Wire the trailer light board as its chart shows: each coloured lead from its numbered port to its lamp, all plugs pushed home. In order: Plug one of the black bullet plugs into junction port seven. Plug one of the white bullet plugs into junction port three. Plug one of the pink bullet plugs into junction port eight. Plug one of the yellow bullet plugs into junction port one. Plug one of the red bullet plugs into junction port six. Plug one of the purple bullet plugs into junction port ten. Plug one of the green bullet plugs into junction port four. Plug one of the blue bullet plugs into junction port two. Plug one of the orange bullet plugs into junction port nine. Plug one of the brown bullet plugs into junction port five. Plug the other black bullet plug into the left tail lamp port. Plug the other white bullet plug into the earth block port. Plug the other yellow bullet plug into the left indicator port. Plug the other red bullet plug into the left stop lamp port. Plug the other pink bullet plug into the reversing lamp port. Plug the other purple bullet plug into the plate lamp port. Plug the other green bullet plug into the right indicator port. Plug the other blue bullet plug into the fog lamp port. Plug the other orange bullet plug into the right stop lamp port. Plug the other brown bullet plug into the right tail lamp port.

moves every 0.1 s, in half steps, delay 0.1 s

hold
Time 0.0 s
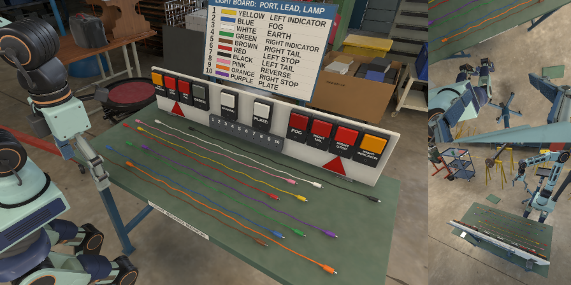C538 R429601355500600500576500435138e341526362

hold
Re500506480
hold
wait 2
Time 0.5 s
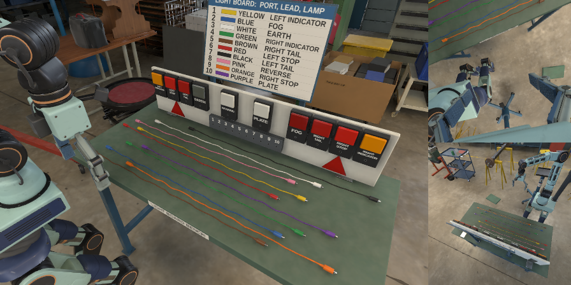C538 R429601355500600500576500435138e341526359

hold
B500499500
B501496501
B501492501
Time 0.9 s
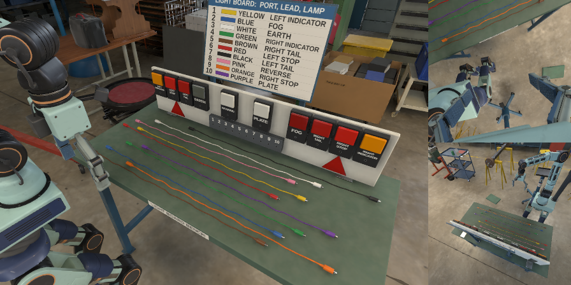C538 R430601355500600500576500435138e342526359

B501489502
B502486503
B502482503
B503479503
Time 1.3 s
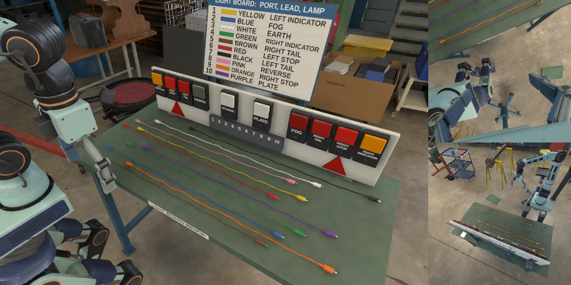C538 R434601353500600500577500436138e345526357

B503476504
B504474505
B504472505
B504469505
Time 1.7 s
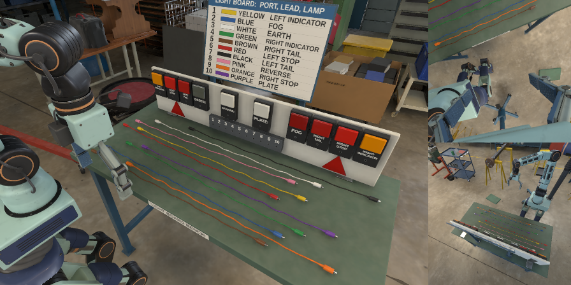C538 R443601348500600500577500437138e354526351

B504467505
B504465506
B505464506
B505463507
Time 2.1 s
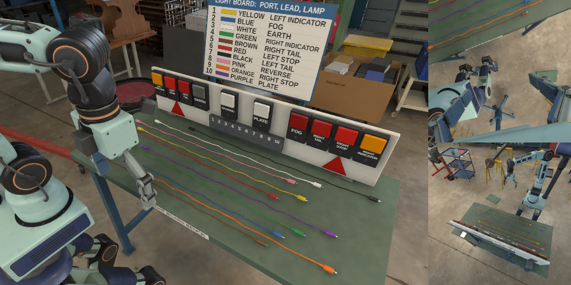C538 R456601341500600500579500438138e367526343

B505463507
B505462507
B505461506
B505461506
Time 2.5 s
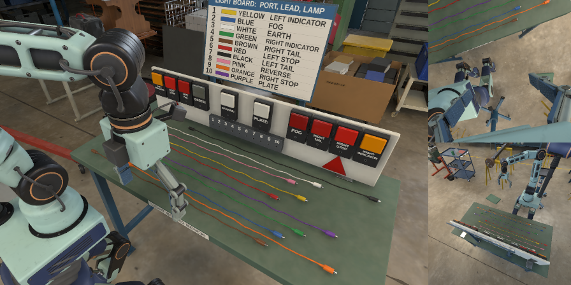C538 R473601334500600500580500440138e385526333

B505461507
B505462507
B505463506
B505464506
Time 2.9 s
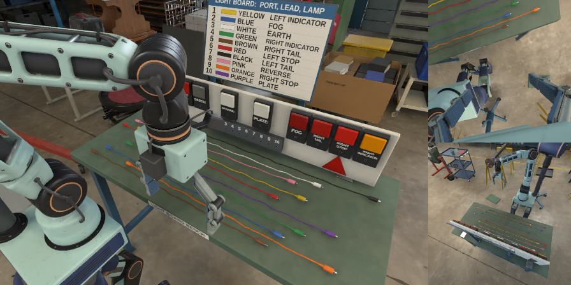C538 R488601327500600500581500441138e400526324

B505465506
B505468506
B504470505
B503472505
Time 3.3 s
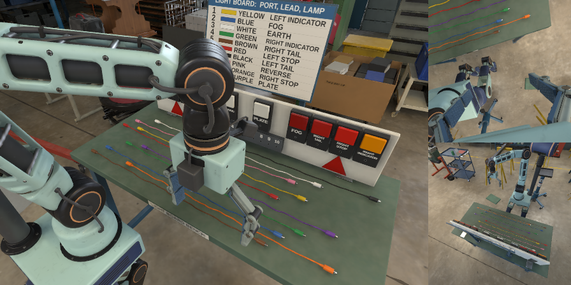C538 R501601322500600500582500443138e413526318

B503474504
B503477504
B503480503
B502483503
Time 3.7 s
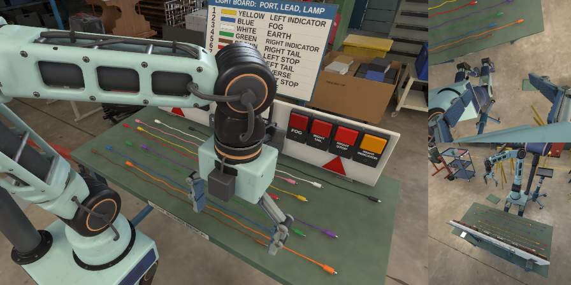C538 R511601318500600500583500444138e423526313

B502487502
B501490502
B501493501
hold
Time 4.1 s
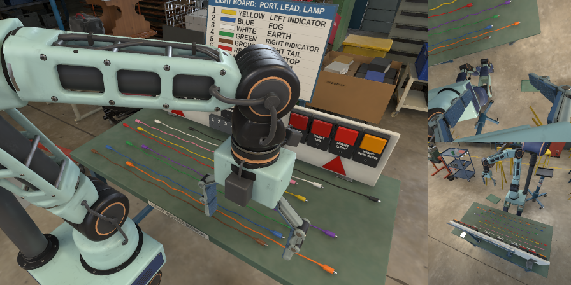C538 R515601316500600500583500444138e427526311

hold
hold
hold
R502500501
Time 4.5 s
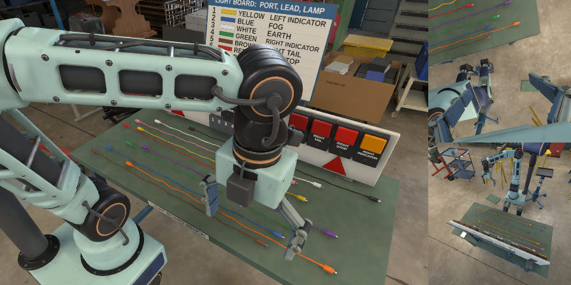C538 R515601316500600500583500444138e427526310

R508500508
R515500515
R529500525503498499500
R539500536
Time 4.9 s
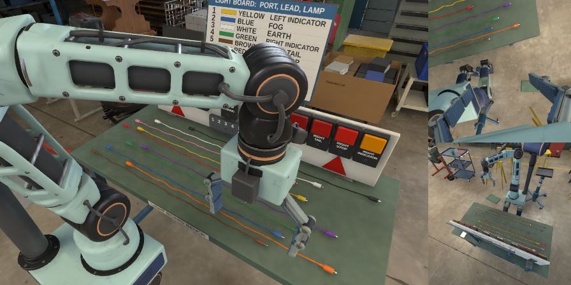C538 R518601318500600500583500444138e429526312

R551500550503498499500
R561500561505498498500
R572500567505498498500
R574498570506498496500e572500643
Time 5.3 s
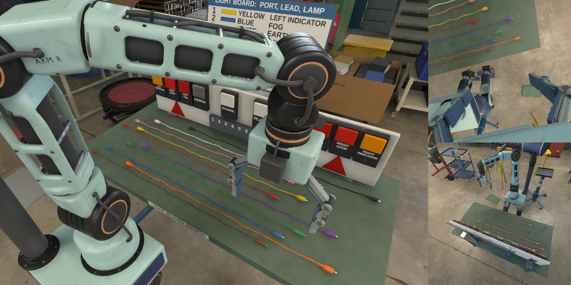C538 R529601330500600503584501446138e439523325

R576498578507496494500e566512621
R567496578511496494500
R552490583516494494500
R537486592518492493500
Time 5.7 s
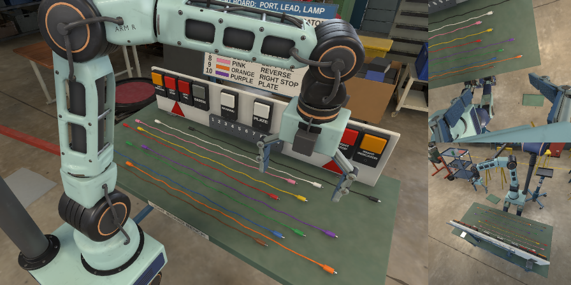C538 R545600347503600509586503448138e455524352

R522480598522490490500
R510476600526488489500
R496470602531486489500
R488468606531484489500
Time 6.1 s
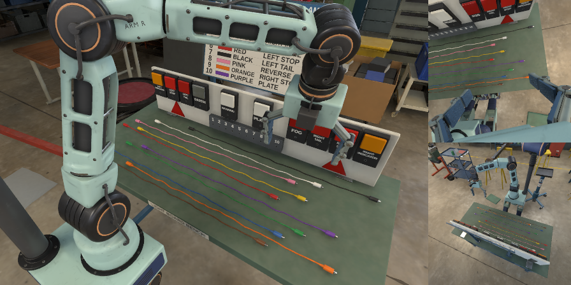C538 R549595371508595529591505458138e455525353

R480466609533484490500
R480466609533486488500
R483468608533486488500
R484466606533484488500
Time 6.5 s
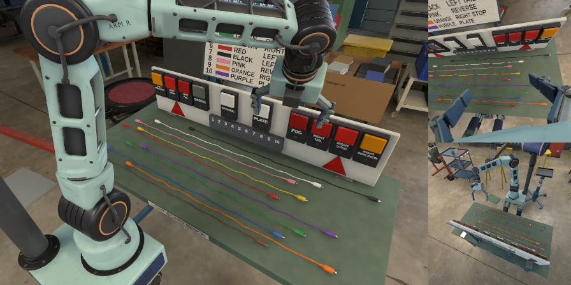C538 R545588395511585551595506470138e450523347

R483468608533484490500
R481466607533484490500
R482468599531486489500
R484472589528488490500
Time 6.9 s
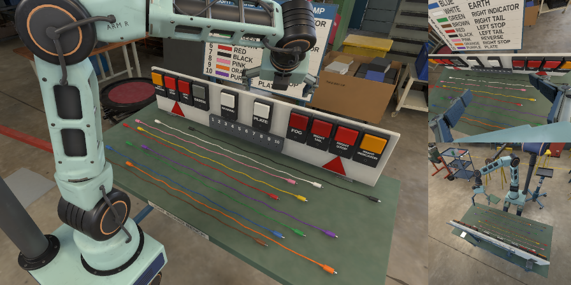C538 R541582415510572568598504481138e449523347

R488476575523490492500
R490480561518492493500
R493486543515494495500
R495490528510496498500
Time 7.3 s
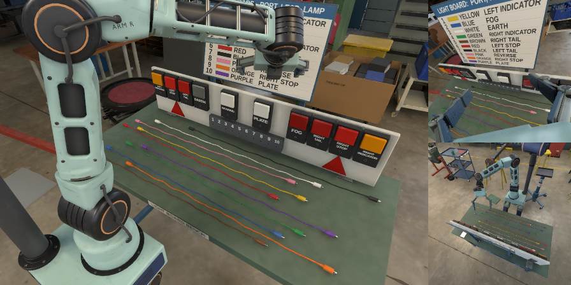C538 R539577431508560579599501489138e449523349

R498496514505498498500
hold
hold
hold
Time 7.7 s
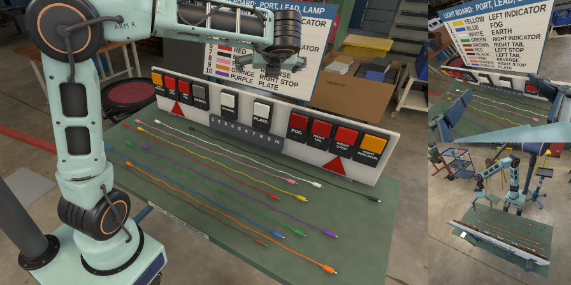C538 R538576433508558581600500490138e450523350

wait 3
R500504500
R500516500e500516506
R500532500e500534506
R499544502e500544504
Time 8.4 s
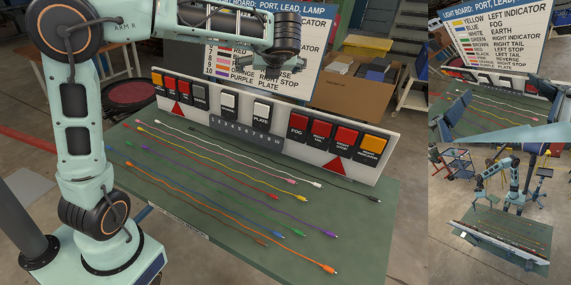C538 R538578433508558581600500490138e450524350

R501550498e501542503
R500550500e502542501
R500542500e501542498
R500538500e500542500
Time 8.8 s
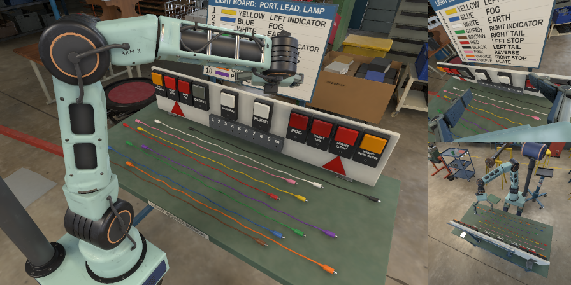C538 R538588433508557581600500490138e450534351

R500528500e499540497
R500514500e499526497
hold
hold
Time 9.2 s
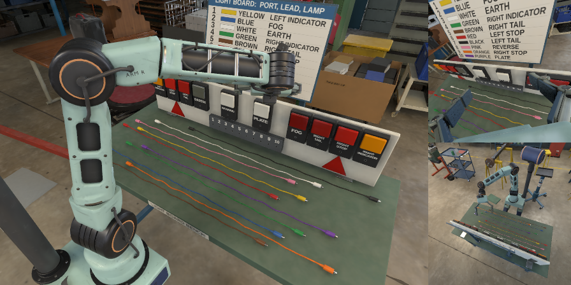C538 R538594433508558581600500490138e449542350

hold
hold
R512510497500504500460
R526522489501510503460
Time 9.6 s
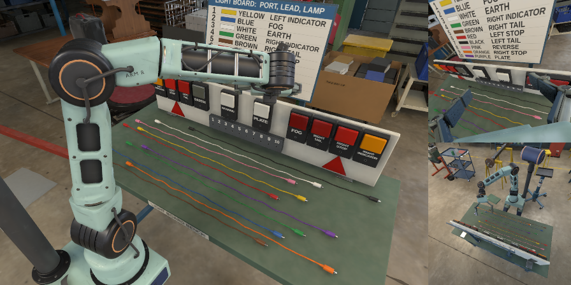C538 R539594433508557581599500490138e449542350

R542532478500518504460
R553538468500526506460
R553536462499532508460
R550534458499536508460
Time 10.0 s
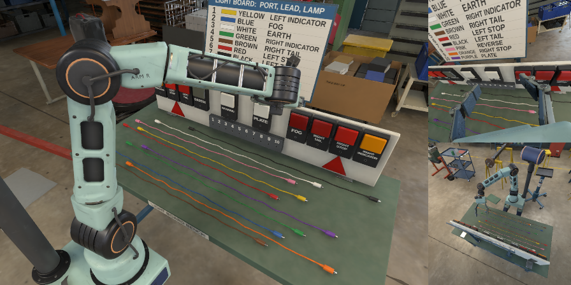C538 R548602428518558579597504475095e451542353

R546528457499538508460
R546528457499540508460
R546530457496540509466
R544528458496538509500
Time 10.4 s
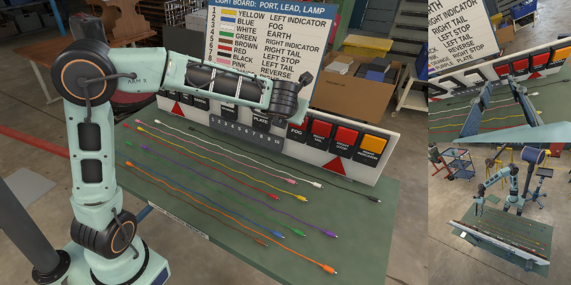C538 R560609417538561569583510445029e450542351

R544528458499538508500
R545528456499540508500
R545530456499540508500
R546530458499538508500e508506534
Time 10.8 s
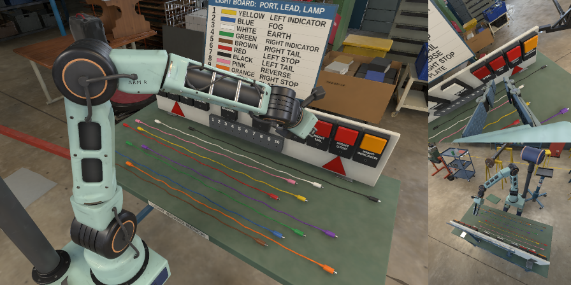C538 R568614409551564558566515426024e451542352

R549532460499538508500
R553536466496538509500
R565544473496538509500
R578552485499538508500
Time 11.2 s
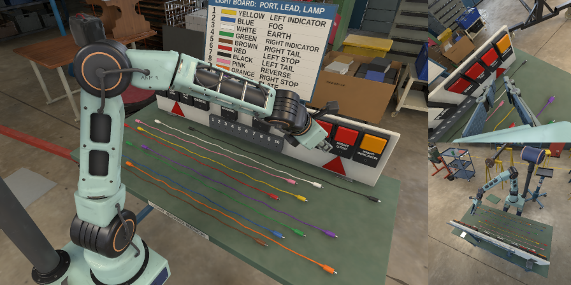C538 R580621401560569541541517410024e454544362

R586562491499538508500
R590564492500540506500
R591564495498538506500
R593564496497538507500e576606588
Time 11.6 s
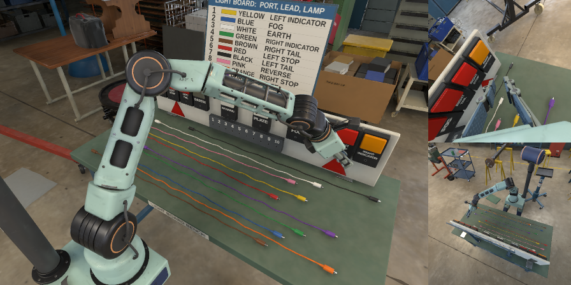C538 R599635399564573522512518402024e467557382

R592566498499538508500e579620575
R591566499500538506500e582624552
R588564498500536506500e585626529
R582564502500536506500e587622504
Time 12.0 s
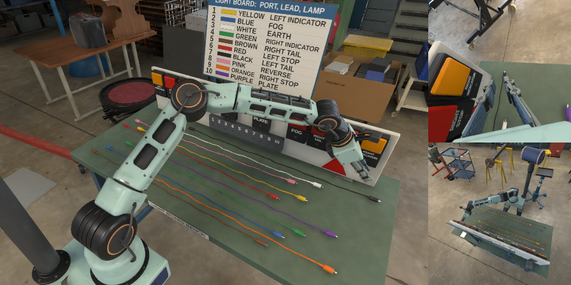C538 R618649398562578502483516403024e485582398

R562564507500532504500
R542560509500528504500
R521544511501520503500
R511528509500512500500
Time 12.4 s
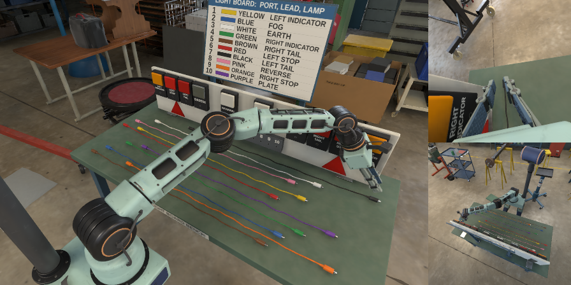C538 R630663399557581487460514409024e502606396

R504512506500506500500
hold
hold
hold
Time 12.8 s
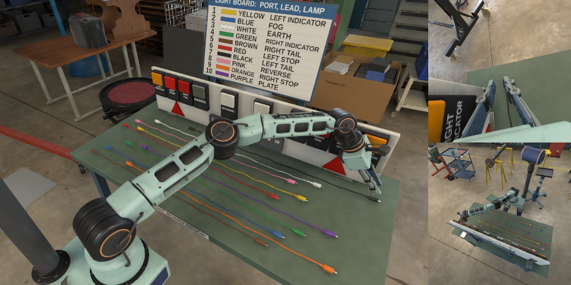C538 R631665400557581485456515411024e505611394

hold
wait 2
R498516495497502501505
R497530492
R499534493497502501500
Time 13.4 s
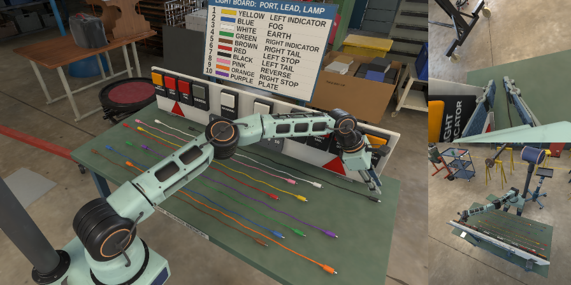C538 R631667400557581485456515411025e505611394

R499526493
R500516496
hold
hold
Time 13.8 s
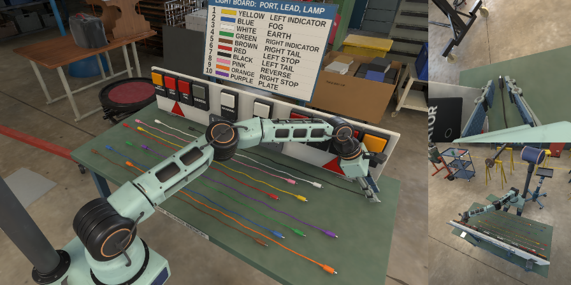C538 R631672399556581484455513412029e505613395

hold
R500500500500502500500
R500504500
R500506500
R500506500
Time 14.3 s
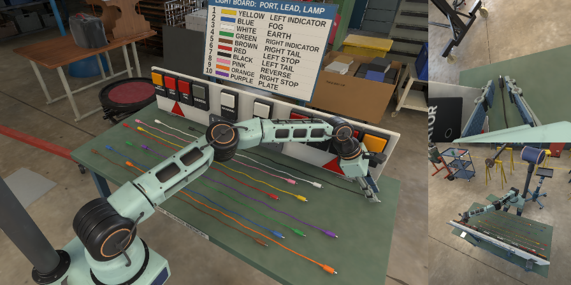C538 R631673399556581483454513412029e505614395

R500508500
R500508500
R500508500
R500506500
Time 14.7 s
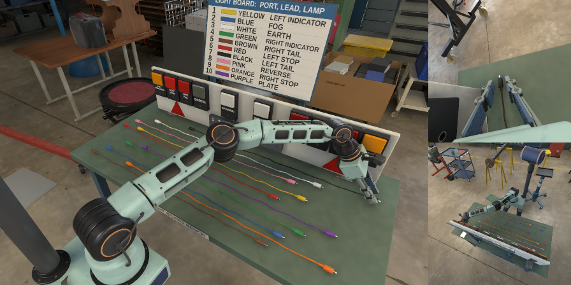C538 R631674399556581483454513412029e505614395

R500508500
R500508500
R500500500
hold
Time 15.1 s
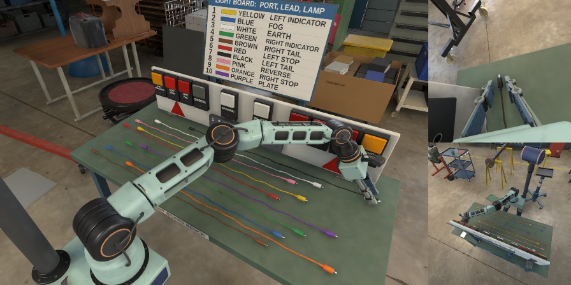C538 R631675399556581483454513412029e505615396

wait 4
R501500498502500501500
R503500499
hold
hold
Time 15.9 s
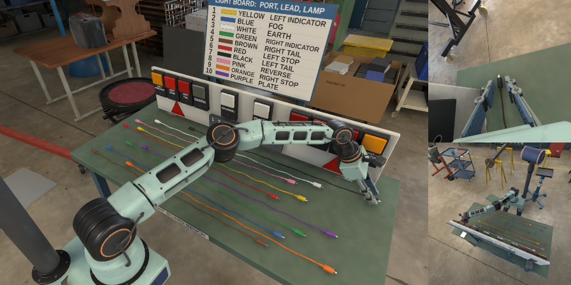C538 R631675398556581484454514412029e505614395

R500502500501500498500
R500502500501500498470
hold
hold
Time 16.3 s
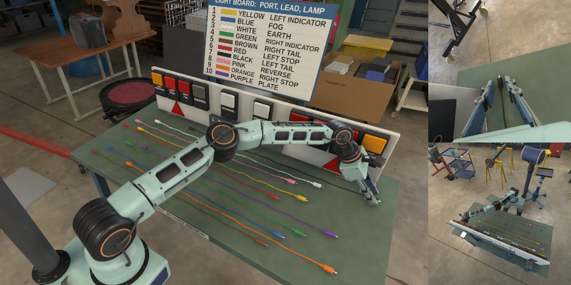C538 R631675398556581484455514412028e505614395

hold
hold
hold
hold
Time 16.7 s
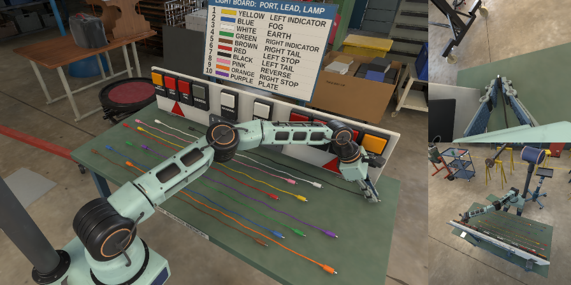C538 R631675398556581484454514412013e505614395

hold
R496482494500496500500
R491462490500492500500
R484436487498486499500
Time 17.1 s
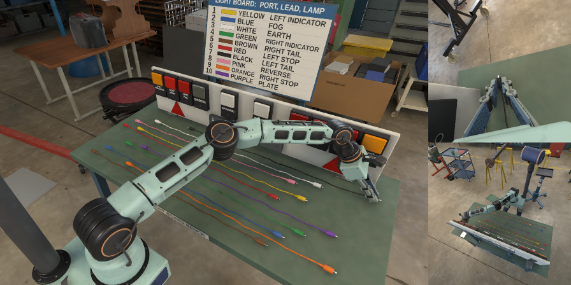C538 R630673398557581485456515411012e504613396

R473420487497480501500
R456410497497476501500
R440410507497474501500e436412512
R429416518496476500500e427418513
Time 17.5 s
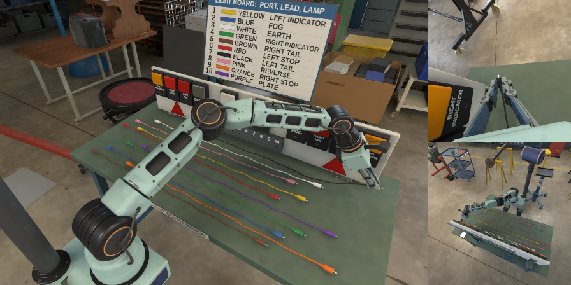C538 R623655396559581494471514405012e496596397

R426418521496476500500e425418503
R425420523496474500500
R425422525497474503500
R424422526497474503500
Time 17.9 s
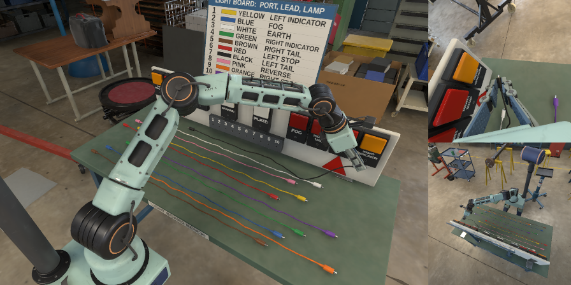C538 R605635402560580505493511401012e475574397

R424426531496474500500
R419442542496474500500e426448480
R415460551497474501500e427458482
R413472561497474501500
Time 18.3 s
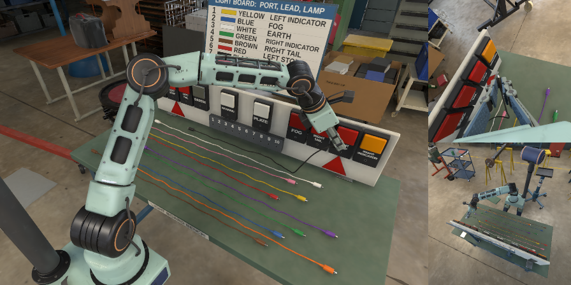C538 R587623411558580515513509401012e459561392

R412480565496474500500
R410486570496474500500
R410486569497474501500
R410486569497474501500e445478477
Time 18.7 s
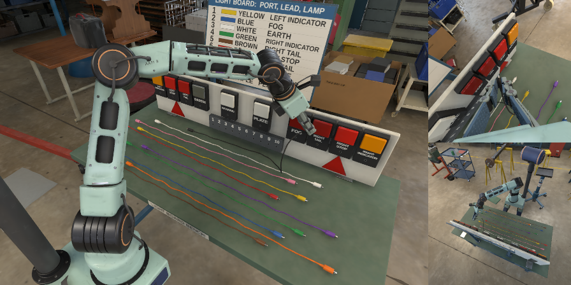C538 R568619425555580524533506406012e445554386

R413488568497474501500e448484480
R416502565497474501500e457486478
R422520556497474501500e469486476
R434548548497472501500e484488476
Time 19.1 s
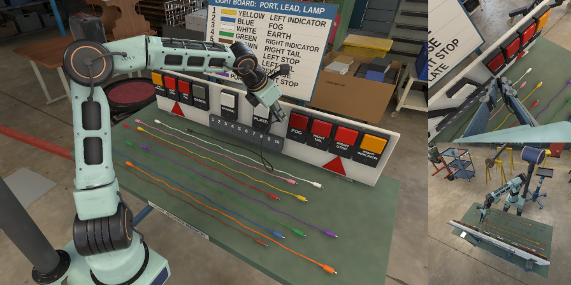C538 R551618437550580532548505412012e436552383

R444574539498472499500e500490480
R448590535498474499500
R450594531497474501500
R451596529496472500500
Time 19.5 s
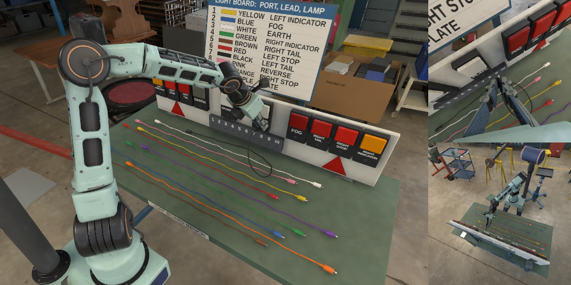C538 R539635446543581540565503424012e435550379

R453596528496474498500
R461588531498476499500
R473578532498478499500e539514521
R492562534499482502500e537520531
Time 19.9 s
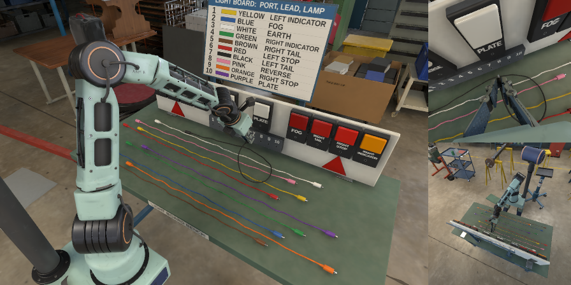C538 R529657454535582546579500439012e444551381

R506544533499486502500
R513526527500490500500
R512516518
R507506509500498500500
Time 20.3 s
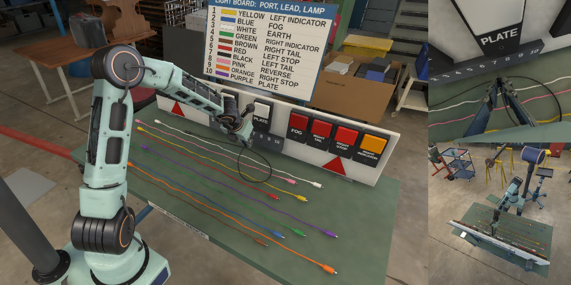C538 R531664459531582548584500445012e449555387

hold
hold
hold
hold
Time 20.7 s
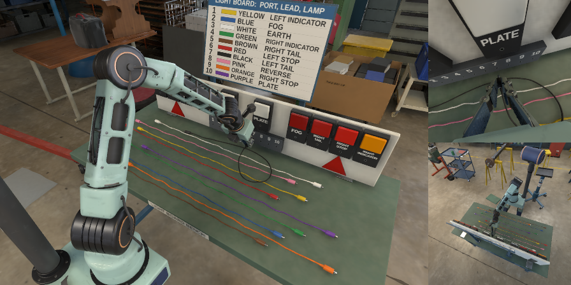C538 R531664460531582548584500445012e450555387

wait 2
R501500503
R504500506
R508500508
R510500508
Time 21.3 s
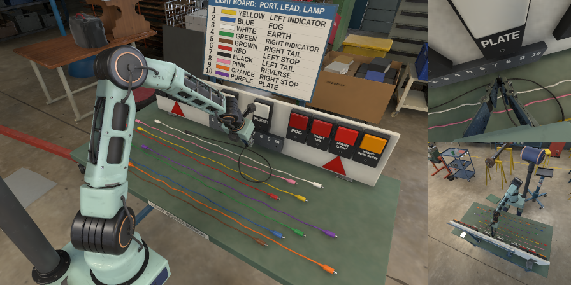C538 R532665461531582548584500445012e450556388

R508500508
R507500509
R507500509
R507500509
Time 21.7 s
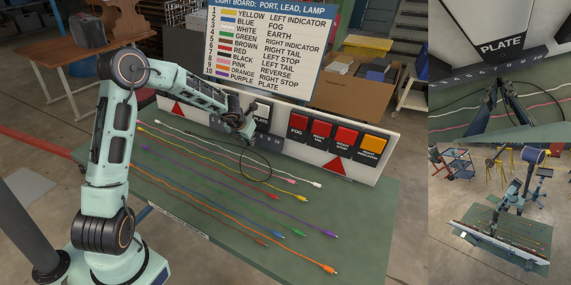C538 R534665463531582548584500445012e451558390

R507498509
R507498509
R505500509
R509500510
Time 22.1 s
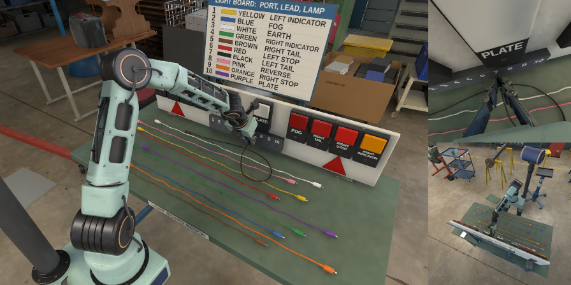C538 R534664464530582548584500446013e451558391

R510500513
R512500514
R511498515
R512498518
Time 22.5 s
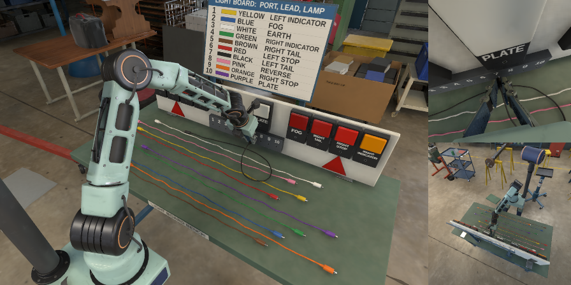C538 R535664465530583547584501446012e451560392

R515498521
R502502501501500498500
R498502495503500499500
R498502495
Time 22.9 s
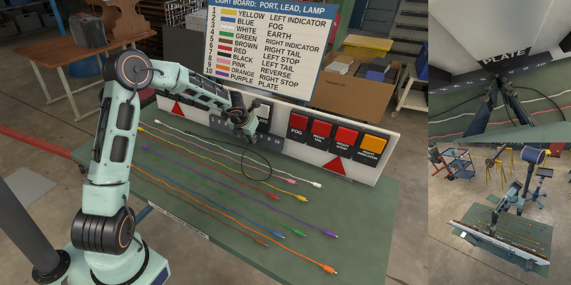C538 R536664466530583547584500446012e451560393

hold
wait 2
R500500500500500500500
hold
hold
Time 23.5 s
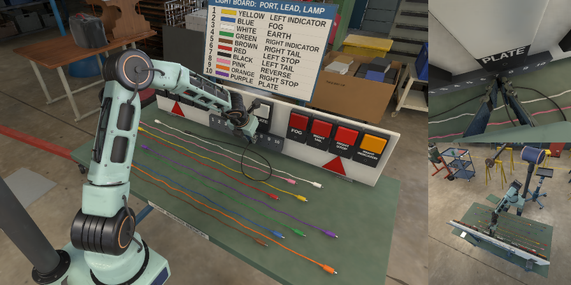C538 R536664466530582548584501446012e452559392

hold
R501500498500500500512
R499500497
R498500495501500498500
hold
R499498497
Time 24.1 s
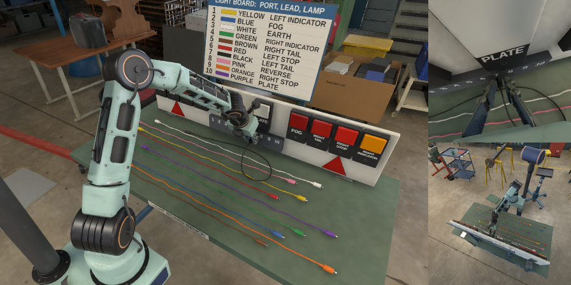C538 R535664465531582548584501446025e452559391

R495490491500504500500
R488478482500506500500
R484464465500512500500
R491456450500520500500
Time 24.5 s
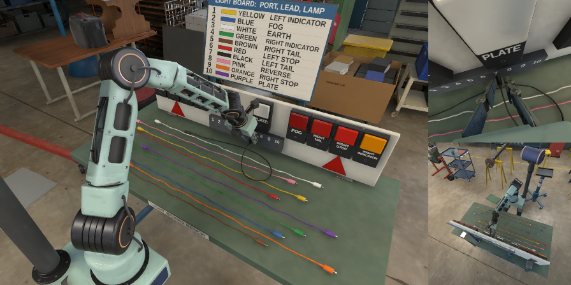C538 R534662463532582548583500444025e450557389

R507464442500528500500
R526482439500534500500
R541496439500538500500
R547500440500540500500
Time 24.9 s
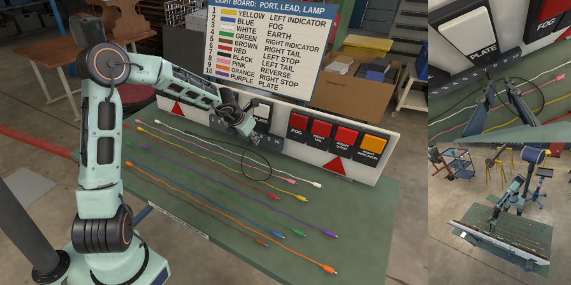C538 R537655450542582540568501426025e441553385

R548504438498540499500e476526542
R550504439498540499500e478532547
R551502441500540500500e486538548
R553502442500540500500e493542553
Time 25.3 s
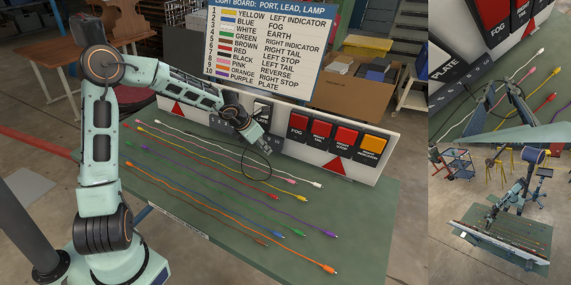C538 R547655436552582525543501410025e437559394

R558504451498538499500e503550560
R565504458498538499500e515562563
R571504465500540500500
R572502469501540498500
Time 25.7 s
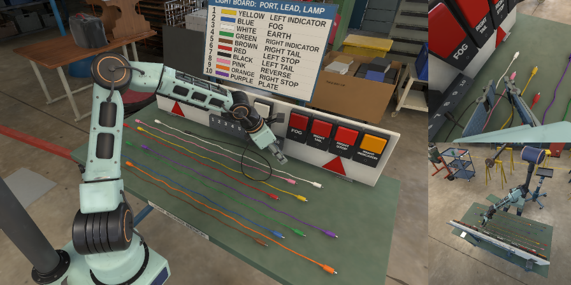C538 R559656427556582511518500402025e439568403

R573502470501540498500
R573504472501538498500
R572506474501538498500
R568510477501538498500
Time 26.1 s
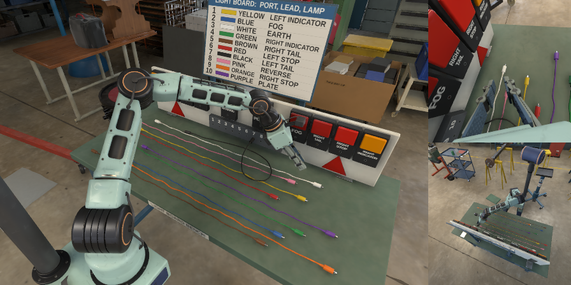C538 R577657420557582492485501401025e453587416

R556522487500534500500
R540534497500532500500
R521534507501524498500
R511528509499516497500e515546511
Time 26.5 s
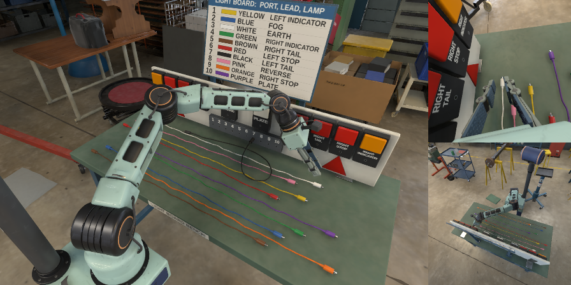C538 R587662417552582477460500409025e465601419

R504516506e506526507
Re501508503
R500500500503500499500
R500498500
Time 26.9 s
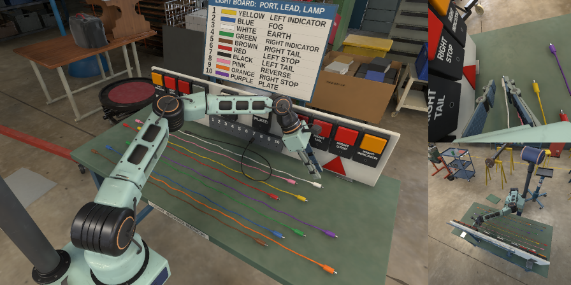C538 R588665418552581474455500411025e465604420

hold
hold
hold
R503514493499508502500
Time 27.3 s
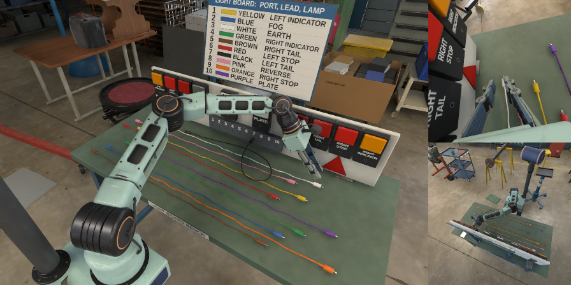C538 R588665418552581475455501411025e465604420

R507528488499516502500
R509538489499516502500
R506538492499512502500
R502534494500508500500
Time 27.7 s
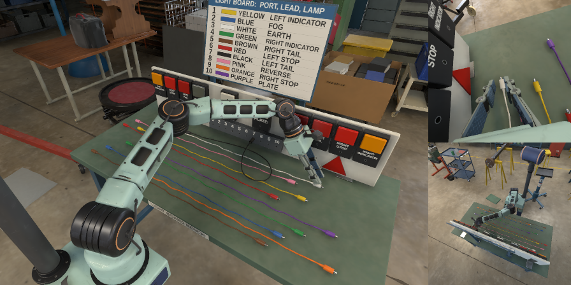C538 R589673416548582469446499416025e470610419

R501524498
R498512499500500500500
hold
R500500500
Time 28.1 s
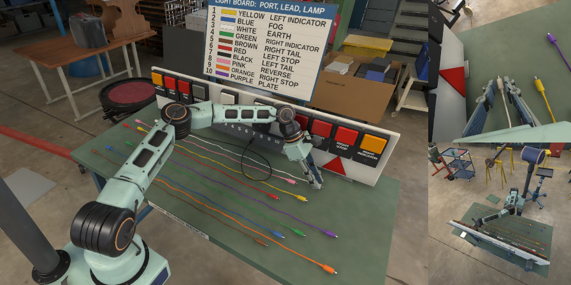C538 R589676416548582468445500417025e470612420

R500500500500500500475
hold
hold
hold
hold
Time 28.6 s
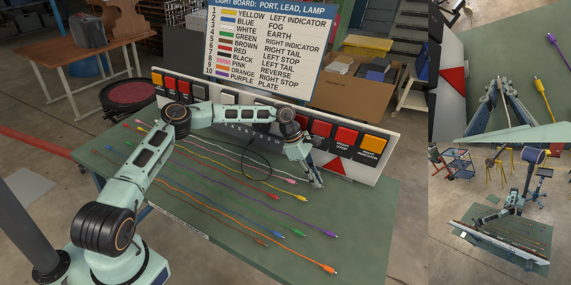C538 R589676416548582468445500417013e470612420

hold
hold
hold
R498484495500496500500
R493466491500492500500
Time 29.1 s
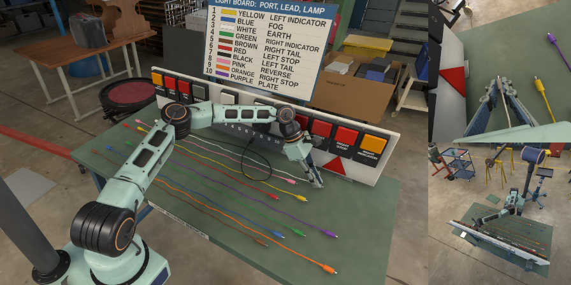C538 R589676415548582468445499417012e470612420

R483440489500486500500e468454499
R474420489500480500500e454436496
R458410497500474500500e438424491
R444414509499472502500
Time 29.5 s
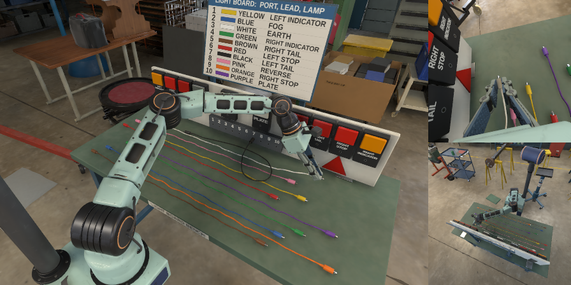C538 R584659413552582477459501409012e460597419

R436420523497472501500
R432420528497470501500
R428422531500470500500
R428424531500470500500
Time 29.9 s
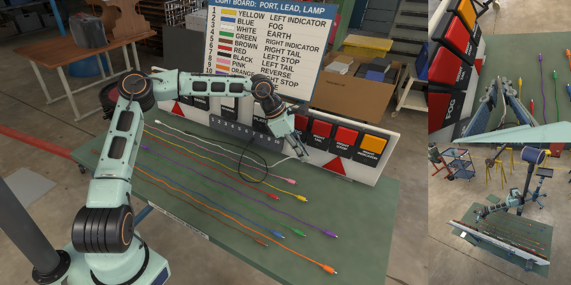C538 R569641419557582489481500402012e442580413

R428432537499470502500e431446462
R426440542499470502500e435456464
R421456554499470502500
R417470563499470502500
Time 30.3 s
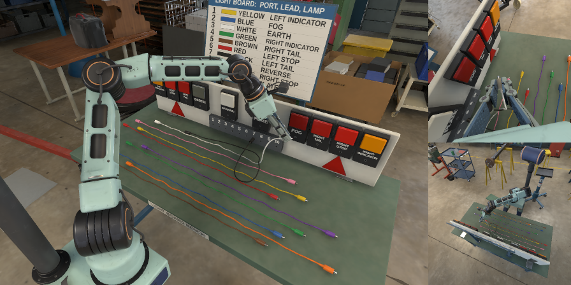C538 R552628428557582503504500400012e427569404

R419482568498468499500
R418486572500468500500
R415486573499468502500e453484467
R416488571499470502500e458488471
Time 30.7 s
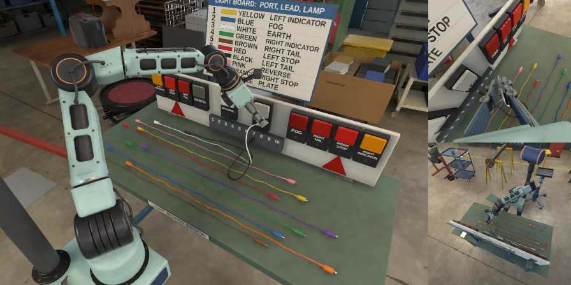C538 R536624442556582514525500403012e418565398

R418496570500470500500e466486468
R422506567502468501500e472486469
R431530560501468503500
R443554552499468502500
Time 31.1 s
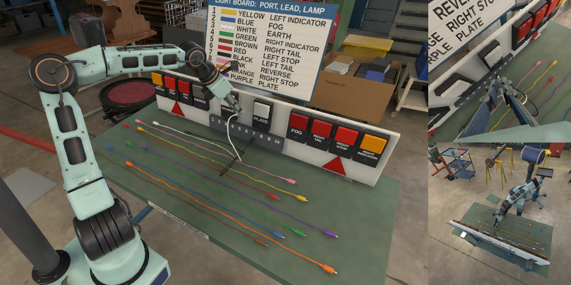C538 R517626458550582528550500413012e409562390

R453576545500468500500
R454590542502468501500
R457596540502468501500
R460592539500468500500e540488502
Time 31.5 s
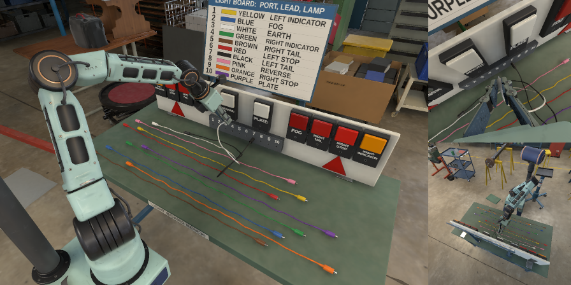C538 R508642467543582538566500425012e411560388

R468586539500472500500e547494511
R479574539502476501500e553498518
R497558538501480503500e555504523
R511542535500486500500e550510525
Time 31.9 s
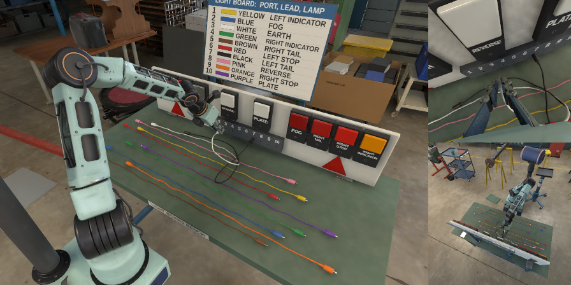C538 R502660475535582546580500440012e420559391

R514528528500490500500e536512522
R512516518502494501500e524508515
hold
hold
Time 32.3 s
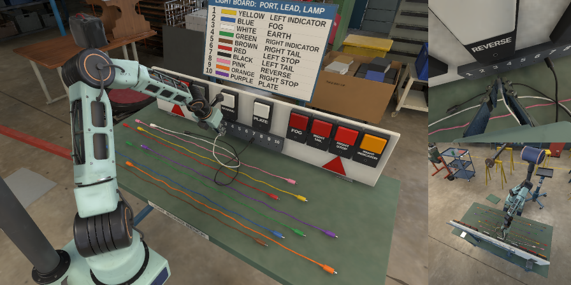C538 R504665481531582548584500445012e428561396

hold
hold
hold
hold
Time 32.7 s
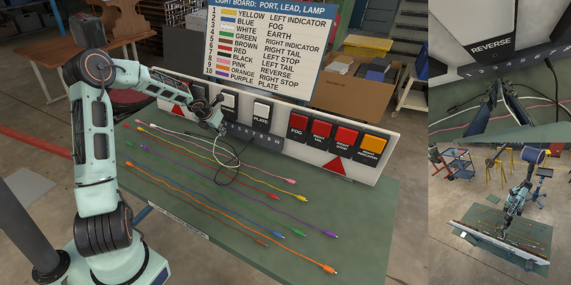C538 R504665480531582548584500445012e428561396

hold
R502500501
R505500504
R506498507
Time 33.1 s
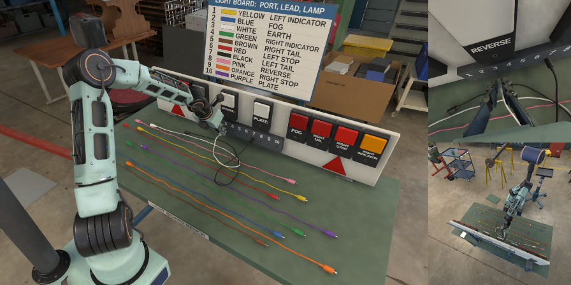C538 R505665481531582548584500445012e428561396

R508498508
R507498509
R507500509
R505500509
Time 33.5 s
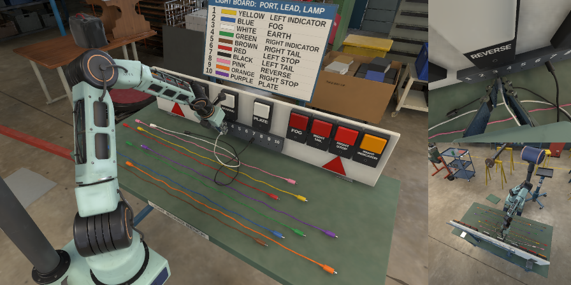C538 R506665483531582548584500445012e429563398

R505498509
R507498509
R511498511
R512498514
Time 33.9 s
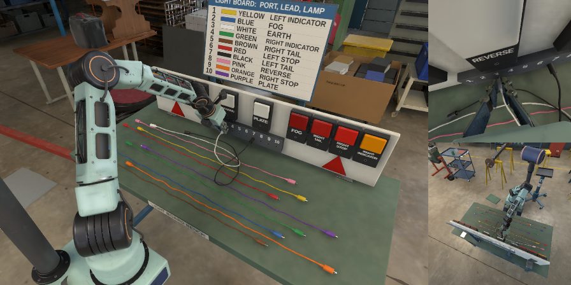C538 R507665484531582548584500446012e429563398

R512498514
R513498516
R515498517
R513498514
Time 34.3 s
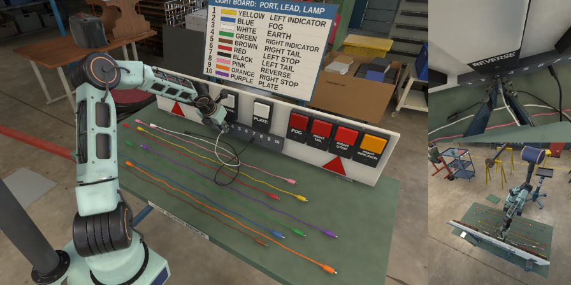C538 R507665485530583547584500445012e429565400

R515496517
R501502503500500500500
R502500501503500499500
hold
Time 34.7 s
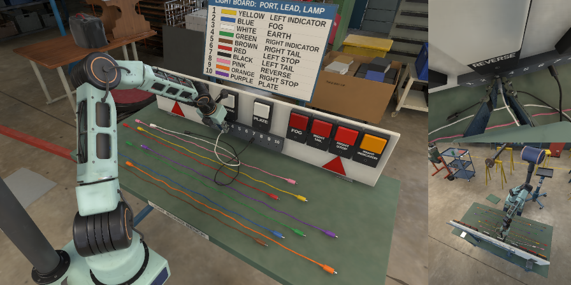C538 R507665485530583547584500445012e429565400

hold
hold
hold
R504500502501500498512
R504498502
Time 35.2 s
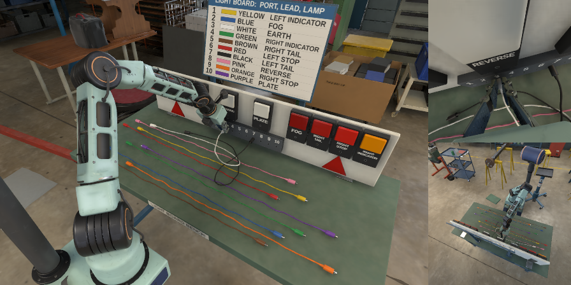C538 R507665485530583548584501446012e430564399

R504498502501500498500
hold
R501498503
R497490497501498498500
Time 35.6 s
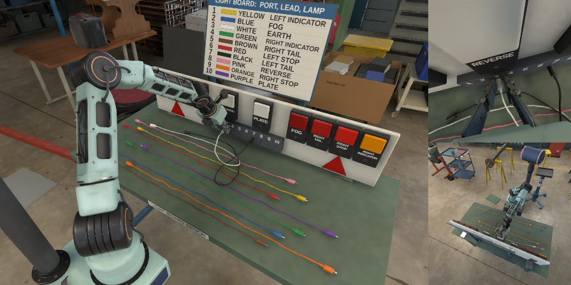C538 R508665485531582548584500446024e430564399

R490478487501496498500
R473466476500488500500
R455458472500482500500
R436464488500474500500
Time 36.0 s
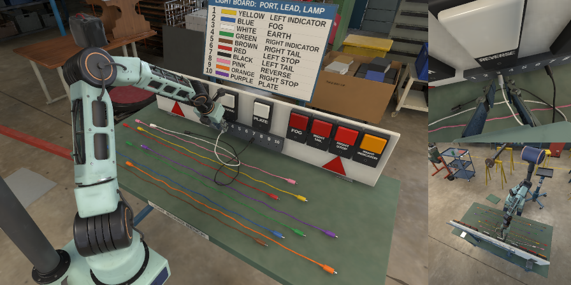C538 R504659481528582550587500451025e429560394

R419482512499468502500
R409496527497462501500e499486478
R404500533498460499500e498494490
R402502537500462500500e500498496
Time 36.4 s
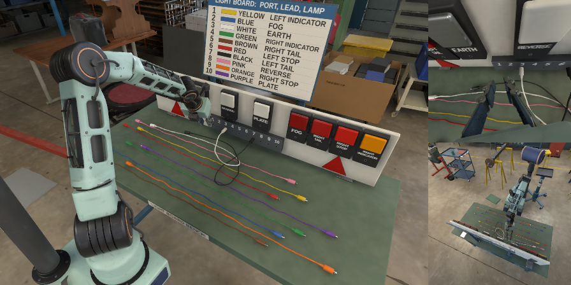C538 R486655484515582555597499474025e429553385

R404504538500462500500e502500501
R401504539500460500500e501504507
R401502539499460502500e500506511
R403502539499460502500e499512517
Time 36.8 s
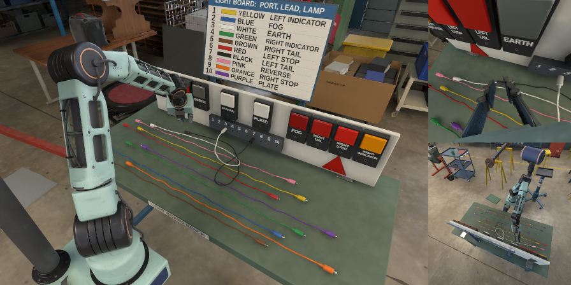C538 R464656492499582557600499503025e429553385

R407504541502462501500e497516523
R406504547502460501500e496522531
R409504551500460500500
R410506553500462500500
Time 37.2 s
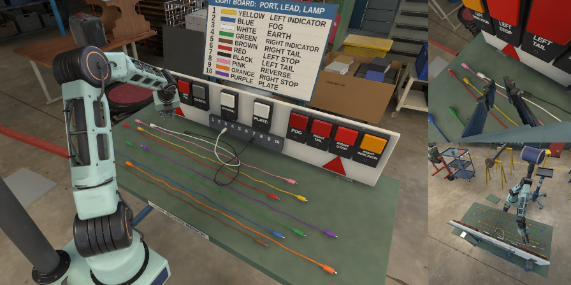C538 R444657502482582554594499533025e428557390

R408506553502462501500
R410504553502460501500
R412504554500460500500e493552553
R413506552500462500500e492560555
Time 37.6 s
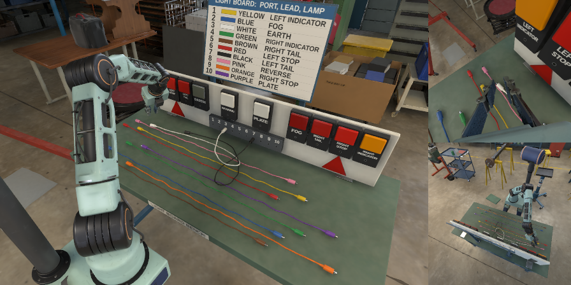C538 R422658515466583545579499562025e426569403

R416510549502462501500e496566555
R436520538501466503500
R458534528501472503500
R480536516502480501500
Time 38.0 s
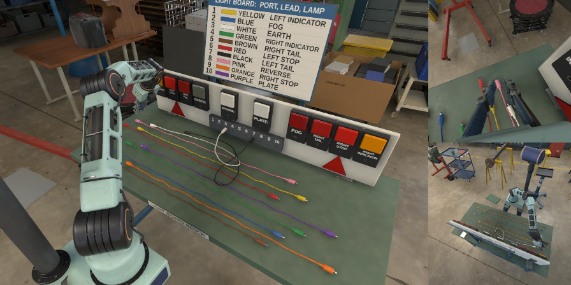C538 R407663523456583534560499580025e427583414

R493530506502486501500
R500516500
R500506500
hold
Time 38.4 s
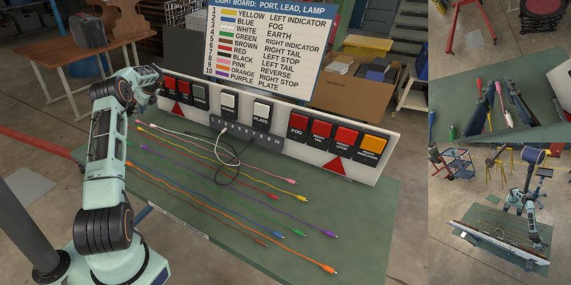C538 R406667524453582532555499583025e428587417

hold
hold
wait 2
R496516494499496502500
R492530488499494502500
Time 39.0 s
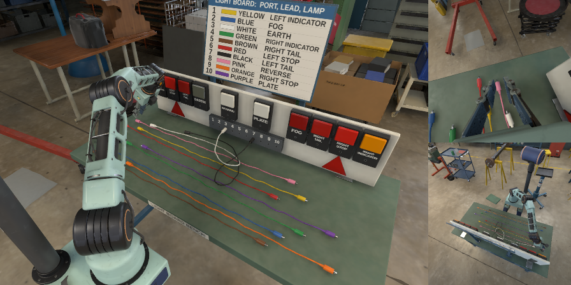C538 R406668523452582531554499584025e428587417

R494536489499496502500
R496530494
R501518498
R500506500
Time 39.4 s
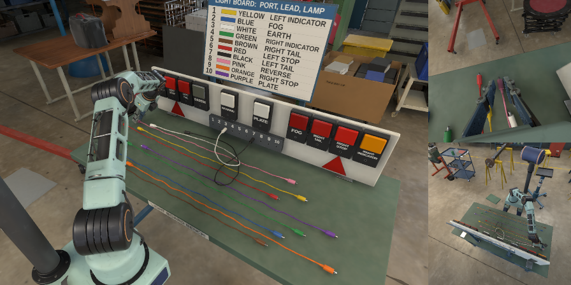C538 R405674522451582530553500585025e429588418

hold
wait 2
R500502500
R499506502
R499508502
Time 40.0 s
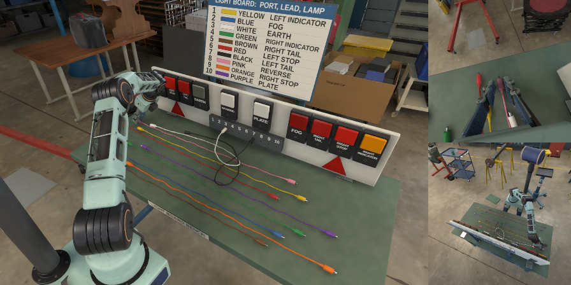C538 R405674522451582530553500585025e429588418

R500506500
R500506500
R500510500
R500500500
hold
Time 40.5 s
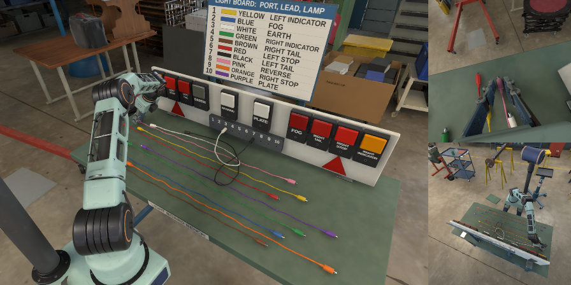C538 R405675522451582530553500585025e429589418

hold
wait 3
R501500498
R502498496
hold
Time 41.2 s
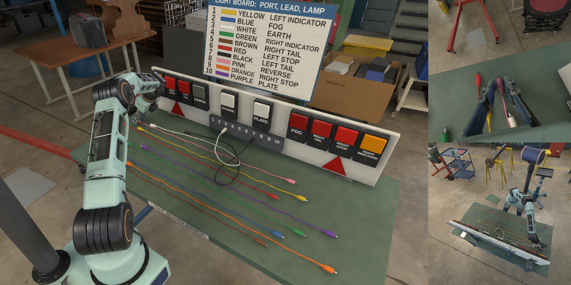C538 R405675521451582530553500585025e429588418

hold
R500500500500500500475
hold
hold
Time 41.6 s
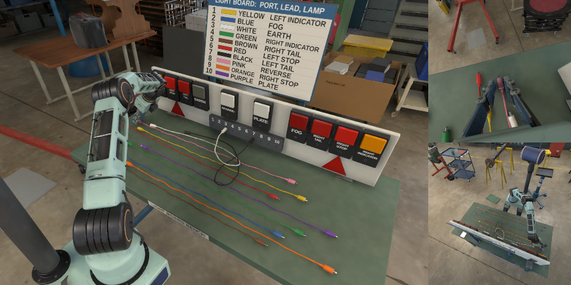C538 R405675521451582530553500585024e429588418

hold
hold
hold
hold
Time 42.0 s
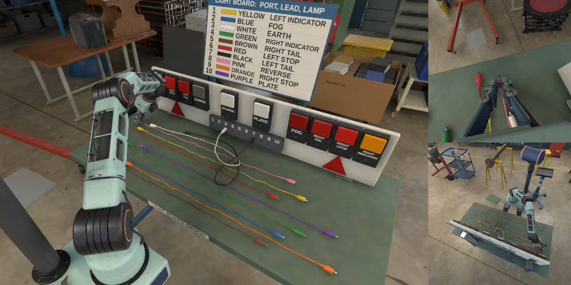C538 R405675521451582530553500585012e429588418

hold
R500484500500504500500
R503462499500508500500
R507434494500514500500
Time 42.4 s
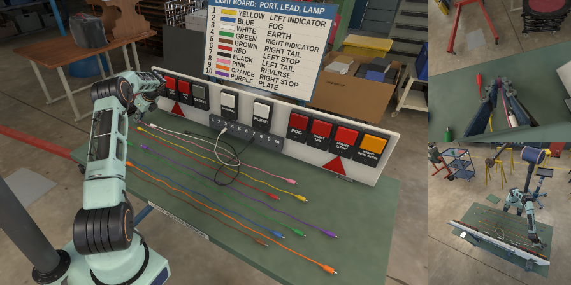C538 R405671521452582532555500583012e428586416

R515416491500520500500
R532410481500522500500
R549414471498522499500
R563418464498522499500e500436444
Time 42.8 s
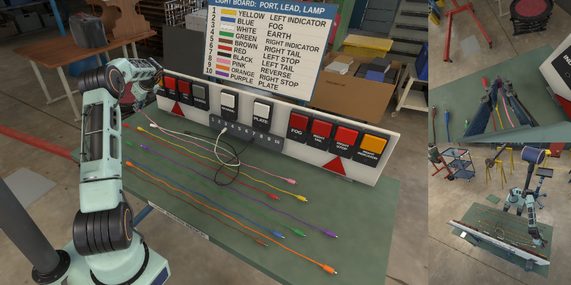C538 R412653517458582539568500573012e428572406

R567420459500524500500e501438442
R567422459500524500500e505444441
R570422458498524499500e509452443
R567424459498522499500e508458445
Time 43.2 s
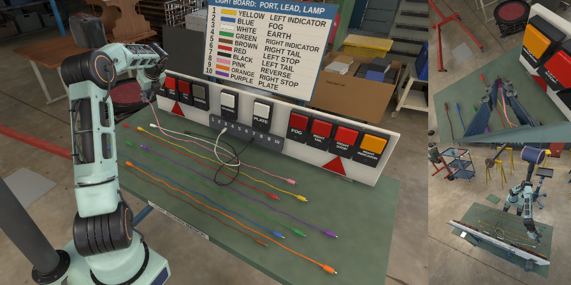C538 R427635508466581547580500560012e429559393

R569424460498522499500e509462447
R572428459498522499500e511466448
R577436456498524499500e511470448
R583452452500524500500e512474451
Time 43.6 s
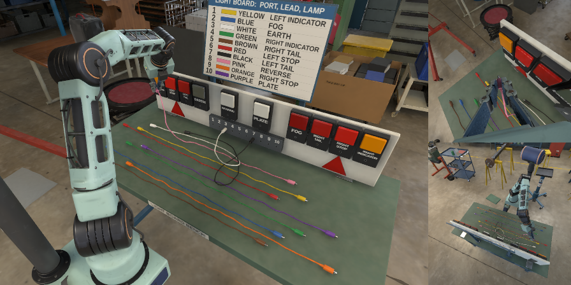C538 R443620499475582552589499545012e431551381

R588466450500524500500
R593478448498524499500
R598486448498524499500
R599488446500522500500
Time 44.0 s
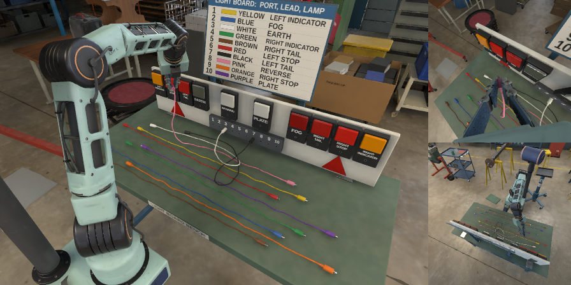C538 R460614489483582555595500530012e434547373

R601488447500524500500
R599488446498524499500
R599488446498524499500
R597486445500524500500e510494482
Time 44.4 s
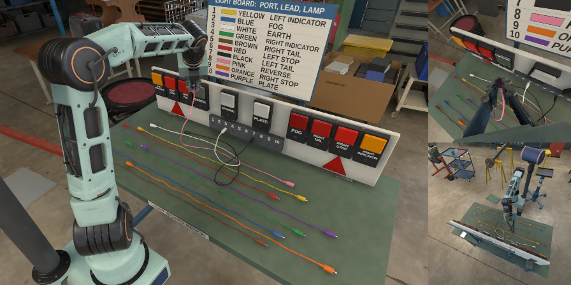C538 R484611476494582557599500511012e439544364

R596488447500524500500
R590500451498524499500
R588516455498524499500
R577542461500524500500
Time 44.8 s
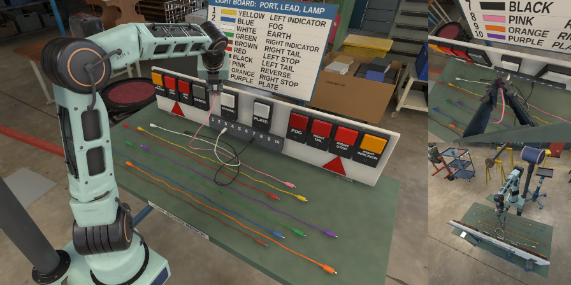C538 R502610466503582557600500495012e440543362

R566568467500524500500
R557586472499524497500
R554592475499524497500
R552594474500524500500e507514540
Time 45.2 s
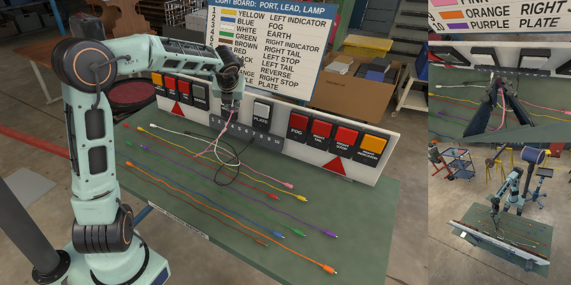C538 R518628459514582556597500475012e443545366

R555594473500524500500
R555594473499524497500
R554594475499524497500
R550588484500524500500
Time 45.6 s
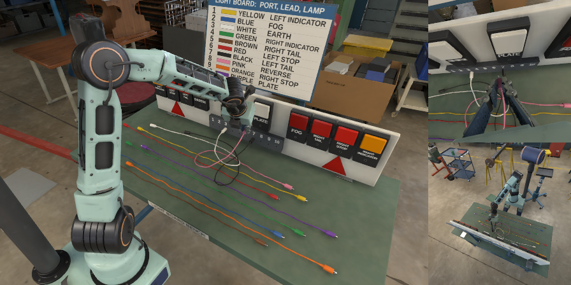C538 R530649453524582552591500458012e447549376

R546576493500520500500
R537558509500516500500
R527540522500512500500
R518526525500508500500
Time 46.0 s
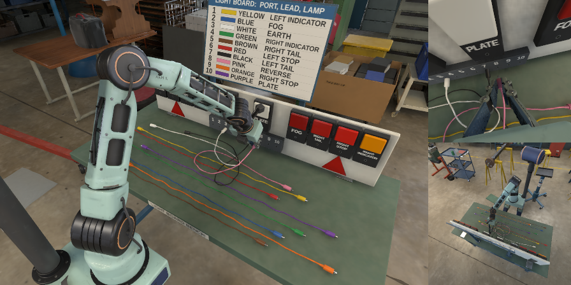C538 R538662454530582549585500448012e453554384

R511516520501506498500e500516526
hold
hold
hold
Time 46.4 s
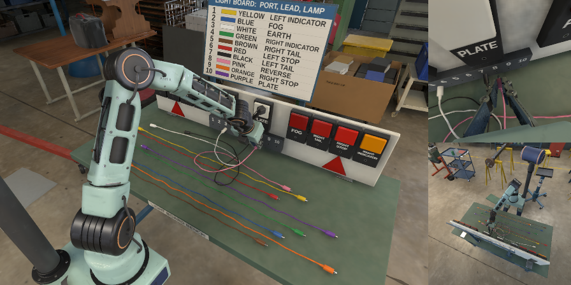C538 R540665457532582548583500445012e453558390

hold
hold
hold
hold
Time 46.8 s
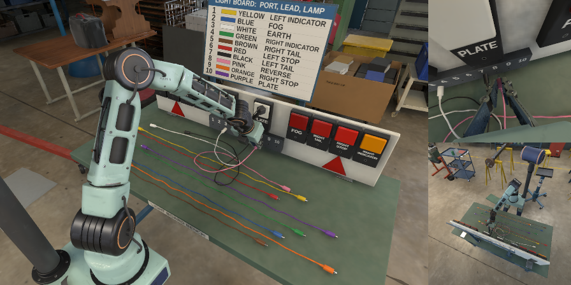C538 R540665457532582548583500445012e453558389

hold
R503500503
R506500507
R507500509
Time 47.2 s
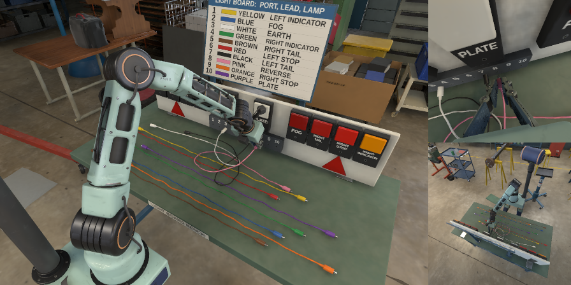C538 R541665458532582548583500445012e454558390

R507500509
R507500509
R507500509
R505498509
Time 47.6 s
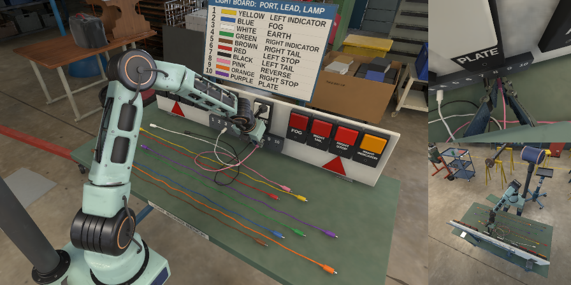C538 R542665460532582548583500445012e454559392

R506498511
R510500513
R510500513
R511500515
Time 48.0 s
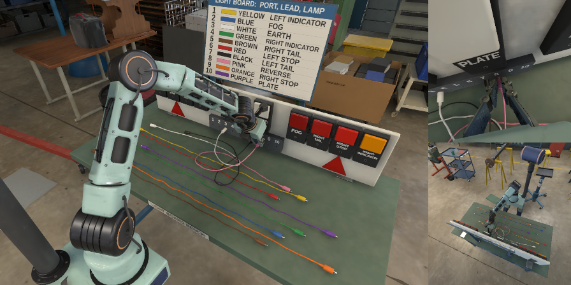C538 R542664461531582547583500445012e454561393

R512498518
R514498519
R515498521
R502502501500500500500
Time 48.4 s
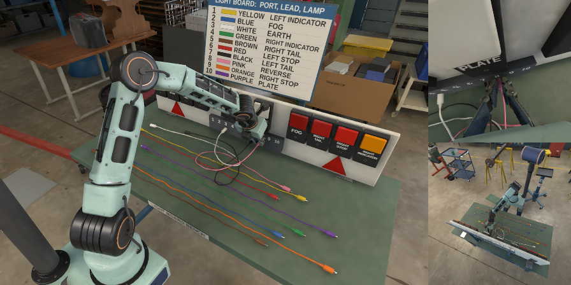C538 R543664462531583547583500445012e455562394

R502500501503500499500
R502500501503500497500
hold
R501500503
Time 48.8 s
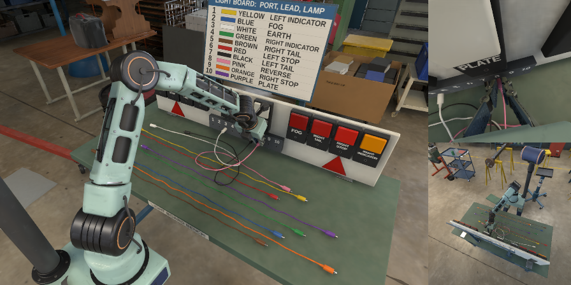C538 R543664462531582548584500445012e455561393

hold
R502500501501500498512
hold
hold
hold
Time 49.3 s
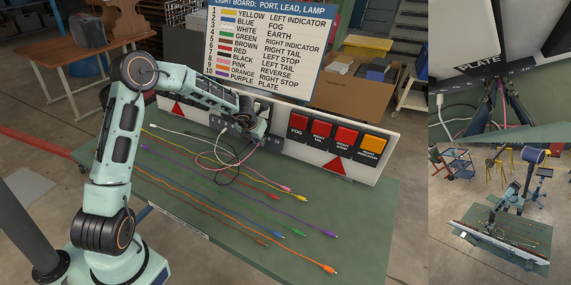C538 R543664461532582547583499445020e455561393

R497498501
R493488495502502501500
R488476482502506501500
R484464465500512500500
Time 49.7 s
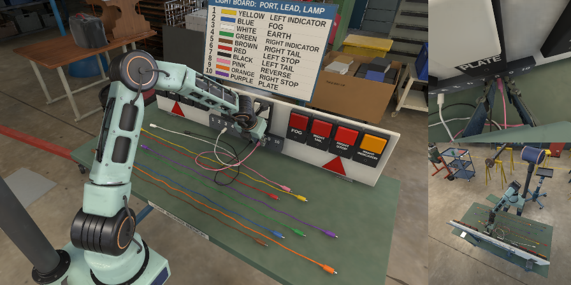C538 R542663461532582548583500444024e453558391

R487458453500520500500
R498468447500528500500
R514482445500532500500
R527496446499536502500
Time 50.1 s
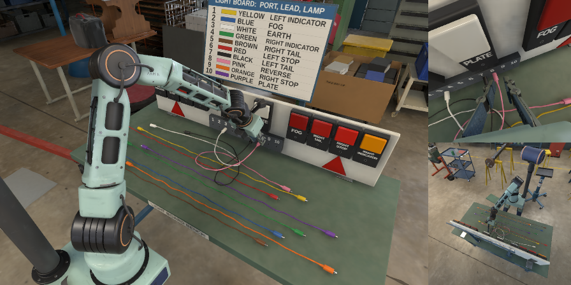C538 R541655451540581542573500431025e445554386

R531500446499538502500e468518530
R533504449498538499500
R533502449498538499500
R534502445500538500500
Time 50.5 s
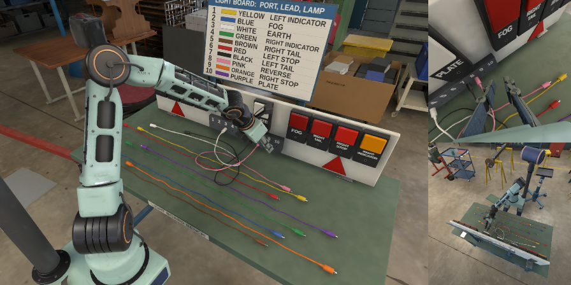C538 R547655440548582531554500416024e440557391

R533502447500538500500
R533504447500538500500
R533504449500538500500
R535504448498538499500
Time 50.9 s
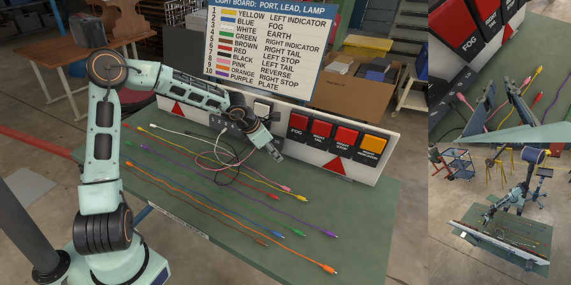C538 R555656427556582515524501403024e437566401

R535504448498538499500
R535504448500538500500e506556548
R534502445501538498500
R533504447501538498500
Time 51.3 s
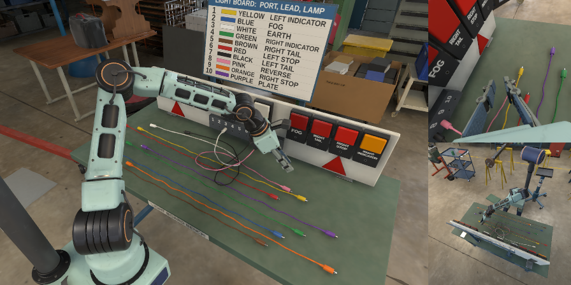C538 R562656417557582500499501400024e438574409

R533504447500538500500
R534508451500538500500
R529512456500536500500
R520524467498534499500
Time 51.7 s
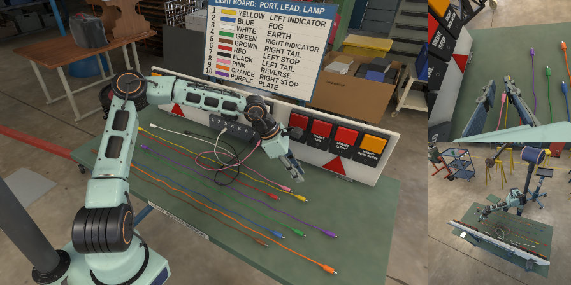C538 R569657406555582484470501404024e444585416

R514534478498532499500
R508534492500524500500
R503526497500516500500
R500514500500508500500
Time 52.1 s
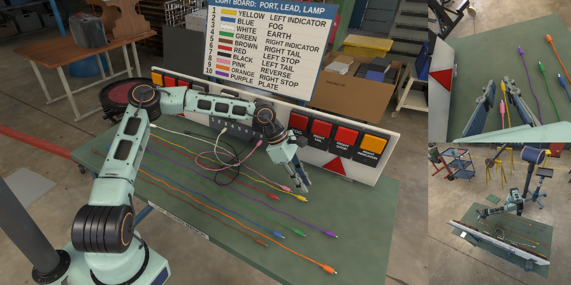C538 R572664400549582471448501415024e451598421

hold
hold
hold
R500500500
hold
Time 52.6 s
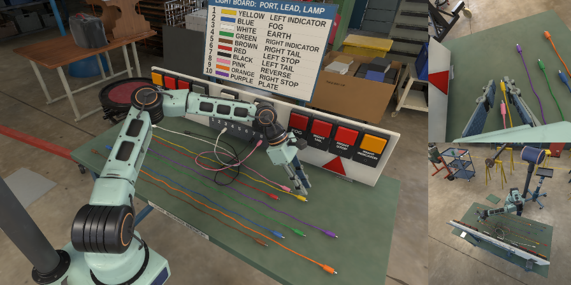C538 R572666400549582470446501416024e451599421

hold
R498512499
R497526501500502500500e497518507
R497536501e498528510
R496540500e501522507
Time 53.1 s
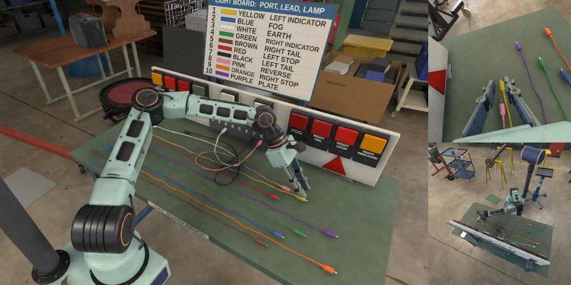C538 R572670401548582469446501416024e451602423

R496534500
R497522501
R500510500
hold
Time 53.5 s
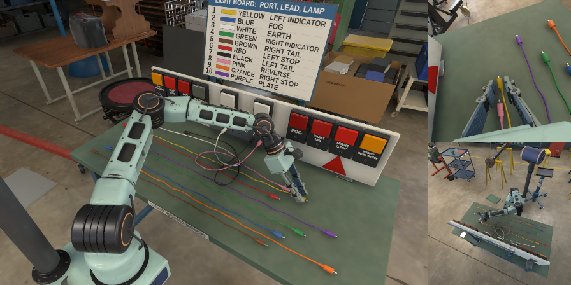C538 R571676401549582469446501416024e451604423

hold
R500502500500500500475
hold
hold
hold
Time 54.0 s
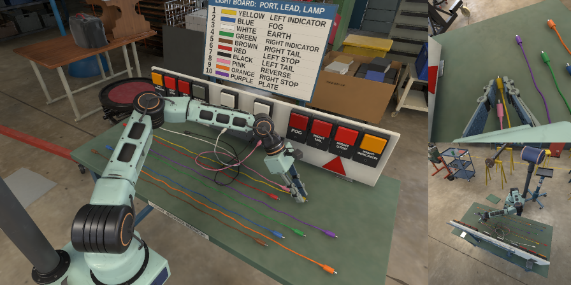C538 R571676400548582469446501416016e451604423

hold
hold
hold
hold
R500484500500496500500
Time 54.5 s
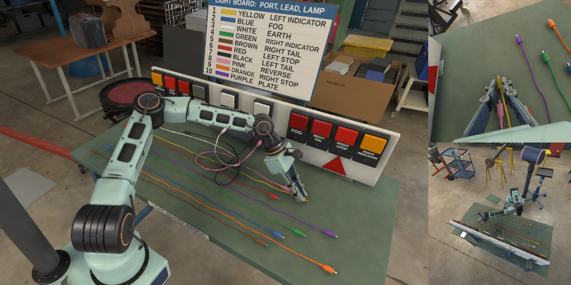C538 R571676401549582469446501416012e451604423

R500464500500492500500
R496436505500486500500
R490420513500480500500
R478414527499476502500e461442479
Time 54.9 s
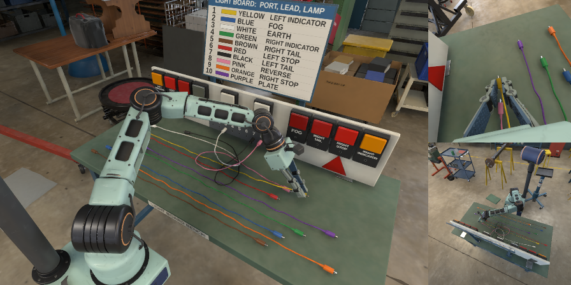C538 R571668401551582472451501413012e449598422

R467418542499474502500
R457422556500474500500
R453426560500472500500
R451426566500472500500
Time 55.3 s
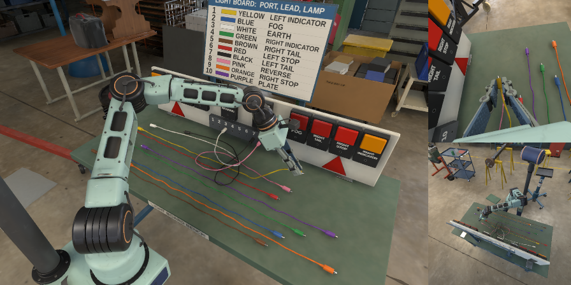C538 R563648411555582484471501404012e436582415

R451428566500472500500e451464473
R449432565499472502500
R447436564499472502500
R439448568500472500500
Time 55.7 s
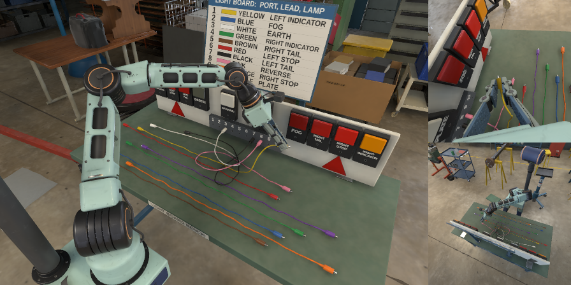C538 R553634424557582495490500400012e427576410

R432464569500472500500
R422478571500470500500e445484470
R419486568500472500500e446490473
R417490569500472500500e450488470
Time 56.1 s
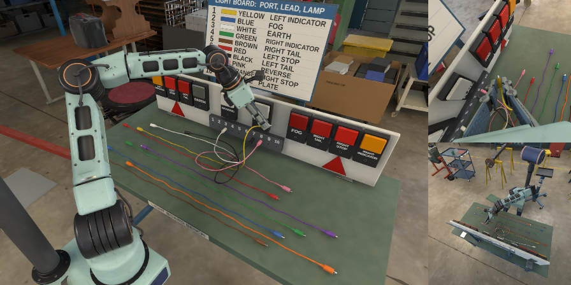C538 R538625439557582507512500401012e416571403

R416488571499470502500e457488469
R416488571499470502500e462488471
R417490569499472502500e468490473
R420500566502472501500e471492475
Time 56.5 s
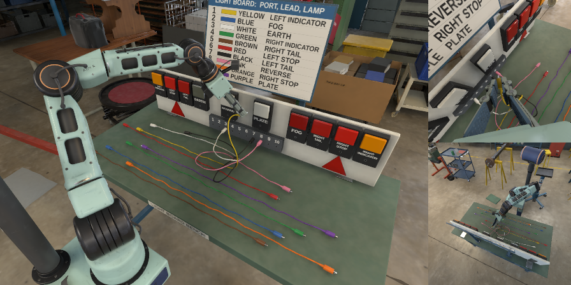C538 R517622456554582520536500407012e404568395

R426514562502472501500
R437540556500472500500
R446564551500470500500
R451582544502470501500
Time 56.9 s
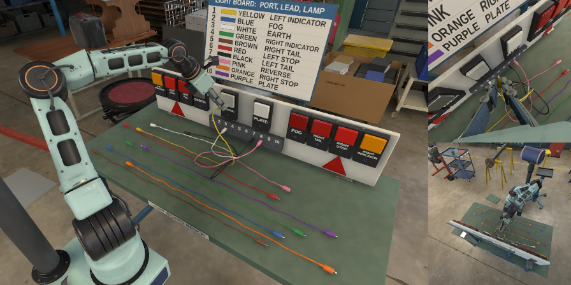C538 R502628469548582531555499416012e400567392

R453588539501472503500
R455590540500472500500e514496504
R459590541500472500500e519498510
R466584540500472500500e531498515
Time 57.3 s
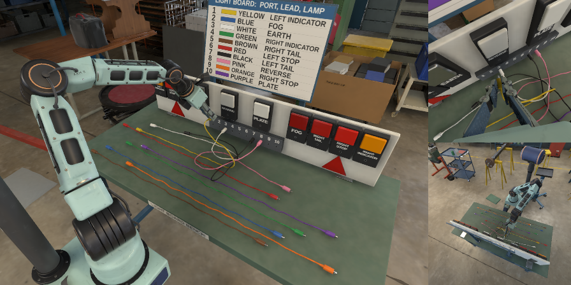C538 R493645477541582540569500428012e402566391

R480570537500476500500
R497554538501482503500
R511540535501488503500
R515524526502492501500
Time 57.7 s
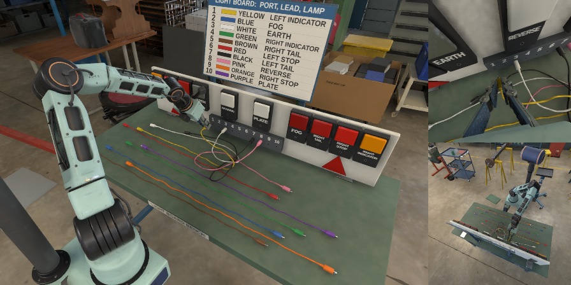C538 R488661486534582546581500441012e409567396

R510514517502494501500
R506506507500498500500
hold
hold
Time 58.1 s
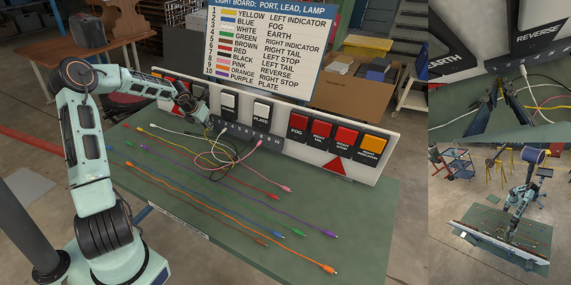C538 R491665490531582548583500445012e414568400

hold
hold
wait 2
R499500502
R502500505
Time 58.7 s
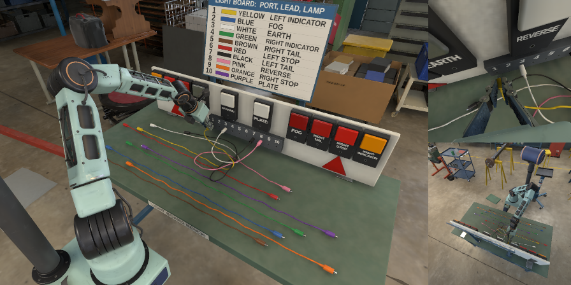C538 R491665490531582548583500445012e414568400

R503500508
R506500507
R504500506
R506498507
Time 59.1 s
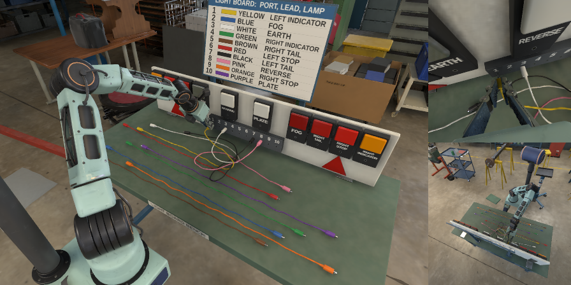C538 R491665491531582547583500445012e414569401

R505498509
R507498509
R507498509
R508498512
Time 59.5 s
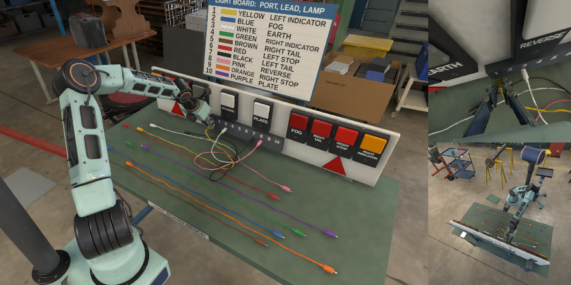C538 R492665493531583547583500445012e415570402

R510498513
R511498515
R513498516
R513498516
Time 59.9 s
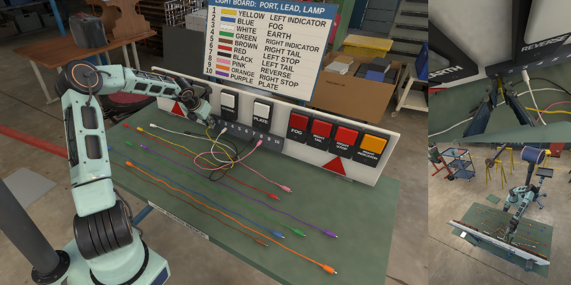C538 R493665494531583546583500445012e416572403

R512498514
R511496515
R513496516
R501502503500500500500
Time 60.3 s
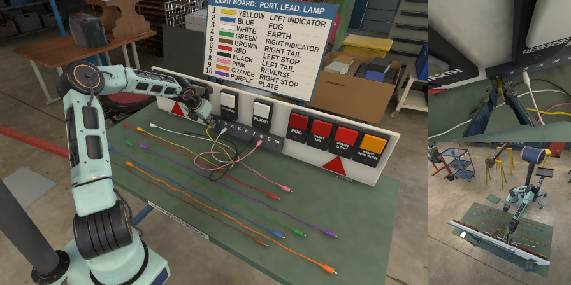C538 R493665494530583546583500445012e416572404

R502500501503500499500
hold
hold
hold
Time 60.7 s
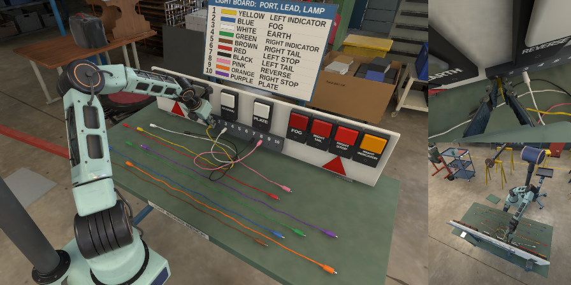C538 R493665494530583547583501445012e417571403

R503500503501500498500
R504498502502500496512
hold
R502498501503500499500
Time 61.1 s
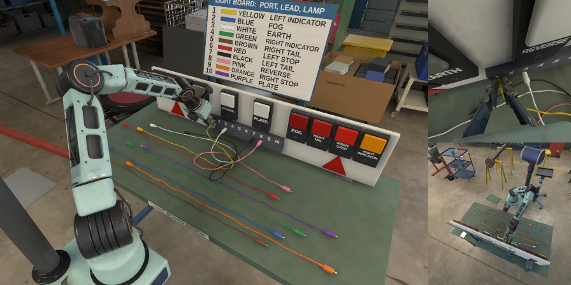C538 R493665494531583547583500445016e416571403

hold
R499498502
R494486493500502500500
R488474482500506500500
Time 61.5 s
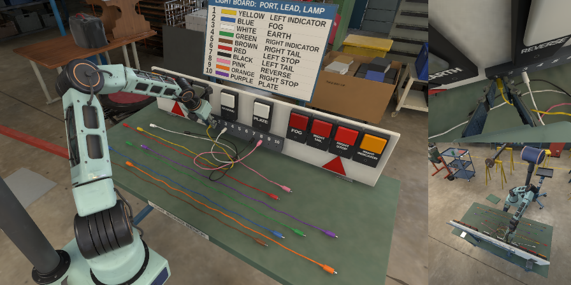C538 R493664494531582548583500445024e417570403

R486462461500514500500
R488458447500522500500
R501468435500528500500
R516484431500534500500e446512484
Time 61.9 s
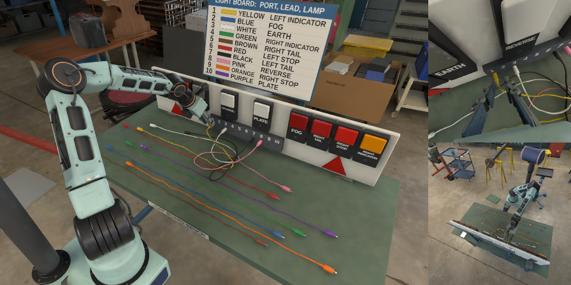C538 R491656485537582544576501435025e409567396

R530496428500538500500e450524496
R536502426498538499500e455530505
R538504425498540499500
R536502426500540500500
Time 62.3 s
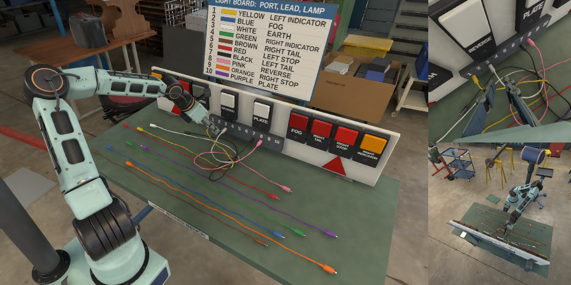C538 R497655469547582533556501417025e399570394

R536502426500540500500
R536502426498540499500
R536504426498538499500
R535504428500538500500
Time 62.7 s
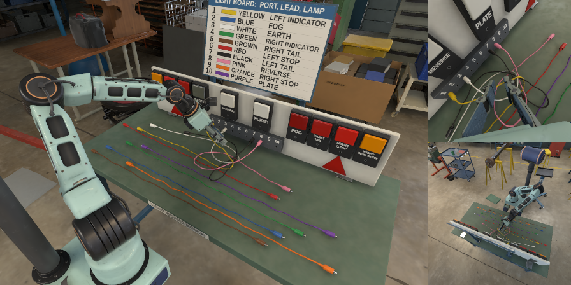C538 R506655451555582516525501403025e393578398

R540502426500538500500e495542528
R544502427498538499500e504540532
R553504425498538499500e520530535
R562504424500536500500e536522539
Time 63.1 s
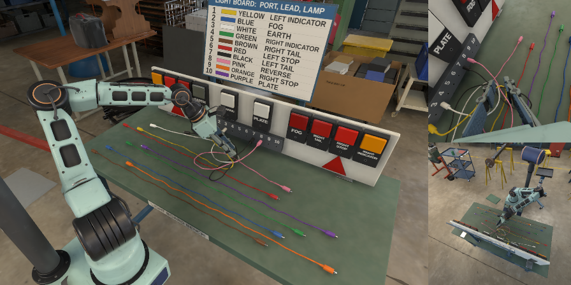C538 R514656437558582502501501400025e393584402

R574504423500534500500
R579504425500534500500
R580504423500534500500
R579504425499532497500
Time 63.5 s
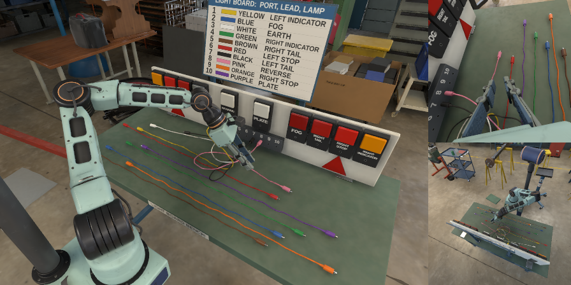C538 R530657420556582487474502403025e404588411

R576506428499532497500e578526537
R568512436500532500500e577530534
R551524452500528500500e564534529
R532534470501524498500
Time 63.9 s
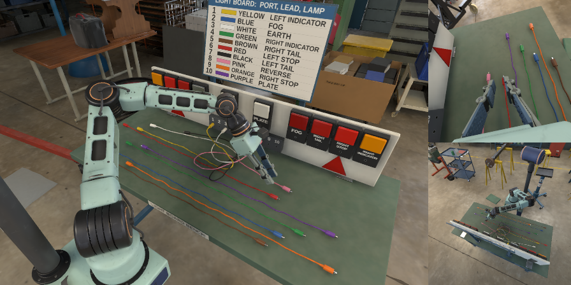C538 R546659405551582473452501413025e421592418

R516532487501518498500
R505526498500512500500
R500514500
hold
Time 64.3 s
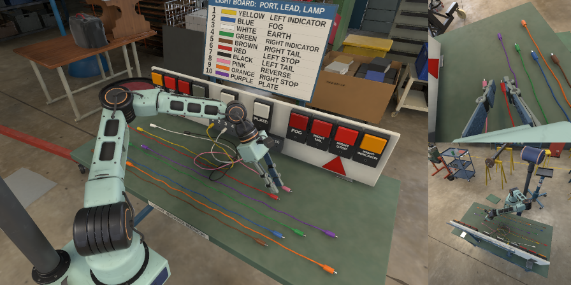C538 R549666402547582467441501419025e429599423

hold
hold
hold
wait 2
R499512502
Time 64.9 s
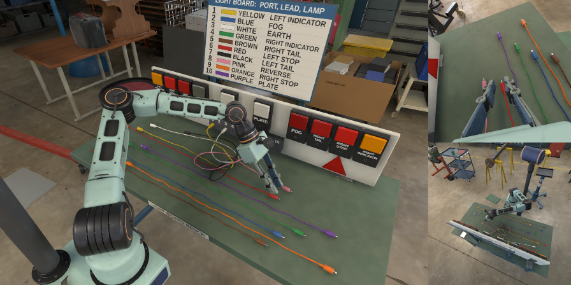C538 R549666402547582467441502419025e429599422

R497524503
R495536502497500501500
R495540502
R499534502
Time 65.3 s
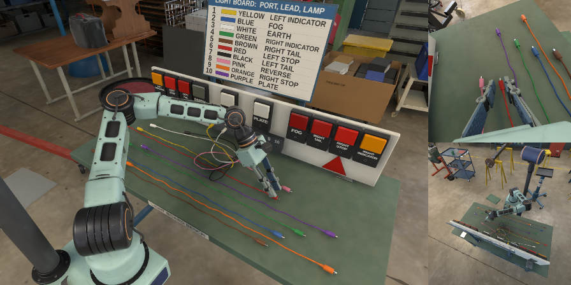C538 R548671403547582466441500419025e429601423

R500522500
R500510500
hold
R500502500500500500475
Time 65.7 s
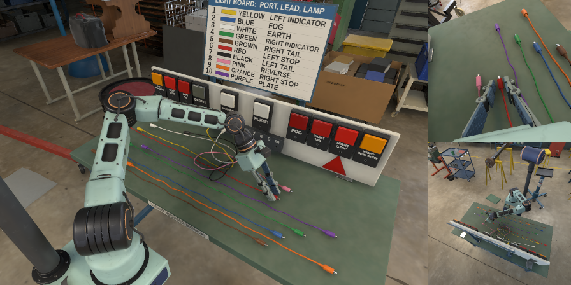C538 R548675403547582466441500419024e429603424

hold
hold
hold
hold
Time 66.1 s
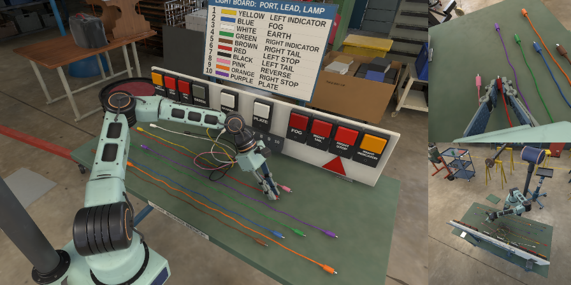C538 R548676403547582466441500419013e429604424

hold
hold
hold
R503484503500496500500e499494497
R505464509500492500500e496482494
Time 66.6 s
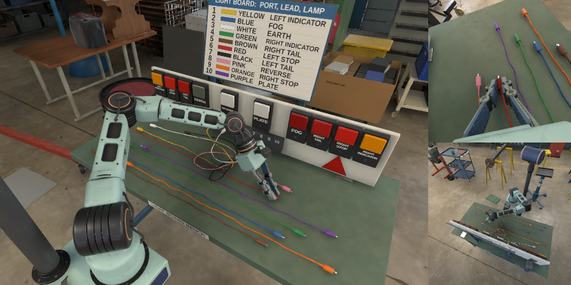C538 R548675403547582466442500419012e429604424

R505440515500484500500e491462485
R505422524500476500500e485448479
R499424532500470500500
R491434542500468500500
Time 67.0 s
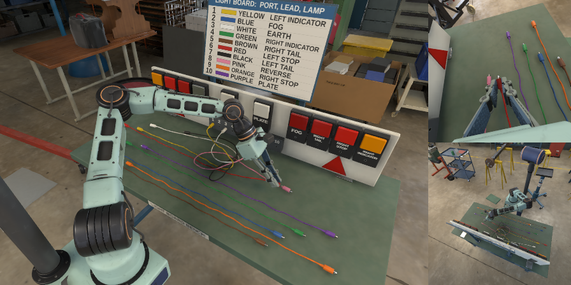C538 R549661407551582474454501411012e427596421

R484442548500464500500
R481448551500462500500
R479448550500462500500
R480448552500462500500
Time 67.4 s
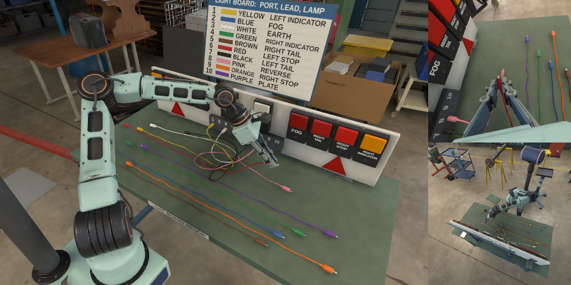C538 R546649418557582489480500402012e421583413

R480450552500462500500
R480452552500460500500e488450456
R476462551500460500500
R476478551500462500500
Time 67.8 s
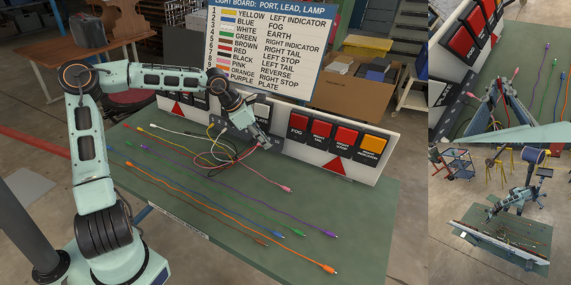C538 R541638429557582506509500400012e417572404

R474502552500462500500
R470526550500462500500
R468540550502460501500
R466546549501460503500
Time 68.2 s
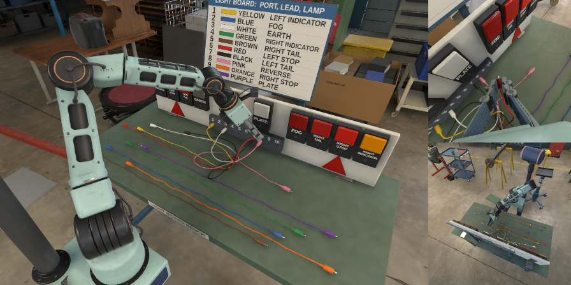C538 R535640440554582521538500407012e418563395

R467546547499462502500
R466546549500462500500e542474472
R466548549502460501500e549478475
R467548547502462501500e558482481
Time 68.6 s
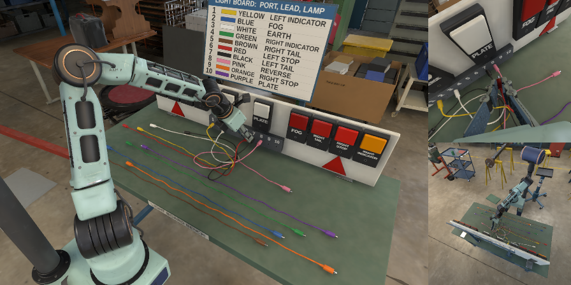C538 R528650451545582536563500422012e425556388

R476544546500466500500
R485540546500470500500
R499538543501476503500
R510532537502484501500
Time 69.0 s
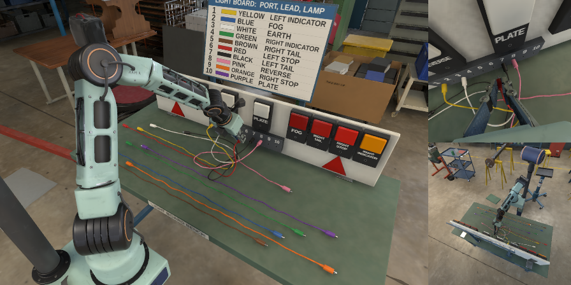C538 R523660461535582545580500440012e437554387

R514524528500490500500
R512514518
R506508507502498501500
R501504503
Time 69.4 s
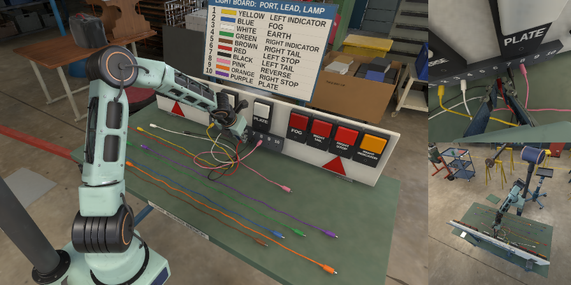C538 R526665467531582548584500445012e444558391

R501500498500500500500
hold
R500500500
hold
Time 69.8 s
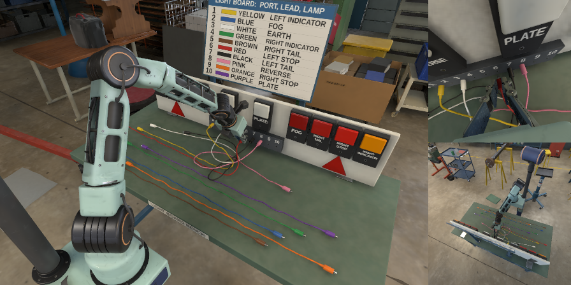C538 R526665467531582548584500445012e444558391

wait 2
R503498503
R506498507
R507498509
R507500509
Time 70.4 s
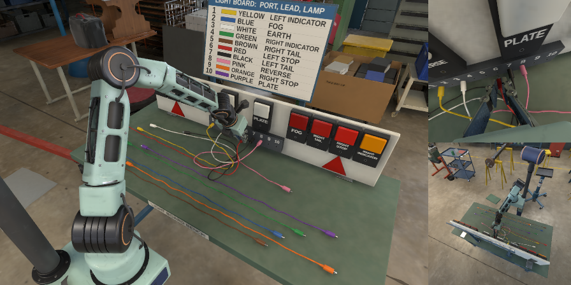C538 R526664467531582548584500445012e444558392

R507500509
R507500509
R505498509
R507498509
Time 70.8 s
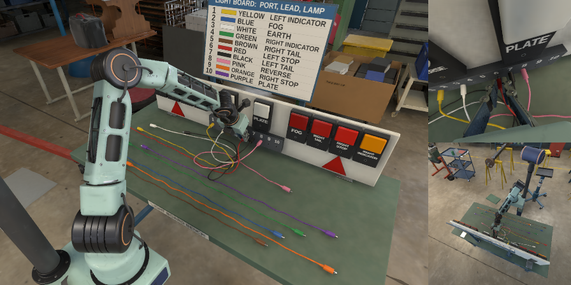C538 R528664469531582548584500445012e445560394

R508498512
R507498514
R509498515
R510498517
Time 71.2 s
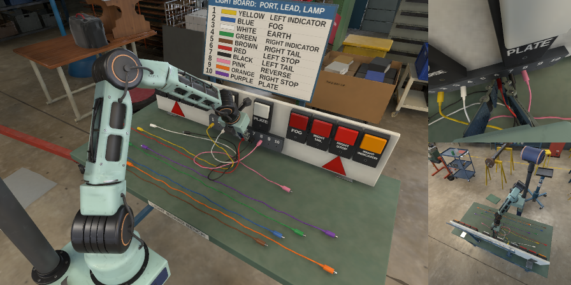C538 R528664470530583547584500445012e445561396

R512496518
R511496515
R510496517e501506507
R512496518e501506509
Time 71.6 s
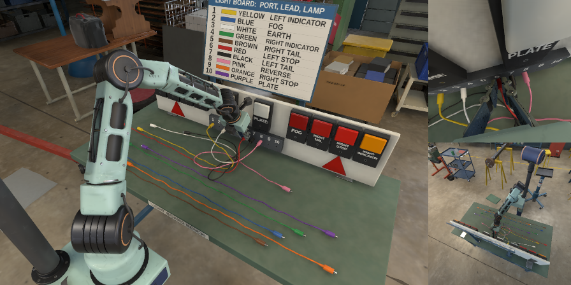C538 R529664471530583547584500445012e445562396

R501502503501500498500e503496493
R501500503503500499500e505492489
hold
R501500503
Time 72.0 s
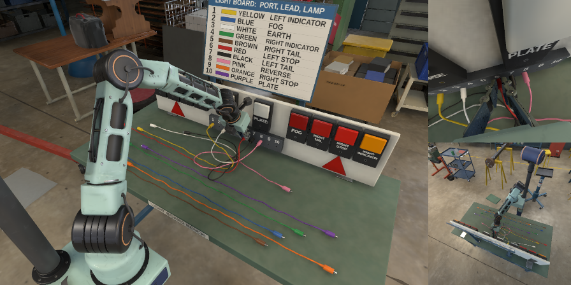C538 R529664471530583547584500445012e445561396

hold
hold
R501498503501500498512
hold
R501498503503500499500
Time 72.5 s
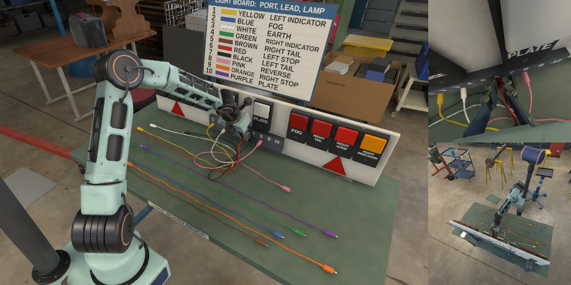C538 R529664471531583547584500445014e445561396

hold
R498494499
R493484491500496500500
R481472479500490500500
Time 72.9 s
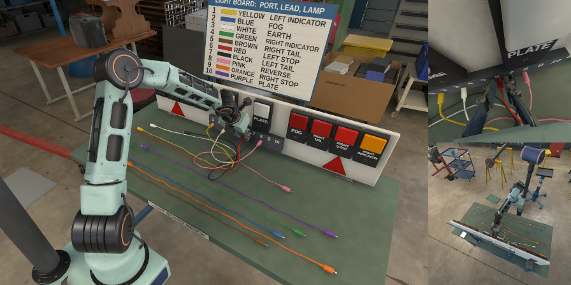C538 R529664471531582548584501445024e445560395

R463460469500484500500
R443460470500478500500
R425474483500470500500
R412492498500464500500
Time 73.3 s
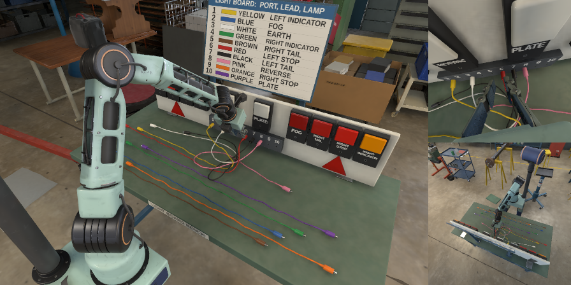C538 R521656465526582552589500455025e443553384

R404500505498462499500
R402502506498460499500
R401504508499460502500e492490477
R403504509499460502500e492492484
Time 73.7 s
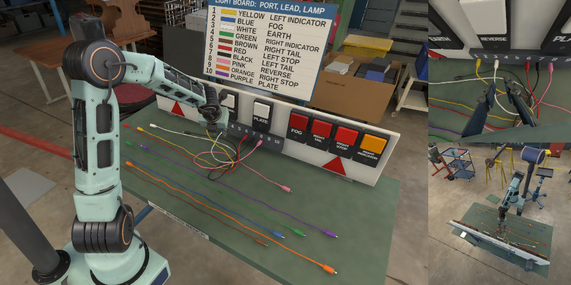C538 R498655466509582557599499485025e442547373

R400504510500460500500e493494486
R403504509500462500500
R400504510499460502500
R403504509499460502500
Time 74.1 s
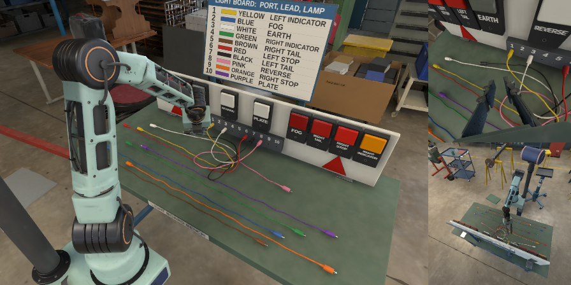C538 R477656468492582557599499515025e440546371

R403504509500462500500
R401504508500462500500
R403504509500460500500
R403504509500460500500
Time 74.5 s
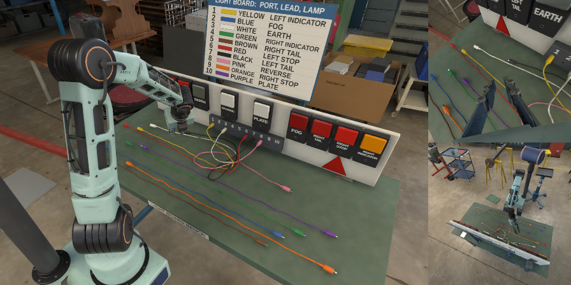C538 R455657470477582552590499543025e439546371

R400504510500460500500e483508521
R403506509500462500500
R407510509499462502500
R422516506499464502500
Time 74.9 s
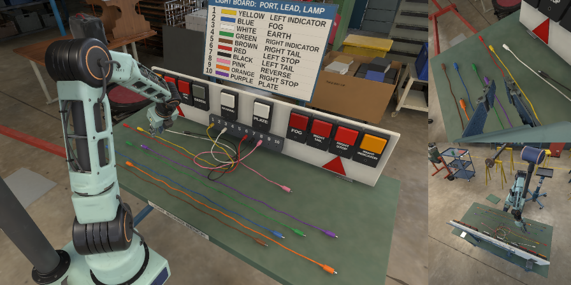C538 R436658471464582544576498565025e436547374

R446528505500468500500
R470536505502474501500
R488532503502482501500
R497522501500490500500
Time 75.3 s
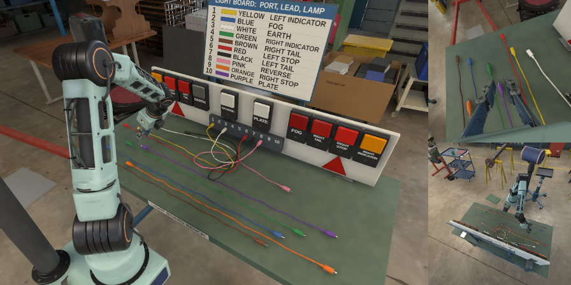C538 R424663473455582534558499581025e435551382

R501510498
hold
hold
R500500500
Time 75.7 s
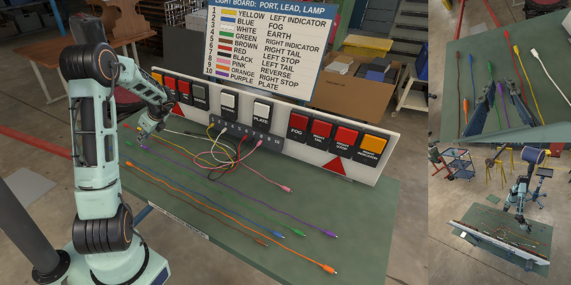C538 R423666473453582532555499584025e435553385

hold
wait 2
R502510496499500502497
R503520493499502502500
R504530491
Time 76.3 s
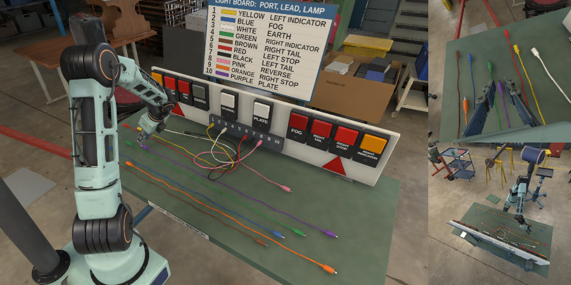C538 R424669472453582532555499583021e436554386

R502532490499502502500
R502528494
R501520498
R500510500
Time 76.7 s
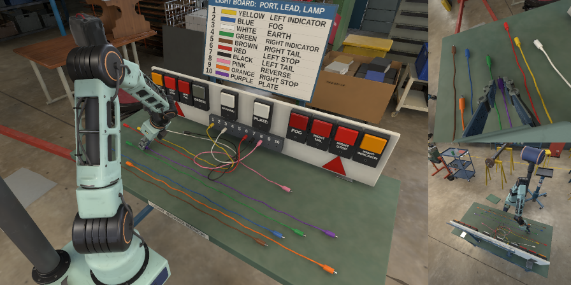C538 R424674471452582532556500583022e437555388

hold
R499504502500500500479
hold
hold
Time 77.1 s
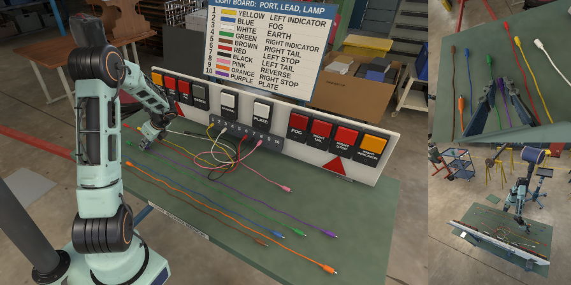C538 R424674470452581532556500583019e437555389

hold
hold
hold
hold
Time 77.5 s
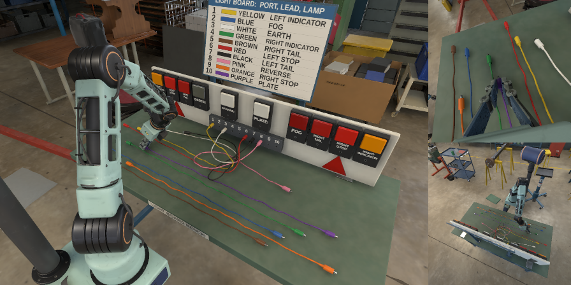C538 R424674471452582532556501583012e437556389

hold
R503486503501504498500
R508466508501510498500e486486477
R514438513500516500500
R526420515500520500500
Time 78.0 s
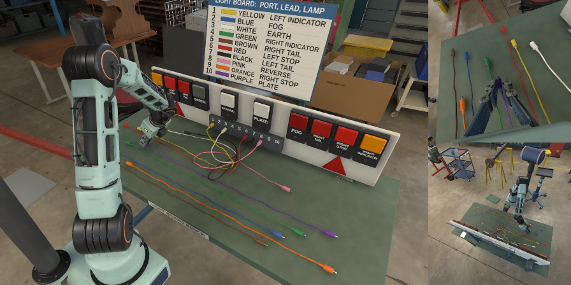C538 R426667472455582536562500579012e435553384

R549418512500524500500
R568426509500526500500
R584432507500528500500
R592434504500528500500
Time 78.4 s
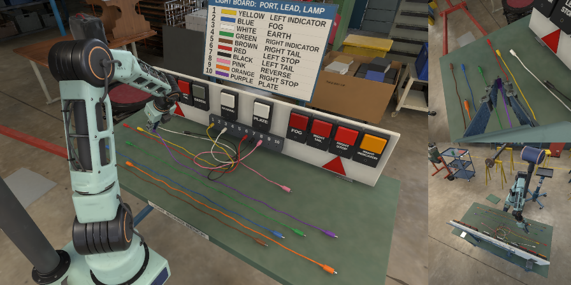C538 R437652474461582543574500568012e436548376

R594436503500528500500
R592440504500528500500
R594440503500530500500
R594442498500530500500
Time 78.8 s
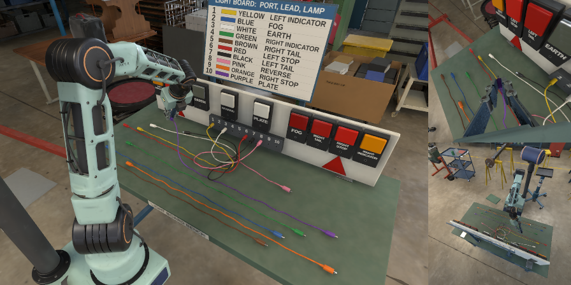C538 R460637475473582551588500548012e440545368

R595452490500528500500
R600464479500528500500e505496487
R600476468500528500500e505496487
R601484460501528498500e509496484
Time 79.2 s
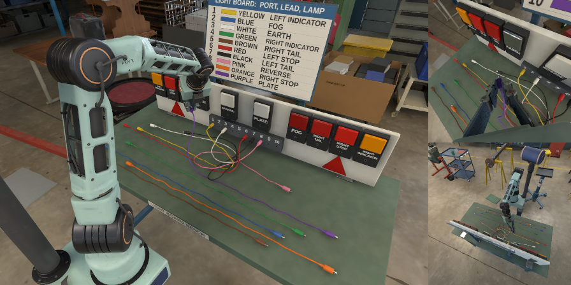C538 R479629472482582555595500530012e441545366

R603488457501528498500
R602488454500530500500
R602488454498530499500
R601490456498528499500
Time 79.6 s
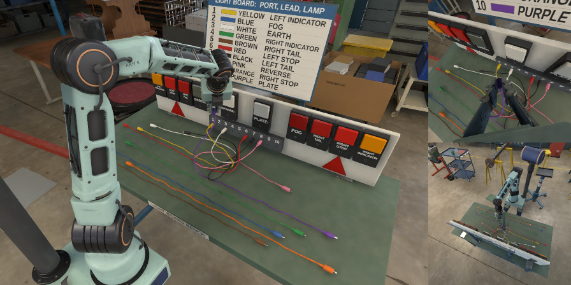C538 R504626461496582558600500506012e444544363

R603494457500528500500
R598502459501528498500
R590524462501530498500e513508521
R578548465501530498500e512510529
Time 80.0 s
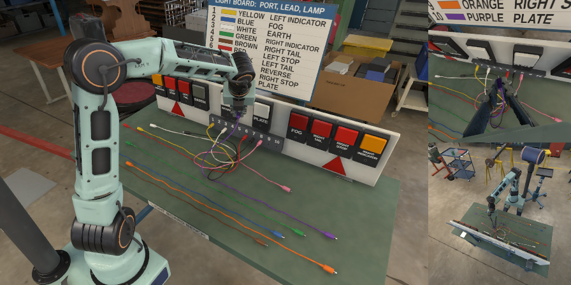C538 R523626453507582557599500488012e447545365

R570570469498530499500
R564582471498528499500
R562590472501528498500
R561588474501528498500
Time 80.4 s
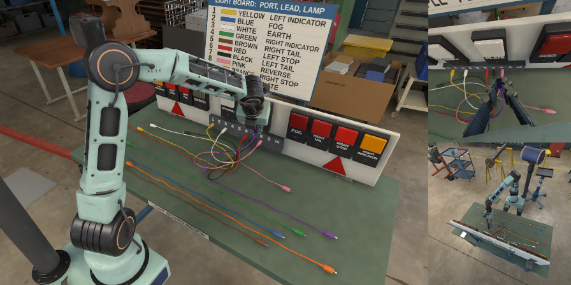C538 R540644445521582554593500464012e453549374

R556580480501526498500
R551574493498524499500
R539556510498518499500e521534548
R531542524501514498500
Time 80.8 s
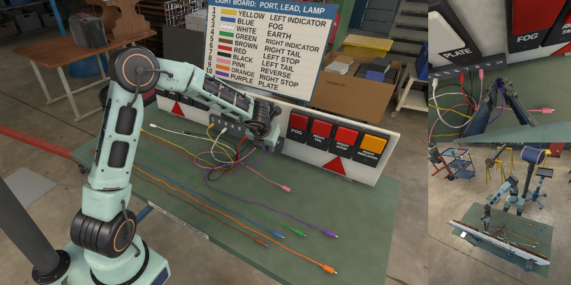C538 R551660444529582549586500449012e460556384

R520526524501510498500
R513514516
hold
R501500503
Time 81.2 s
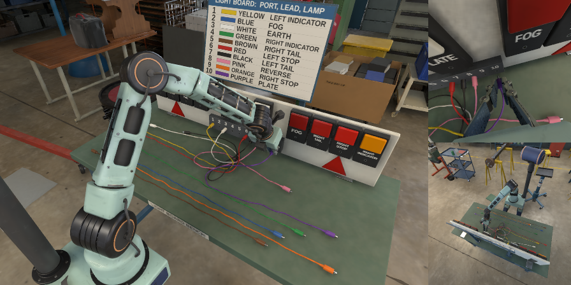C538 R554664447532582548583499445012e462559388

hold
hold
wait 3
R501500503
R503502508
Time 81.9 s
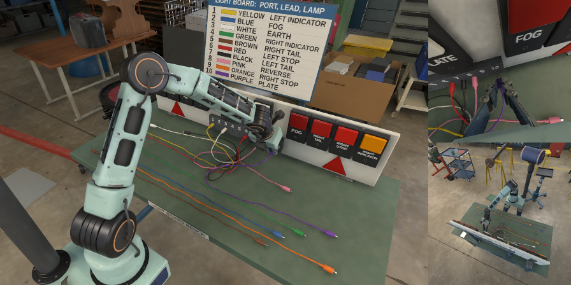C538 R554664447532582548584499445012e462559388

R504502510
R505502509
R505500509
R505500509
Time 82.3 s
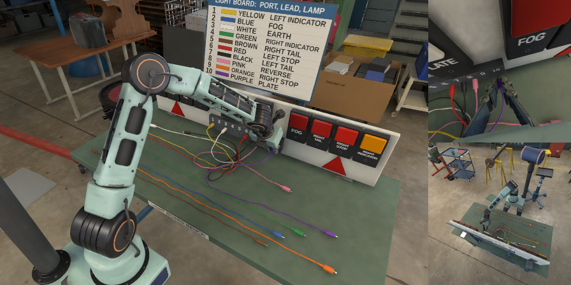C538 R555664449532582548584499445012e462561390

R505500509
R507500509
R506500511
R507498514
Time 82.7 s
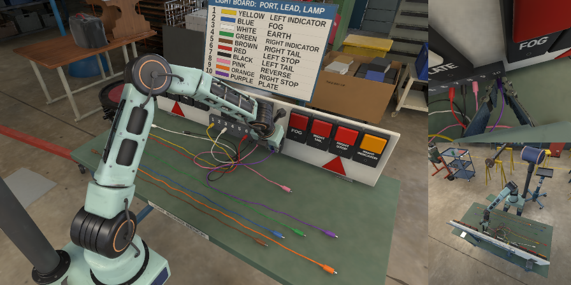C538 R556664451532582548584499445012e463562391

R507498514
R508498516
R509498519
R511498520
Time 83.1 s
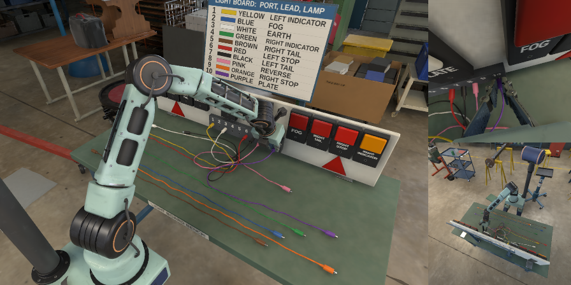C538 R557664451531582547584499445012e463563392

R509498519
R509498519
R511498520
R501500503503500499500
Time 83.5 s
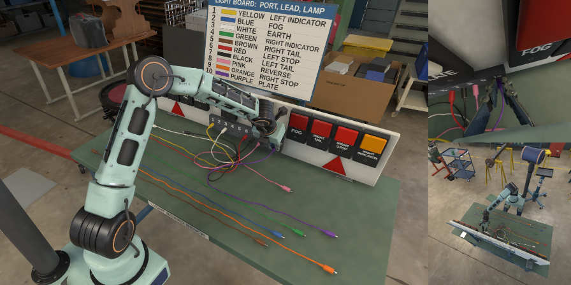C538 R557664452531583546584500445012e464564393

hold
hold
hold
hold
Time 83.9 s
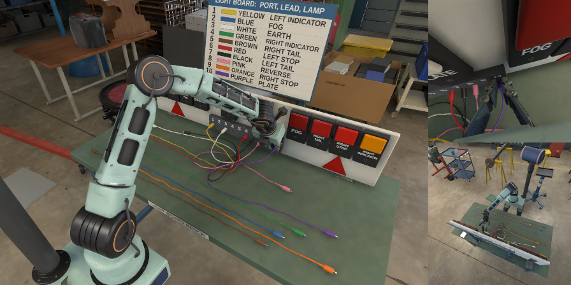C538 R557664452531583547584500445012e464563392

hold
R500500500500500500500
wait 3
R500500500500500500512
R499500502503500499500
R499498502503500497500
hold
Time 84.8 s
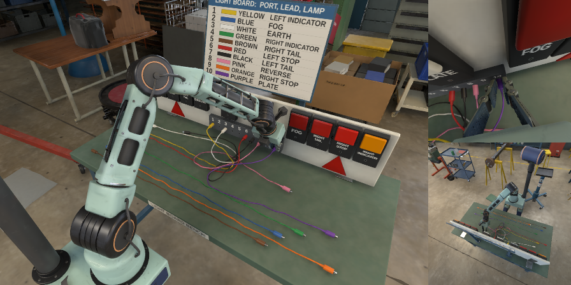C538 R557664452532582548583500445025e464563391

R498494499
R491484490500496500500
R480472476500492500500
R462460467500486500500
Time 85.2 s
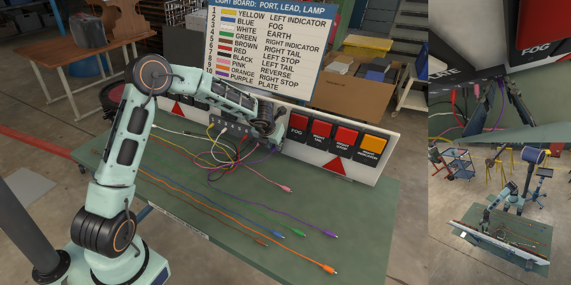C538 R556661451531581549585499447025e462559388

R437460469500480500500
R415474480499476502500
R397488491499472502500
R389498501498470499500
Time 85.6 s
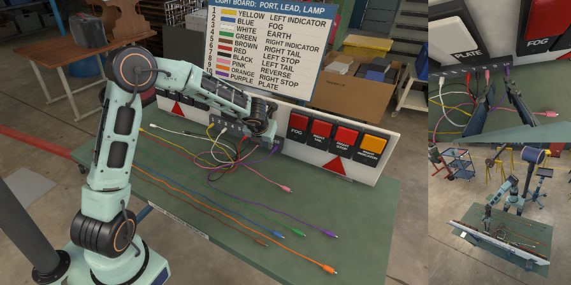C538 R544654445525581553591499458025e457552378

R386502504498470499500
R384504508499468502500e469480461
R387504511499468502500e473484467
R389504521499470502500e477488473
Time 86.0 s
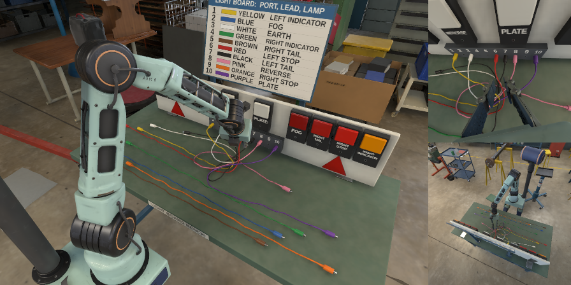C538 R516654446512581557598498482025e448545366

R392504530499470502500
R394504540499470502500
R394504545499470502500
R396502545500470500500
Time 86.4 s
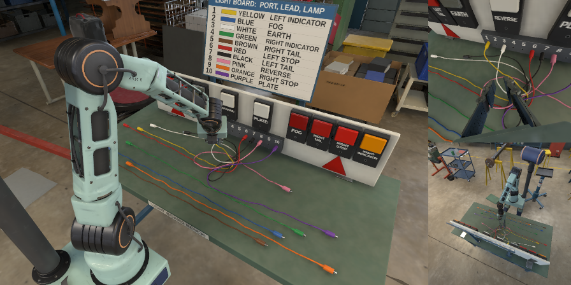C538 R495655452500581558600498501025e445544363

R394502545500468500500
R397504543500470500500
R396504545499470502500
R394504545499470502500
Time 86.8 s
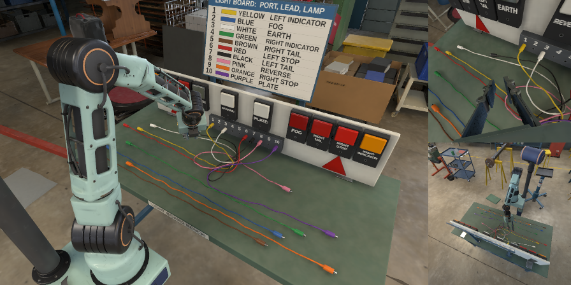C538 R473656462488582556597498524025e442544365

R395504543500470500500e479508528
R395504538500470500500e478508527
R394502531502470501500e481508525
R392504524502470501500e483508521
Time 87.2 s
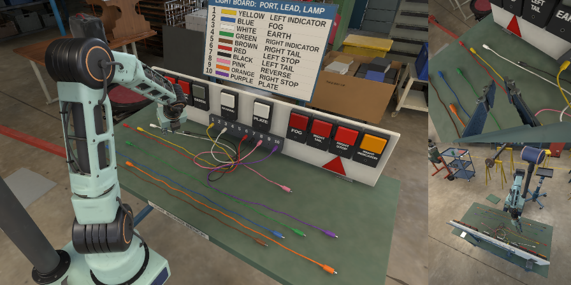C538 R449657471476582551589498545025e438546371

R389504521500470500500e481510520
R387506520500470500500e480512522
R391506517502472501500e479512524
R396508515502472501500
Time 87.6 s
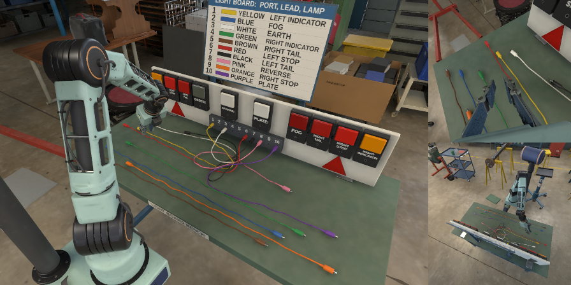C538 R425658476465582545577498564025e434548375

R409514514500472500500
R435530510499476502500
R463536506499482502500
R488532503502488501500
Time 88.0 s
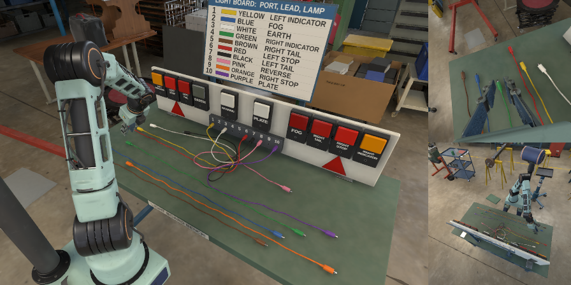C538 R405663479456582536561499579025e430553384

R497522501502492501500
hold
R500502500
hold
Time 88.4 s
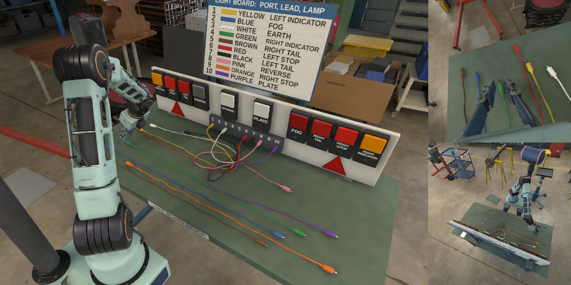C538 R404667479454582534557498582025e431554387

hold
hold
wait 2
R503510497500498500500
R506520496497496501500
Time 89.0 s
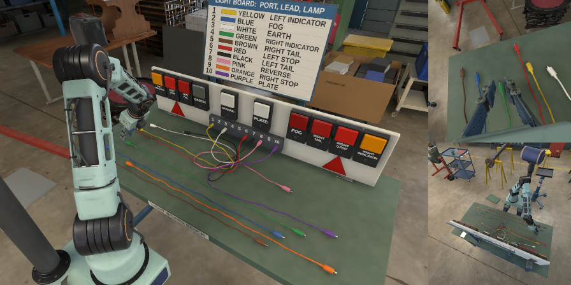C538 R404667479454582534557498582025e431554387

R506530496497496501500
R504534495497496501500
R504526495
R501516498500498500500
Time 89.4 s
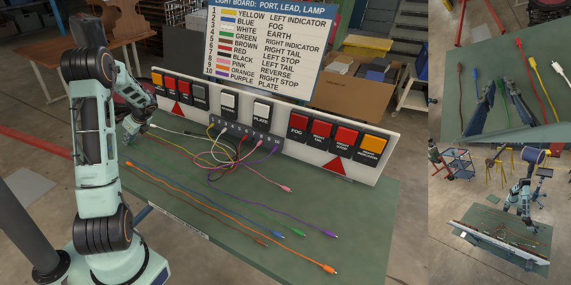C538 R405674478452582531554500584025e432557391

R500508500
R500504500
hold
R500500500500500500475
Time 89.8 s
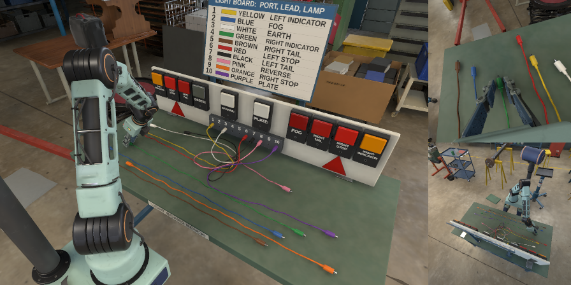C538 R405675478452582531554500584025e432558392

hold
hold
hold
hold
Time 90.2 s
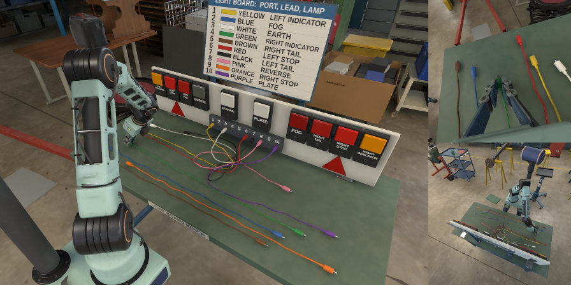C538 R405675478452582531554500584013e432558392

hold
hold
hold
R503484503500504500500
R506464507500510500500e490486478
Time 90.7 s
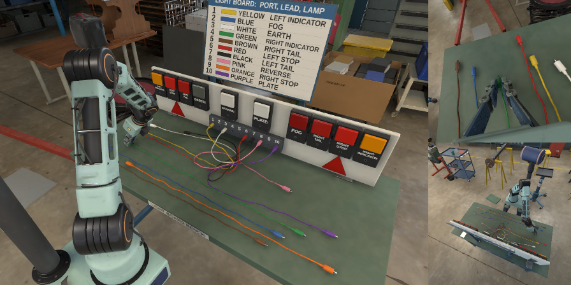C538 R405674478452582531555500584012e432557391

R516440513500516500500e487478464
R527424518500522500500
R550424521500528500500
R571434523500532500500
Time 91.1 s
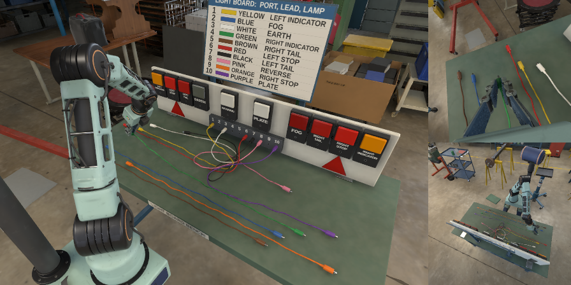C538 R410661481457582537565500576012e431553385

R588444524500536500500
R597450523500538500500
R598452524500538500500
R597454521500538500500
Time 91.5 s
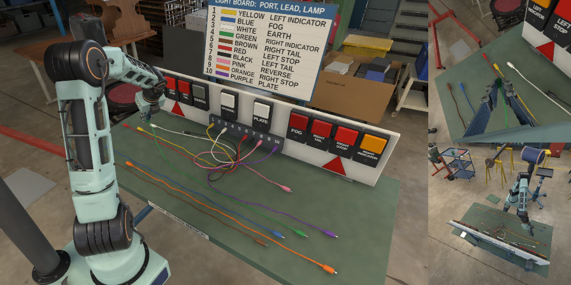C538 R432648487470582549585500552012e433549377

R601458512500538500500
R601466501501538498500
R603476487501538498500e501490481
R604486474500538500500e500490478
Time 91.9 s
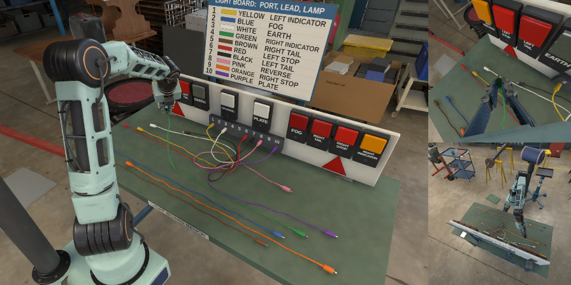C538 R454640487485582555597500526012e434547374

R605490466500538500500
R606490464501538498500
R604494464500538500500
R602502465500538500500
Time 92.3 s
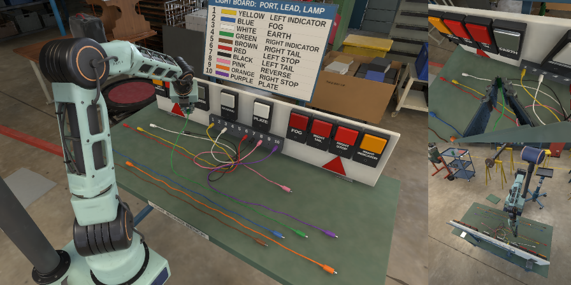C538 R474638481499582558600500501012e436546370

R594520468498538499500
R587540469499538497500
R577564472499540497500e496514535
R570576473500538500500e496520546
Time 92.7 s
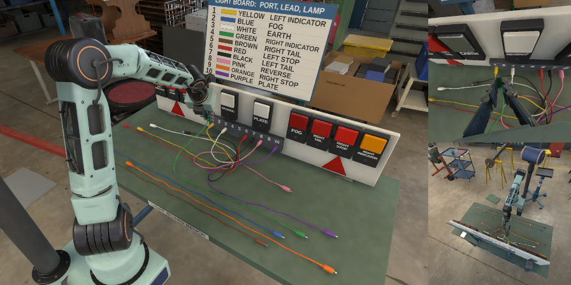C538 R495644474516582555596500473012e437546371

R562576483500534500500
R555570493501528498500
R542556509501522498500
R530540521500516500500
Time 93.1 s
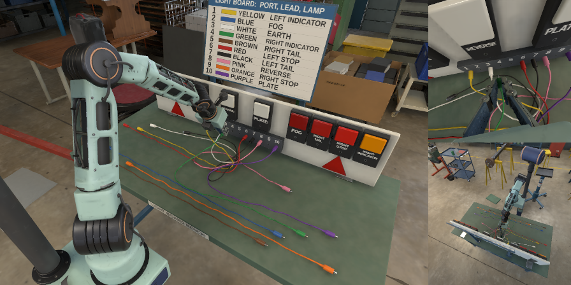C538 R508660471528582550587500451012e438551382

R519524523498510499500
R510514517
R505506509
hold
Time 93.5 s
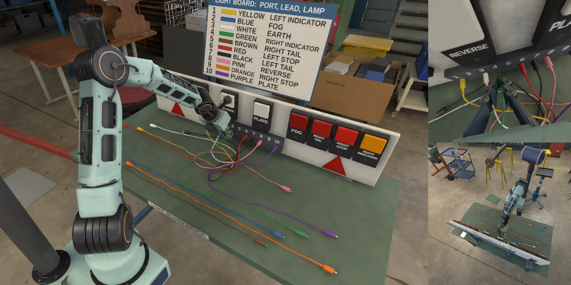C538 R511665475532582548584500445012e438557390

hold
hold
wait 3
R501498503
R504498506
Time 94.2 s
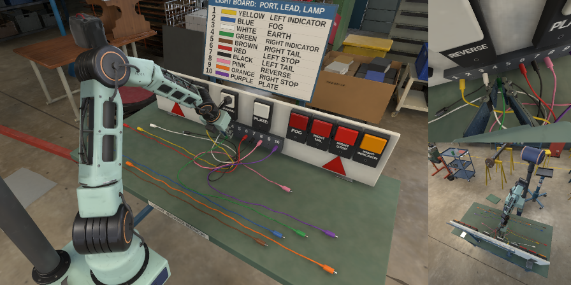C538 R512665475531582548584500445012e439557391

R505498509
R507498509
R507498509
R507498509
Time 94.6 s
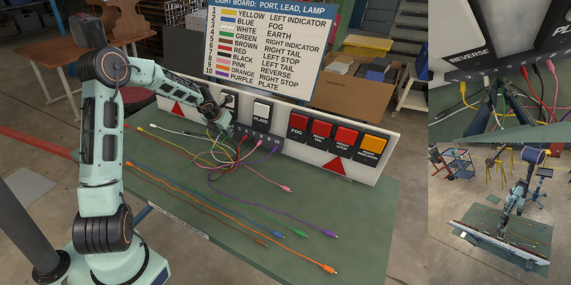C538 R513665477531582548584500445012e439558392

R507498509
R505500509
R507500509
R508500512
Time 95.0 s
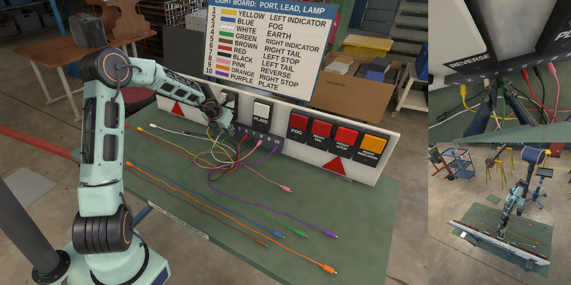C538 R514664479531582548584500445012e439559393

R511500515
R511498515503502499500
R512498518
R514498519
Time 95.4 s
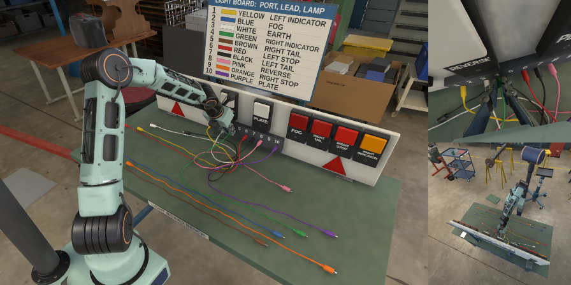C538 R514664480531583547583500445012e439561395

R511498515
R513498516
R501502503500500500500
R501502503503500499500
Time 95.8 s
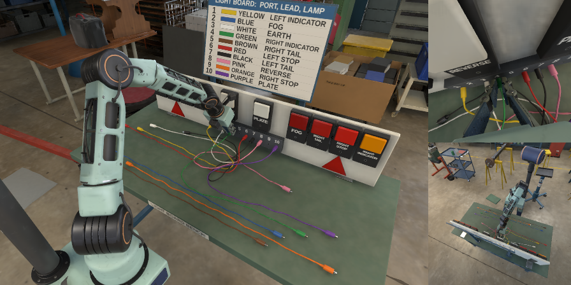C538 R514664480530583546584500445012e439561396

hold
hold
hold
hold
R500500500
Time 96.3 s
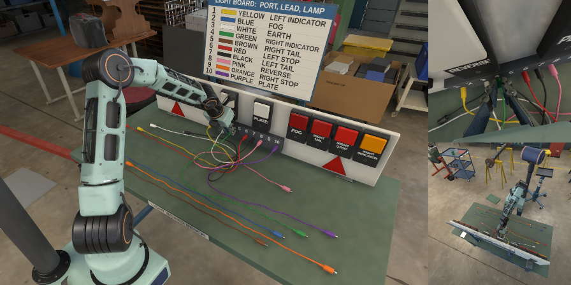C538 R514664480531583547584501445012e440560395

hold
hold
hold
R500500500500500500512
hold
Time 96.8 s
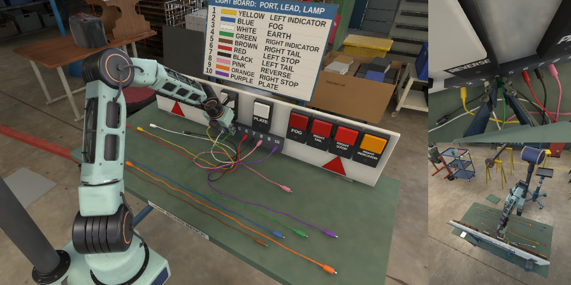C538 R514664480531583547584501445012e440560395

R502500501501500498500
hold
hold
R496492494500498500500
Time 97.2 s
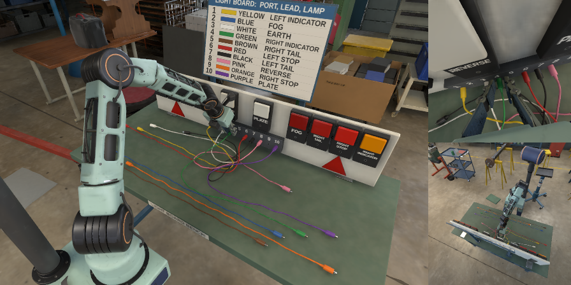C538 R515664480531582548584500445025e440560395

R490480487500496500500
R476468475500490500500
R456460466500484500500
R433464469500476500500
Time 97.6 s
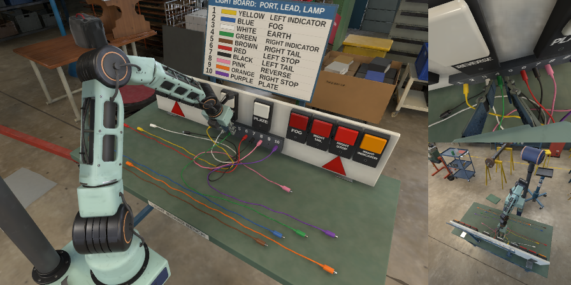C538 R512660477530582549586500448025e439556390

R413478481500470500500
R401492493500468500500
R390500497498466499500
R388504498498464499500
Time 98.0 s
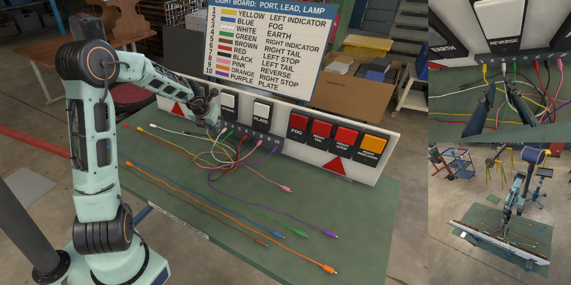C538 R492655473518581555595500470025e438547373

R388504498499462502500
R390504499499464502500
R390504499499464502500e490494483
R387504500500464500500
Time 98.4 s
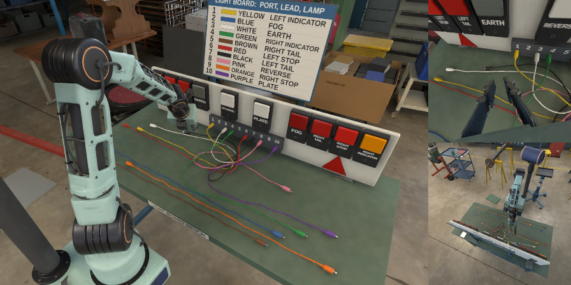C538 R470656472505582558600499493025e438545368

R390504499500464500500
R390504499499464502500
R390502499499464502500
R388504498500464500500
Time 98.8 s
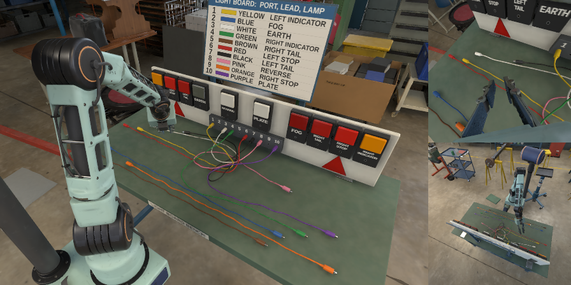C538 R446657472489582557598499520025e436544366

R390504499500464500500
R390504499500464500500
R389504501500464500500
R390504499499464502500
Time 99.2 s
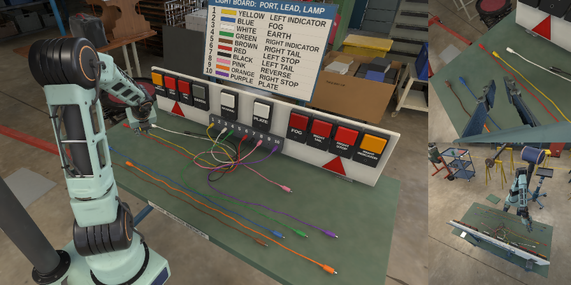C538 R421657472475582552589498546024e433545367

R390506499499464502500
R394506499500466500500e476512527
R399510499500466500500e472514530
R419520501500468500500
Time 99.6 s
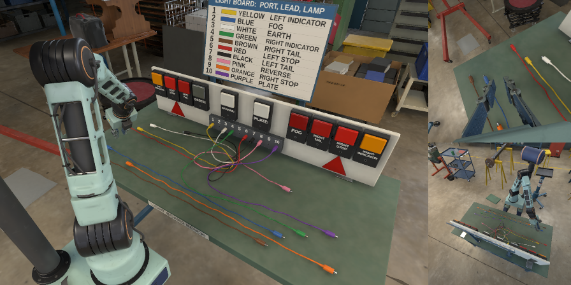C538 R394659471461582541571498570025e428548374

R449532502499474502500
R474534500499480502500
R491528501502488501500
R500518500502494501500
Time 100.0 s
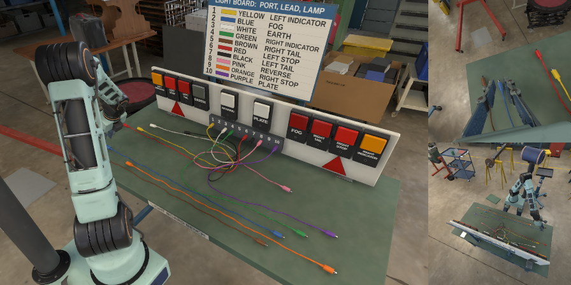C538 R384665471454583533557499582024e427552381

hold
hold
hold
hold
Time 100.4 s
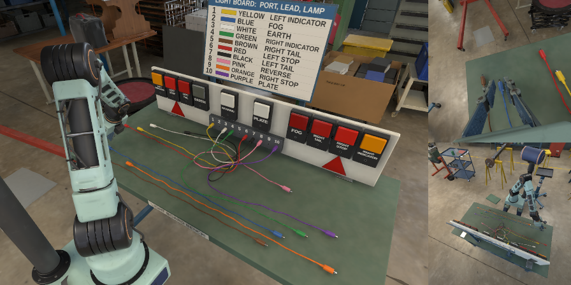C538 R384667471453582533556499583025e427552382

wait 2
R501510498
R502520496497498501500
R502530496
R499532497499498502500
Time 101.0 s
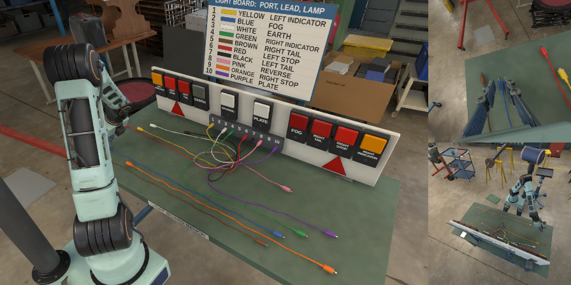C538 R385670471453582532556500583025e427553383

R499526497
R501516498
R499508497
hold
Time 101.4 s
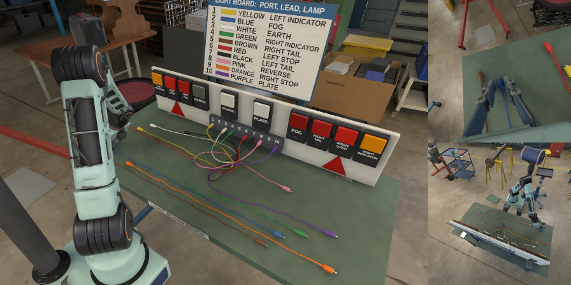C538 R384675470452582531555500583025e428555387

hold
R502500501500500500475
hold
hold
hold
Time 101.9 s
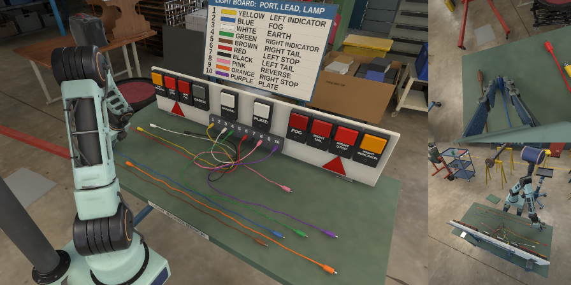C538 R385675470452582531555500583017e428555387

hold
hold
hold
hold
R501484503500504500500
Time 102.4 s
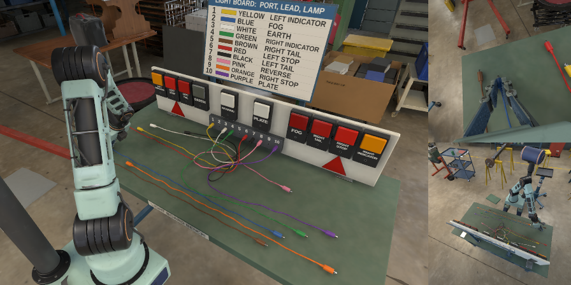C538 R385675470452582531555500583012e428555387

R505464509500508500500
R514442513500516500500
R527430518500522500500
R549434518500528500500
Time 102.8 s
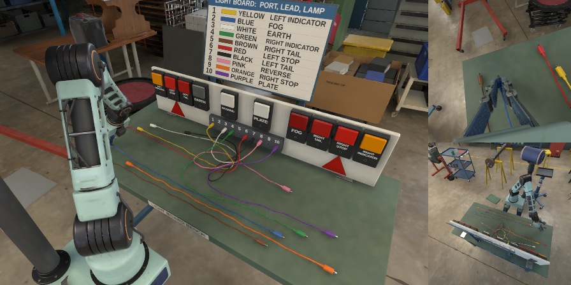C538 R387666473455582536562500578012e428551380

R569446521500532500500
R588460524500536500500
R597468523500538500500
R599470522500538500500
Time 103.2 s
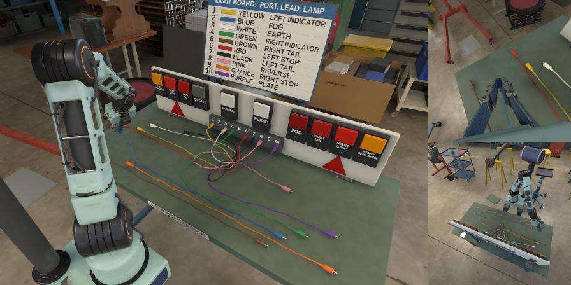C538 R403655477465582546580501560012e430547372

R599468522501538498500
R599470522501538498500e497496488
R597472521500538500500
R601476519500538500500
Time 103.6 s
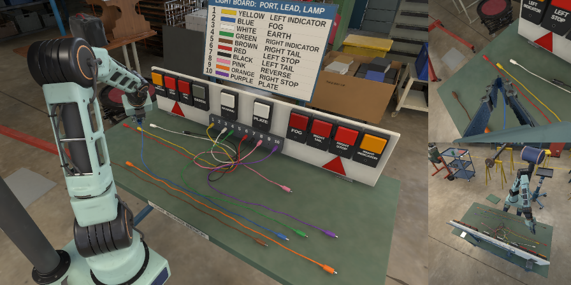C538 R425648482479582554594500535012e430546369

R602482515501538498500
R599496507501538498500
R601512497500538500500
R602524491500538500500
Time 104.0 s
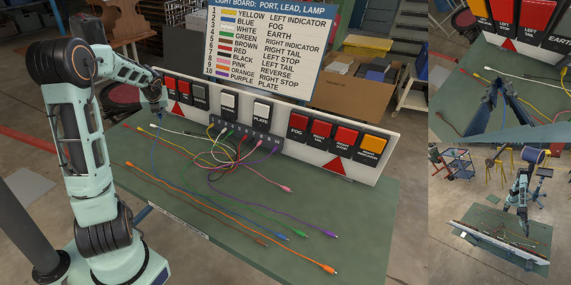C538 R444645485493582557599500511012e431546369

R601528486501538498500
R600532484499538497500
R603532483498538499500e489516532
R602530484500538500500
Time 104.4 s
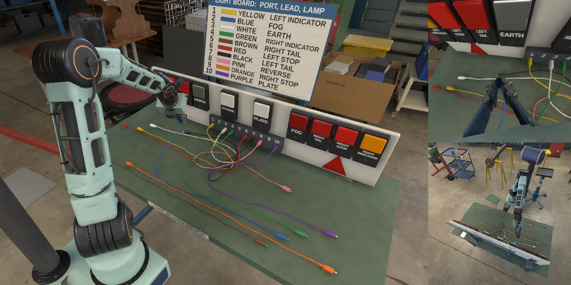C538 R466651482510582557598500483012e431547373

R597530487501538498500
R589532494501534498500
R575532503500528500500
R555532514498522499500
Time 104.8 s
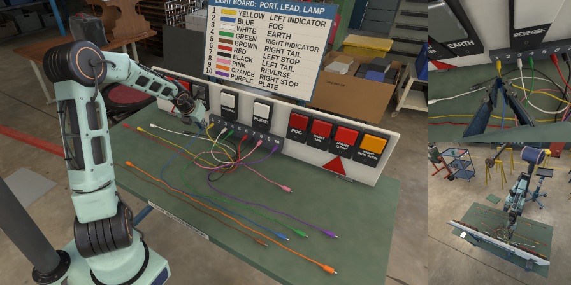C538 R489659480526582551589501454012e430553385

R536528524501516498500
R520520524501508498500
R512512518501504498500
R505506509
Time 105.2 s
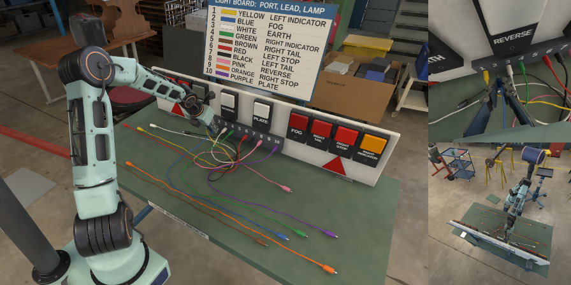C538 R497664484531582548584500446012e429559393

hold
hold
hold
hold
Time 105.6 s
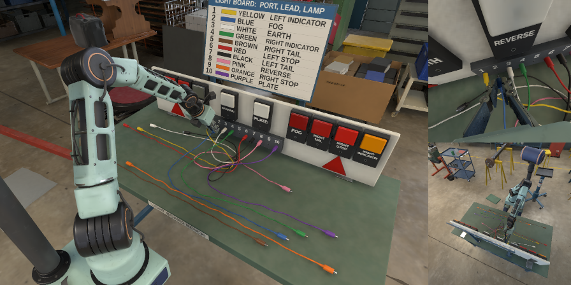C538 R497665485532582548584500445012e430559393

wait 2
R502498501
R505498504
R508498508
R507500509
R505500509
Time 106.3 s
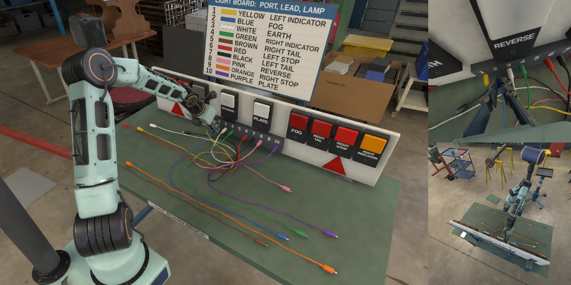C538 R498664486532582548584500445012e430560394

R505500509
R507500509
R507500509
R509498510
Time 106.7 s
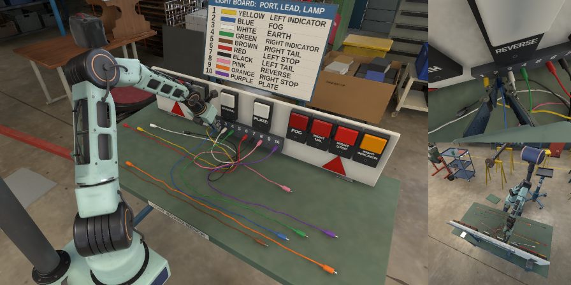C538 R499665488531582548584500445012e431561396

R511498511
R512498514
R512496514
R513496516
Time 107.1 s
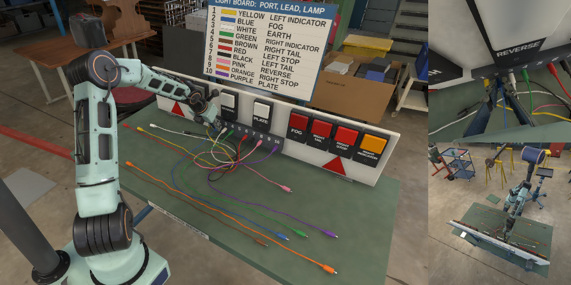C538 R500665488531583547584500445012e431562396

R515496517
R515498515
R513496514
hold
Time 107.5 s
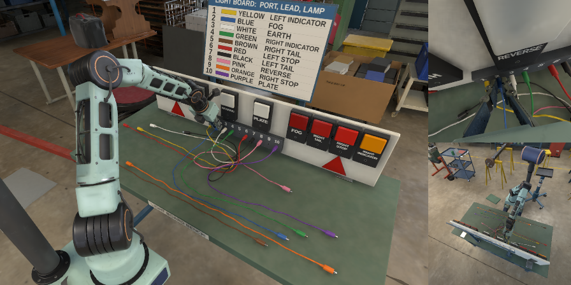C538 R500665489530583547584500446012e432563398

R501502503500500500500
R502500501503500499500
hold
R504500502
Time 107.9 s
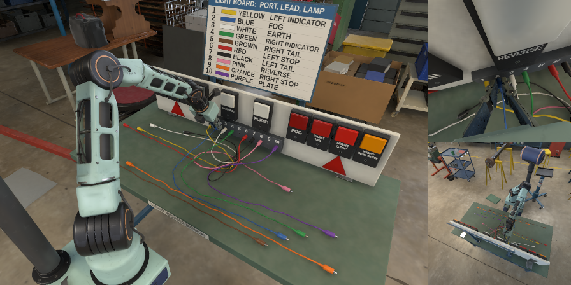C538 R500665489530583547584500446012e432562397

hold
hold
R500500500500500500500
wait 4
R500500500500500500512
R502498501501502498500
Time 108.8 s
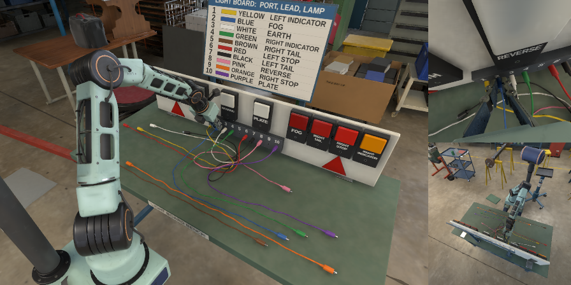C538 R500665489530583547584500446012e432562397

R503498499503502497500
hold
R500494496
R489482489500496500500
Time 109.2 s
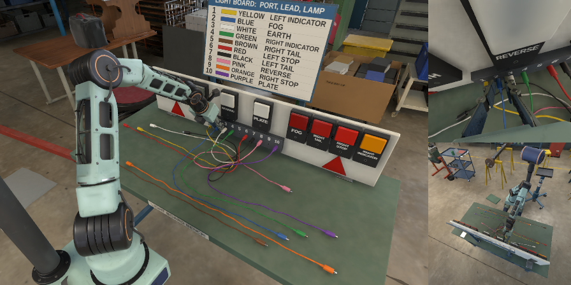C538 R501664489532582548584500445024e432562396

R478470475500490500500
R464460461498484499500
R450462455498476499500
R435476458500470500500
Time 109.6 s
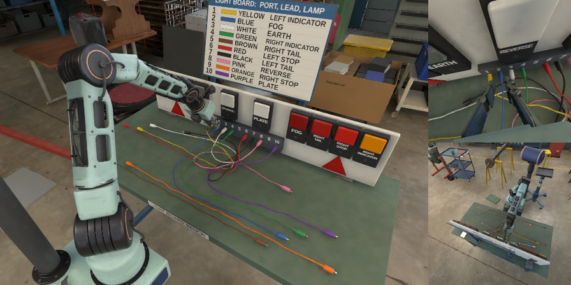C538 R495657483528582551588499453024e432555388

R428490461499466502500
R420500462497462501500
R420504464498460499500
R419504466500460500500
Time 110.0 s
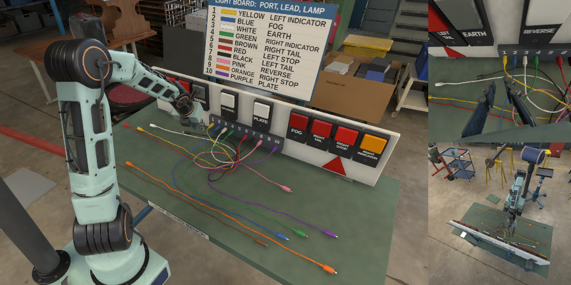C538 R476655473512582557598499482024e438546369

R419504466499462502500
R420504464497460501500
R420504464497460501500
R419504466499462502500
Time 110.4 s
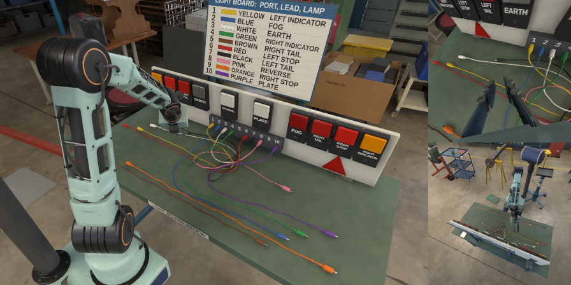C538 R459656465495582557599499511024e440543360

R419506466499462502500
R420506464500460500500
R422506465500460500500
R421504467500460500500
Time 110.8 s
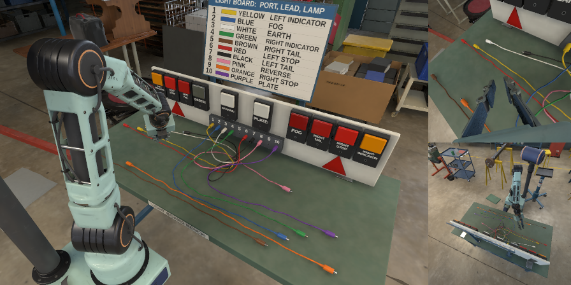C538 R441657458479582554592498539024e440542356

R419506466497460501500
R418506463497462501500
R422506465500462500500
R426508469500462500500
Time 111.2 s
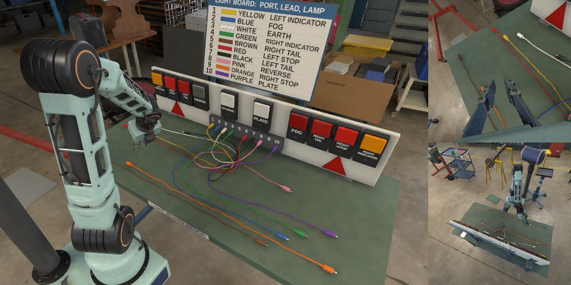C538 R423658450465582545577498564024e439542354

R437518474499464502500
R456532481499468502500
R476536490500474500500e495510543
R493530497500482500500
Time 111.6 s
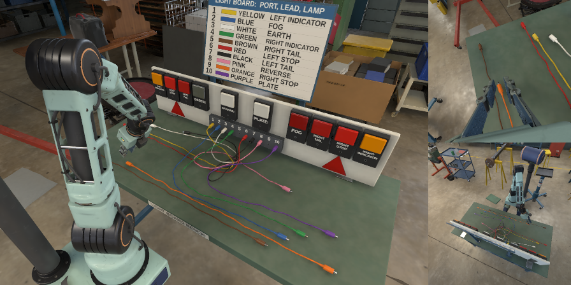C538 R414663446455582536561498579024e439542358

R498520499500490500500
R502510501500496500500
R500502500
hold
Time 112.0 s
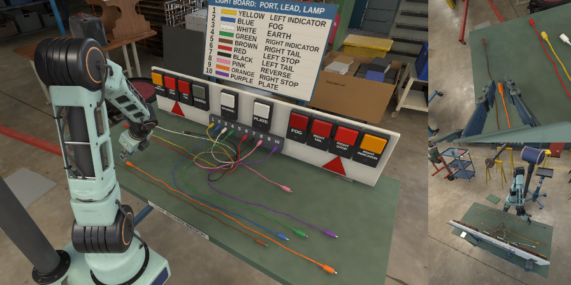C538 R413667446453582533555498583024e438544364

hold
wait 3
R502510496497500501497
R503520493
R505530493
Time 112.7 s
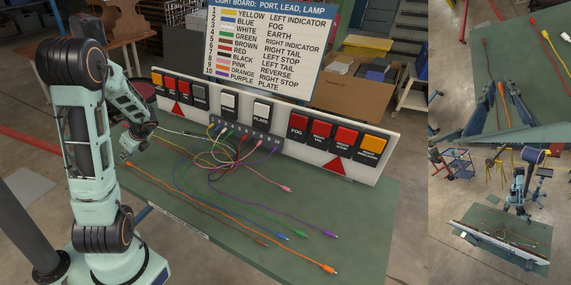C538 R413668445453582532555499583022e438544365

R505532493499500502500
R502528496
R501518498
R501508498
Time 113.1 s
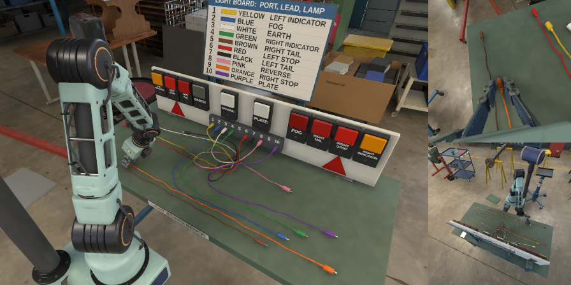C538 R414674444452582532555500583021e439546370

hold
hold
R500502500500500500478
hold
hold
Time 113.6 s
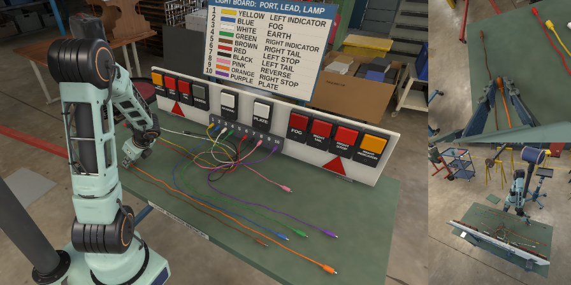C538 R414675444452582532555500583018e439546371

hold
hold
hold
hold
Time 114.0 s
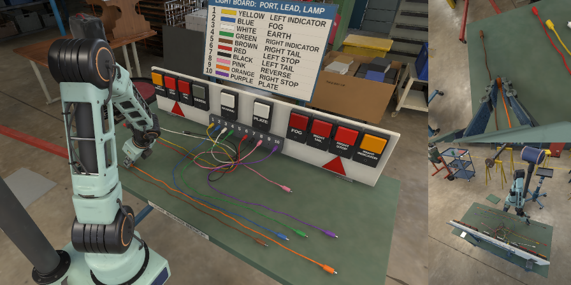C538 R414675444452582532555500583012e439546371

hold
R500484504500504500500
R505464509500508500500
R513440514500514500500
R526426520500520500500
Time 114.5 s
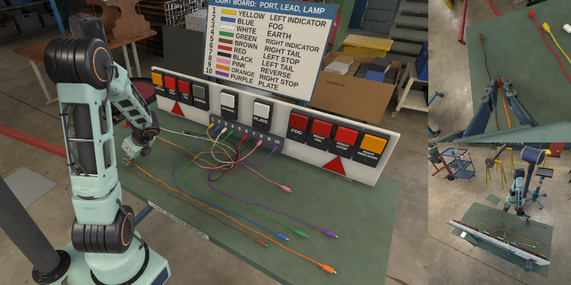C538 R415670445453582534559500581012e439544364

R549428527500524500500
R566438534500526500500
R581446539500528500500
R588452539500530500500
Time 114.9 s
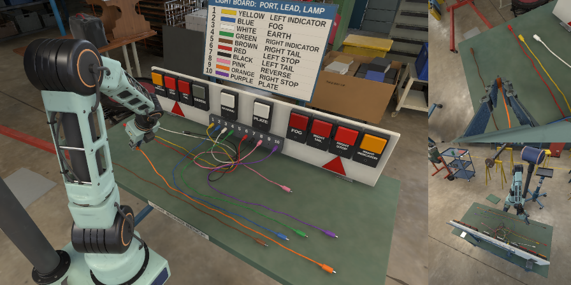C538 R424656451460582541571500570012e439542356

R594454540500530500500
R594456540500528500500
R591456541500528500500
R592456539501530498500
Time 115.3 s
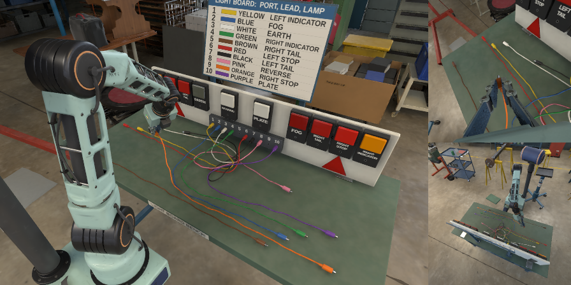C538 R444646459469582548584501554012e441542355

R594458533501530498500
R598462526501530498500
R599470511500528500500
R602478495502528501500
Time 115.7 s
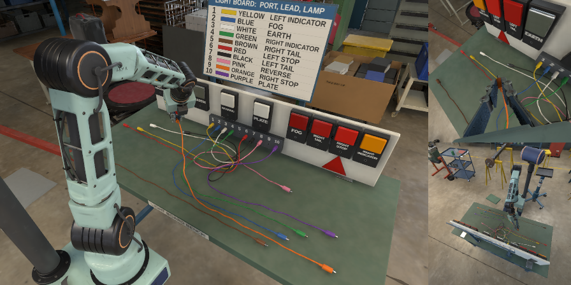C538 R465637466481582553594500534012e443542357

R605486483503530499500
R605488477501530498500
R606490475498528499500
R607492473498528499500
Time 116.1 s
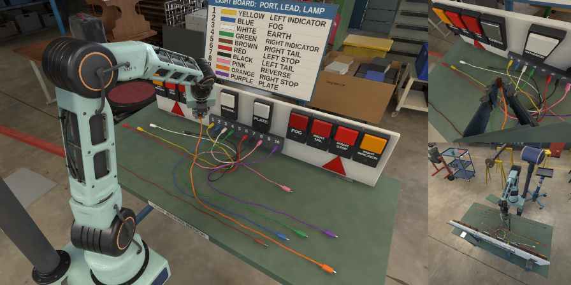C538 R491632463494582557600500510012e446543358

R607490473501530498500e509504515
R605492473501530498500
R597508476501528498500
R593528474501530498500
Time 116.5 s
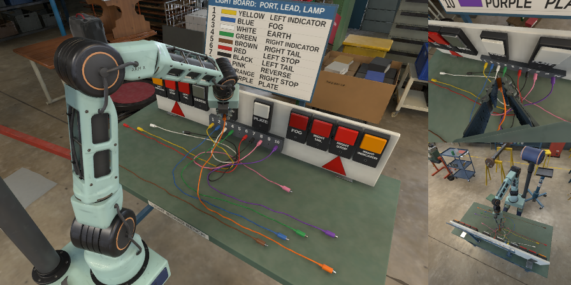C538 R511631458505582557600500491012e448544361

R579552472500530500500
R569570470500530500500
R566580471501528498500
R564582473499528497500
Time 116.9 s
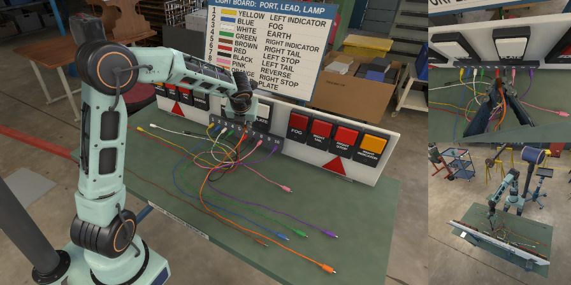C538 R531643451519582554594501467012e454547369

R556578480498526499500
R549568492498522499500
R539552510501518498500
R529538523501514498500
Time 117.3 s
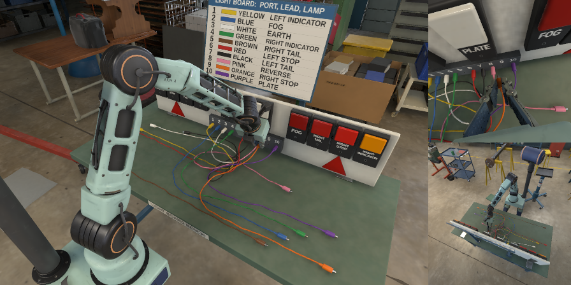C538 R543659448528582549587500450012e461553377

R519524523500508500500
R510514517500504500500
R505506509
hold
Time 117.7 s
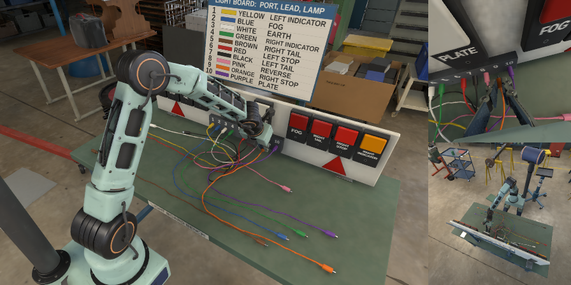C538 R547664452531582548584500446012e463556382

hold
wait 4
R502500501
R505500504e496506509
R508500508
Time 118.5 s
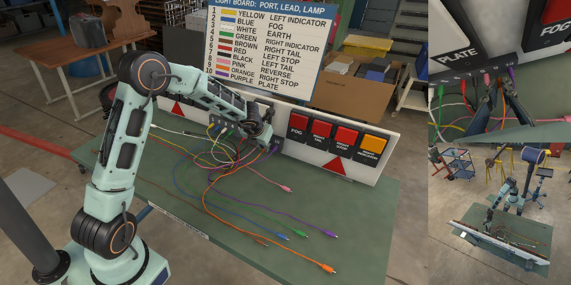C538 R547664453531582548584500446012e464556382

R507500509
R507498509
R507498509
R507500509
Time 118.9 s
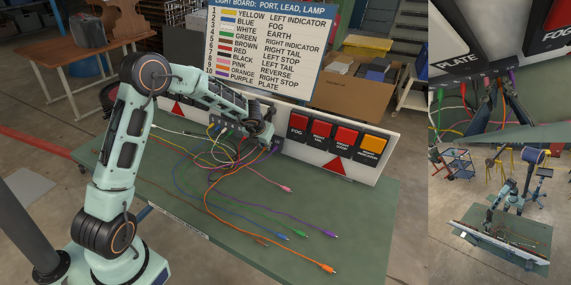C538 R549664455531582548584500446012e464558385

R507500509
R506498511
R507498514
R509498515
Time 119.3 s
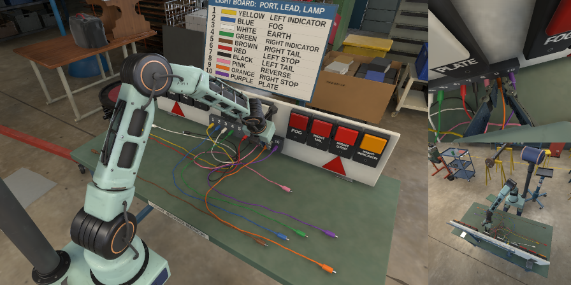C538 R549664456531583547584500446012e464559386

R510498517
R512498518
R510498517
R508496516
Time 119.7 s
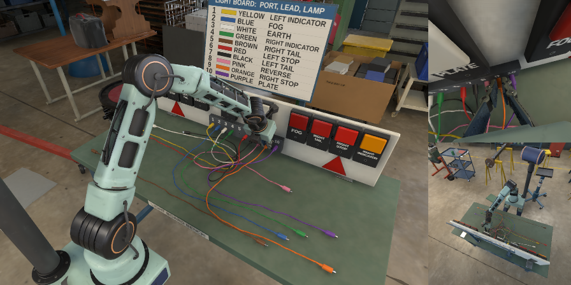C538 R550664457530583547584500446012e464560387

R510496517
hold
R501500503503500499500
hold
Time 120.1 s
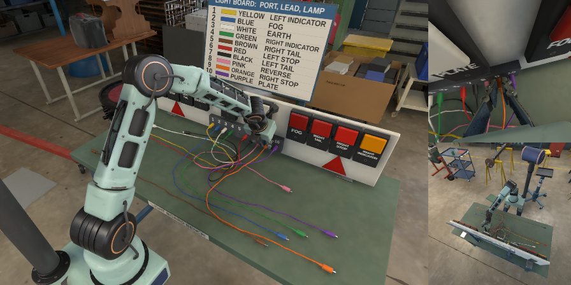C538 R550664457530583547584500446012e464560387

R501500503
R501500503501500498500
hold
hold
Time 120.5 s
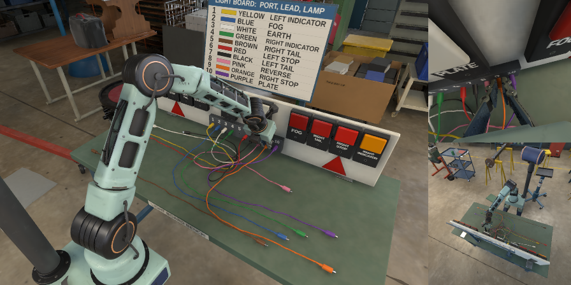C538 R550664457531583547584500446012e464560387

R501498503503502499512
hold
hold
hold
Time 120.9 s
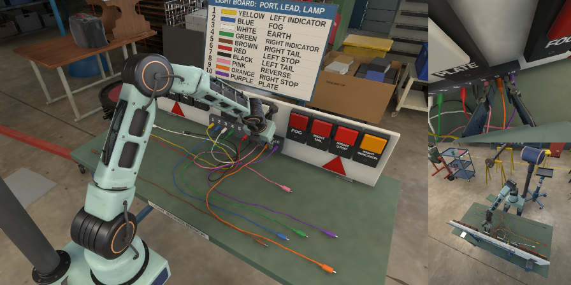C538 R550664457531582548583500445024e464559386

R497494497500498500500
R490482487500496500500
R478470475501492498500
R458458465500486500500
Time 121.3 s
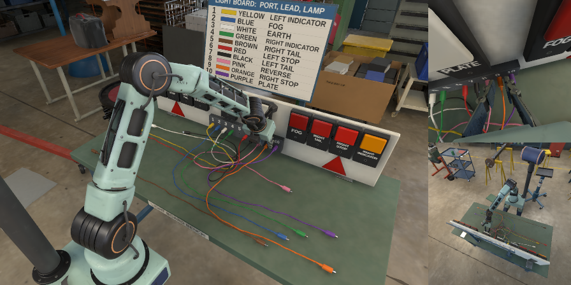C538 R548661454530582549585500448025e462556382

R438460463500480500500
R415474471500476500500
R397490481499474502500
R389500486497474501500
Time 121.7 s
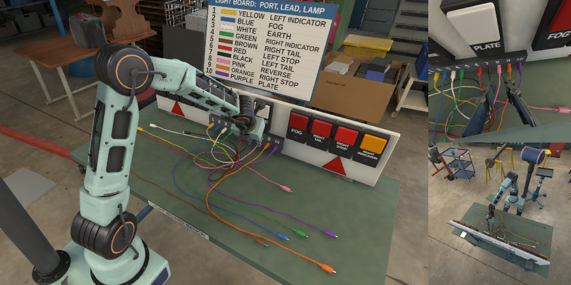C538 R530654448522581554593499463025e455548368

R388502488497474501500
R386502487499474502500
R387504489499474502500
R387504496499472502500
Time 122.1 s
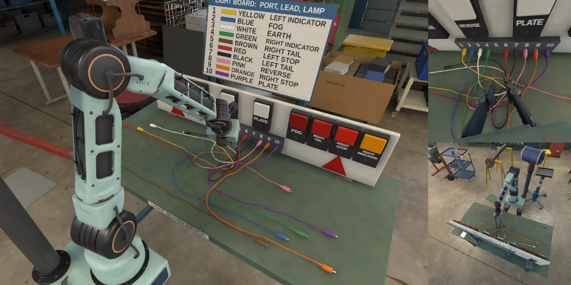C538 R506655445512582556598499481025e448543357

R387504505499472502500
R392504515500474500500
R391504526500474500500
R389502531499472502500
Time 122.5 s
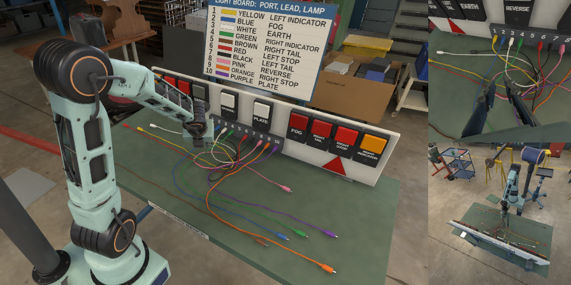C538 R485655447502582558600498498025e444542352

R390504534499472502500
R392504535499474502500
R393502533499474502500
R392502535500474500500
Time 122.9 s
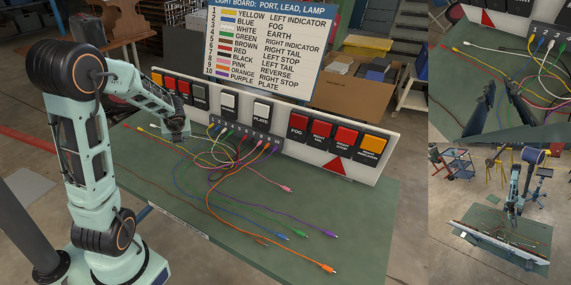C538 R461656454491582556598499518025e442542352

R392502535500474500500
R392502535502474501500
R392502530502472501500
R393502528500472500500
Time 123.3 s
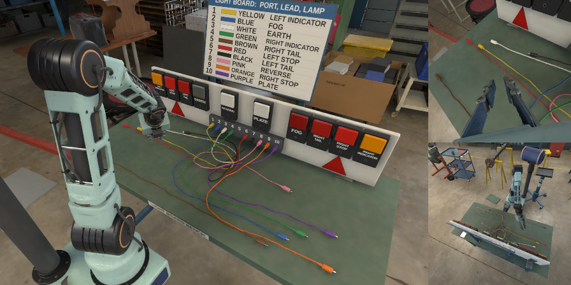C538 R437657462480582554593498537025e440542357

R390502525499474502500e480508531
R389502516501474503500e478508527
R388502507502474501500
R390502504502474501500
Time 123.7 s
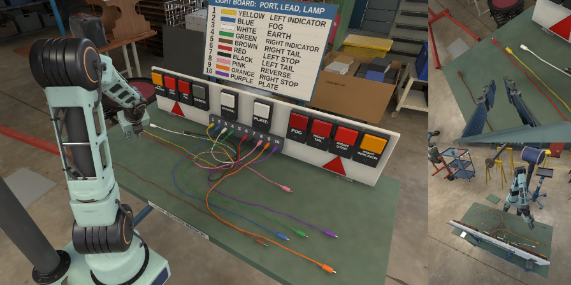C538 R410658466469582548583499556025e435544364

R386504502500474500500
R385504499500474500500
R388504498500474500500
R393508501502474501500
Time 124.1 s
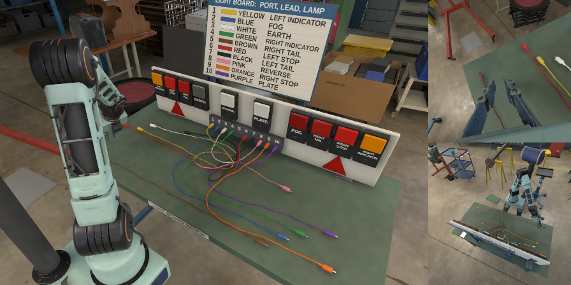C538 R388658466461582541572498570025e432546369

R413518500502476501500
R439528500499480502500
R465534500499484502500
R488530502502490501500
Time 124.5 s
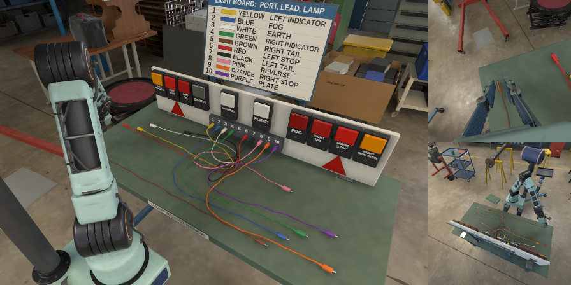C538 R371664466455582534558499581025e427551379

R498520499502494501500
hold
R502502501
hold
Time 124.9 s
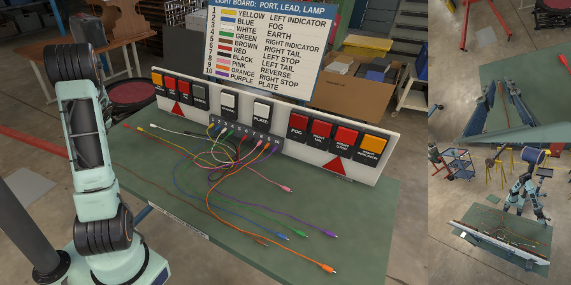C538 R371667466453582533556498583025e428552381

hold
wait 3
R502510496
R501520492497498501500
R501528492
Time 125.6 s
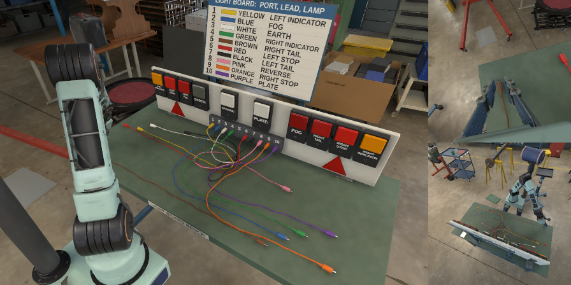C538 R371668466453582533556498583025e428552381

R500532494
R500528496499500502500e504510517
R501518498
R500508500
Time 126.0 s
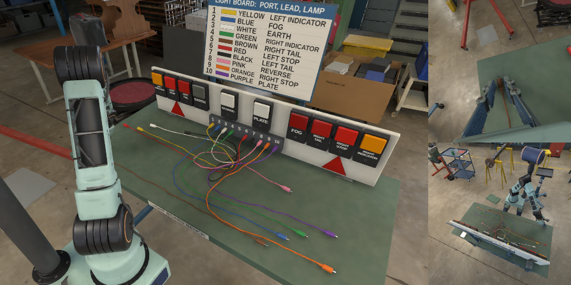C538 R371675464452582531555500583025e430554386

hold
hold
R500500500500500500475
hold
hold
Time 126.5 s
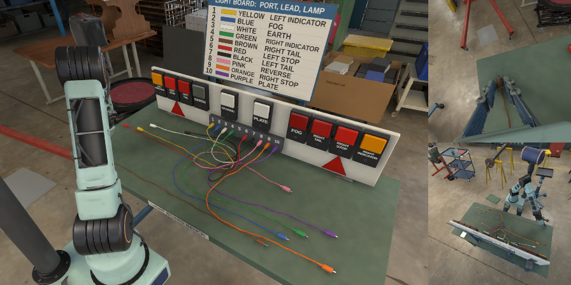C538 R371675464452582531555500583019e430554386

hold
hold
hold
hold
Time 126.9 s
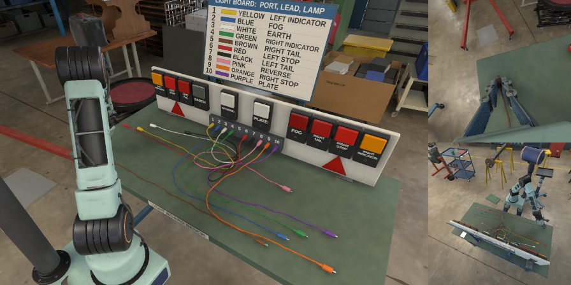C538 R371675464452582531555500583012e430555386

hold
R503484503500502500500
R506464507500508500500
R513440514500514500500
R524426521500520500500
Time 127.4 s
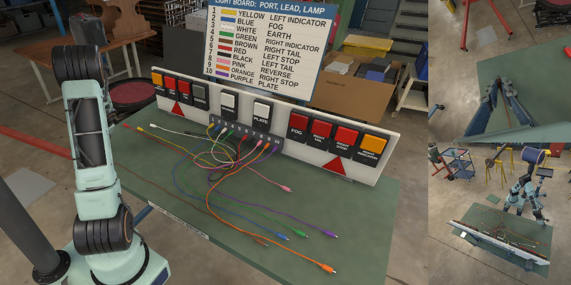C538 R372670465453582533558500581012e429551381

R546424530500522500500
R563432535500524500500
R577440539500524500500
R585446540500526500500
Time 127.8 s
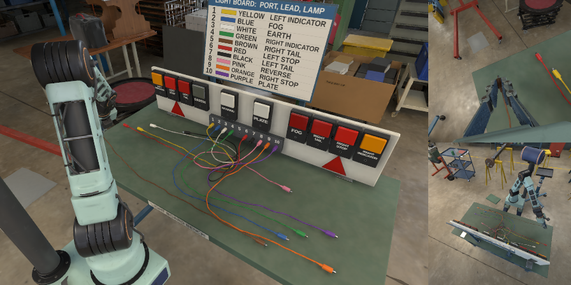C538 R381656471459582540570500572012e428548373

R589450542500526500500
R588448544500526500500
R587448541501524498500
R589448542501524498500
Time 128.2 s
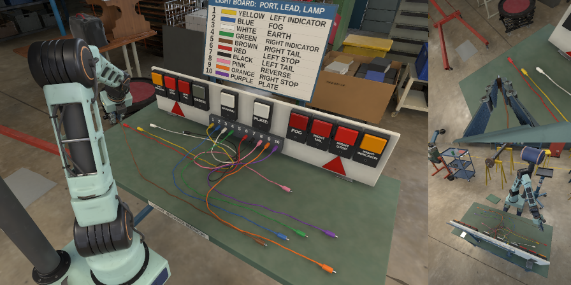C538 R400644480467582547582501557012e431546369

R589448542500526500500
R590450540500526500500
R592456528501524498500e502500501
R595466512501524498500e502498494
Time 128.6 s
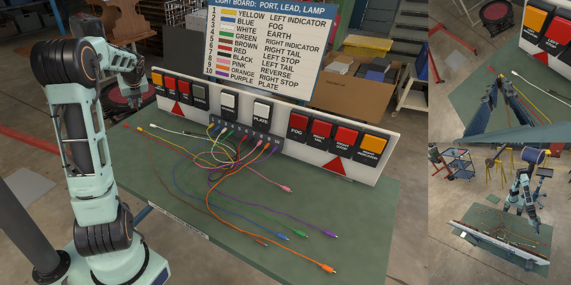C538 R422631490478582553592500539012e433546369

R597476495500526500500
R605482483500526500500
R608486476500526500500
R607490473500524500500
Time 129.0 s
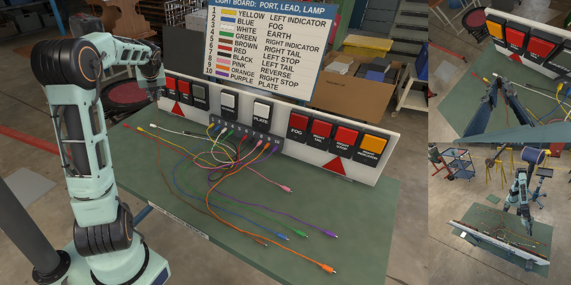C538 R441626489487582556597500523012e435545367

R607490473501524498500
R607488473501524498500
R605490473498526499500
R605492473498526499500
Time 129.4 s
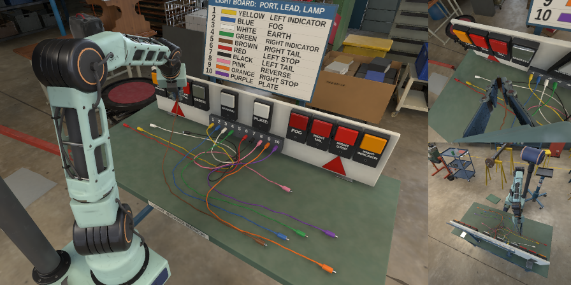C538 R465624483497582558600500505012e438544362

R602502474500526500500
R593516474500524500500
R581542473501524498500
R571564471499526497500
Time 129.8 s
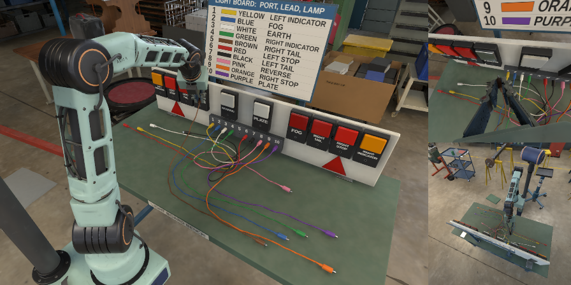C538 R489625477509582557599500483012e441544363

R564580471499526497500e501508529
R562586472500526500500
R560588471500524500500
R562586472500524500500
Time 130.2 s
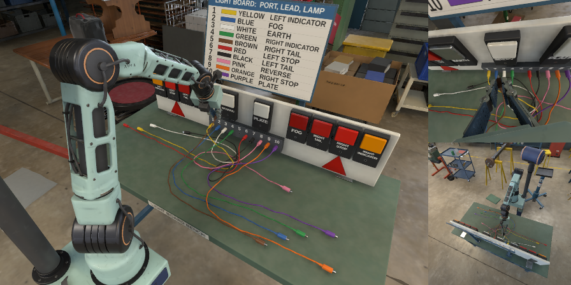C538 R503643470520582554594500465012e443546370

R555578482500524500500
R549570492498520499500
R537554509499516497500
R530540521501512498500
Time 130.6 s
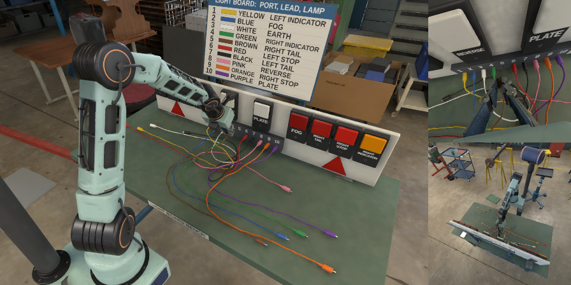C538 R514658467527582550588500452012e447550378

R519524523500508500500
R512514518500504500500
R505504509
hold
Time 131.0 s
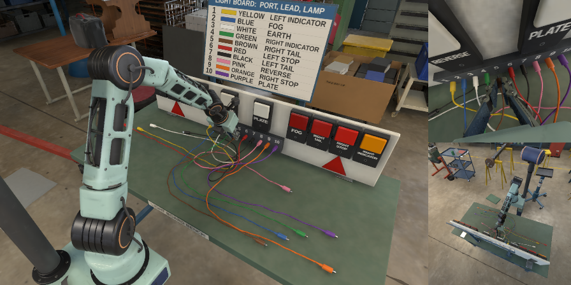C538 R518664472531582548584500446012e449555386

hold
R500500500
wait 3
R502500501
R506500502
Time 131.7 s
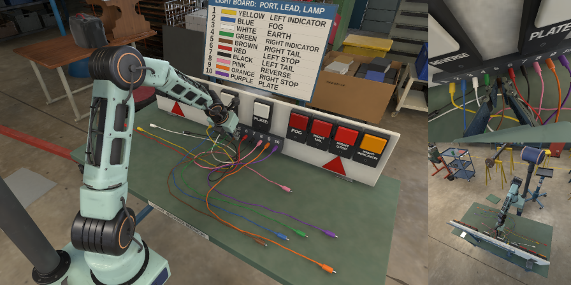C538 R519665472531582548584500446012e449555386

R508500506
R507500505
R505500504
R504498506
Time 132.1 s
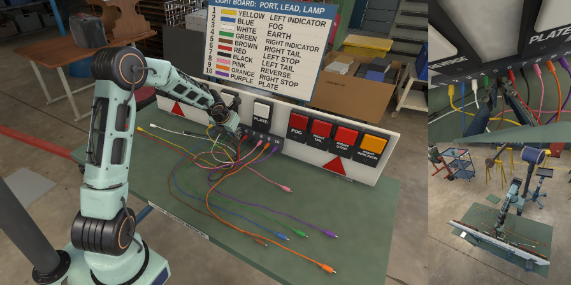C538 R520665473531582548584500446012e450555387

R504498510
R506500511
R509500510501502498500
R508498512
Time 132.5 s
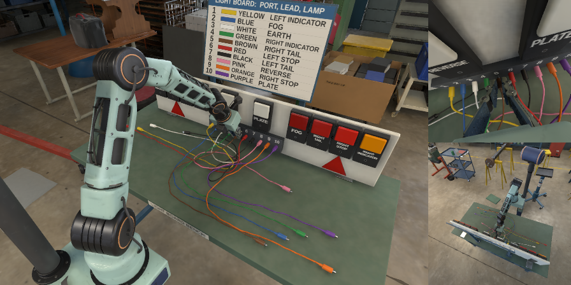C538 R521664474531582548584500446012e450556388

R510498513
R511498515
R513498516
R514498519
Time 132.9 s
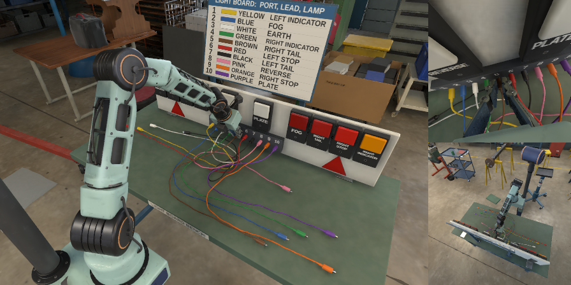C538 R521664475531583547584500446012e450558390

R512498514
R513496516
hold
R501502503500500500500
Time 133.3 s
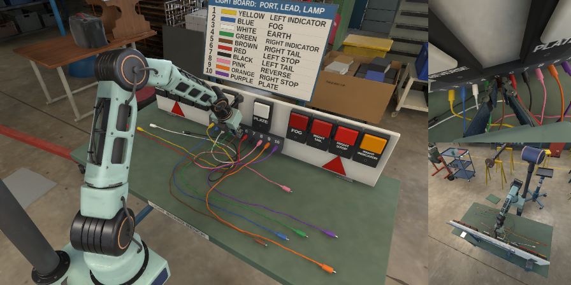C538 R522664476530583546584500446012e450558390

R502500501503500497500
hold
hold
hold
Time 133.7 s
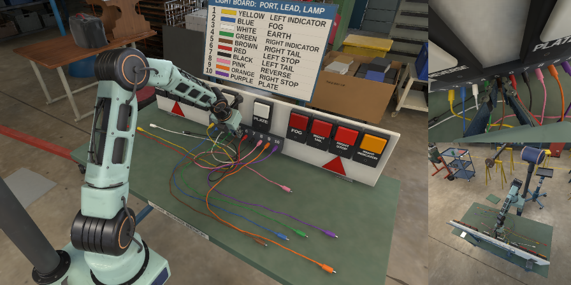C538 R522665476531583547584500446012e450557389

hold
R504498502501500498512
R504498502503500499500
hold
hold
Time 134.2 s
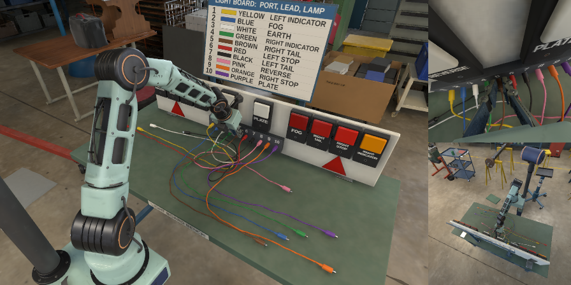C538 R522664476531582548584500446024e451557389

R501498498
R497488492501498498500
R488476482501494498500
R475462472501488498500
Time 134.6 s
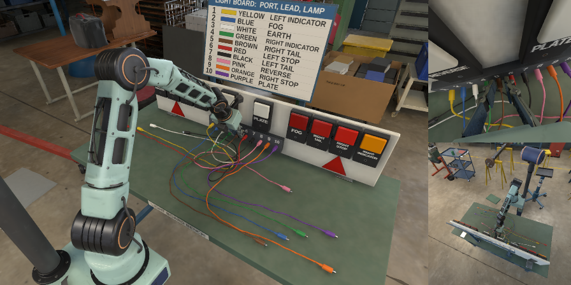C538 R522663475531582548584500446025e450556388

R466458468500482500500
R459466478499474497500
R454480491499468497500
R452488501501466498500
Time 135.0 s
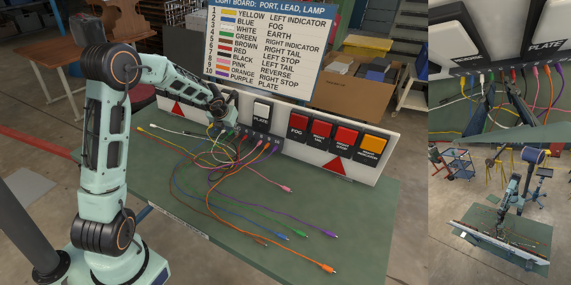C538 R515655469526581553591498458025e450550376

R452494506501464498500
R452496510501462498500
R450498509501462498500
R451496508502462496500
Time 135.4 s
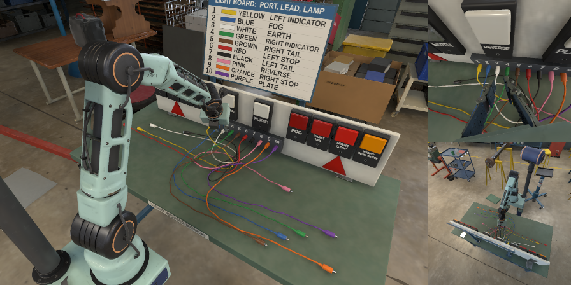C538 R504653470512580558599496484025e453548370

R451496508502462496500
R452496510501462498500
R452498510501462498500
R453500515501464498500
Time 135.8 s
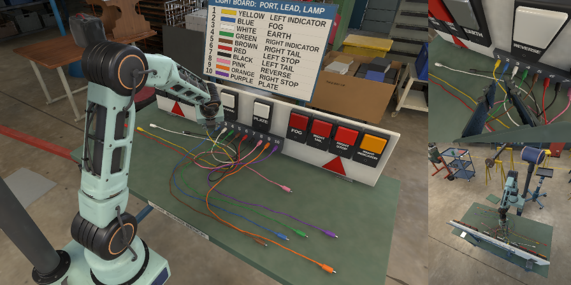C538 R492652472496580560598493516025e456548369

R457502519502464496500
R462506528502462496500e512514529
R464508533501462498500
R466508535501462498500
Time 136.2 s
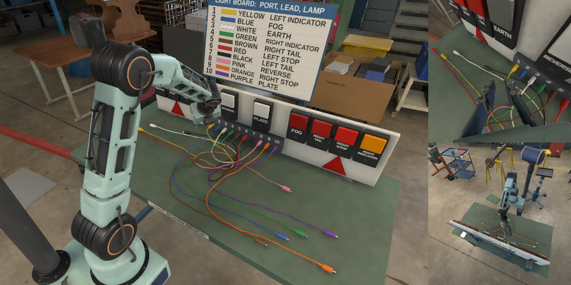C538 R484653476483579558592491539025e458549372

R468508534502464496500
R467508536502464496500
R467510538502464496500
R467510536502464496500
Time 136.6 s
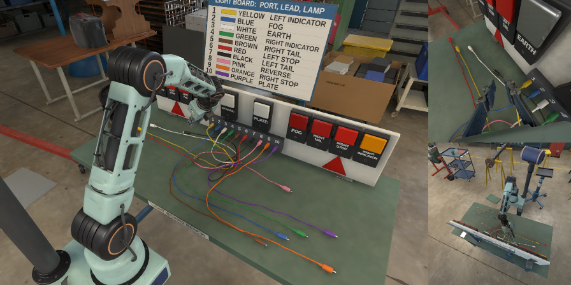C538 R476655485468580551574488566025e463556383

R466508535501462498500
R471512533501464498500
R478520532502464496500
R487530527502466496500
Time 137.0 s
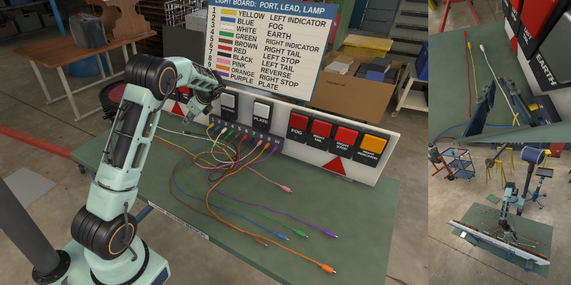C538 R470657492458581542556487582024e466563390

R497536523503472499500
R504532517503480499500
R505524509501486498500
R501512503
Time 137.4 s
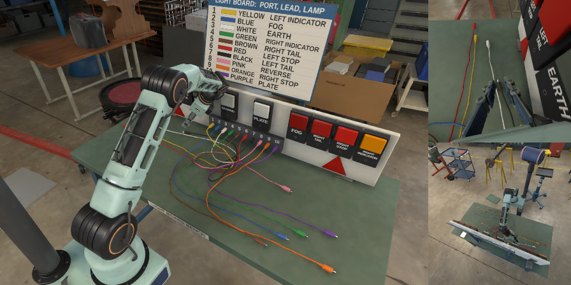C538 R469664497451581533537485592024e471573399

hold
hold
hold
hold
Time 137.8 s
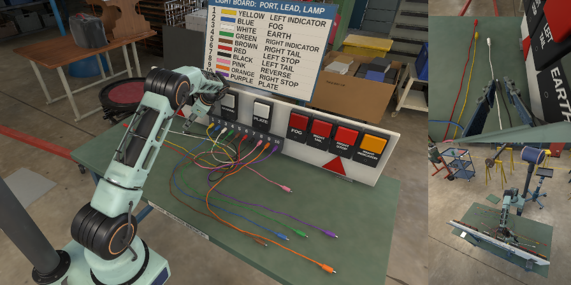C538 R469665497451581531534485593025e471575400

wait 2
R498512499500498500505
R497524497
R497534497499500502500
R497536497
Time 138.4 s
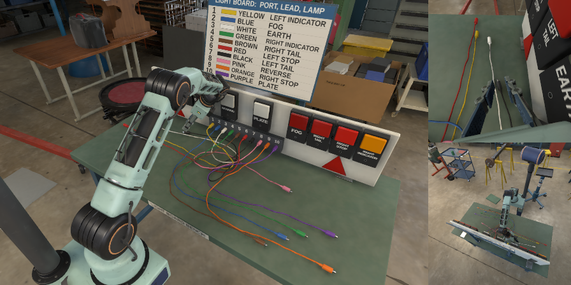C538 R468669497450581531533485593030e472576401

R499530497
R500520500
hold
hold
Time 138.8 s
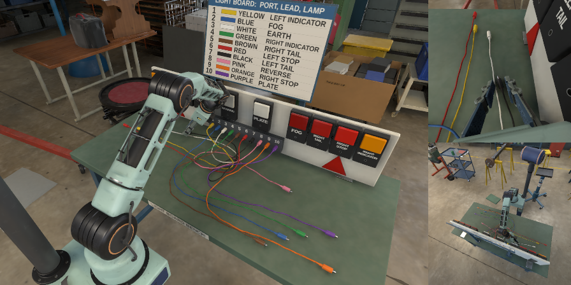C538 R468674496450581531533485593029e473578402

R500504500498500499471
hold
hold
hold
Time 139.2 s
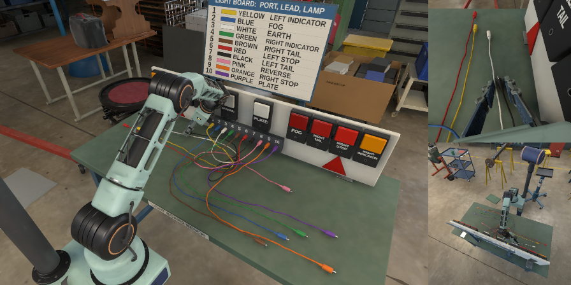C538 R468674496450581530533486593024e473578402

hold
hold
hold
hold
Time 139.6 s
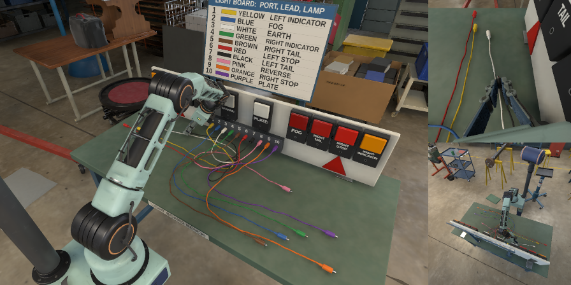C538 R468674496450581530533486593013e473578402

R495484496500504500500
R493466491499508502500
R487440484501516503500
R484426480499522502500e464436457
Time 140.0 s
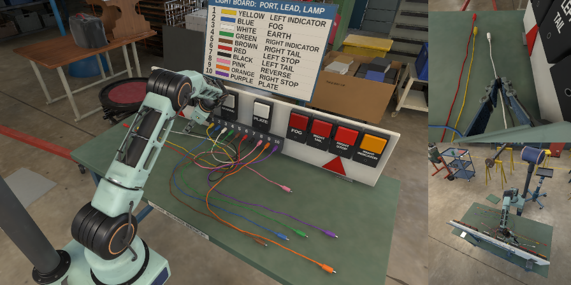C538 R467671495451581532536486592012e472575400

R482428481499528502500e457438454
R483442489498532504500e458446454
R483454493498536504500
R484460496498538504500
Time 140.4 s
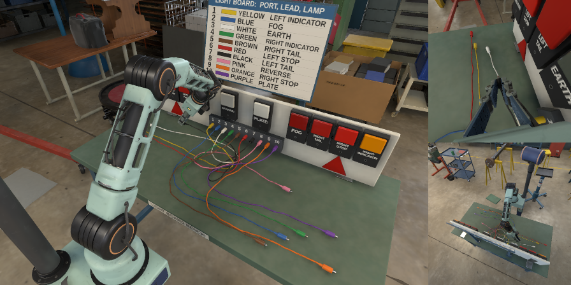C538 R464656492457580541555487583012e464561390

R483462495498538504500
R485462494498538504500
R485462494498538504500
R483462495498538504500
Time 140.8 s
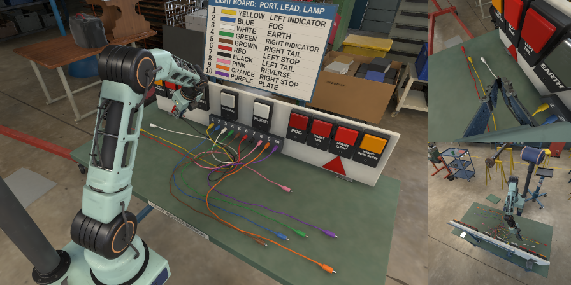C538 R460647490470579553579490561012e453551378

R483462495497538503500
R484464497497540503500
R488472502499540502500
R491480507499538502500
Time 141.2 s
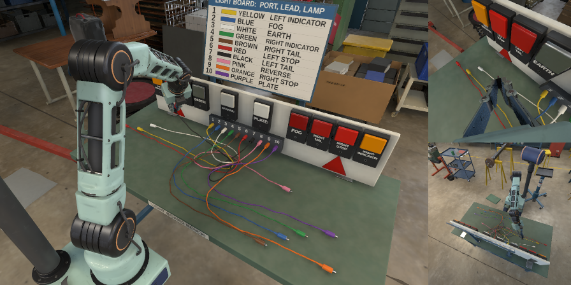C538 R457640489482580557592493539012e446547372

R495496513498538504500
R498506521498540504500
R497512523498540504500
R498512525498540504500
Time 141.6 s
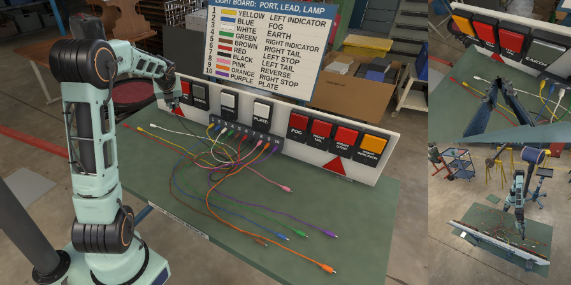C538 R455638492498580560599495511012e439547372

R498512525500540504500
R499512523501540503500
R499512523499540502500
R501514524498538504500
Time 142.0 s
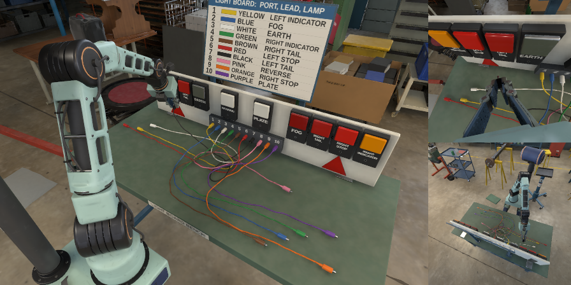C538 R455641497513581558598498481012e429550378

R504514528499538502500e439534542
R505512528501534503500e444540541
R510512533501526503500e462540543
R518512534499520502500e484536543
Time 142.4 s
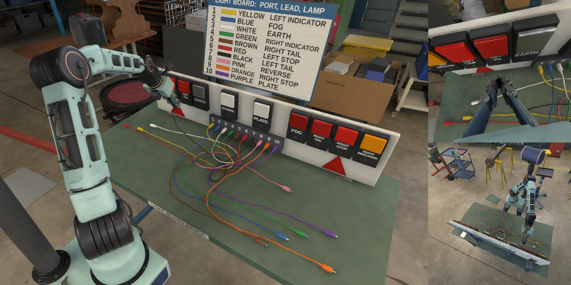C538 R456644504527582551588500453012e416559389

R518510529500512500500
R513508521502506501500
R507502509
R503500503
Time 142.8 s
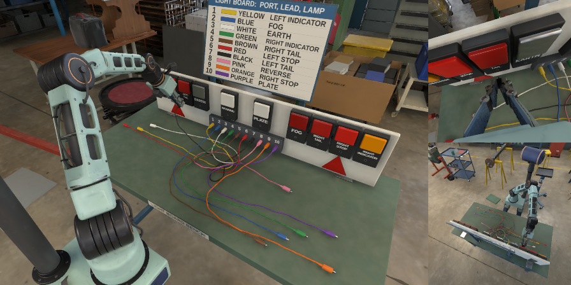C538 R459646510531582548584500446012e415563394

hold
hold
hold
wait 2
R500498500500506500500
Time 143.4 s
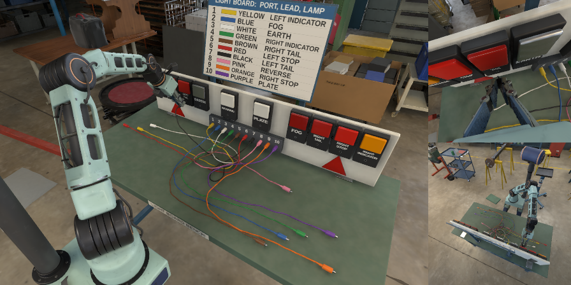C538 R459646510531582549584501446012e416563394

R503496499500514500500
R502498501498516499500
R504500506
R508500508501502498500
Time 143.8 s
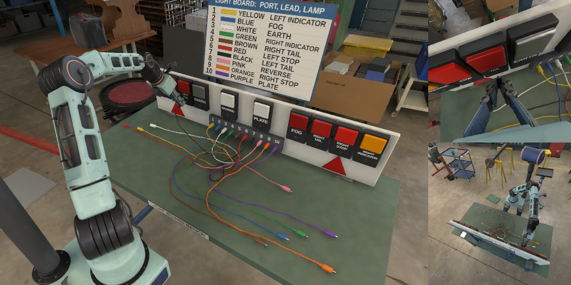C538 R459645510535582545579500439012e413565396

R508500508
R505500509
R505500509
R507500509
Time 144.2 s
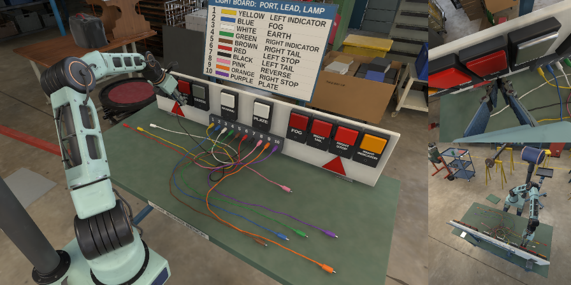C538 R461645512535582546579500439012e413567397

R507498509
R511498509
R513498510
R515498511
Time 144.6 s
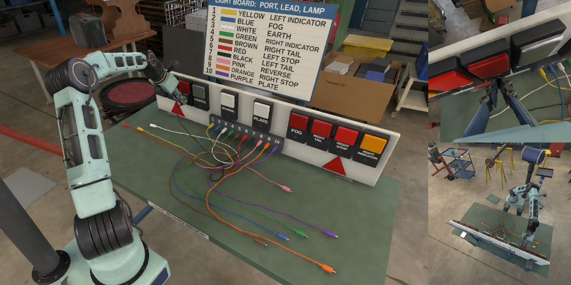C538 R461645513534582545579500439012e415568399

R516498513
R518498514
R518500514
R517500511
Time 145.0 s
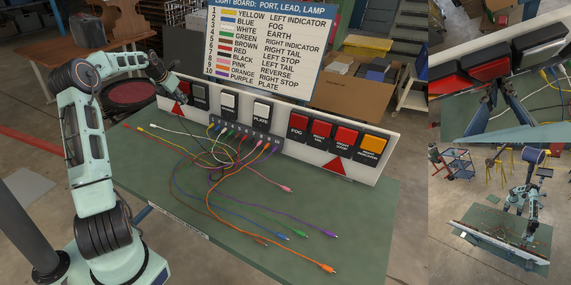C538 R462645514534583545579500439012e416568400

R517500511
R518500514
hold
R501502503500500500500
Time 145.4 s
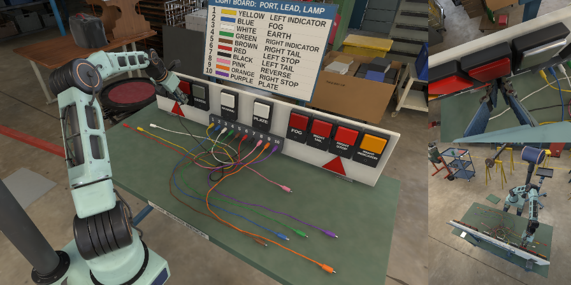C538 R462645514534583544579500439012e416569401

hold
hold
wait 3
R500500500500500500500
hold
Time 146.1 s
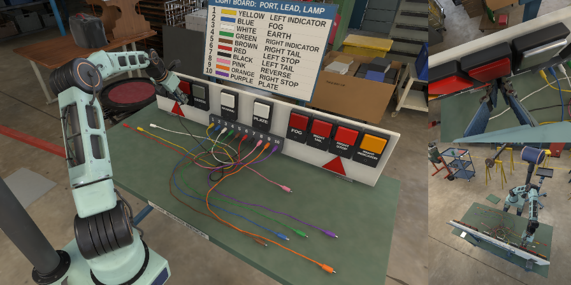C538 R462645514533583544580500439012e416568400

hold
hold
R500502500500500500512
hold
R499502502
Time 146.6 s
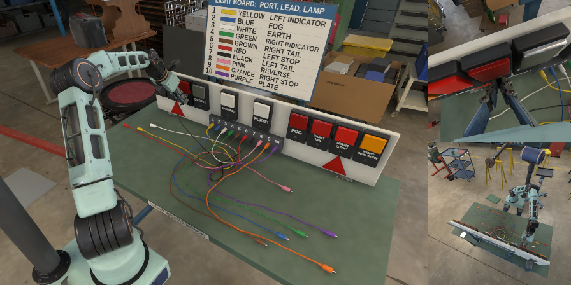C538 R462645514533583545580500440014e416568400

hold
R500500500
R495490491500498500500
R488476482500494500500
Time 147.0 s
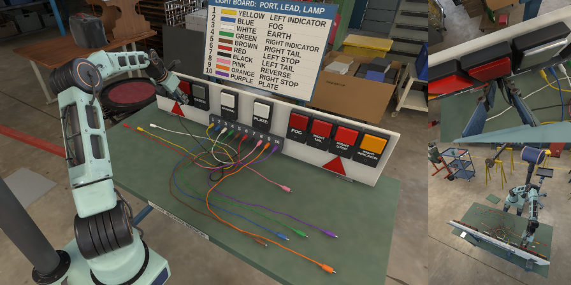C538 R462645514533583545580500440024e416567399

R477462471500488500500
R471458466500480500500
R466470473500472500500
R466486483500468500500
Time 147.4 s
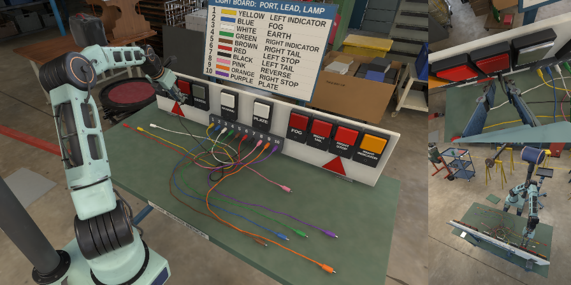C538 R457637508528583549586501450025e418559389

R466500492500466500500
R465504496500464500500
R466506499500464500500
R466506499499462502500
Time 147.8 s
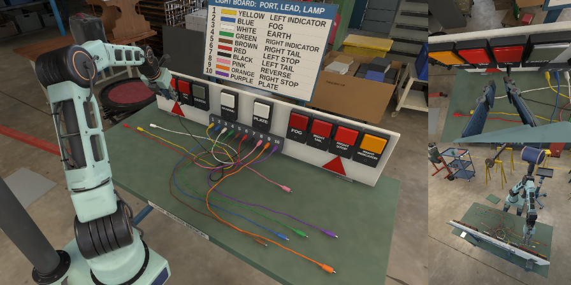C538 R450637506516583554596500471025e423555385

R465506496499462502500
R467506497500464500500
R466510499500464500500
R471512501500462500500
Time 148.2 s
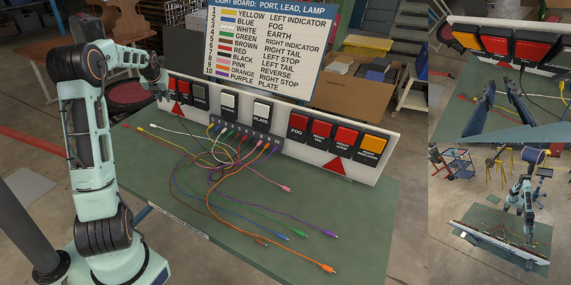C538 R442638506501583556600500498025e430553383

R474518504500462500500
R477522508499462502500
R478528510499462502500
R482528512502462501500
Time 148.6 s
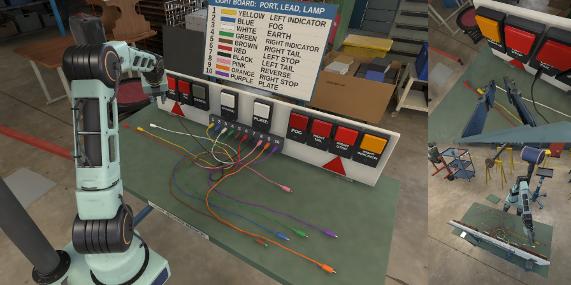C538 R436643507483583554595500530025e440555388

R480528511502462501500
R483528510500464500500
R482528512500464500500e524532536
R480528511502462501500e523536538
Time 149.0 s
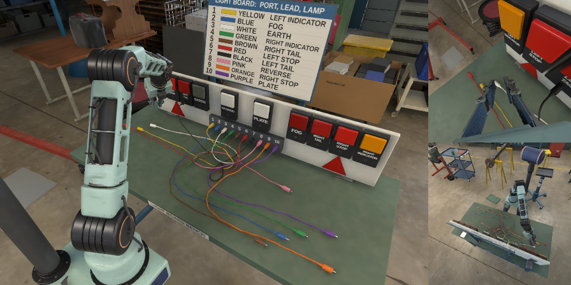C538 R432648509470582548585500552025e445559393

R480528511501462503500e524538541
R483530510499464502500e524542541
R483532510500464500500
R485534509500464500500
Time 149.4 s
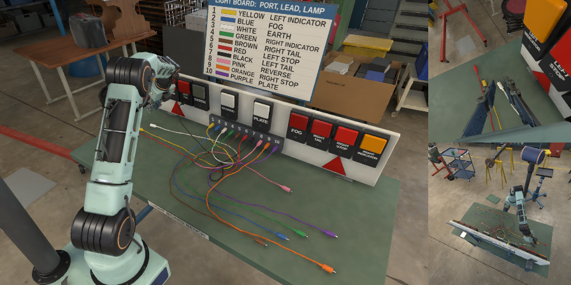C538 R428654511458582538567500574025e450568402

R491540507502466501500
R494544504502470501500
R497536503500478500500
R499524502500486500500
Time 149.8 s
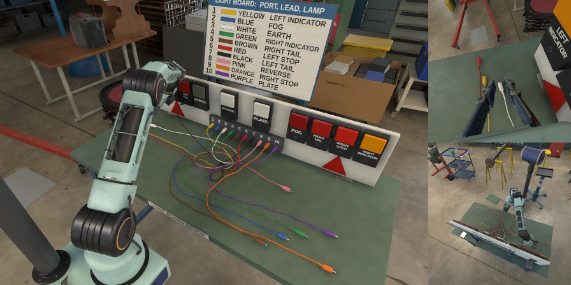C538 R426663513449582527546500589025e454579410

R500512500
R500504500500498500500
hold
hold
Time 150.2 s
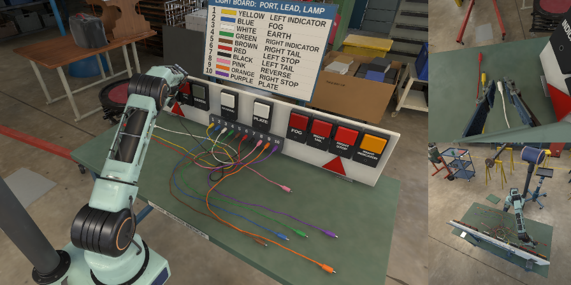C538 R426666513448582523540500592025e455583413

hold
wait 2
R499508497500500500497
R498520495
R499530493
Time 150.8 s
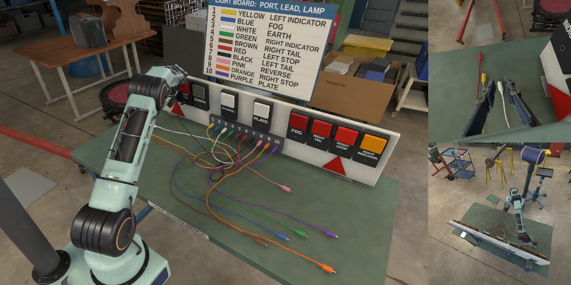C538 R426667513448582523540500592025e455583413

R500534496
R501528498
R500518500
hold
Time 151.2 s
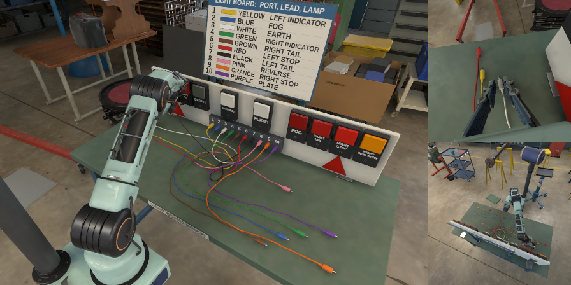C538 R425673512447582523540500592022e456585414

hold
hold
R500500500500500500478
hold
hold
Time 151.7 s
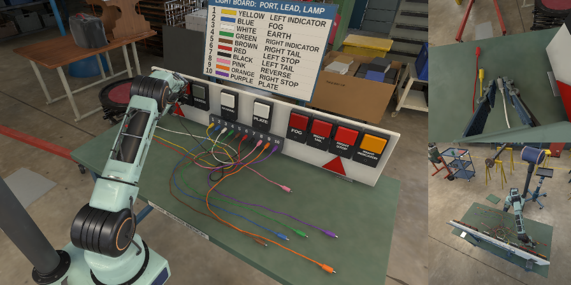C538 R425674512448582523540500592022e456585414

hold
hold
hold
hold
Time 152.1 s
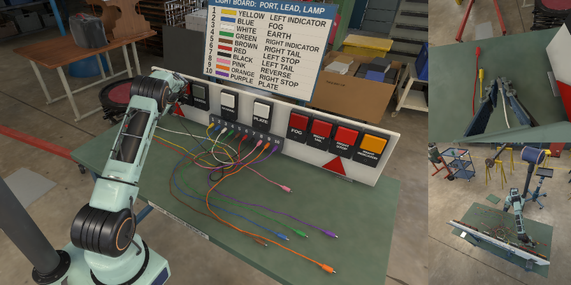C538 R425674512448582523540500592012e456585414

hold
R500484500500502500500
R501466498500508500500
R503442497500516500500
R506428496500522500500
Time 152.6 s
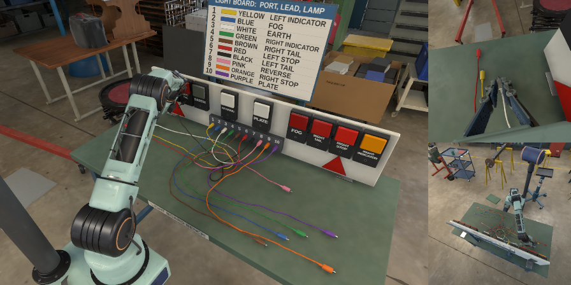C538 R425671512448582524543500591012e456582412

R513428490500528500500
R518442484500532500500
R524454480500536500500
R529458477500536500500
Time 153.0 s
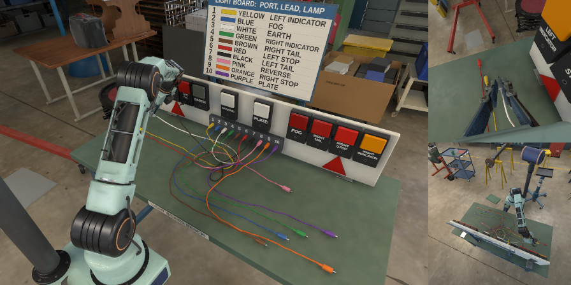C538 R429655509455582536563500578012e452566399

R530462476500536500500
R529462477498536499500
R527462477498536499500
R527462477500538500500
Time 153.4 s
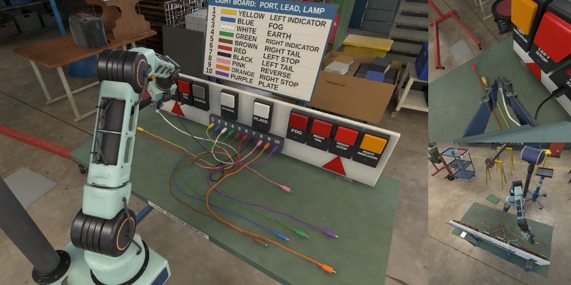C538 R434648505465582546580500560012e449558391

R529464477500538500500
R529466477498538499500
R533472479498538499500
R536480482500536500500
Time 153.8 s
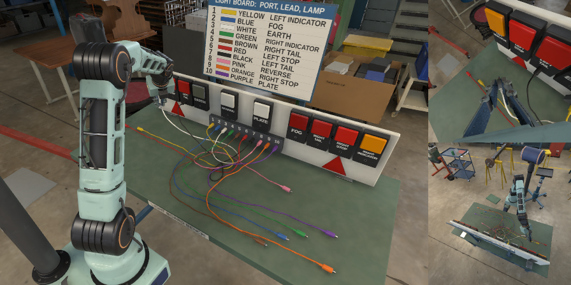C538 R441640500480582554594500535012e443551380

R542494487500536500500
R548506490500538500500
R550510491500538500500
R550512491498538499500
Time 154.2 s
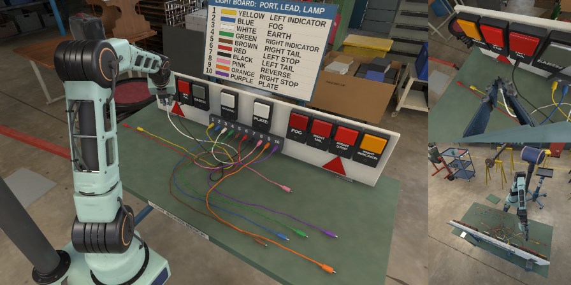C538 R450638496495582558600501507012e439548375

R550514491499538497500e467504506
R549514492501538498500e464506509
R549512492500538500500
R550512491500538500500
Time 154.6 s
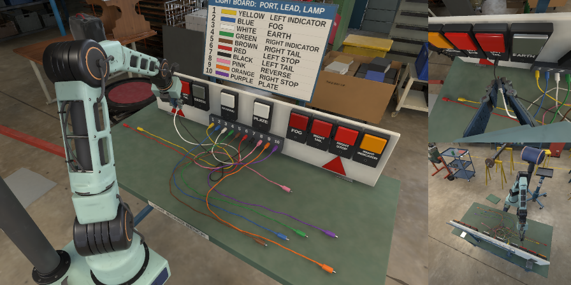C538 R462641494514582556597500476012e431549377

R547514496500534500500
R544514503500532500500
R539514516498526499500
R532512527499518497500
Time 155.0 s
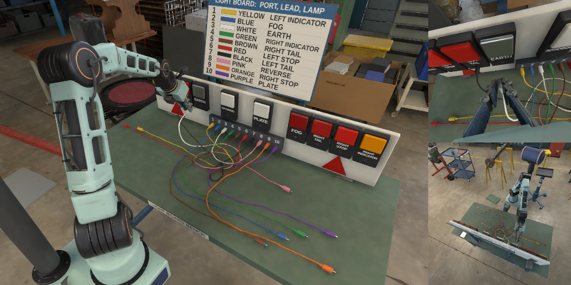C538 R471643494526582551589501454012e427552381

R522508525501510498500
R515506517503506499500
R507502509
hold
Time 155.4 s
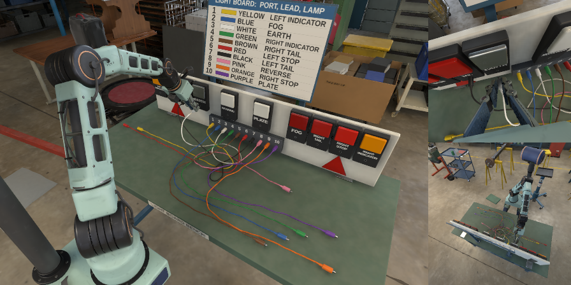C538 R476645499531582548584500446012e425556388

hold
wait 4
R502500501
R505498504
R508496508
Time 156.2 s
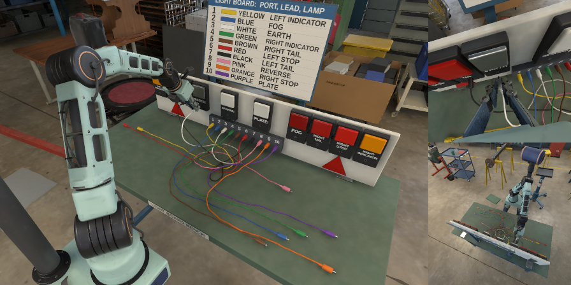C538 R477645499531581549584500446012e425557388

R508496508
R506498507
R507500509
R507500509
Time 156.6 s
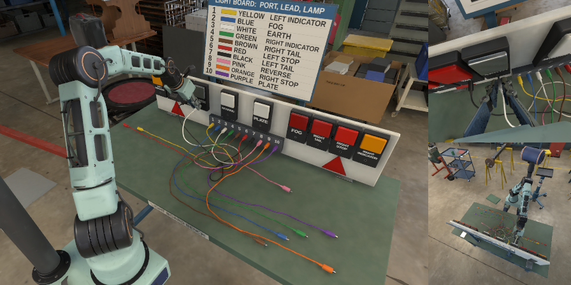C538 R478645501531582549584500446012e426557389

R507500509
R509500510
R510500513
R512500514
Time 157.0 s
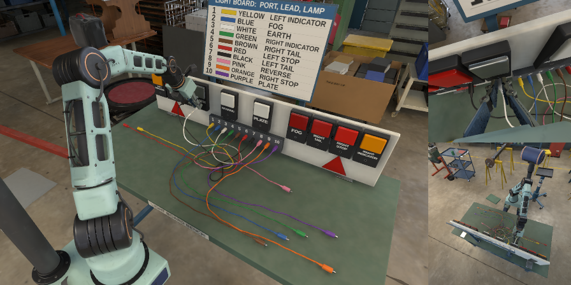C538 R479645502531582548584500446012e427558391

R512498514
R513498516
R515498517
R513498514
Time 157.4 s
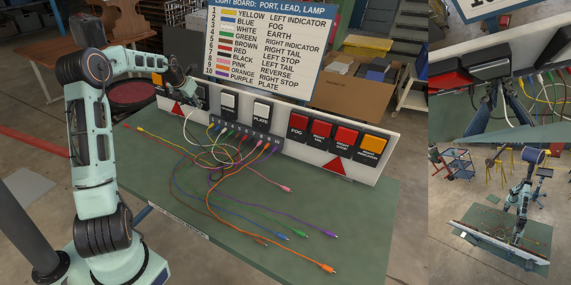C538 R479645503530583547584500446012e428559392

R515498515
R516498518
R502502501501500498500
R502502501503500499500
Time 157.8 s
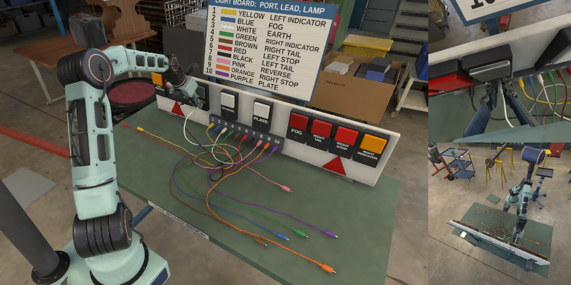C538 R479645503530583547584500446012e428559392

hold
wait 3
R500500500
hold
hold
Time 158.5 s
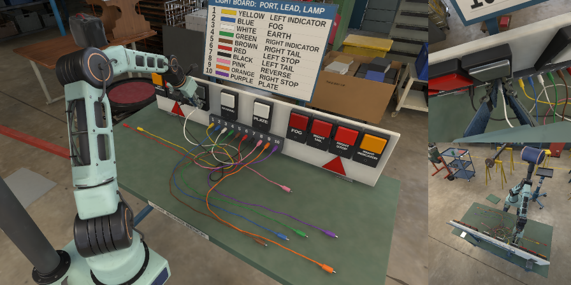C538 R479645503531582548584500446012e428559392

hold
R500500500500500500512
R502500501
R504500500501500498500
R504500500
R502498501
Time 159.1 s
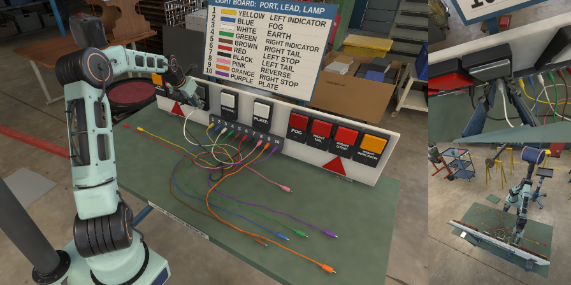C538 R480645503531582548584500446024e428559392

R497488492500498500500
R488474482500494500500
R471462471500486500500
R459460470500480500500
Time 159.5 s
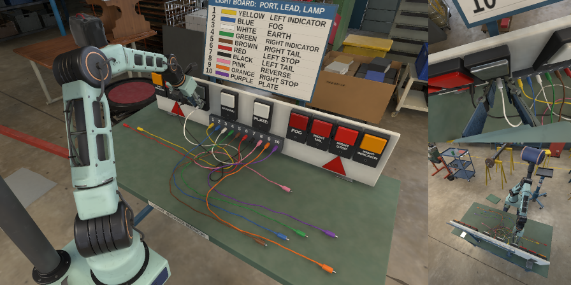C538 R478641500530582549586500448025e428555386

R448472480500472500500
R440490494500466500500
R436502503498464499500
R434506507498464499500
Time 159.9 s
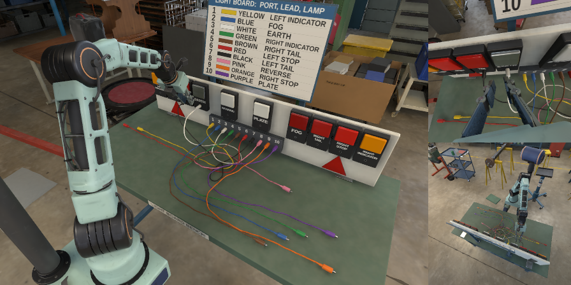C538 R466636497519581555595500469025e431550378

R433508511500462500500
R434508511499462502500
R435510510499462502500
R433514509500460500500
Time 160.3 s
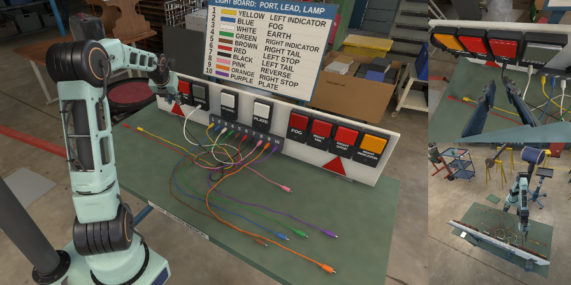C538 R451638499503582557600499496025e436550378

R435520510500460500500
R437524510500462500500
R441530510500462500500
R442534508500462500500
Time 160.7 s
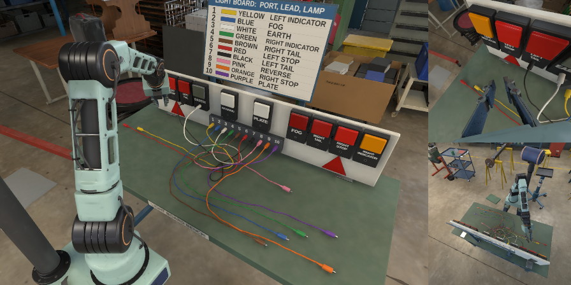C538 R439642501488582556598499522025e439551380

R442534508499462502500
R442536508499462502500
R441536510500460500500
R441536510500460500500
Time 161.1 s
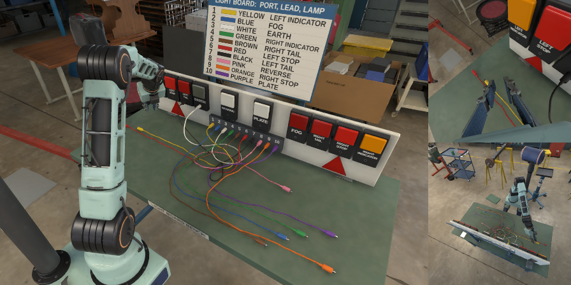C538 R426649503473582550587499549025e443555387

R444536509500462500500e511532541
R454540507500464500500e508534542
R464544504502466501500
R479546504502470501500
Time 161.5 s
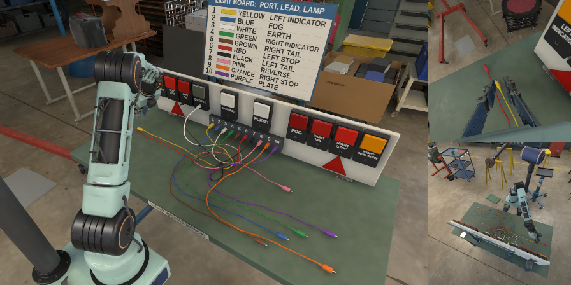C538 R414657505460582540569499572025e446562397

R490538502499476502500
R497528501499486502500
R500514500500494500500
hold
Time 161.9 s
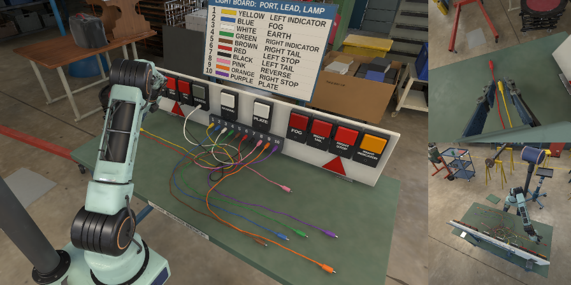C538 R412666505453582532556499583025e450569403

R500500500
hold
hold
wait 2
R498510499500500500497
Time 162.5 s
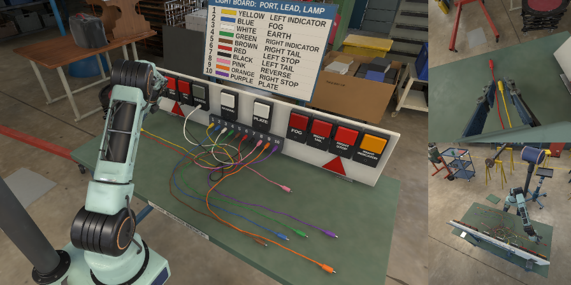C538 R412666505453582532555499583025e450570404

R499522497
R499532497499500502500
R499534497499502502500
R501528498
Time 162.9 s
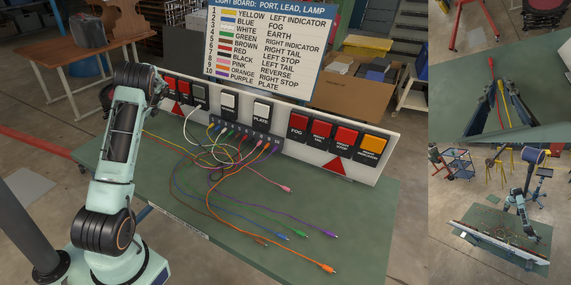C538 R411671505452582532555500583022e451571405

R500518500
hold
R500502500
R500502500500500500478
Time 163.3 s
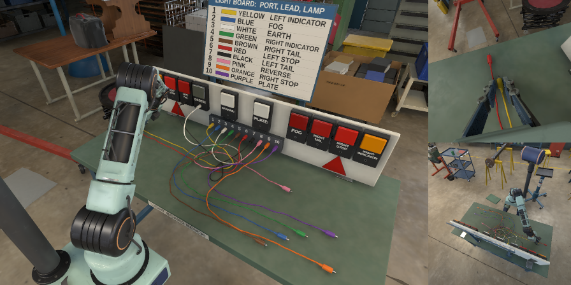C538 R411674505452582532556500583022e451573406

hold
hold
R500502500
hold
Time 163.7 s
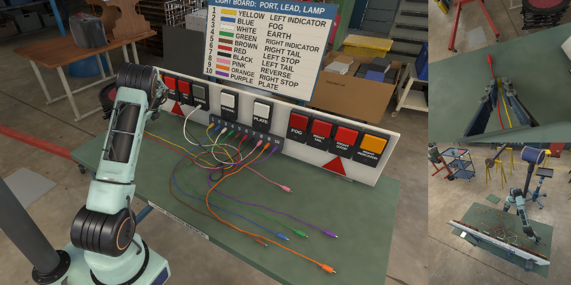C538 R411674505452582532556500583013e451573406

hold
hold
hold
R500486500500504500500
R500468500500508500500
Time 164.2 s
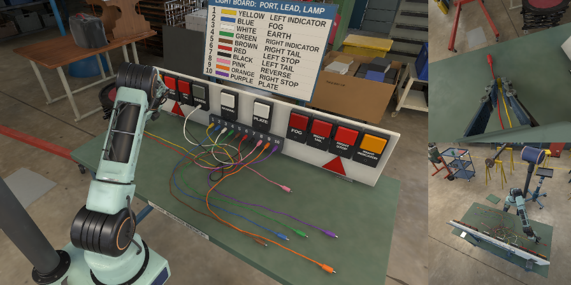C538 R411673505452582533557500582012e451572405

R499442502499514502500
R501430503498520504500
R506432507498528504500
R504442510498532504500
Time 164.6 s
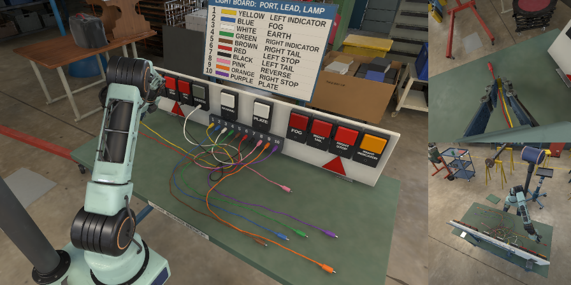C538 R412662505455581538566501575012e449567401

R505456513498534504500
R507464514500536506500
R509466515500538506500
R509468515500538504500
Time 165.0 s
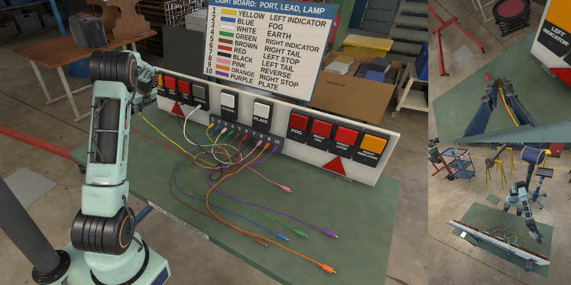C538 R413652508464580548584505555012e443560395

R507468514500536504500
R507466514500536504500
R509468515498536504500
R506468516498538504500
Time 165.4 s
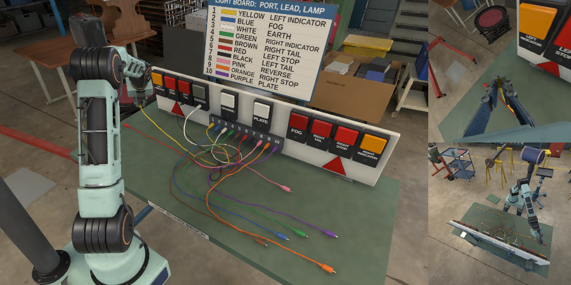C538 R415645511475579556595509530012e436557390

R508468516500538504500
R509468515500538504500
R511478515500536506500
R509490519498536506500
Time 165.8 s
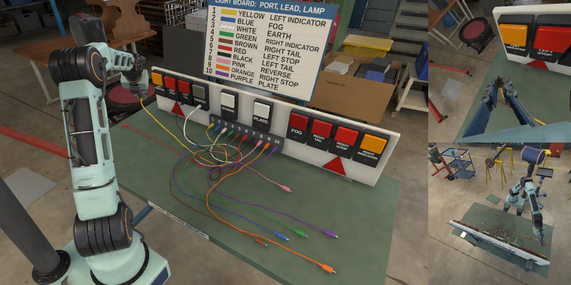C538 R417638514489579560599512503012e427556388

R512504523498538504500
R511512524500538504500
R513518527500538504500e447536523
R514522528500536504500e447542528
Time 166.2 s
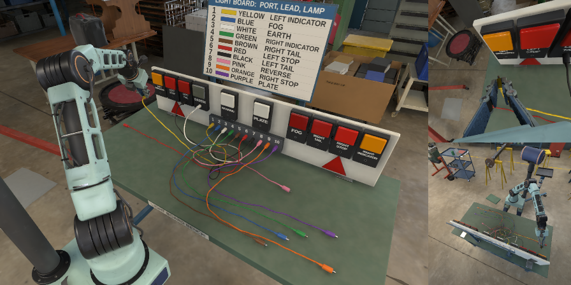C538 R419639519502580561595516475012e417560391

R514522530500534504500
R517518531500532504500
R521516533499524502500
R522514535499516502500
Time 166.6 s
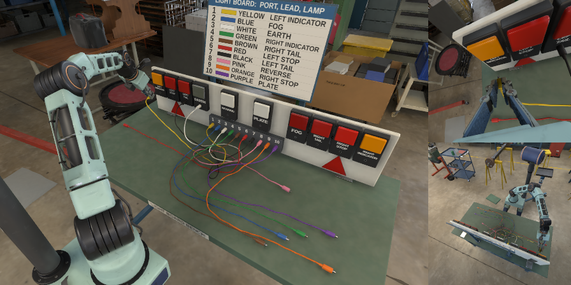C538 R423644526515580558586519452012e408569398

R518510529501510503500
R514506519502506501500
hold
R503500503
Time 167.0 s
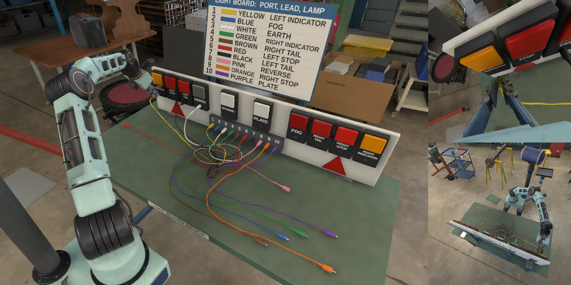C538 R426646531518580557582519447012e408576404

R500500500
hold
hold
hold
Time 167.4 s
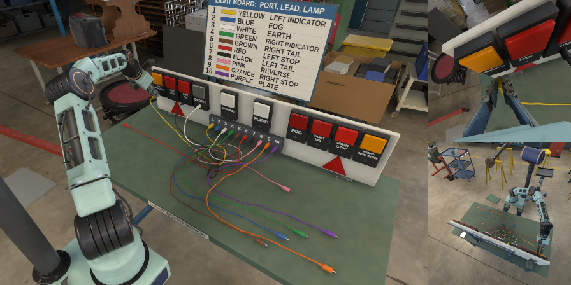C538 R426646531518580557582519447012e408576404

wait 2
R506498502
R508496506
R508498506
R506498507
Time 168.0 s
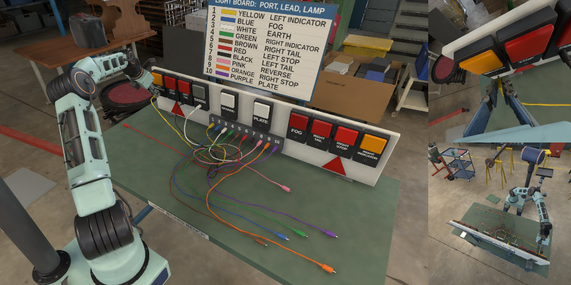C538 R428645532518580557582519447012e409577405

R505500509
R507500509
R507500509
R507498509
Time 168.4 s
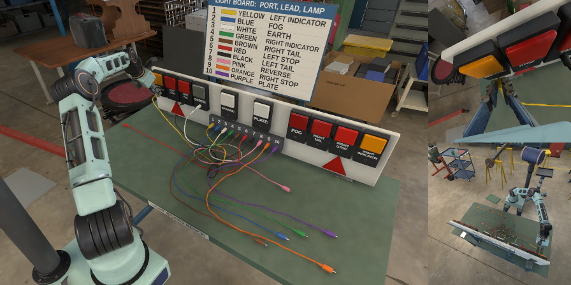C538 R429645534518580557582519447013e410578407

R509500510
R510500513
R512500514
R513500514
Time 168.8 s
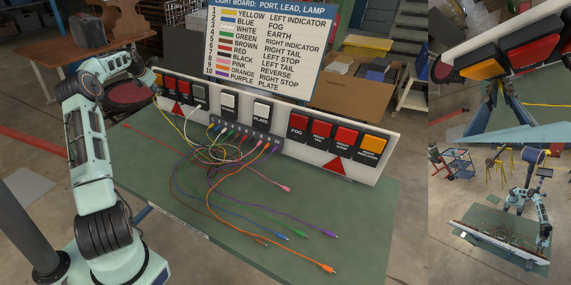C538 R430645534517581556582519447013e412580408

R513500516
R515500517
R515500515
R513498514
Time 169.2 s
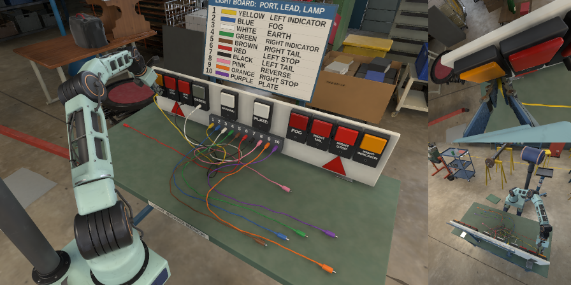C538 R430645535517581556582519447012e413581409

R515498515
hold
hold
R508500508505502498500
R501500503505502498512
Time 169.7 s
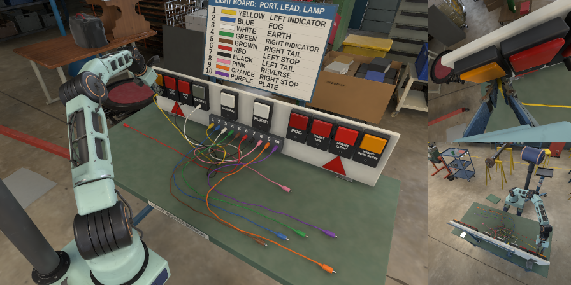C538 R430645536517582555582519447012e413581409

R500498500
hold
hold
R502498501
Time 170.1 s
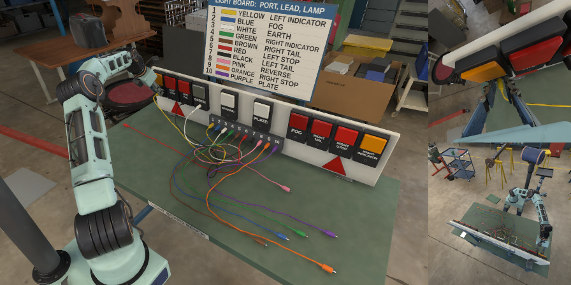C538 R430645536518580557582520446024e412580408

R497490492500498500500
R490476483501494498500
R476462470501486498500
R468458463499482497500
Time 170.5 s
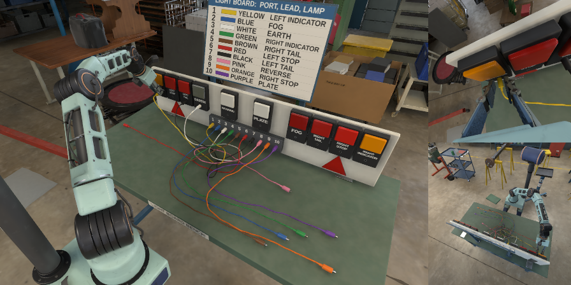C538 R429643534517580557583520448025e411577406

R465470466499476497500
R460488472500468496500
R462500477500464494500
R463504480500464496500
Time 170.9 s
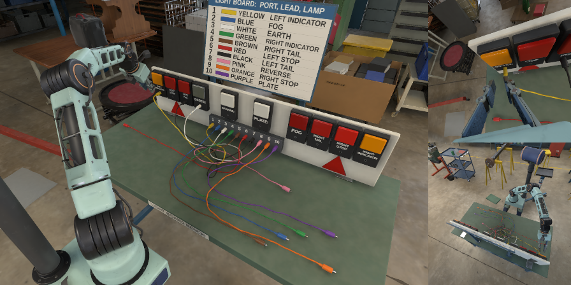C538 R421636527508580560592517465025e413567398

R460508481500464496500
R462510482500464496500
R462512482500464496500
R466516483502464496500
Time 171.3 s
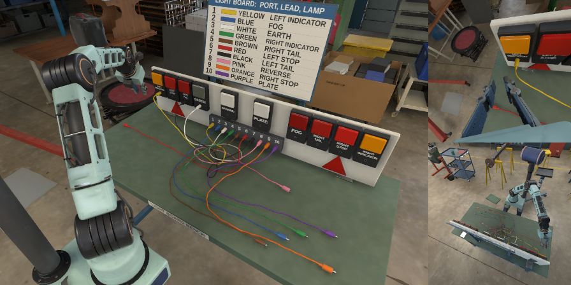C538 R412638522493579561599513495025e420562394

R468522484502462496500
R471526486500462496500
R471530488500464496500
R471532488500462496500
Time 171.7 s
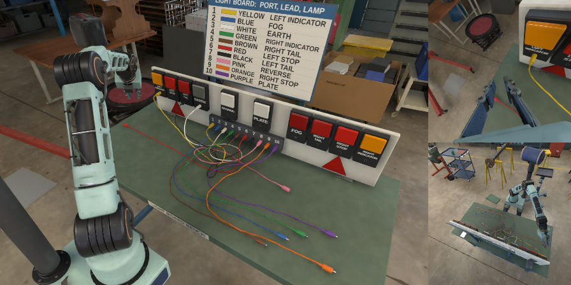C538 R406642519481579558598510519025e425561394

R473532487500462496500
R473532487500464496500e523512518
R471532486502464496500e518514519
R471532488502462496500e521518522
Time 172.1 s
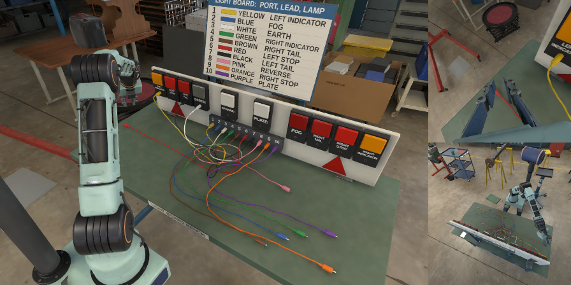C538 R400649516469580551589506545025e431563398

R475536487500462496500e524524525
R478536491500464494500
R482542490500466496500
R489544495502468496500
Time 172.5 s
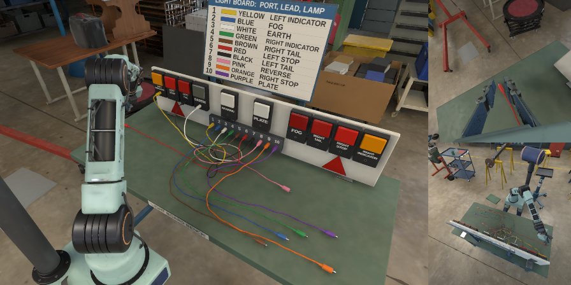C538 R394657513459581542573502568025e436568403

R496540498501476498500
R498526499501486498500
R500512500500492500500
R500504500500498500500
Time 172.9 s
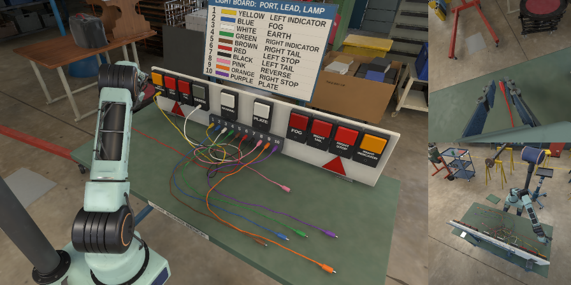C538 R392664513454582534560500580025e439574408

hold
hold
hold
hold
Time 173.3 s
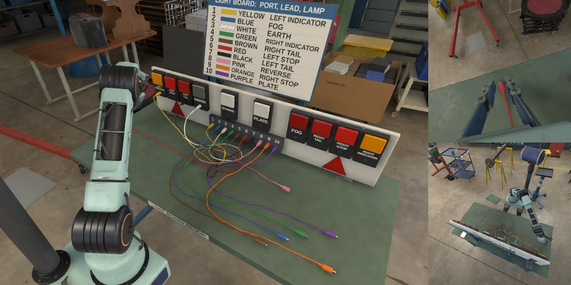C538 R392665513453582534559500581025e439574409

hold
R500512500500496500500
R501524498500492500500
R501536498500492500500
R501538498500492500500
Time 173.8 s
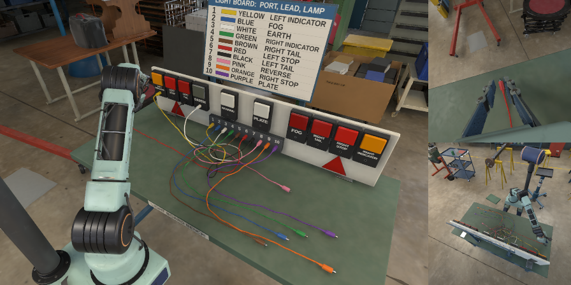C538 R392668513452582532556500583025e440577411

R500532500
R500522500
hold
R500502500
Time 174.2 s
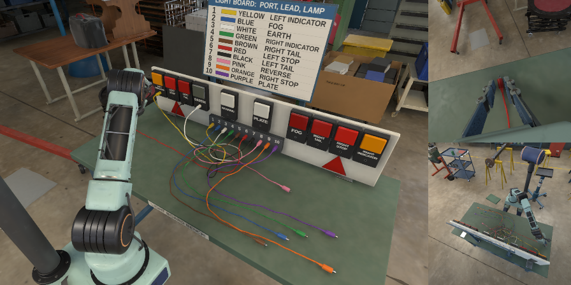C538 R392675512451582530553500585025e441580413

hold
R500500500500500500475
hold
hold
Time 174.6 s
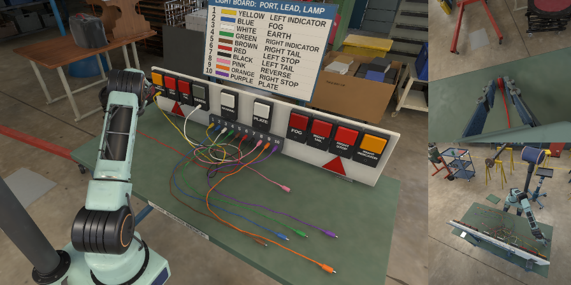C538 R392675512451582531554500584019e441580413

hold
hold
hold
hold
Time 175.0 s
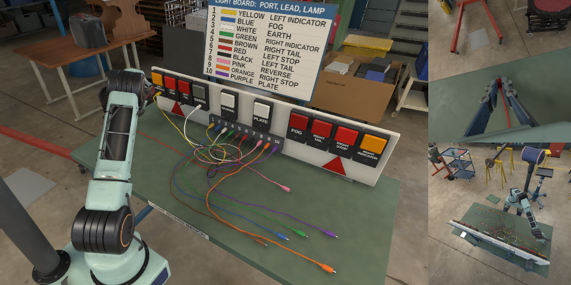C538 R392675512451582531554500584013e441580413

hold
R500484500500504500500
R500466500500508500500
R503442499501516498500
R508428501501522498500
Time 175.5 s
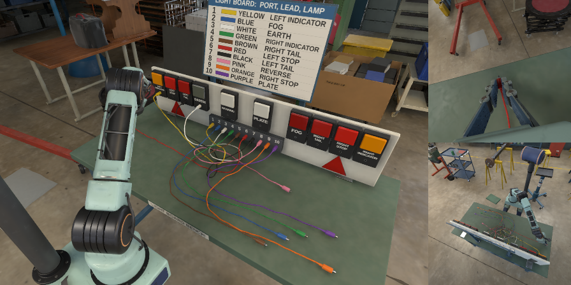C538 R392671512452582532556500583012e441577411

R516428503500528500500
R524440504500532500500
R530452506500536500500
R534458506500536500500
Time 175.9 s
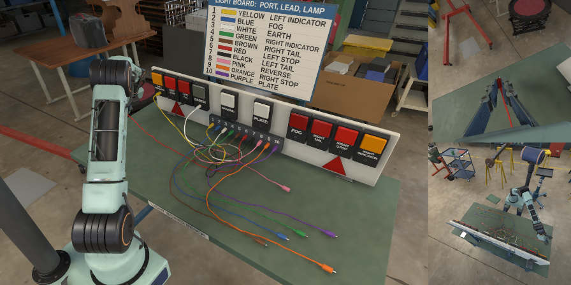C538 R396657513460582542572500570012e437567403

R536462507500536500500
R536462507500538500500
R536462507498538499500
R537462505498538499500
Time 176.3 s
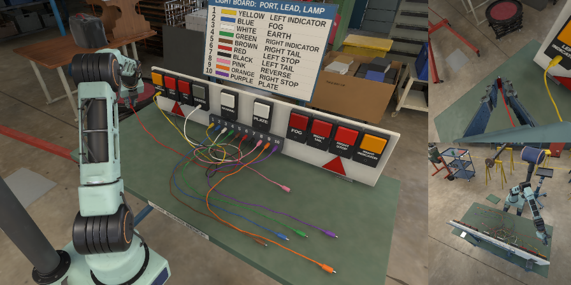C538 R403648514472582551588500547012e431561396

R537460505501538498500
R537464505501538498500
R539470506500538500500
R542482503500538500500
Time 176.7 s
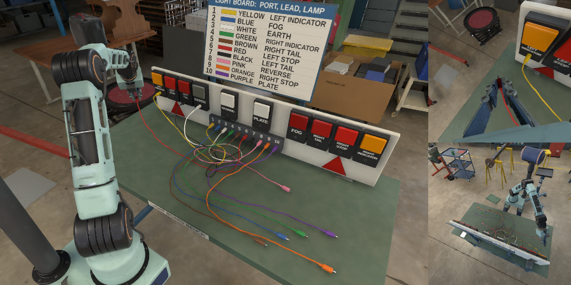C538 R411640515488582556598500521012e424559391

R544496499501538498500e460504492
R546508498501538498500e460508498
R547514496500538500500e464512502
R552516496500538500500
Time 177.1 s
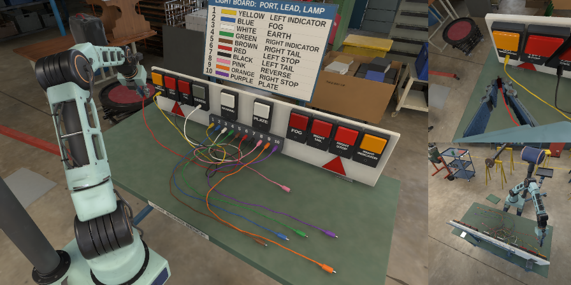C538 R422638515507582557599500488012e415560390

R550518495501536498500
R549518497501536498500
R548518500500536500500
R544516508500532500500
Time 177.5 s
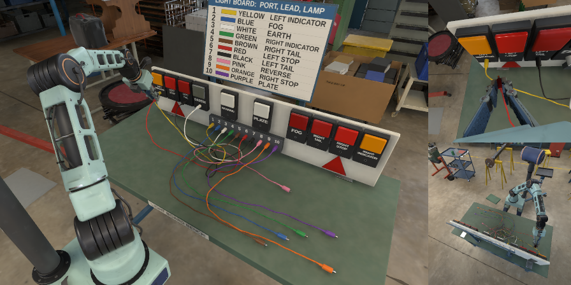C538 R432642514520582554594500465012e411563392

R541514517498524499500
R532512527498518499500
R522510525500512500500
R514508519503506499500
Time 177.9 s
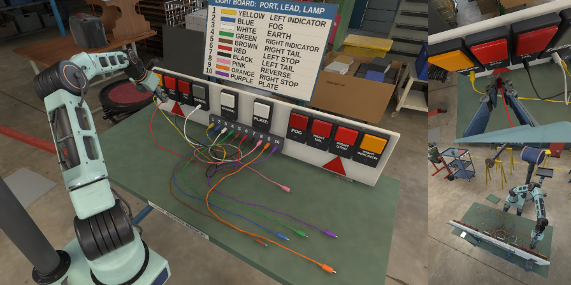C538 R441645519531582548584499446012e408572400

R507502509
hold
hold
hold
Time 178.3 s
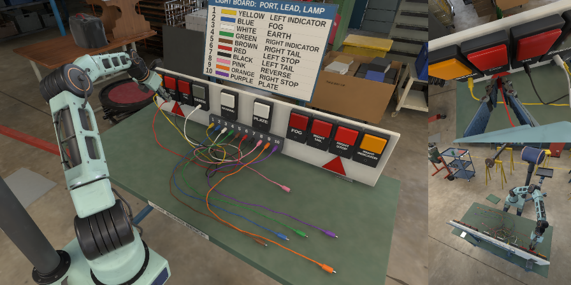C538 R442646520532582548584500445012e408572401

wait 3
R502500501
R507498505
R508498508
R507500509
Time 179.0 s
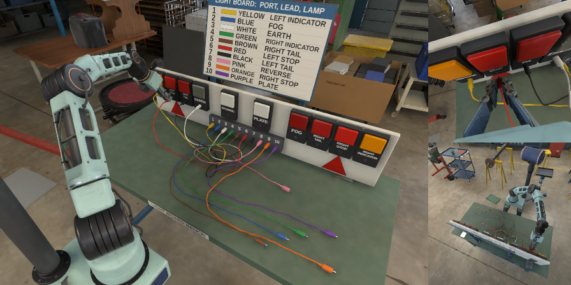C538 R443646521532582548584500445012e409573401

R507500509
R507500509
R505498509
R505500509
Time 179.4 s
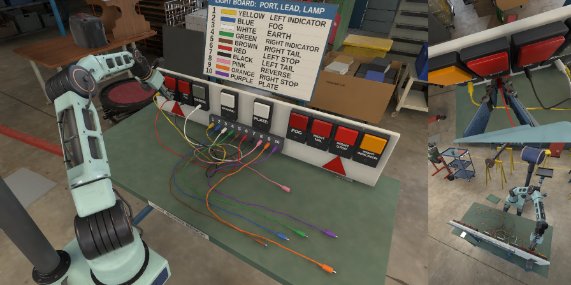C538 R444646523532582548584500445013e410574403

R510500508
R511500511
R512500512
R513500514
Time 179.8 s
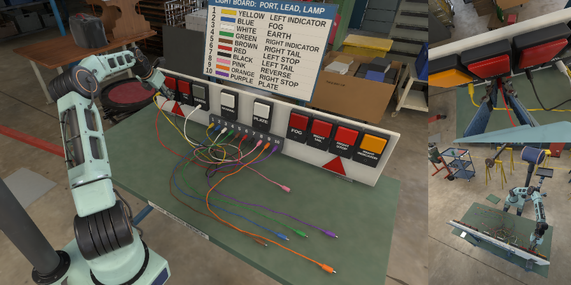C538 R445646524531582547584500445012e411575405

R515500515
R516500518
R515500515
R516500513
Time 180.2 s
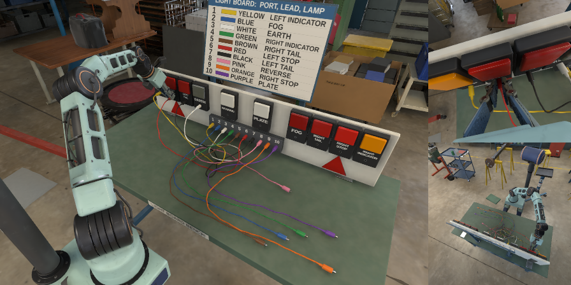C538 R446646525531583547584500445012e413576406

R515500515
hold
R501502503500500500500
R504502502503500499500
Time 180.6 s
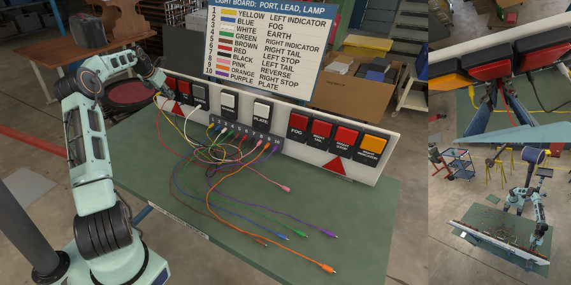C538 R446645525531583546584500445012e413577406

hold
hold
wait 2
R500500500500500500500
hold
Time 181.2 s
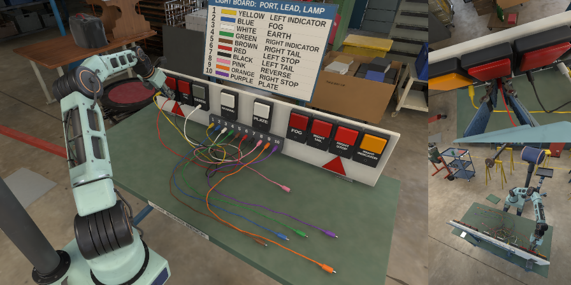C538 R446646525531583547584500445012e413576406

hold
hold
R500500500500500500512
R502500501501500498500
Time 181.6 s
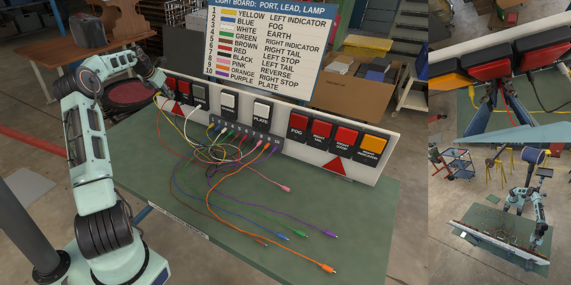C538 R446646525531583547584500445015e413576406

R504500500
R505500498501500498500
hold
R497490492501502498500
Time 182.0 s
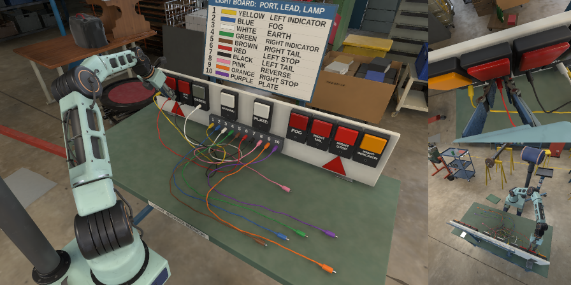C538 R446646525532582548584500445025e412576405

R490478483500506500500
R487464464502512501500
R494456448500518500500
R515464433500522500500
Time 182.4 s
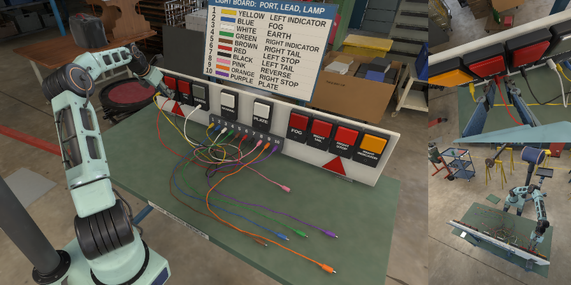C538 R444638518536582546579500439025e408571399

R542480422500528500500
R560492415498530499500
R567496413498530499500
R573500414500532500500
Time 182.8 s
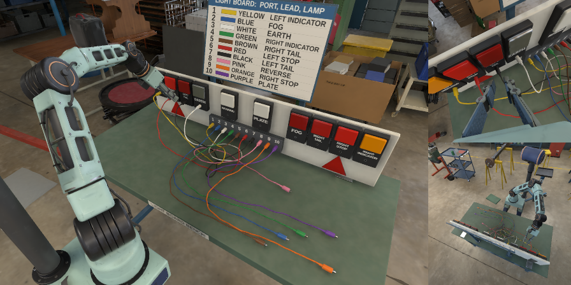C538 R454636502543581539567500425025e406565391

R577502415500532500500
R579502420497532501500e499488482
R584502425497532501500
R587504428498532499500
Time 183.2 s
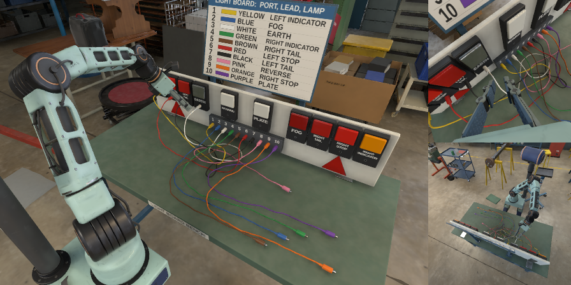C538 R471636484550582528547501412025e406559384

R590504431498532499500
R590504436498530499500
R593504435500530500500
R591504434500532500500
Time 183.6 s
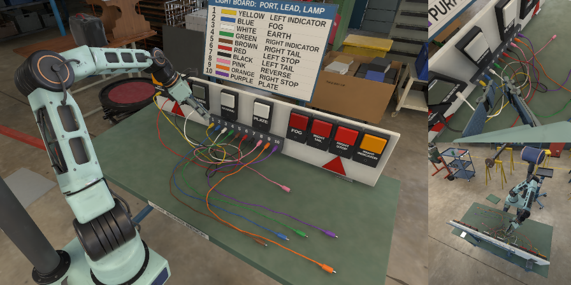C538 R491637470555582515526500403025e409558384

R591504434501532498500
R590504436501530498500
R591504434498530499500
R591506434498532499500
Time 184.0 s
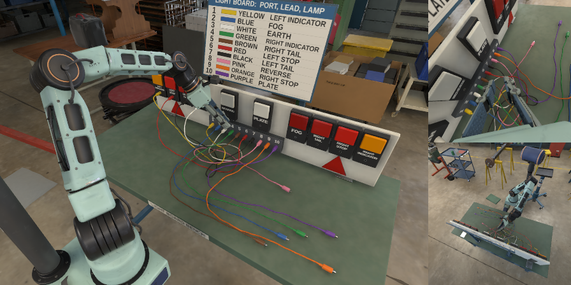C538 R510637455558582503503501400025e414559388

R590508436500530500500
R587514432500530500500e535520534
R583524431501530498500
R578534433501530498500
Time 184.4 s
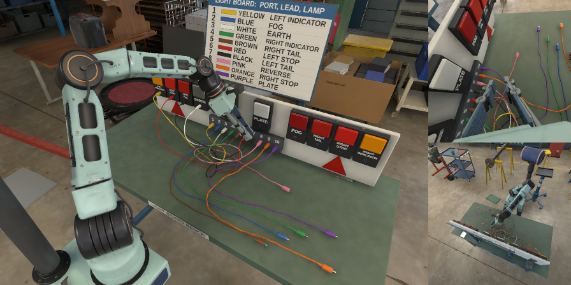C538 R530640441556582489480501402025e422562395

R577538430500530500500
R574540432500530500500
R574542432501530498500
R573544435501528498500
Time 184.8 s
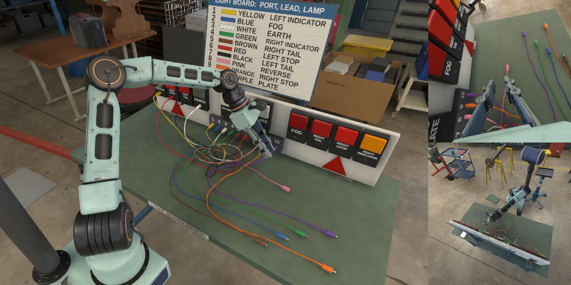C538 R547649426552582476458501409025e433568403

R569544438500528500500
R552546453500526500500
R535550469501522498500
R517542485501514498500
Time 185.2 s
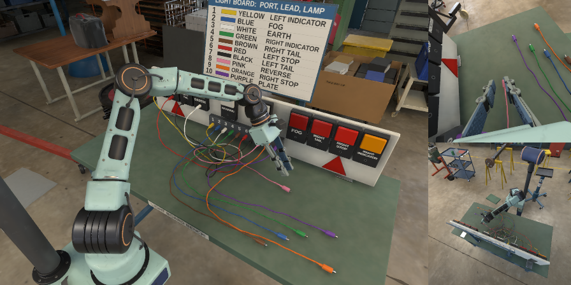C538 R560659414546582466440501420025e447576409

R504532495501508498500
R500516500501504498500
hold
R500500500
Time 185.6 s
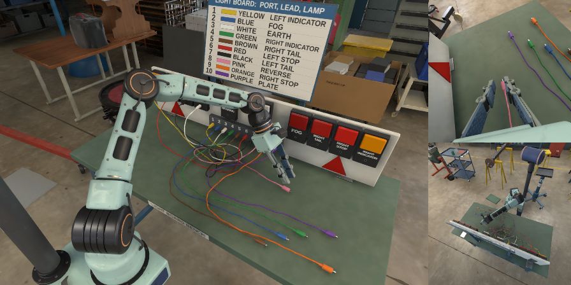C538 R561665413545581463435502424025e450582413

hold
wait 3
R498512499499502502500
R496526498
R496538498499504502500
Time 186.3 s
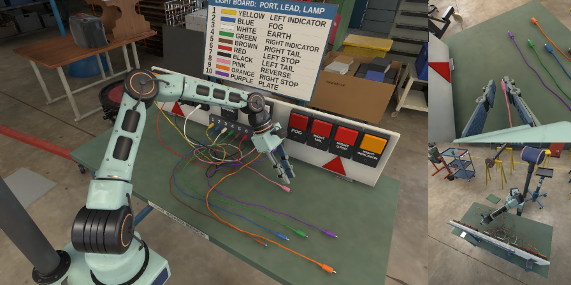C538 R561666413544582463435501424025e450582413

R495542496499504502500
R496536498
R498524499
hold
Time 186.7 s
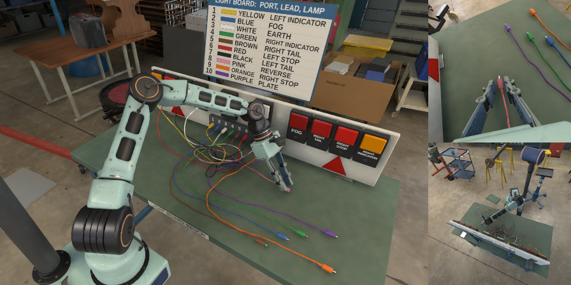C538 R560674412543582462433500426025e451586415

R500502500
R500500500500500500475
hold
hold
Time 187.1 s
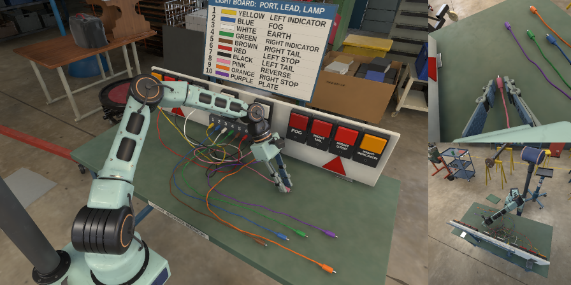C538 R560675412543582462433500426023e452587415

hold
hold
hold
hold
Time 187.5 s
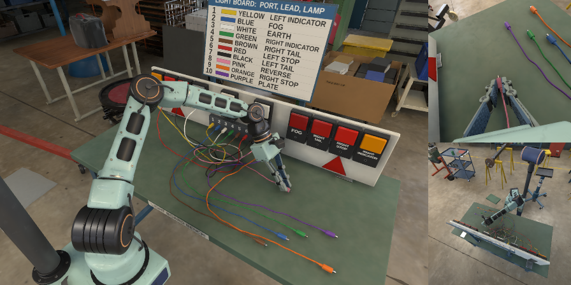C538 R560675412543582462433500426012e452587415

hold
R500484500500496500500
R499466502500492500500
R497442503500486500500
R491428507499480502500
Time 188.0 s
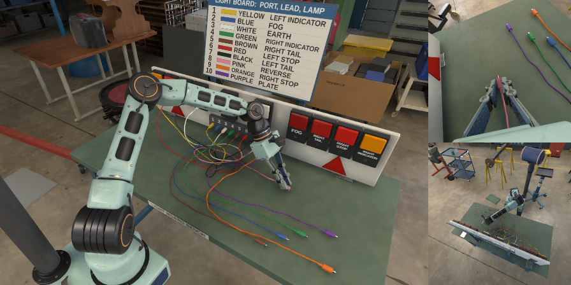C538 R560670412544582464437500423012e449581413

R479428519499472502500
R470440531500468500500
R462450538500466500500
R456456542500464500500e452456460
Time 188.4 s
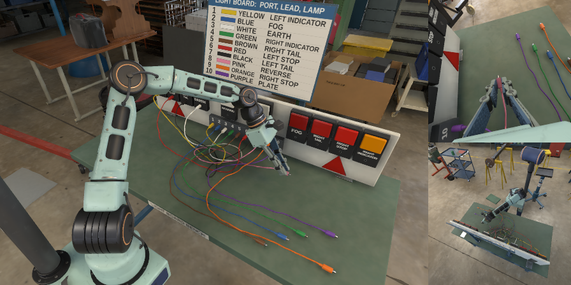C538 R555656417551582474455500411012e440569403

R455460546500464500500
R455458546500464500500
R455458544499464502500
R455460544499462502500
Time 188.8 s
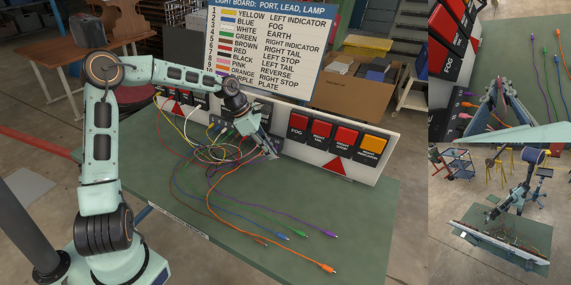C538 R545646427556582490481500402012e432559393

R454462548500462500500
R454464548500464500500
R453474550500464500500
R452488552500462500500
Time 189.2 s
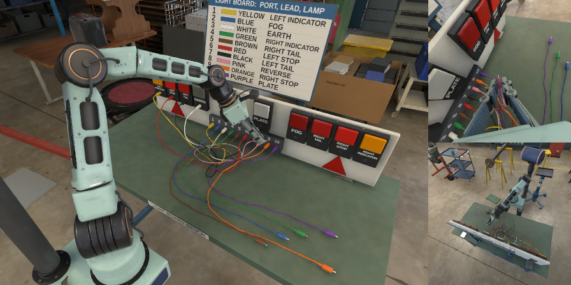C538 R536639436557582503506500400012e429553384

R450500553500462500500
R448508556502462501500
R451512555501464503500
R451512555499464502500
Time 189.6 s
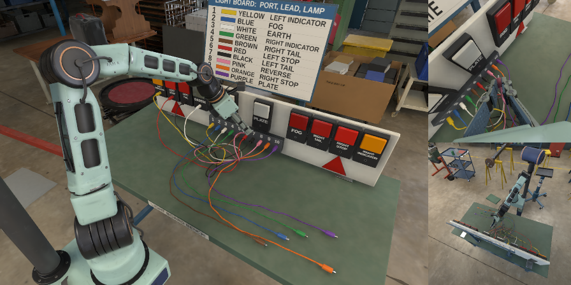C538 R524638449553582521537500407012e430549375

R448512556500462500500
R448512556502462501500
R449512554502462501500
R451512555502462501500
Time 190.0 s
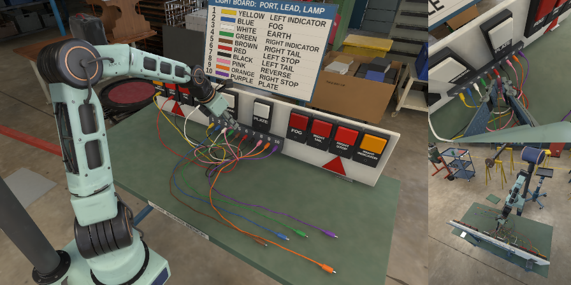C538 R514641460546582533559500419012e432548373

R458512554500466500500
R469512552500470500500
R486514548501476503500
R504512543501482503500
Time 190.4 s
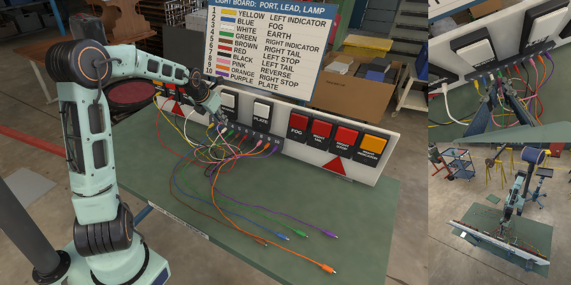C538 R505643472537582544577499437012e436548374

R511508531502488501500
R511506520500492500500
R507502509
hold
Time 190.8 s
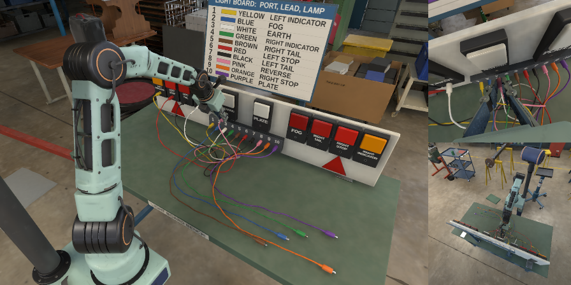C538 R506646479531582547583500445012e442550379

R498500499503500499500
hold
hold
hold
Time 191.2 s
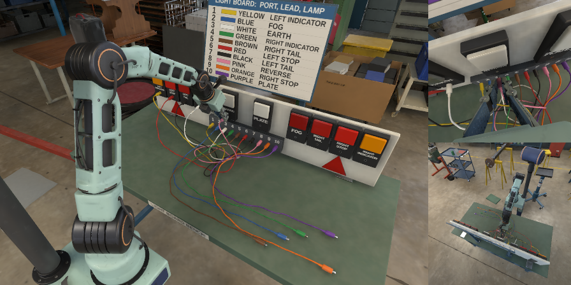C538 R507646479531582548584500445012e442550378

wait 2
R503498503
R506498507
R506498507
R506500507
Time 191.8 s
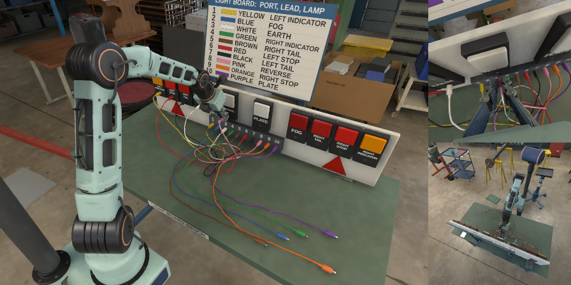C538 R507645480531582548584500445012e442551379

R506500507
R505500509
R505498509
R509498510
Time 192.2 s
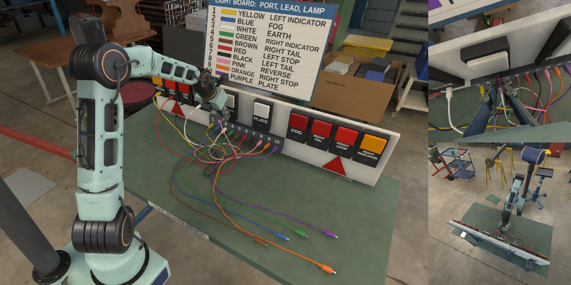C538 R508646481531582548584501445012e443551380

R511498511
R510498513
R512498514
R513496516
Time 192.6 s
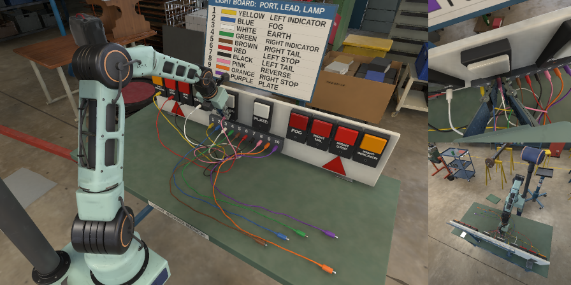C538 R509645482530583547584501445012e444552382

R515496517
R513496516
R512496514
R513496516
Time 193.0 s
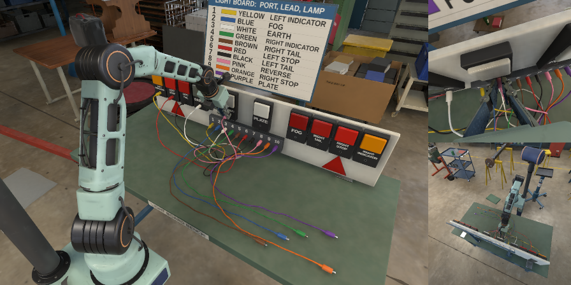C538 R510646483530583547584501445012e444553383

hold
R501502503500500500500
R502500501503500499500
hold
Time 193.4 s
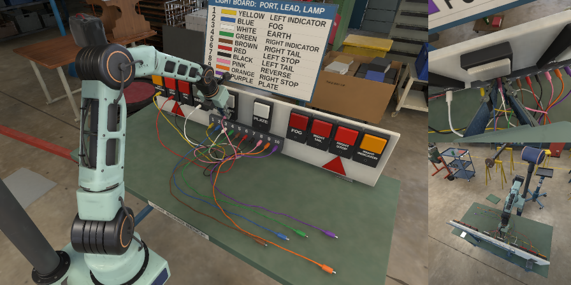C538 R510646483530583546584501445012e444553383

hold
hold
hold
R504498502501502498512
R504498502502502496500
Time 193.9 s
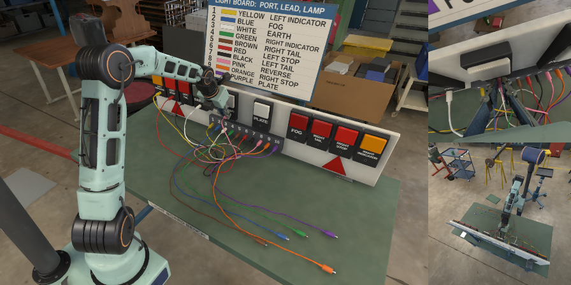C538 R510646483530583547584501445012e444553383

hold
hold
R497498501
R492486492502502501500
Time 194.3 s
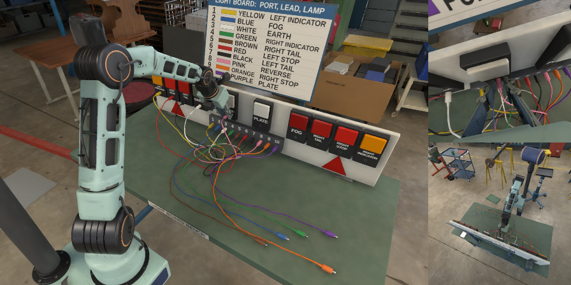C538 R510645483532582547583500445024e443552382

R487474479502506501500
R484462456500514500500
R484458439500522500500
R498468423500530500500
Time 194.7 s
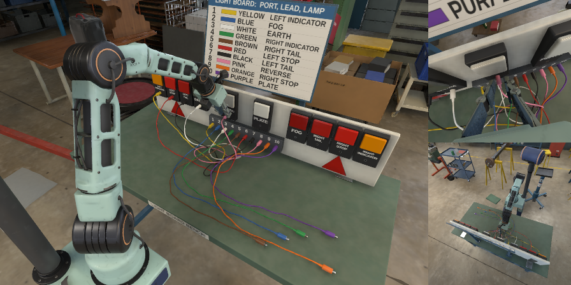C538 R507639477535582546579500439025e438548374

R512484414499534502500
R523496410497538501500
R527500405498540499500
R529502406498540499500
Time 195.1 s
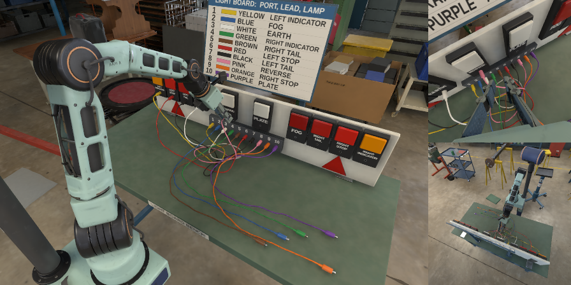C538 R509635461544582537564501423025e434545366

R531504405499542502500
R537504407497540501500
R545504408498538499500e495496485
R559504412498534499500e497500497
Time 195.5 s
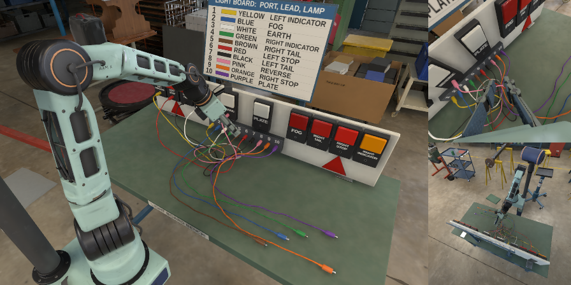C538 R516636441552582523539501408025e433543359

R570504417498532499500
R580504419498530499500
R583504422500528500500
R583504422500528500500
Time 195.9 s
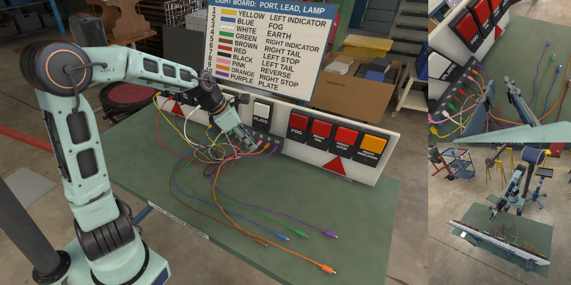C538 R531636422557582510516501401025e433543360

R583504422499528497500
R580504423499528497500
R583506422500528500500
R580510423500526500500
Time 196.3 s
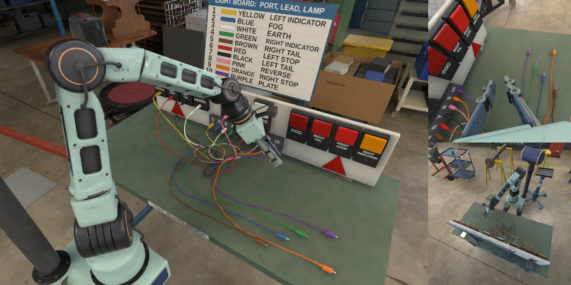C538 R551638403557582496492501400025e441546370

R578516422501526498500
R576528423499524497500
R570538426499524497500
R570544426501524498500
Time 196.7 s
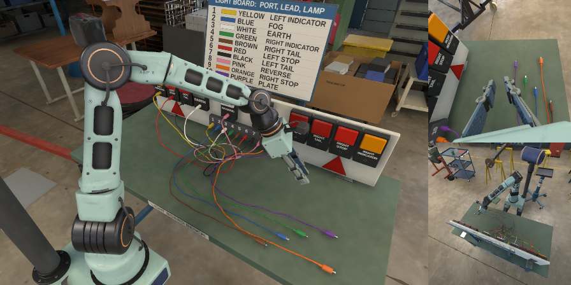C538 R568643386555582485473501404025e453552379

R568548427501522498500
R564550429501522498500
R559550438501522498500
R544552451501520498500
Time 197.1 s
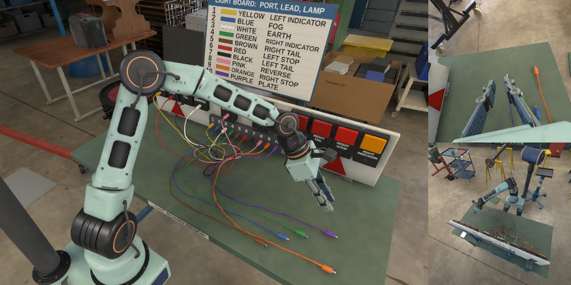C538 R581652372552582477458501409024e465558384

R528552469501518498500
R514542488498512499500
R504528500498508499500
R499514502
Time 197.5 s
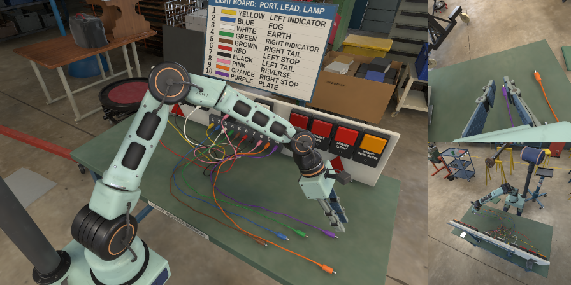C538 R588663364549582470446501416025e475567389

hold
hold
hold
hold
hold
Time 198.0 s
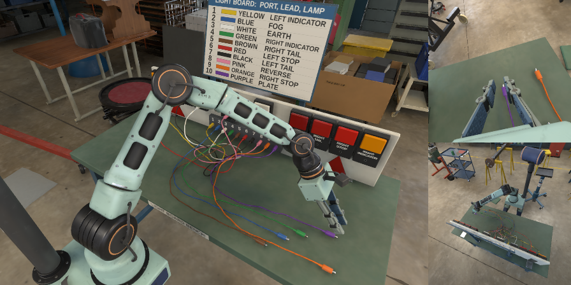C538 R588665364549582469445501417025e476568390

hold
R490512504
R482524507499498502500
R479536509
R484540506
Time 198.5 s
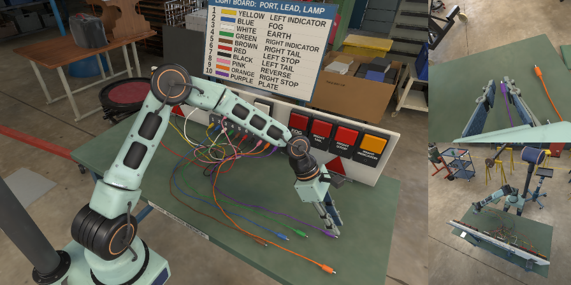C538 R586668365549582469446501416025e475568391

R492534503
R497526501
hold
hold
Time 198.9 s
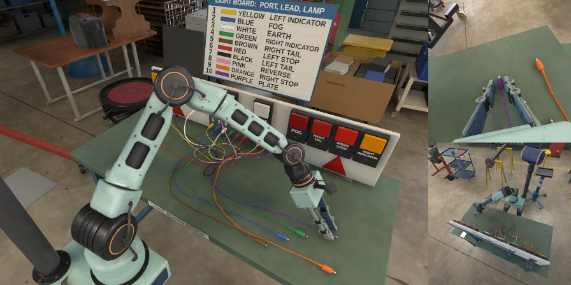C538 R584675366548582469445500416024e476571393

R500500500500500500475
hold
hold
hold
hold
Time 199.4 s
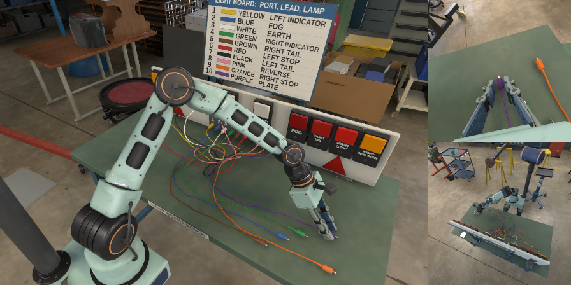C538 R584675366548582469445500416021e476571394

hold
hold
hold
hold
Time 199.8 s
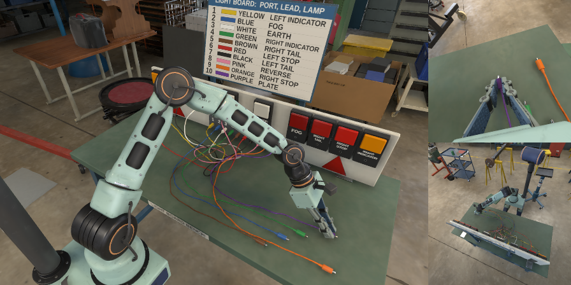C538 R584675366548582469445500416012e476571393

hold
R501484503500496500500
R503466508500492500500
R504444517500486500500
R502430527500480500500
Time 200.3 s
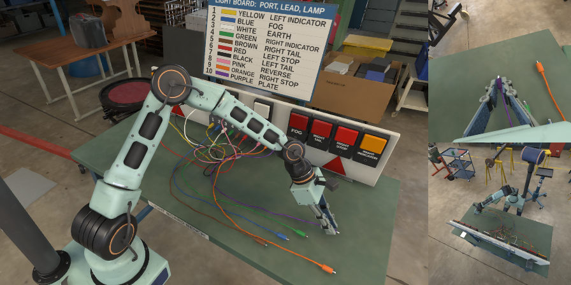C538 R585670367550582471449500414012e475569392

R493428543500472500500
R481438559500468500500
R470448570499466502500
R466454577499464502500
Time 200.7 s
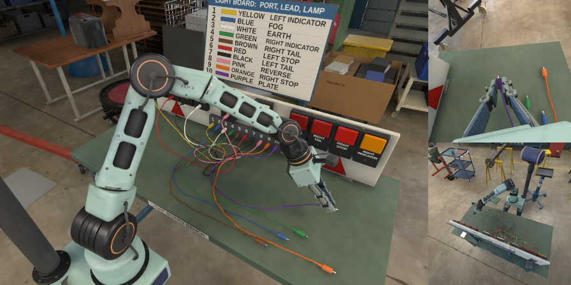C538 R581654380555582484472500404012e465557382

R465454578500462500500
R463456578500462500500
R462456580502462501500
R462458580502464501500
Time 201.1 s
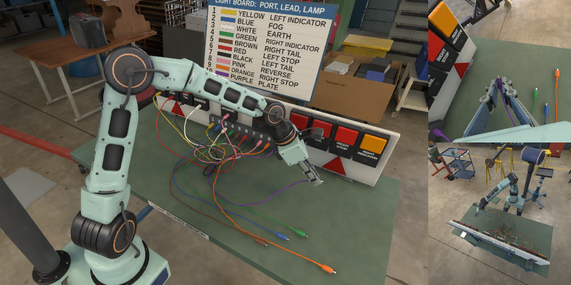C538 R574645395558582498497500400012e458551375

R463460578500464500500
R458466578499462502500
R452480578499462502500
R448496576502464501500
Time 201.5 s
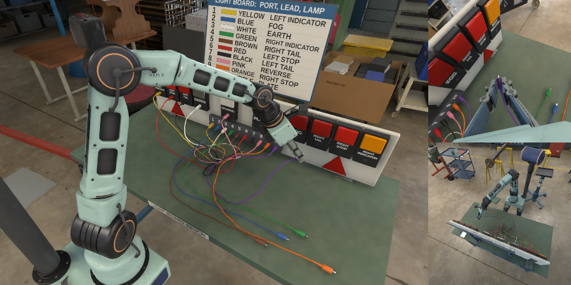C538 R564637414555582515528499404012e453546365

R442508575502462501500
R440512575500462500500
R438514576500462500500
R438516576502462501500
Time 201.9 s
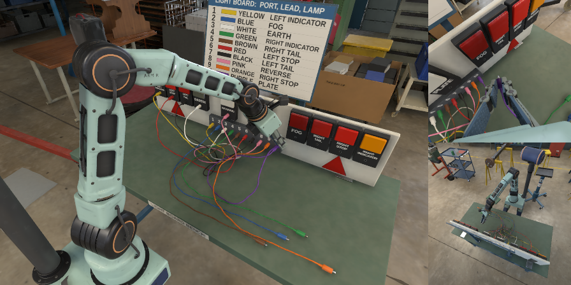C538 R552639429550582529551499414012e452545363

R440516575502464501500
R440514575500464500500
R448514571499466502500
R461514566501468503500
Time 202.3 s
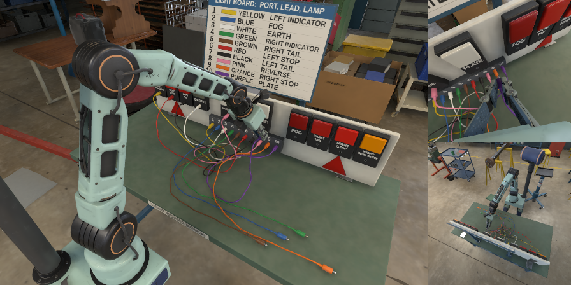C538 R538643447539582542574499433012e454546363

R485514557502474501500
R502512546502482501500
R509508534500490500500
R510504522500494500500
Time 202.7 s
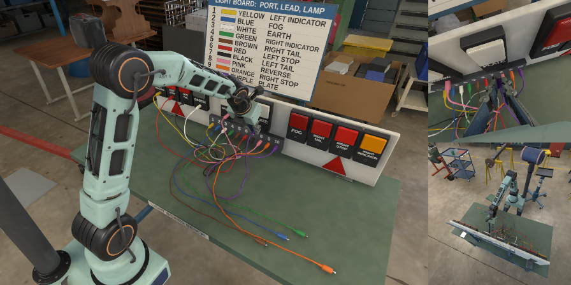C538 R537645456532582547583500444012e458548367

R507502509
hold
hold
hold
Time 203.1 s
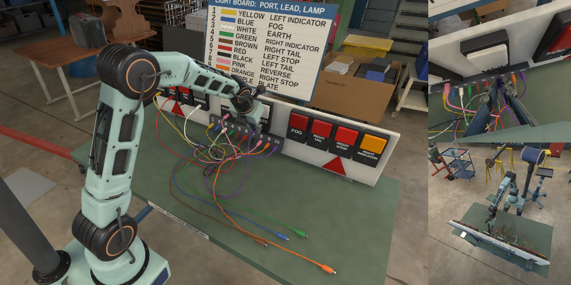C538 R538646458531582548584500445012e461549369

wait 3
R501498503
R504498506
R506498507
R507498509
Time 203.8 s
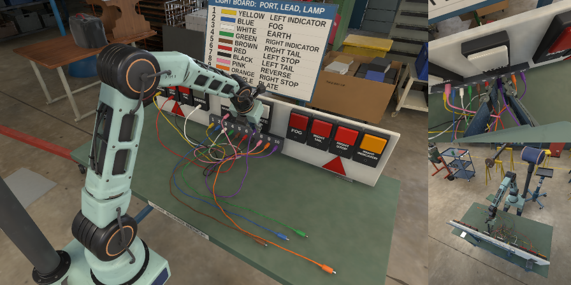C538 R538645459531582548584500445012e461550369

R507500509
R507500509501500498500
R507498509
R505498509
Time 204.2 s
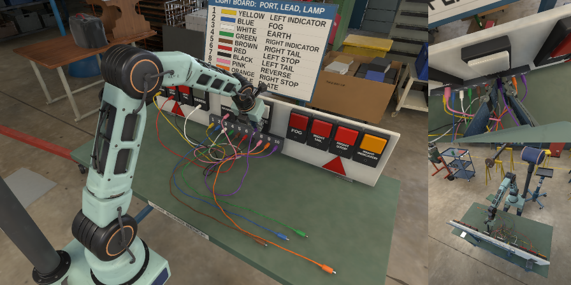C538 R540645461531582548584500445012e462550371

R506498511
R508498512
R509498515
R508496516
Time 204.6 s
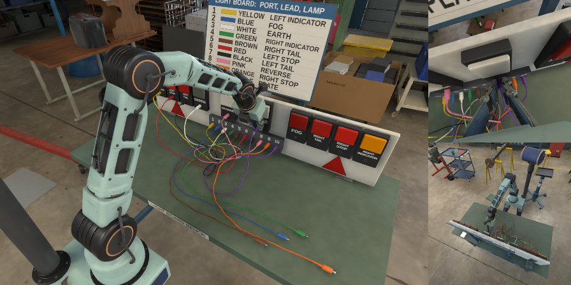C538 R540645462531583547584500445012e463551372

R510496517
R511496520
R508496516
R508496516
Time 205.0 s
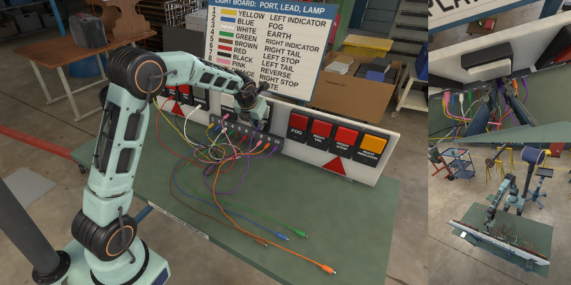C538 R541645463530583547584500445012e463552373

hold
hold
R501500503503500499500
hold
hold
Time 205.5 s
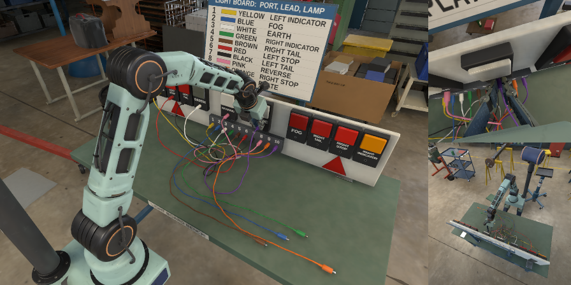C538 R541646463531583547584500445012e463552373

hold
hold
hold
R500500500500500500500
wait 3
R500500500500500500512
R499498502501500498500
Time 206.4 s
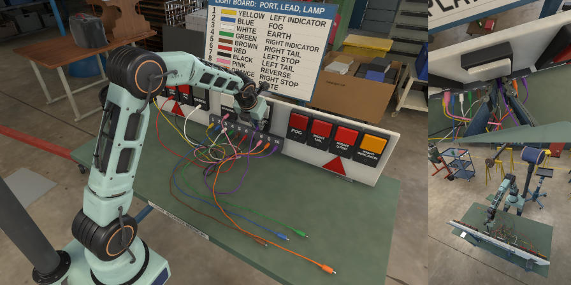C538 R541646463531583547584500445012e463552373

R499496502503500499500
hold
R502494496
R496484490501504498500
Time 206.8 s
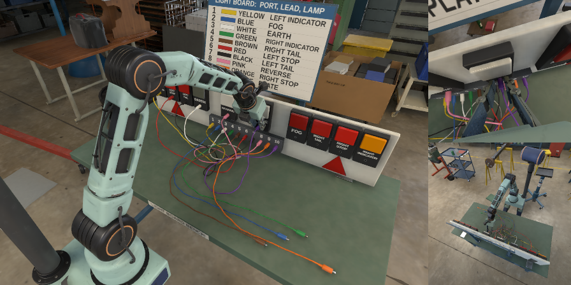C538 R541645463531582548584501445024e463551372

R487472475500508500500
R478462458500514500500
R483460443500522500500
R490474435500530500500
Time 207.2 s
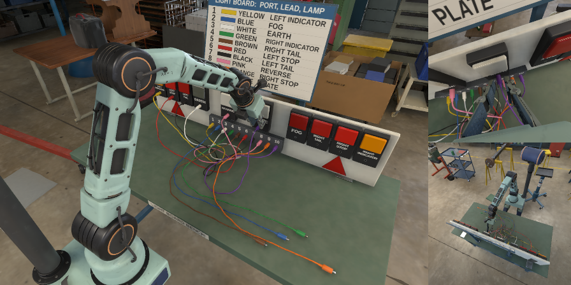C538 R538638456535582546579500439025e454547365

R502490429499534502500
R509500428499536502500
R511504427500538500500
R511506429500538500500
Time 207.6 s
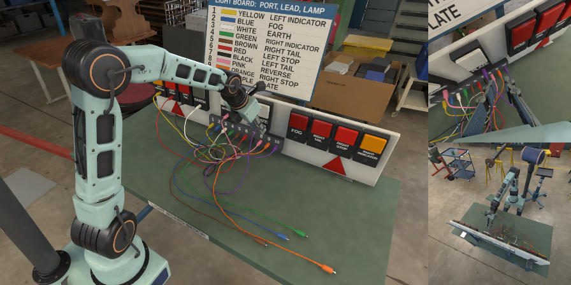C538 R538636443544582537563501423025e449544360

R511506427500538500500
R511508427497538501500
R511506427497540501500
R511506427500540500500
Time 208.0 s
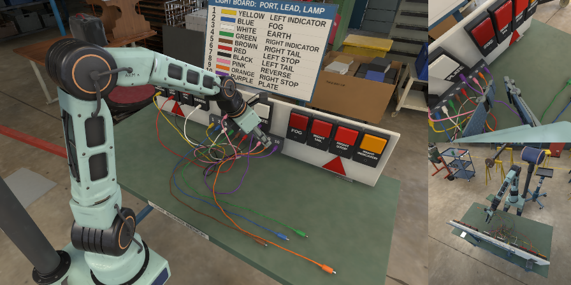C538 R541637425553582521536501407025e444543355

R512506425500540500500
R511506427500538500500
R515512424499538502500
R523520421499538502500
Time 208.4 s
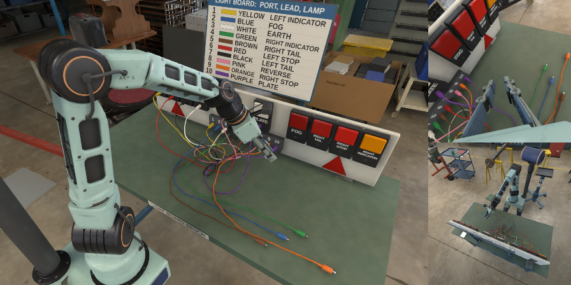C538 R543639409557582506508502400025e444542353

R532528420498536499500
R538538414498536499500
R544542412500536500500
R548546412500536500500
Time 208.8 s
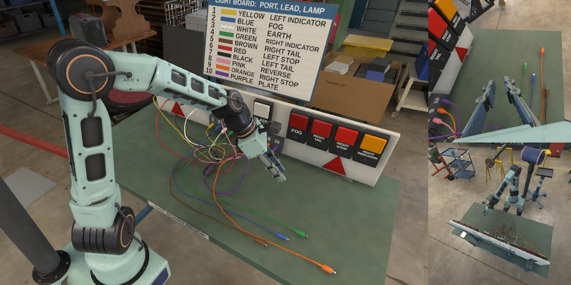C538 R551645390557582490480501402025e447544360

R546546415500536500500
R543546418500536500500
R535548432500532500500
R526550454501528498500
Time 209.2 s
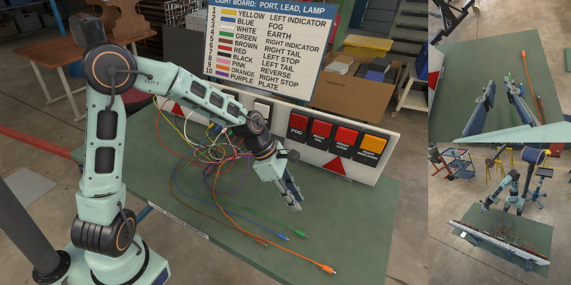C538 R560655374552582477457501410025e453548370

R515548474499524497500
R507536490498516499500
R501522498500510500500
R498510499
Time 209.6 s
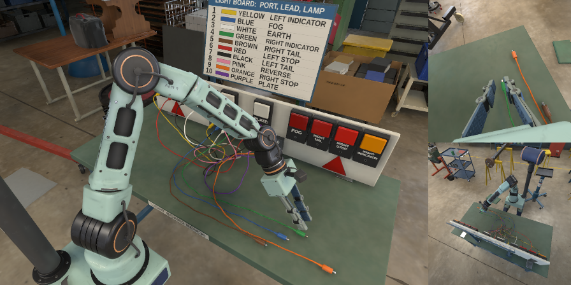C538 R564665367547582467441501419025e461555381

hold
hold
hold
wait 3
R498512499
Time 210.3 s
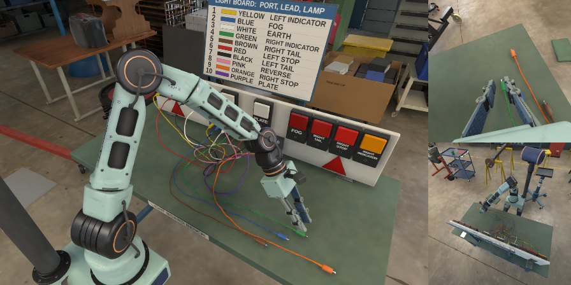C538 R563666367547582467441502420025e461555381

R496524498499498502500
R496534500497498501500
R496536500
R497530501
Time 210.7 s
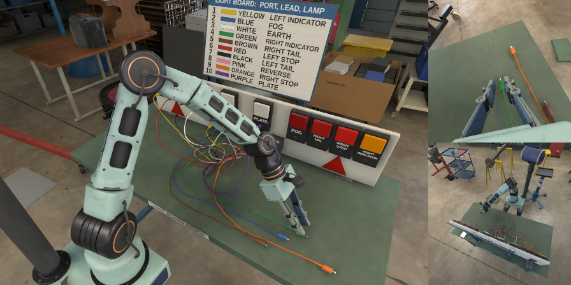C538 R563670367547582467441500419025e462557384

R500520500
hold
hold
R501500498500500500475
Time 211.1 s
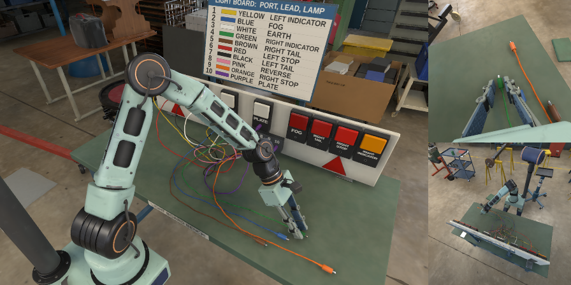C538 R562675367547582466441500419025e464560387

hold
R500500500
hold
hold
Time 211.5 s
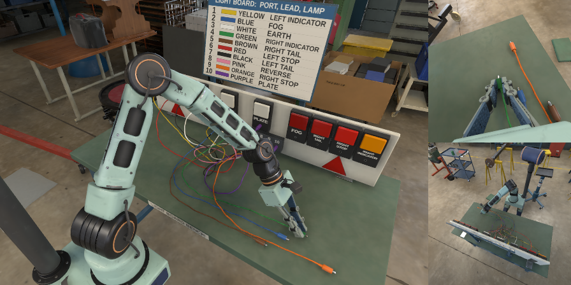C538 R562675367547582466441500419013e464560387

hold
hold
hold
R503484503499496502500
R505466509499490502500
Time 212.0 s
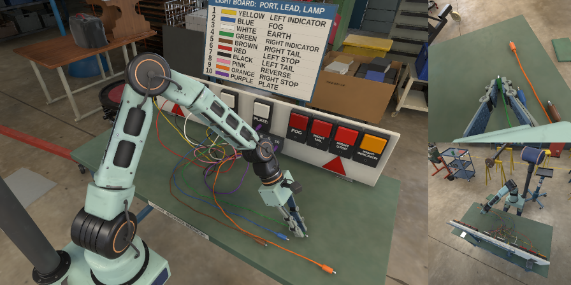C538 R562675367547582466441500419012e464560387

R510442513498484499500
R516428520496478498500
R524432525496472498500
R533444529496468500500
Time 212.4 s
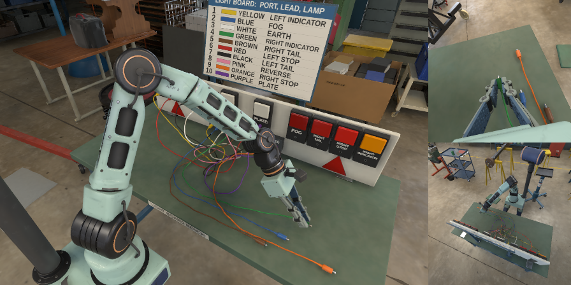C538 R564664370550581471451499413012e460554379

R538458529494464500500
R541462530494462498500
R541464532496462498500
R541464532496462498500
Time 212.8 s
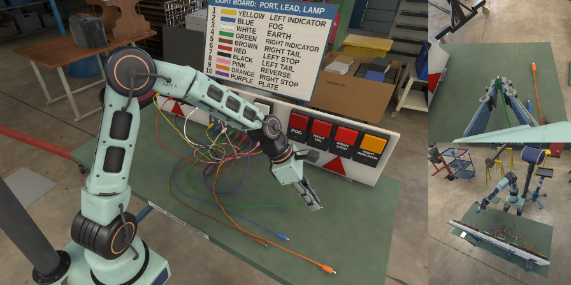C538 R572653376557580482475495403012e460550371

R540466530496462498500
R539466532496462498500
R539464532496462498500
R539464532494462498500
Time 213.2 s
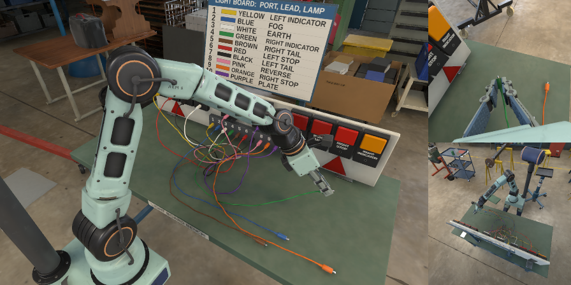C538 R582645384561579498507491401012e466548361

R540466530494462498500
R541472530496462498500
R545484528496460498500
R548496525496460498500
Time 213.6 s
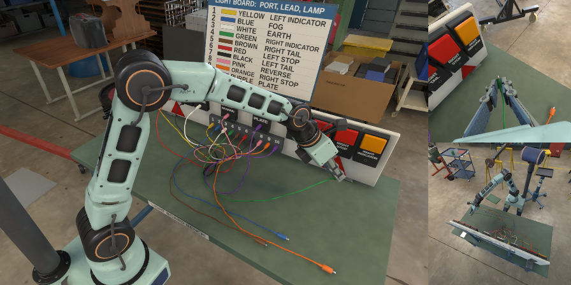C538 R590638390560579510531488406012e470549357

R551508524496462498500
R553516523494462498500
R554522521494460498500
R554522521496460498500
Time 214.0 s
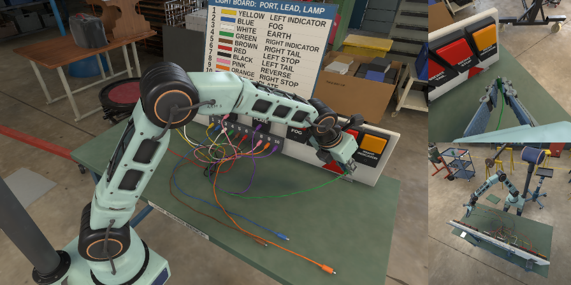C538 R601639395556580524557484419012e483554351

R551520524496464498500
R547520526496468498500
R541518532496474498500
R535514534498482499500
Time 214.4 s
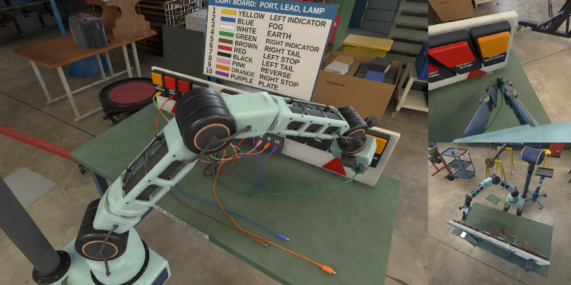C538 R612644400548580535576482438012e498565346

R524510532499490497500
R512508523499494497500
R504502510
hold
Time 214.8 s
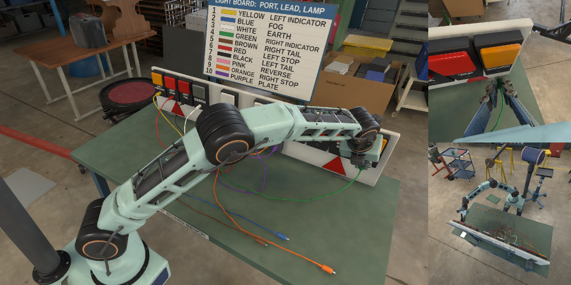C538 R617646407545581539582480446012e505573348

R501500498
hold
R500500500
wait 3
R502498501
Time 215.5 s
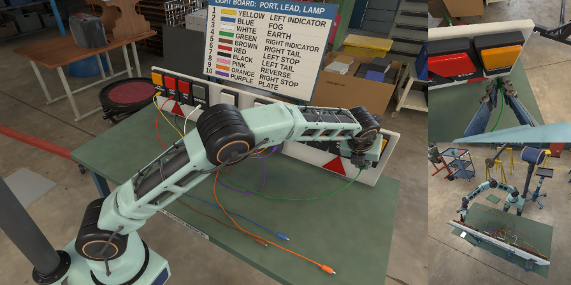C538 R618646407545580539582480446012e505573348

R506496502
R509496504
R507496503
R503500503
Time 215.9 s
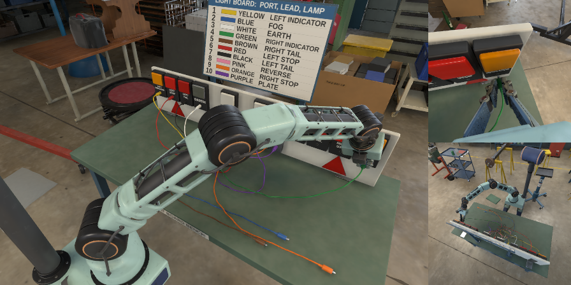C538 R619645407545581539582480446012e506574349

R504500506
R507500509
R506500511
R504498510
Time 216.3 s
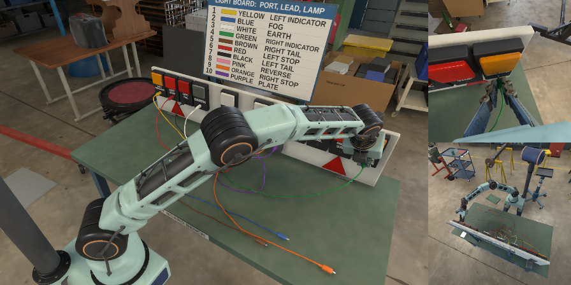C538 R620645409545581538582480446012e507576350

R505498513
R507498514
R508498516503498499500
R507498518
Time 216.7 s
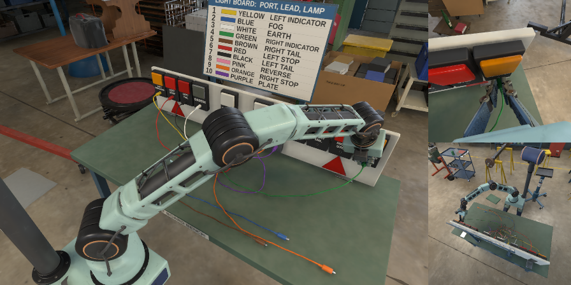C538 R620645409544581538582480446012e508577351

R509498521
R510498522
R509498521
R507498518
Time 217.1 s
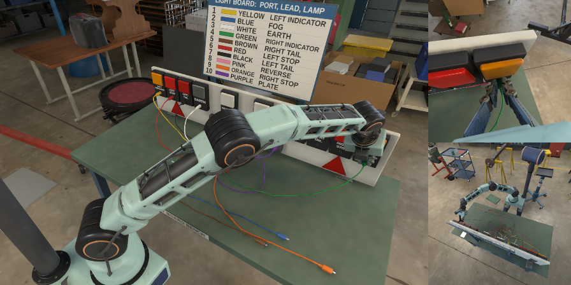C538 R621645410544582538582481447012e509578352

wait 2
R502498510
R500500500503500497512
hold
R500498500
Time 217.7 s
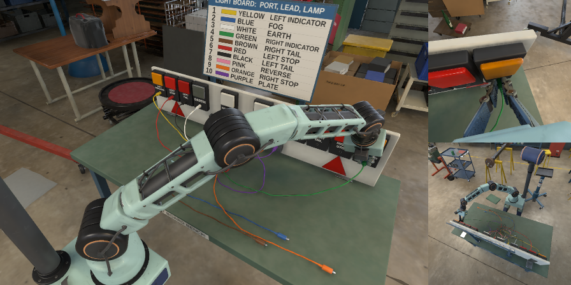C538 R621646410545581538582480446015e508577352

hold
R500498500
R495488491500502500500
R487474479502506501500
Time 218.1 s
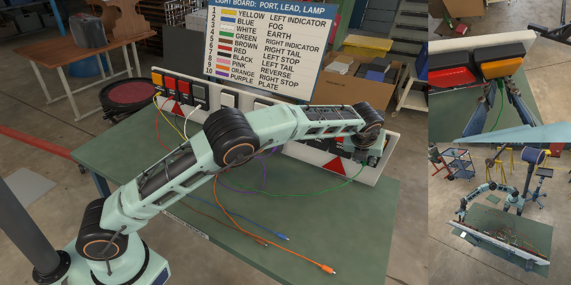C538 R621645410545581539582480446024e508577351

R474462465502514501500
R464456457502520501500
R455468457504528500500
R450486459506534502500
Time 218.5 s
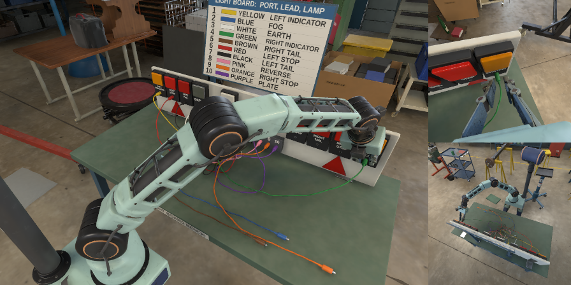C538 R616638404548580536577481439024e500568349

R445498466506536502500
R444502468504538502500
R444504468504538502500
R444506468506538502500
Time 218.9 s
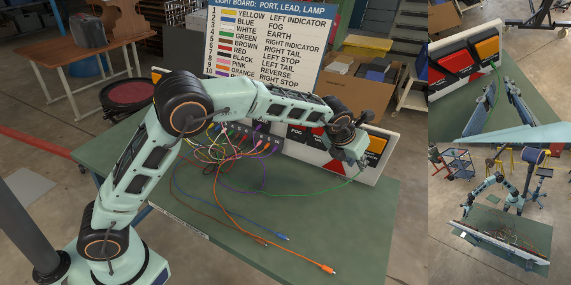C538 R604636396556579525557485420024e485556350

R444506468505540504500
R444506468503540503500
R444506468504538502500
R442508467504538502500
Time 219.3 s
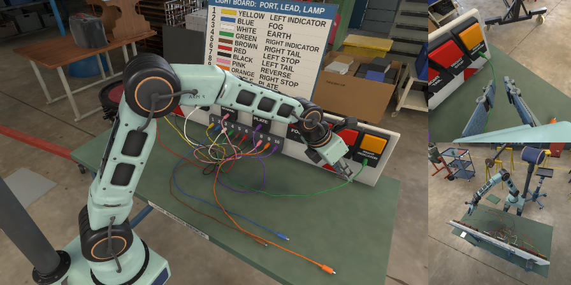C538 R590638388561579509529489405025e469548356

R439516465505540504500
R433526463505540504500
R425536457504540502500
R419542455504540502500
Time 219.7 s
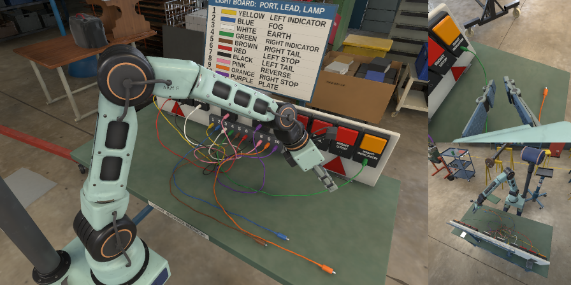C538 R579641381560580497504493400025e461546359

R420544453506538502500
R420546453505538504500
R423546457505540504500
R430548460504540502500
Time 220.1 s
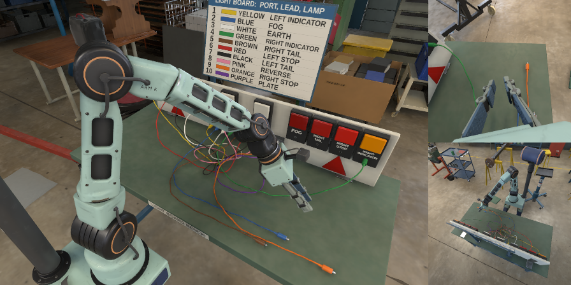C538 R559651370556581481472497404024e451544358

R448552469504536502500
R465552481503530503500
R484542491503522503500
R495528496502514501500
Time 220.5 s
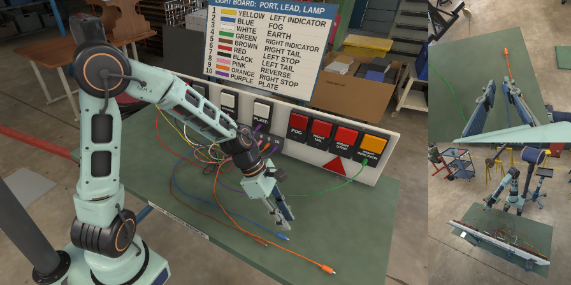C538 R549661364550582471451500413024e451545364

R500514500
R499504502500502500500
hold
hold
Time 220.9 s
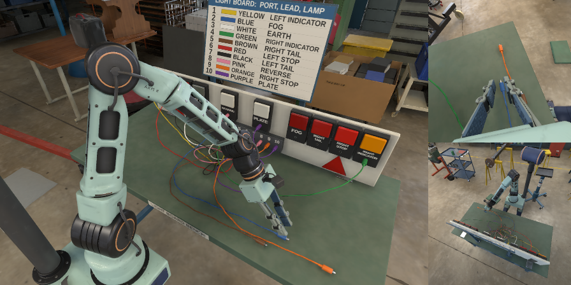C538 R548665364548582469445500416025e453547369

hold
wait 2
R499512502
R497524503
R497536503
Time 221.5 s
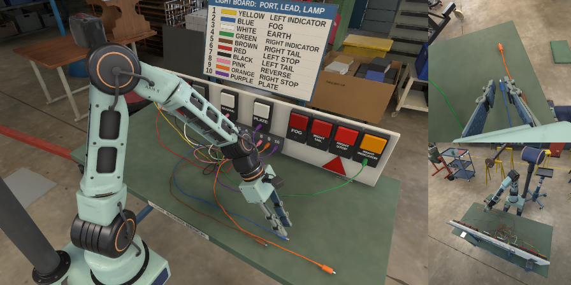C538 R548668364548582469446500416024e454548371

R497540503
R497534501
R497520501
R500508500
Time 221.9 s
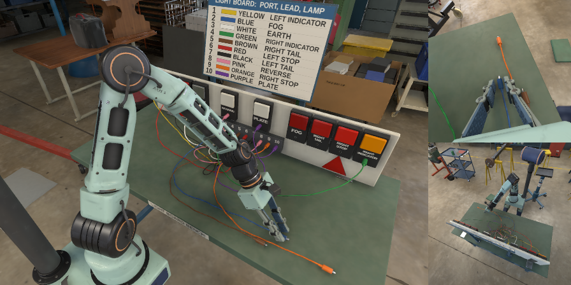C538 R548674364548582469445500416024e456551377

R500502500
hold
R500500500500500500475
hold
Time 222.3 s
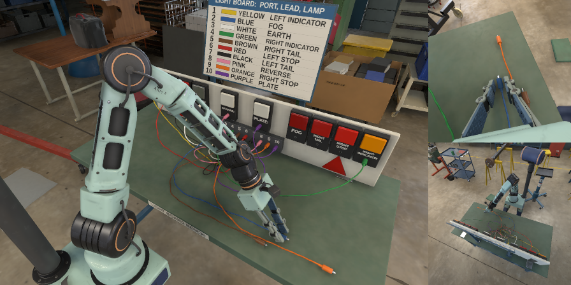C538 R548675364548582469446500416024e456552377

hold
hold
hold
hold
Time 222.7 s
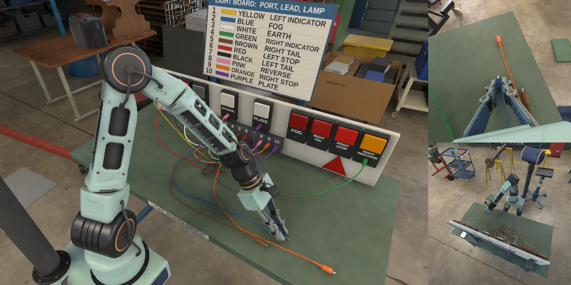C538 R548675364548582469446500416012e456552378

hold
hold
R501484503500498500500
R505466509500492500500
R509446515500484500500
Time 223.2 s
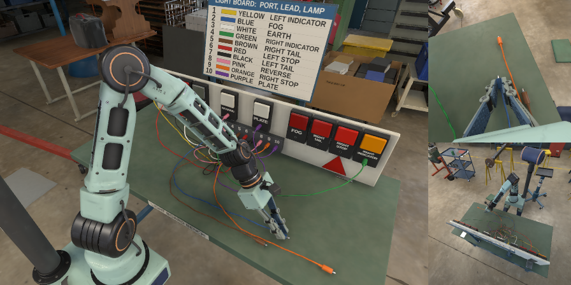C538 R548672365549582469447500415012e455551376

R512432523500480500500
R516432535500474500500
R518444545500468500500
R520456550500464500500
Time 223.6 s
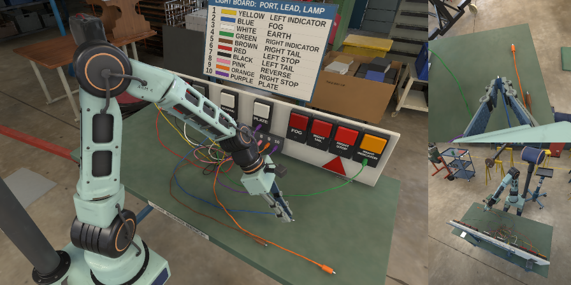C538 R551657372554582480465500406012e450544360

R519462553500464500500
R520464556500464500500
R521466559500462500500
R522466557501462498500
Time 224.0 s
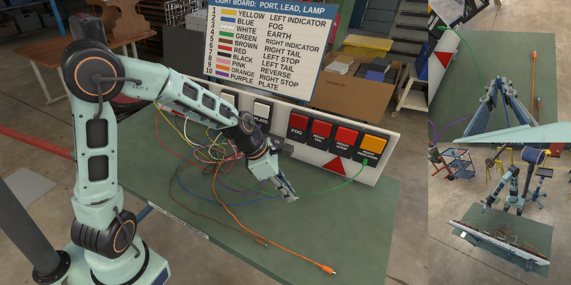C538 R555650383557582493489499401012e450543356

R520466556503462499500
R520464556502462501500
R520464556500462500500
R518468555500462500500
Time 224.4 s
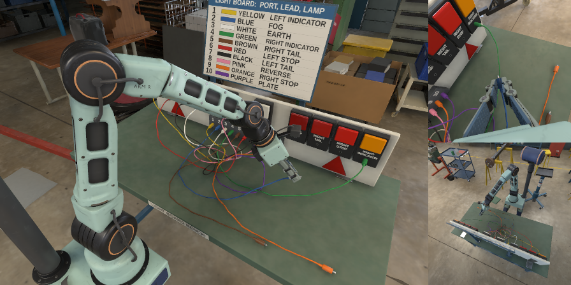C538 R559643395556582510517500401012e451543353

R517470557501462498500
R515480558501462498500
R509494560500462500500
R508506564500462500500
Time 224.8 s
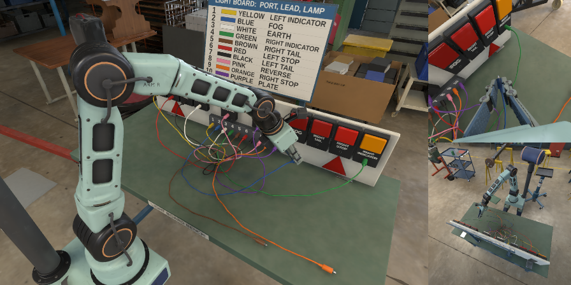C538 R563638410550582527547500412012e456544354

R505516565501462498500
R503520566501462498500
R503520566500462500500
R506518563502466501500
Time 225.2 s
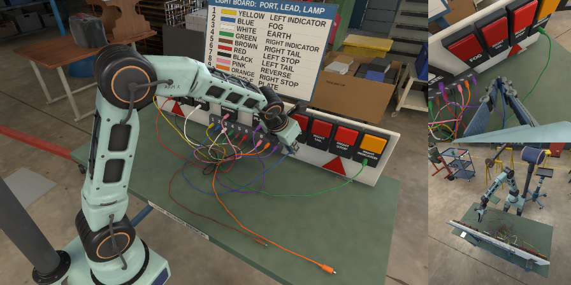C538 R564641424541582540570500428012e465547357

R510518559503470499500
R517516553501476498500
R520514545500482500500
R516510535500488500500
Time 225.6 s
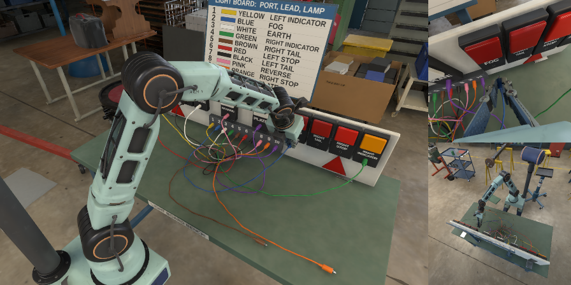C538 R566645435533582546581500441012e473551359

R511506520
R505502509503498499500
hold
hold
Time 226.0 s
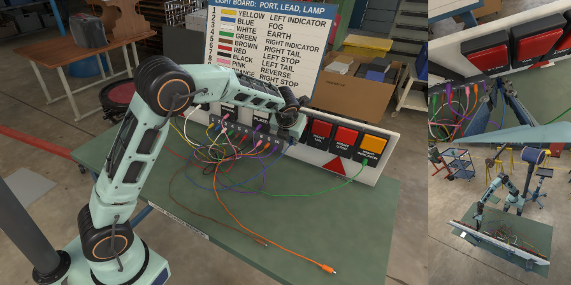C538 R568646439531582548583501445012e478554361

hold
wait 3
R501498503
R504496506
R505498509
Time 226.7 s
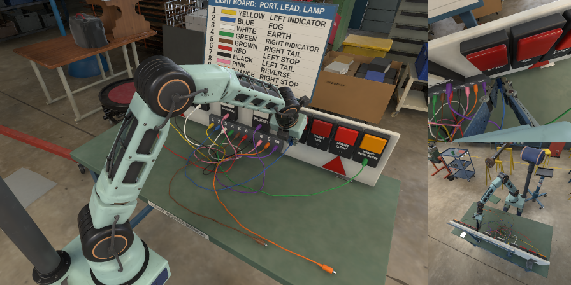C538 R568646439531582548583501445012e478554361

R505500509
R506500507
R506498507
R505498509
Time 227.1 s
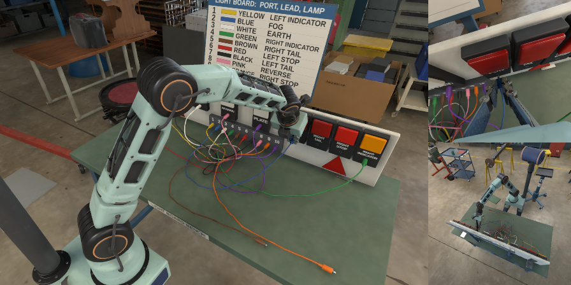C538 R570645441531582548583501445012e479555363

R504500510
R506500511
R507500514
R508500516
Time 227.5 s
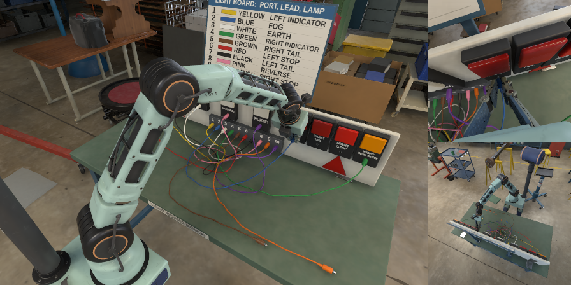C538 R571645442531582548583501445012e480556364

R508500516501500498500
R509500519
R509498519
R508498516
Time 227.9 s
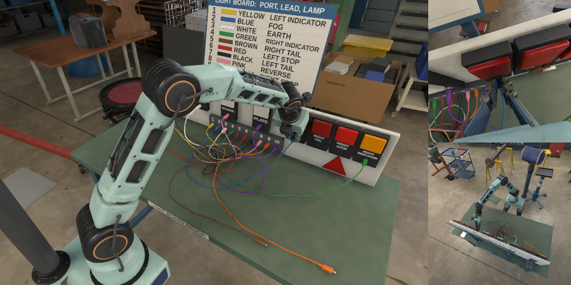C538 R571645443531583547583500445012e481557366

R507498518
hold
hold
R505498509
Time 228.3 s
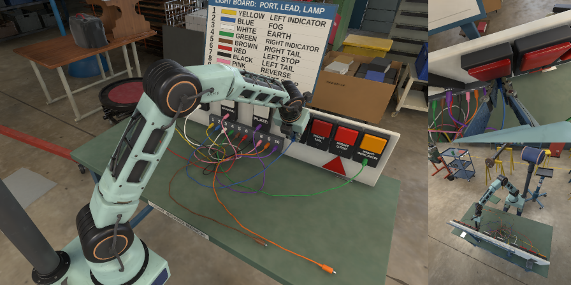C538 R571645443530583547583501445012e481557366

R502500501503500497512
R500500500
hold
R499500502
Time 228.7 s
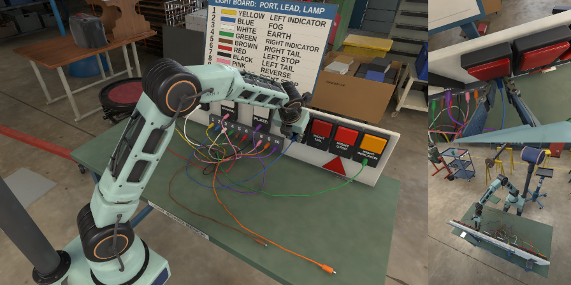C538 R571645443531582547583500445024e480556365

R500498500
R495486491500502500500
R487474479500506500500
R479460457500514500500
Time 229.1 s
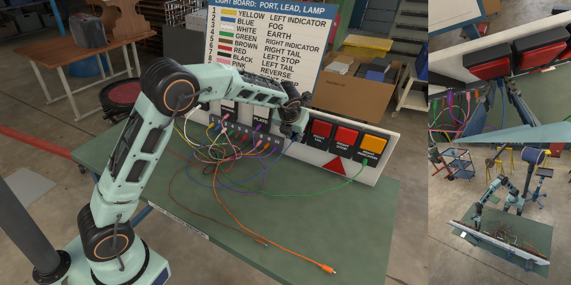C538 R570642441532582547582500443024e478554363

R476458438500520500500
R481468422500528500500
R490488411500534500500
R495500404499538502500
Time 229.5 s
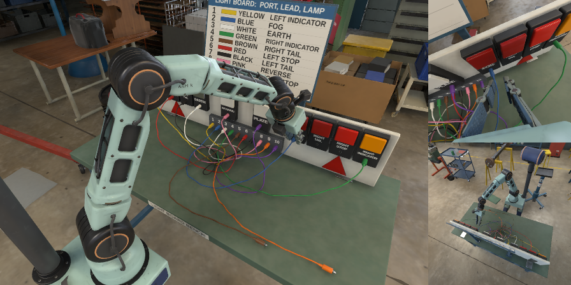C538 R566636425542582540569500428024e465547357

R495504403499538502500
R496506401497538501500
R496506401498538499500
R498506402500540500500
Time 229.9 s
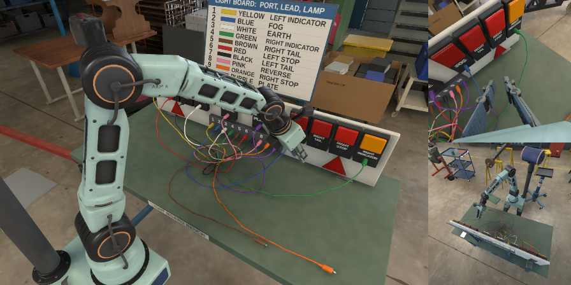C538 R565637403551582527545500411024e456544351

R498506402499540502500
R500508402497538501500
R502512403497538501500
R507520405497540501500
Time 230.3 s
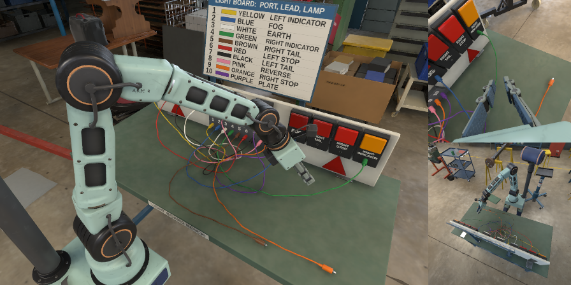C538 R565639382557582511518500402024e451542348

R513530408498540499500
R517538409500540500500
R520540411500540500500
R522540412497540501500
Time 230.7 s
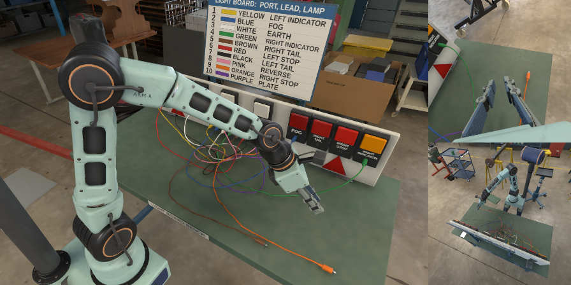C538 R568645364557582496492501400024e453543349

R519540413497540501500
R519542415498540499500
R517542423498536499500
R514546445500532500500
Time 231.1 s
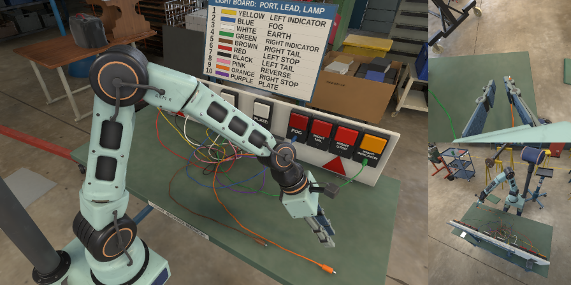C538 R572654345553582478463500407024e461546357

R508548464501528498500
R503540482498520499500
R502528496498512499500
R500514500
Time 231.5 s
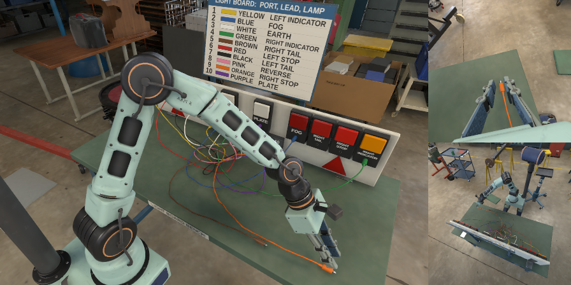C538 R574663338548582469447500415024e470552366

hold
R500500500500500500500
R500500500
hold
hold
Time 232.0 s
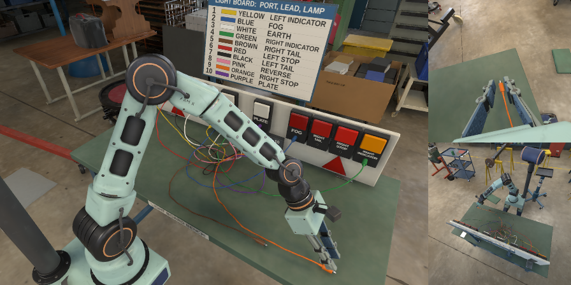C538 R574665339548582468445500416024e471553369

hold
R499512502
R498526504
R498538506502500501500
R496542505502502501500
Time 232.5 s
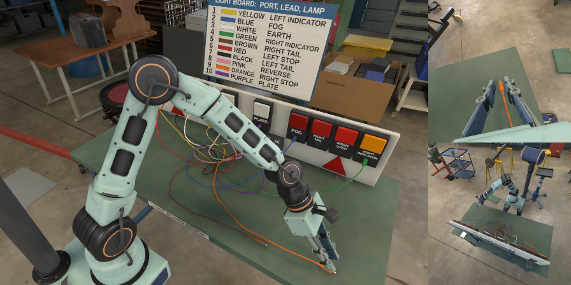C538 R574667339548582468446500416024e472554370

R498536504
R499524502
hold
hold
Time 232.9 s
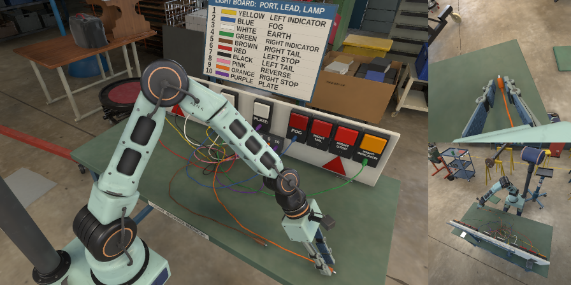C538 R573675340548582468445500417024e476558374

hold
R500500500500500500475
hold
hold
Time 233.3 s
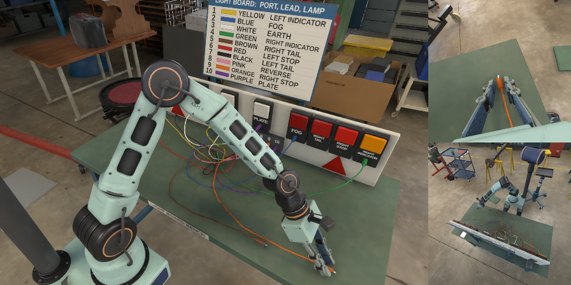C538 R573675340548582468445500417020e476558374

hold
hold
hold
hold
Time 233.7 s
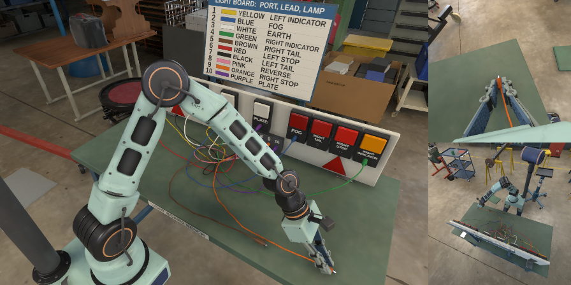C538 R573675340548582468445500417013e476558374

hold
R503484503500496500500
R505466509500492500500
R509444515500484500500
R514432523500478500500
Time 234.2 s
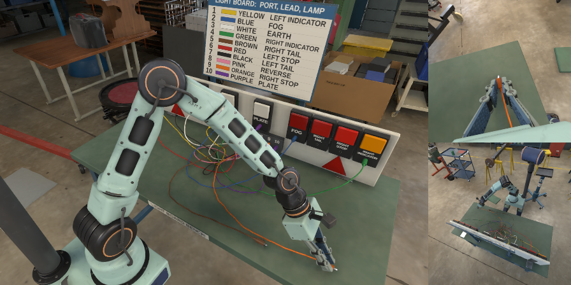C538 R574671341549582470447500415012e474556371

R518432536500472500500
R520444545500468500500
R523456553500466500500
R526464557500464500500
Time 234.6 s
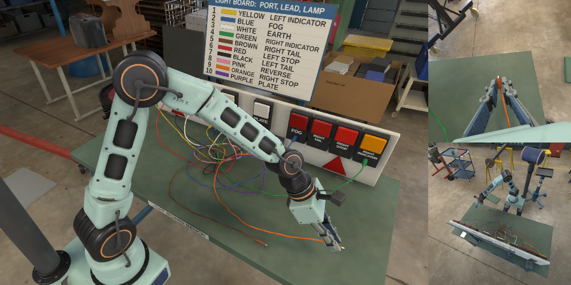C538 R577658348554582480466500406012e468549361

R527464559500462500500
R525464560500462500500
R523466559503462499500
R525468558503462499500
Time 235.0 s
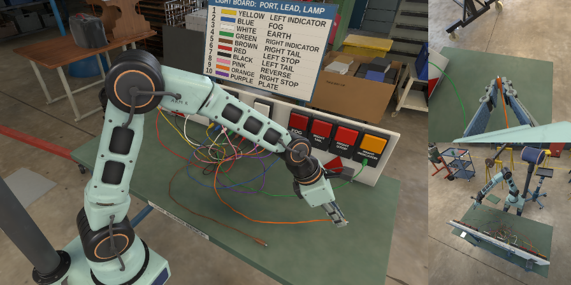C538 R583650361557582495492499400012e468547353

R525466558500462500500
R525466560500462500500
R525468560500462500500
R523470558500462500500
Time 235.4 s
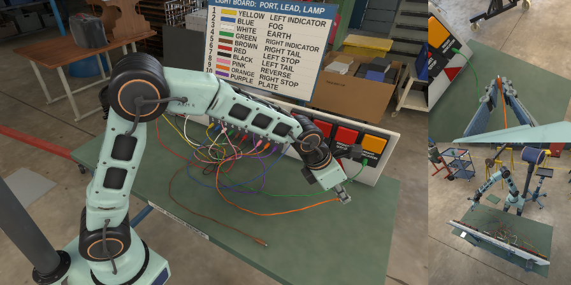C538 R589641375555582513524500403012e472548347

R522480561502462501500
R519492564503462499500
R516506565501462498500
R513514566501462498500
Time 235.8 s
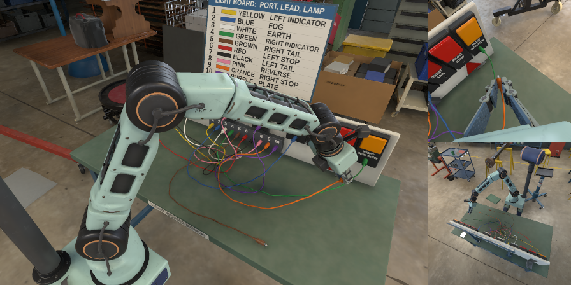C538 R593638389549582529550500414012e480552344

R512520568500462500500
R514520571500464500500
R515520567502466501500
R517520563503468499500
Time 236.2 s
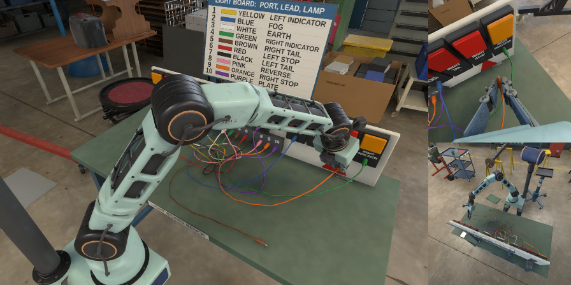C538 R596641402541582539570500428012e489557344

R521518554501476498500
R519514547500482500500
R516510535500488500500
R513506521
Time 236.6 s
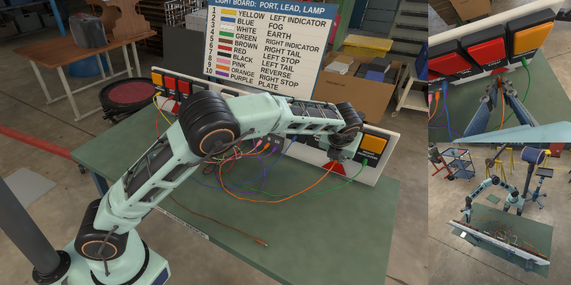C538 R600645414532582547582500443012e499566346

R507502509
R501500503501500498500
hold
R500498500
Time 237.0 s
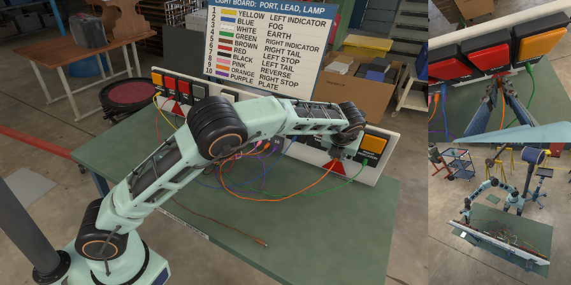C538 R601646417531582548584500445012e501568347

hold
hold
hold
hold
R504498502
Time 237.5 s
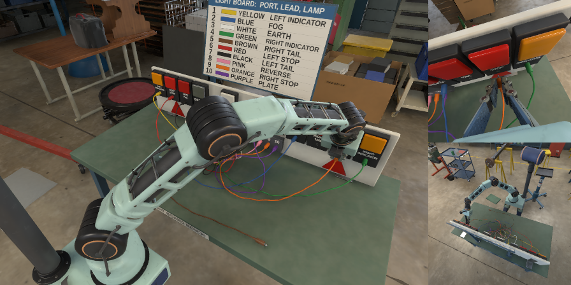C538 R601646417532582548584500445012e501568347

R507496503
R508498506
R508498508
R508500508
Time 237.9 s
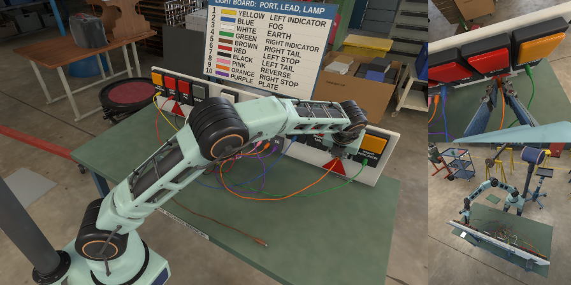C538 R603645418531582548584500445012e502569348

R505500509
R504500510
R506500511
R507500514
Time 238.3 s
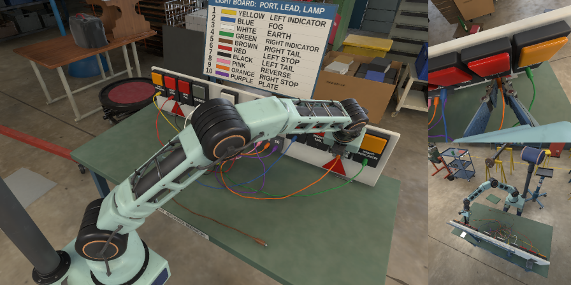C538 R604645419531582547584500445012e503571349

R506500516
R508498516
R509498519
R510500522
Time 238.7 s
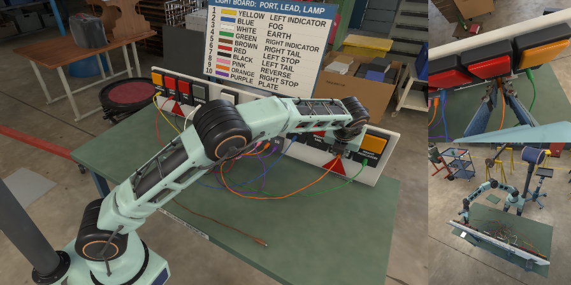C538 R604645420531583547584500445012e504572351

R510500522
R507498518
R509498521
hold
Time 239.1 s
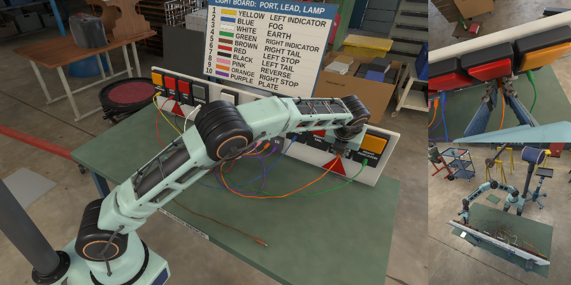C538 R605645421530583546584500445012e505573352

R501502503501500498500
R501502503503500499500
hold
hold
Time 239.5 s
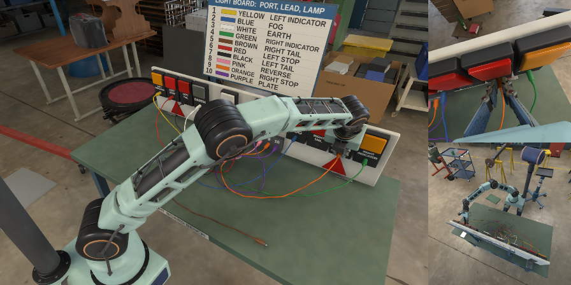C538 R605645421531583546584500445012e505573352

hold
hold
R500500500500500500500
hold
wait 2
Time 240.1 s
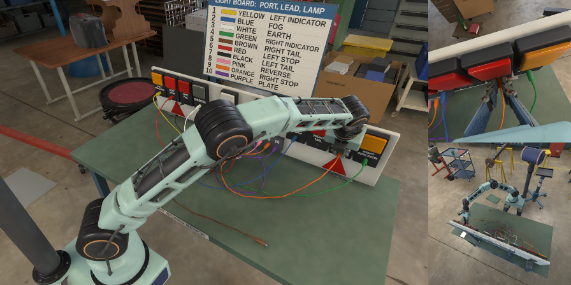C538 R605645421531583546583500445012e505573352

R500500500500500500512
R499500502503500499500
R499500502503498497500
hold
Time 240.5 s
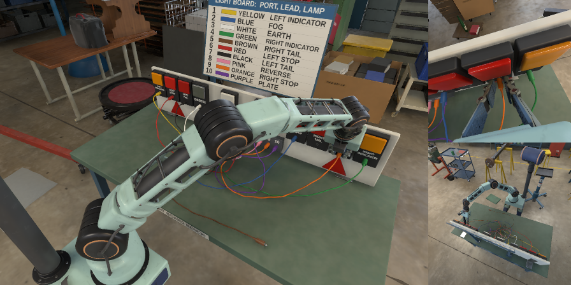C538 R605645421531582548584500445025e504572351

R498498499500500500500
R493488491500504500500
R487476479500506500500
R474462463500514500500
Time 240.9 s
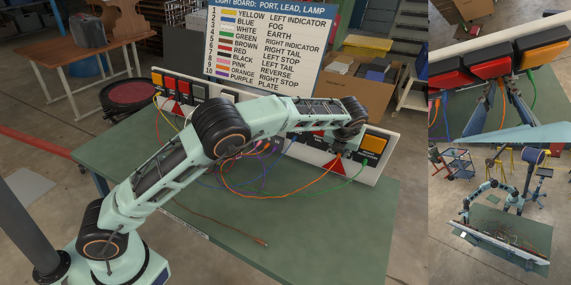C538 R603643419533582547583500444025e502569349

R461458453500522500500
R451468451500528500500
R449486450502534501500
R448502454501536503500
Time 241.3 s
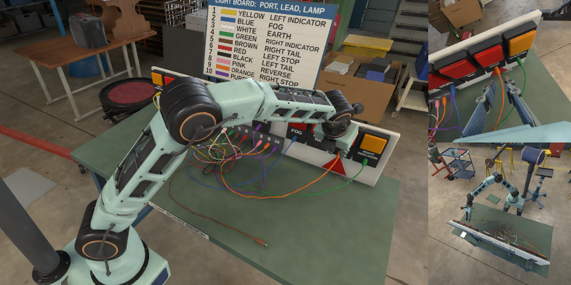C538 R595636410540582541572500430025e491559347

R443504454499538502500
R444506457499540502500
R444506457499540502500
R444506457499540502500
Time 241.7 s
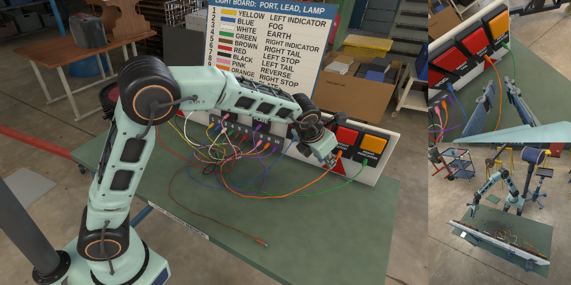C538 R583637400550581529548501412025e474549348

R444506457500538500500
R444508457499538502500
R443512454499540502500
R439518450499540502500
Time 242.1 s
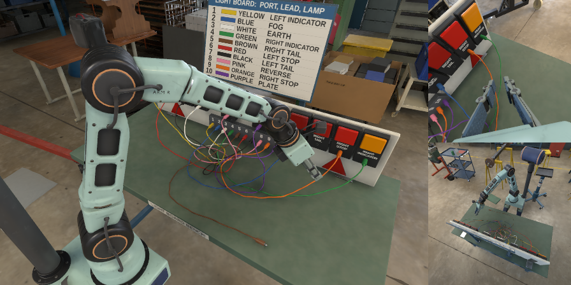C538 R569639389557581511517502402025e457543350

R431526447499540502500
R426536443499540502500
R422544439499540502500
R419548435499540502500
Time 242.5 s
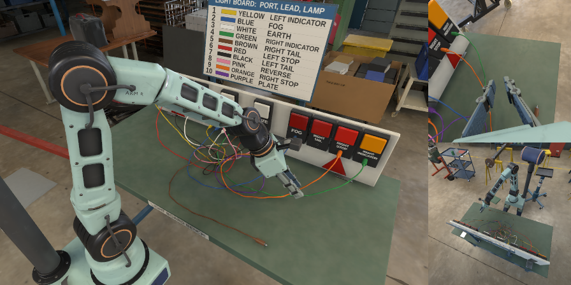C538 R555645379558582497492502400025e449542347

R419548435499540502500
R423548440499540502500
R430550444499538502500
R448552459499534502500
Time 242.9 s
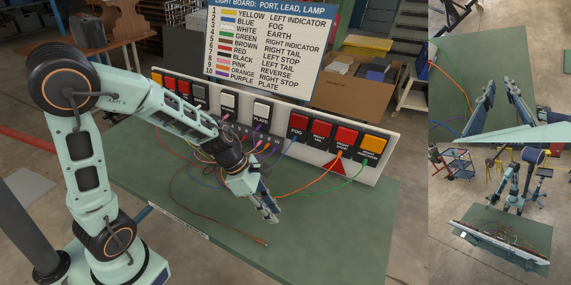C538 R538656365554582480464502407025e444541343

R465552474499530502500
R483544489499522502500
R495530496500514500500
R500514500500508500500
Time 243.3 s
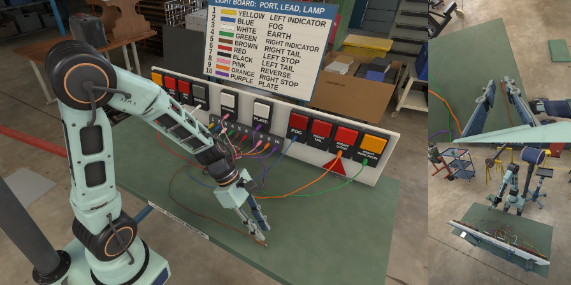C538 R532666360549582470446502416025e449542350

hold
hold
hold
hold
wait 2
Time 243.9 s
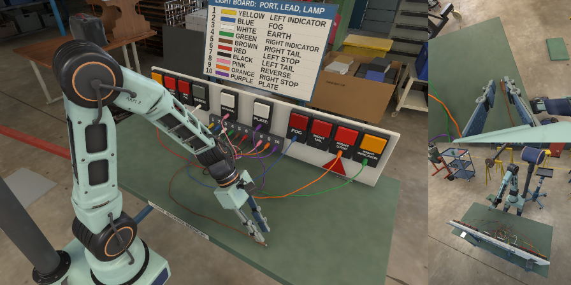C538 R532667360549582469444502417025e450542351

R498510499
R496520500499500502500
R495530502
R497532503
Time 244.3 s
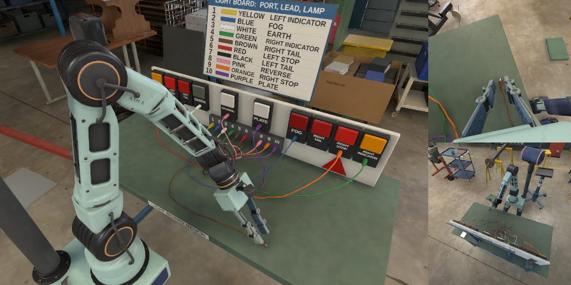C538 R531670360548582469444501417025e451543352

R498526499
R498518499
R498508499
R500502500499500502500
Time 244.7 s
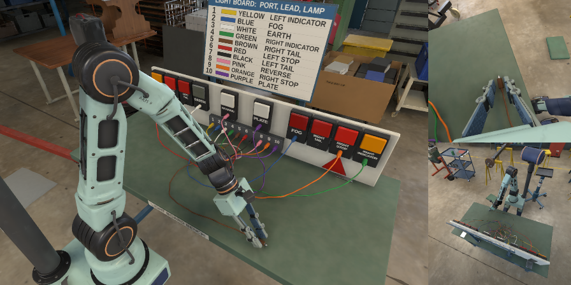C538 R531675360548582469444501417025e455544357

R500500500
R500500500500500500475
hold
hold
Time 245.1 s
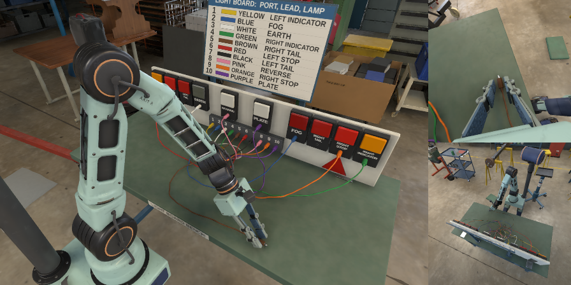C538 R531675360548582469445500417022e455544357

hold
hold
hold
hold
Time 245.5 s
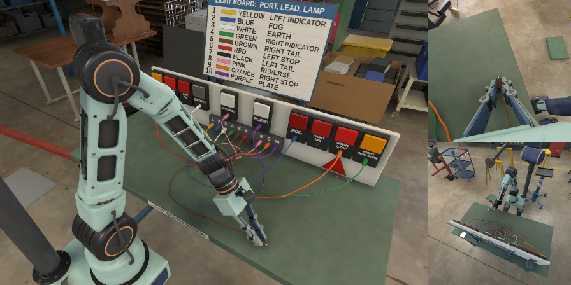C538 R531675360548582469445500417012e455544357

hold
R505486509
R512470518500498500500
R523450533500492500500
R532436548500486500500
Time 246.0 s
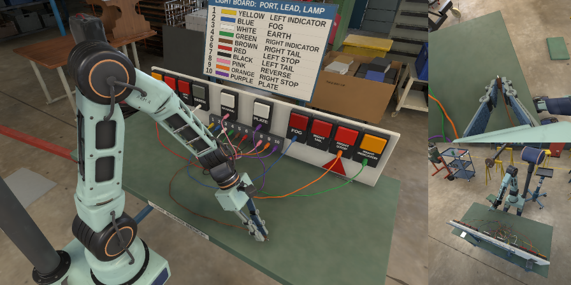C538 R534669364549582470447501415012e452543354

R542436561500478500500
R547440570500470500500
R550444573500464500500
R551446576501460498500
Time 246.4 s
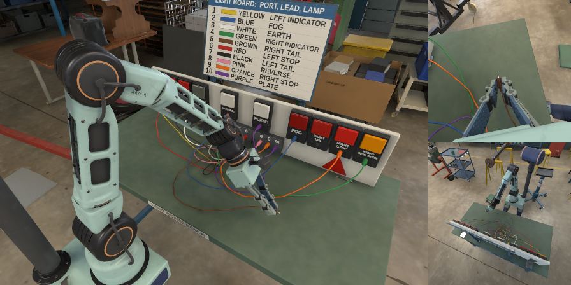C538 R543655379553583480465500406012e450543351

R552448576501460498500
R551448576501462498500
R551448576501460498500
R549450575501460498500
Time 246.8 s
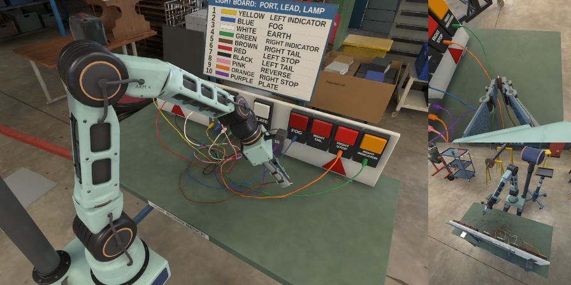C538 R554644395557582497494500400012e452543352

R548458566501460498500
R545472558501460498500
R540488543501460498500
R536502533501460498500
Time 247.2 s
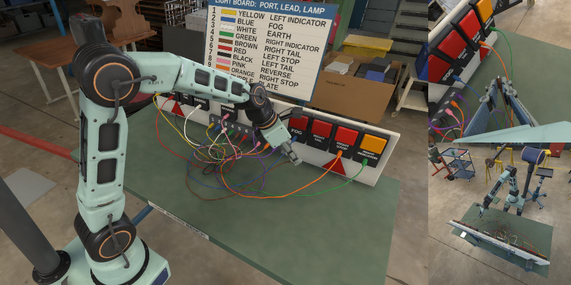C538 R563638407556582512520500402012e456544354

R533510525501460498500
R531514524500462500500
R531514524500460500500
R533514525500460500500
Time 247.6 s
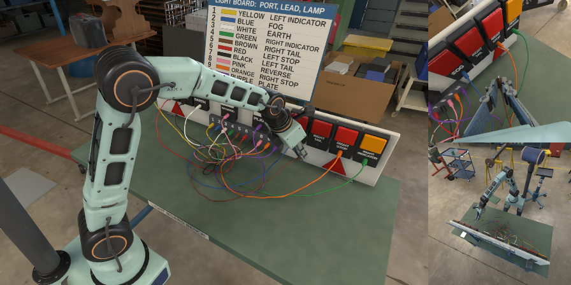C538 R570640413550582527548500412012e464546353

R534514523501460498500e564522473
R533514525501460498500e567526470
R532514527500462500500e567532476
R531514530500466500500
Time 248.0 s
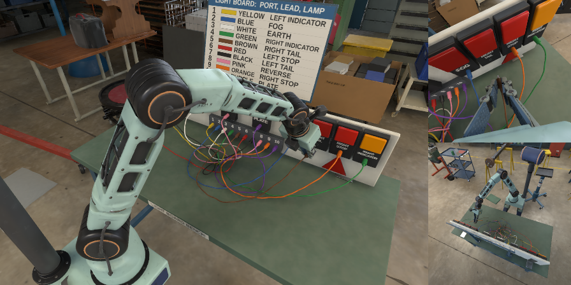C538 R578643419539582542574500432012e481553347

R530514532500474500500
R527512533501482498500
R520510530501488498500
R512508523500492500500
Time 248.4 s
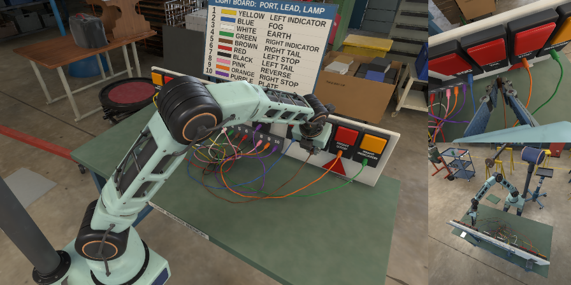C538 R583645425532582547583500444012e490558347

R506502511
hold
hold
hold
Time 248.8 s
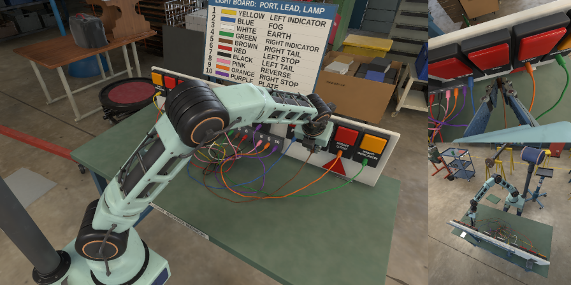C538 R585646428531582548584500446012e493561348

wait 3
R504500502
R507498503
R509496504
R508496506
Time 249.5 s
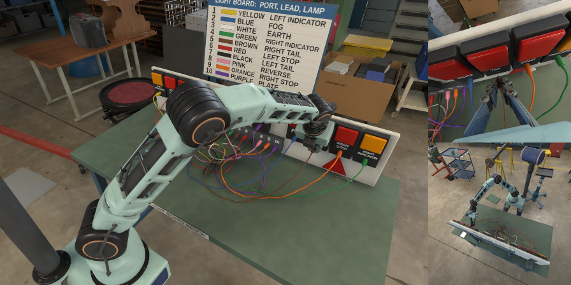C538 R586646428531582548584500446012e493561348

R507500509
R506502511
R507500509501500498500
R505498509
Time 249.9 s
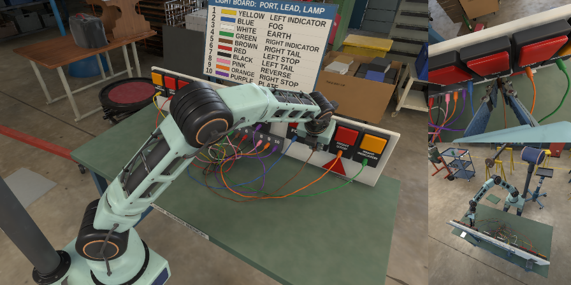C538 R587646430531582548584500446012e495563350

R506498511
R507498514
R509498515
R508498516
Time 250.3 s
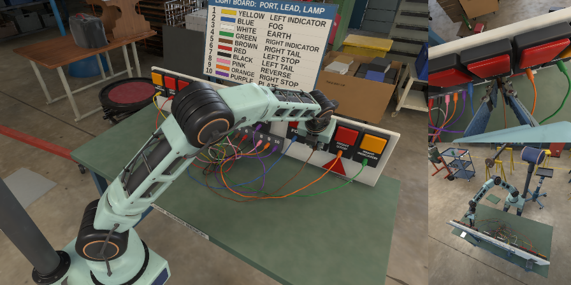C538 R588646431531583547584500446012e495563351

R510498517
R511498520
R509498519
R510498517
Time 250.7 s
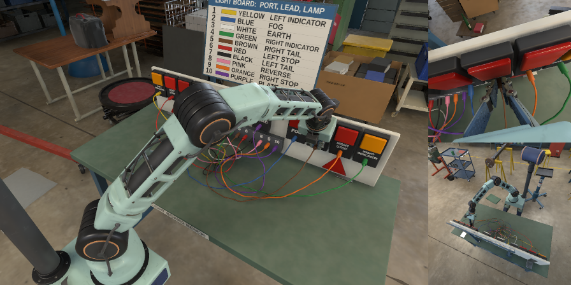C538 R588645432530583547584500446012e496564352

R509498519
R501502503500500500500
R501500503503500499500
hold
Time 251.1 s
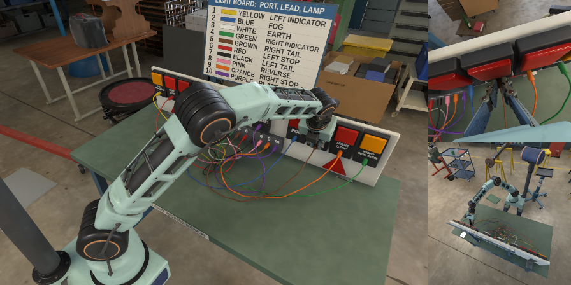C538 R588645432530584546584500446012e496564353

hold
R500500504501500498500
hold
R500500504503500499512
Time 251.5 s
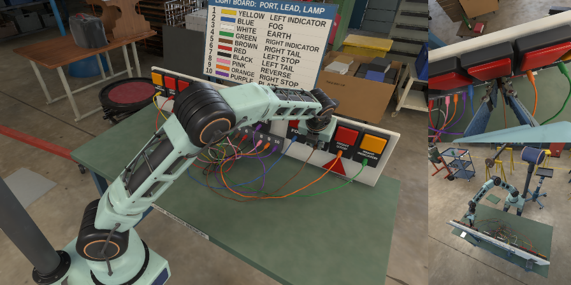C538 R588645432531583547584500446012e496564352

R501498503503500499500
hold
hold
R502500501
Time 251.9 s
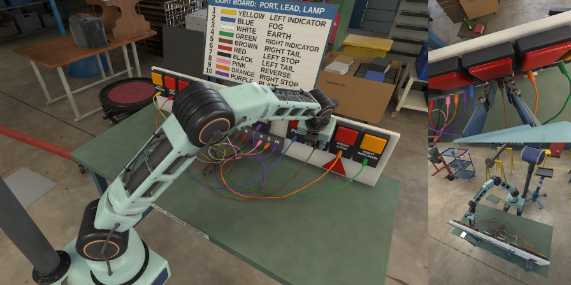C538 R588645432531582548584500446024e496564352

R496490494
R489478485
R475462468
R460446455
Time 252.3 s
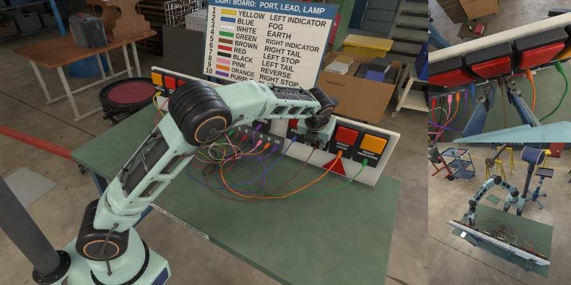C538 R586642430531582548584500446025e494562350

R443440445
R428442444500500500500
R419446444500500500500
R417448445
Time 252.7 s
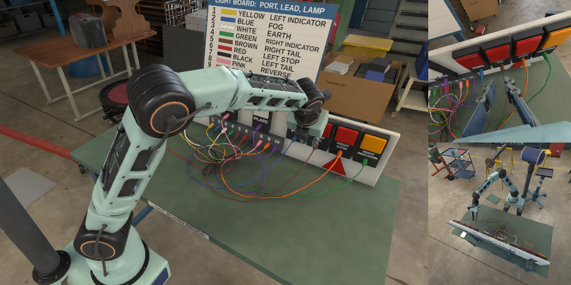C538 R573629418532581548584499445025e479551343

R417450445
R415452445
R418452448501500503500
R422454452
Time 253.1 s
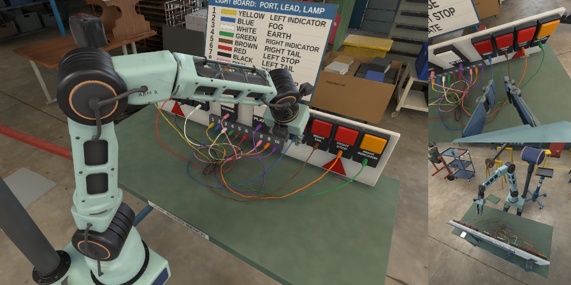C538 R553617405533581549583499445025e450541340

R439466464
R461478475499498502500
R481490488
R493496495
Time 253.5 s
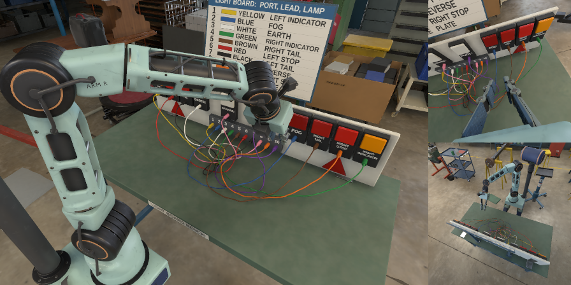C538 R544612399533581549584499445025e438541342

hold
R500500500500500500500
hold
hold
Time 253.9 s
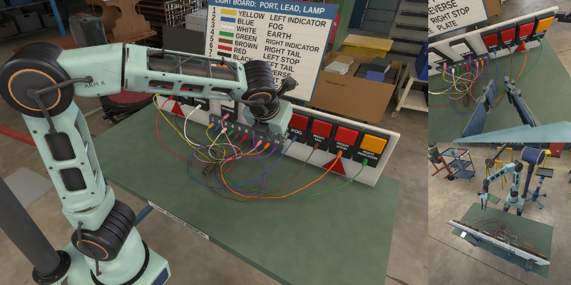C538 R543612399532581549584500445025e437541342

hold
hold
hold
hold
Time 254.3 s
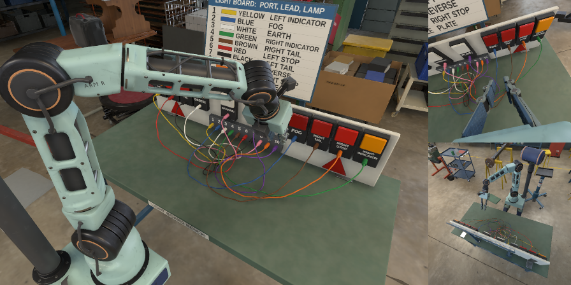C538 R543612399532581549584500445025e437541342

done
